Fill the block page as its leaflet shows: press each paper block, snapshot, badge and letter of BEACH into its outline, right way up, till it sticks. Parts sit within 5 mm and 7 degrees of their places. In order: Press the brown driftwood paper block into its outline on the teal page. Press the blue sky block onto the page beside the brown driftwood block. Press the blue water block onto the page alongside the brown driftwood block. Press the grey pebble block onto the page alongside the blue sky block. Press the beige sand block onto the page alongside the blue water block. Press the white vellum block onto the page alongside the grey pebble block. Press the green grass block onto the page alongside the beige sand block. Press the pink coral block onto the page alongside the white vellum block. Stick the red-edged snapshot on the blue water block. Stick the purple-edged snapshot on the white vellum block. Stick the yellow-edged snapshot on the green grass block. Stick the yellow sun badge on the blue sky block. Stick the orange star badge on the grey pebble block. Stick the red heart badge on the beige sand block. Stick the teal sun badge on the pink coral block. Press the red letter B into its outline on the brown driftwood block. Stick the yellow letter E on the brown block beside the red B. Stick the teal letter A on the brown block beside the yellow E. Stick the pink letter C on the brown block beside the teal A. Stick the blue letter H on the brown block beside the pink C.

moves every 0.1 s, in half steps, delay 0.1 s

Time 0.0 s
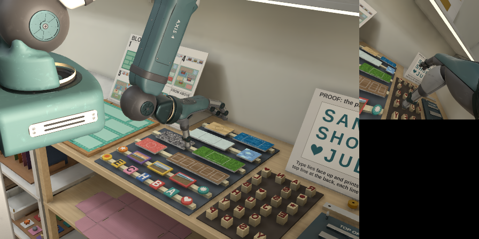C525 R517615483537588530574452548096t515488623i521606624m504606625e502499468

hold
R486502522498492501500
R463506557495480504500
R445508579494472507500
R436510584493470508500
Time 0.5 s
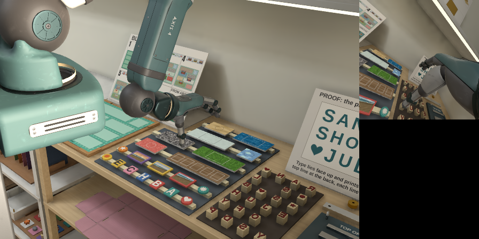C525 R511616491532589532569455556096t515488623i521606624m504606625e499498472

R429510578492468506500
R424508574494468505500
R421508571494470505500
R416508566492470506500
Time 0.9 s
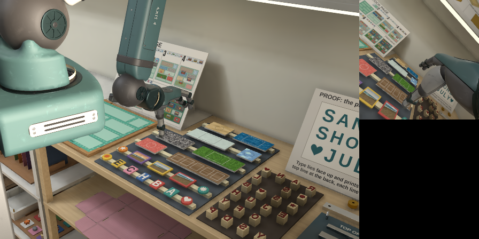C525 R496618507521592533556461573096t515488623i521606624m504606625e485495483

R411508560492470506500
R409508555492470506500
R404510550491470504500
R402510545493470503500
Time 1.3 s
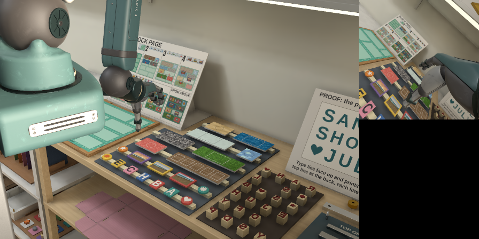C525 R476621519511595530539468586096t515488623i521606624m504606625e470493490

R399508539493470503500
R396508534490470502500
R395508526490470502500
R394508519492470502500
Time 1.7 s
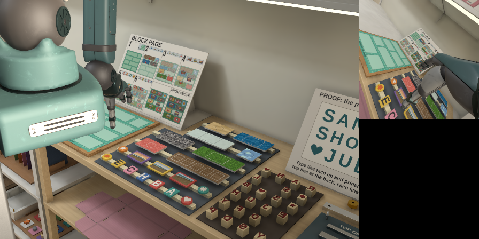C525 R455623526504597525519475595096t515488623i521606624m504606625e455491495

R393508513492470502500
R391510508492472502500
R392510501492472502500
R392508496491470500500
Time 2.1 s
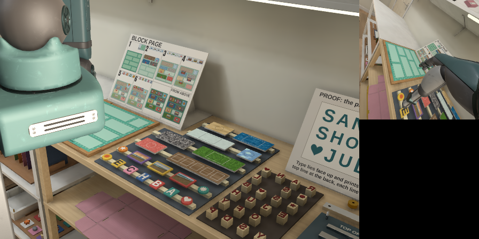C525 R432625528499598519498481598096t515488623i521606624m504606625e439491496

R391508490490470498500
R392510483491472500500
R393508475491472500500
R395508470490470498500
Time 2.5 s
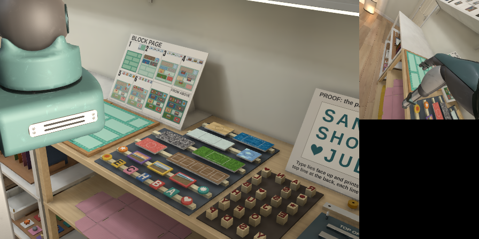C525 R409627525497599512476488596096t515488623i521606624m504606625e423490494

R397508465492470497500
R399508460492472497500
R401508454492472497500
R404508448492472497500
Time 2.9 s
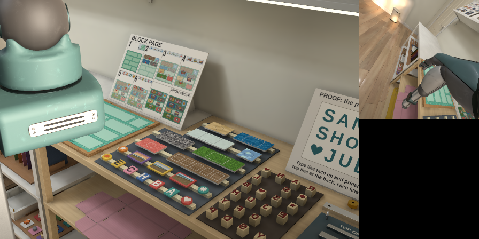C525 R388629517498600505455495589096t515488623i521606624m504606625e409490489

R429506458495480498500
R466504479497490499500
hold
hold
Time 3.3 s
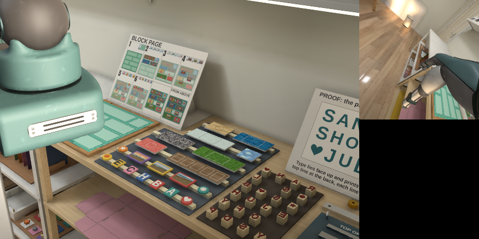C525 R377630510500600501444499583096t515488623i521606624m504606625e399490484

hold
hold
hold
R500498500
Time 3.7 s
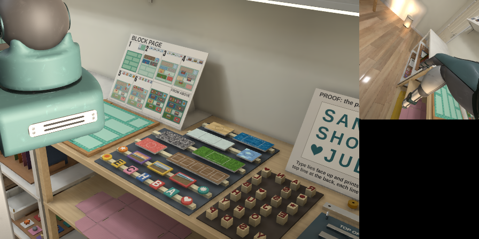C525 R377630510500600501445499583096t515488623i521606624m504606625e399490483

hold
R499500498
hold
hold
hold
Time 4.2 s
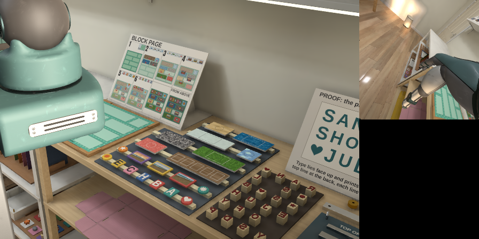C525 R376630510500600501445499583096t515488623i521606624m504606625e399490483

B500500495
B501500488
B501500479
B502500472
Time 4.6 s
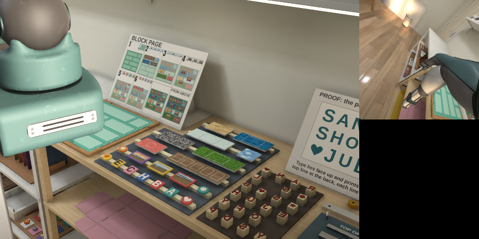C525 R379630511500600501446499584096t515488623i521606624m504606625e400490484

B502500464
R502498499 B502500457
R503500501 B502500450
B503500444
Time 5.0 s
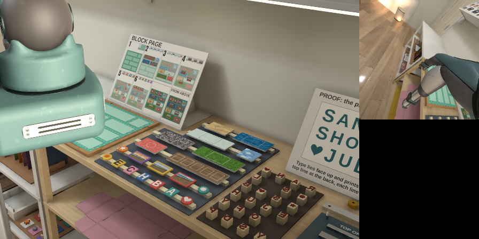C525 R391630517500600501457499590096t515488623i521606624m504606625e408490487

B504500439
B504500434
R502498499 B504500429
R502498499500502500500 B504500425
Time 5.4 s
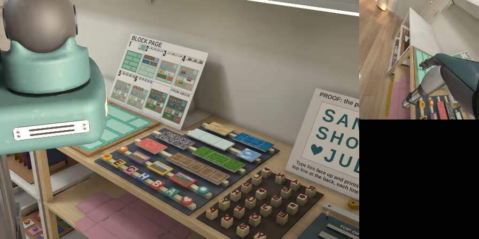C525 R413630522500600501475499597096t515488623i521606624m504606625e423490490

B504500422
B505500419
B505500418
B505500418
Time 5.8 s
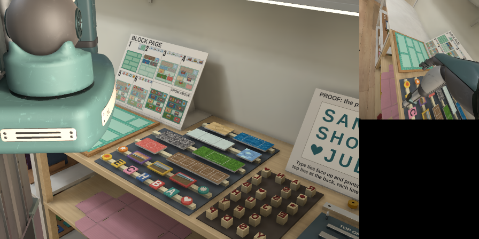C525 R441630523500600501499499600096t515488623i521606624m504606625e443490489

B505500417
B505500417
B504500419
B504500422
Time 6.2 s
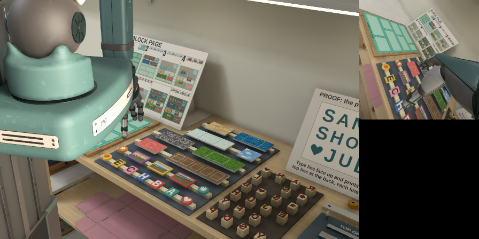C525 R470630517500600501524499597096t515488623i521606624m504606625e463490483

B504500426
B504500429
R500500500500500500500 B504500433
B504500439
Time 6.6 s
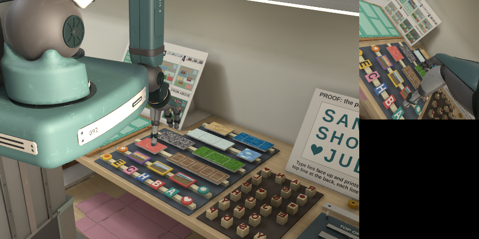C525 R493630506500600501545499589096t515488623i521606624m504606625e479490474

B503500445
R497500499 B503500451
B503500459
B502500466
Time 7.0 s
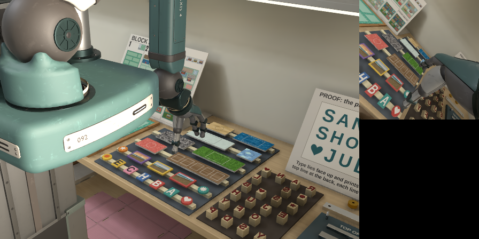C525 R508630494500600501559499581096t515488623i521606624m504606625e490490465

B501500473
B501500481
B501500489
R498500501 B499500495
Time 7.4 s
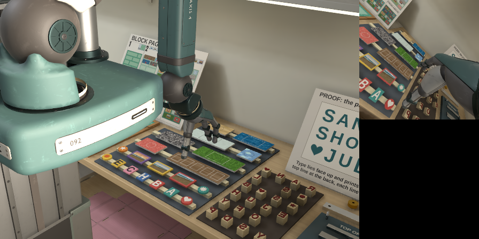C525 R514630488501600501565499576096t515488623i521606624m504606625e494490460

B488500497
B473500496
B459500494
R495498504 B453500493
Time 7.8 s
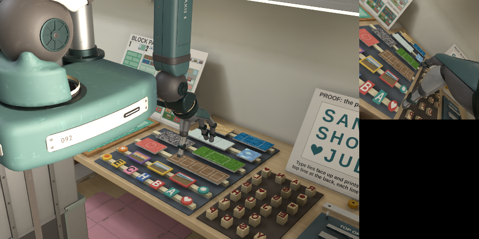C525 R509630492500600501566499575096t515488623i521606624m504606625e491490463

B455500492
B464500493
B479500496
hold
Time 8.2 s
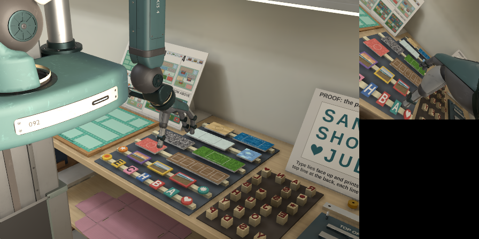C525 R497630503501600501568499574096t515488623i521606624m504606625e478490474

hold
hold
R498500501
hold
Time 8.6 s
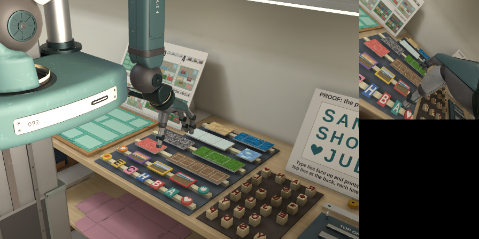C525 R497630503500600501568499574096t515488623i521606624m504606625e477490475

hold
hold
hold
R498498501
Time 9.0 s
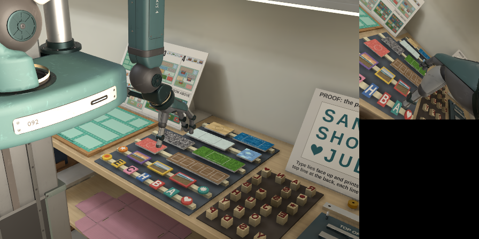C525 R497630503500600501568499574096t515488623i521606624m504606625e477490475

hold
Re492500493
Re488500488
Re487502486
Re487502486
Re487502486
Re487502486
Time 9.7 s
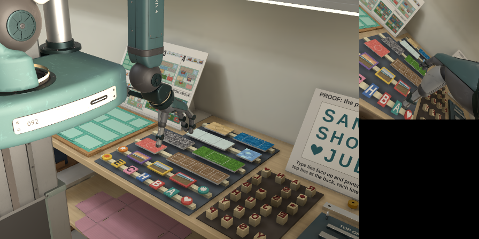C525 R497630503500600501568499574096t515488623i521606624m504606625e477490474

Re487502486
Re487502486
Re487502486
Re487502486
Re487502486
Re487502486
Re487502486
Re487502486
Re487500486
Re487502486
Re487502486
Re487502486
Re487502486
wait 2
R500460500
R500420500
R499404498
R499406498
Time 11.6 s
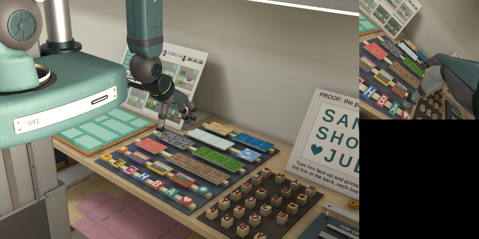C525 R497622503501600501568499574096t515488623i521606624m504606625e473482470

R500406500
R500406500
R498408501
R498414501
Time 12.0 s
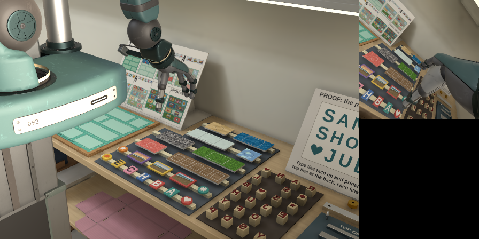C525 R497601503501600501568499574096t515488623i521606624m504606625e461465457

R500446500
R500482500
hold
hold
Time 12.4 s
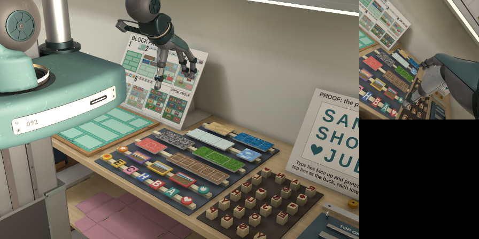C525 R497589502501600501568499574096t515488623i521606624m504606625e453458449

hold
R499506498e500506500
R500518500e500518500
R501530502e500530500
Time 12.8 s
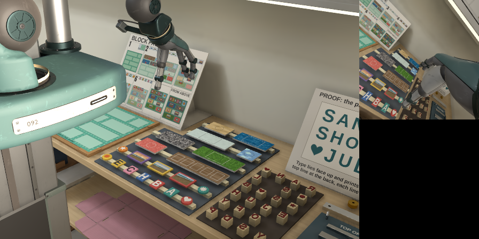C525 R497589502501600501568499574096t515488623i521606624m504606625e454458449

R500540500e501540502
R499550498e505546506
R500552500e508548507
R500546500e504544503
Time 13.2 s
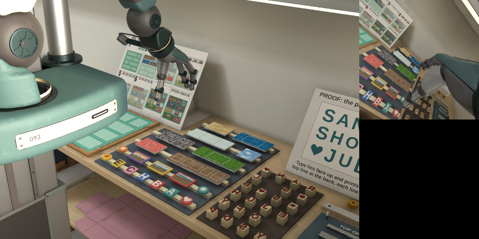C525 R497598502500600501568499574096t515488623i521606624m504606625e454467450

R500540500e500540500
R500536500e496538497
R500540500e500542500
R500542500e501542502
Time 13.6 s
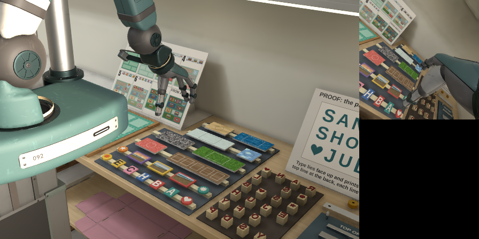C525 R497608503500600501568499574096t515488623i521606624m504606625e455476450

R500538500e499540498
R499540498e500540500
R497540499e500540500
R500538500e497538499
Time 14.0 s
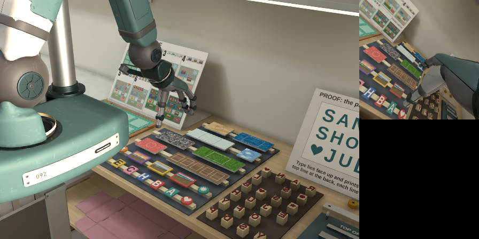C525 R497617503501600501568499574096t515488623i521606624m504606625e455485450

R500538500e499540498
R500540500e500540500
R500538500e499540498
R500530500e492536493
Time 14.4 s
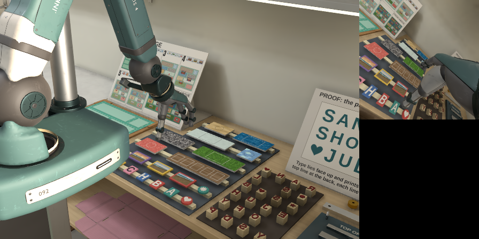C525 R497626503500600501568499574096t515488623i521606624m504606625e455494450

R500518500e491524491
hold
hold
hold
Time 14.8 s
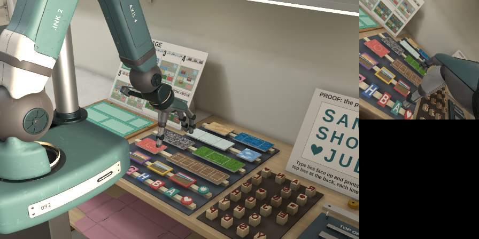C525 R497630503501600501568499574096t515488623i521606624m504606625e453499449

hold
hold
R518534518t500508501i500493501m500492500
R537568536t500512501i500488501m500488500
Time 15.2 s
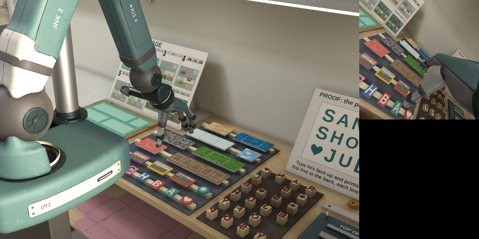C525 R497630503501600501568499574096t515488623i521606624m504606625e453499449

R547582544t500513501i500486501m500488500
R546580545t500505500i500496500m500499500
R544578541501500497500t500511501i500494501m500496500
R544574541t500504500i500497500m500495500
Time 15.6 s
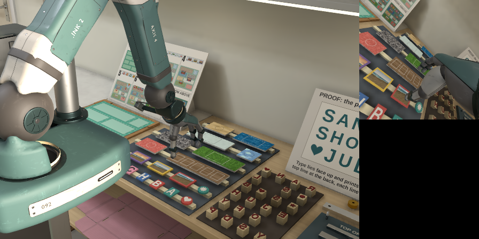C525 R506646511500600500568500574077t515501624i521592626m504595625e466512463

R540562537m500495500
R528542527t500503500
R513520514t501519499i500490500m500494500
R504506505t500505500i500498500m500498500
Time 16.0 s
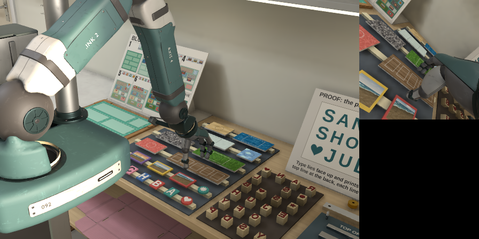C525 R514659519501600500568499574068t515506625i521589626m504590625e475525471

Rt500493500i500503500
Rt499488500m500502500
hold
hold
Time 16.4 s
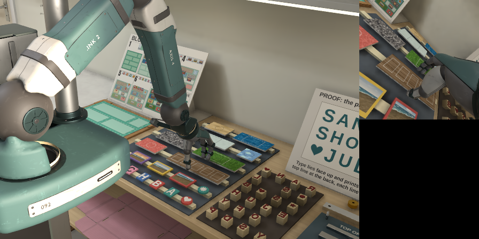C525 R515660520501600501568499574066t515507625i521588626m504588625e475526472

hold
R502498499
hold
hold
hold
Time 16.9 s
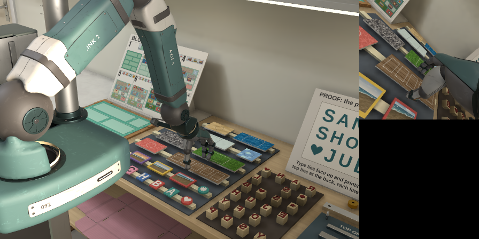C525 R515660520501600501568499574069t515505625i521589626m504589625e475526472

R500516500
R502530499t500503500i500497500m500497500
R503524501
R503510501t500502500
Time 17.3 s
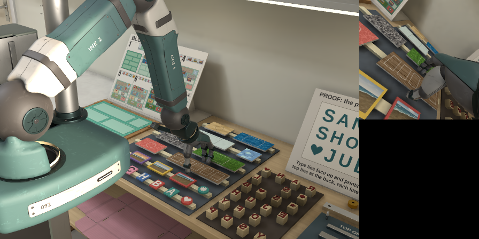C525 R515664520501600500568499574066t515506625i521587626m504587625e476528473

R500504500t500503500i500500499
R499502498t500501500i500499500
Rt500503500m500498500
Rt500504500i500495500m500495500
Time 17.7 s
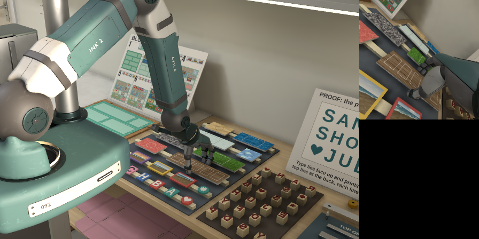C525 R515665520501600501568499574062t515509625i521586626m504586625e477530473

Ri500490500m500495500
Rt500499500i500496500m500495500
Ri500501500m500495500
Rt500504500i500498500m500499500
Rt500508499i500495499m500499499
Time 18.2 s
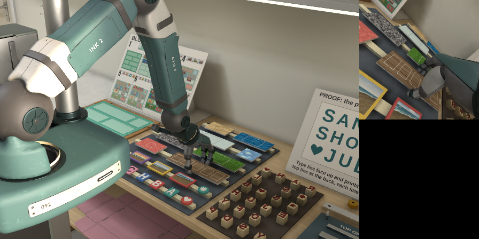C525 R515665520501600501568499574056t515510625i521581626m504581626e477530473

Rt500509499i500494499m500498499
R500496500i500494499m500496499
R500490500
R501476502
R509464509t501508500
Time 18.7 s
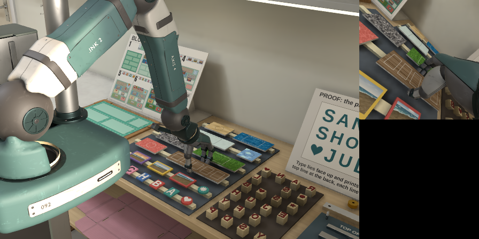C525 R515663520501600501568499574054t515511624i521580625m504580625e477529473

R532456536
R554460558
R556476562
R547492553
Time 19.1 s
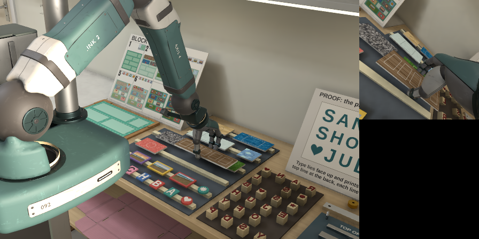C525 R523655529501600501568499574054t515511624i521580625m504580625e475526472

R541498545
R539498541
R523500525
R508500507
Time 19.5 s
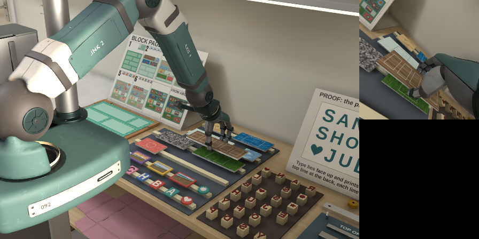C525 R532655538501600500568499574054t515511624i521580625m504580625e478532475

R500498500
R499498498502500499500
hold
hold
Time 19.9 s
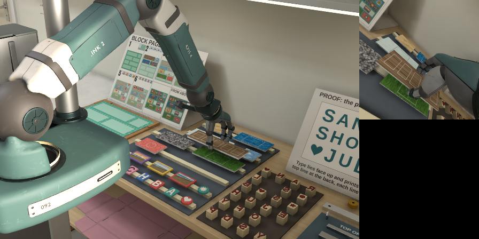C525 R532655539501600501568498574054t515511625i521580625m504580625e478533475

hold
B496500500
B489500500
B480500499
B472500499
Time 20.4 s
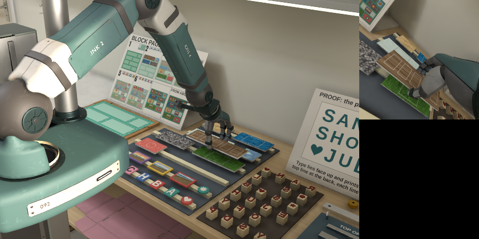C525 R531655540501600501568498574054t515511625i521580625m504580625e476533476

B464500498
B458500498
B452500499
B446500499
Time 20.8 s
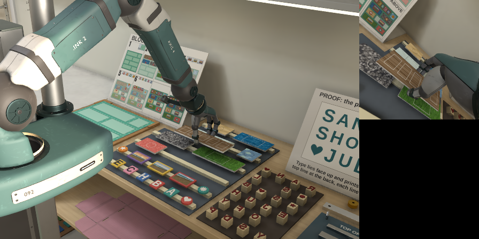C525 R520655550501600501568498574054t515511625i521580625m504580625e466533486

B440500499
B436500499
B433500499
B431500499
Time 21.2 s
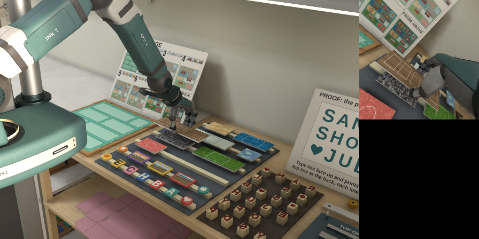C525 R501655567501600501568498573054t515511624i521580625m504580625e447533503

B430500499
B430500499
B431500499
R500500500 B432500499
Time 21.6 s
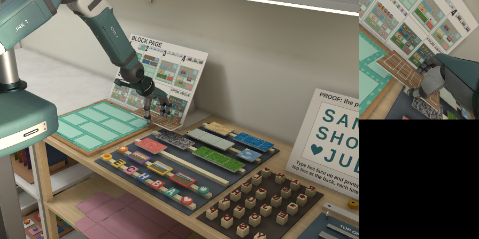C525 R479655588502600501568498573054t515511625i521580625m504580625e424533524

B435500500
B438500500
B443500499
B448500499
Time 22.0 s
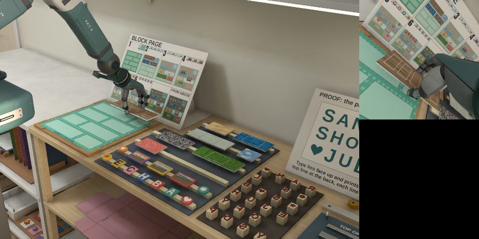C525 R458655607502600501568498573054t515511625i521580625m504580625e403533543

B454500500
B461500500
B468500500
B475500500
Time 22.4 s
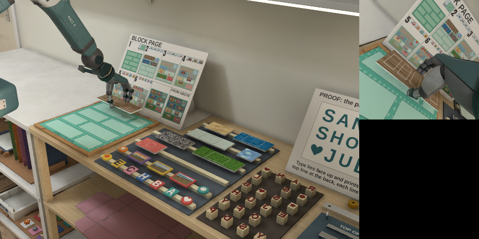C525 R443655621502600501568498573054t515511625i521580625m504580625e388533557

Rt499508499 B483500500
B492500500
hold
hold
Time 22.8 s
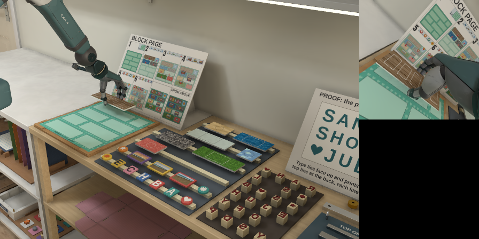C525 R437655626502600501568498573054t515511624i521580625m504580625e383533563

hold
hold
hold
hold
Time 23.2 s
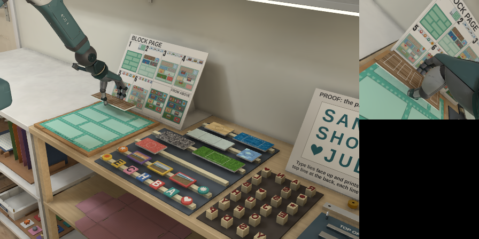C525 R438655626502600501568498573054t514511624i521580625m504580625e383533563

R500522500t501509500m500497500
R500542500499498498500
R500532500
hold
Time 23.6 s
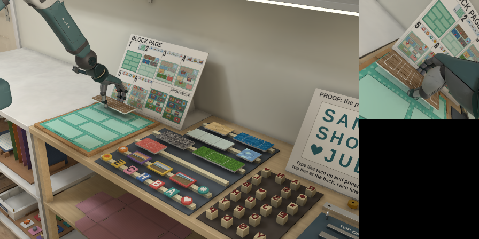C525 R438659626502600501568498573054t514511624i521580625m504580625e384536564

hold
hold
R500514500
R500524500
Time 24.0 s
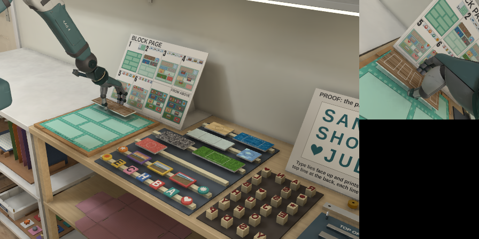C525 R438660626502600501568498574054t515511624i521580625m504580625e384537564

R500520500
R500510500t501506500i500496500m500498500
R499504498t500502500i500499500m500499500
Rt500499500i500501500m500501500
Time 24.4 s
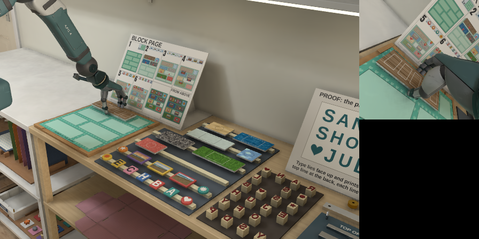C525 R438665626502600501568498574054t515511625i521580625m504581626e385540565

Rt500497500i500503500m500503500
Rm500503500
hold
Rt500496500i500503500m500503500
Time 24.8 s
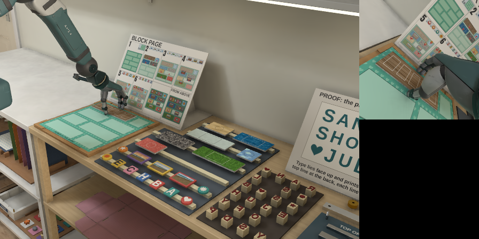C525 R438665626502600501568498574059t515509625i521583625m504584626e385540565

R499500498t500496500
Rt500496500
R499500498t500497500
R497498499
R498488501
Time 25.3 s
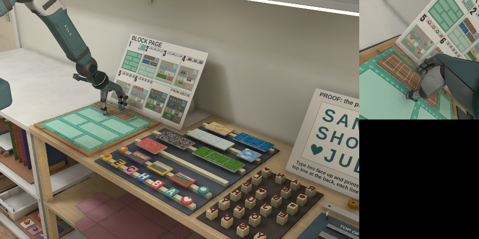C525 R437665626502600501568498574066t515505625i521585625m504586626e385540565

R496480497t500501500i500501500m500501500
R480484481498500501500t500502500
R461494465499500503500t500503500
R465504468
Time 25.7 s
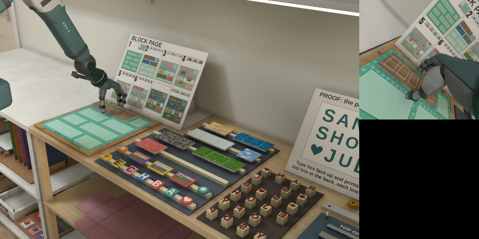C525 R436662624502600500568498574066t515505625i521586625m504587626e384536564

R477510480500500500500
R491516491
R496516497500500500500
R499510498
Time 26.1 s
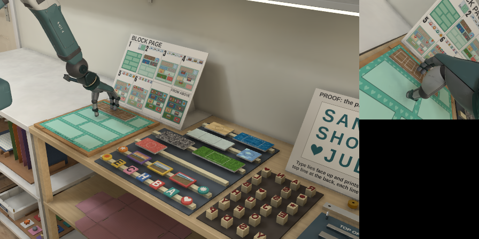C525 R430664619502600501568498574065t515507625i521586625m504587625e383535564

hold
hold
R504486503
R510464511499502503500t500498500i499502501m500503501
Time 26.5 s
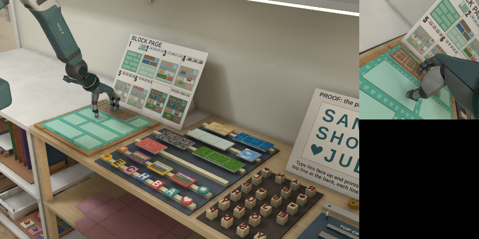C525 R430664619503600502568497574065t515507625i521587625m504587625e383535564

R530454535i500502500m500502500
R543458553
R532476540
hold
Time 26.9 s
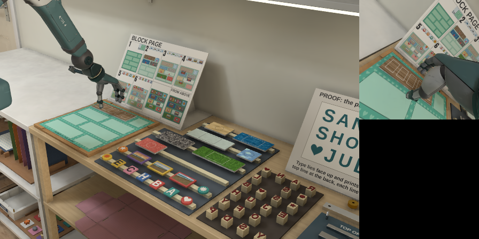C525 R436656626501600501568498573068t515505625i521588625m504589625e383533563

hold
R499498498
hold
B504500500
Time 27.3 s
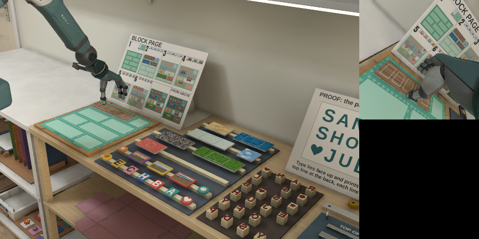C525 R437655628501600501568498573068t515505625i521588625m504589625e383533563

B510500500
R501500497500500500500 B518500500
B525500500
B532500500
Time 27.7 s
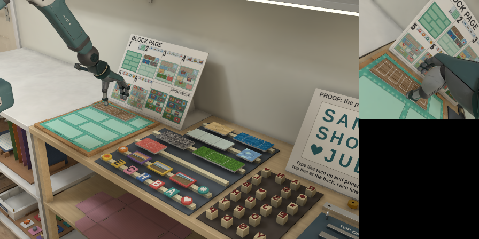C525 R440655625501600501568498573068t515505625i521588625m504589625e386533560

B539500500
B545500500
B551500500
B556500500
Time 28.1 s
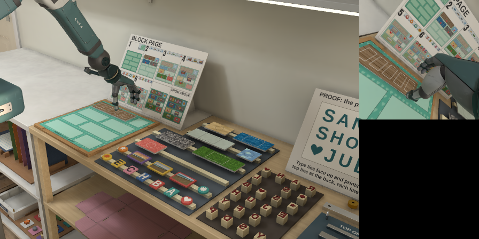C525 R453655613501600501568498573068t515505625i521588625m504589625e398533549

B560500500
B564500500
B567500500
B569500500
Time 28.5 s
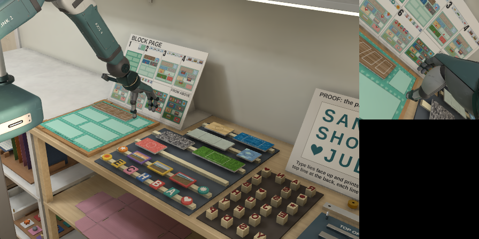C525 R472655596501600501568498573068t515505625i521588625m504589625e417533531

B570500500
B572500500
B572500500
B571500500
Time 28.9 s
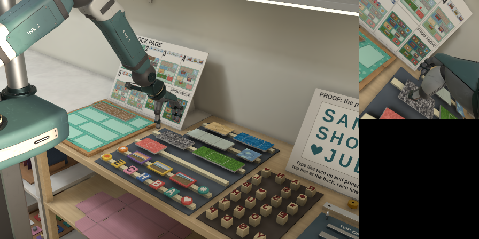C525 R494655575501600501568498573068t515505625i521588625m504589625e439533510

B569500500
B566500500
B563500500
B559500500
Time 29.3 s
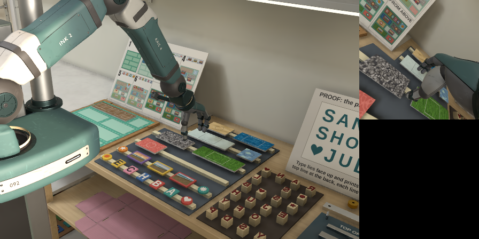C525 R516655554501600501568498573068t515505625i521588625m504589625e462533490

B555500500
B550500500
B544500500
B537500500
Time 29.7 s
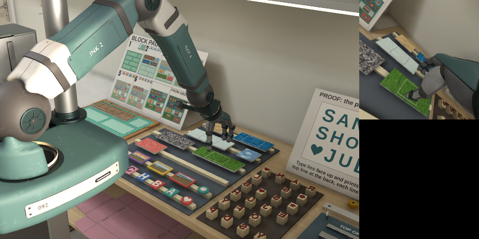C525 R534655537501600501568498573068t515505625i521588625m504589625e479533473

B531500500
B524500500
B516500500
B509500500
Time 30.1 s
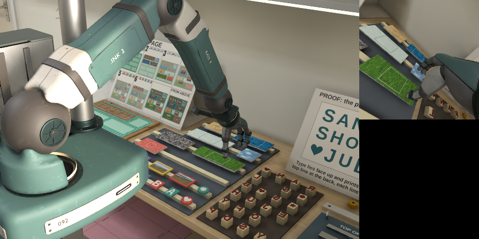C525 R545655528501600501568498573068t515505625i521588625m504589625e490533463

hold
hold
hold
hold
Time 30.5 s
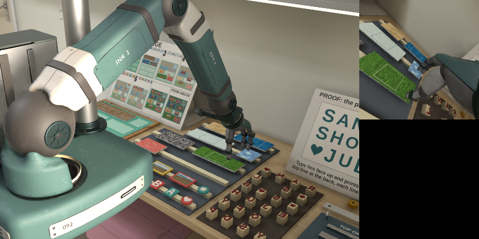C525 R546655526501600501568498573068t515505625i521588625m504589625e491533462

R517502516
R534504535
R540506543
R540508543
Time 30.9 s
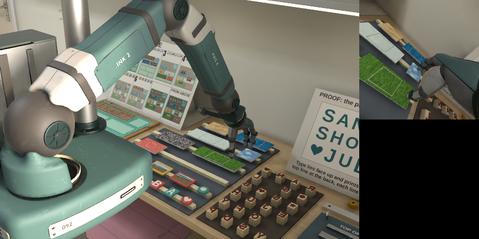C525 R550655530501600501568499573068t515505625i521588625m504589625e493537463

R532518536
R525526526
R516520515
hold
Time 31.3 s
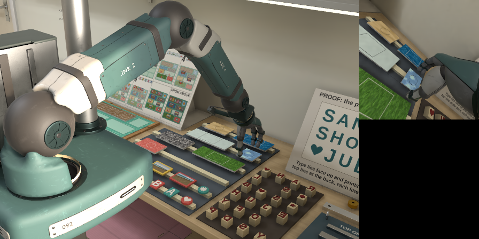C525 R557659538501600501568499573069t515505625i521588625m504589625e495547466

hold
hold
R501514502
R503528501i500499500
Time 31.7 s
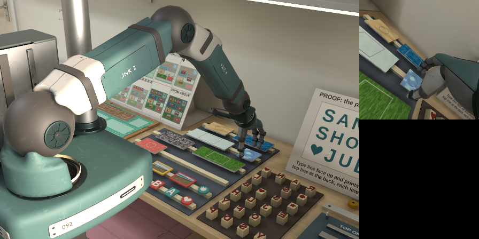C525 R558660538501600501568498573069t515505625i521588625m504589625e496548467

R503524501t501504500i500496500m500498500
R500512500t500503500i500497500m500497500
Rt500503500i500497500m500498500
R500500500t500499500i499500500
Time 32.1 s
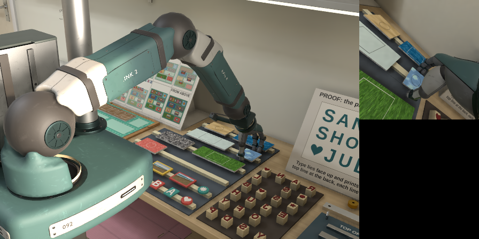C525 R558665539501600501568499573064t515507625i521586625m504587625e497552468

Rt500505500i500494500m500494500
Rt500509500m500490500
Ri500495500m500495500
Rt500499500i500499500m500500499
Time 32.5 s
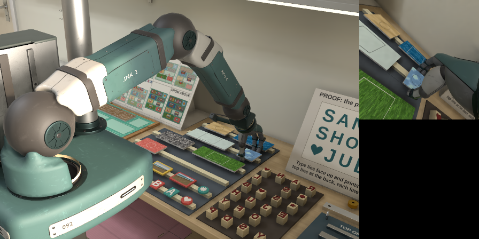C525 R558665539501600501568498573055t515511625i521582625m504582626e497552468

Rt500503499i500497500m500499499
Rt501507499i500494500m500497499
Ri500495500
R500496500t500508500i500494500m500496500
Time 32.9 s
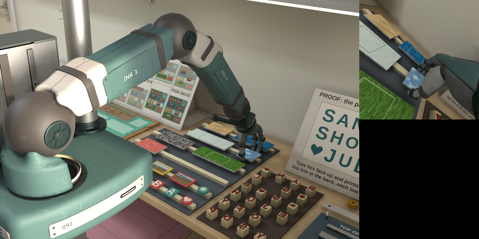C525 R558665539501600501568498573055t515511624i521581625m504582625e497552468

R499492498
R496478495
R489462490t500509499
R467456467
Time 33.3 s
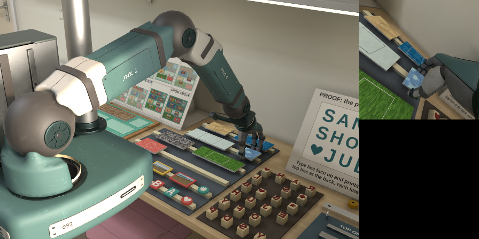C525 R558663538501600501568498573054t515511625i521580626m504581625e496550467

R443462445
R443476445
R459492460
R479500479
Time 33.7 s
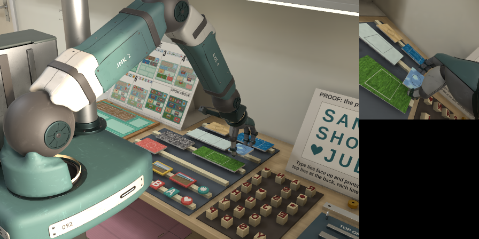C525 R548655529502600502568497573054t515511624i521580626m504581625e492535463

R492502493
hold
hold
hold
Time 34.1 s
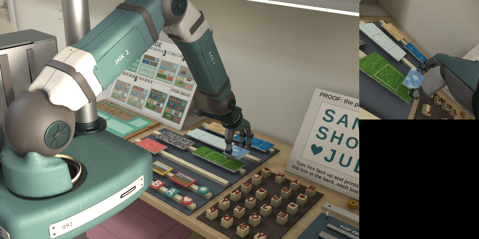C525 R546655526501600501568498573054t515511624i521580626m504581625e491533462

B493500500
B480500499
B467500498
B456500497
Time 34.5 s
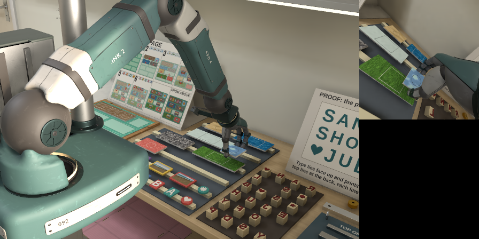C525 R542655530501600501568498573054t515511624i521580626m504581625e488533465

B447500497
B441500496
B439500496
B440500496
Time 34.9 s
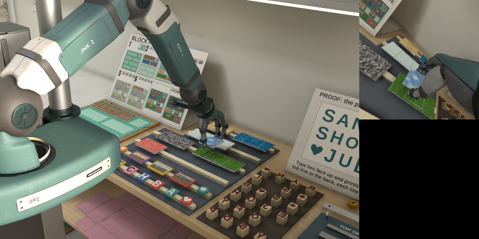C525 R525655545501600501569498573054t515511624i521580626m504581625e473533479

Rt501508500 B445500496
B453500496
B464500498
B477500499
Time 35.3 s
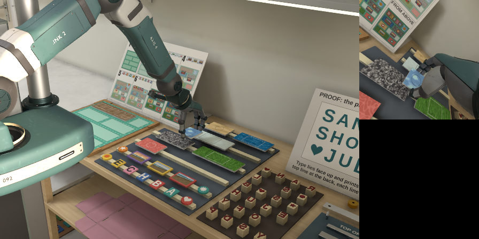C525 R510655560501600501570498572054t515511624i521580626m504581625e456533495

B490500499
B491500501
B481500503
B467500503
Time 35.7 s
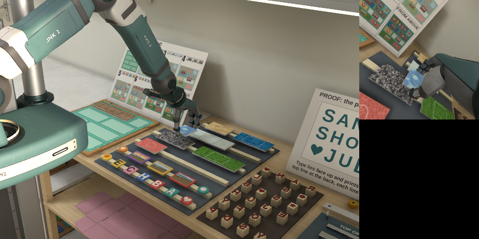C525 R506655563501600502570498572054t515511625i521580626m504581625e451533500

B456500503
B447500504
B442500505
B439500505
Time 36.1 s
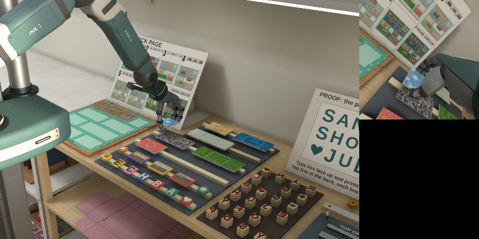C525 R490655579501600501569498572054t515511625i521580626m504581625e437533513

B441500505
B446500505
B455500504
B466500503
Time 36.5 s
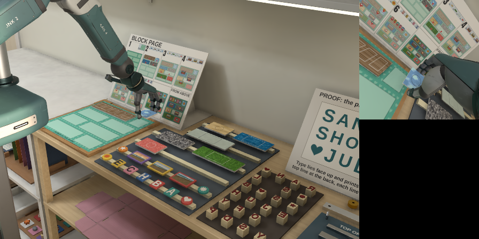C525 R471655598501600501568498573054t515511625i521580626m504581625e418533531

B480500502
hold
hold
hold
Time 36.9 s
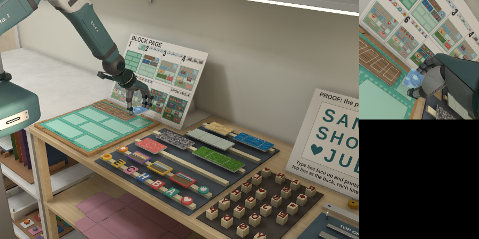C525 R465655603501600501567498574054t515511625i521580626m504581625e411533539

hold
R494522496
R493542490501502502500
R497532493
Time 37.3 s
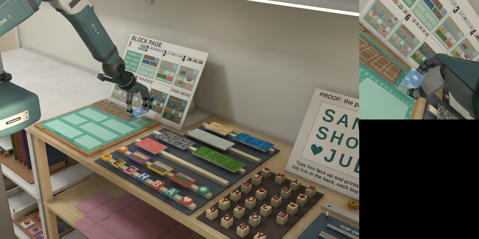C525 R464658602501600501568499574054t515511625i521580626m504581625e411534539

hold
R497500499
hold
hold
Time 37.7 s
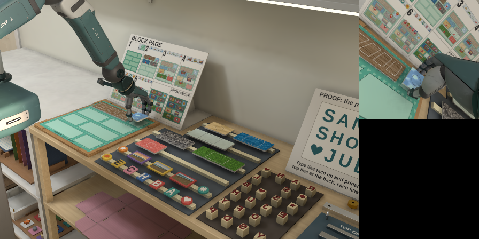C525 R464661602500600501568499573054t515511625i521580626m504581625e412537540

hold
R501512497
R502522495499500498500
R503520496
R500510500t500507500i499496500m500498500
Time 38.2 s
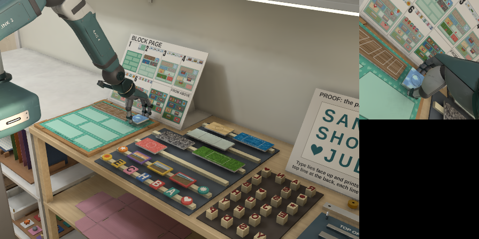C525 R464663601501600501568499573054t515511625i521580626m504581625e413538540

R499504498500500500500t500502500i500499500m500499500
Rt500499500i500501500m500501500
R499500498t500497500i500503500m500503500
Rt500497500i500503500m500503500
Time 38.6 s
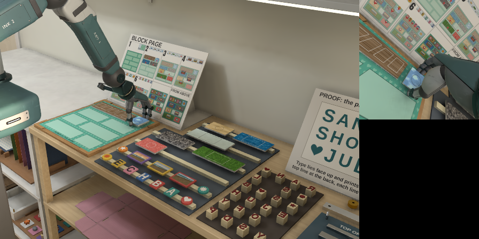C525 R464665601501600501568499573056t515510625i521581626m504582626e413539540

hold
Rt500496500i500503500m500503500
Rt500497500
R497498499
R497490499
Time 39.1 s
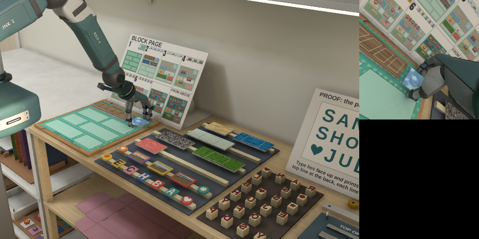C525 R464665601501600501568499573064t515506625i521585626m504586626e413539540

R496480495t500501500i500501500
R480484481
R464494466
R465504468
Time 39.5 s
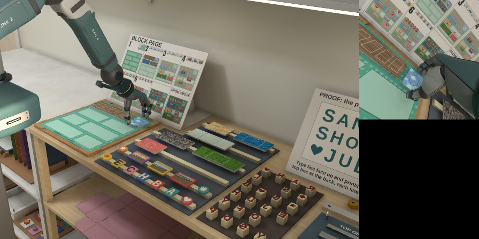C525 R462662599501600501568498573065t515506625i521586626m504586625e412536539

R477510480
R490516489
R496516497
R499510498
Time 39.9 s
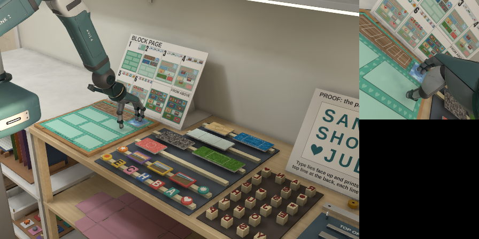C525 R457664594501600502568498573065t515506625i521586626m504586625e411534539

Rm500501500
Ri500500499
hold
R499504498
R504486503m499502501
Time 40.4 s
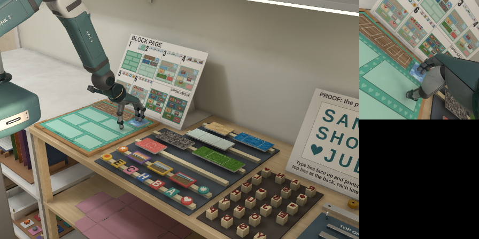C525 R457664594502600502568497573065t515506625i521587625m504586624e411535539

R511464510t500498500i500502500m499504501
R531452532m500502501
R547458548m500501500
R535476536
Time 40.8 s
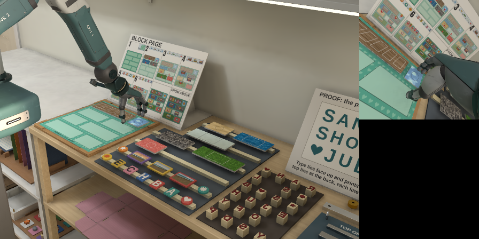C525 R460658597501600502568498573068t515505625i521588625m504589626e410532538

R513492514
hold
hold
hold
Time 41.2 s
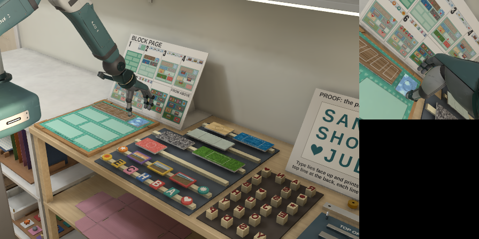C525 R465655602501600501568499573069t515505625i521588625m504589625e411533538

B505500500
B514500500
B524500500
B533500500
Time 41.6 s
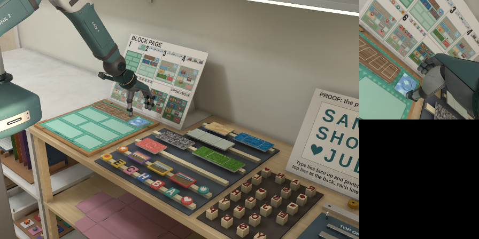C525 R466655601501600501568499573069t515505625i521588625m504589625e413533536

B541500500
B548500500
B555500500
B561500500
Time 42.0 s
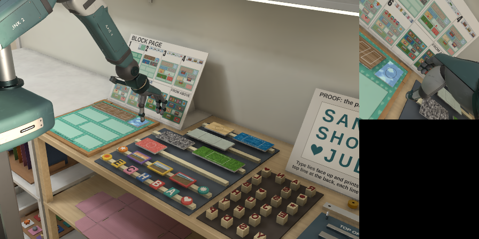C525 R479655589501600501568499573069t515505625i521588625m504589625e425533525

B565500500
B567500500
B568500500
B568500500
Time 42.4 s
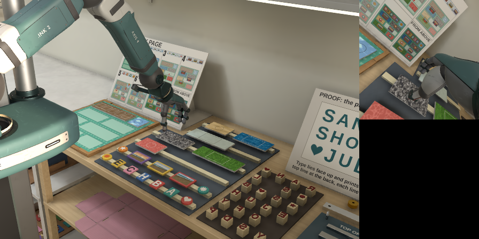C525 R500655570501600501568499573069t515505625i521588625m504589625e446533506

B566500500
B563500500
B557500500
B551500500
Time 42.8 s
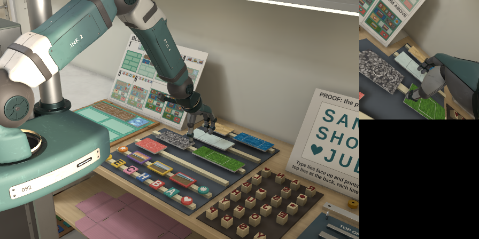C525 R521655551501600501568499573069t515505625i521588625m504589625e467533486

B544500500
B537500500
B528500500
B518500500
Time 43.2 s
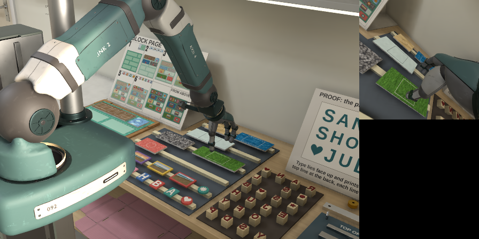C525 R536655537501600501568499573069t515505625i521588625m504589625e482533473

B508500500
hold
hold
R530502530
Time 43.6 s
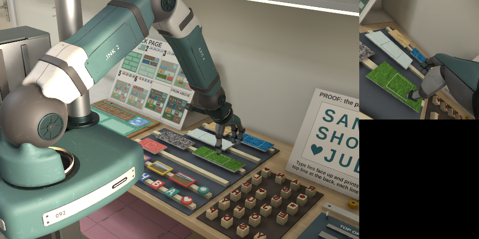C525 R539655534501600501568499573069t515505625i521588625m504589625e486533470

R560502560
R570506573
R568504574
R568502574
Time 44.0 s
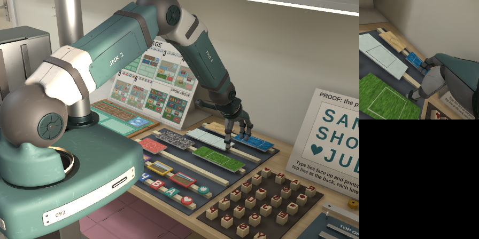C525 R549656545500600501568499573069t515505625i521588625m504589625e489543473

R567506570
R552518553502502499500
R532528534
R514520515
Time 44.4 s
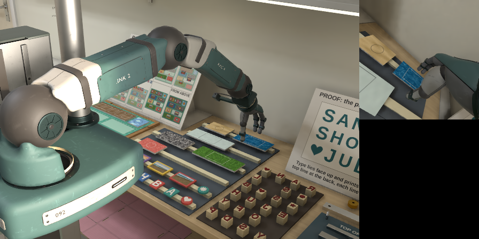C525 R562658559500600501568500573069t515505625i521588625m504589625e493564477

R504508505
hold
hold
hold
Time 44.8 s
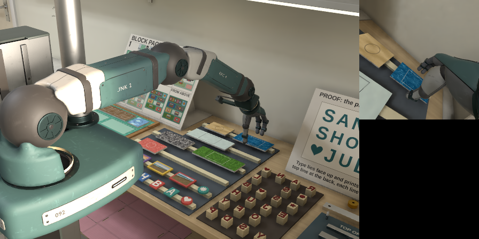C525 R564660561500600501568499573069t515505625i521588625m504589625e493571478

hold
hold
R501500497
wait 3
R504514498
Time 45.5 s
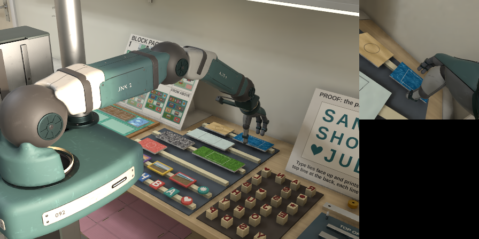C525 R564660561500600502568499573069t515505625i521588625m504589625e493570478

R507526497t500503500i500497501m500497500
R505522497i500495501m500499500
R502512499i500498500m500497500
Rt500502500i500498500m500499500
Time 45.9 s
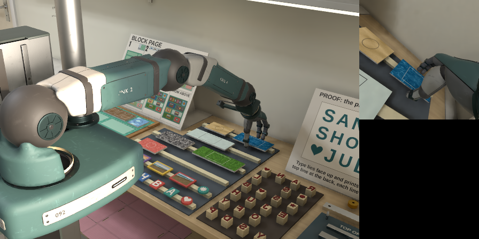C525 R565664561500600501569499573065t515507625i521586626m504587625e494575478

Rt500499500i500501500
R500500500t500504500i500497500m500499500
Ri500495500m500495500
Rt500509500
Rt500504500i500501500m500495500
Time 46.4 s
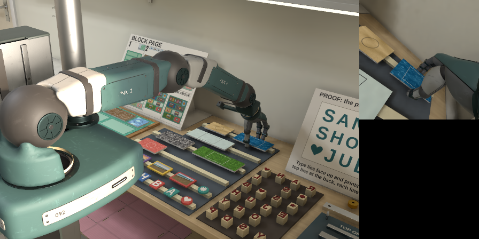C525 R566665561501600501569499573059t515510625i521583626m504585625e494575478

Rt500499500i500499500m500499500
Rt500503500i500496500m500498500
Rt500507499i500493499m500497499
hold
Rt500508499m500496499
R500496500
R499490498
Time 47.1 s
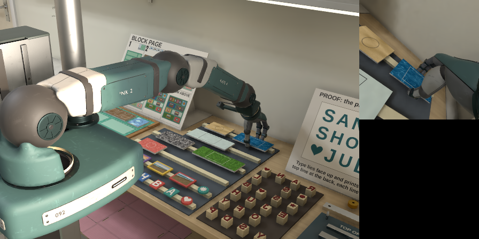C525 R565665561501600501569499573054t515512624i521581625m504582625e494575478

R496476497
R491462491
R470458470
R447462445
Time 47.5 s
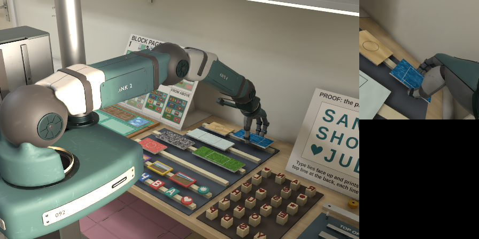C525 R565660560501600502569498573054t515512624i521581625m504582625e493569477

R433474430
R429490425
R429500425498498501500
R429500425
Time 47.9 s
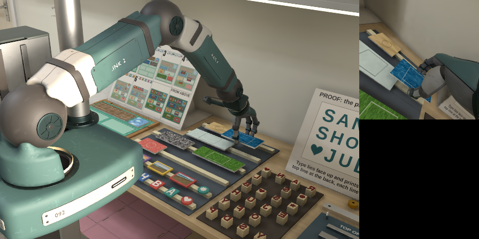C525 R552655546501600502569498573054t515512624i521581625m504582625e489544473

R428500423
R428500423
R429502425
R431502429
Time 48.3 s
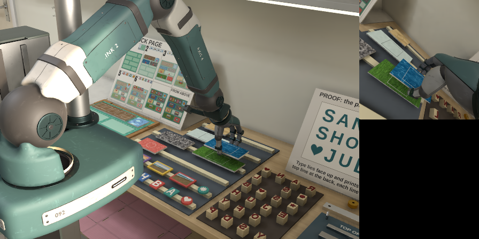C525 R537655529502600502568497573054t515512624i521581625m504582625e485530468

R453502452
R482500480
hold
hold
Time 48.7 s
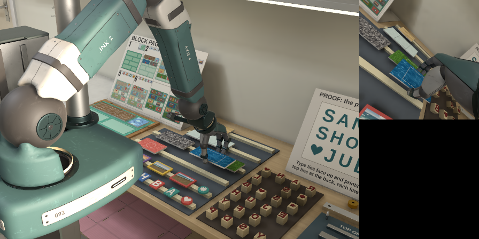C525 R527655519501600502568498573054t515512624i521581625m504582625e482524465

hold
B498500500
Rt502508500 B492500500
B484500500
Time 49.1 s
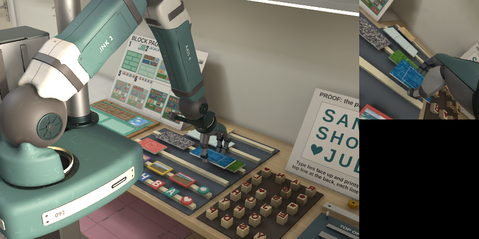C525 R527655519501600501568498573054t515512624i521581625m504582625e482524465

R496500502500500500500 B476500500
B468500500
R500500500 B462500500
B456500500
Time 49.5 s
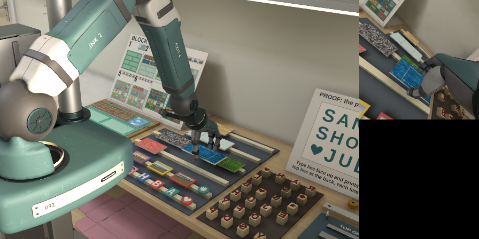C525 R519655526501600501568498573054t516512625i521581625m504581625e474524472

Rt499508499m500498500 B450500500
B445500500
B440500500
B436500500
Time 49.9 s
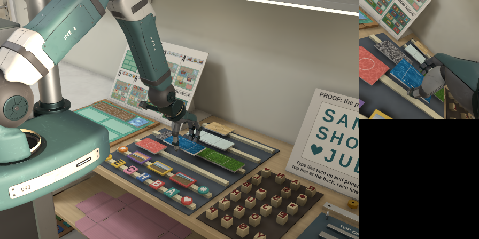C525 R504655540501600501568498573054t516512624i521581625m504582625e459524486

B433500499
B432500499
B430500500
B429500500
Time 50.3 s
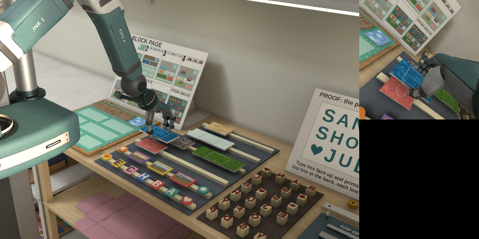C525 R482655560501600501568498573054t515512624i521581625m504582625e437524506

B428500500
B430500500
B431500500
B434500500
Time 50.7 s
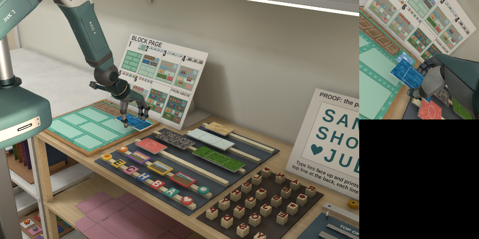C525 R459655581501600501568498573054t515512624i521581625m504582625e414524527

B437500500
B441500500
B446500500
B452500500
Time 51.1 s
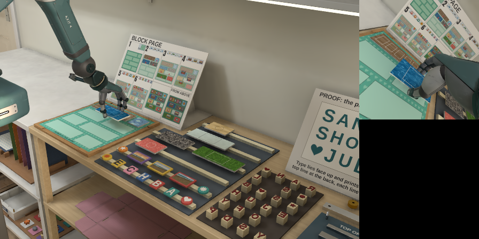C525 R439655600501600501568498573054t515512624i521581625m504582625e394524546

B458500500
B463500500
B470500499
B477500500
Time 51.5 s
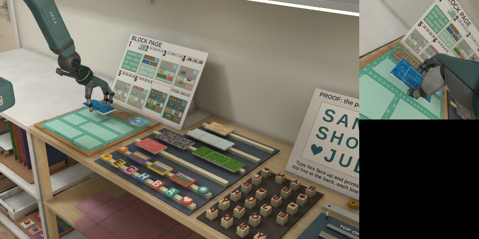C525 R425655612501600501568498573054t515512624i521581625m504582625e380524559

B485500500
B493500500
hold
hold
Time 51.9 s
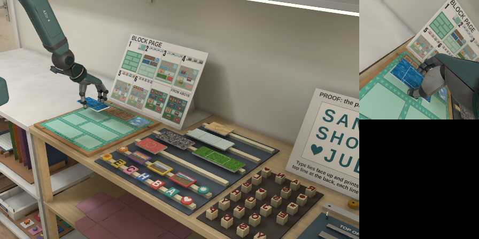C525 R420655617501600501568498573054t515512624i521581625m504582625e375524564

hold
hold
R500522500
R502542499
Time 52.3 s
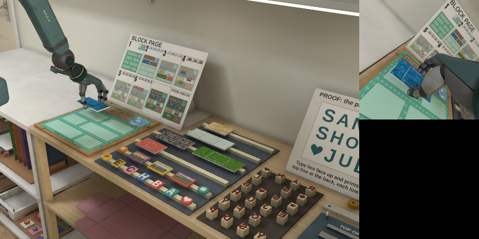C525 R420655617501600501568498573054t515512624i521581625m504582625e375524563

R501532502
R501510502
hold
hold
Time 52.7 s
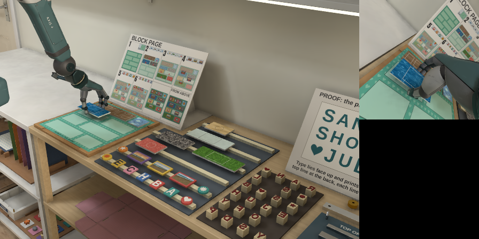C525 R420661617501600501568499573054t515512624i521581625m504582625e377529566

hold
hold
hold
R498498501
hold
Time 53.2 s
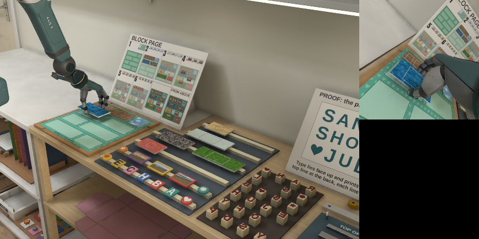C525 R420661617501600501568498573054t515512624i521581625m504582625e377529566

hold
hold
R495512504
R491524509501500502500
R492522506
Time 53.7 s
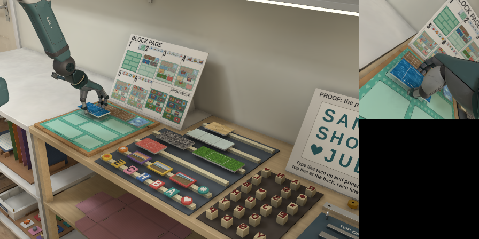C525 R419662618501600501568498573054t515512624i521581625m504582625e377529566

R496510502t501506500i499496500
Rt500502500i500499500m500499500
R497502499t500499500i500501500m500501500
Rt500497500i500503500m500503500
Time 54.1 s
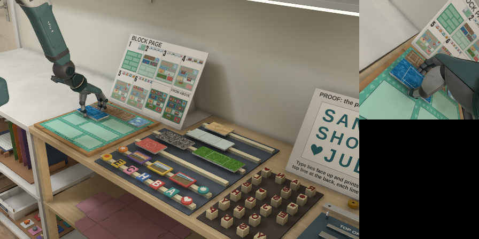C525 R418665619500600502568499573055t516512624i521581625m504582625e377532568

Rm500503500
hold
Rt500496500i500503500m500502500
Rt500496500m500502500
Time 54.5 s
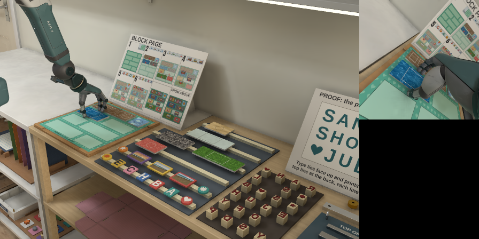C525 R418665619500600502568499573060t515510624i521584625m504585625e377532568

R499500498t500496500
Rt500497500
R500498500
R500488500
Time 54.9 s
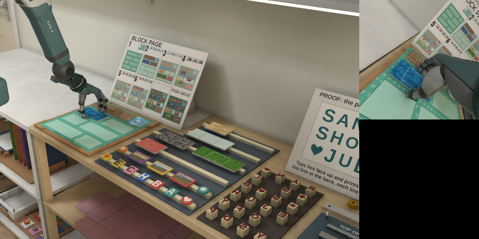C525 R418665618500600502568499573065t515506624i521587625m504586625e377532568

R496480497t500500499
R478484482t500501500
R461494470
R464504471500500500500
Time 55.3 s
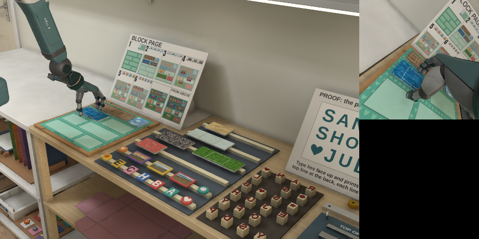C525 R415662616500600502568499573066t515506624i521587625m504587625e376529567

R477510480t500501500
R490516489
R496516497
hold
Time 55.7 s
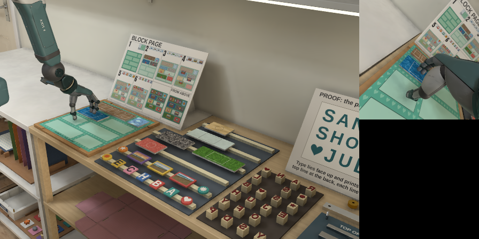C525 R411664612500600502568498573064t515507624i521587625m504586625e375528566

R497508499
hold
Rm501501501
R500504500
R502486504496498502500
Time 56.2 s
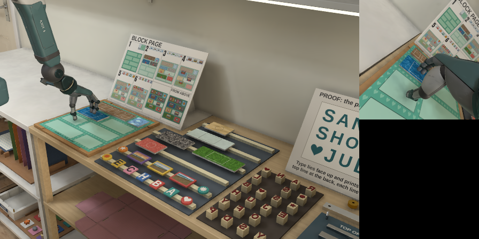C525 R411664612501600503568497573064t515507624i521587625m504586624e376528567

R510464513496496500500t500498500i500502500m500503501
R536454534
R562458555500500500500
R577476570500502500500
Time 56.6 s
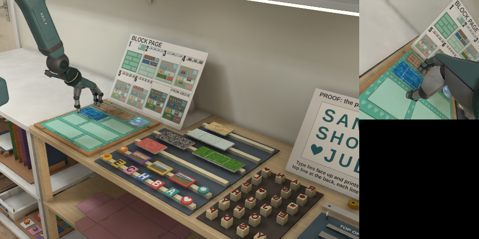C525 R416657617501600501567499574068t515506624i521588625m504589625e374525565

R575492569500502500500t500499500
R546498540
R515498513
hold
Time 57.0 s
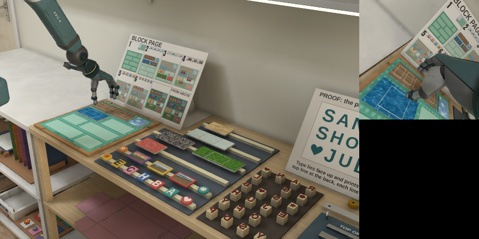C525 R429655629500600500568499574069t515505624i521589625m504589625e377530567

hold
hold
B505500500
B514500500
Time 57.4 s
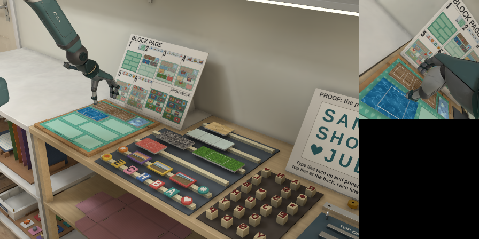C525 R429655629501600501568499574069t515505624i521589625m504589625e377530567

B525500500
B535500500
B544500500
B551500500
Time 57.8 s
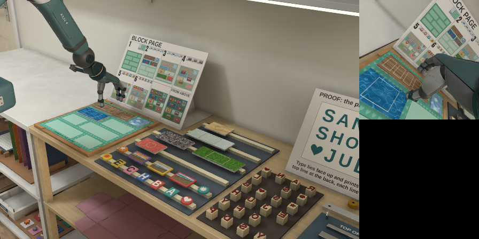C525 R438655620501600501568499574069t515505624i521589625m504589625e385530560

B557500500
B562500500
B565500500
B567500500
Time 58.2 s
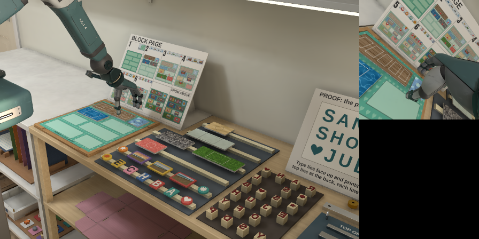C525 R457655603501600501568499574069t515505624i521589625m504589625e402530544

R500500500 B567500500
B565500500
B562500500
B558500500
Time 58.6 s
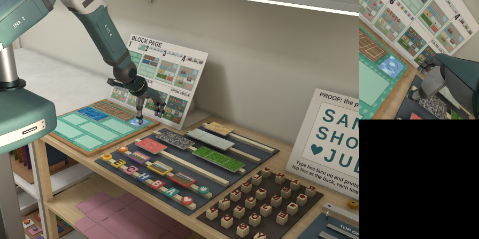C525 R478655583501600501568499574069t515505624i521589625m504589625e424530524

B551500500
B543500500
B534500500
B525500500
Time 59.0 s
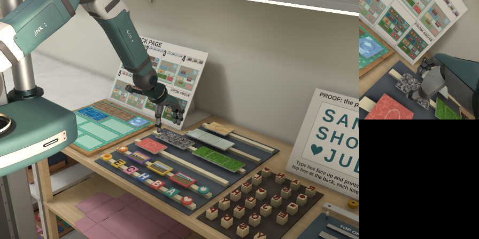C525 R494655569501600501568499574069t515505624i521589625m504589625e441530509

B515500499
hold
hold
hold
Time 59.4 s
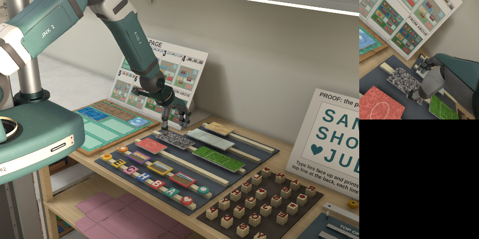C525 R498655565501600501568499574069t515505624i521589625m504589625e446530504

hold
hold
hold
R497520499
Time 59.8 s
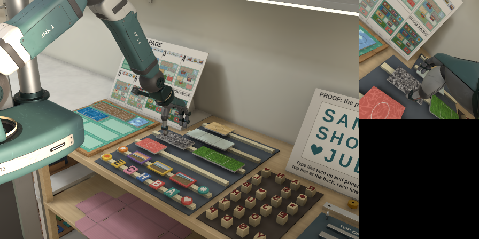C525 R498655565501600501568499574069t515505624i521589625m504589625e446530504

R499538498
R500530500
hold
hold
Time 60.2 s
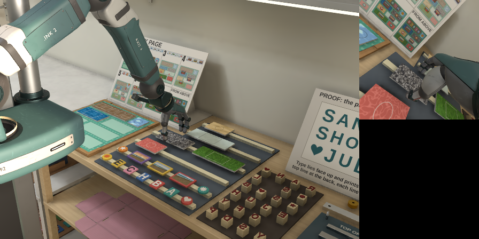C525 R498660565501600501568499574069t515505624i521589625m504589625e447534505

hold
R503514496
R506528495t500501500i500499500
R505524497t500505500i500496500m500498499
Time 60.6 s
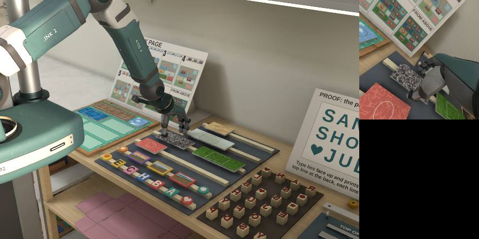C525 R498662565501600501568499574069t515505624i521588625m504589625e448535506

R502512499t500503500i500497500m500497500
Rt500504500i500497500m500498500
Rt499500500i500500501m500498500
Rt500505500i500494500m500494500
Ri500495500m500490500
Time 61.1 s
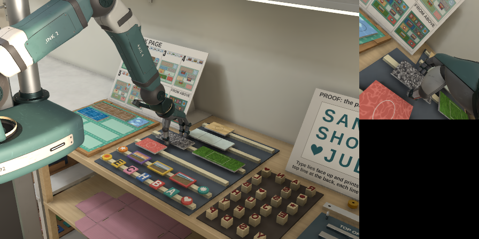C525 R498665565501600501568499573062t515509624i521585625m504587625e449538506

Rt500505500m500495500
Rt500501500i500499500m500501500
Rt500505500i500497500m500500499
Rt500508500i500495500m500498500
Rm500497500
R500496500i500494500m500496500
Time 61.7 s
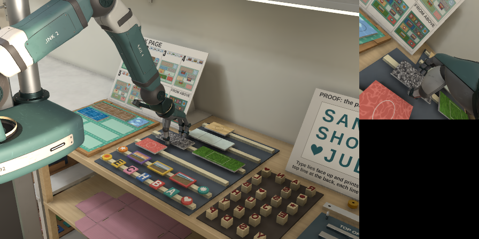C525 R498665565501600501568499573055t515512625i521581626m504582625e449538506

R500492500t500508499
R496476497
R489462490t501508499
R464458466
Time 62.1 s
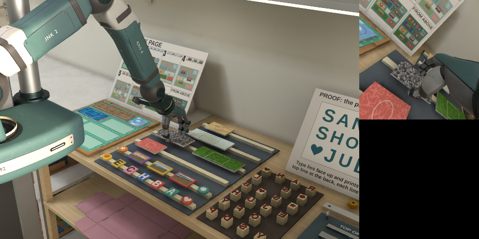C525 R498661564501600501568498573054t515512624i521581626m504581625e448536506

R443462445
R454476453
R475492474
R489502492
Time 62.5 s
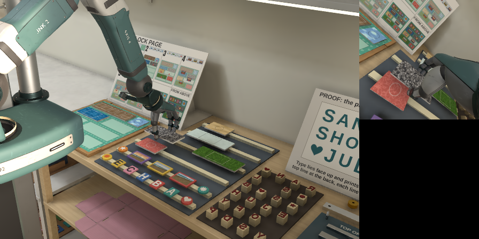C525 R489654555502600501568498574054t515512624i521581626m504581625e444525501

hold
R499500498
hold
hold
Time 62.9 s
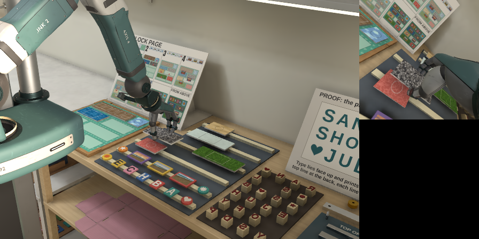C525 R488655555501600501568499574054t515512624i521581626m504581625e443524501

hold
B497500500
B488500500
B475500500
B462500500
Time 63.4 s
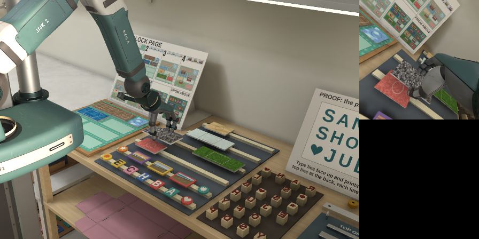C525 R487655556501600501568499573054t515512624i521581626m504581625e442524502

B451500500
B444500500
B439500500
B438500500
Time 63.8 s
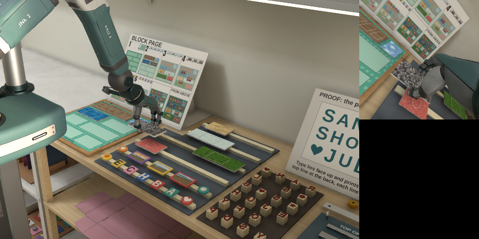C525 R472655570501600501568499574054t515512624i521581626m504581625e427524516

B440500500
B445500500
B453500500
B464500500
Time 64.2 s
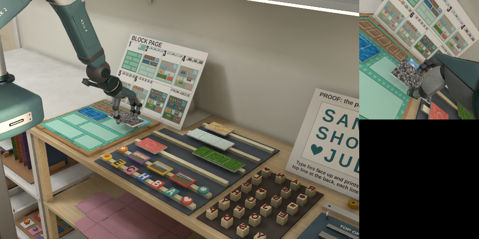C525 R453655587501600501568499574054t515512624i521581626m504581625e408524533

B477500500
B490500500
hold
hold
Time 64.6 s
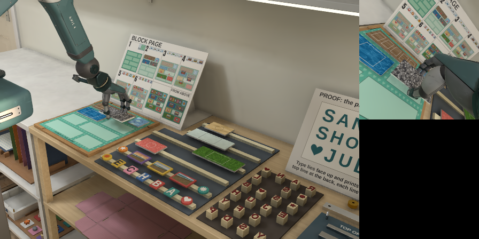C525 R445655595501600501568499574054t515512624i521581626m504581625e400524541

hold
hold
R499522498
R501542497
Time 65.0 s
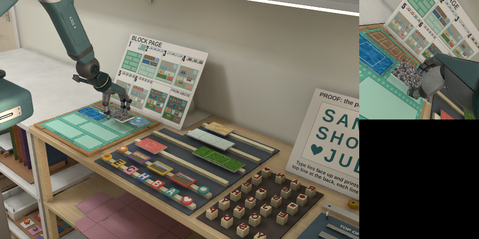C525 R445655595501600501568499574054t515512624i521581626m504581625e400524541

R500532500
hold
hold
hold
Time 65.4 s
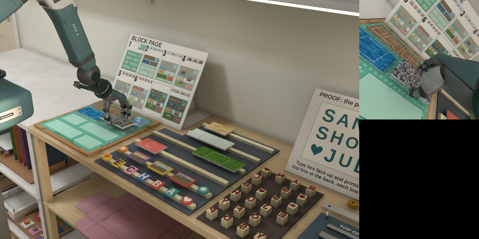C525 R445661595501600501568499574054t515512624i521581626m504581625e402529543

R502512499
R502524499
R501520497
R501510497t500506500i500496500m500498500
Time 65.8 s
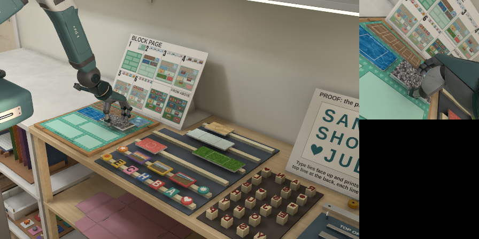C525 R445663594501600501568499573054t515512624i521581626m504581625e403531544

R499504498t500502500i500499500m500499500
Rt500499500i500501500m500501500
Rt500497500i500503500m500503500
Rm500503500
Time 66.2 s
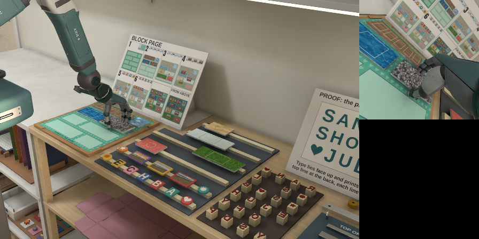C525 R445665594501600501568499573056t515511624i521582626m504582626e403532544

hold
Rt500496500i500503500m500504500
Rt500496500m500504500
R499500498t500495500m500505500
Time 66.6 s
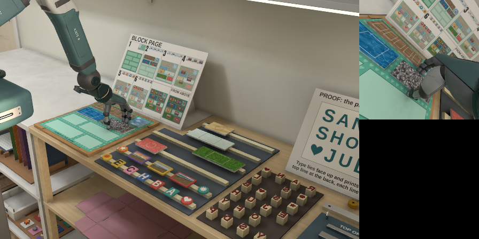C525 R445665594501600501568499573061t515508624i521585626m504584625e403532544

Rm500505500
R500498500
R500488500t500501500m500501500
R496480495m500499500
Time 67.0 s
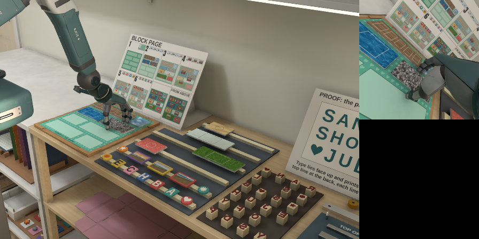C525 R445664594501600501568499573068t515505624i521586626m505588625e403532544

R478484482t500502500m500498500
R462496467
R467504467
R479510479
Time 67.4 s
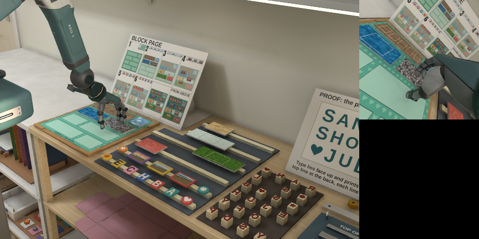C525 R440662589501600501568498574065t515506624i521586626m505587625e401528542

R491514491
R496516497
R499510498
hold
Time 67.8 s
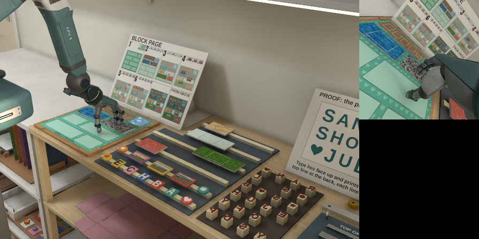C525 R438664587502600502568498574065t515506624i521586626m504586625e402528543

Ri500500499
Rm499500500
R500506500
R504486503
R511464510t500498500i500503500m499503501
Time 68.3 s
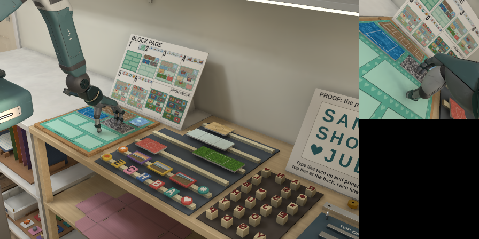C525 R438664587502600502568498574065t515506624i521586625m504587625e402528543

R534454535m500503501
R554458558i500502501m501502500
R562476566
R558492561
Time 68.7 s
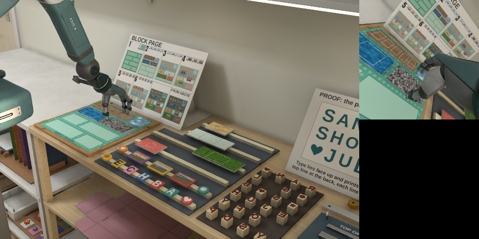C525 R446655596501600501568499574069t515505624i521589625m504589625e400525541

R553498557
R549498552
R531498532
hold
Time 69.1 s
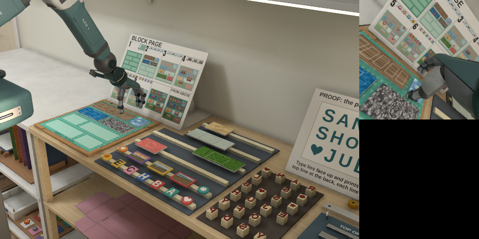C525 R457655608501600500568499574069t515505624i521589626m504589625e403532544

R500498500
hold
hold
B506500500
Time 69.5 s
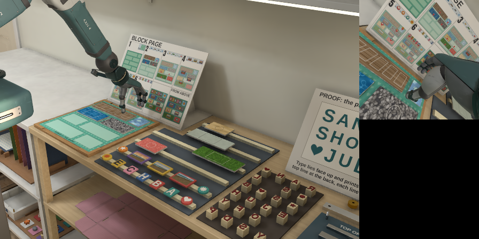C525 R458655609501600501568499574069t515505624i521589626m504589625e404533545

B517500500
B529500500
B539500499
B548500499
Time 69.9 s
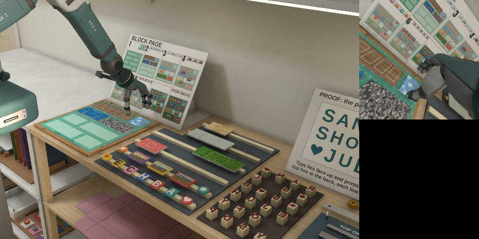C525 R464655603501600501568499574069t515505624i521589626m504589625e409533540

B556500500
B561500500
B564500500
B565500499
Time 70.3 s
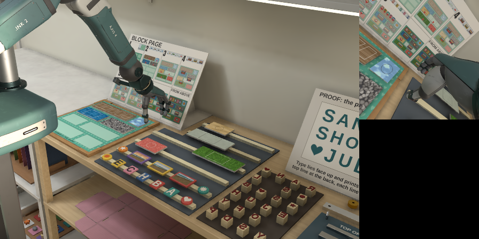C525 R483655586501600501568499573069t515505624i521589626m504589625e426533524

B563500499
B559500499
B553500500
B545500500
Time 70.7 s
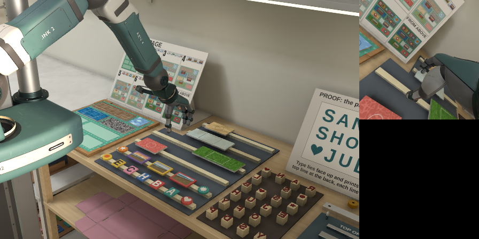C525 R503655567501600501568499573069t515505624i521589626m504589625e446533505

B536500500
B524500500
B512500500
hold
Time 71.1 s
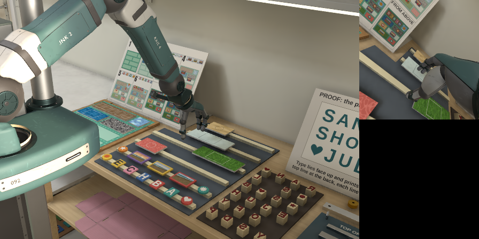C525 R513655558501600501568499573069t515505624i521589626m504589625e458533494

R498500501
hold
hold
hold
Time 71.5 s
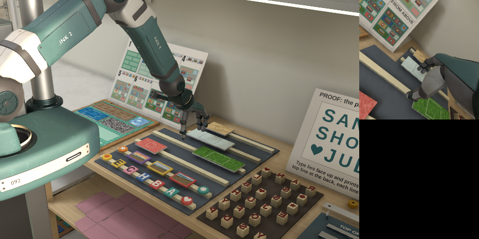C525 R513655558501600501568499573069t515505624i521589626m504589625e459533494

hold
R530502530
R560504562
R571506575
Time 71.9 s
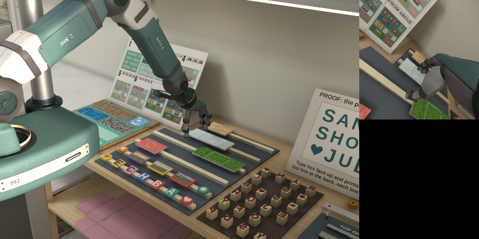C525 R517655562501600501568499573069t515505624i521589626m504589625e459535495

R571504575
R570502573
R567506570
R553518555
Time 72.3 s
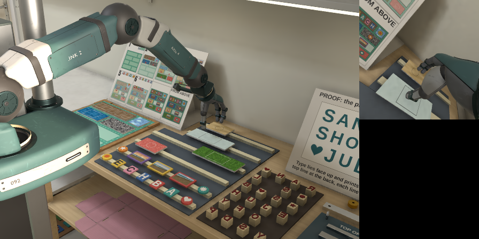C525 R532656579500600500568500573069t515505624i521589626m504589625e464553500

R532526534
R516520515
hold
hold
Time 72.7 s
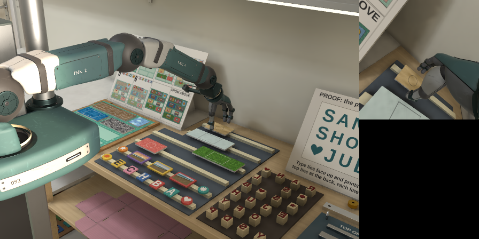C525 R538660585501600500568499573069t515505624i521589626m504589625e466571502

hold
R499514503
R500528504t500503500i500497500m500497500
R501524502t500504500i500499500m500499500
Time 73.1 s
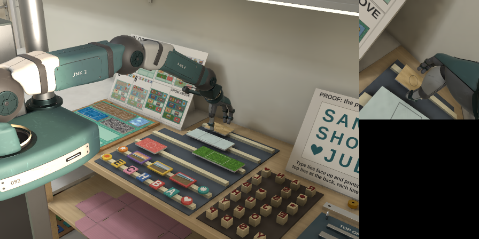C525 R538662585501600501568499573069t515505624i521589626m504589625e466573502

R500510500t500503500i500497500m500497500
Rt500503500i500499500
R500500500t499500500i500499500
Rt500504500i500499500
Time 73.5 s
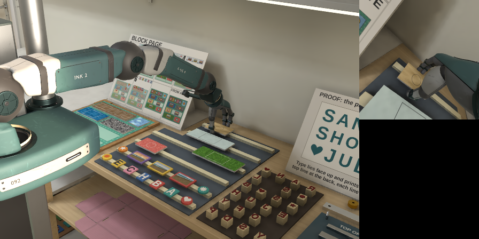C525 R538665586501600501568499573063t515509624i521586626m504586625e466577502

Rt500504500i500497500m500495500
Rt500505500i500490500
Rt500504500m500495500
Rt499500500i500501500m499500500
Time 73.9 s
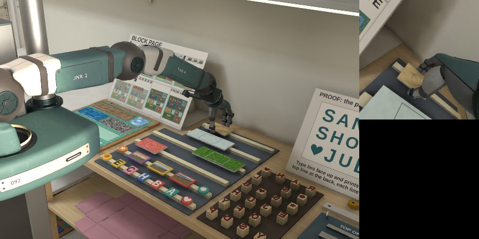C525 R539665586501600501568499573055t515512624i521582626m505583625e466577502

Rt500505500i500501500m499500500
Rt501509499i500498499m500499499
R500500500i500496499
Ri500495499m500496499
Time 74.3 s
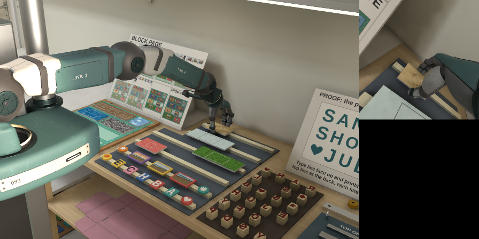C525 R539665586501600501568499573054t515513624i521583625m504583625e466577502

R500496500t500507500i500494500m500495500
R499490498
R496476497m500496500
R491464491
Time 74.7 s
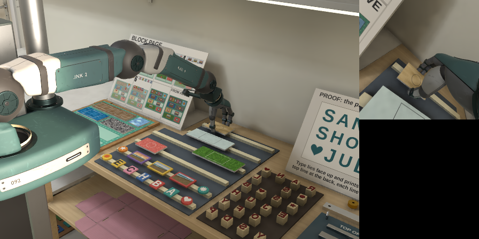C525 R539663586501600501568499573054t515512625i521581625m504582625e466576502

R470460470
R450462446
R438474434
R433490430
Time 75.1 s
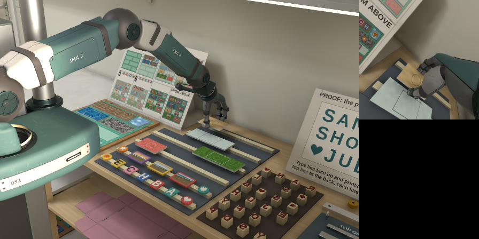C525 R531655578502600502568498573054t515512625i521581625m504582625e465556501

R433500430
R433500430
R431500429
R431502429
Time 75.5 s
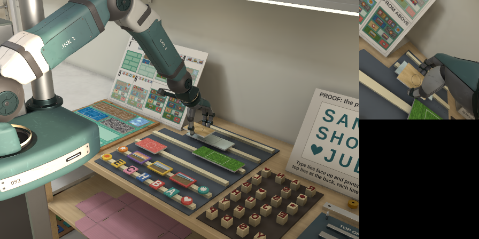C525 R517655562502600502568498573054t515512625i521581625m504581625e460538496

R433502430
R434502432
R433500430
R433500430
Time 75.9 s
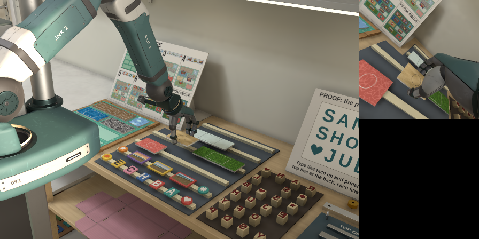C525 R502655546502600502568498573054t515512625i521581625m504581625e456527491

R433502430
R434502432
R455500453
R482500480
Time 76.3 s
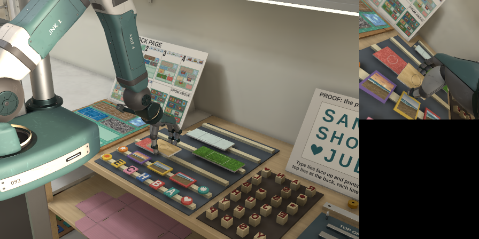C525 R488655531502600501568498573054t515512625i521581625m504581625e452520487

R496502497
hold
hold
B497500500
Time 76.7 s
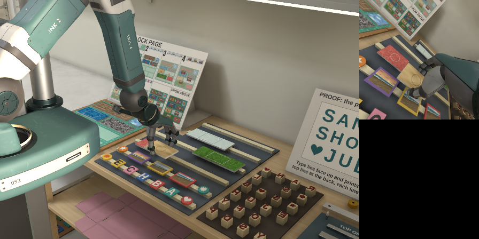C525 R487655530501600501568499573054t515512625i521581625m504581625e452519486

B490500500
B481500500
B472500500
B464500500
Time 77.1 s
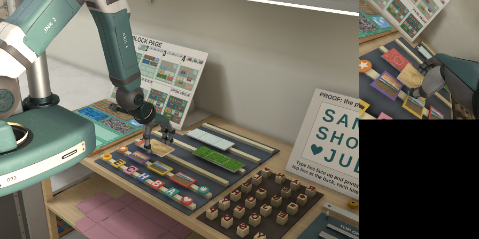C525 R483655534501600501568499573054t515512625i521581625m504581625e448519489

B457500500
B450500500
B443500500
B438500500
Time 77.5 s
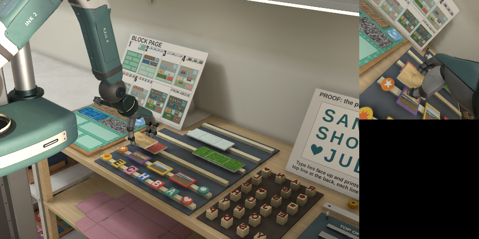C525 R469655548501600501568499573054t515512625i521581625m504581625e435519502

B435500500
B432500500
B431500500
B431500500
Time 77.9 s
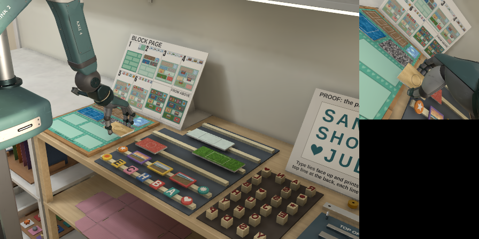C525 R447655567501600501568499573054t515512625i521581625m504581625e414519521

B432500500
Rt499509499i499496500m501497500 B434500500
B438500500
B442500500
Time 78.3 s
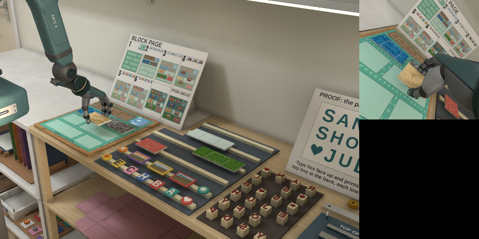C525 R426655588501600501568499573054t515513625i521582626m504582626e393519541

B448500500
B454500500
B462500500
B470500500
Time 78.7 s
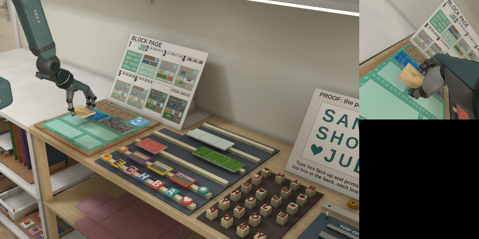C525 R410655603501600501568499573054t514513624i521582626m505582626e376519557

B478500500
B487500500
Rt501508499m500496499
hold
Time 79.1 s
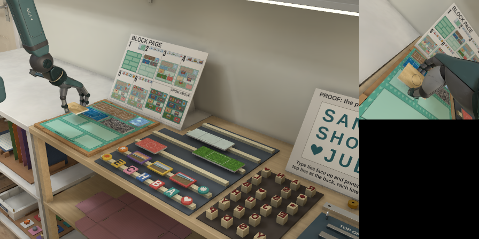C525 R404655608501600501568499573054t514513624i521582626m505582626e368519564

hold
hold
R497522499
R498542496
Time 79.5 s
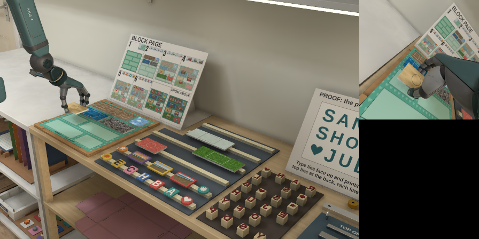C525 R404655608501600501568499573054t515513624i521582626m505582625e368519564

R499532498
R500510500
hold
hold
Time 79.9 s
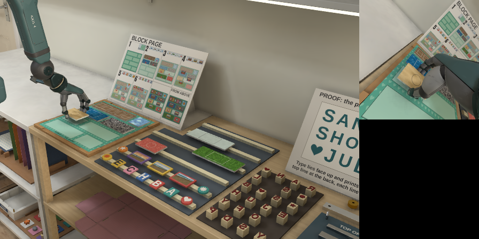C525 R404661608501600501568499573054t515513624i521582626m505582625e371523567

R497512504
R493522508
R494520505
R498510501500500500500t501506500i500496500m500497500
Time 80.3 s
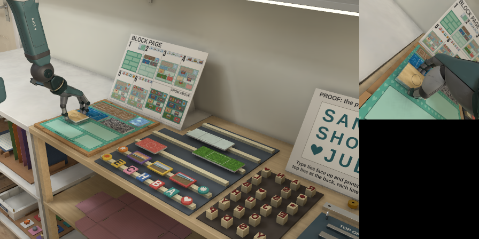C525 R403664609501600501568499574054t515513624i521582626m505582625e371525568

R500502500t500502500i500499500m500499500
Rt500499500i500501500m500501500
R499500498t500497500i500503500m500503500
Ri500503500m500503500
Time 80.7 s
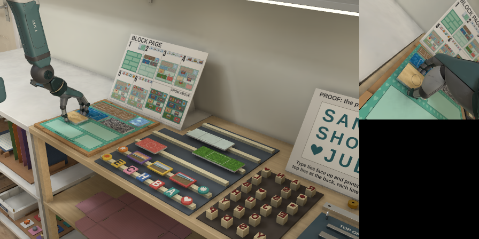C525 R403665609501600501568499574056t515511624i521583626m505583626e372527569

R500500500
Rt500497500i500502500m500502500
R500500500t500497500m500503500
R499500498t500497500
Ri500502500m500503500
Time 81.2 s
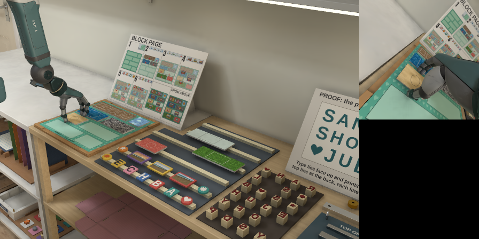C525 R403665608501600501568499574062t515508624i521585626m505585625e372527569

R500498500i500501500m500503500
R500490500
R496480497t500501500
R478484482t500500499m500499500
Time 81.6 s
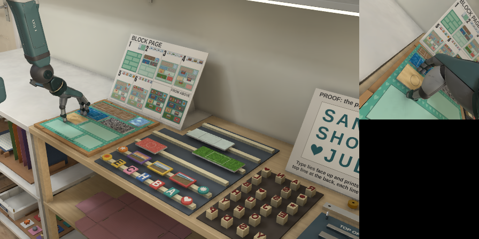C525 R403664608501600501568499574065t515507624i521586626m505588625e371526569

R462496467t501500500
R468504469t500499500
R479510479
R489516490
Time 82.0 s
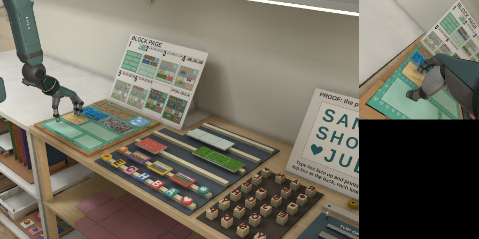C525 R397662603501600502568498574065t515507624i521587626m505587625e370523567

R496516495t500501500
R499510498
hold
hold
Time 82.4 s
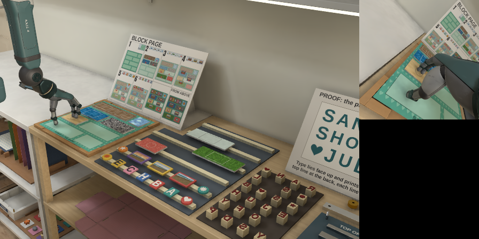C525 R396664602501600502568497574065t515507624i521587626m505587625e371525568

R504486503
R511464510496498502500t500498500i500502499m499502500
R537454536m499502500
R559458558i500502500
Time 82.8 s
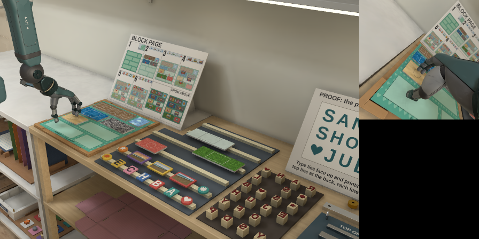C525 R397660603501600501567498574065t515507624i521587625m504587625e369521566

R574476571m500501500
R577492574500502500500
R577498574
R575500575
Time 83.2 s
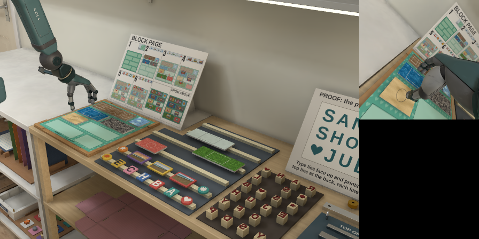C525 R411655617501600500567499574069t515505624i521589625m504589625e370522566

R575500575
R571500570
R545498543
hold
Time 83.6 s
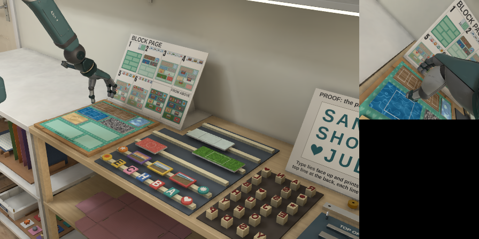C525 R427655634500600500568500574069t515505624i521589625m504589625e374532571

R500498500
hold
hold
B504500500
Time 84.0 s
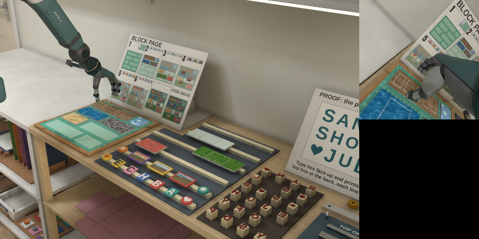C525 R429655636501600501568499574069t515505624i521589625m504589625e375533572

B512500500
B521500500
B529500500
B537500500
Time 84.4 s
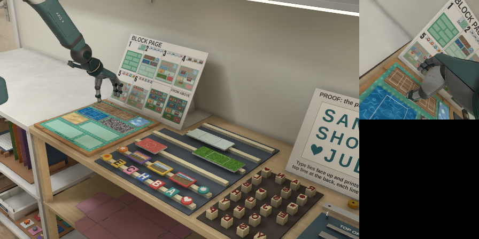C525 R433655632501600501568499574069t515505624i521589625m504589625e379533568

B544500501
B551500501
B556500500
B561500500
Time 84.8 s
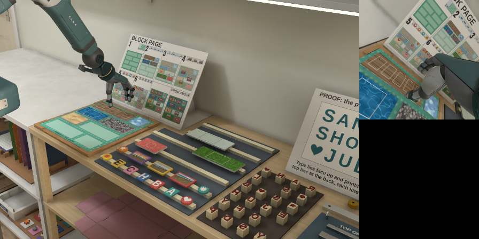C525 R446655620501600501568499574069t515505624i521589625m504589625e392533556

B565500501
B568500501
B569500501
B570500500
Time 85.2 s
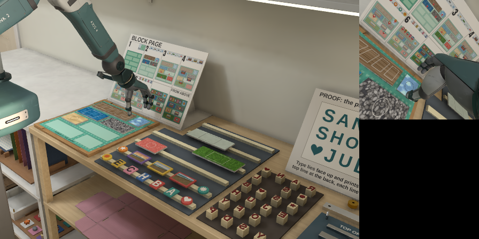C525 R467655601501600501568499574069t515505624i521589625m504589625e413533537

B570500500
B568500501
B565500501
B561500501
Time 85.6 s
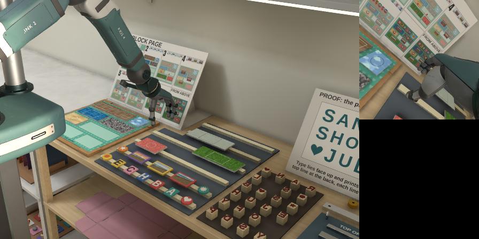C525 R489655580501600501567499574069t515505624i521589625m504589625e435533516

B557500500
B552500500
B545500500
B537500500
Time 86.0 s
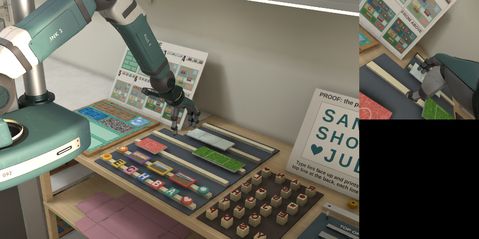C525 R508655563501600501567499574069t515505624i521589625m504589625e454533499

B529500500
B522500501
B513500500
hold
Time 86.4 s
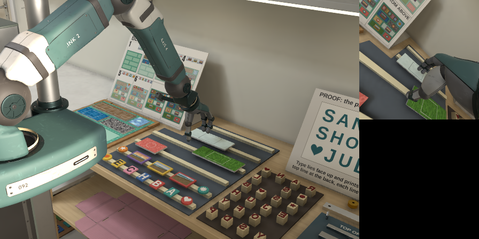C525 R517655554501600501567499574069t515505624i521589625m504589625e463533490

hold
hold
hold
hold
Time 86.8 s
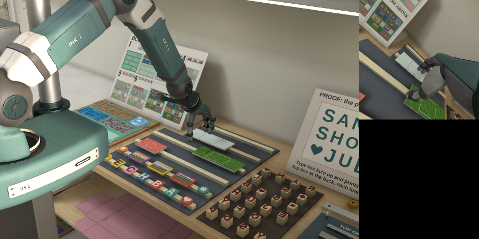C525 R518655554501600501567499574069t515505624i521589625m504589625e464533489

hold
R504500505
R531504532
R557512559
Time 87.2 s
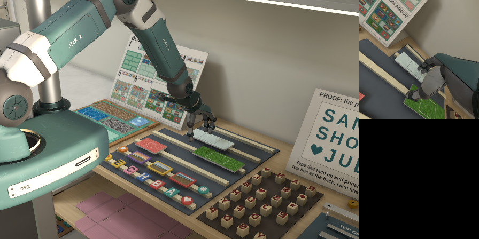C525 R519655554501600501567499574069t515505624i521589625m504589625e464533489

R551524556
R532530536502502499500
R514518515
R504506503
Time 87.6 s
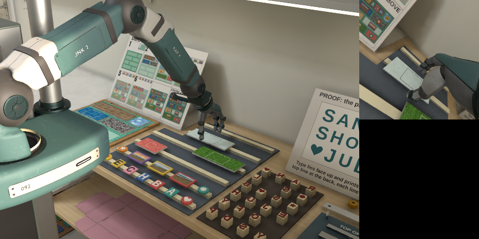C525 R528659564500600501568499574069t515505624i521589625m504589625e468546494

hold
R499500498500500500500
hold
hold
R499514503
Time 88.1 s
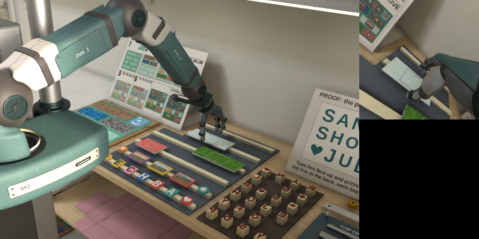C525 R529660565501600501568499573069t515505624i521589625m504589625e469547494

R498528505t500502500
R497524504t500506500i500497500m500498500
R498512501t500502500m500497500
Rt500504500m500498500
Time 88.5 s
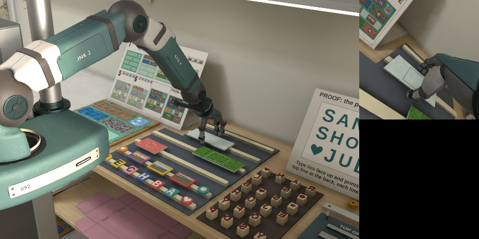C525 R529665566501600501568499574064t515509624i521587625m504588625e469550495

Rt500499500m500498500
Rt500505500i500494500m500494500
Ri500490500m500490500
Rt500505500i500495500m500495500
Rt500501500i501500500m501500500
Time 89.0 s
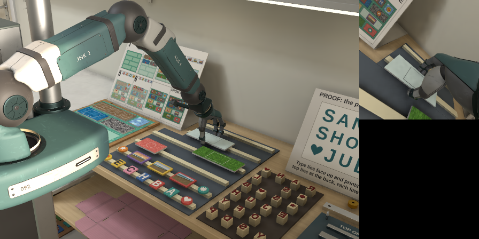C525 R529665566501600501568499574056t515512624i521582626m504582625e469550495

Rt500506500i500499500m500501500
Rt500510500i500496500m500499500
Rt500509500
R500496500i500494499m500496499
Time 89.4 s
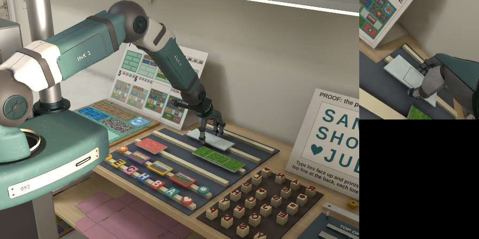C525 R528665566501600501568499574055t515513624i521582626m504583626e469550495

R500492500
R496478497
R490462489499498498500
R468456464
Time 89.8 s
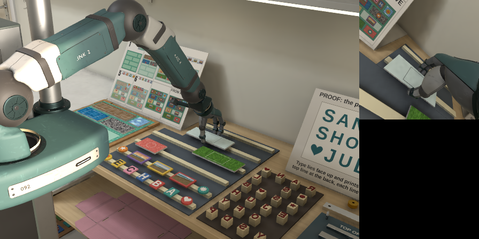C525 R528663565501600501568499574054t515512625i521581625m504582625e469548494

R444460438
R434476427
R434492427
R435500429
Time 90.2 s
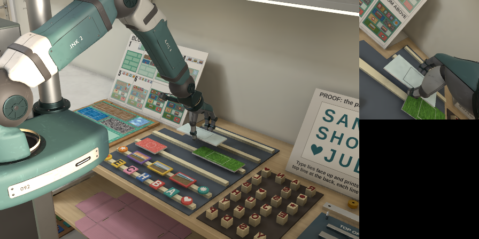C525 R518655554502600501567498574054t515512625i521581625m504582625e464533489

R437502428499502503500
R436502426
R435500429t501509499
R435500429
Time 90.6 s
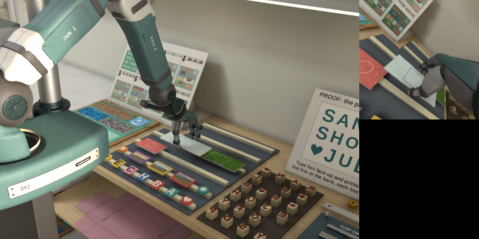C525 R505655538501600502568498573054t515512625i521581625m504582625e460524485

R440502433
R462502458
hold
hold
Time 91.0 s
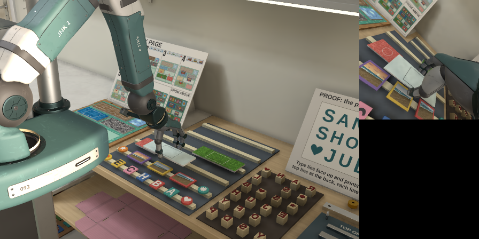C525 R493655525502600501568498573054t516513625i521581625m504582625e458519481

hold
hold
R500498500500500500500 B495500500
B485500500
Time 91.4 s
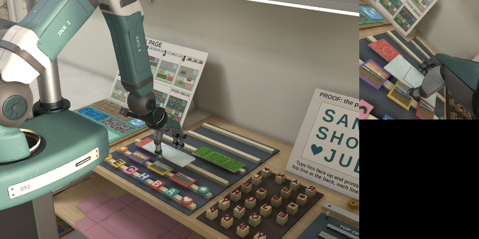C525 R493655525501600501568499573054t516513625i521581625m504582625e458519481

B473500500
R496500502 B463500500
B455500499
B447500499
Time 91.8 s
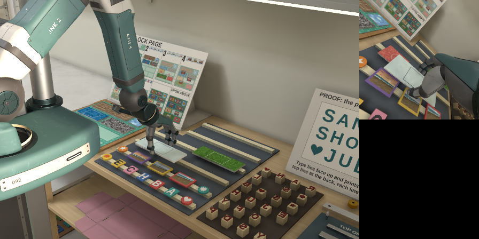C525 R485655532501600501568499573054t516513625i521581625m504582625e450519488

B441500499
B437500500
B434500500
B433500499
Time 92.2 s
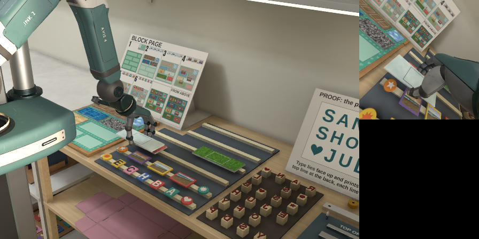C525 R467655549501600501568499573054t516513625i521581625m504582625e431519505

B435500499
B438500499
B442500499
B449500500
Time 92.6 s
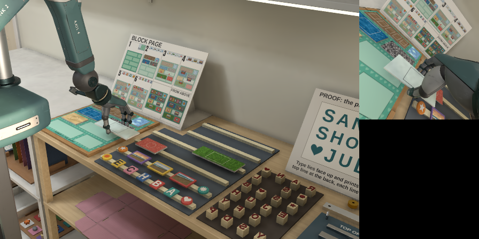C525 R446655568501600501568499573054t516513625i521581625m504582625e411519525

B457500500
B467500500
B477500500
B488500500
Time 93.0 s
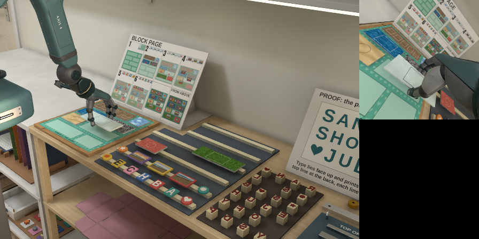C525 R432655581501600501568499573054t516513625i521581625m504582625e396519538

hold
hold
hold
hold
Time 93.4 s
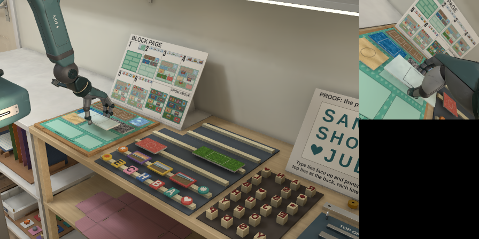C525 R430655583501600501568499573054t516513625i521581625m504582625e394519540

R500522500
R502542499
R503532501
hold
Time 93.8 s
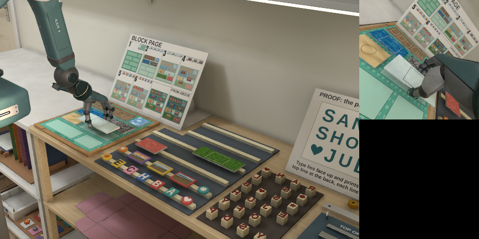C525 R430659583501600501568499573054t516513625i521581625m504582625e396522542

hold
hold
R499512503
R497524504
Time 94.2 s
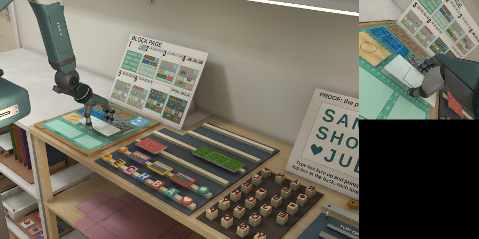C525 R430661583501600501568499573054t516513625i521581625m504582625e397523542

R497520504
R498510501t501506499i499496500m500498500
Rt500502500i500499500m500499500
Rt500499500i500501500m500501500
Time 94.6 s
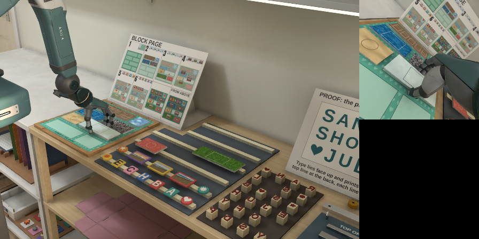C525 R430665584501600501568499573054t516512624i521581625m504582625e398527544

Rt500497500i500503500m500503500
hold
hold
Rt500497500i500503500m500502500
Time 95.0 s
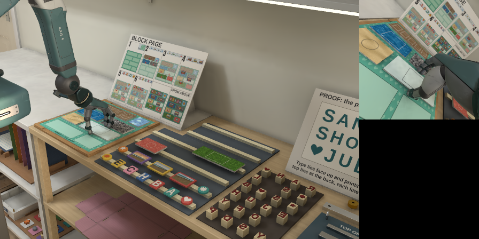C525 R430665584501600501568499573060t516510624i521584625m504584625e398527544

R499500498m500502500
hold
hold
hold
R500490500m500501500
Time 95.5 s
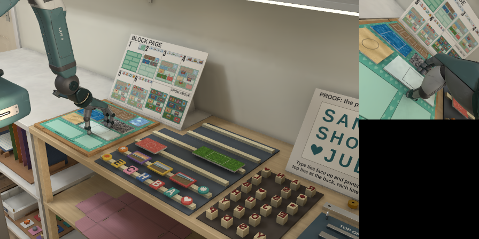C525 R430665584501600501568499573063t516507624i521586625m504586625e398527544

R496480497
R478484482
R461496465
R466504470
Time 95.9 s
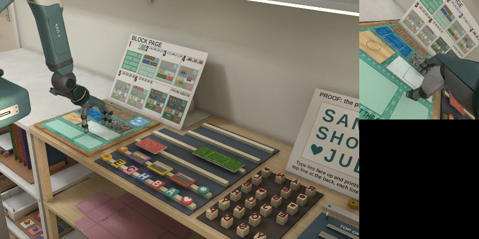C525 R427662581501600501568498573064t516507624i521587625m504586625e397524543

R477510480
R489516490
R496516497500500500500
hold
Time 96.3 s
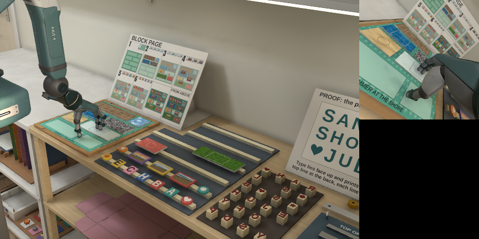C525 R423664577501600502568498573064t516507624i521587625m504586625e397524543

R499508498m500501501
hold
hold
R504486503
R511464510t499498500i500502501m500504502
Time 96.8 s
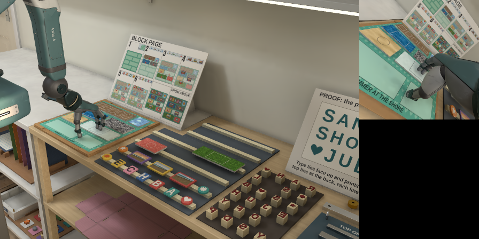C525 R423664577502600502568497573064t516507624i521587625m504586625e397525544

R534454535i500502500m500503500
R557458559498500501500m500501500
R568476568t500499500
R568492568
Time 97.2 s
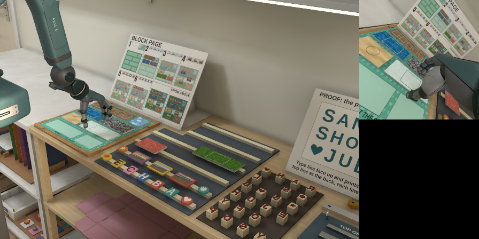C525 R430656584501600501568498573068t515506624i521589625m504589626e395520541

R564498565
R562498566
R562500566
R560500560
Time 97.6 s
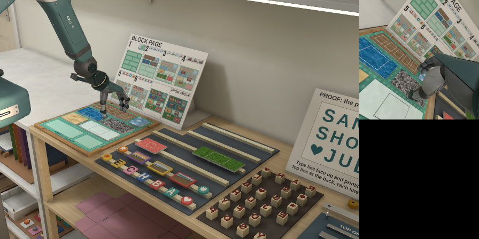C525 R444655599501600500568499573069t515505624i521589625m504589626e398525544

R537498536
R512498512
hold
hold
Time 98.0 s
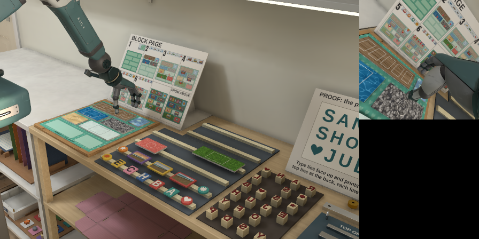C525 R452655608501600500568499573069t515505624i521589625m504589626e400531546

hold
B505500500
B513500500
B522500500
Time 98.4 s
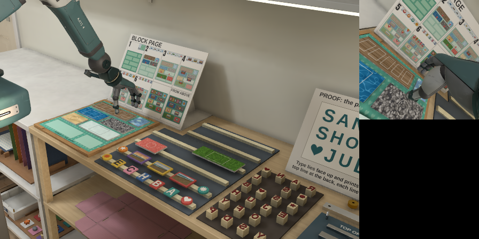C525 R452655608501600501568499573069t515505624i521589625m504589626e401531546

B531500499
B540500499
B547500500
B554500500
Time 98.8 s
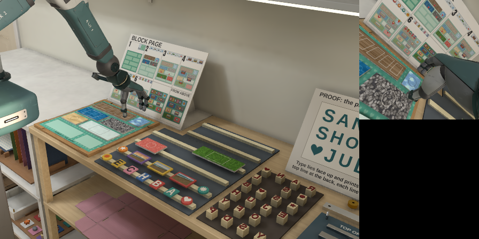C525 R462655598501600501568499573069t515505624i521589625m504589626e410531537

B559500500
B564500500
B567500500
B569500499
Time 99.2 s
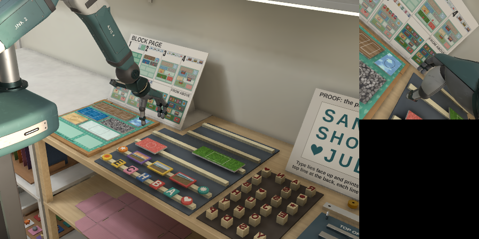C525 R481655581501600501568499573069t515505624i521589625m504589626e429531520

B569500499
B568500500
B565500500
B562500500
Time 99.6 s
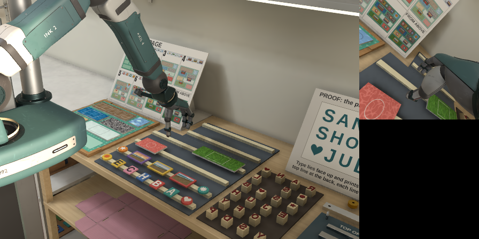C525 R503655560501600501568499573069t515505624i521589625m504589626e451531499

B558500499
B552500499
B545500500
B537500500
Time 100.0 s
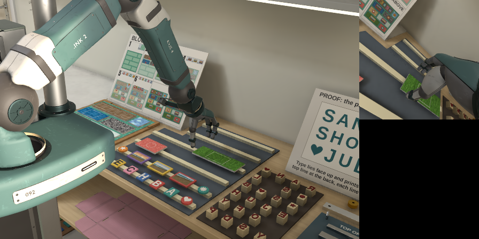C525 R522655543501600501568499573069t515505624i521589625m504589626e470531482

B529500500
B520500500
B511500500
hold
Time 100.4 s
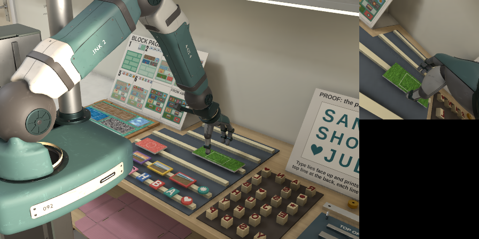C525 R531655534501600501568499573069t515505624i521589625m504589626e479531473

hold
hold
hold
R500520500
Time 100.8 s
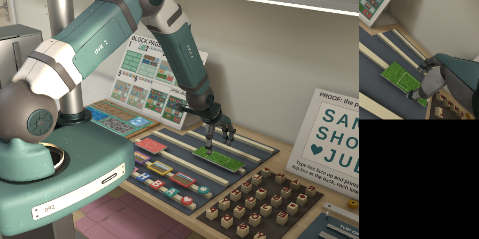C525 R532655533501600501568499573069t515505624i521589625m504589626e480531472

R498538501
R500530500499498498500
hold
R499500498500500500500
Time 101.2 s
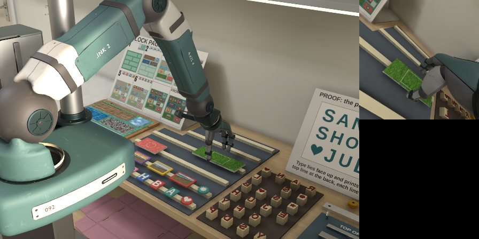C525 R532660533501600501568499574069t515505624i521589625m504589626e481534474

hold
R500502500
R502514499
R504526498499498498500i500499500
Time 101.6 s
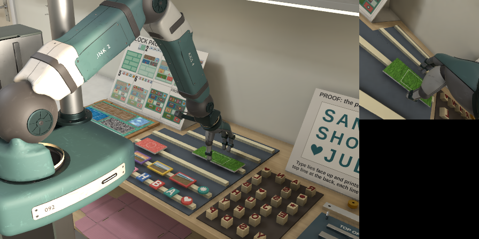C525 R532661533501600500568499574069t515505624i521589625m504589626e481535474

R502522499t500504500i500496500m500499499
R500512500t500503500i500497500m500497500
Rt500504500i500497500m500498500
Rt500499500i500499500m500499500
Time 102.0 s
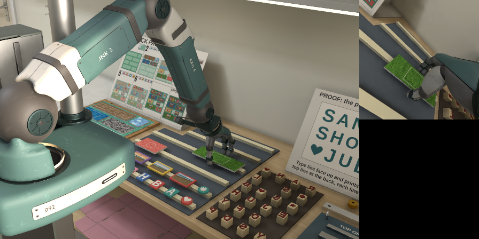C525 R532665533502600500567499574064t515507624i521586625m504587625e483538475

Rt500504500i500494500m500494500
Rt500504500m500495500
Ri500495500m500495500
Rt500504500i500500501m500495500
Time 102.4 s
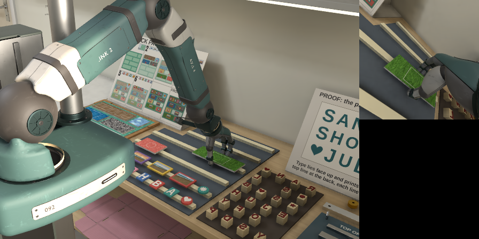C525 R532665533502600500567499574056t515511624i521582625m504582626e483538475

Rt500502500i500498500m500499500
Rt500506500i500495500m500498500
Rt500507499i500494499m500498499
R499496498t500508499i500494499m500496499
R499492498
R496476497501502502500
R491462491501504502500
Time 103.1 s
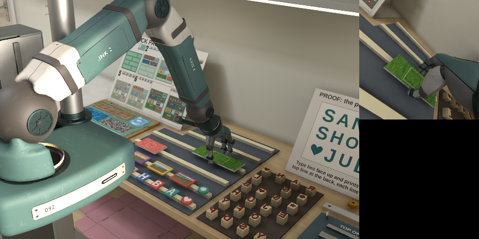C525 R532664533502600500567499574054t515512624i521580625m504581625e482537475

R466458465
R439462442
R432476435500500500500
R432492437
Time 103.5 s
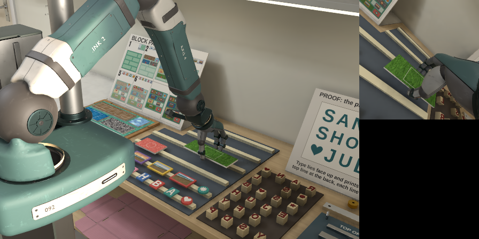C525 R523655524501600501568498573054t515512624i521580625m504581625e478527470

R435500438
R435502438
R435502438
R436500440498498501500
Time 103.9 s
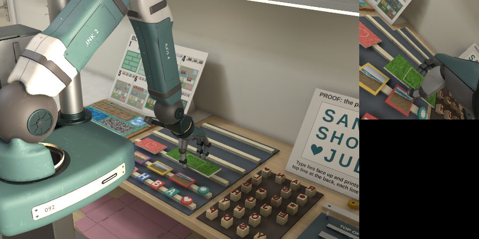C525 R510655510501600502568498573054t515512624i521580625m504581625e474519466

R436500440
R439500442
R461500465
hold
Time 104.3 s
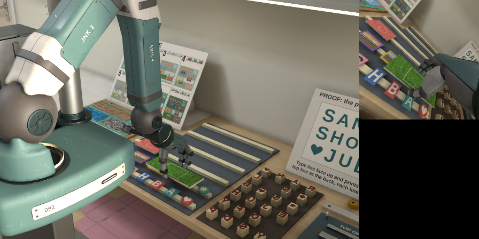C525 R497655497501600501567499574054t515512624i521580625m504581625e471515464

Rt501509500
R500502500
R499500498500500500500
B496500500
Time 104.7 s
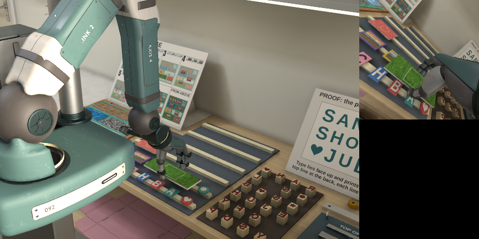C525 R496655497501600501567499574054t515512624i521580625m504581625e471515464

B489500500
B481500500
B473500501
B466500501
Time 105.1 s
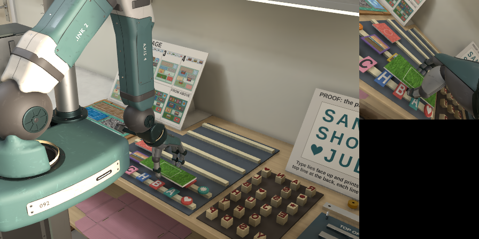C525 R492655501501600501567499574054t515512625i521581625m504581625e468515467

B459500501
B452500501
B446500501
B442500501
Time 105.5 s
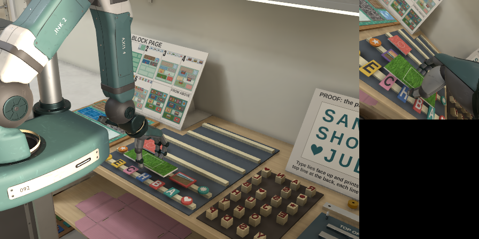C525 R478655514501600501567499574054t515512625i521581625m504581625e455515479

B438500502
B434500502
B432500502
B430500502
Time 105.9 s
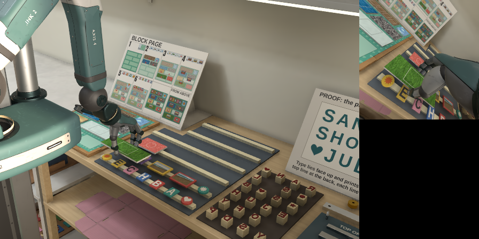C525 R457655534501600501567499574054t515512625i521581625m504581625e435515497

B430500502
B430500502
B430500502
B433500501
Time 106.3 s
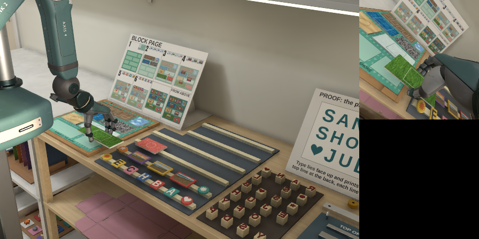C525 R434655555501600501566499575054t515512625i521581625m504581625e412515518

B436500501
B440500501
B444500501
B449500501
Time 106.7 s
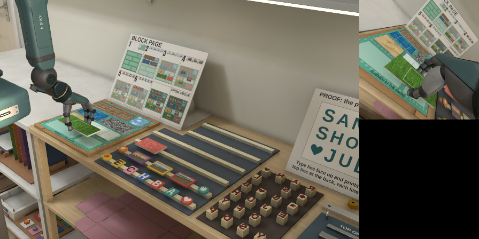C525 R413655574501600501566499575054t515512625i521581625m504581625e391515538

B455500501
B462500501
B470500501
B477500501
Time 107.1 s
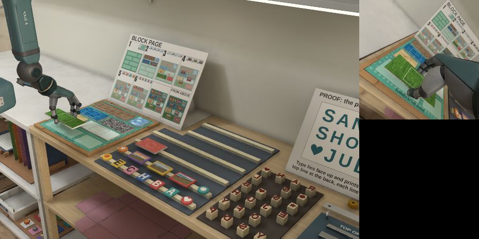C525 R399655586501600501566499575054t515512625i521581625m504581625e376515551

B485500500
B493500500
hold
hold
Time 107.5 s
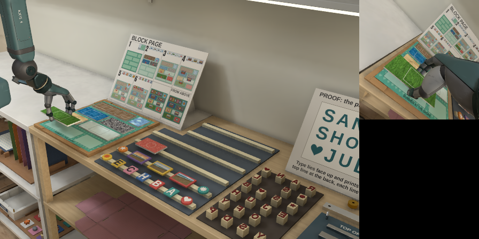C525 R395655590501600501566499575054t515512625i521581625m504581625e371515556

hold
hold
R503522501501504502500
R504542503504506503500
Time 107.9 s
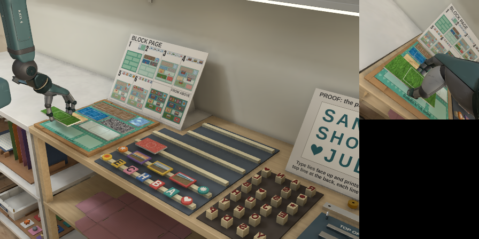C525 R395655590501600501566499575054t515512625i521581625m504581625e371515556

R504532503
hold
hold
hold
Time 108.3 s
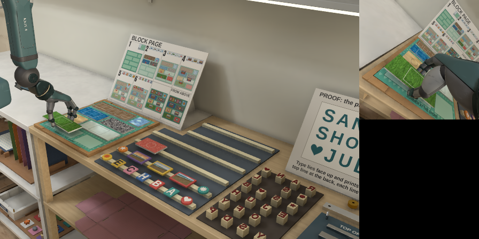C525 R396661590500600502568499573054t515512625i521581625m504581625e374521560

R506512495
R511524490497502499500
R509520491
R504510498t501506500i500496500m500498500
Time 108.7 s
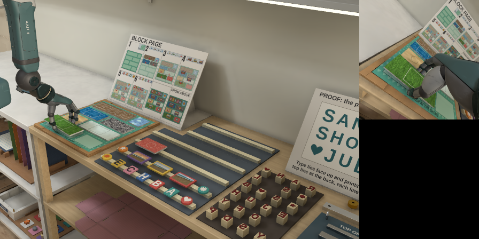C525 R397664589500600501568499573054t515512625i521581625m504581625e376523561

R500504500t500502500i500499500m500499500
Rt500499500i500501500m500501500
R499500498t500497500i500503500m500503500
Rm500503500
hold
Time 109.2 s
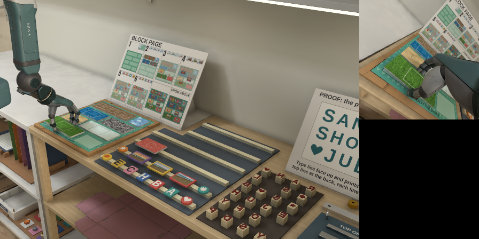C525 R397665589500600501568499573057t515510625i521582625m504582625e377524561

Rt500497500i500503500m500503500
R499500498t500497500
Rt500496500m500503500
Rt500499500m500503500
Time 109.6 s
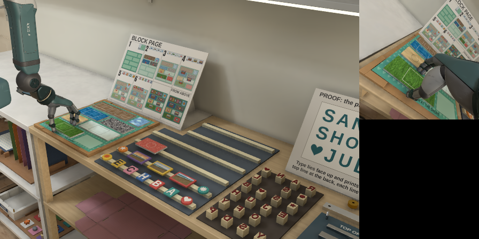C525 R397665589500600501568499573063t515507625i521586625m504585625e377524561

R500498500
R500488500m500503500
R496480497m500501500
R478486482t500501500
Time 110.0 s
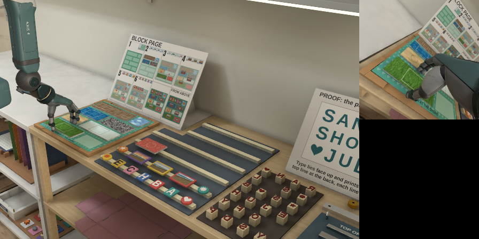C525 R397663589500600501568499573066t515506625i521586625m504588625e377523560

R460496466m500499500
R465504468500500500500
R479510479
R489514490500500500500
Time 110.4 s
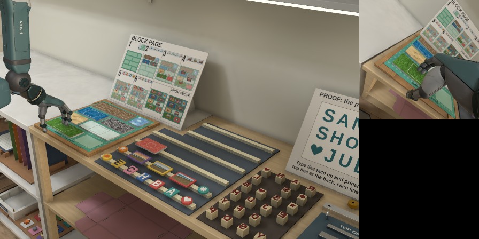C525 R391663583500600502568499573065t515507625i521586625m504587625e375522560

R496516497
hold
R497508499
hold
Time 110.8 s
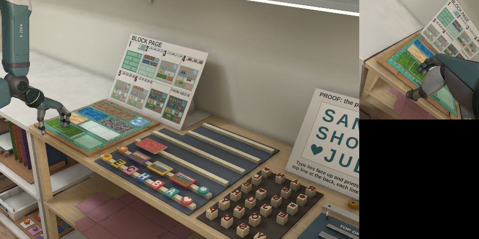C525 R390664582501600503568498573064t515507625i521586625m504586624e377524561

hold
R502486504496498502500
R510464511t500498500i500503501m500503502
R532454536498498501500m500502501
R555458560i500502500m500501500
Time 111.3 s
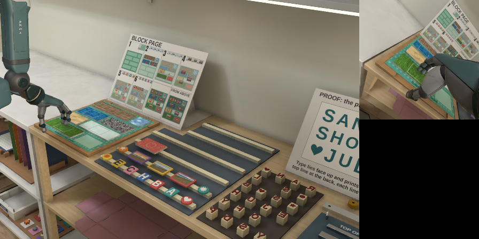C525 R391660583501600501567499574066t515506625i521587625m504588626e374520559

R563476567
R560492565
R558498561
R557498559
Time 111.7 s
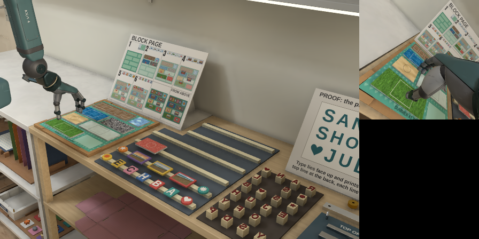C525 R403655597500600501567499574069t515505625i521589625m504588626e372517557

R557500559
R551500556
R532498534
hold
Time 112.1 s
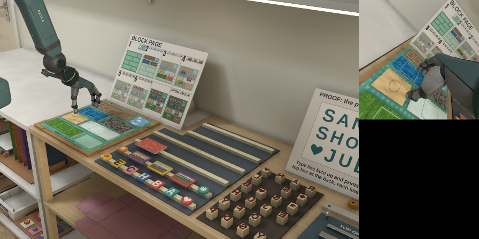C525 R415655610500600501567499574069t515505625i521589625m504589626e375522560

hold
R500500500
hold
B506500500
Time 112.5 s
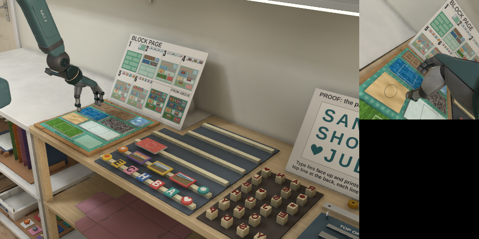C525 R416655611501600501567499574069t515505625i521589625m504589626e375522560

B516500500
B527500499
B537500498
B546500497
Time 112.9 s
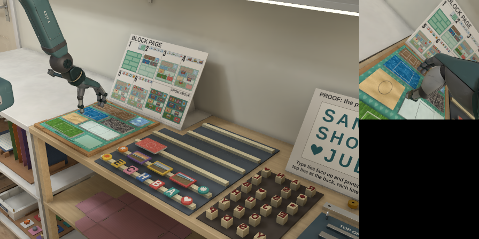C525 R421655607501600501567499574069t515505625i521589625m504589626e380522556

B554500497
B560500497
B564500497
B565500496
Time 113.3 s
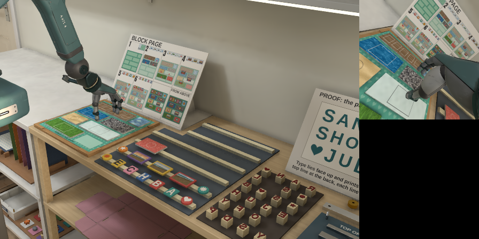C525 R439655591501600501568499574069t515505625i521589625m504589626e397522540

B565500496
B564500497
B560500497
B554500497
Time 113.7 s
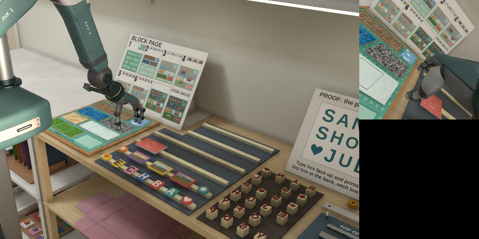C525 R461655571501600501568499573069t515505625i521589625m504589626e419522520

B546500497
B537500498
B527500499
B516500500
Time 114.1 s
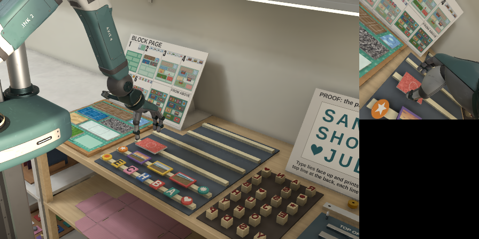C525 R476655556500600501569499572069t515505625i521589625m504589626e434522506

hold
hold
R498520501 B500500500
R499538498499498498500
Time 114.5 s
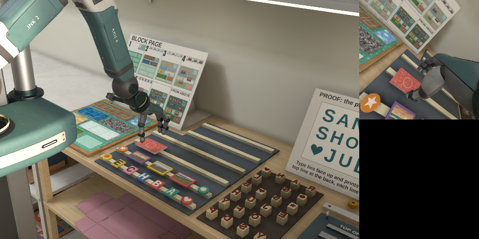C525 R479655553501600501569499572069t515505625i521589625m504589626e437522503

R499530498
hold
R497500499
hold
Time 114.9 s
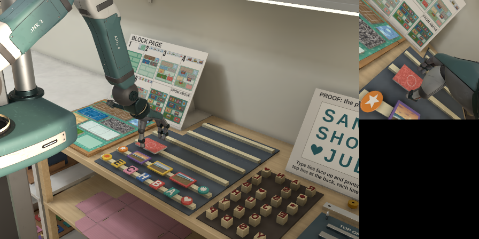C525 R479660553501600501568499573069t515505625i521589625m504589626e439526505

hold
hold
R495514503501500502500
R492526506t500503500i500497500m500497500
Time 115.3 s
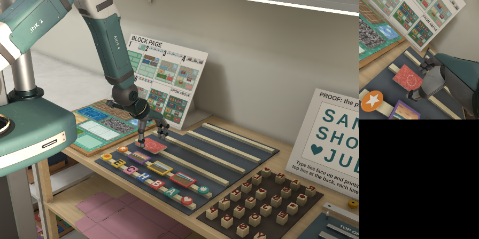C525 R479660553501600501568499573069t515505625i521589625m504589626e439526505

R494522505i500498500m500499500
R496512502i500497500m500498500
Rt500503500i500498500m500498500
Rt500499500i499500500m500500499
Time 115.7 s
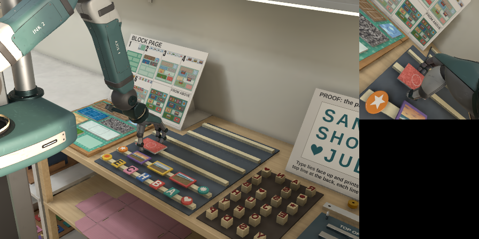C525 R478665554500600501568499573065t515507625i521587625m504587626e440530507

Rt500503500i500497500m500498500
Rt500503500i500495500m500495500
Rt500509500
Rt500504500i500501500m500500499
R500500500t499500500i500499500m500499500
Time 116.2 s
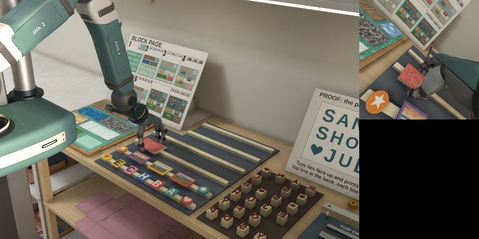C525 R478665554500600501568499573056t516511625i521582625m504583625e440530507

Rt500503500i500496500m500497500
Rt500506500i500494500m500496500
R500496500t500507499
R499490498t500508499i500495499m500497499
R498478496m500496499
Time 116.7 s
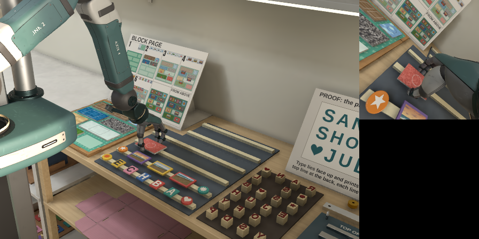C525 R478665554500600501568499573054t515512625i521581626m504582625e440530507

R490464489
R468458464t501508499i500495500
R445460440
R438476434
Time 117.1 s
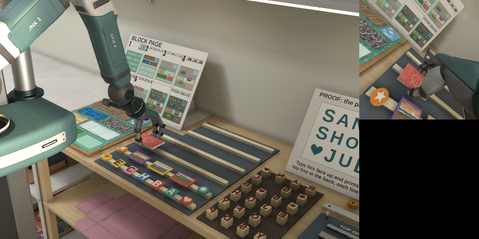C525 R475658550501600501568499573054t515512624i521581625m504581625e437523504

R442492439
R446500442
R450500446
R468500466
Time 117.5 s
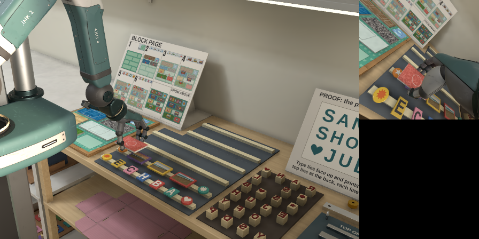C525 R462655536501600501568498573054t516512624i521581625m504581625e433516499

hold
R499502498
hold
hold
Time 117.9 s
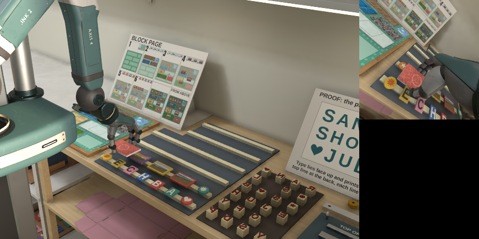C525 R458655532501600501568499573054t516512624i521581625m504581625e433515499

hold
B497500500
B486500500
B472500500
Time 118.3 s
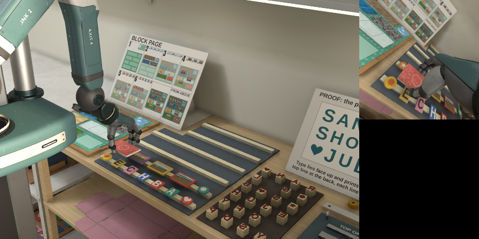C525 R458655532500600501568499573054t516512624i521581625m504581625e432515499

B459500500
B449500500
B443500500
B441500500
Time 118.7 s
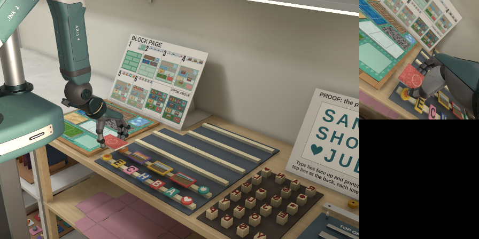C525 R446655543500600501568499573054t516512624i521581625m504581625e420515510

B443500500
B450500500
B460500500
B473500500
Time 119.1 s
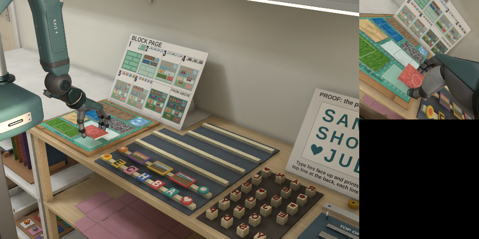C525 R428655560501600501569499573054t516512624i521581625m504581625e403515527

B487500500
hold
hold
hold
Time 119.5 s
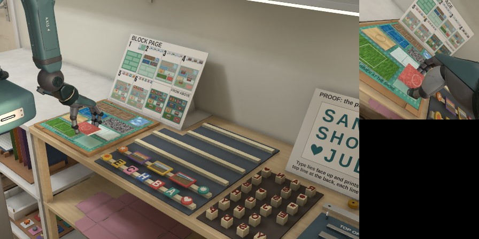C525 R423655565501600501568499573054t516512624i521581625m504581625e397515532

hold
R500522500
R501542497
R500532500
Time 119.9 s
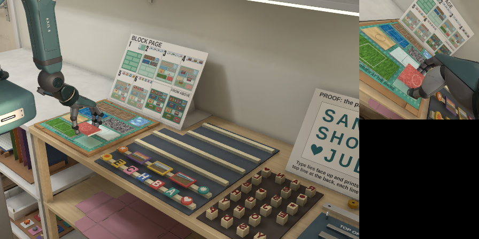C525 R423657565501600501569499573054t516512624i521581625m504581625e399517533

hold
hold
hold
R503514496
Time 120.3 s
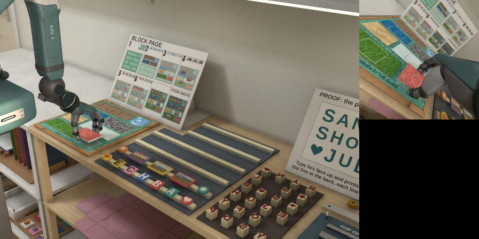C525 R423661565501600501569499573054t516512624i521581625m504581625e401520536

R503524496
R502520499500500500500
R502510499t500506500i500496500m500498500
Rt500502500i500499500m500499500
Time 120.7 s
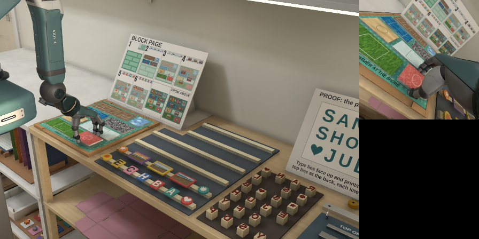C525 R424664565501600501569499573054t516512624i521581625m504581625e403524537

R499500498t500499500i500501500m500501500
Rt500497500i500503500m500503500
hold
hold
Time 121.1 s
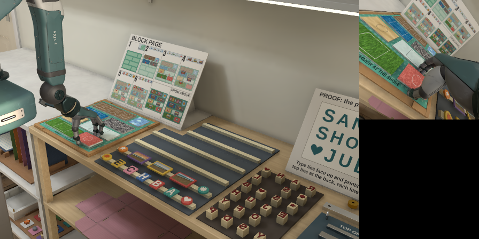C525 R424665564501600501569499573057t516511624i521583625m504583625e403524537

Rt500497500i500503500m500502500
R499500498
hold
Rm500501500
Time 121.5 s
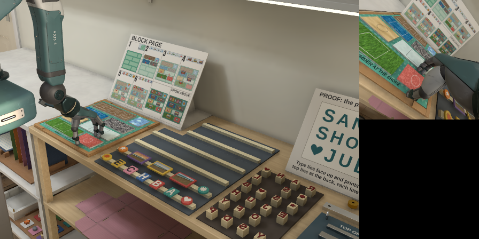C525 R423665564501600501569499573063t515507624i521586625m504586625e403524537

R500498500
R500488500
R496480495
R478484482
R462496467
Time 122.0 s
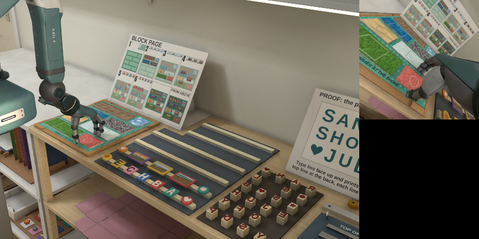C525 R423662564501600501569499573064t515507624i521586625m504586625e402522536

R468504469
R479510479
R490514489
R496516497
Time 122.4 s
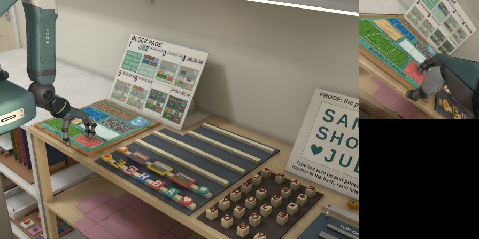C525 R417663558501600501569499573064t515507624i521586625m504586625e402522537

R500510500
hold
Rm500501501
hold
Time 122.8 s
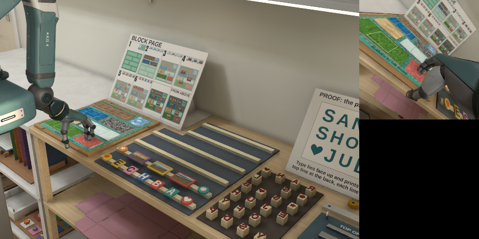C525 R417664558502600502569497573064t515507624i521586625m504586625e403524537

R500504500
R504486503m500502501
R511464510t500501500m500501501
R533454533t500505500i500497500m500498500
R557460555t500509500i500494500m500496499
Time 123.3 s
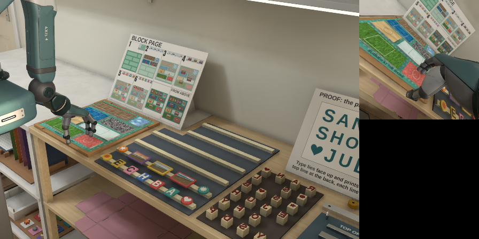C525 R418659559501600501569499573064t515507624i521586625m504587626e401520535

R561476558t500502500i500499500m500499500
R549492548500502500500t500505500i500497500m500497500
R527498525t500498500i500501500m500498500
R508498507i500499500
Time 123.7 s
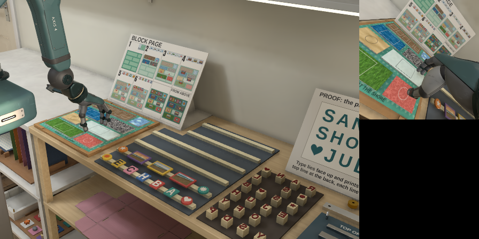C525 R430655571500600501569499572054t516514624i521582625m504584625e399516532

Ri500501500
R500500500
hold
B505500500
B514500500
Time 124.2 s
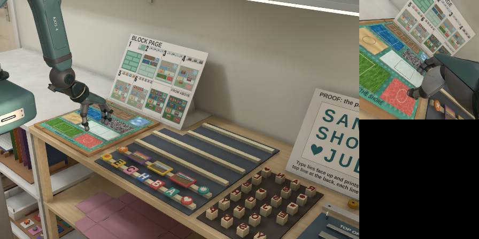C525 R430655571501600501569499572057t515511624i521583625m504583625e399517533

B524500500
B533500500
B541500500
B549500501
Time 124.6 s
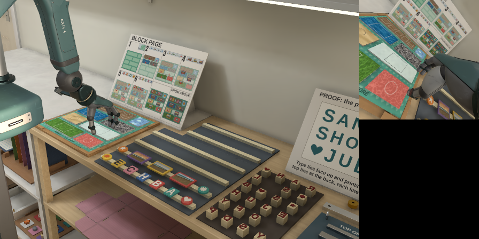C525 R439655563501600501569499572057t515511624i521583625m504583625e406517526

B555500501
B561500500
B565500500
B567500501
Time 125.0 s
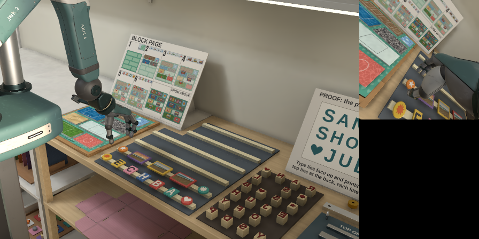C525 R457655546501600501569499572057t515511624i521583625m504583625e423517510

B568500501
B568500500
B567500500
B563500500
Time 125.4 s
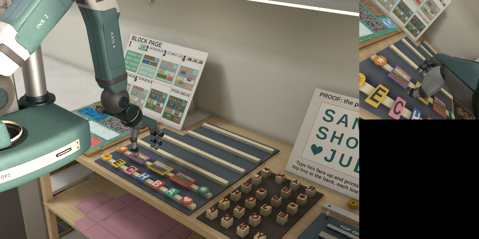C525 R478655526501600501569499572057t515511624i521583625m504583625e444517490

B558500501
B552500501
B545500500
B537500500
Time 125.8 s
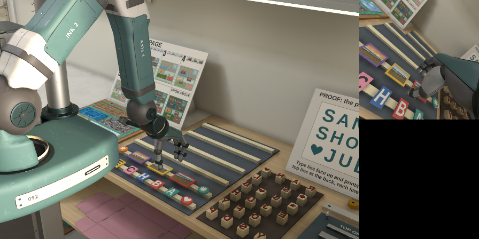C525 R496655509501600501569499573057t515511624i521583625m504583625e463517472

B529500500
B519500500
B509500500
hold
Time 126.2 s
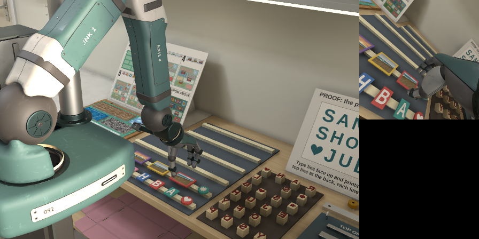C525 R504655501501600501569499573057t515511624i521583625m504583625e472517463

hold
hold
R502500499500500500500
hold
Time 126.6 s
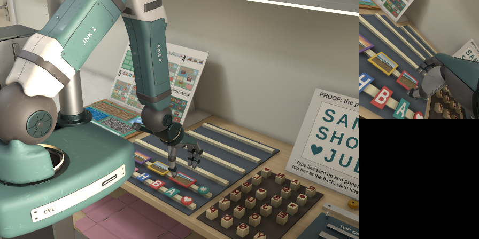C525 R504655501501600501569499573057t515511624i521583625m504583625e473517463

hold
hold
R504520503
R504538505499498498500
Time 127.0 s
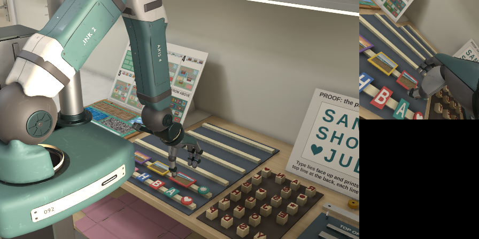C525 R504655501501600501569499573057t515511624i521583625m504583625e473517463

R504530503
R501510502
hold
hold
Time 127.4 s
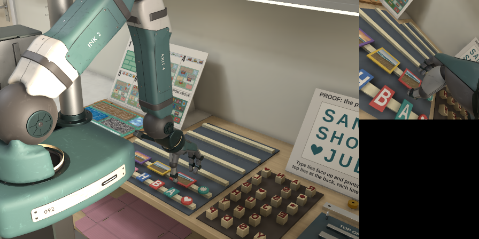C525 R505660502501600501568499573057t515511624i521583625m504583625e476522466

R497514504
R494526507501500502500t500501500
R494522505t500505500i500497500m500499500
R498512501t500503500m500497500
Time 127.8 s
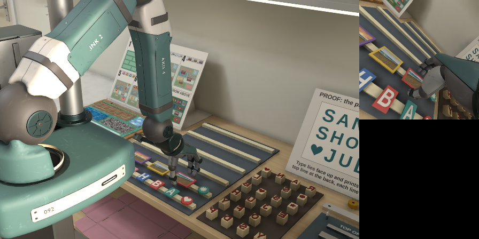C525 R504664503500600501568499573056t515512624i521583625m504583625e477524468

R500504500t500504500m500498500
Rt499500500m501500500
Rt500504500i500494500m500494500
Rt500504500i500490500m500490500
Rt500504500i500495500m500495500
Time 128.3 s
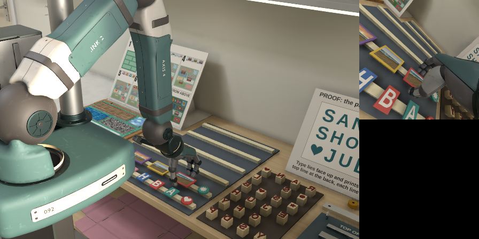C525 R504665503501600501568499573049t515515624i521579625m504580625e477525469

Rt499500500i500499500m500501500
Rt500505499i500498499m500500499
Rt500507499i500496499m500498499
hold
R500496500i500495500m500497500
R500490500
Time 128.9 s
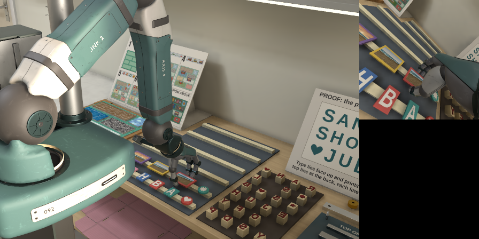C525 R504665503501600501568499573043t515518624i521575625m504576625e477526469

R503476501
R509464509t501506499
R532458536
R556460557
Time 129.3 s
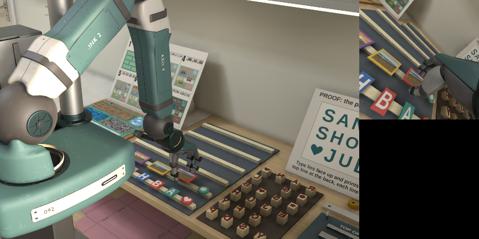C525 R505660504501600501568499573042t515518624i522575626m504575625e475522466

R560476560
R554492552
R548498550
R544500546
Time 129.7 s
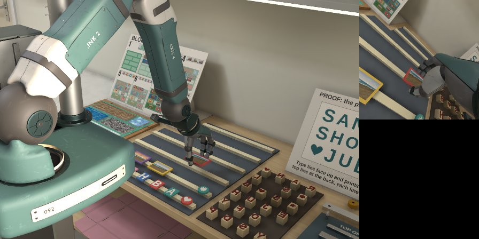C525 R516655516500600501568499573042t515518624i522575626m504575625e475522466

R526500527
R511498508
hold
R499500498
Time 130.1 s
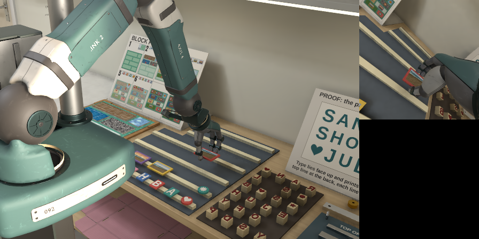C525 R523655523500600501568499573042t515518624i522575626m504575625e477525468

hold
hold
B498500500
B493500500
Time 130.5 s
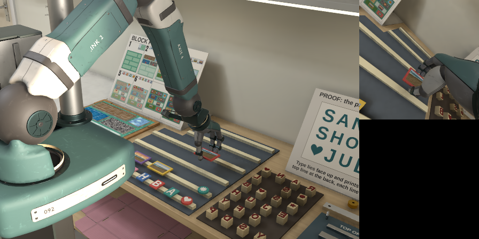C525 R523655523501600501568499573042t515518624i522575626m504575625e477525468

B486500500
B478500500
B470500501
B463500501
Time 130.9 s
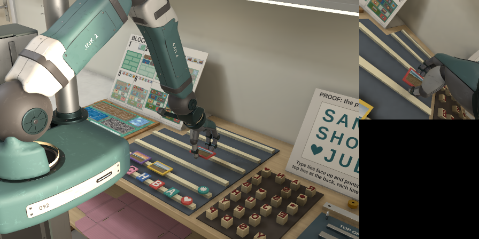C525 R518655526501600501568499573042t515518624i522575626m504575625e473525472

B457500501
B450500501
B445500501
B441500501
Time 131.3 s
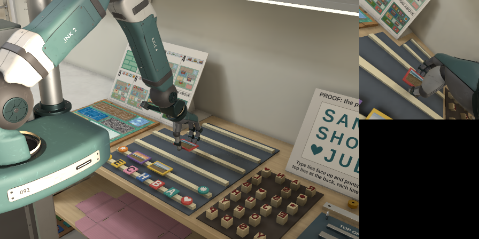C525 R505655539501600501568499573042t515518624i522575626m504575625e459525485

B437500501
B434500501
B431500501
B429500501
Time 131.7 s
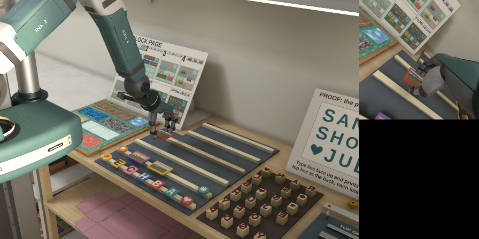C525 R484655558501600501568499574042t515518624i522575626m504575625e439525503

B429500501
B430500501
B430500501
B432500501
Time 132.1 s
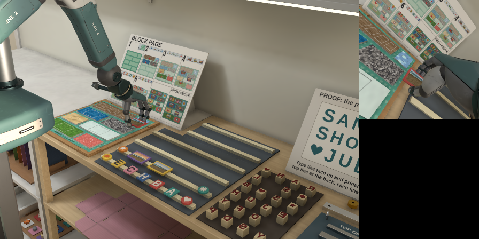C525 R461655580501600501568499574042t515518624i522575626m504575625e416525525

B435500501
B439500501
B443500501
B448500501
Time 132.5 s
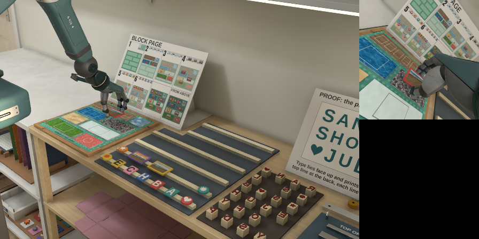C525 R440655600501600501567499574042t515518624i522575626m504575625e395525544

B454500501
B460500501
B467500500
B474500500
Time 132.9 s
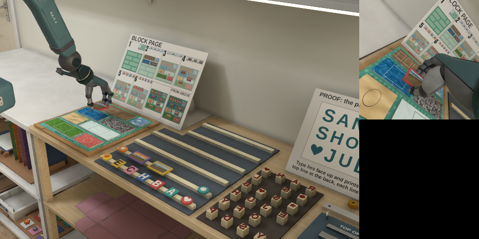C525 R425655614501600501567499574042t515518624i522575626m504575625e380525559

B481500500
B489500500
hold
hold
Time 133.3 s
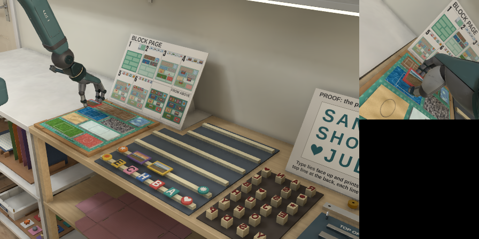C525 R418655620501600501567499574042t515518624i522575626m504575625e373525565

R501518497
R497532499501502502500
R497526499
hold
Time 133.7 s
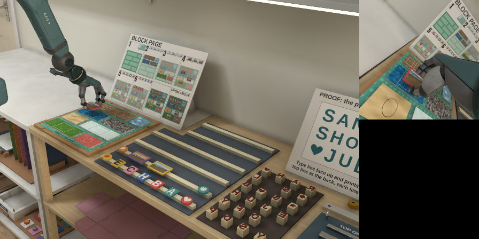C525 R418658620500600501568499574042t515518624i522575626m504575625e375527566

hold
hold
hold
hold
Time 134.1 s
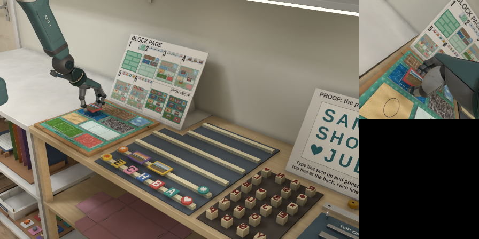C525 R418660619500600501568499573042t515518624i522575626m504575625e375528566

R501512497
R505522496499500498500
R504520498
R500510500t501504500i499496499
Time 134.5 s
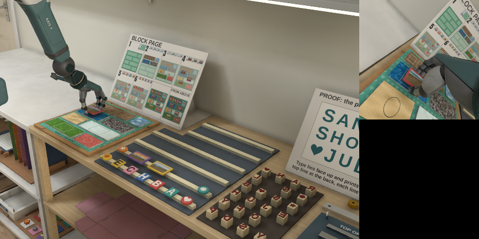C525 R419663619500600501568499574042t515518624i522575626m504575625e376530567

R499502498t500501500i500499500m500499500
R499500498t500499500i500501500m500501500
Rt500497500i500504500m500504500
Rt500496500i500505500m500505500
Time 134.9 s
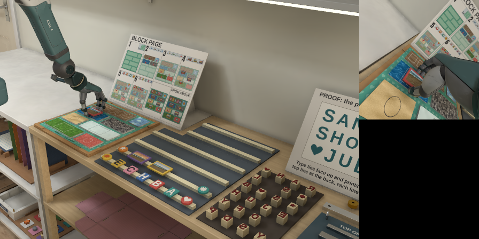C525 R419663619500600501568499574045t516516624i521576626m504576626e377531567

R500500500
Rt500499500i500503500
Rm500501500
hold
hold
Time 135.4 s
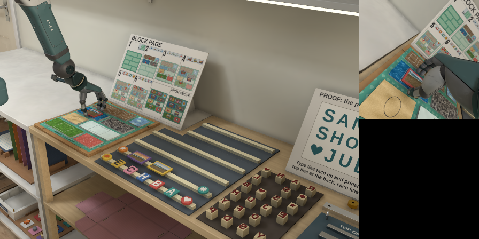C525 R419664619501600501568499574052t515513624i521581626m504580625e377531567

R500498500
R500488500
R496480497
R481484483500500500500
R466496470
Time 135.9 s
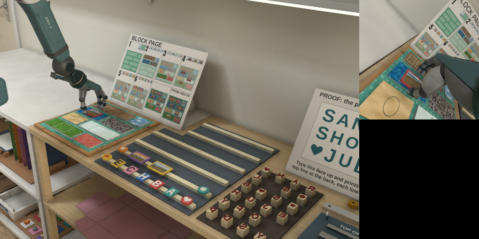C525 R418661618501600501568499574052t515513624i521581626m504581625e376529566

R469504473
R480510481
R491514491
R496516497
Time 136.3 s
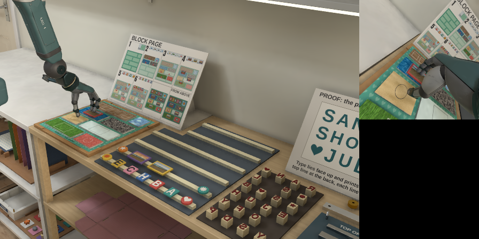C525 R412662613500600501568499574052t515513624i521581626m504581625e375527566

R500510500500500500500
hold
hold
R498490496
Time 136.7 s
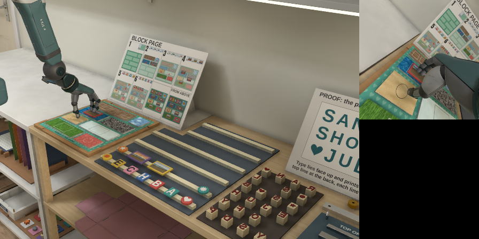C525 R412663613501600502568497574052t515513624i521580625m504580625e375528566

R493470490t500498500i500503500m500504500
R470460465m500503500
R447464439m500502500
R445478435
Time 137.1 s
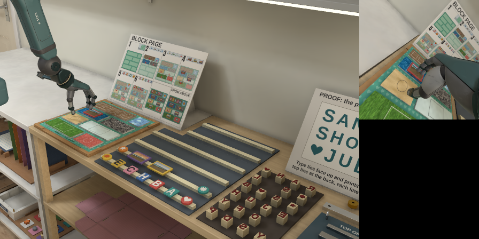C525 R408657608501600502568498574056t515512624i521583626m504583625e372522563

R455494448
R476500472
hold
hold
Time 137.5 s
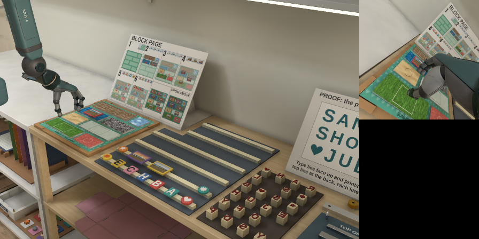C525 R400655599501600501568498573057t515511624i521583625m504583625e369517559

hold
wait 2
R500502500
hold
hold
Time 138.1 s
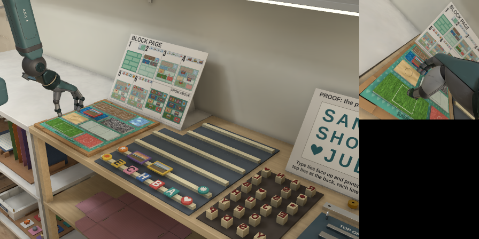C525 R400655599501600501568499574057t515511624i521583625m504583625e369517559

hold
B502500500
B509500500
B519500500
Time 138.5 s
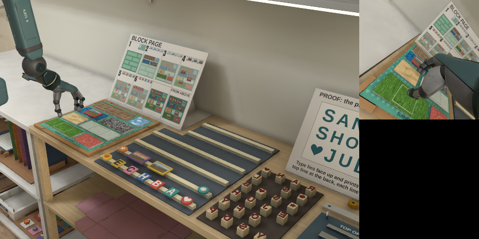C525 R401655598501600501568499574057t515511624i521583625m504583625e370517559

R501500497 B529500500
B539500500
B547500500
B554500500
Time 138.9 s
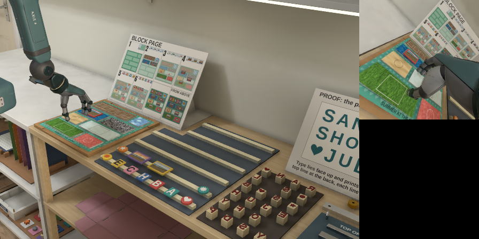C525 R411655589501600501568499574057t515511624i521583625m504583625e378517551

B559500501
B564500501
B567500500
B568500500
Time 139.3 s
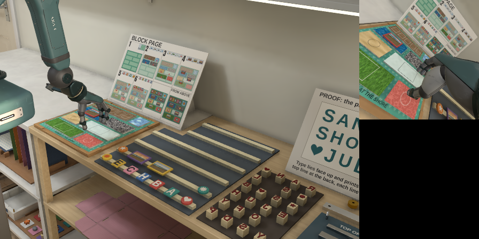C525 R430655571501600501568499574057t515511624i521583625m504583625e397517534

B567500500
B565500500
B561500500
B556500500
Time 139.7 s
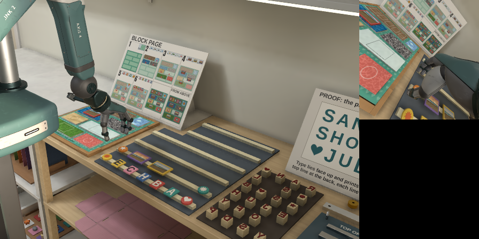C525 R452655551501600501568499574057t515511624i521583625m504583625e419517514

B549500500
B541500500
B532500500
B523500500
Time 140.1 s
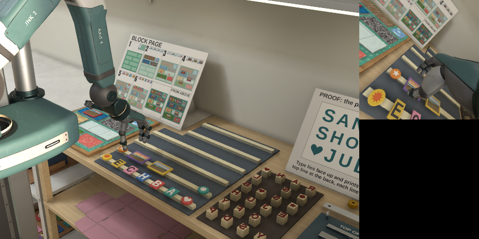C525 R467655538501600501568499574057t515511624i521583625m504583625e435517500

B513500500
hold
hold
hold
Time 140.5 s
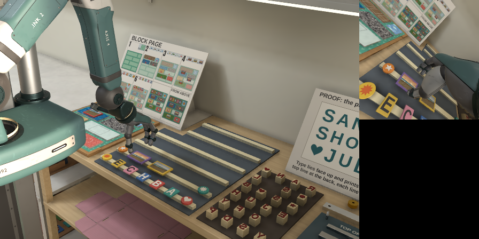C525 R470655534501600501568499574057t515511624i521583625m504583625e440517495

hold
R498520496
R496538495501502502500
R496528497
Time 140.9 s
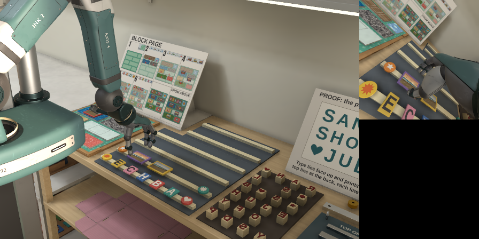C525 R470658534500600501568499574057t515511624i521583625m504583625e440518496

hold
hold
R500500500
R500504500
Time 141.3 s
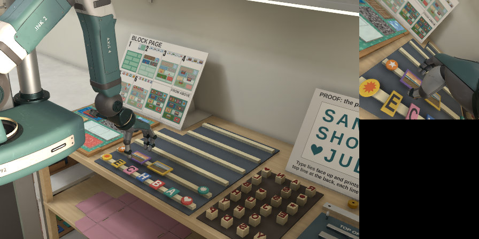C525 R470660534500600501568499573057t515511624i521583625m504583625e442521498

R498516501
R498526501t500501500
R499522503t500505500i500497500m500498500
Rt500502500m500497500
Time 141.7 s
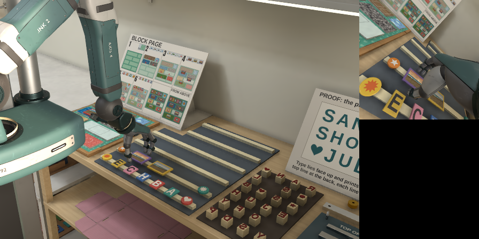C525 R469664534500600501568499573056t515512624i521583625m504583625e443524500

R500502500t500504500m500498500
R499502498t500504500i500496500m500496500
Ri500490500m500490500
Rt499504500i500495500m500495500
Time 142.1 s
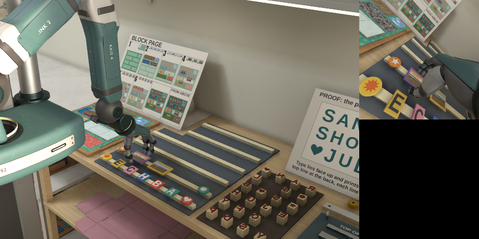C525 R469665534500600502568499573047t516517624i521578626m504579625e444525501

Rt499503500i500500499m500500499
Rt500501500i500498499m500499499
Rt501504499i500494499m500496499
R500498500t501505499
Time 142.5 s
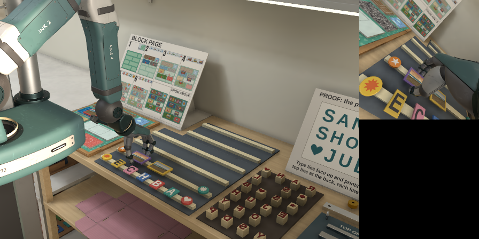C525 R469665534500600502568499573044t515517624i521576625m504577625e444525501

R500496500t501506499
R500492500m500498500
R504478503
R510462506499498498500
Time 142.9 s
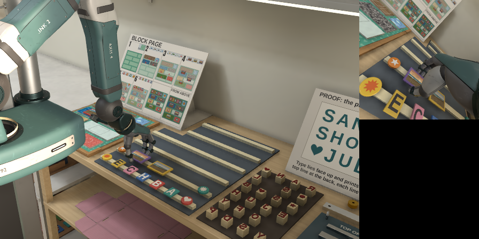C525 R469664534500600502568499573042t516517624i521575625m504575625e444525500

R530456521
R549460532499502498500
R535478523500502500500
R512492507
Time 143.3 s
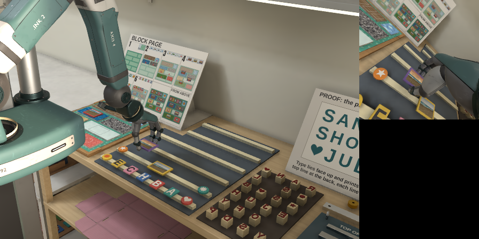C525 R477655539501600501568498573042t516517624i521575625m504575625e441519496

hold
hold
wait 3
R501500497
hold
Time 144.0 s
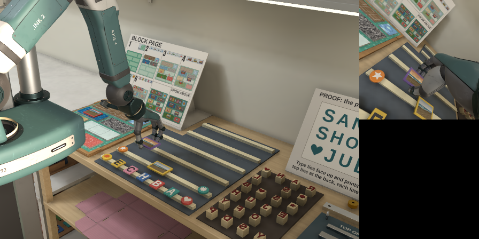C525 R477655540501600501568498573042t516517624i521575625m504575625e441519496

hold
hold
B497500500
R500500500 B488500500
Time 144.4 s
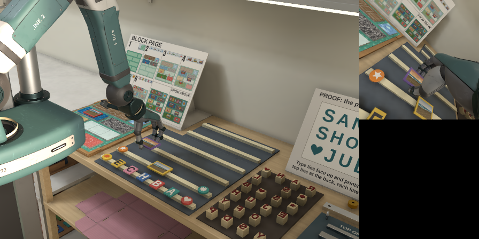C525 R477655539501600501568498573042t516517624i521575625m504575625e441519496

B476500500
B463500499
B452500499
B445500499
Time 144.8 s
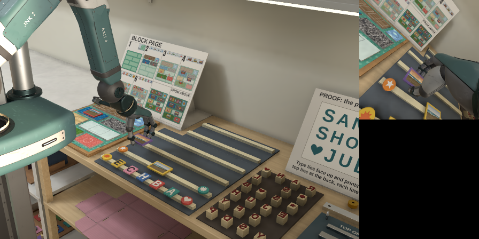C525 R468655548501600501569498573042t516517624i521575625m504575625e434519502

B440500499
B437500498
B438500498
B441500499
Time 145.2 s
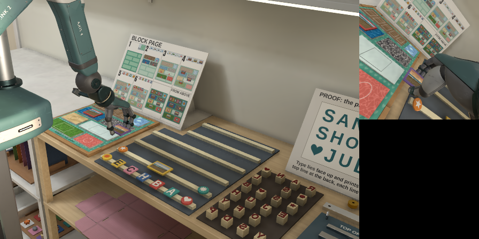C525 R449655565501600501569498573042t516517624i521575625m504575625e415519519

B447500499
B456500499
B468500499
B480500500
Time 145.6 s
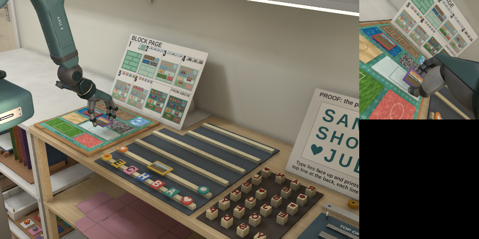C525 R433655580501600501569498572042t516517624i521575625m504575625e399519535

hold
hold
hold
hold
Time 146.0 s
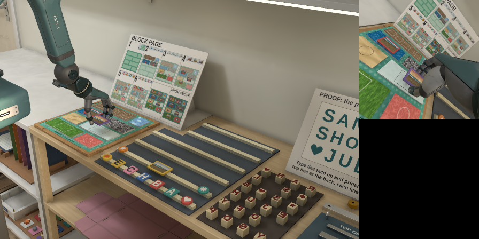C525 R431655582501600501569498572042t516517624i521575625m504575625e395519538

hold
hold
hold
hold
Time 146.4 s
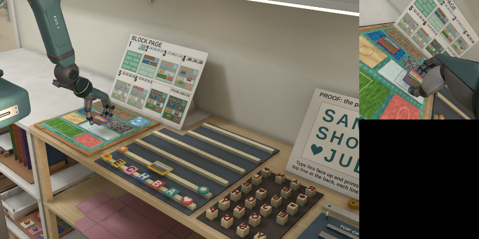C525 R431655582501600501569498572042t516517624i521575625m504575625e395519538

R500502500
R501518502500498500500
R502532504499498498500
R502522504
R501508502
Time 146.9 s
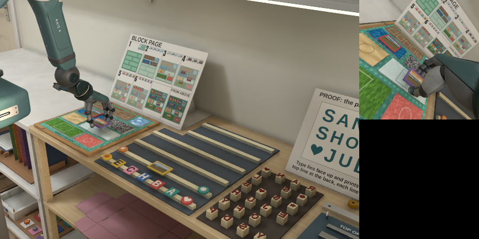C525 R431659582502600501568498573042t516517624i521575625m504575625e397522540

hold
hold
R493512508501500502500
R488522512
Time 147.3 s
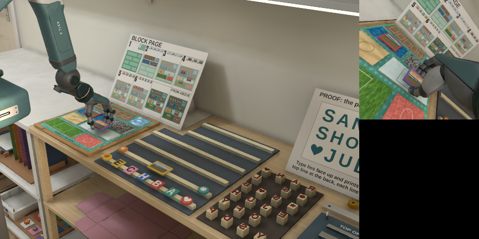C525 R432660582502600501568498573042t516517624i521575625m504575625e397523541

R491518509
R495510504500500500500t500505500i500497500
R498504501t500502500i500499500m500499500
R500500500500500500500t500499500i500501500m500501500
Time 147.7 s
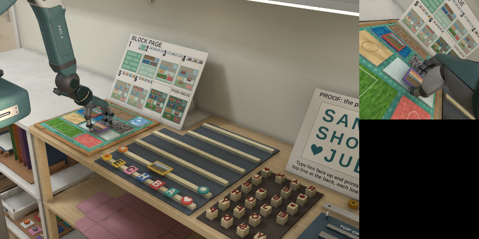C525 R430663584500600501568499573043t516517624i521575625m504575625e398526544

R500500500t500497500i500503500m500503500
Rt500496500i500504500m500504500
hold
Rt500499500i500502500m500503500
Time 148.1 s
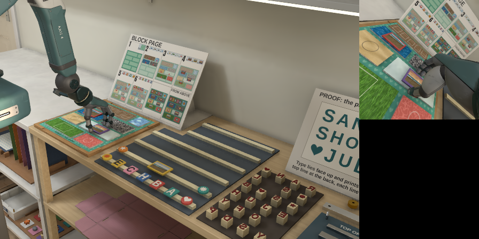C525 R430664584500600501568499573049t516514624i522578625m504578625e398526544

hold
Ri500501500
hold
R500498500
R500488500
R496480497
R481484483
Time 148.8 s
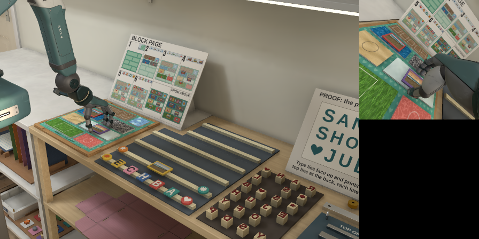C525 R430663584500600501568499573052t516513624i522580625m504581625e397525543

R468494469
R470504470
R482510480
R491514491
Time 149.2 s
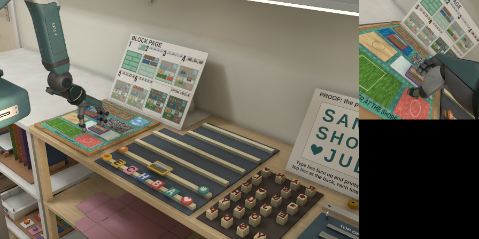C525 R425661579500600502568499573052t516513624i522580625m504581625e396522542

R496516497
R500510500
Ri499501500
hold
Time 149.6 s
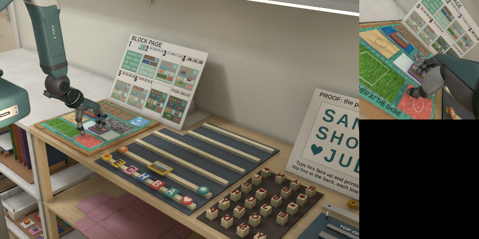C525 R424663578501600502568498573051t516513624i522580625m504580625e397524543

hold
R501488497i499502501
R503470496496498502500t500497500i499504501m500504501
R502460495i500503500
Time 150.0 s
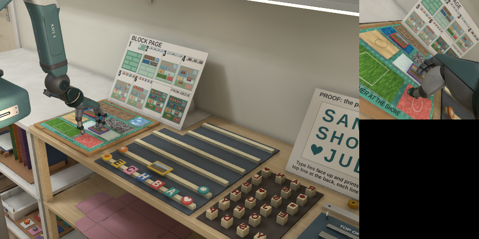C525 R424661578501600502568498573053t516513624i521581626m504581625e396523542

R501464493500500500500i501501500m500502500
R502480495500502500500
R501494497m500499500
hold
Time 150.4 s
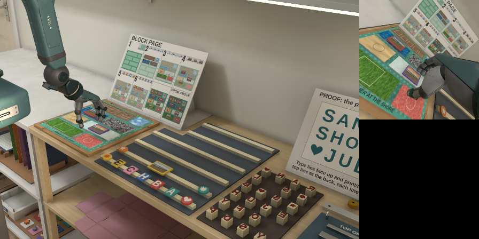C525 R424655577501600501568499573057t515511624i521583626m504583625e393517538

hold
B502500500
B510500500
B521500500
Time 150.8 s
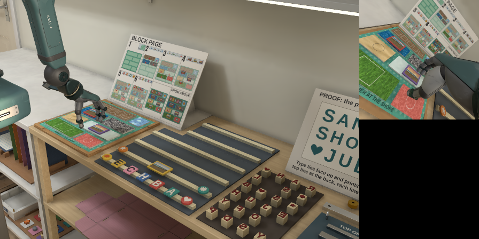C525 R425655576501600501568499573057t515511624i521583626m504583625e393517538

B532500500
B541500500
B549500500
B556500499
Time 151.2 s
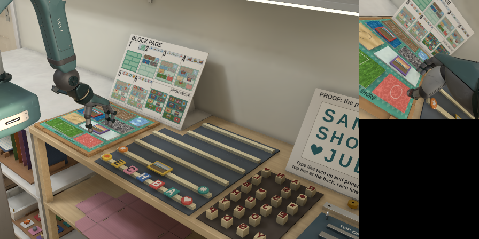C525 R436655566501600501568499573057t515511624i521583626m504583625e403517529

B561500499
B565500499
B566500499
B566500500
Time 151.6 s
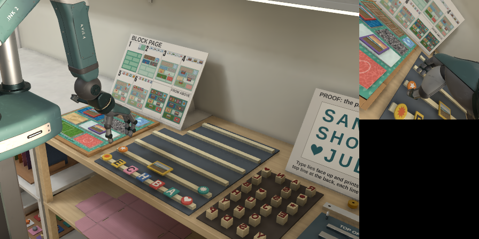C525 R456655547501600501568499573057t515511624i521583626m504583625e422517511

B564500500
B560500499
B554500499
B547500500
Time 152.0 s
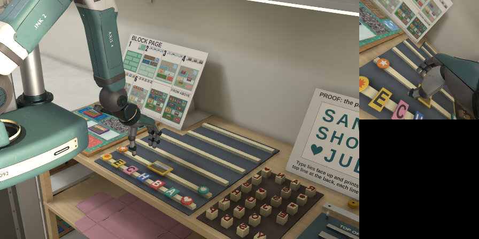C525 R476655528501600501568499573057t515511624i521583626m504583625e442517492

B538500500
B529500500
B518500500
B507500500
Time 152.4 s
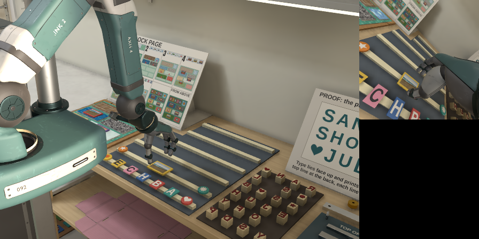C525 R487655518501600501568499573057t515511624i521583626m504583625e455517480

hold
hold
hold
hold
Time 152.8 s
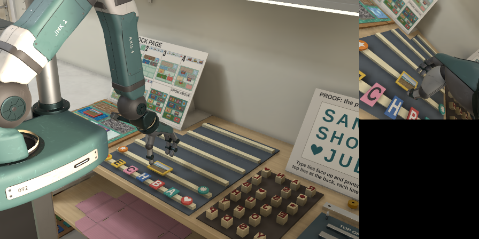C525 R488655518501600501568499573057t515511624i521583626m504583625e456517479

hold
hold
R500520500
R500538500
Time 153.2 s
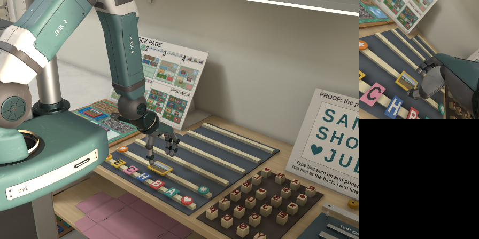C525 R488655518501600501568499573057t515511624i521583626m504583625e456517479

R500528500
R500508500
hold
hold
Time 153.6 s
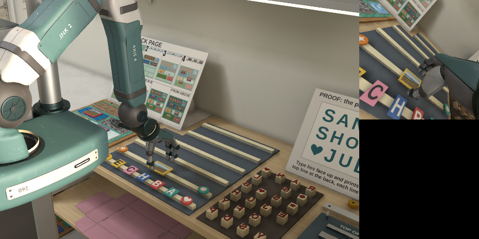C525 R488660517501600501568499573057t515511624i521583626m504583625e459521481

R495516504
R493528508500498500500t500503500i500497500m500497500
R494524507t500504500i500498500m500498500
R498512501t500503500i500497500m500498500
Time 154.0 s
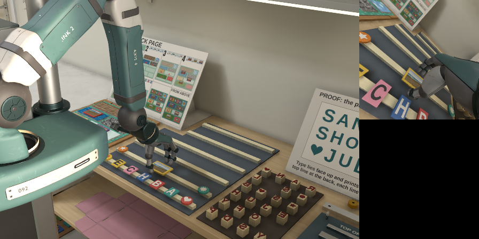C525 R487664519501600501568499574054t516512624i521582626m504581626e460524484

Rt500504500m500498500
Rt499500500m500499500
Rt499504500i500494500m500495500
Rt500504500m500495500
Rt500504500i500494500m500495500
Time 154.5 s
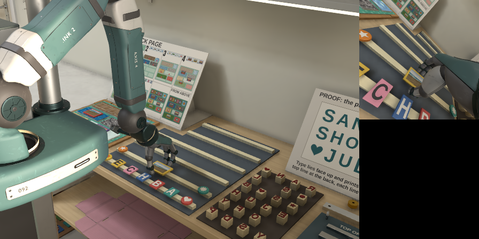C525 R487665519501600501568499574048t515515624i521578626m504578626e461525484

Rt500504500i500499500m500500499
Rt500503499i500496499m500498499
Rt500506499i499494499m500497499
hold
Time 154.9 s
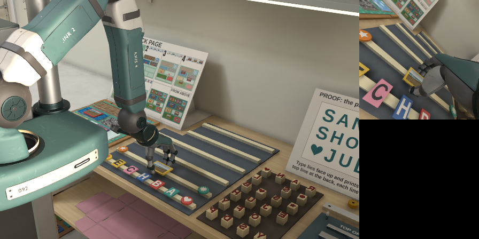C525 R487665519501600501568499574043t515517624i521575626m504576625e461525484

R500498500t501507499
R500492500i500495499
R496476497
R491462491
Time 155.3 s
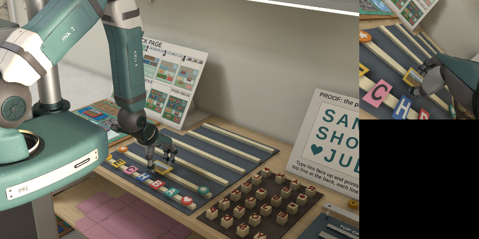C525 R487664518501600501568499574042t515518624i521574626m504575625e460525484

R476458469
R464462453
R473476466
R490492487
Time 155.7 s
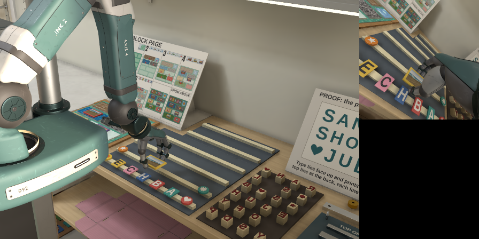C525 R481655511501600501568498573042t515518624i521574625m504575625e456516479

hold
hold
R500500500
B496500500
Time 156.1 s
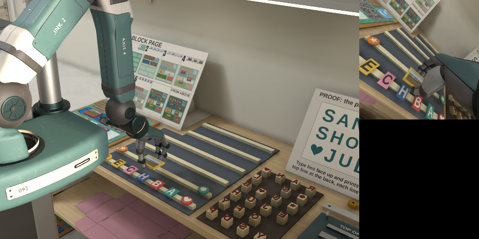C525 R481655511501600501568499573042t515518624i521574625m504575625e455515478

B488500500
B478500500
B469500500
B462500499
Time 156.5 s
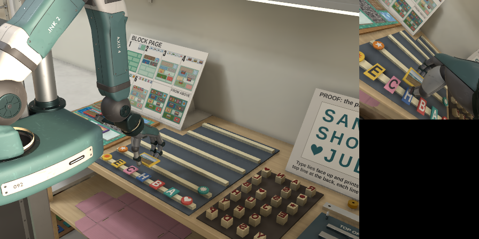C525 R476655516501600501568499573042t515518624i521574625m504575625e451515481

B455500499
B448500499
B442500499
B438500499
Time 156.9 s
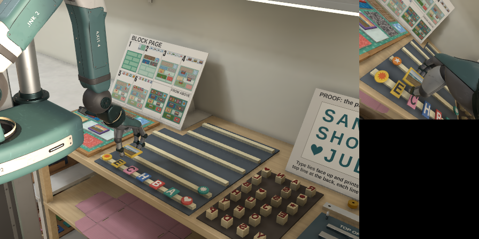C525 R461655530501600501568499573042t515518624i521574625m504575625e437515494

B434500499
B432500499
Rt499507499 B431500499
B431500499
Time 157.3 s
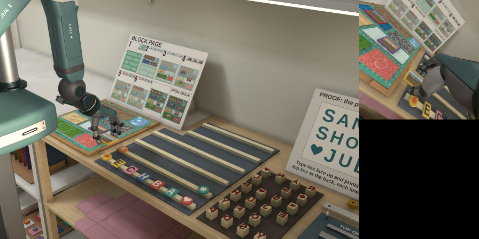C525 R440655549501600501568499573042t515518624i521574625m504575625e417515514

B432500499
B435500500
B438500500
B443500499
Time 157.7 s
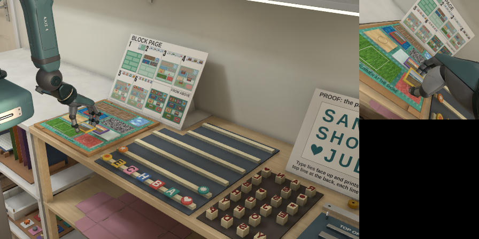C525 R419655570501600501568499573042t514518624i521574625m504575625e395515534

Rt501506500 B449500499
B455500499
B463500500
B471500500
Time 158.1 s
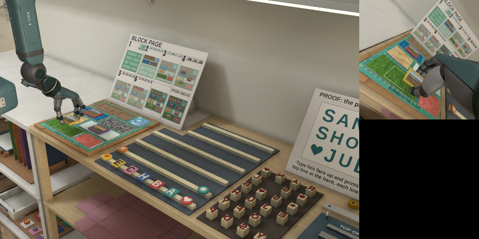C525 R403655584501600501568499573042t514517624i521574625m504575625e379515550

B479500500
Rt501507499i500496500 B488500500
hold
hold
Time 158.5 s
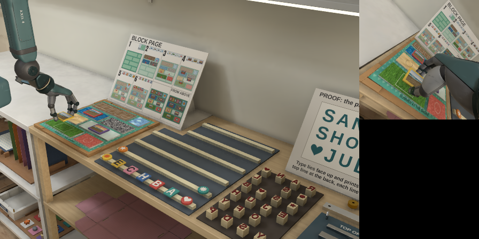C525 R398655590501600501568499573042t514517624i521574626m504575625e372515556

hold
hold
R497518499
R498532496
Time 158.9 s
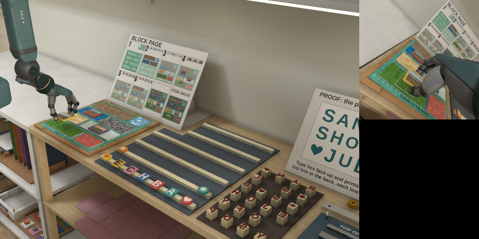C525 R398655589501600501568499573042t515518624i521575626m504575625e372515556

R499524498
hold
hold
R499500498
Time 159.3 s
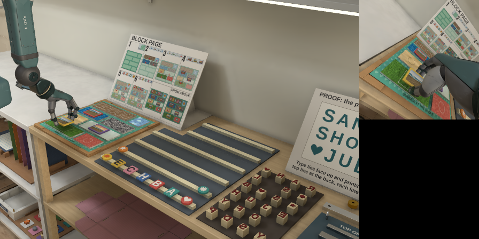C525 R398659589501600501568499573042t515518624i521575626m504575625e374519559

R500502500
R498512501
R497522504
R499520503
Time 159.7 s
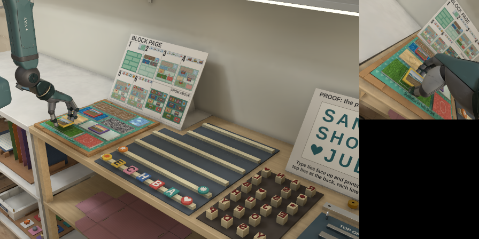C525 R397661589501600501568499573042t515518624i521575626m504575625e375520560

R500510500t501505499i500496499m500499500
R499504498t500502500i500499500
Rt500499500i500501500m500501500
Rt500497500i500503500m500503500
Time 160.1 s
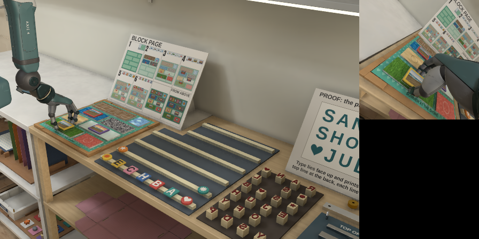C525 R397664589501600501568499573043t515517624i521575626m504575625e376523562

Rt500495500i500505500m500506500
Rt500496500
Rt500498500i500504500m500502500
Ri500502500
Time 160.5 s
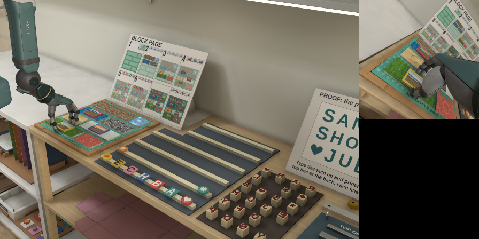C525 R397664589501600501568499573053t514512624i521580626m504581625e376523562

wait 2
R500498500t501501500
R500488500i500499500
R496480497
R481484483
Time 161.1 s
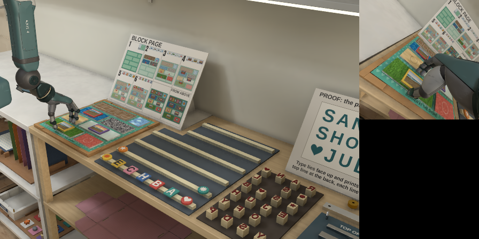C525 R397662589501600501568499573053t515513624i521581626m504580625e376522561

R465494468
R468504471
R481510483
R492516493
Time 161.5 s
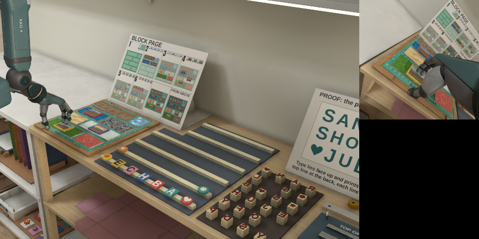C525 R392661584501600501568499573052t515513624i521580626m504580625e375520560

R496516497
hold
R499510498i500501500
hold
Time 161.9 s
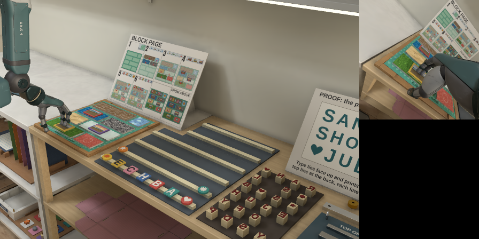C525 R391663584502600502568497573052t515513624i521580626m504580625e376522561

hold
R500490496i500501500
R500470496t500505500i500496500m500496501
R501460493t500504500i500497500m500499500
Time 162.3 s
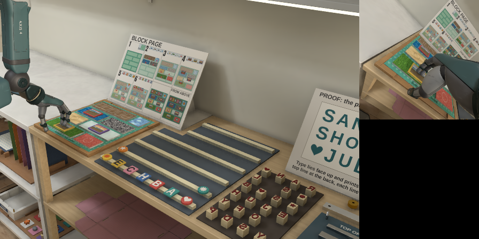C525 R391661583501600502568498573052t515513624i521580625m504580625e375522561

R500464487t500507500i500495500m500498500
R500480491t500501500i500499500m500499500
Rt500505499i500496499m500496499
Rt500499500i500499500m500498500
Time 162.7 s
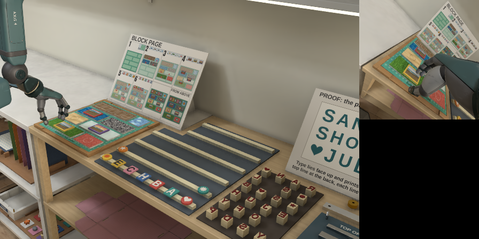C525 R391655581501600501569499573043t515519624i521576625m504577625e372515556

R500498500500500500500i500501500
hold
Ri500501500 B506500500
B517500500
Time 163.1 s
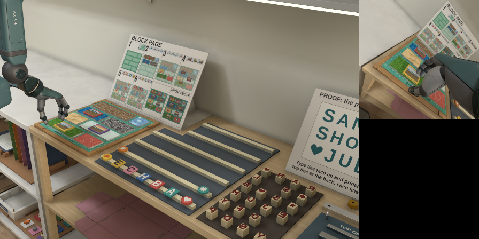C525 R391655581501600501569499573043t515518624i521576625m504576625e371514555

B529500501
B540500501
B550500501
B557500502
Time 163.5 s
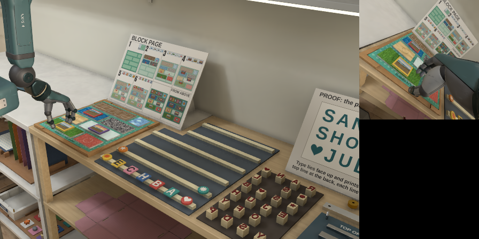C525 R401655572501600501568499573043t515518624i521576625m504576625e380514547

B561500502
B564500502
B564500502
B562500502
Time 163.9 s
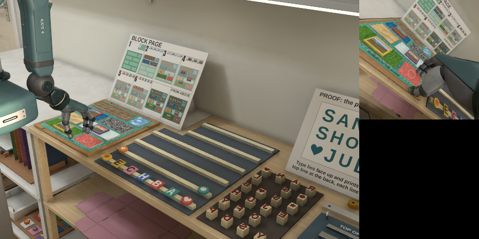C525 R421655553501600501568499573043t515518624i521576625m504576625e399514530

B557500502
B550500502
B541500501
B531500501
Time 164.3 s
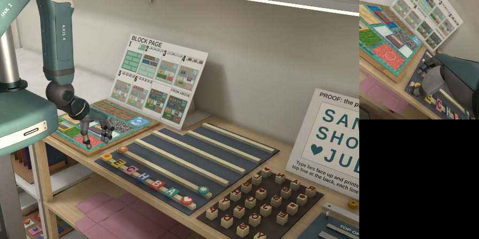C525 R438655538501600501568499574043t515518624i521576625m504576625e417514513

B519500501
hold
R498500501
hold
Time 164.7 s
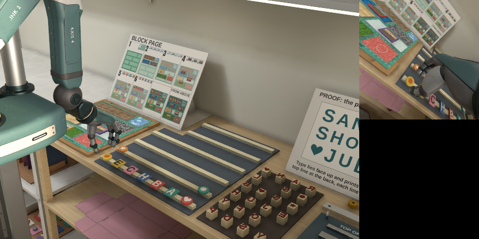C525 R443655533501600501567499574043t515518624i521576625m504576625e423514507

hold
hold
hold
R501502502
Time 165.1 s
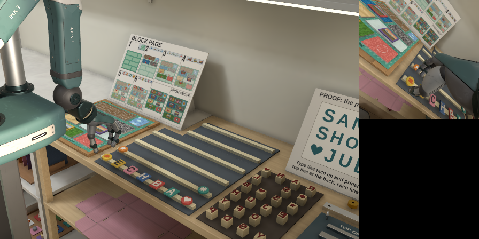C525 R443655533501600501568499574043t515518624i521576625m504576625e423514507

R504520505
R509536509501502502500
R508526507
R504508503
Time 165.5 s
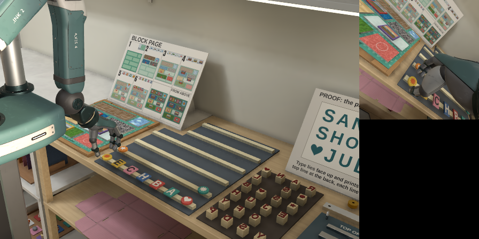C525 R444660535500600501568499573043t515518624i521576625m504576625e426518510

hold
hold
hold
hold
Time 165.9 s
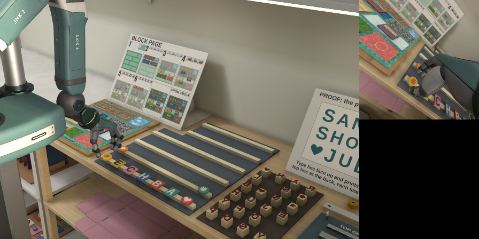C525 R444660535501600501568499573043t515518624i521576625m504576625e427519510

R500514500
R500528500t500501500
R500524500t500503500i500498500m500499500
R500512500i500497500m500497500
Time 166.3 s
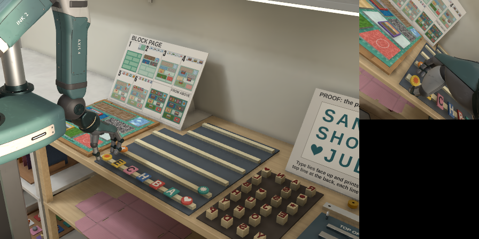C525 R444664535500600501568499573042t515519624i521576625m504576625e428522512

Rt500503500i500498500m500499500
Rt499500500i500501500
Rt500503500i500499500m500499500
Rt500504500i500496500m500495500
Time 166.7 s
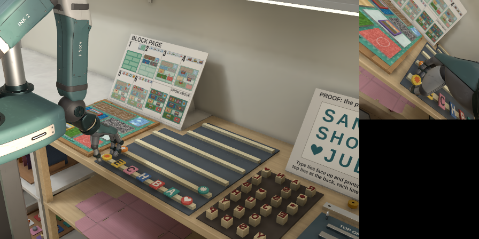C525 R444665535501600501568499573038t515521624i521574625m504574625e429524513

Rt500505500i500489500m500489500
Rt500504500m500495500
Rt500504500i500498500m500495500
Rt500502499i500499499m500498499
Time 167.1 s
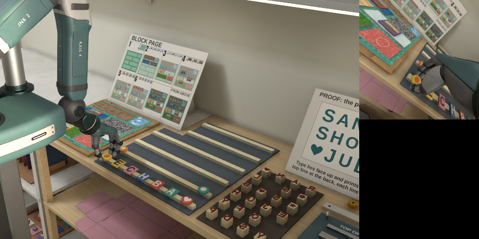C525 R444665535501600501568499573027t515526625i521568626m504567626e429524513

R499500498i500498499
R500498500
R500492500
R503476501
R509464509499498498500
R534458535
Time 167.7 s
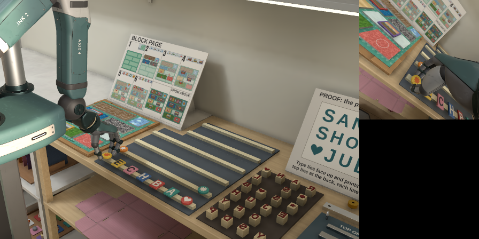C525 R444662535501600501568499573027t515525624i521567625m504567625e428522512

R557462559500500500500
R566476568
R566492568
R565498567
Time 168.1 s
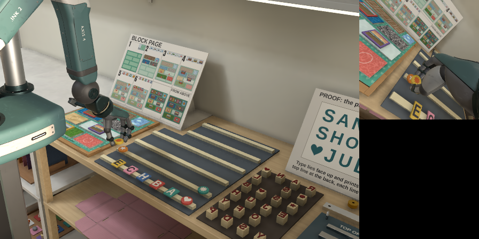C525 R454655546501600501568499574027t515525624i521567625m504567625e425516508

R564498565
R564498565
R564500565
R564500565
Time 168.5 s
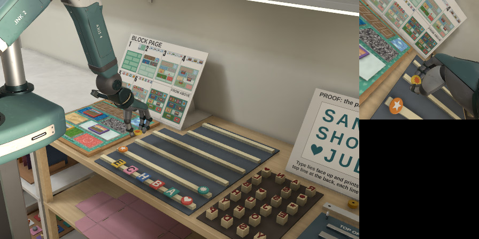C525 R468655561501600500568499573027t515525624i521567625m504567625e428521511

R564498565
R564498565
R558500561
R536500538
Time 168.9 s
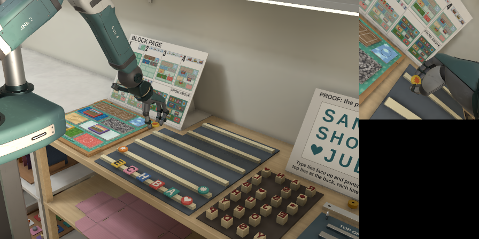C525 R482655575501600500568500573027t515525624i521567625m504567625e432529516

R512498512
hold
hold
B499500500
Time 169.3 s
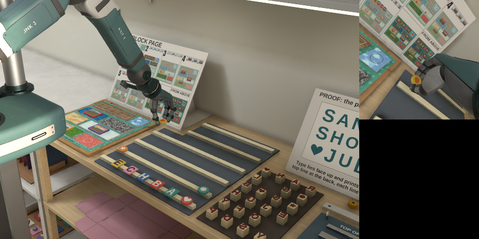C525 R487655580501600500568499573027t515525624i521567625m504567625e433532517

B491500500
B476500500
B461500500
B452500500
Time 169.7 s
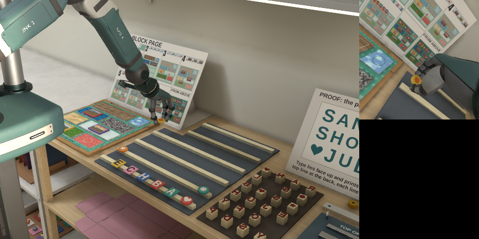C525 R484655583501600501568499573027t515525624i521567625m504567625e430532520

B450500500
B454500500
B464500500
B479500500
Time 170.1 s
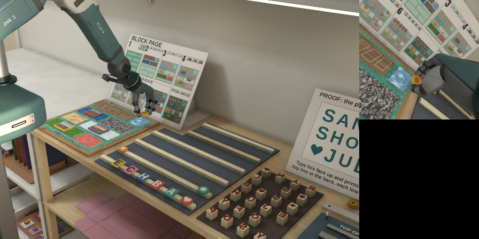C525 R468655598501600501568499574027t515525624i521567625m504567625e414532534

hold
hold
hold
hold
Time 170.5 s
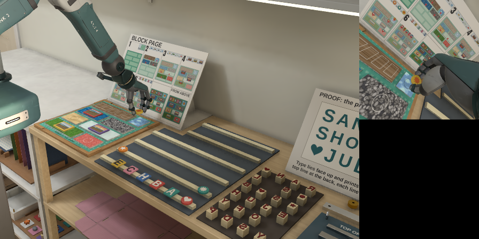C525 R465655601501600501568499573027t515525624i521567625m504567625e410532538

hold
hold
hold
hold
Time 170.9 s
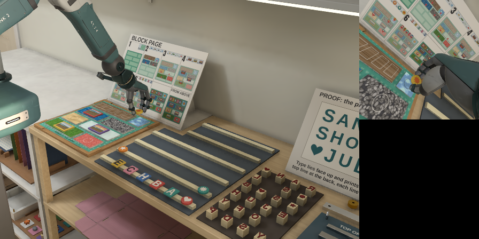C525 R464655601501600501568499573027t515525624i521567625m504567625e410532538

R500518500
R503532501
R503524501
R500508500
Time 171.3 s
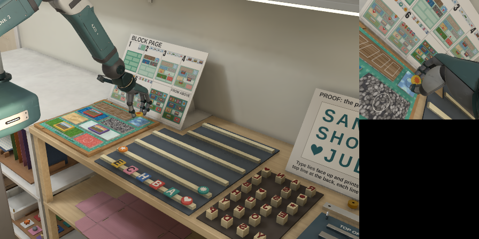C525 R465658601501600501568499573027t515525624i521567625m504567625e411535539

hold
hold
R498514501
R496524502
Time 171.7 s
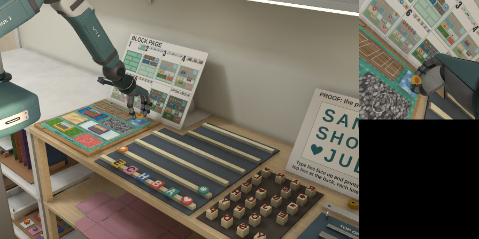C525 R465659601501600501568499573027t515525624i521567625m504567625e412536539

R496520502
R498510501m500499500
Rt500501500i500499500m500499500
R500500500t500499500i500501500m500501500
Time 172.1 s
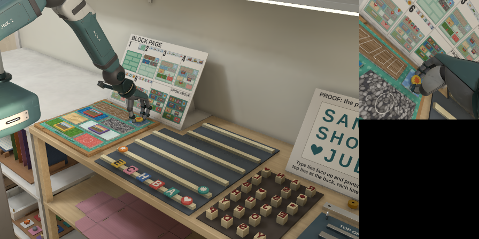C525 R464663602501600501568499574027t515525624i521567625m504567625e413539541

Rt500496500i500503500m500503500
Rt500495500i500505500m500505500
hold
Rt500499500i500503500m500504500
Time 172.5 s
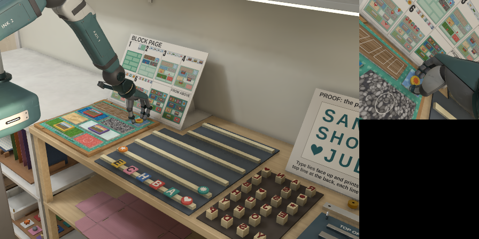C525 R464663602501600501568499574033t515521624i521570625m504570625e413539541

hold
hold
hold
R500498500
R500488500
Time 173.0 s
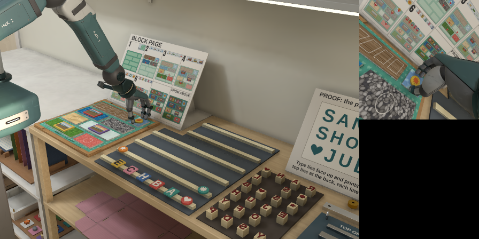C525 R464663602501600501568499574038t515520624i521573625m504573625e413539541

R496478497
R486482485
R475494474
R477504475
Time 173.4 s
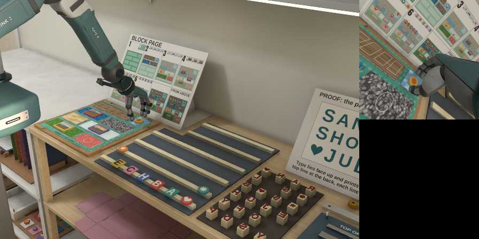C525 R463660600501600501568499574038t515520624i521573625m504574625e411536539

R486510485
R492514493
R496516497
hold
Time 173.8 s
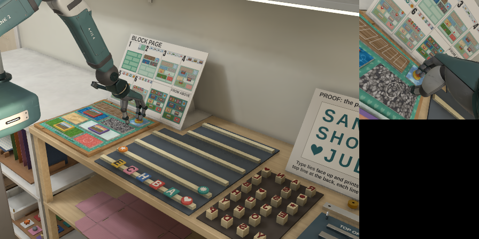C525 R459662597501600501568499574038t515520624i521573625m504574625e411534539

Ri500501500
hold
hold
R496488497i499502501m501501501
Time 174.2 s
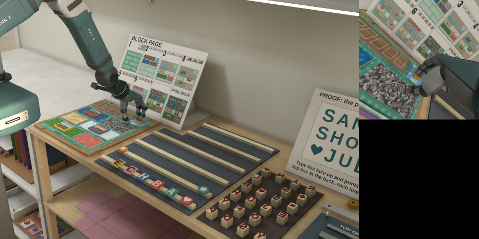C525 R460662597502600502568498574038t515520624i521573625m504573625e411535539

R490470489t500498500i499504501m501503501
R468462466
R445466440i500501500
R436478431
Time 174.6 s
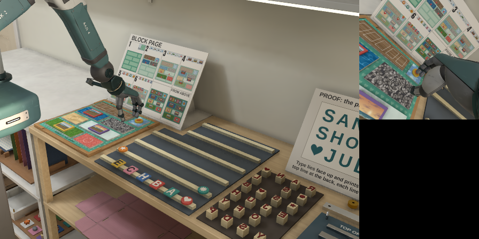C525 R455656592501600501568498574042t515519624i521576626m505576626e409529536

R438494434
R439500436m499500499
R439500436
R439500436
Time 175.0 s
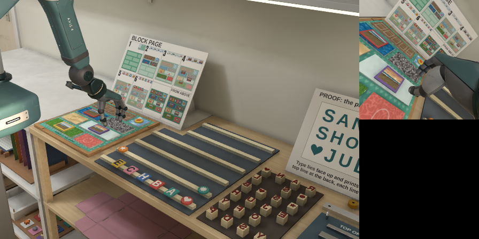C525 R441655577501600501568498574042t515518624i521576626m504576625e404520532

R443502441
R465502464
hold
hold
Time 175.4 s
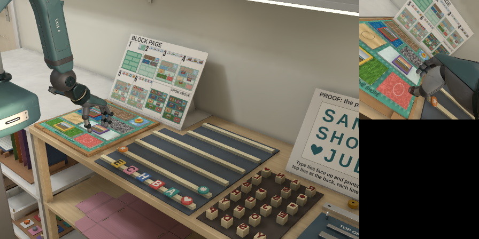C525 R432655566501600501568498574042t515518624i521576626m504576625e402516529

hold
R500498500
hold
B504500500
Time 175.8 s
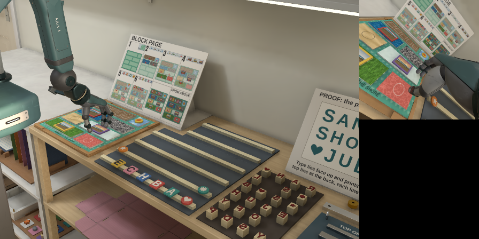C525 R432655567501600501568499574042t515518624i521576626m504576625e402516529

B516500500
B532500500
B544500499
B550500499
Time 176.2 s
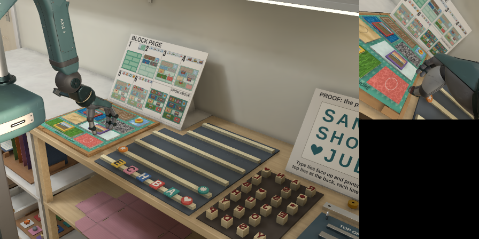C525 R439655560501600501568499574042t515518624i521576626m504576625e407516524

B549500500
R498500501 B541500500
B527500500
B511500500
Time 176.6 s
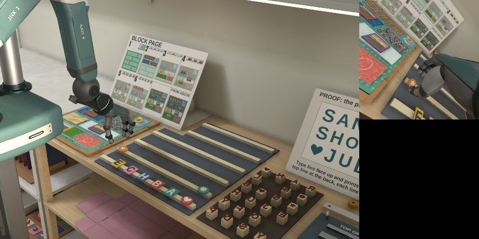C525 R453655547501600501568499573042t515518624i521576626m504576625e422516510

hold
hold
hold
hold
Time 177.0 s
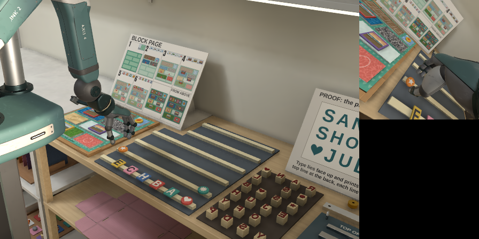C525 R454655546501600501568499573042t515518624i521576626m504576625e424516509

hold
R501502502
R504520505
R508536507
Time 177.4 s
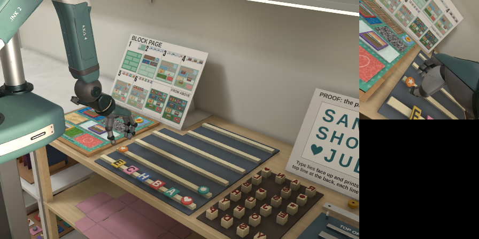C525 R454655546501600501568499573042t515518624i521576626m504576625e424516509

R505528506500502500500
hold
hold
R499498498500500500500
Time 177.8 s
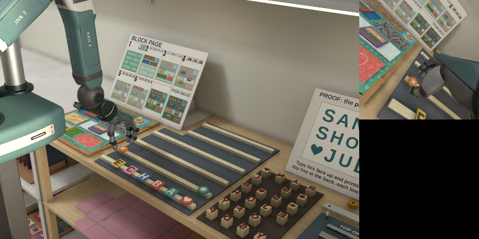C525 R455660547501600501568499573042t515518624i521576626m504576625e427521512

R500502500
R500516500
R500526500500502500500i500499499
R500522500t500503500i500497499
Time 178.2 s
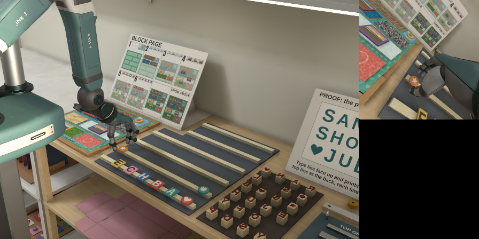C525 R455662547500600501568499573042t515518624i521576626m504576625e428522512

R500512500t500502500i500497500m500497500
Rt500502500i500499500m500499500
R498500501500500500500i500499500m500498500
Rt500502500m501500500
Rt500504500i500496500m500496500
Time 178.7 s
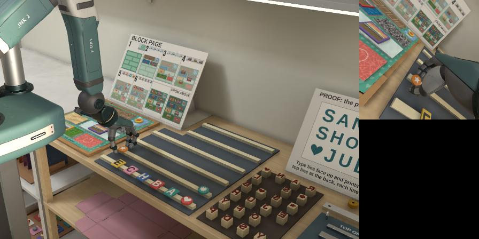C525 R455665548500600501569499573038t515521624i521573625m504574625e429525514

Rt500501500i500498500m500498500
Rt500502500m500499500
Rt500503500i500497500m500496500
Rt500504500
Rt500504500i500496500m500496500
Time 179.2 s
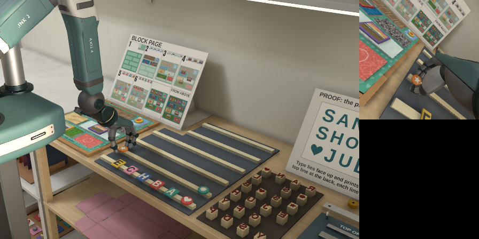C525 R455665548500600501569499573032t515524624i521570625m504571625e429525514

R499500498t500504500i500501500m500496500
Rt500501500i500499500m501500500
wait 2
R500498500m499499500
R500492500
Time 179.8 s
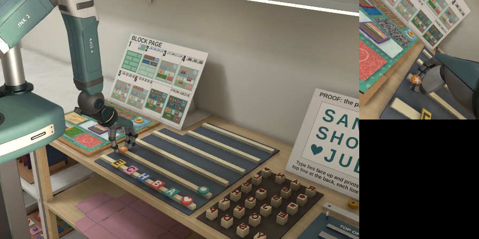C525 R455665547500600501569499573028t516526624i521569625m505569625e429525514

R503476501t500502499i500497499m500498499
R509462509499498498500t500503499
R535458532i500498500m500499500
R560462556
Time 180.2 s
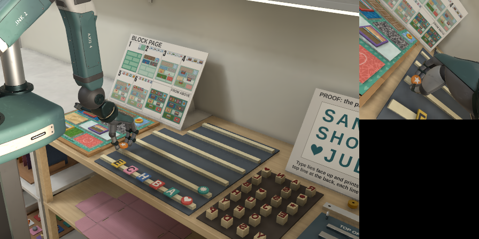C525 R456660548501600501568499573027t515526624i521568625m504568625e427521512

R564478560500502500500
R556492553
R552498548
R549498543
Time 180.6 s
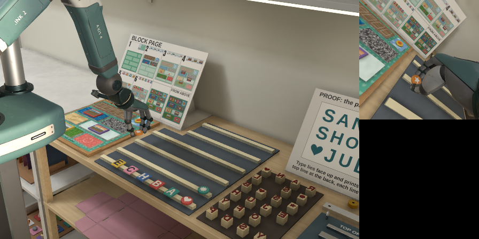C525 R468655560501600501569499573027t515526624i521568626m504568625e427521511

R530498526
R511500508
hold
hold
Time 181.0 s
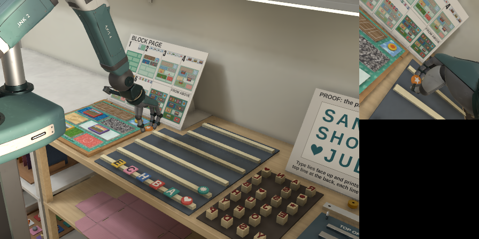C525 R475655567501600500569499573027t515526624i521568626m504568625e429524513

B499500500
B492500500
B478500499
B463500498
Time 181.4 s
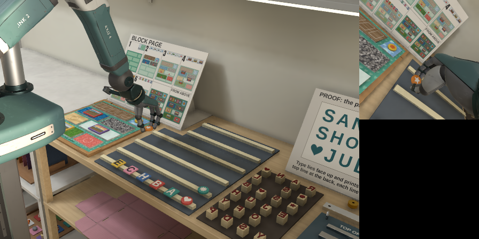C525 R475655567501600501569499573027t515526624i521568626m504568625e428524514

B452500498
B446500498
B444500498
B448500498
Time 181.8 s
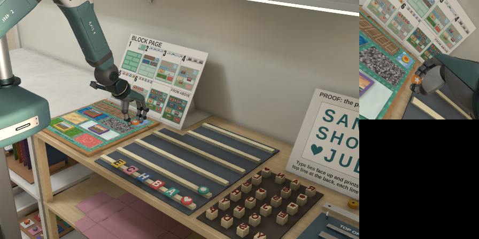C525 R460655580501600501569499572027t515526624i521568626m504568625e414524527

B457500498
B469500499
B484500499
hold
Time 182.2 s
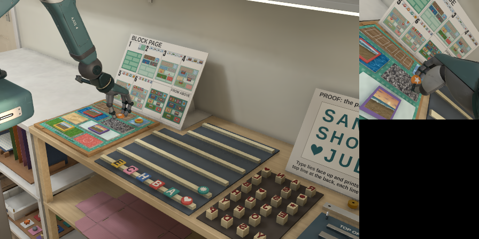C525 R447655593501600501569499572027t515526624i521568626m504568625e401524540

R501500497
hold
hold
hold
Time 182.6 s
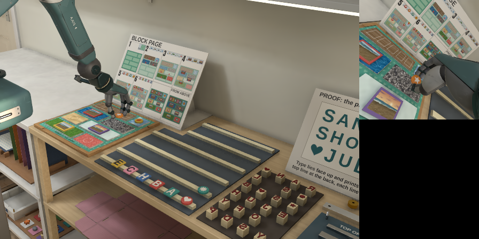C525 R447655593501600501570499572027t515526624i521568626m504568625e400524540

hold
hold
hold
R499518498499498498500
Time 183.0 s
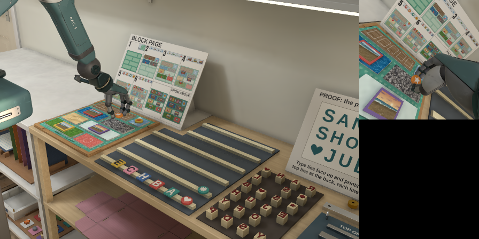C525 R446655593501600501570499572027t515526624i521568626m504568625e400524540

R499532498498496496500
R498524501499496498500
R498508501
hold
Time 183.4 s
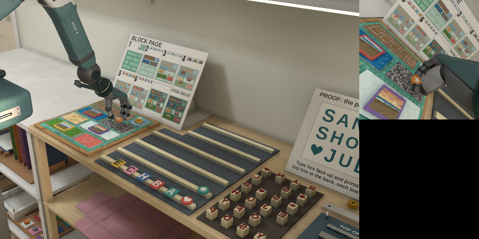C525 R446659593502600500568498573027t515526624i521568626m504568625e402527542

hold
R495512504
R489524510
R493520508
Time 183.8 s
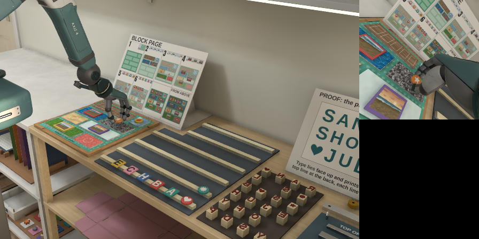C525 R446661593502600500568498573027t515526624i521568626m504568625e402528543

R497510504500500500500t500502500
Rt500501500i500499500
Rt500499500i500501500m500501500
Rt500497500i500503500m500504500
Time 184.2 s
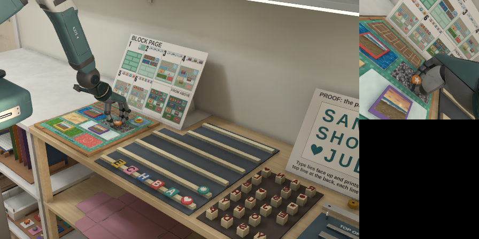C525 R445663594502600500568498574028t515526624i521568626m504568625e402531544

Rt500495500i500505500m500505500
hold
hold
Rt500499500i500501500m500501500
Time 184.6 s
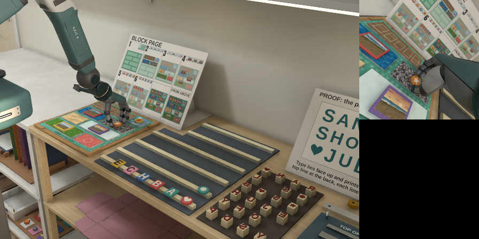C525 R445663594502600500568498574036t515522624i521573626m504573625e402531544

hold
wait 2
R500488500
R496478497498500501500
R487482486495500504500
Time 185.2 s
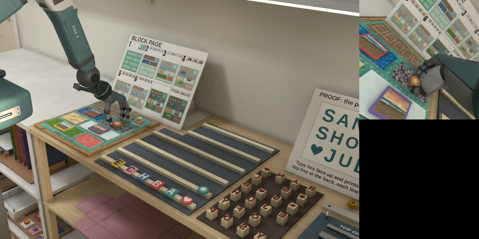C525 R445662594502600500568498574038t515521624i521574626m504574625e402530544

R478492477493500508500
R479502479494500505500
R487510486495500504500
R495512494
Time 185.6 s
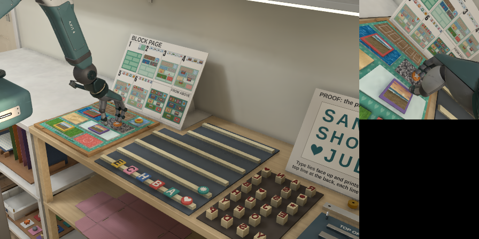C525 R441661590498600496567504574038t515521624i521574626m504574625e400526542

R499514498
hold
hold
R497490495502502499500
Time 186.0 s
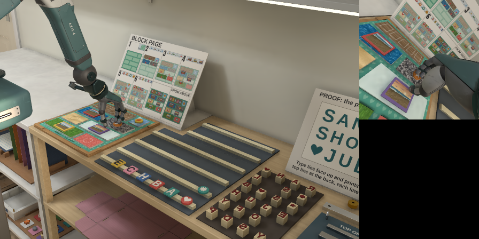C525 R441662590498600496568504574037t515521624i521573625m504573625e401527543

R490472489505502497500t500497500i501504500m500503500
R468464466506502495500
R443468441505502496500i500502500
R434482432503500496500
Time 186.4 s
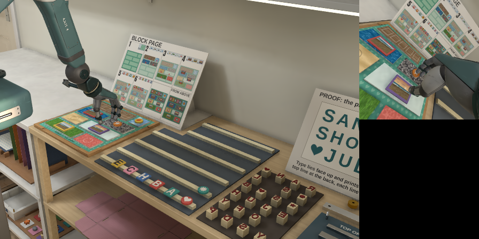C525 R436656585500600500569500573043t515518624i522576625m504576625e398522540

R438494434
R440500438i500499500
R440502438
R440502438
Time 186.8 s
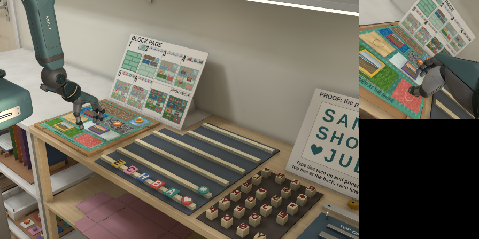C525 R422655570502600501568498573043t515518624i521576626m504576625e394516536

R446500442
R466500465
R489500490
hold
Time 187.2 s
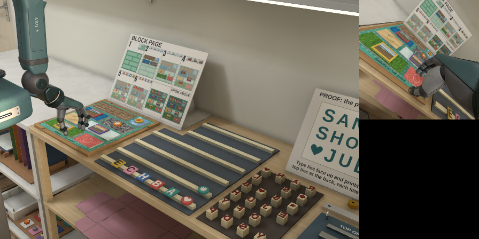C525 R413655561502600501568498573043t515518624i521576626m504576625e393514534

R500500500
hold
B504500500
B512500500
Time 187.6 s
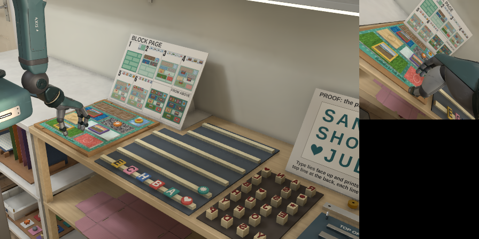C525 R413655560501600501568499573043t515518624i521576626m504576625e393514534

B521500500
B529500501
B536500501
B543500501
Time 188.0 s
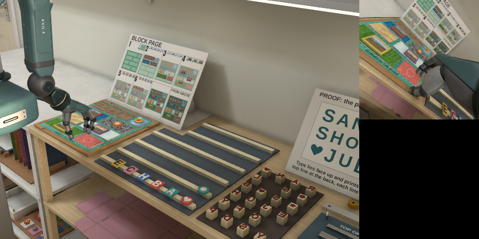C525 R420655554501600501568499573043t515518624i521576626m504576625e399514529

B550500501
B556500501
B560500501
B564500502
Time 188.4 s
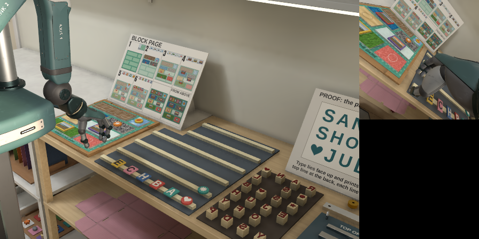C525 R437655538501600501568499573043t515518624i521576626m504576625e415514514

B567500502
B569500502
B570500501
B570500501
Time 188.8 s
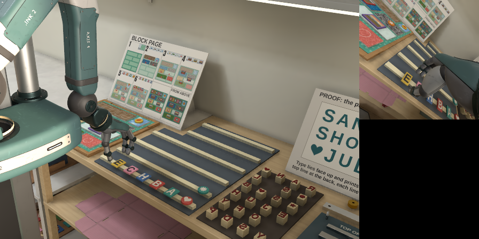C525 R458655518501600501568499573043t515518624i521576626m504576625e436514495

B569500501
B567500502
B562500502
B558500501
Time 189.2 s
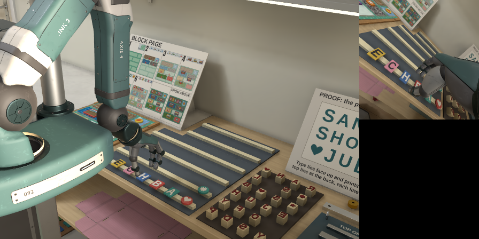C525 R480655498501600501568499574043t515518624i521576626m504576625e458514474

B553500501
B548500501
B541500501
B533500501
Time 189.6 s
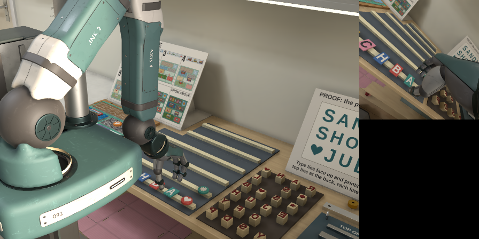C525 R496655483501600501567499574043t515518624i521576626m504576625e475514458

B525500500
B517500500
B509500500
hold
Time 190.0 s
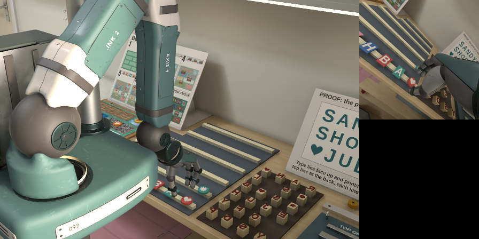C525 R503655477501600501567499574043t515518624i521576626m504576625e483514451

hold
hold
hold
R507520506
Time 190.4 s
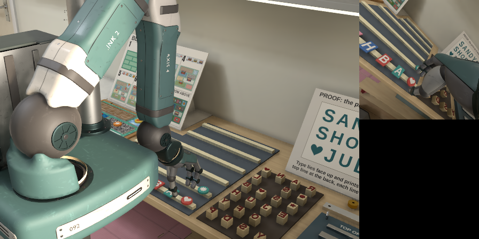C525 R503655477501600501567499574043t515518624i521576626m504576625e484514450

R511538515
R510530511
hold
hold
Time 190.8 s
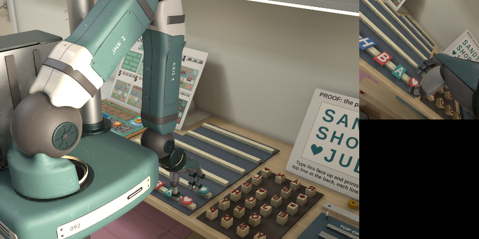C525 R505660479501600501567499574043t515518624i521576626m504576625e487519454

hold
hold
hold
R500498500
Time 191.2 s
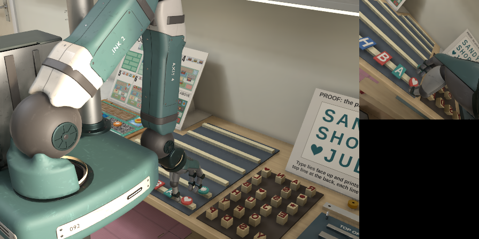C525 R505660478501600501567499574043t515518624i521576626m504576625e487520454

hold
hold
hold
R504514498500502500500
R505528497i500499500
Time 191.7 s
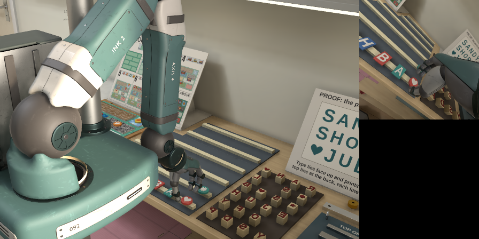C525 R505660478501600501567499574043t515518624i521576626m504576625e487519454

R505524497t500503500i500498500m500499500
R502512499i500497500m500497500
Rm500499500
Ri500499500m500498500
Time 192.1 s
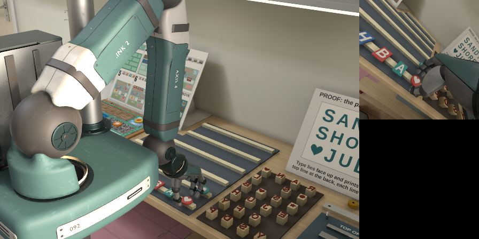C525 R506664478501600501568499573040t515520624i521574626m504575625e490524456

Rt500502500i500498500
Rt500504500i500495500m500495500
Rt500510500i500494500m500490500
Rt500504500i500494500m500495500
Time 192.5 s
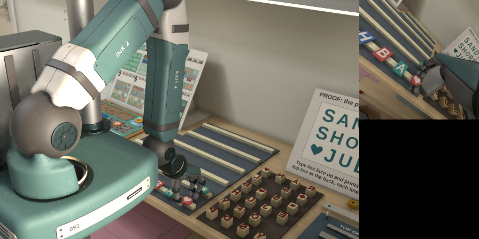C525 R506664478501600501568499573032t515523624i521569626m504571625e490524456

Rt500498500i500495500m500495500
Rt500502499i500498499m500500499
Rt500504499
R499498498
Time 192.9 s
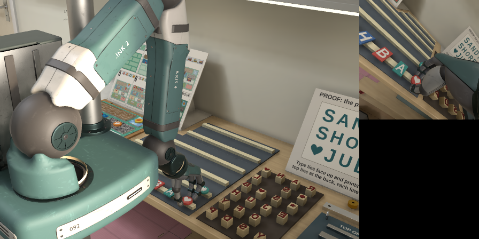C525 R506664478501600501568499573027t515524624i521566625m504567625e490524456

R500492500
R504476503
R509464509t500502500
R532458534
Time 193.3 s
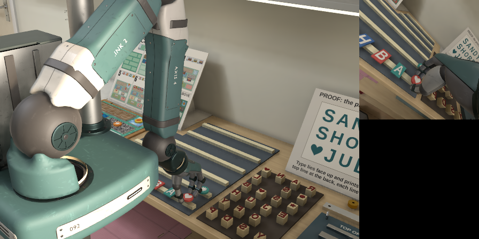C525 R506661479501600501568499573027t515525624i521567625m504567625e489522455

R555462560
R556476562
R547490553
R543498548
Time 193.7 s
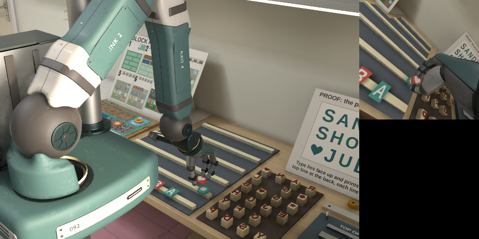C525 R517655490501600501568499573027t515525624i521567625m504567625e486516451

R538500544
R524500528
hold
hold
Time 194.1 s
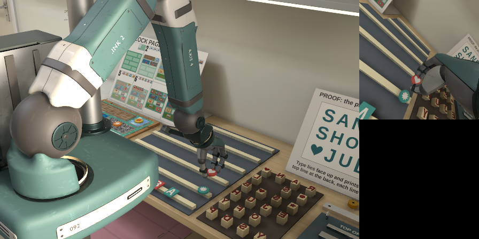C525 R523655498501600501568499574027t515525624i521567625m504567625e487519453

hold
hold
B497500500
B491500500
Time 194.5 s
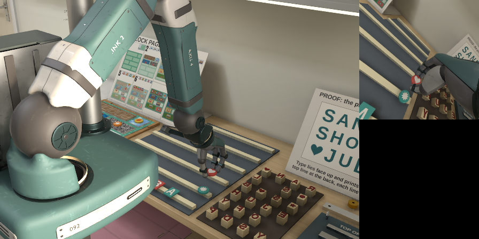C525 R523655498501600501568499574027t515525624i521567625m504567625e487519453

B483500500
B476500500
B470500500
B464500500
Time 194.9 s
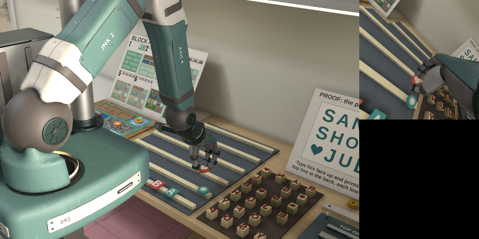C525 R517655503501600501568499574027t515525624i521567625m504567625e482519458

B458500499
B453500499
B448500499
B443500500
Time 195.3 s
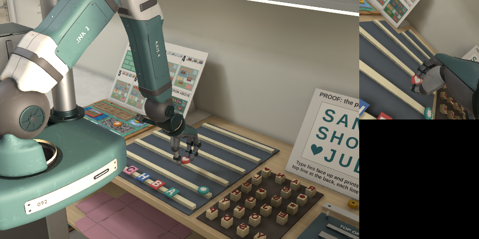C525 R503655516501600501568499573027t515525624i521567625m504567625e469519470

B439500500
Rt501503499m500499500 B436500499
B433500499
B430500499
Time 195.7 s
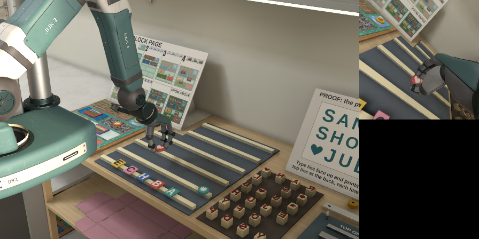C525 R483655534501600501568499573027t515525624i521567625m504567625e450519487

B429500499
B428500499
B428500499
B428500499
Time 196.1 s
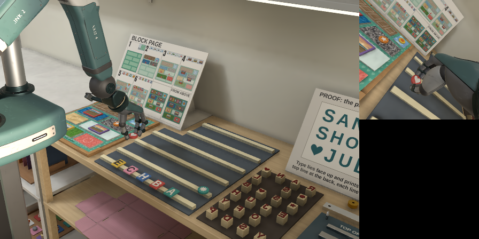C525 R460655555501600501568499573027t516525624i521567625m504567625e427519508

B429500500
B431500500
B434500499
B436500499
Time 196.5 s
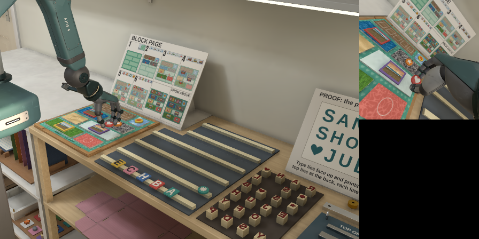C525 R438655576501600501568499573027t516525624i521567625m504567625e404519529

B439500499
B444500500
B449500500
B454500500
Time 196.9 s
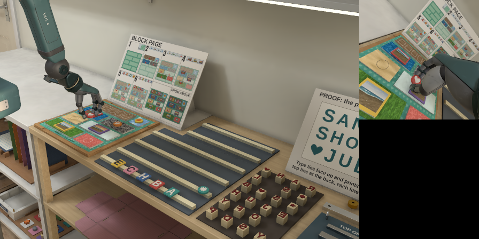C525 R419655594501600501568499573027t516525624i521567625m504567625e385519547

B459500499
B465500499
B472500500
B479500500
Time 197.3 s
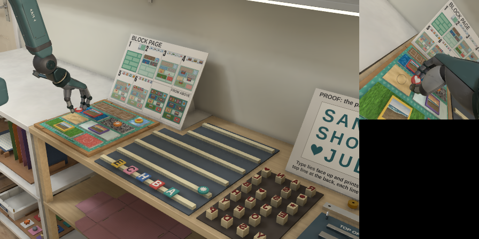C525 R407655605501600501568499573027t516525624i521567625m504567625e371519560

B485500500
B491500500
hold
hold
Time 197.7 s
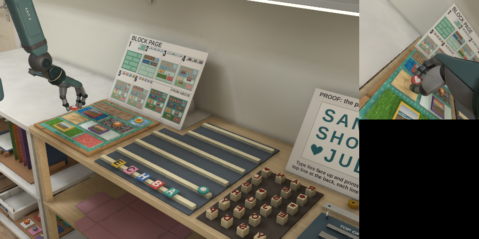C525 R403655609501600501568499573027t516525624i521567625m504567625e366519565

hold
hold
R500500500500500500500
hold
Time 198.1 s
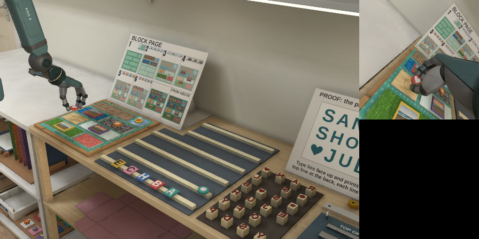C525 R403655609501600501568499573027t516525624i521567625m504567625e366519565

hold
hold
R499518498
R499534498499498498500
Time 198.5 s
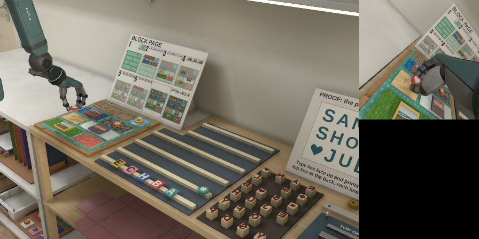C525 R403655609501600501569499573027t516525624i521567625m504567625e366519565

R500524500
hold
hold
hold
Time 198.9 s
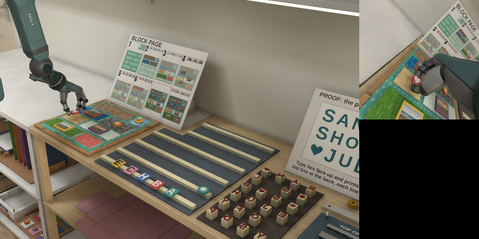C525 R403659609502600501568498574027t516525624i521567625m504567625e368522567

hold
R498514501
R496524502
R499520503
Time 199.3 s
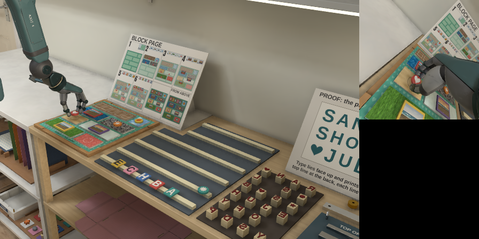C525 R403661609502600501568498574027t516525624i521567625m504567625e369523568

R501510502t500501500i500499500
hold
Rt500499500i500501500m500501500
Rt500497500i500503500m500504500
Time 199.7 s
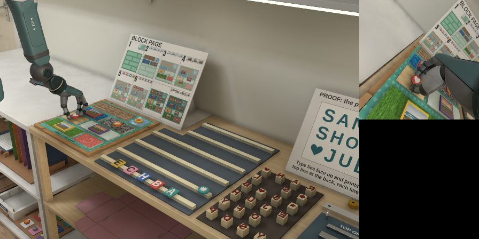C525 R403663609502600501568498574028t516525624i521567625m504567625e370526569

Rt500496500i500504500m500504500
Rt500497500i500504500m500504500
Ri500503500m500503500
hold
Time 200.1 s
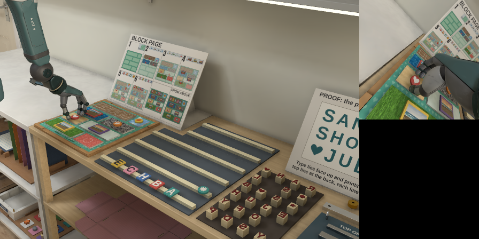C525 R403663609502600501568498574036t515521624i521572625m504572625e370526569

Rt500499500
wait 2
R499488498
R496478497499500503500
R485482487495500504500
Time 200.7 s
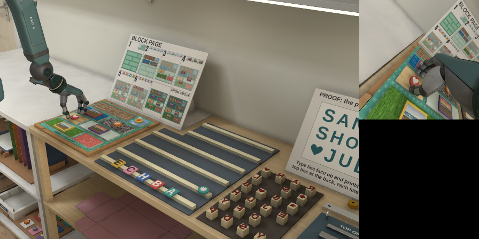C525 R403662609502600501568499574038t515520624i521573625m504573625e370525569

R475492476494500507500
R478502477494500507500
R487508486495500504500
R495514494
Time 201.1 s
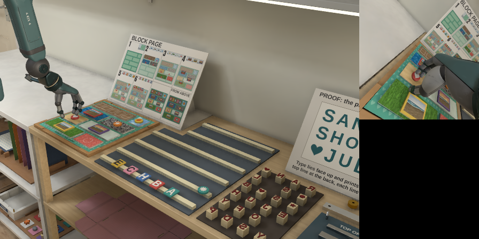C525 R398660605497600497568504573038t515520624i521573625m504573625e368521567

R499514498
R500510500
R499508498i500502500
Ri500502501
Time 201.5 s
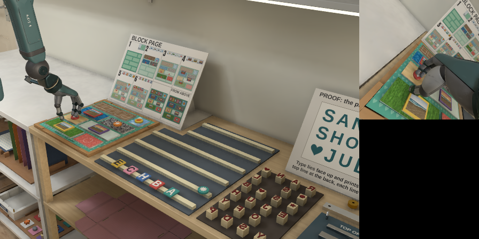C525 R398662605497600497568504573037t515520624i521572625m504573625e368523567

Ri500503501m501501501
R499504498
R498490496500500500500
R495472494503500496500t500497501i500506501m500503501
R487464486506502495500i500503500m500502500
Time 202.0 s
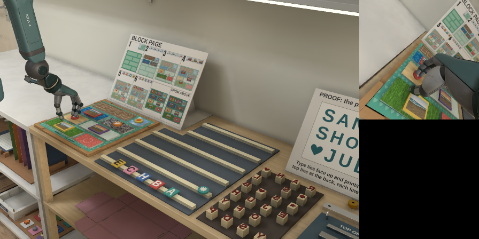C525 R398661604497600497568504573039t515520624i521574626m505574626e368522567

R478468477506502495500t500498500i500501499
R486482485
R496494495i500499500
hold
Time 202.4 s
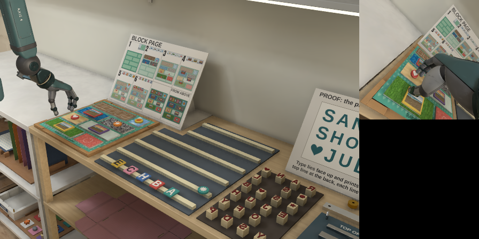C525 R395655601501600501569499573043t515518624i521576625m505576626e365516563

hold
B501500500
B506500500
B513500500
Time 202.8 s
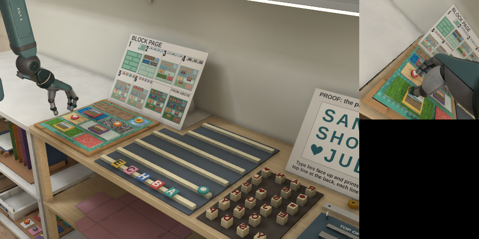C525 R395655601501600501568499573043t515518624i521576625m505576626e365516563

B520500500
B526500500
B532500500
B538500500
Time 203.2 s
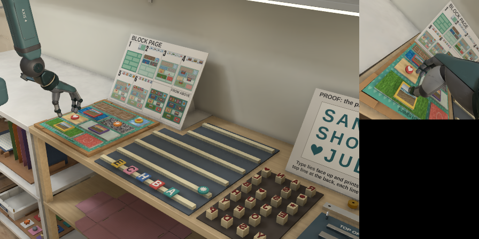C525 R401655596501600501569499573043t515518624i521576625m505576626e371516558

B543500500
B548500499
B553500499
B558500500
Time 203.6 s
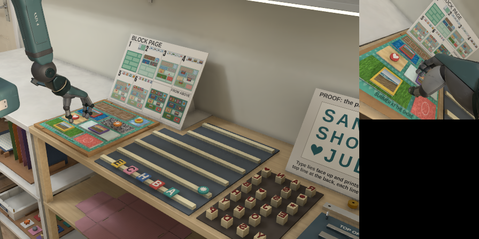C525 R414655583501600501569499573043t515518624i521576625m505576626e384516545

B562500500
B565500499
B567500499
B570500500
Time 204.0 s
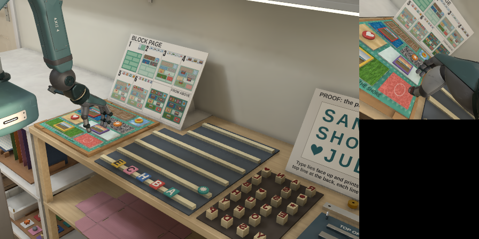C525 R434655564501600501569499573043t515518624i521576625m505576626e404516527

B571500500
B572500499
B573500499
B572500499
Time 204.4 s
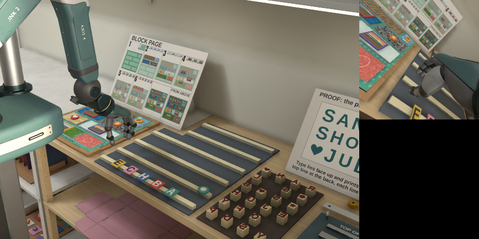C525 R457655543501600501569499573043t515518624i521576625m505576626e426516505

B571500500
B570500500
B567500500
B564500499
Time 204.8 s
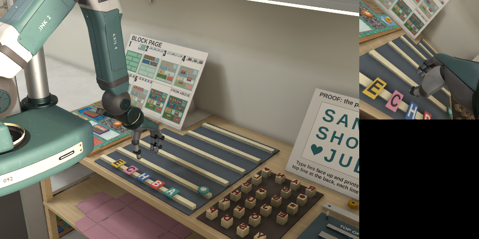C525 R479655521501600501569499573043t515518624i521576625m505576626e449516484

B561500499
B558500499
B553500500
B548500500
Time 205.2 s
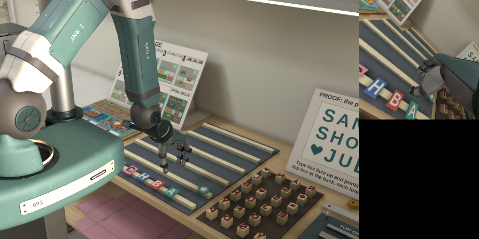C525 R499655502501600501569499572043t515518624i521576625m505576626e469516465

B543500500
B537500500
B531500500
B525500500
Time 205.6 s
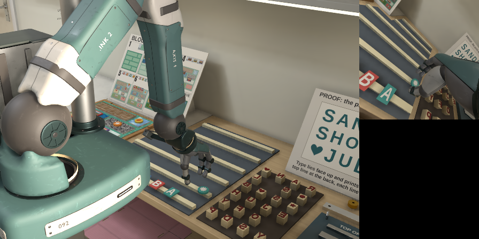C525 R513655489501600501569499572043t515518624i521576625m505576626e483516452

B519500500
B512500499
hold
hold
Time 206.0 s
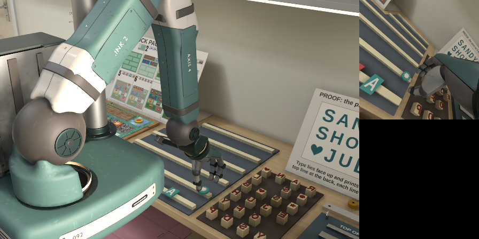C525 R520655483501600501569499572043t515518624i521576625m505576626e489516446

hold
hold
hold
hold
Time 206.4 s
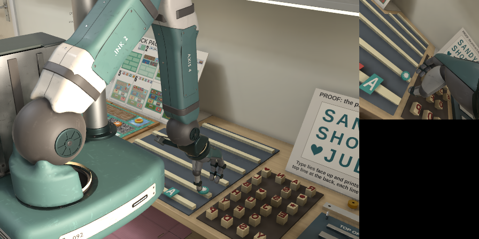C525 R520655483501600501569499572043t515518624i521576625m505576626e489516446

R499520521501498502500
R499538536
R501528526503498501500
R500508509
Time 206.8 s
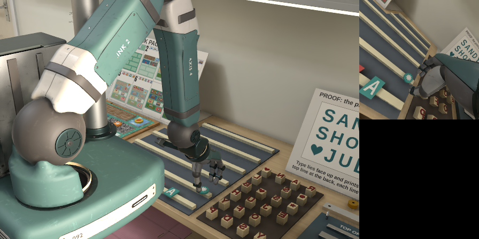C525 R519659487500600501568499573043t515518624i521576625m505576626e490520449

hold
R498500501500500500500
hold
R498502501
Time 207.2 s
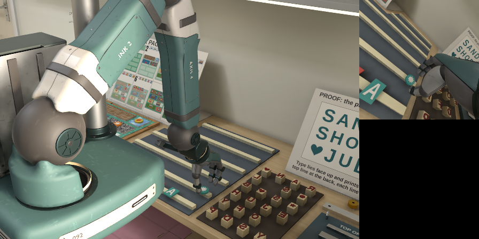C525 R519660488500600502568499573043t515518624i521576625m505576626e491522450

R492512506501500502500
R485526514504500503500m500499500
R490522511t500503500i500498500
R495512504i500497500m500497500
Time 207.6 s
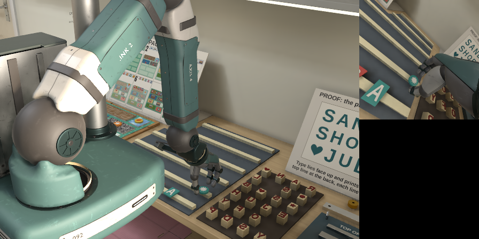C525 R518663490499600503568499573043t515518624i521576625m505576626e491524453

Rt500503500m500498500
Rt500499500i500499500
Rt500503500i500498500m500499500
Rt500504500i500495500m500495500
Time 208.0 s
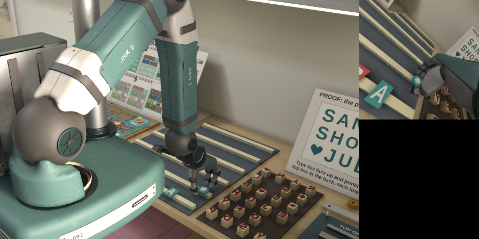C525 R517665490498600503568499573038t515520624i521573625m505573626e492526454

Rt500510500i500495500m500494500
Rt500504500i500495500m500494500
Rt500504500i500495500m500497500
Rt500502499i500498499m500498499
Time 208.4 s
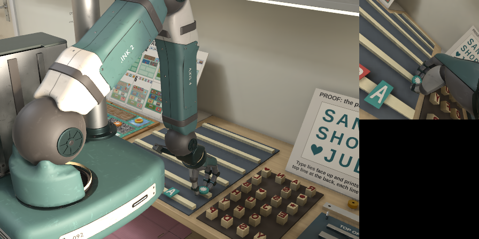C525 R517665490498600503568499573027t515526625i521567626m505568626e491526454

Ri500500499
R499498498
R499492498
R498476496496496497500
R497464488496492495500
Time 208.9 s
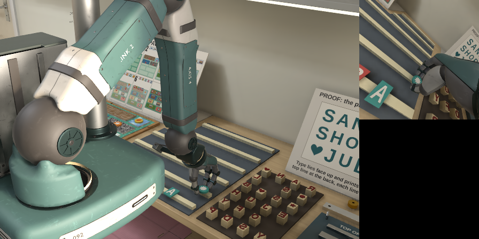C525 R517663490499600503568499573027t515526624i521567625m505569626e491525453

R489458459496498497500
R482462433497506499500
R488476451
R496492482500502500500
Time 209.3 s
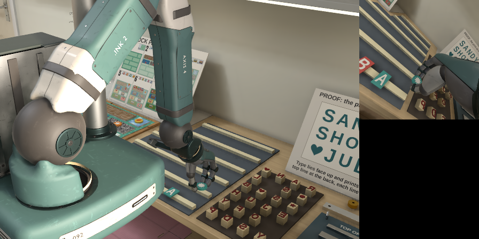C525 R515655480501600501568499574027t515526624i521567625m505569626e488516447

hold
hold
hold
hold
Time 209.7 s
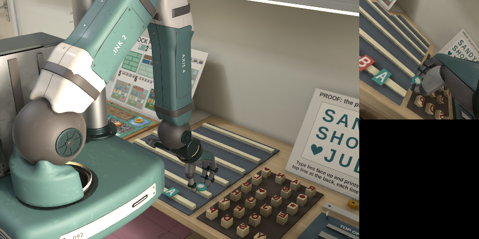C525 R514655480501600501568499573027t515526624i521567625m505569626e488515445

B497500500
B488500500
B475500499
B462500499
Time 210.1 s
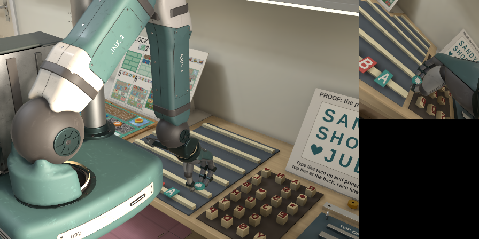C525 R512655482500600501568499573027t515526624i521567625m505569626e486515447

B452500499
B445500498
B440500498
B437500498
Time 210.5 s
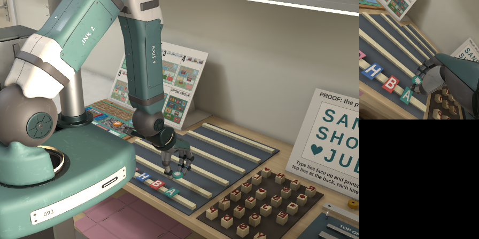C525 R497655497501600501568499573027t515526624i521567625m505569626e472515460

B438500498
R500500500 B443500498
B450500498
B459500499
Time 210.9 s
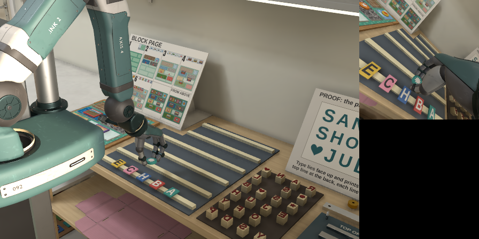C525 R478655515501600501569499573027t515526624i521567625m505569626e453515479

B470500499
B484500500
B493500500
B489500501
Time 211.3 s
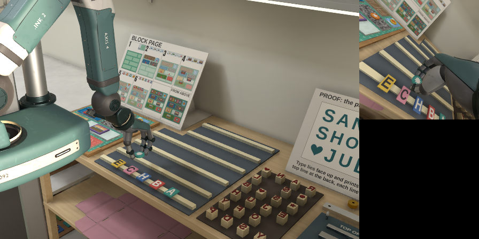C525 R470655522501600501569499572027t515526624i521567625m505569626e444515488

B477500501
B464500502
B454500502
B446500503
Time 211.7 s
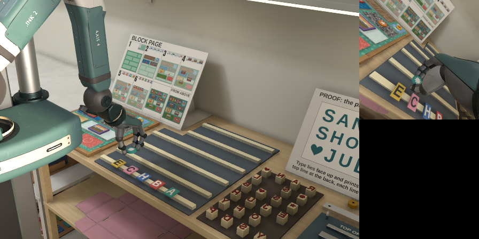C525 R462655531501600501569499573027t515526624i521567625m505569626e437515495

B440500503
B437500503
B438500503
B442500503
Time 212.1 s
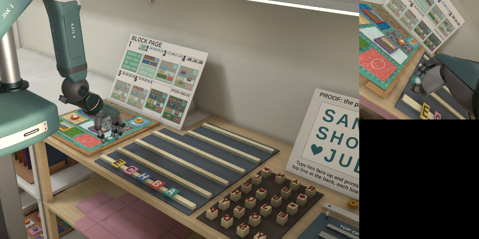C525 R442655550501600501568499573027t515526624i521567625m505569626e418515513

B449500503
B457500502
B468500501
B481500501
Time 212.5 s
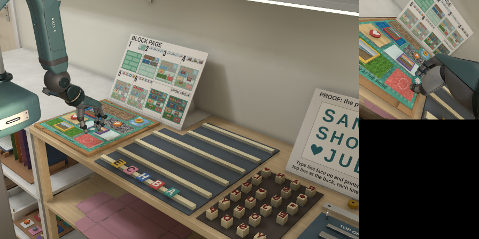C525 R427655565501600501568499574027t515526624i521567625m505569626e402515529

hold
hold
hold
hold
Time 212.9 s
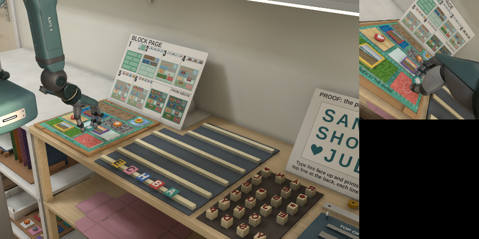C525 R425655566501600501568499574027t515526624i521567625m505569626e398515532

R493518494500502500500
R490532487501502502500
R494524492
R496508497
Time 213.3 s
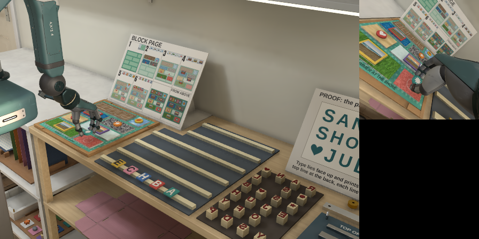C525 R423659565500600501568500573027t515526624i521567625m505569626e400518534

hold
hold
R502512499
R501524502502500499500
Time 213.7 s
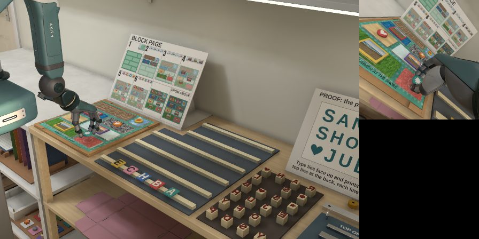C525 R423660565500600501568499573027t515526624i521567625m505569626e400519535

R501520502
R500510500
R499504498t500501500m500499500
Rt500499500i500501500m500501500
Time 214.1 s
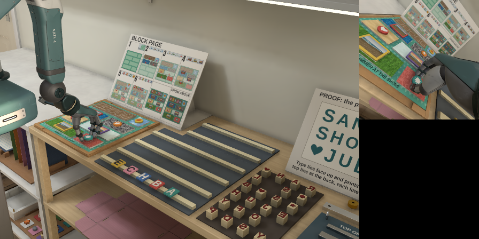C525 R423663565500600502568499573027t515526624i521567625m505569626e403523537

Rt500497500i500504500m500504500
Rt500496500i500505500m500504500
Rt500496500i500503500m500503500
hold
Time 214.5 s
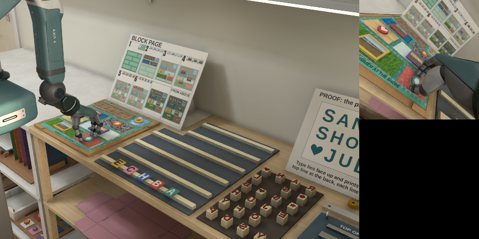C525 R423663565500600502568498573034t515523624i521571625m504572626e403523537

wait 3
R500498500
R500488500
R498478496i500501500m500501500
R488482484
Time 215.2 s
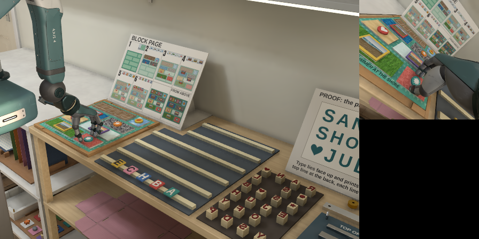C525 R423662565500600502568498573036t515521624i521572625m504573626e402522537

R478494473498500501500t500499500
R480504476i500501500
R486510485
R492514493
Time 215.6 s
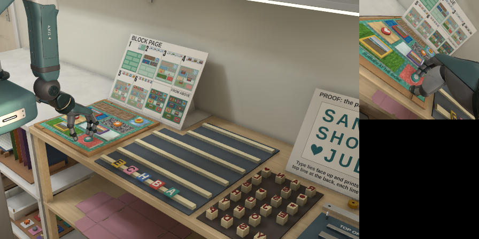C525 R420660561500600501568499573038t515521624i521573625m504574626e401520535

R499516498
R500510500
R497508499500500500500i500501501
hold
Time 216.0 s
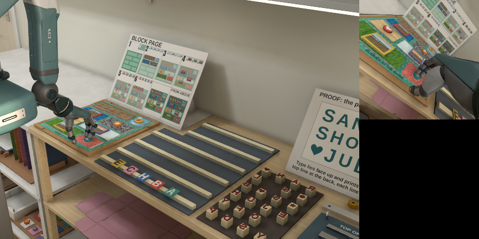C525 R419662560501600502568498573038t515520624i521573625m504573625e402522536

R499508498m499501501
R499506498
R498490496
R497470493t500494501i500507501m500507501
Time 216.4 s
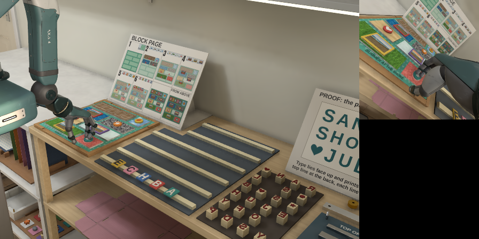C525 R419662560501600502568497573038t515520624i521573625m504573625e402522536

R494462487498500501500t500494500i500506500m500506500
R491466482t500496500
R495480489m500501500
hold
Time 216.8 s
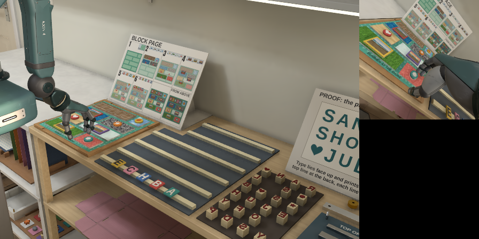C525 R418656557501600501568499573049t515515624i521579626m504579626e398515531

R500500500500500500500i500499500
hold
hold
B505500500
B515500500
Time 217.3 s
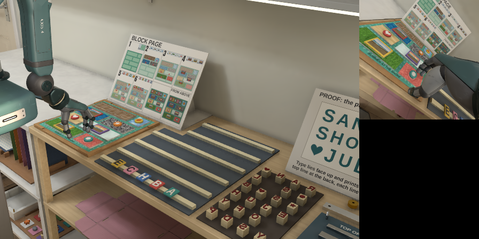C525 R418655557501600501569499573049t515515624i521579626m504579626e398514531

R501500497 B526500500
B535500500
B544500500
B551500500
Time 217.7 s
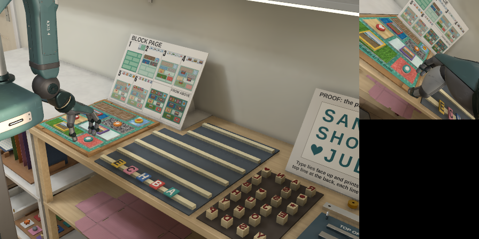C525 R425655550501600501569499573049t515515624i521579626m504579626e405514524

B558500499
B563500499
B565500500
B567500500
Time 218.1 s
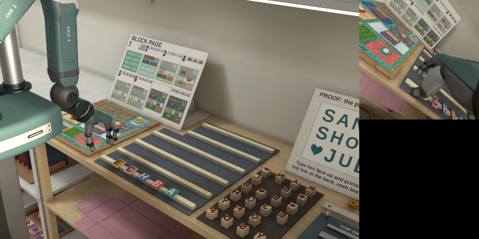C525 R443655533501600501569499573049t515515624i521579626m504579626e423514507

B566500499
B564500499
B560500500
B555500500
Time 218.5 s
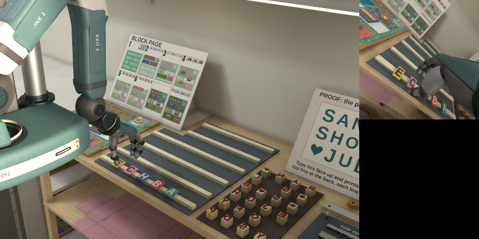C525 R464655513501600501569499573049t515515624i521579626m504579626e444514487

B548500500
B540500500
B531500500
B520500500
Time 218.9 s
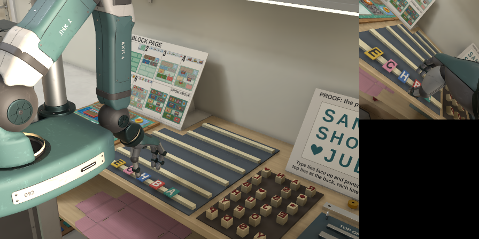C525 R480655498501600501569499573049t515515624i521579626m504579626e460514472

B509500500
hold
hold
hold
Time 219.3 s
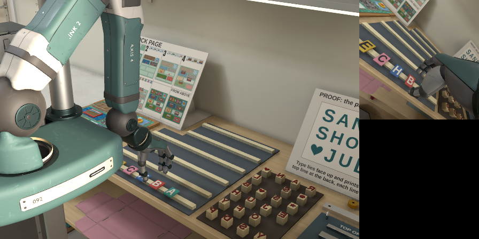C525 R483655495501600501569499573049t515515624i521579626m504579626e464514469

hold
hold
R506520508
R512538512500498500500
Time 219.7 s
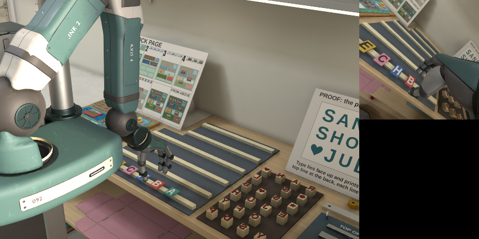C525 R483655495501600501569499573049t515515624i521579626m504579626e464514469

R509530509
R504510503
hold
R500498500500500500500
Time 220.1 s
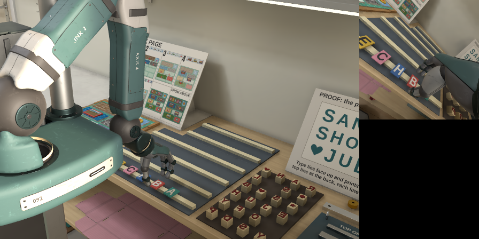C525 R485660497501600501568499573049t515515624i521579626m504579626e467520472

hold
hold
R500514500
R502528499i500499500m500499500
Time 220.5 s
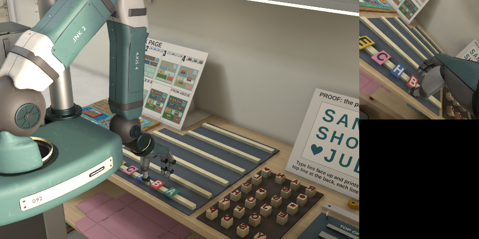C525 R485660497501600501568499573049t515515624i521579626m504579626e467520472

R502524499t500505499i500497499m500498499
R500510500t500503500i500497500m500497500
R498504501t500503500m500498500
Rt500499500i500501500m501500500
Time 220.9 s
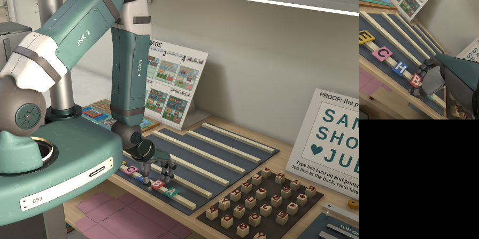C525 R485665497501600501568499573044t515518624i521576625m504578625e470524475

R500500500t500500501i499500500m500499500
Rt500505500i500495500m500495500
Rt500510500i500490500m500490500
Rt500503500i500498500m500499500
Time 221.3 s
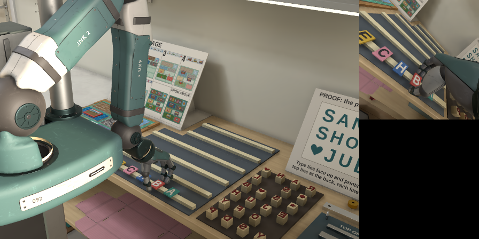C525 R485665497501600501568499573041t515519625i521575625m504575626e470524475

Rt500504499i500498499m500499499
Rm500500499
R500496500t500507499i500495499m500496499
R500492500
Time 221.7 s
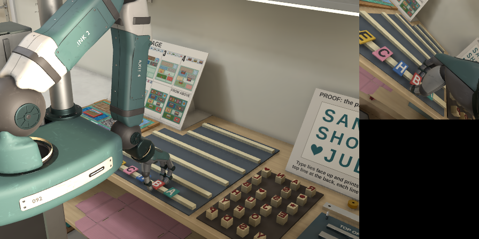C525 R485665497501600501568499573035t515522624i521572625m504573625e470524475

R503478501
R509462509t501506499m500498500
R532456536
R557462559
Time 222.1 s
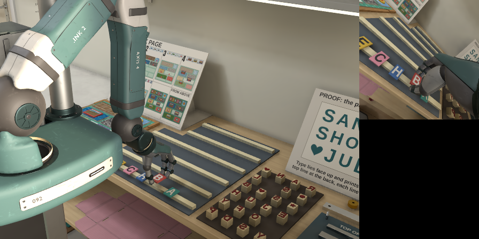C525 R487659499501600501568499573034t515522624i521571625m504572625e467520472

R566476568
R564492569
R563498567
R562500566
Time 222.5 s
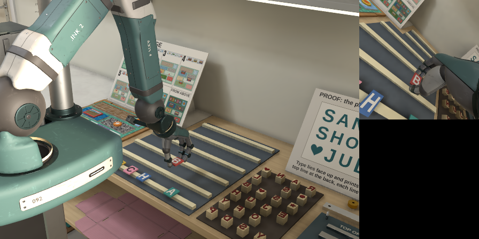C525 R501655514501600500568499573034t515522624i521571625m504572626e466517471

R562498566502500499500
R563498567
R563500567
R562500566
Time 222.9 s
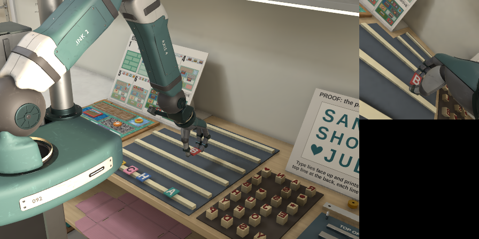C525 R514655529501600501568499573034t515522624i521571625m504572626e469523475

R562498566
R558498561
R536498538
hold
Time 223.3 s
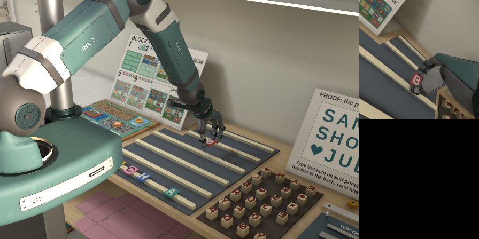C525 R527655543501600501568499573034t515522624i521571625m504572626e473532479

hold
hold
hold
B496500500
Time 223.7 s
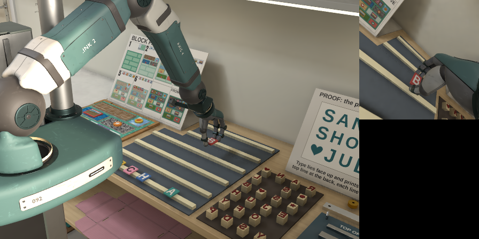C525 R527655543501600501568499573034t515522624i521571625m504572626e473533479

B489500500
B481500500
B474500500
B467500500
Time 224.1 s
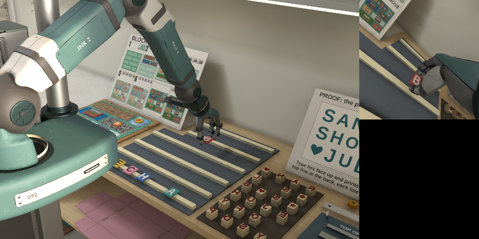C525 R523655547501600501568498573034t515522624i521571625m504572626e470533482

R500500500 B460500500
B453500501
B448500501
B443500500
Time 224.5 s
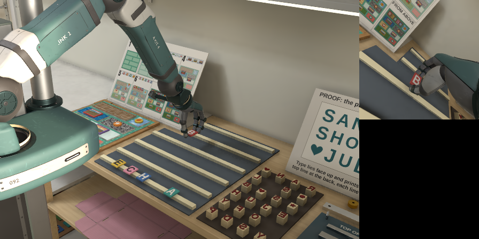C525 R509655560501600501568498573034t515522624i521571625m504572626e458533494

B438500500
B435500500
B432500501
B430500501
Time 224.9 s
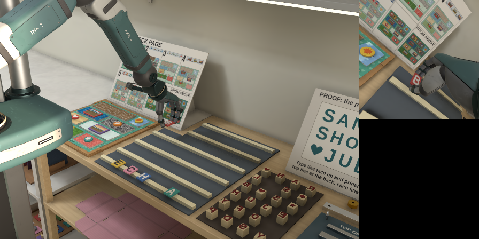C525 R489655579501600501568498573034t515522624i521571625m504572626e438533512

B429500500
B429500500
B429500500
B431500501
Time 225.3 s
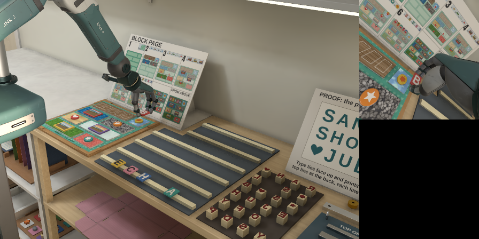C525 R467655600501600501568498573034t515522624i521571625m504572626e416533534

B433500501
B437500501
B441500500
B445500500
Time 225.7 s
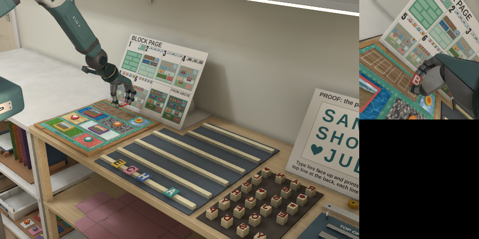C525 R445655620501600501568498574034t515522624i521571625m504572626e394533554

B450500500
B457500500
B464500500
B470500500
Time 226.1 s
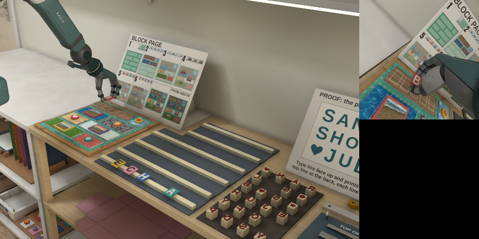C525 R430655634501600501568498574034t515522624i521571625m504572626e378533569

B477500500
B485500500
B493500500
hold
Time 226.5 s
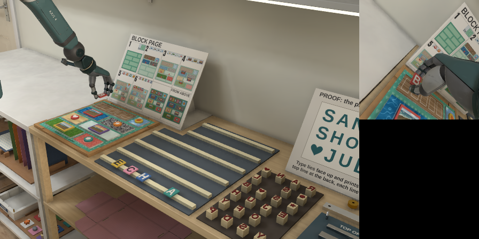C525 R424655640501600501568498574034t515522624i521571625m504572626e370533576

hold
hold
hold
R496518497
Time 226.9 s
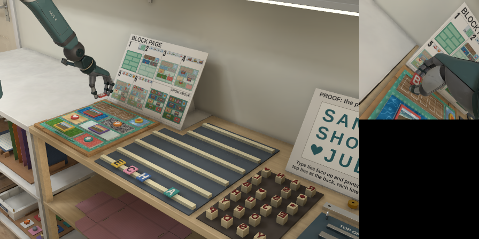C525 R424655640501600501568498573034t515522624i521571625m504572626e370533576

R495532494
R496524495
hold
R499500498
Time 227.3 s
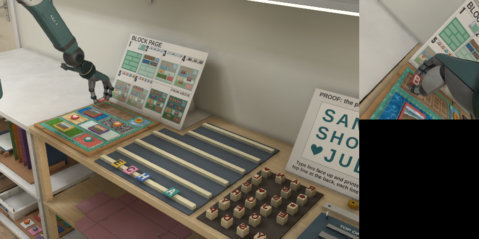C525 R423659639501600501568499573034t515522624i521571625m504572626e371535577

hold
R500502500
R498512501
R498522501
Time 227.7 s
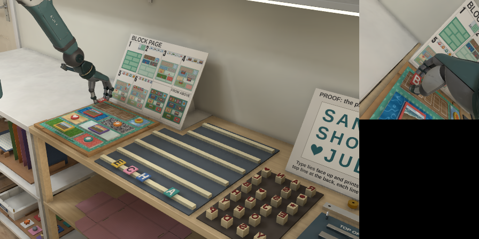C525 R423660639501600501568498573034t515522624i521571625m504572626e371535577

R498520501
R499510498t500505499i500498500
R499502498t500502500i500499500m500499500
Rt500499500i500501500m500501500
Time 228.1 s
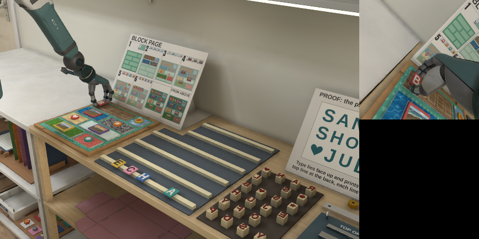C525 R423663639501600501568498574035t515522624i521572625m504572626e372538579

Rt500497500i500503500m500503500
R500500500t500496500i500504500m500505500
R500500500
hold
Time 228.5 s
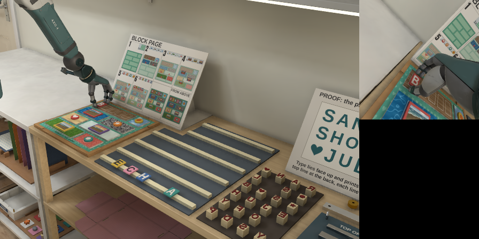C525 R423663639501600501568498574042t515519624i521575625m504576626e372538579

hold
Rt500499500
hold
R500498500
R500488500
R496480497
R484482485495500504500
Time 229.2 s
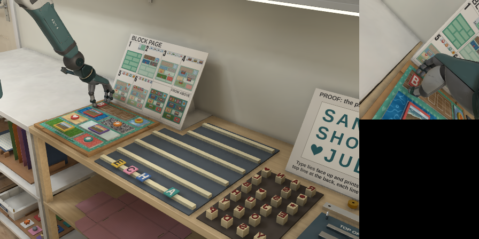C525 R423662640501600501568498574044t515517625i521576625m504577626e372538578

R474492473491500509500
R477502475493500508500
R486508485495500504500
R493512494
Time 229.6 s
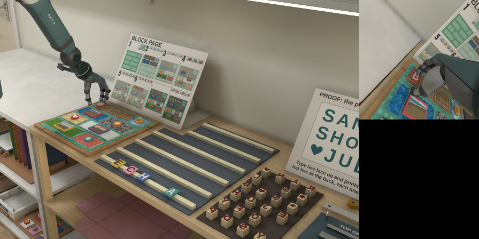C525 R419661635497600497568504573045t515517625i521576625m504577626e370533577

R497514499
R499510498m500499500
Ri500501500
hold
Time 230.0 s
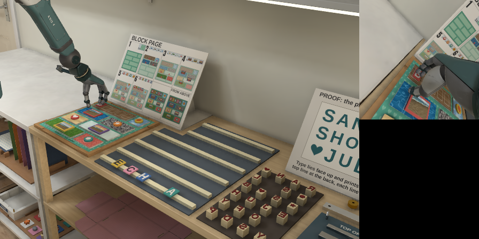C525 R418662634497600497568505573044t515517625i521576625m504576625e371534577

hold
R496490495500500500500i500502500m500501500
R490472489503500496500t500498500i500504500m501503500
R470462465506500495500m500503500
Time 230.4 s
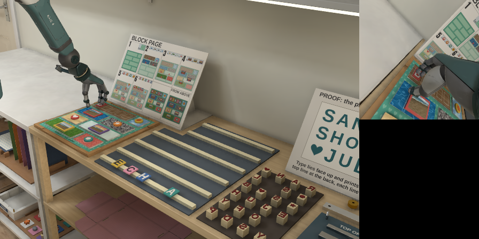C525 R417661634497600497568504574045t515517625i521577625m504577625e370533577

R444466438506500495500i500501500
R431480424505500496500
R430494423
R431502424
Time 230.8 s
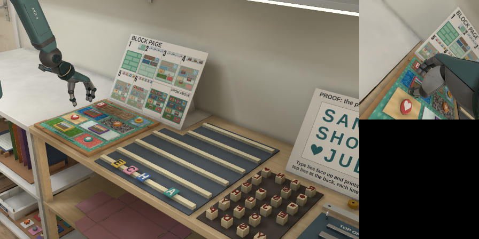C525 R406655620502600502568498573049t515515625i521579625m504579625e365522571

R431502424
R431500424
R431500424
R429502425
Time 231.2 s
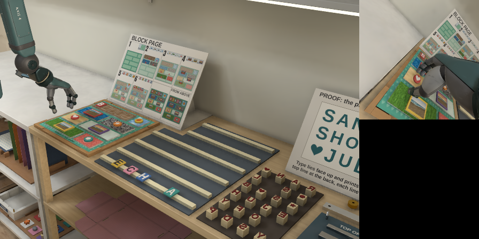C525 R391655604502600502568498573049t515515625i521579625m504579625e362517567

R436502431499502503500
R460502457
R486500485
Rm500499500
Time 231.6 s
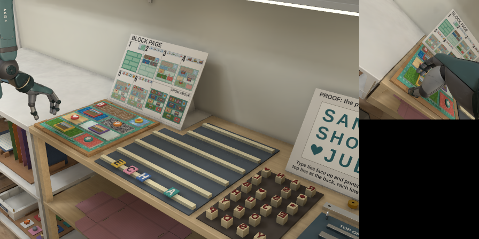C525 R380655592501600502569498573049t515515625i521579625m504579625e361515566

hold
hold
B505500500
B514500500
B524500500
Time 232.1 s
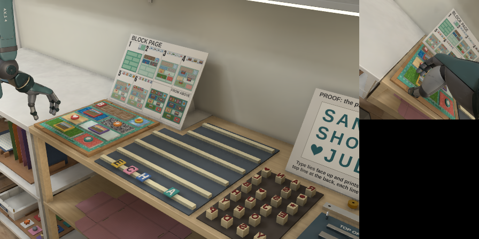C525 R380655591501600501569499573048t515515625i521579625m504579625e361514565

B533500500
B541500500
B549500500
B556500500
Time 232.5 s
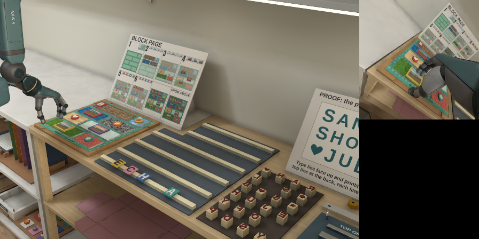C525 R391655582501600501569499573048t515515625i521579625m504578625e371514556

B561500500
B565500500
B568500500
B569500500
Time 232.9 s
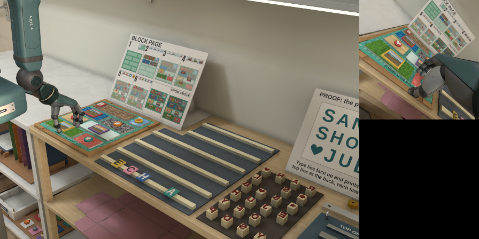C525 R410655564501600501569499573048t515515625i521579625m504578625e390514538

B567500500
B566500501
B562500501
R500500500 B557500500
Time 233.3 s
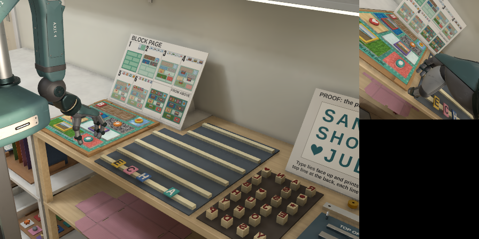C525 R431655544501600501569499573048t515515625i521579625m504578625e412514518

B551500500
B544500500
B536500500
B527500500
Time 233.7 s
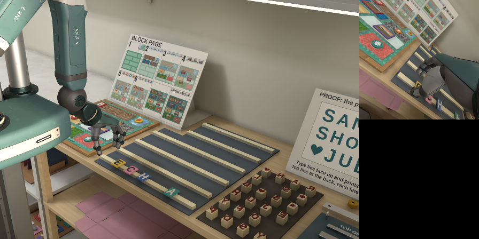C525 R448655528501600501568499573048t515515625i521579625m504578625e429514502

B517500500
B507500500
hold
hold
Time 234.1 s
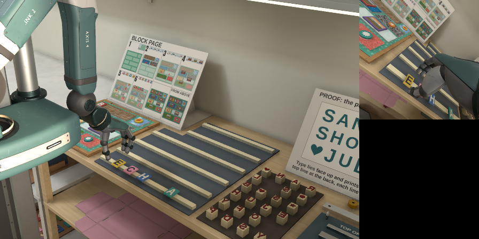C525 R454655523501600501568499573048t515515625i521579625m504578625e435514497

hold
hold
R505520506
R510538511
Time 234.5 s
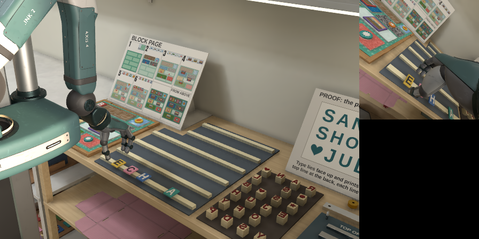C525 R454655523501600501568499573048t515515625i521579625m504578625e435514497

R508530507
hold
hold
hold
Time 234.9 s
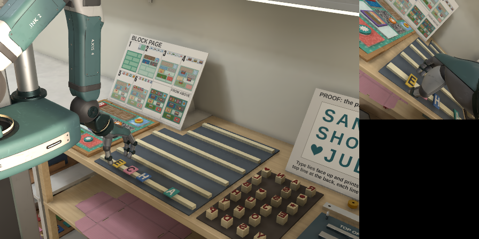C525 R455660524501600501568499573048t515515625i521579625m504578625e438520500

R497514504
R494528507501500502500t500501500
R495524504t500505500i500497500m500498500
R498512501t500503500m500497500
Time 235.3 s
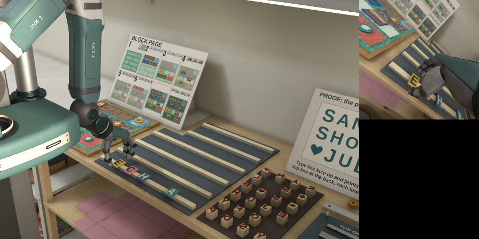C525 R454663525500600501568499573048t515515625i521579625m504578625e439523503

Rt500504500m500498500
R500500500t500499500
Rt500505500i500495500m500495500
Ri500490500
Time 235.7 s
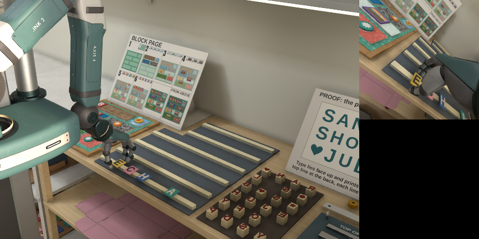C525 R454665525500600501568499573042t515519625i521576625m504576625e440524504

Rt500505500i500496500m500495500
Rt500501500i499500500m500499500
Rt500505499i500498499m500499499
Ri500497499
Rt500506499i500495499m500497499
R500496500
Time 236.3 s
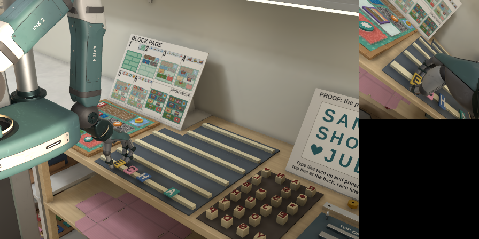C525 R454665525500600501568499573035t515523625i521572625m504573625e440524504

R500490500
R501476502499498498500
R509464509
R534458535
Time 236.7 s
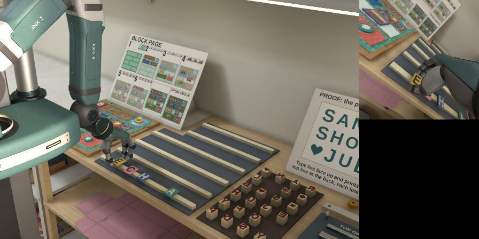C525 R454662525500600501568499573034t515522625i521572625m504572625e438522502

R559462558
R568476568
R567492566
R566498564
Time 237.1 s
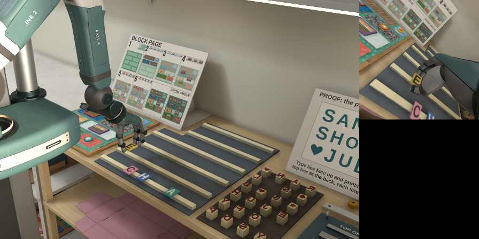C525 R465655536500600501568499573034t515522625i521571625m504572625e435516499

R566500564
R566498564
R564500565
R564500565
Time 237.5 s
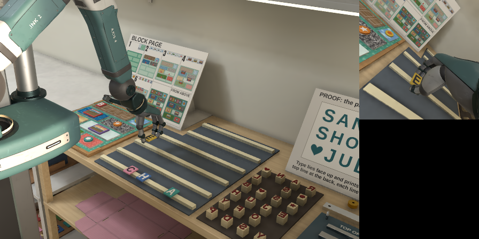C525 R479655551500600500568499573034t515522625i521571625m504572625e439521502

R566498564
R566498564502502499500
R560500560
R537500536
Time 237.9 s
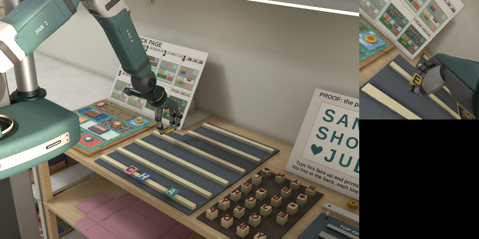C525 R493655565500600500568500573034t515522625i521571625m504572625e443529506

R511498510
R500498500
hold
hold
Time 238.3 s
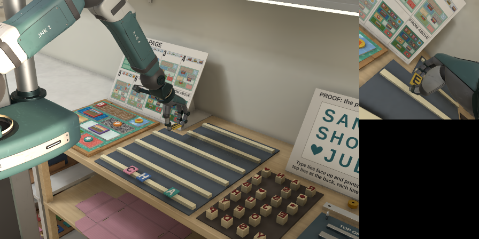C525 R498655570500600501569499573034t515522625i521571625m504572625e444532507

B495500500
B486500500
B475500500
B465500500
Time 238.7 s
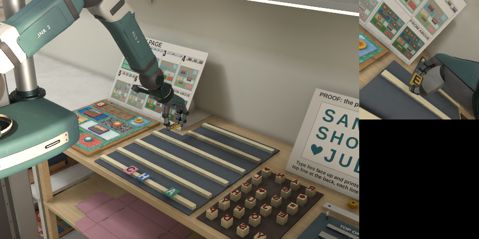C525 R496655572500600501569499573034t515522625i521571625m504572625e442532509

B456500500
B448500500
B442500500
B438500501
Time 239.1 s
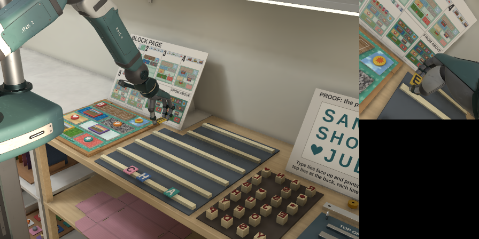C525 R483655584501600501569499573034t515522625i521571625m504572625e429532521

B435500501
B433500500
B433500500
B435500500
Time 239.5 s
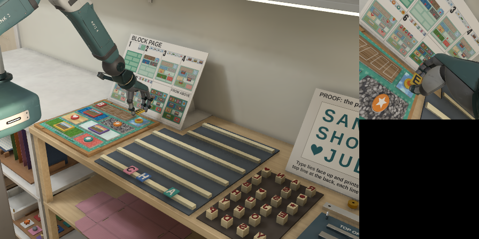C525 R462655604501600501568499573034t515522625i521571625m504572625e408532541

B438500500
B444500500
B451500501
B458500500
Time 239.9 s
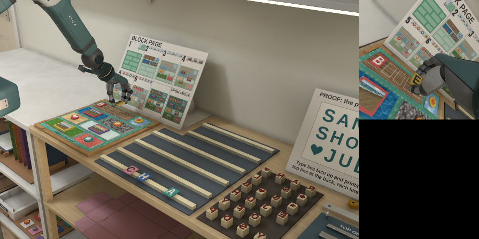C525 R442655622501600501568499573034t515522625i521571625m504572625e388532559

B467500500
B476500500
B487500500
hold
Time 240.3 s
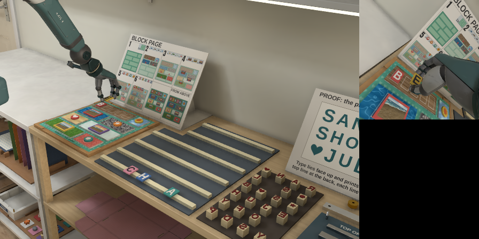C525 R431655633501600501568499573034t515522625i521571625m504572625e377532569

hold
hold
hold
R497518499
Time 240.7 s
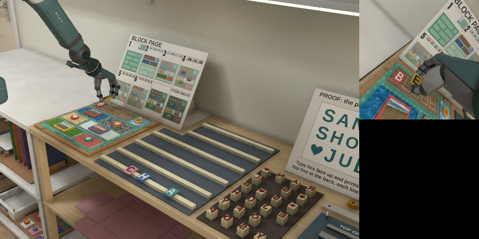C525 R430655633501600501568499573034t515522625i521571625m504572625e376532570

R498532496
R499524498
R500508500
hold
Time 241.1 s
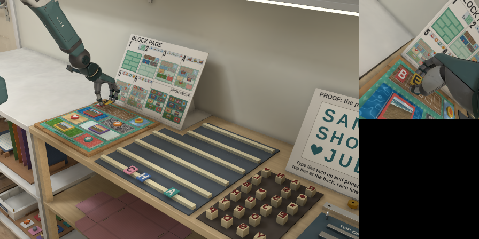C525 R430660633500600501568499573034t515522625i521571625m504572625e378535571

hold
R500512500
R500522500499498498500
R500520500
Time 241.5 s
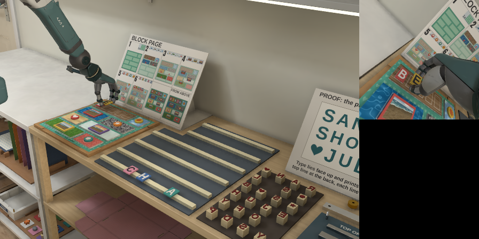C525 R430661633501600501568499573034t515522625i521571625m504572625e378536572

R500512500500500500500t500504499i500497500m500499500
Rt500501500i500499500
Rt500499500i500501500m500501500
Rt500497500i500503500m500503500
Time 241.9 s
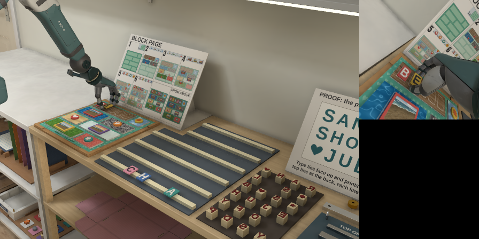C525 R430663633501600501568499573035t515522624i521572625m504572625e379538572

Rt500496500i500504500m500505500
Rt500496500
Rt500496500i500501500m500501500
Rt500498500
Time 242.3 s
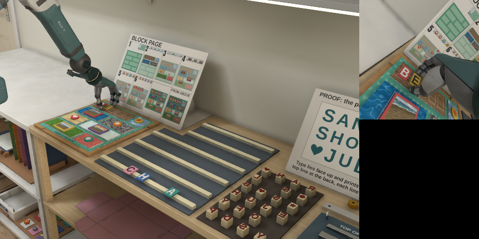C525 R430664633501600501568499573043t515519625i521576625m504577625e379539572

Ri500501500
hold
R500498500
R500488500
R496480497
R484482485495500504500
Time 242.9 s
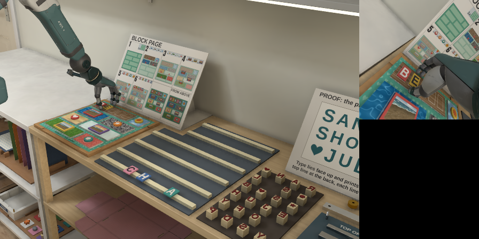C525 R430663633501600501568499573045t515517625i521577625m504576625e378538572

R474492473491500509500
R477500475493500508500
R486508485495500504500
R493514494
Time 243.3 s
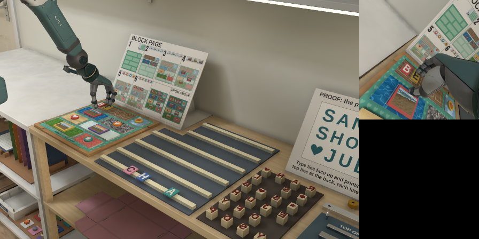C525 R426660629497600497568505573045t515517625i521577625m504576625e377534571

R497514499
R499510498
Rm500501500
hold
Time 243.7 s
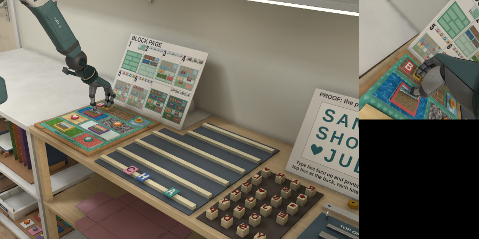C525 R425662628497600496568505573044t515517625i521576625m504576625e377534571

hold
R496490497500500500500
R490472489503500496500t501498500i500504501m501504501
R468462466506500495500i500503500m500503500
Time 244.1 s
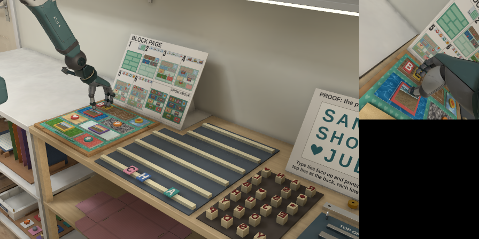C525 R425661628497600497568504573045t515517625i521577625m504577625e377534571

R442466439508500494500i500501500
R430480427505500496500t500499500
R429494425
R429502425
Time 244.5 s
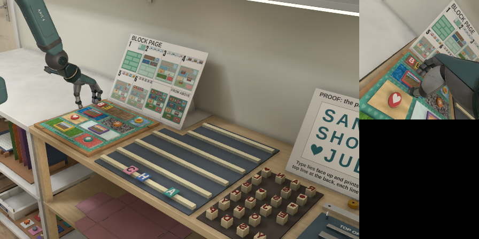C525 R413655615502600502568498573049t515515625i521579626m504579625e372523565

R427502426m500499500
R427500426
R427500426
R429502425
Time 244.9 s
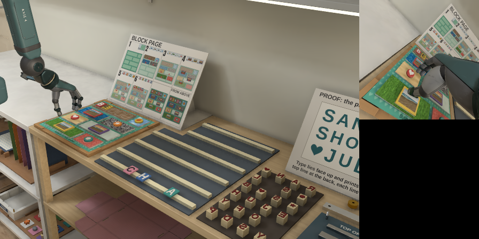C525 R397655598501600502568498573049t515515625i521579626m504579625e368517561

R433502430
R457500456
hold
hold
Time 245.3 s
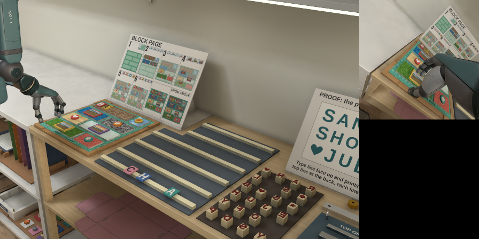C525 R386655586501600502568498573049t515515625i521579626m504578625e367515560

hold
hold
B504500500
B510500500
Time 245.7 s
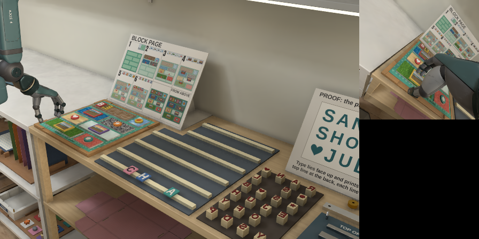C525 R386655586501600501568498573049t515515625i521579626m504579625e367514560

B518500500
B525500500
B532500501
B539500501
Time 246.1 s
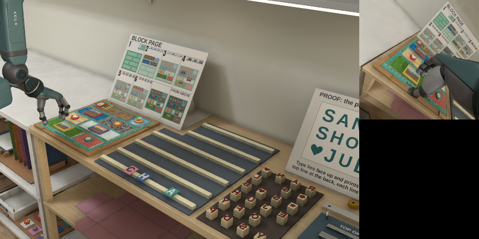C525 R393655580501600501568498573049t515515625i521579626m504579625e372514555

B545500501
B551500500
B556500500
B560500501
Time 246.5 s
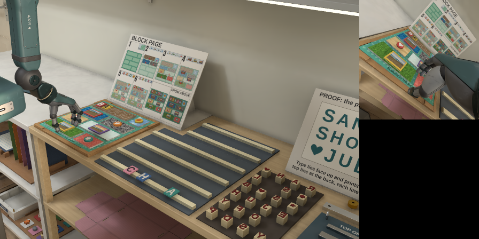C525 R408655566501600501568498573049t515515625i521579626m504579625e386514542

B564500501
B567500501
B569500501
B571500501
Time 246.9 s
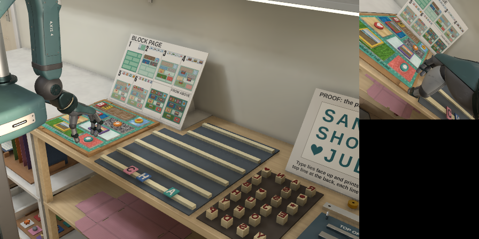C525 R428655547501600501568498574049t515515625i521579626m504579625e406514523

B572500501
B571500501
B570500501
B568500501
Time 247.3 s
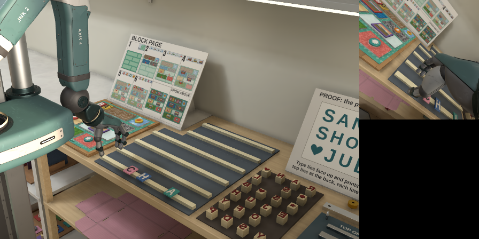C525 R451655526501600501568498574049t515515625i521579626m504579625e429514502

B566500501
B563500501
B559500501
B554500501
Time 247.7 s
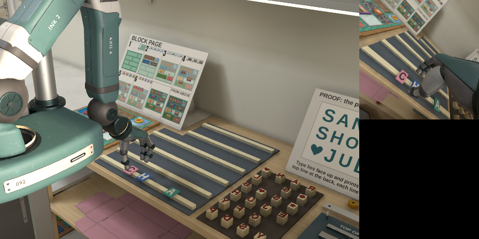C525 R472655507501600501567498574049t515515625i521579626m504579625e451514483

B549500501
B543500500
B536500500
B530500500
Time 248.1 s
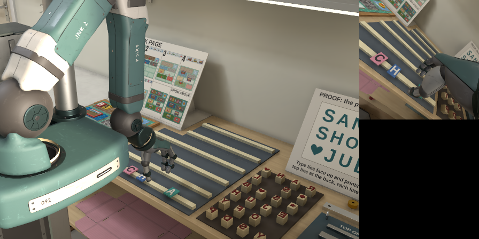C525 R487655493501600501567498574049t515515625i521579626m504579625e467514468

B523500501
B516500500
B508500500
hold
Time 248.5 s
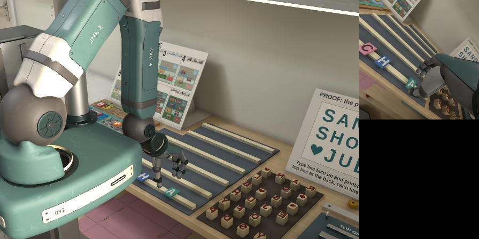C525 R494655487501600501567498574049t515515625i521579626m504579625e474514461

hold
hold
hold
R503520501
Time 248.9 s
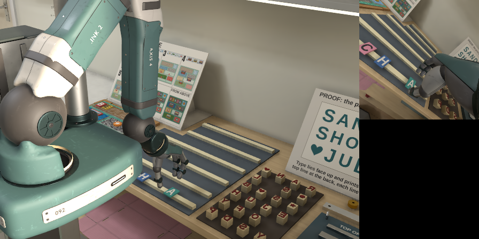C525 R494655488501600501567498574049t515515625i521579626m504579625e475514461

R504538505501502502500
R504530505
hold
hold
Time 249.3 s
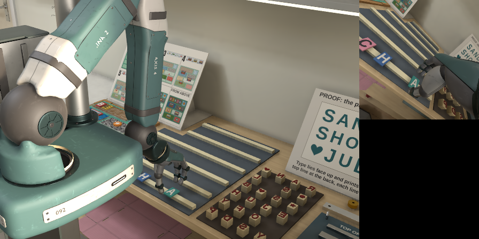C525 R495660488500600501568499573049t515515625i521579626m504579625e478520464

hold
R505514497
R508528494499500498500t500501500i500499500
R504524494t500505500i500497500m500499500
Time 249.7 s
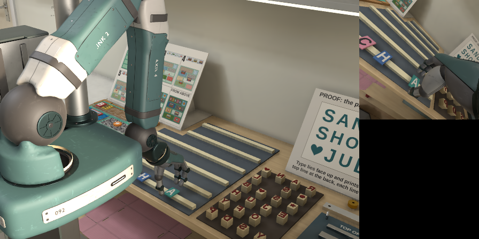C525 R495662488501600501568499573049t515515625i521579626m504579625e479521465

R501510497t500503500m500497500
R500502500t500504500i500497500m500498500
Rt499500500i500499500
Rt500505500i500494500m500495500
Rm500490500
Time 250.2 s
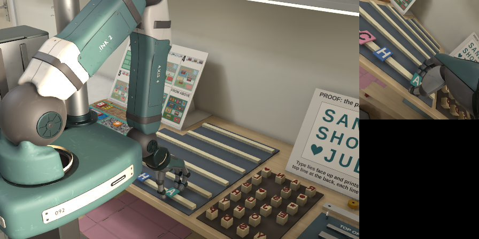C525 R495665487501600501568499573042t515519625i521575626m504576625e481524467

R499500498t500505500i500494500m500495500
Rt500500499i500498500m501500500
Rt500504499i500496499m500499499
Rt500505499i500495499
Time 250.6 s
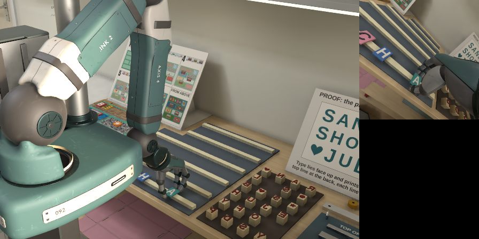C525 R496665487501600501568498573036t515521624i521572626m504572626e481524467

hold
R500496500t500506499
R501492502
R504478503
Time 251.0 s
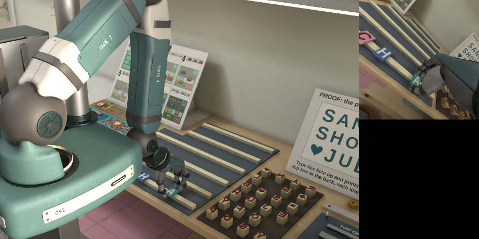C525 R495664487501600501568499573035t515521624i521571626m504572625e481524467

R509462509
R532458534
R557462559
R567476570
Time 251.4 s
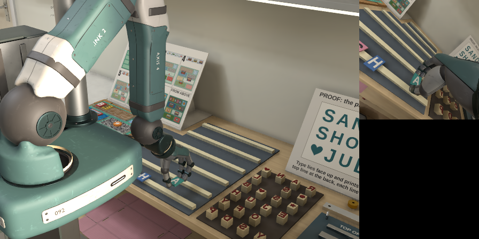C525 R500657493501600501568498573035t515522624i521571626m504572625e478518463

R566490568
R565498567
R564500565
R562498566
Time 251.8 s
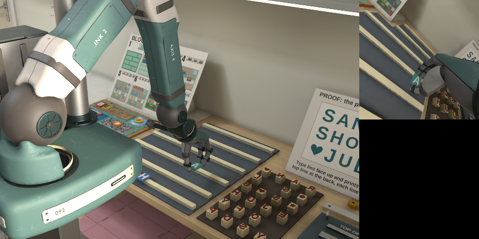C525 R515655508501600501568499573035t515522624i521571626m504572625e478518463

R562498566
R563500567t502505499
R565500567
R564498565
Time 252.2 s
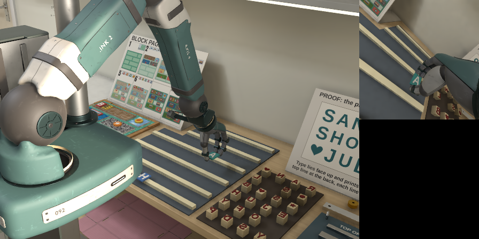C525 R528655523501600501568499573035t516522624i521571626m504572625e481524467

R560498560
R535500536
R510500513
R500498500
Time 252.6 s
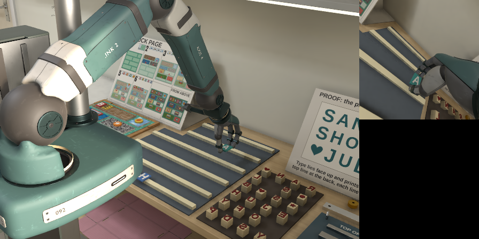C525 R538655533501600500568499573035t516522624i521571626m504572625e485532470

hold
Rt499505500m500498500
hold
B497500500
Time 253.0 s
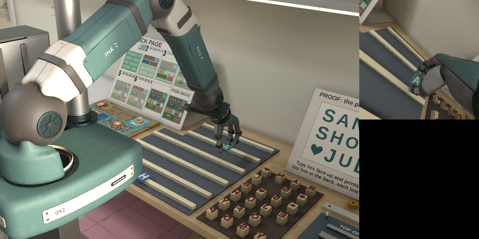C525 R538655533501600501568499573035t516521624i521571626m504571625e485532470

B489500500
B477500500
B464500500
B454500500
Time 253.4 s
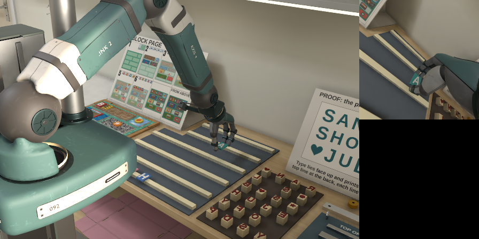C525 R533655538501600501568499573035t515521625i521570626m504571625e481532474

B446500499
B440500499
B437500499
Rt501506499 B436500500
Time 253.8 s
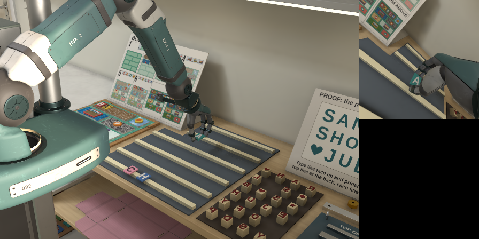C525 R515655554501600501568499573035t515521625i521570626m504571625e464532489

B439500500
B443500499
B451500499
B460500500
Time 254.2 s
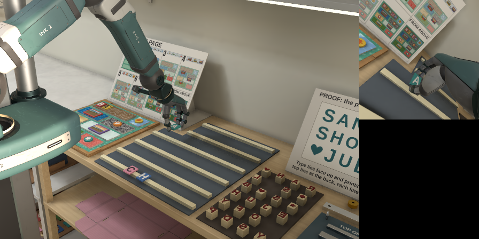C525 R496655571501600501568499573034t515521625i521571626m504571625e445532507

B471500500
B483500500
B492500500
B490500500
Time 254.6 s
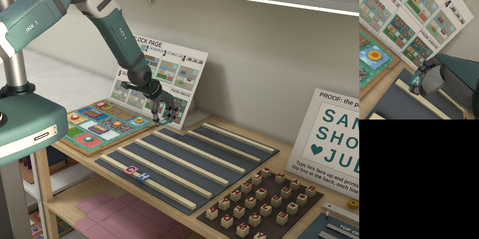C525 R488655579501600501568499573034t515521625i521571626m504571625e435532516

B480500500
B467500500
B455500499
B447500499
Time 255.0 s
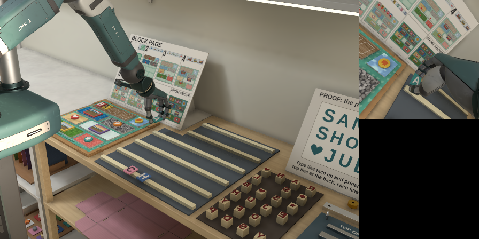C525 R480655586501600501568499573034t515521625i521571626m504571625e428532522

B441500499
B437500498
B436500498
B438500499
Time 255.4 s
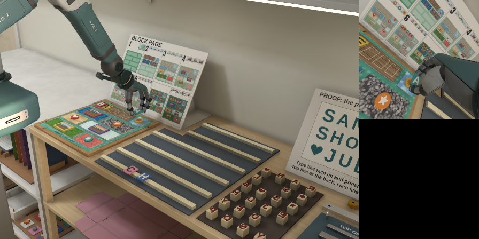C525 R461655603501600501568499573034t515521625i521571626m504571625e410532538

B443500499
B450500499
B460500499
B470500499
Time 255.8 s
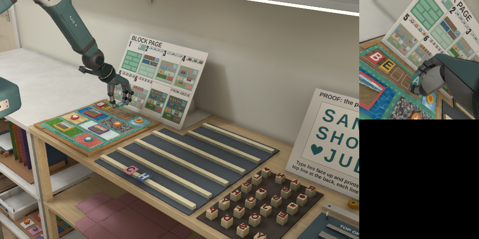C525 R444655619501600501569499573034t515521625i521571626m504571625e392532555

B483500500
hold
hold
R494518512501498502500 B500500500
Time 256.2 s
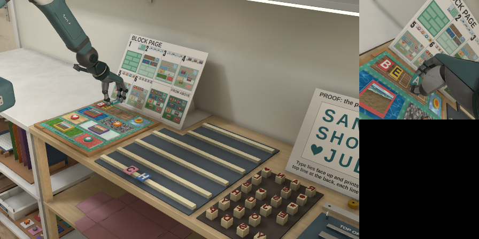C525 R440655623501600501569499573034t515521625i521571626m504571625e386532561

R485532525
R487526519
R496508506
R500498500502500499500
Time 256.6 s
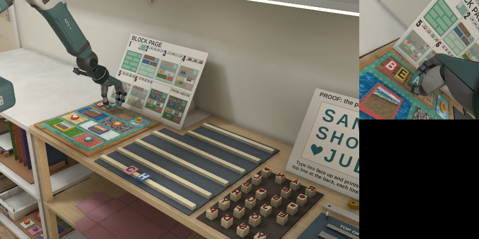C525 R438660626500600501568499573034t515521625i521571626m504571625e386536563

hold
hold
R500512500
R499524503
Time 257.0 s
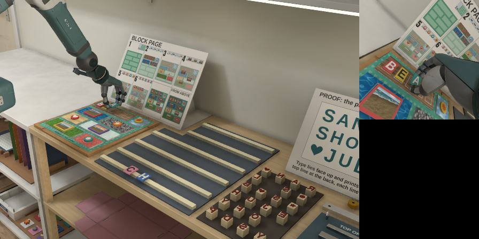C525 R438660626501600502568498573034t515521625i521571626m504571625e386536564

R499520503
R498510501t501504499i499497499
Rt500501500i500499500m500499500
Rt500499500i500501500m500501500
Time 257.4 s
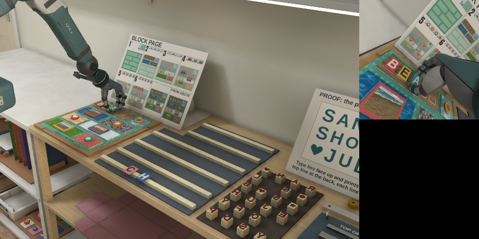C525 R437663627500600502568498573035t516521625i521571626m504571625e387539565

Rt500497500i500503500m500504500
Rt500495500i500505500m500506500
Ri500506500m500504500
R500500500t500498500i500503500
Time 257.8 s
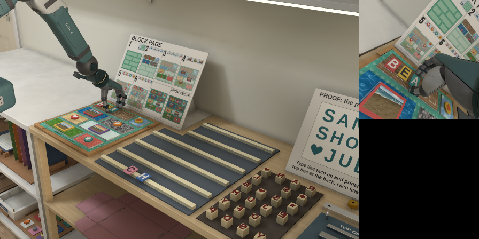C525 R437663627500600502568498573043t515517625i521575626m504576626e387539565

hold
Rt500501500
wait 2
R500490500
R498480496498500501500
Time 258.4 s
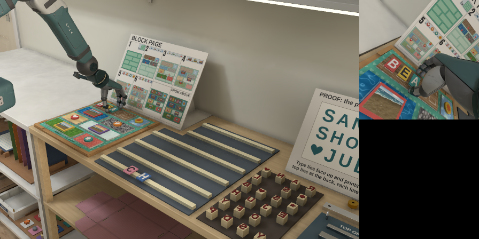C525 R437663627500600502568498573045t515517625i521577626m504577626e387539565

R483482484495500504500
R472490473493500508500
R475500476493500508500
R485508483494500505500
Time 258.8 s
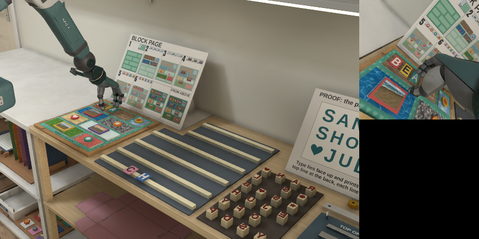C525 R433660623497600498568504573045t515517625i521577626m504577626e385534563

R494514492
R498514496
R499510498
hold
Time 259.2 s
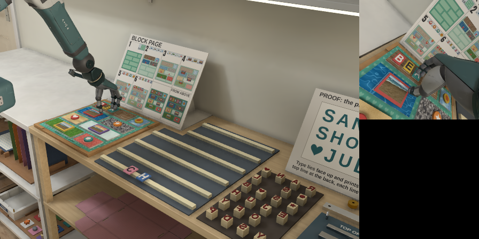C525 R432662621496600497568505573044t515517625i521576626m504576625e385534563

hold
R496490497501498497500
R490472489502496495500t500498500i500503500m500504500
R469462464506498493500m500503500
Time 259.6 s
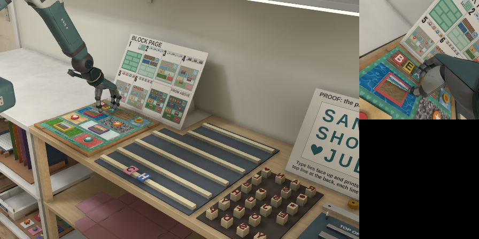C525 R432660621497600498567504574045t515517625i521577626m504577625e385534563

R445466435506500493500
R433480424
R432494422
R432502422500502500500
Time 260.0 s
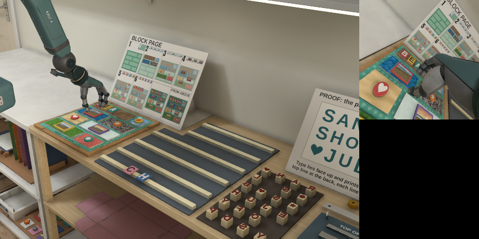C525 R420655607501600501567498574049t515515625i521579625m504579625e380523557

R430502423
R430500423
R432500422
R432502422
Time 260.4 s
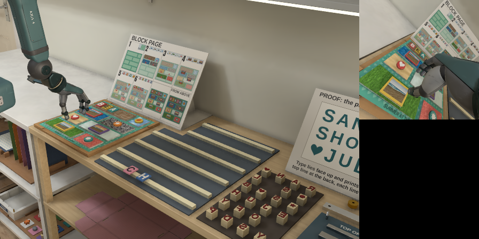C525 R405655590502600502567498574049t515515625i521579625m504579625e377517553

R437502428
R461500454
R486500485
hold
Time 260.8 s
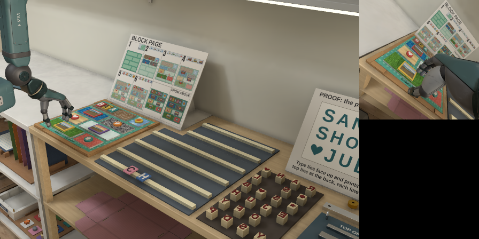C525 R395655577502600501568498574049t515515625i521579625m504579625e376514551

hold
hold
B505500500
B514500500
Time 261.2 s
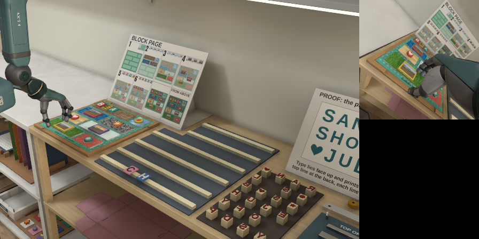C525 R395655578502600501567498574049t515515625i521579625m504579625e376514551

R502500499501502502500 B525500500
B535500500
R502500499500500500500 B543500501
B550500501
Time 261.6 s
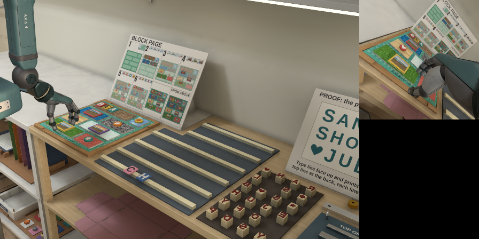C525 R404655569501600501568499573049t515515625i521579625m504579625e383514544

B557500501
B562500500
B565500500
B567500500
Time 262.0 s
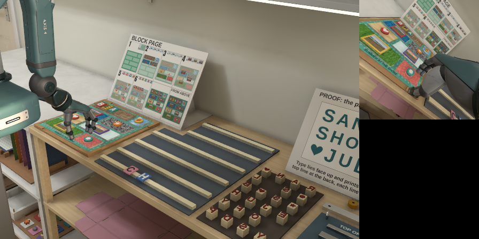C525 R423655552501600501568499574049t515515625i521579625m504579625e401514528

B568500501
B566500501
B563500501
B559500500
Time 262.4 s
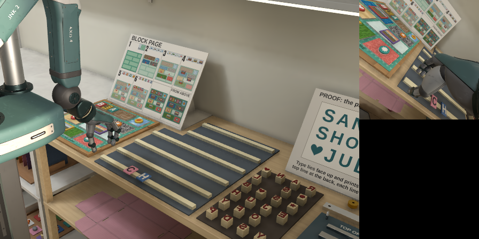C525 R444655532501600501568499574049t515515625i521579625m504579625e422514508

B553500500
B545500500
B537500500
B527500500
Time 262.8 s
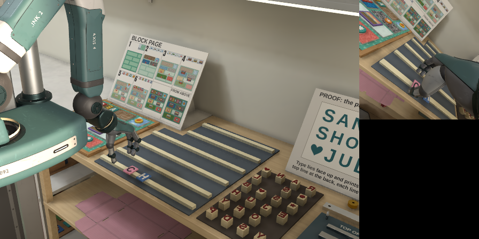C525 R460655518501600501568499574049t515515625i521579625m504579625e439514493

B517500500
B508500500
hold
hold
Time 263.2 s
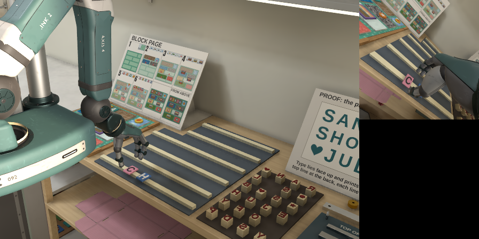C525 R465655513501600501568499574049t515515625i521579625m504579625e446514487

hold
hold
R504520505
R509538509501502502500
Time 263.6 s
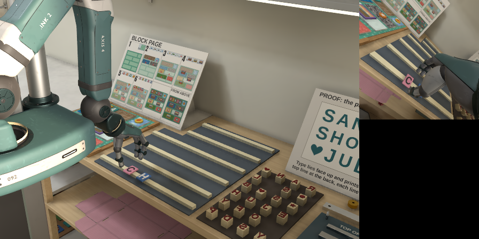C525 R465655513501600501568498574049t515515625i521579625m504579625e446514487

R508530507
hold
hold
hold
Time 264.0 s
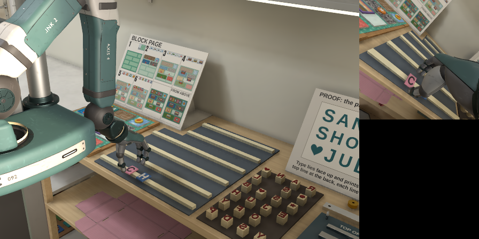C525 R466660515500600501568499573049t515515625i521579625m504579625e449520490

R495514504
R491528509503500501500t500501500
R492524506t500505500i500497500m500498500
R496512502t500503500m500497500
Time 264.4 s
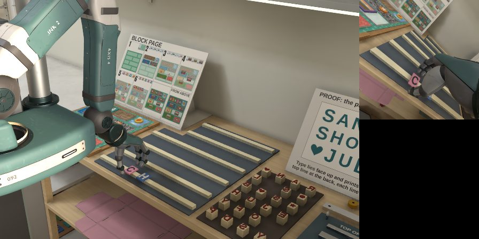C525 R465664516500600502568499573048t515516625i521579625m504579625e450523493

Rt500504500m500498500
Rt500499500m500498500
Rt500505500i500495500m500494500
Rm500490500
Rt500505500i500495500m500495500
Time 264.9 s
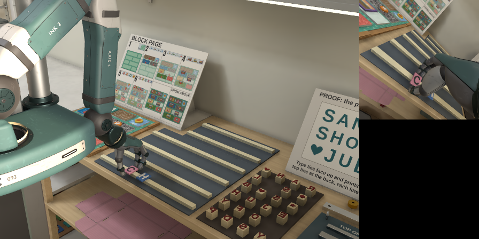C525 R465665516500600502568498573041t515519625i521575625m504575625e451525494

Rt500500499i500494500m500501500
Rt500504499i500498500m500498499
Rt500507499i500497499m500496499
Ri500498499m500497499
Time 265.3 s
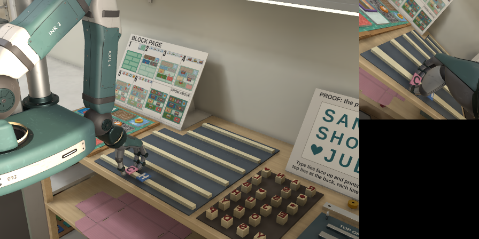C525 R465665516500600502568498573036t515521624i521571626m504572626e451525494

R500496500i500497499
R501492502
R504478503497498499500
R509462509496496497500
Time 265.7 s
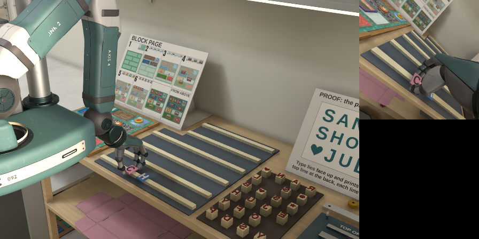C525 R465664516500600502568498573034t515522625i521571625m504572625e450524494

R533458533
R558462557
R568476565
R568490565
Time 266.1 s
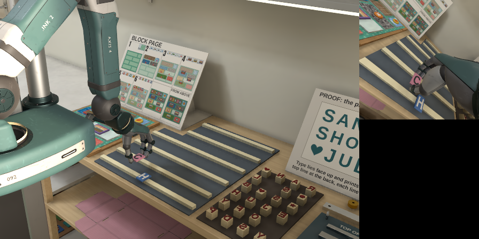C525 R472656523501600501567499574034t515522625i521571625m504572625e446516489

R568498563500502500500
R566500564
R566500564
R565500562
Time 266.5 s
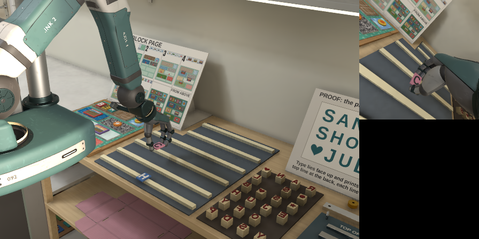C525 R486655537500600500568499574034t515522625i521571625m504572625e449520491

R567498561502502499500
R568498563
R566498564
R561500559
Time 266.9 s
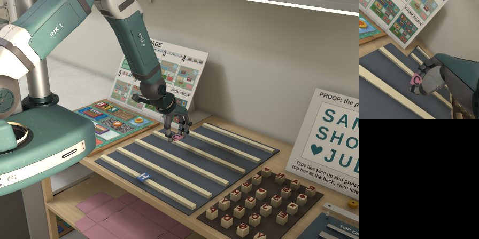C525 R501655552500600501568499573034t515522625i521571625m504572625e453527494

R539500535
R511498510
R500498500
hold
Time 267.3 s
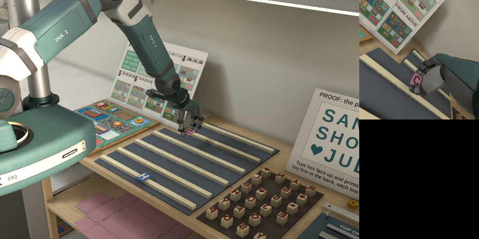C525 R509655560500600501568499573034t515522625i521571625m504572625e455532497

hold
B495500500
B485500500
B474500500
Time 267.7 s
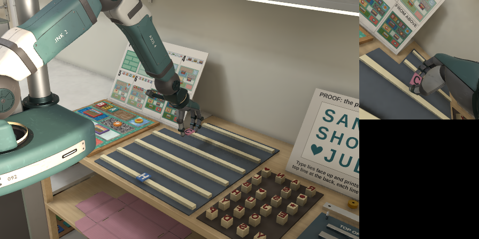C525 R509655560501600501568499573034t515522625i521571625m504572625e455532497

B463500501
B455500501
B447500500
B441500500
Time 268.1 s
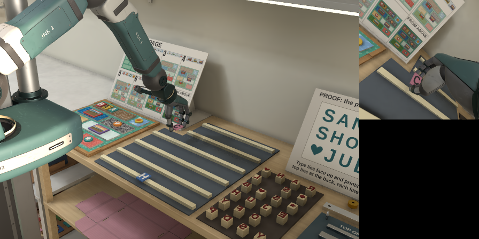C525 R498655571501600501568499573034t515522625i521571625m504572625e444532508

B437500501
B434500501
B433500501
B434500501
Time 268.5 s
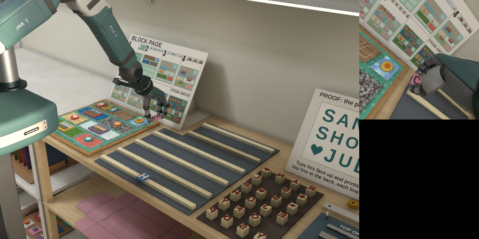C525 R477655589501600501568499573034t515522625i521571625m504572625e424532526

B438500501
B443500501
B449500500
B456500500
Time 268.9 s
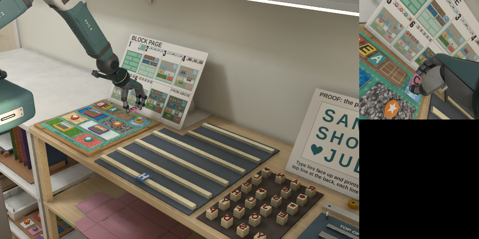C525 R457655608501600501568499573034t515522625i521571625m504572625e403532544

B466500500
B476500500
B487500500
hold
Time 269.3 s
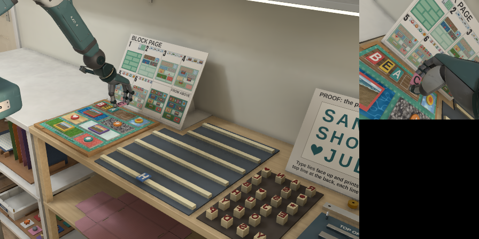C525 R445655619501600501568499573034t515522625i521571625m504572625e392532555

hold
hold
hold
hold
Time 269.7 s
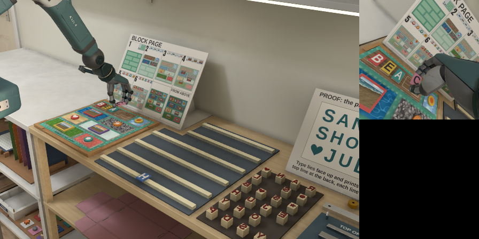C525 R445655619501600501568499573034t515522625i521571625m504572625e391532556

hold
R500518500
R501532502
R502524504
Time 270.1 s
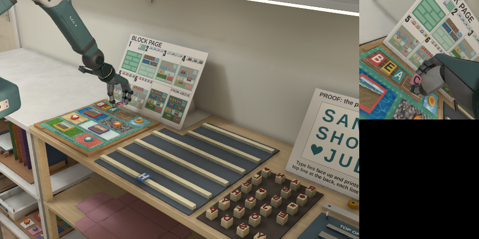C525 R445656619501600501568499573034t515522625i521571625m504572625e391533556

hold
R499500498
hold
hold
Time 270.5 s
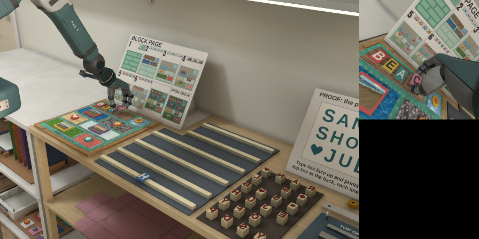C525 R445659620501600501568499573034t515522625i521571625m504572625e392536557

hold
R498512501
R496522502
R498520501
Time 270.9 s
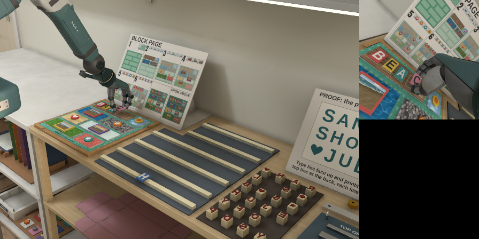C525 R445660619501600501568499573034t515522625i521571625m504572625e393537557

R500510500t501505499i500498500
Rt500502500i500499500m500499500
Rt500499500i500501500m500501500
Rt500497500i500503500m500503500
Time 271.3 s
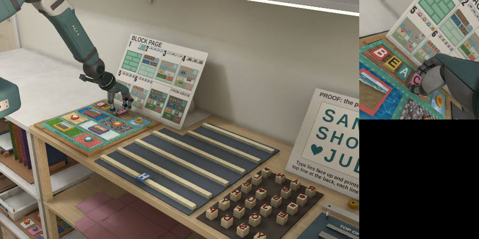C525 R444663620501600501568499573035t516522625i521572626m504572625e393539558

Rt500495500i500505500m500505500
hold
Ri500502500
Rt500499500
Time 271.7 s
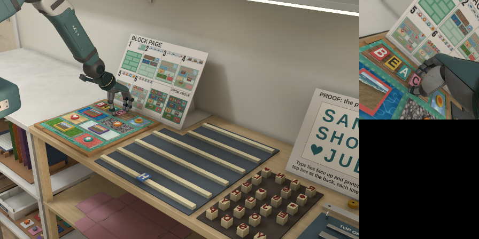C525 R444663620501600501568499573044t515517625i521576626m504576626e393539558

hold
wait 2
R500490500
R496480497
R483482484
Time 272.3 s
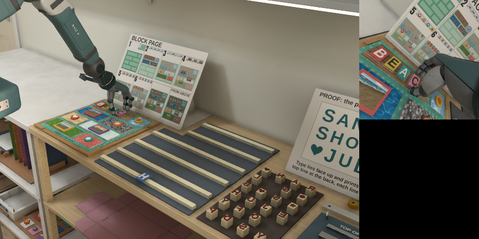C525 R444662620501600501568499573045t515517625i521577626m504577626e393538558

R471494472
R475504474
R483510484
R492516493
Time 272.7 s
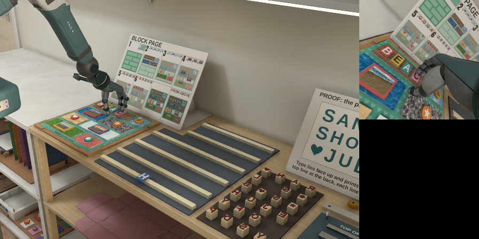C525 R440661615501600501568498574045t515517625i521577626m504577626e391534557

R498516496
R499510498
hold
hold
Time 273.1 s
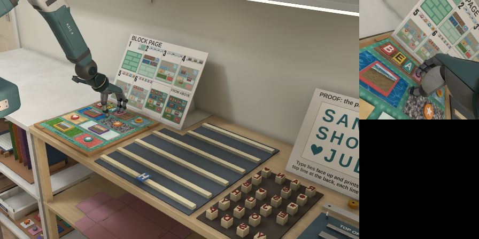C525 R439663614502600502568498573045t515517625i521576625m504577625e392535557

R498490496m501500500
R491470491t500498499i499503500m501503500
R469460468t500498500i500502500
R443464441m500502500
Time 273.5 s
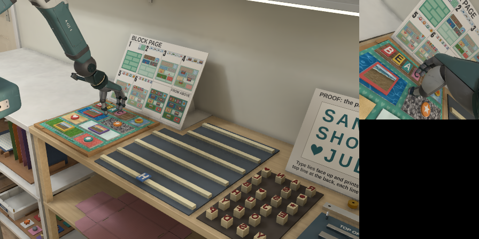C525 R438659613501600501568498574047t515516624i521578625m505578625e391532556

R430478427
R429492425
R429500425
R426502424
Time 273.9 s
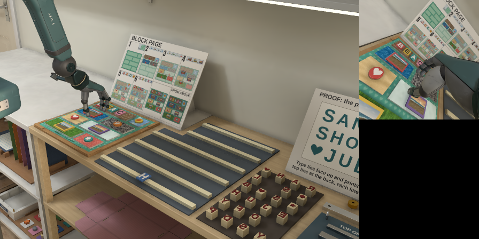C525 R423655597501600502568498574049t515515625i521579625m505579625e385521550

R427500426
R429500425498498501500
R429502425
R433502430
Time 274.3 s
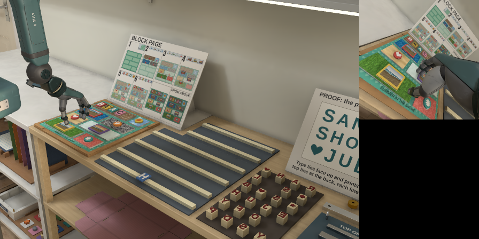C525 R408655580501600501567498574049t515515625i521579625m505579625e382516547

R458502458
R485500487
hold
hold
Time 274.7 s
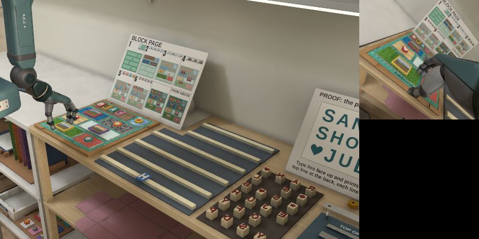C525 R400655572501600501567499574049t515515625i521579625m505579625e381514546

hold
B505500500
B514500500
R503500496 B524500500
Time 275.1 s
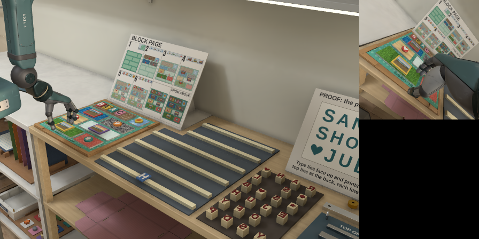C525 R401655572501600501567499574049t515515625i521579625m505579625e382514545

B534500500
B542500500
B549500500
B556500499
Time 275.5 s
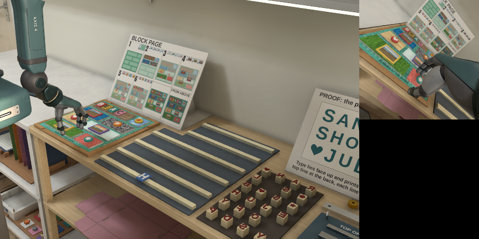C525 R413655561501600501567499574049t515515625i521579625m505579625e392514536

B562500499
B565500500
B567500500
B568500500
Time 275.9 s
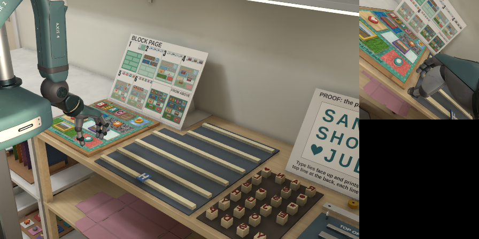C525 R433655542501600501567499574049t515515625i521579625m505579625e411514518

B567500500
R500500500 B565500499
B561500499
B555500500
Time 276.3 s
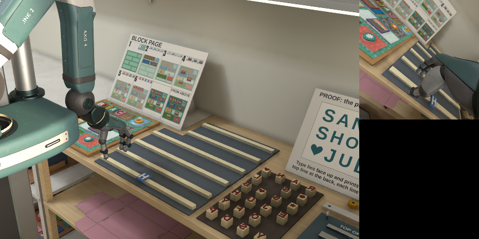C525 R455655523501600501567499574049t515515625i521579625m505579625e433514498

B549500500
B541500500
B533500500
B523500500
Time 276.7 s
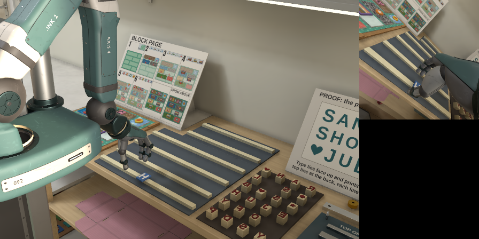C525 R470655509501600501567499574049t515515625i521579625m505579625e449514484

B513500500
hold
hold
hold
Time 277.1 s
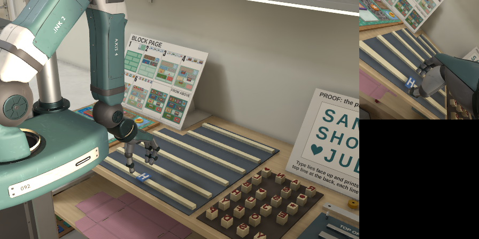C525 R473655506501600501567499574049t515515625i521579625m505579625e454514479

hold
R504520503
R505538506501502502500
R504530505
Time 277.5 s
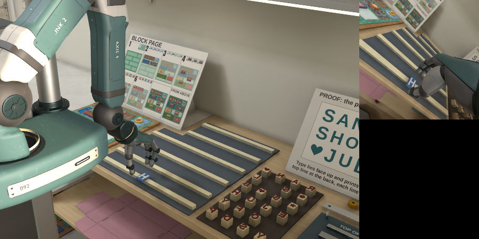C525 R474658506501600501567499574049t515515625i521579625m505579625e455516480

hold
hold
hold
R504514498499500498500
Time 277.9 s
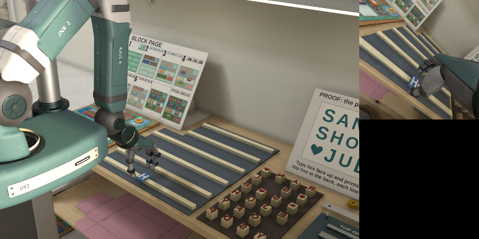C525 R474660507500600501568499573049t515515625i521579625m505579625e457520483

R506528495t500501500
R505524496t500506499i500497500m500499500
R502512499t500503500m500497500
Rt500504500m500499500
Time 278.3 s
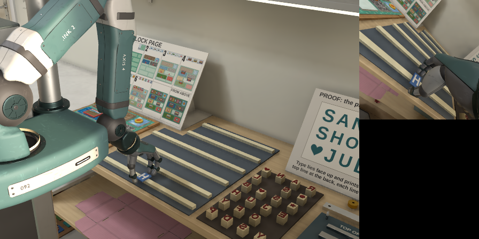C525 R475665506501600501568499573045t515518624i521577625m505579625e460524485

Rt500499500m500498500
Rt500504500i500495500m500494500
Rt500504500m500489500
Ri500495500m500495500
Rt500504500i500499500m500501500
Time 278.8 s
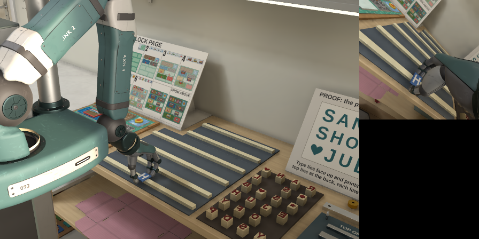C525 R475665506501600501568499573037t516521625i521573626m505572625e460524485

Rt500503499i500497499m500499499
Rt500505499i500496499m500497499
Rt500504499
R499496498t500505499m500497499
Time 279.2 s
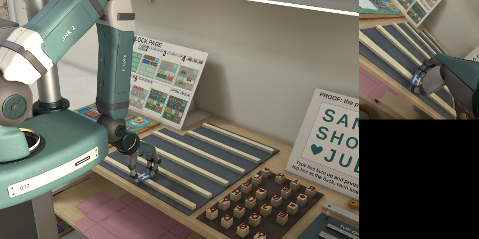C525 R475665506501600501568499573035t515522624i521571625m505572625e460524485

R500490500
R502478504
R509464509
R532458534
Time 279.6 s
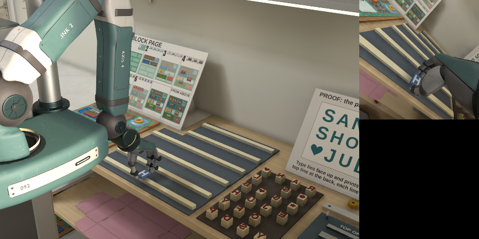C525 R475661507501600501568499573035t515522624i521571625m505571625e459522484

R556462557
R567476570
R566492568
R565498567
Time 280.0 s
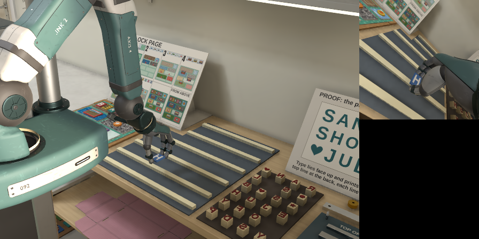C525 R487655519501600501568499573035t515522624i521571625m505571625e456516480

R564500565
R563498567
R562500566
R564500565
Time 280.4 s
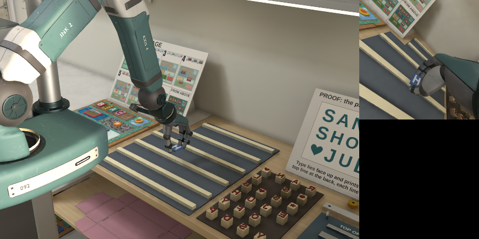C525 R501655534500600500568499573035t515522624i521571625m505571625e459521483

R564498565
R563498567
R558500561
R535500536
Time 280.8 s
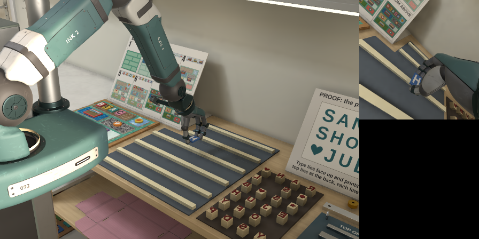C525 R515655549500600500568500573035t515522624i521571625m505571625e463529488

R512498512
hold
hold
hold
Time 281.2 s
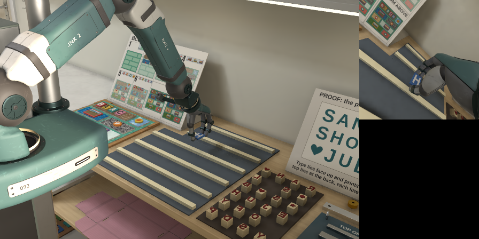C525 R518655552501600501568499573035t515522624i521571625m505571625e464532489

B495500500
B485500500
B474500500
B465500499
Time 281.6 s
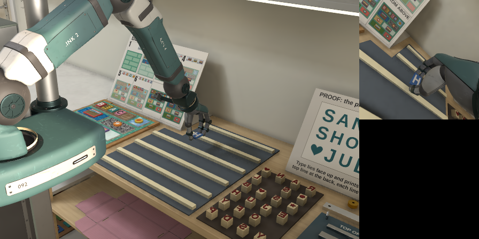C525 R515655555501600501568499573035t515522624i521571625m505571625e462532491

B456500499
B448500499
B442500499
B438500499
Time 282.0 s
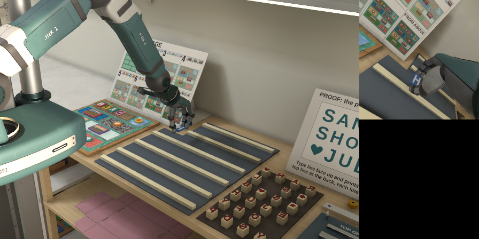C525 R500655568501600501568499573035t515522624i521571625m505571625e448532503

B434500499
B433500499
B434500499
B436500499
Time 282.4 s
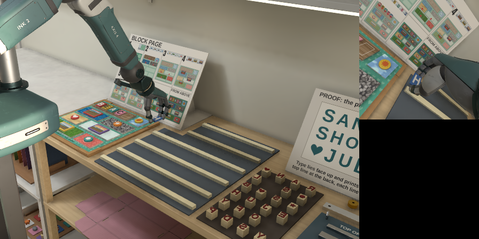C525 R479655588501600501568499573035t515522624i521571625m505571625e428532522

B440500499
B445500499
B453500499
B461500499
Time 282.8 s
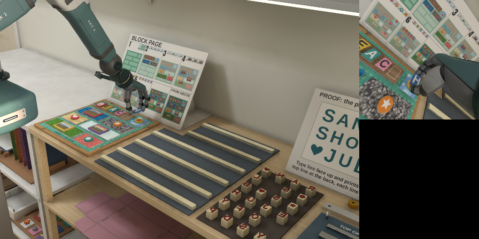C525 R460655605501600501569499573035t515522624i521571625m505571625e408532540

B471500499
B480500500
B491500500
hold
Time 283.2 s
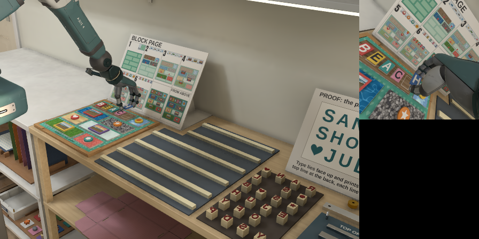C525 R452655612501600501569499573035t515522624i521571625m505571625e399532549

hold
R499518503500498500500 B500500500
R494532507
R496524506499498498500
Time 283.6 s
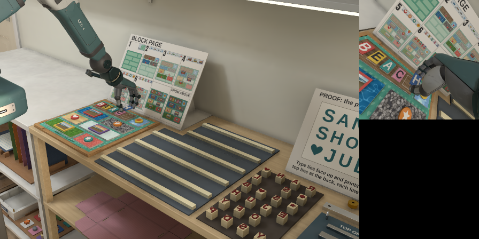C525 R452658612501600500568499573035t515522624i521571625m505571625e399533550

hold
hold
hold
R499512503500500500500
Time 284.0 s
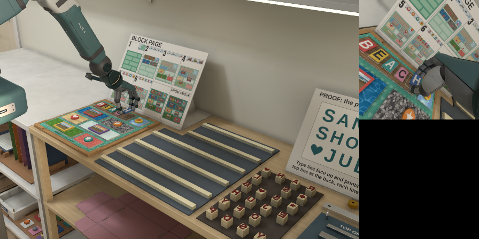C525 R452659613501600500568499574035t515522624i521571625m505571625e399536551

R499524503
R498520501
R500510500t501504499m500499500
Rt500501500i500499500
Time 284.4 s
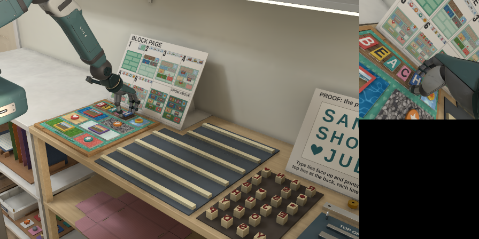C525 R452663613501600500568499574035t515522624i521571625m505571625e400538552

R499502498t500499500i500501500m500501500
Rt500497500i500503500m500503500
Rt500497500i500504500m500504500
Rt500497500
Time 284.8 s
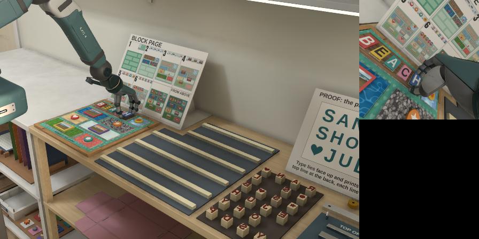C525 R452664613501600500568499574039t515519624i521573625m504573625e400539552

Ri500502500m500502500
Rt500499500
Ri500501500
hold
R500498500
R500488500
R496478497
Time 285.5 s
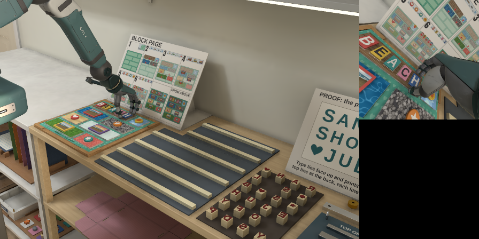C525 R452663613501600500568499574044t515517624i521576625m504576625e400539552

R483484484
R471496472
R475504474
R483510484
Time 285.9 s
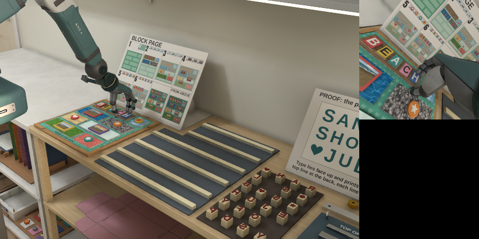C525 R448661609502600501568498574044t515517624i521576625m504576625e398534551

R492514493
R498514496
R499510498
Rm500501500
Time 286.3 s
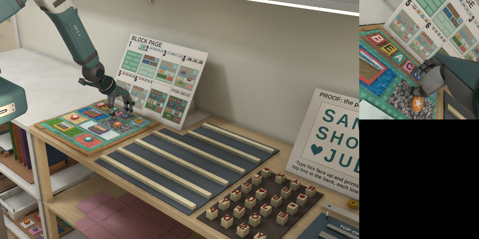C525 R447663608502600501568498574044t515517624i522576625m504576625e399534551

Ri499501500
hold
R499504498m499501501
R502480499i500502501m499501501
R498454496499502503500t500494500i500508501m499508501
R477442475t500482500i500518500m500518500
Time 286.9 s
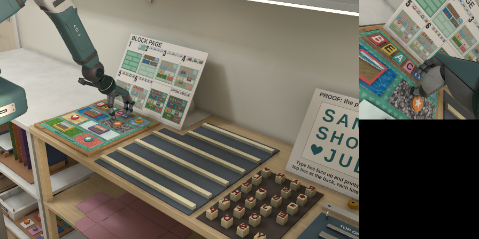C525 R447661608502600501568498574045t515517624i521577625m504577626e398533550

R455446453t500474500i500526499m501528500
R447450443t500478498m501521499
R444452443t500487498i500510498
R444454443
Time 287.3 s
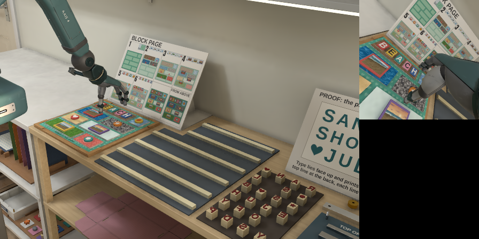C525 R439649599501600501568498573096t515493624i521604625m504603626e392520544

R444452443
R444452443
R447456445
R467474467
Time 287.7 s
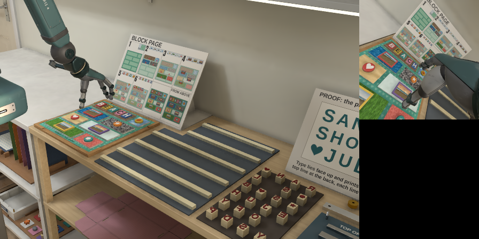C525 R427639587501600501568498573096t515487623i521605625m504606625e383508534

R489492490
R500500500
hold
hold
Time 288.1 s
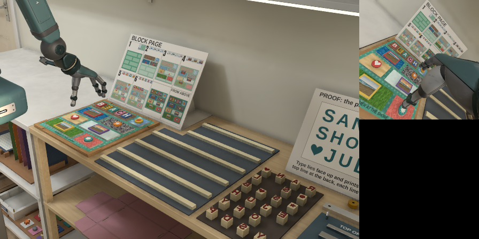C525 R423636583501600501568499573096t515487623i521605625m504606625e379504530

hold
hold
hold
hold
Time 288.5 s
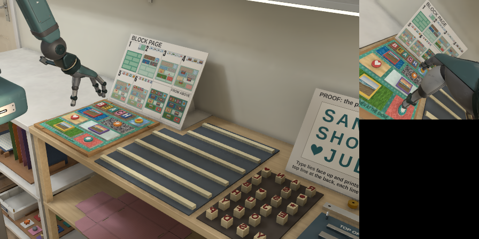C525 R423635582501600501568499573096t515487623i521605625m504606625e379504530

hold
hold
hold
hold
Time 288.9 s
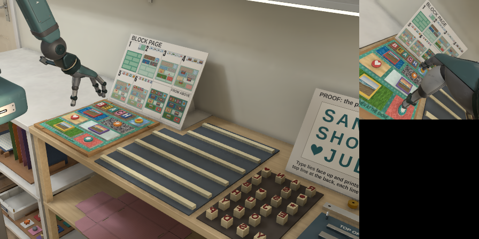C525 R423635582501600501568499573096t515487623i521605625m504606625e379504530

hold
hold
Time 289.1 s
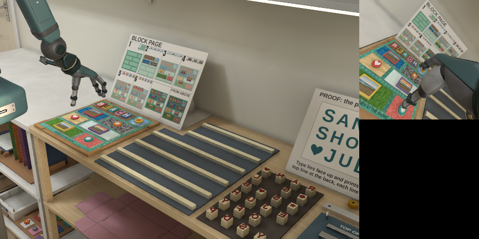C525 R423635582501600501568499573096t515487623i521605625m504606625e379504530

hold
hold
hold
hold
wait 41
done
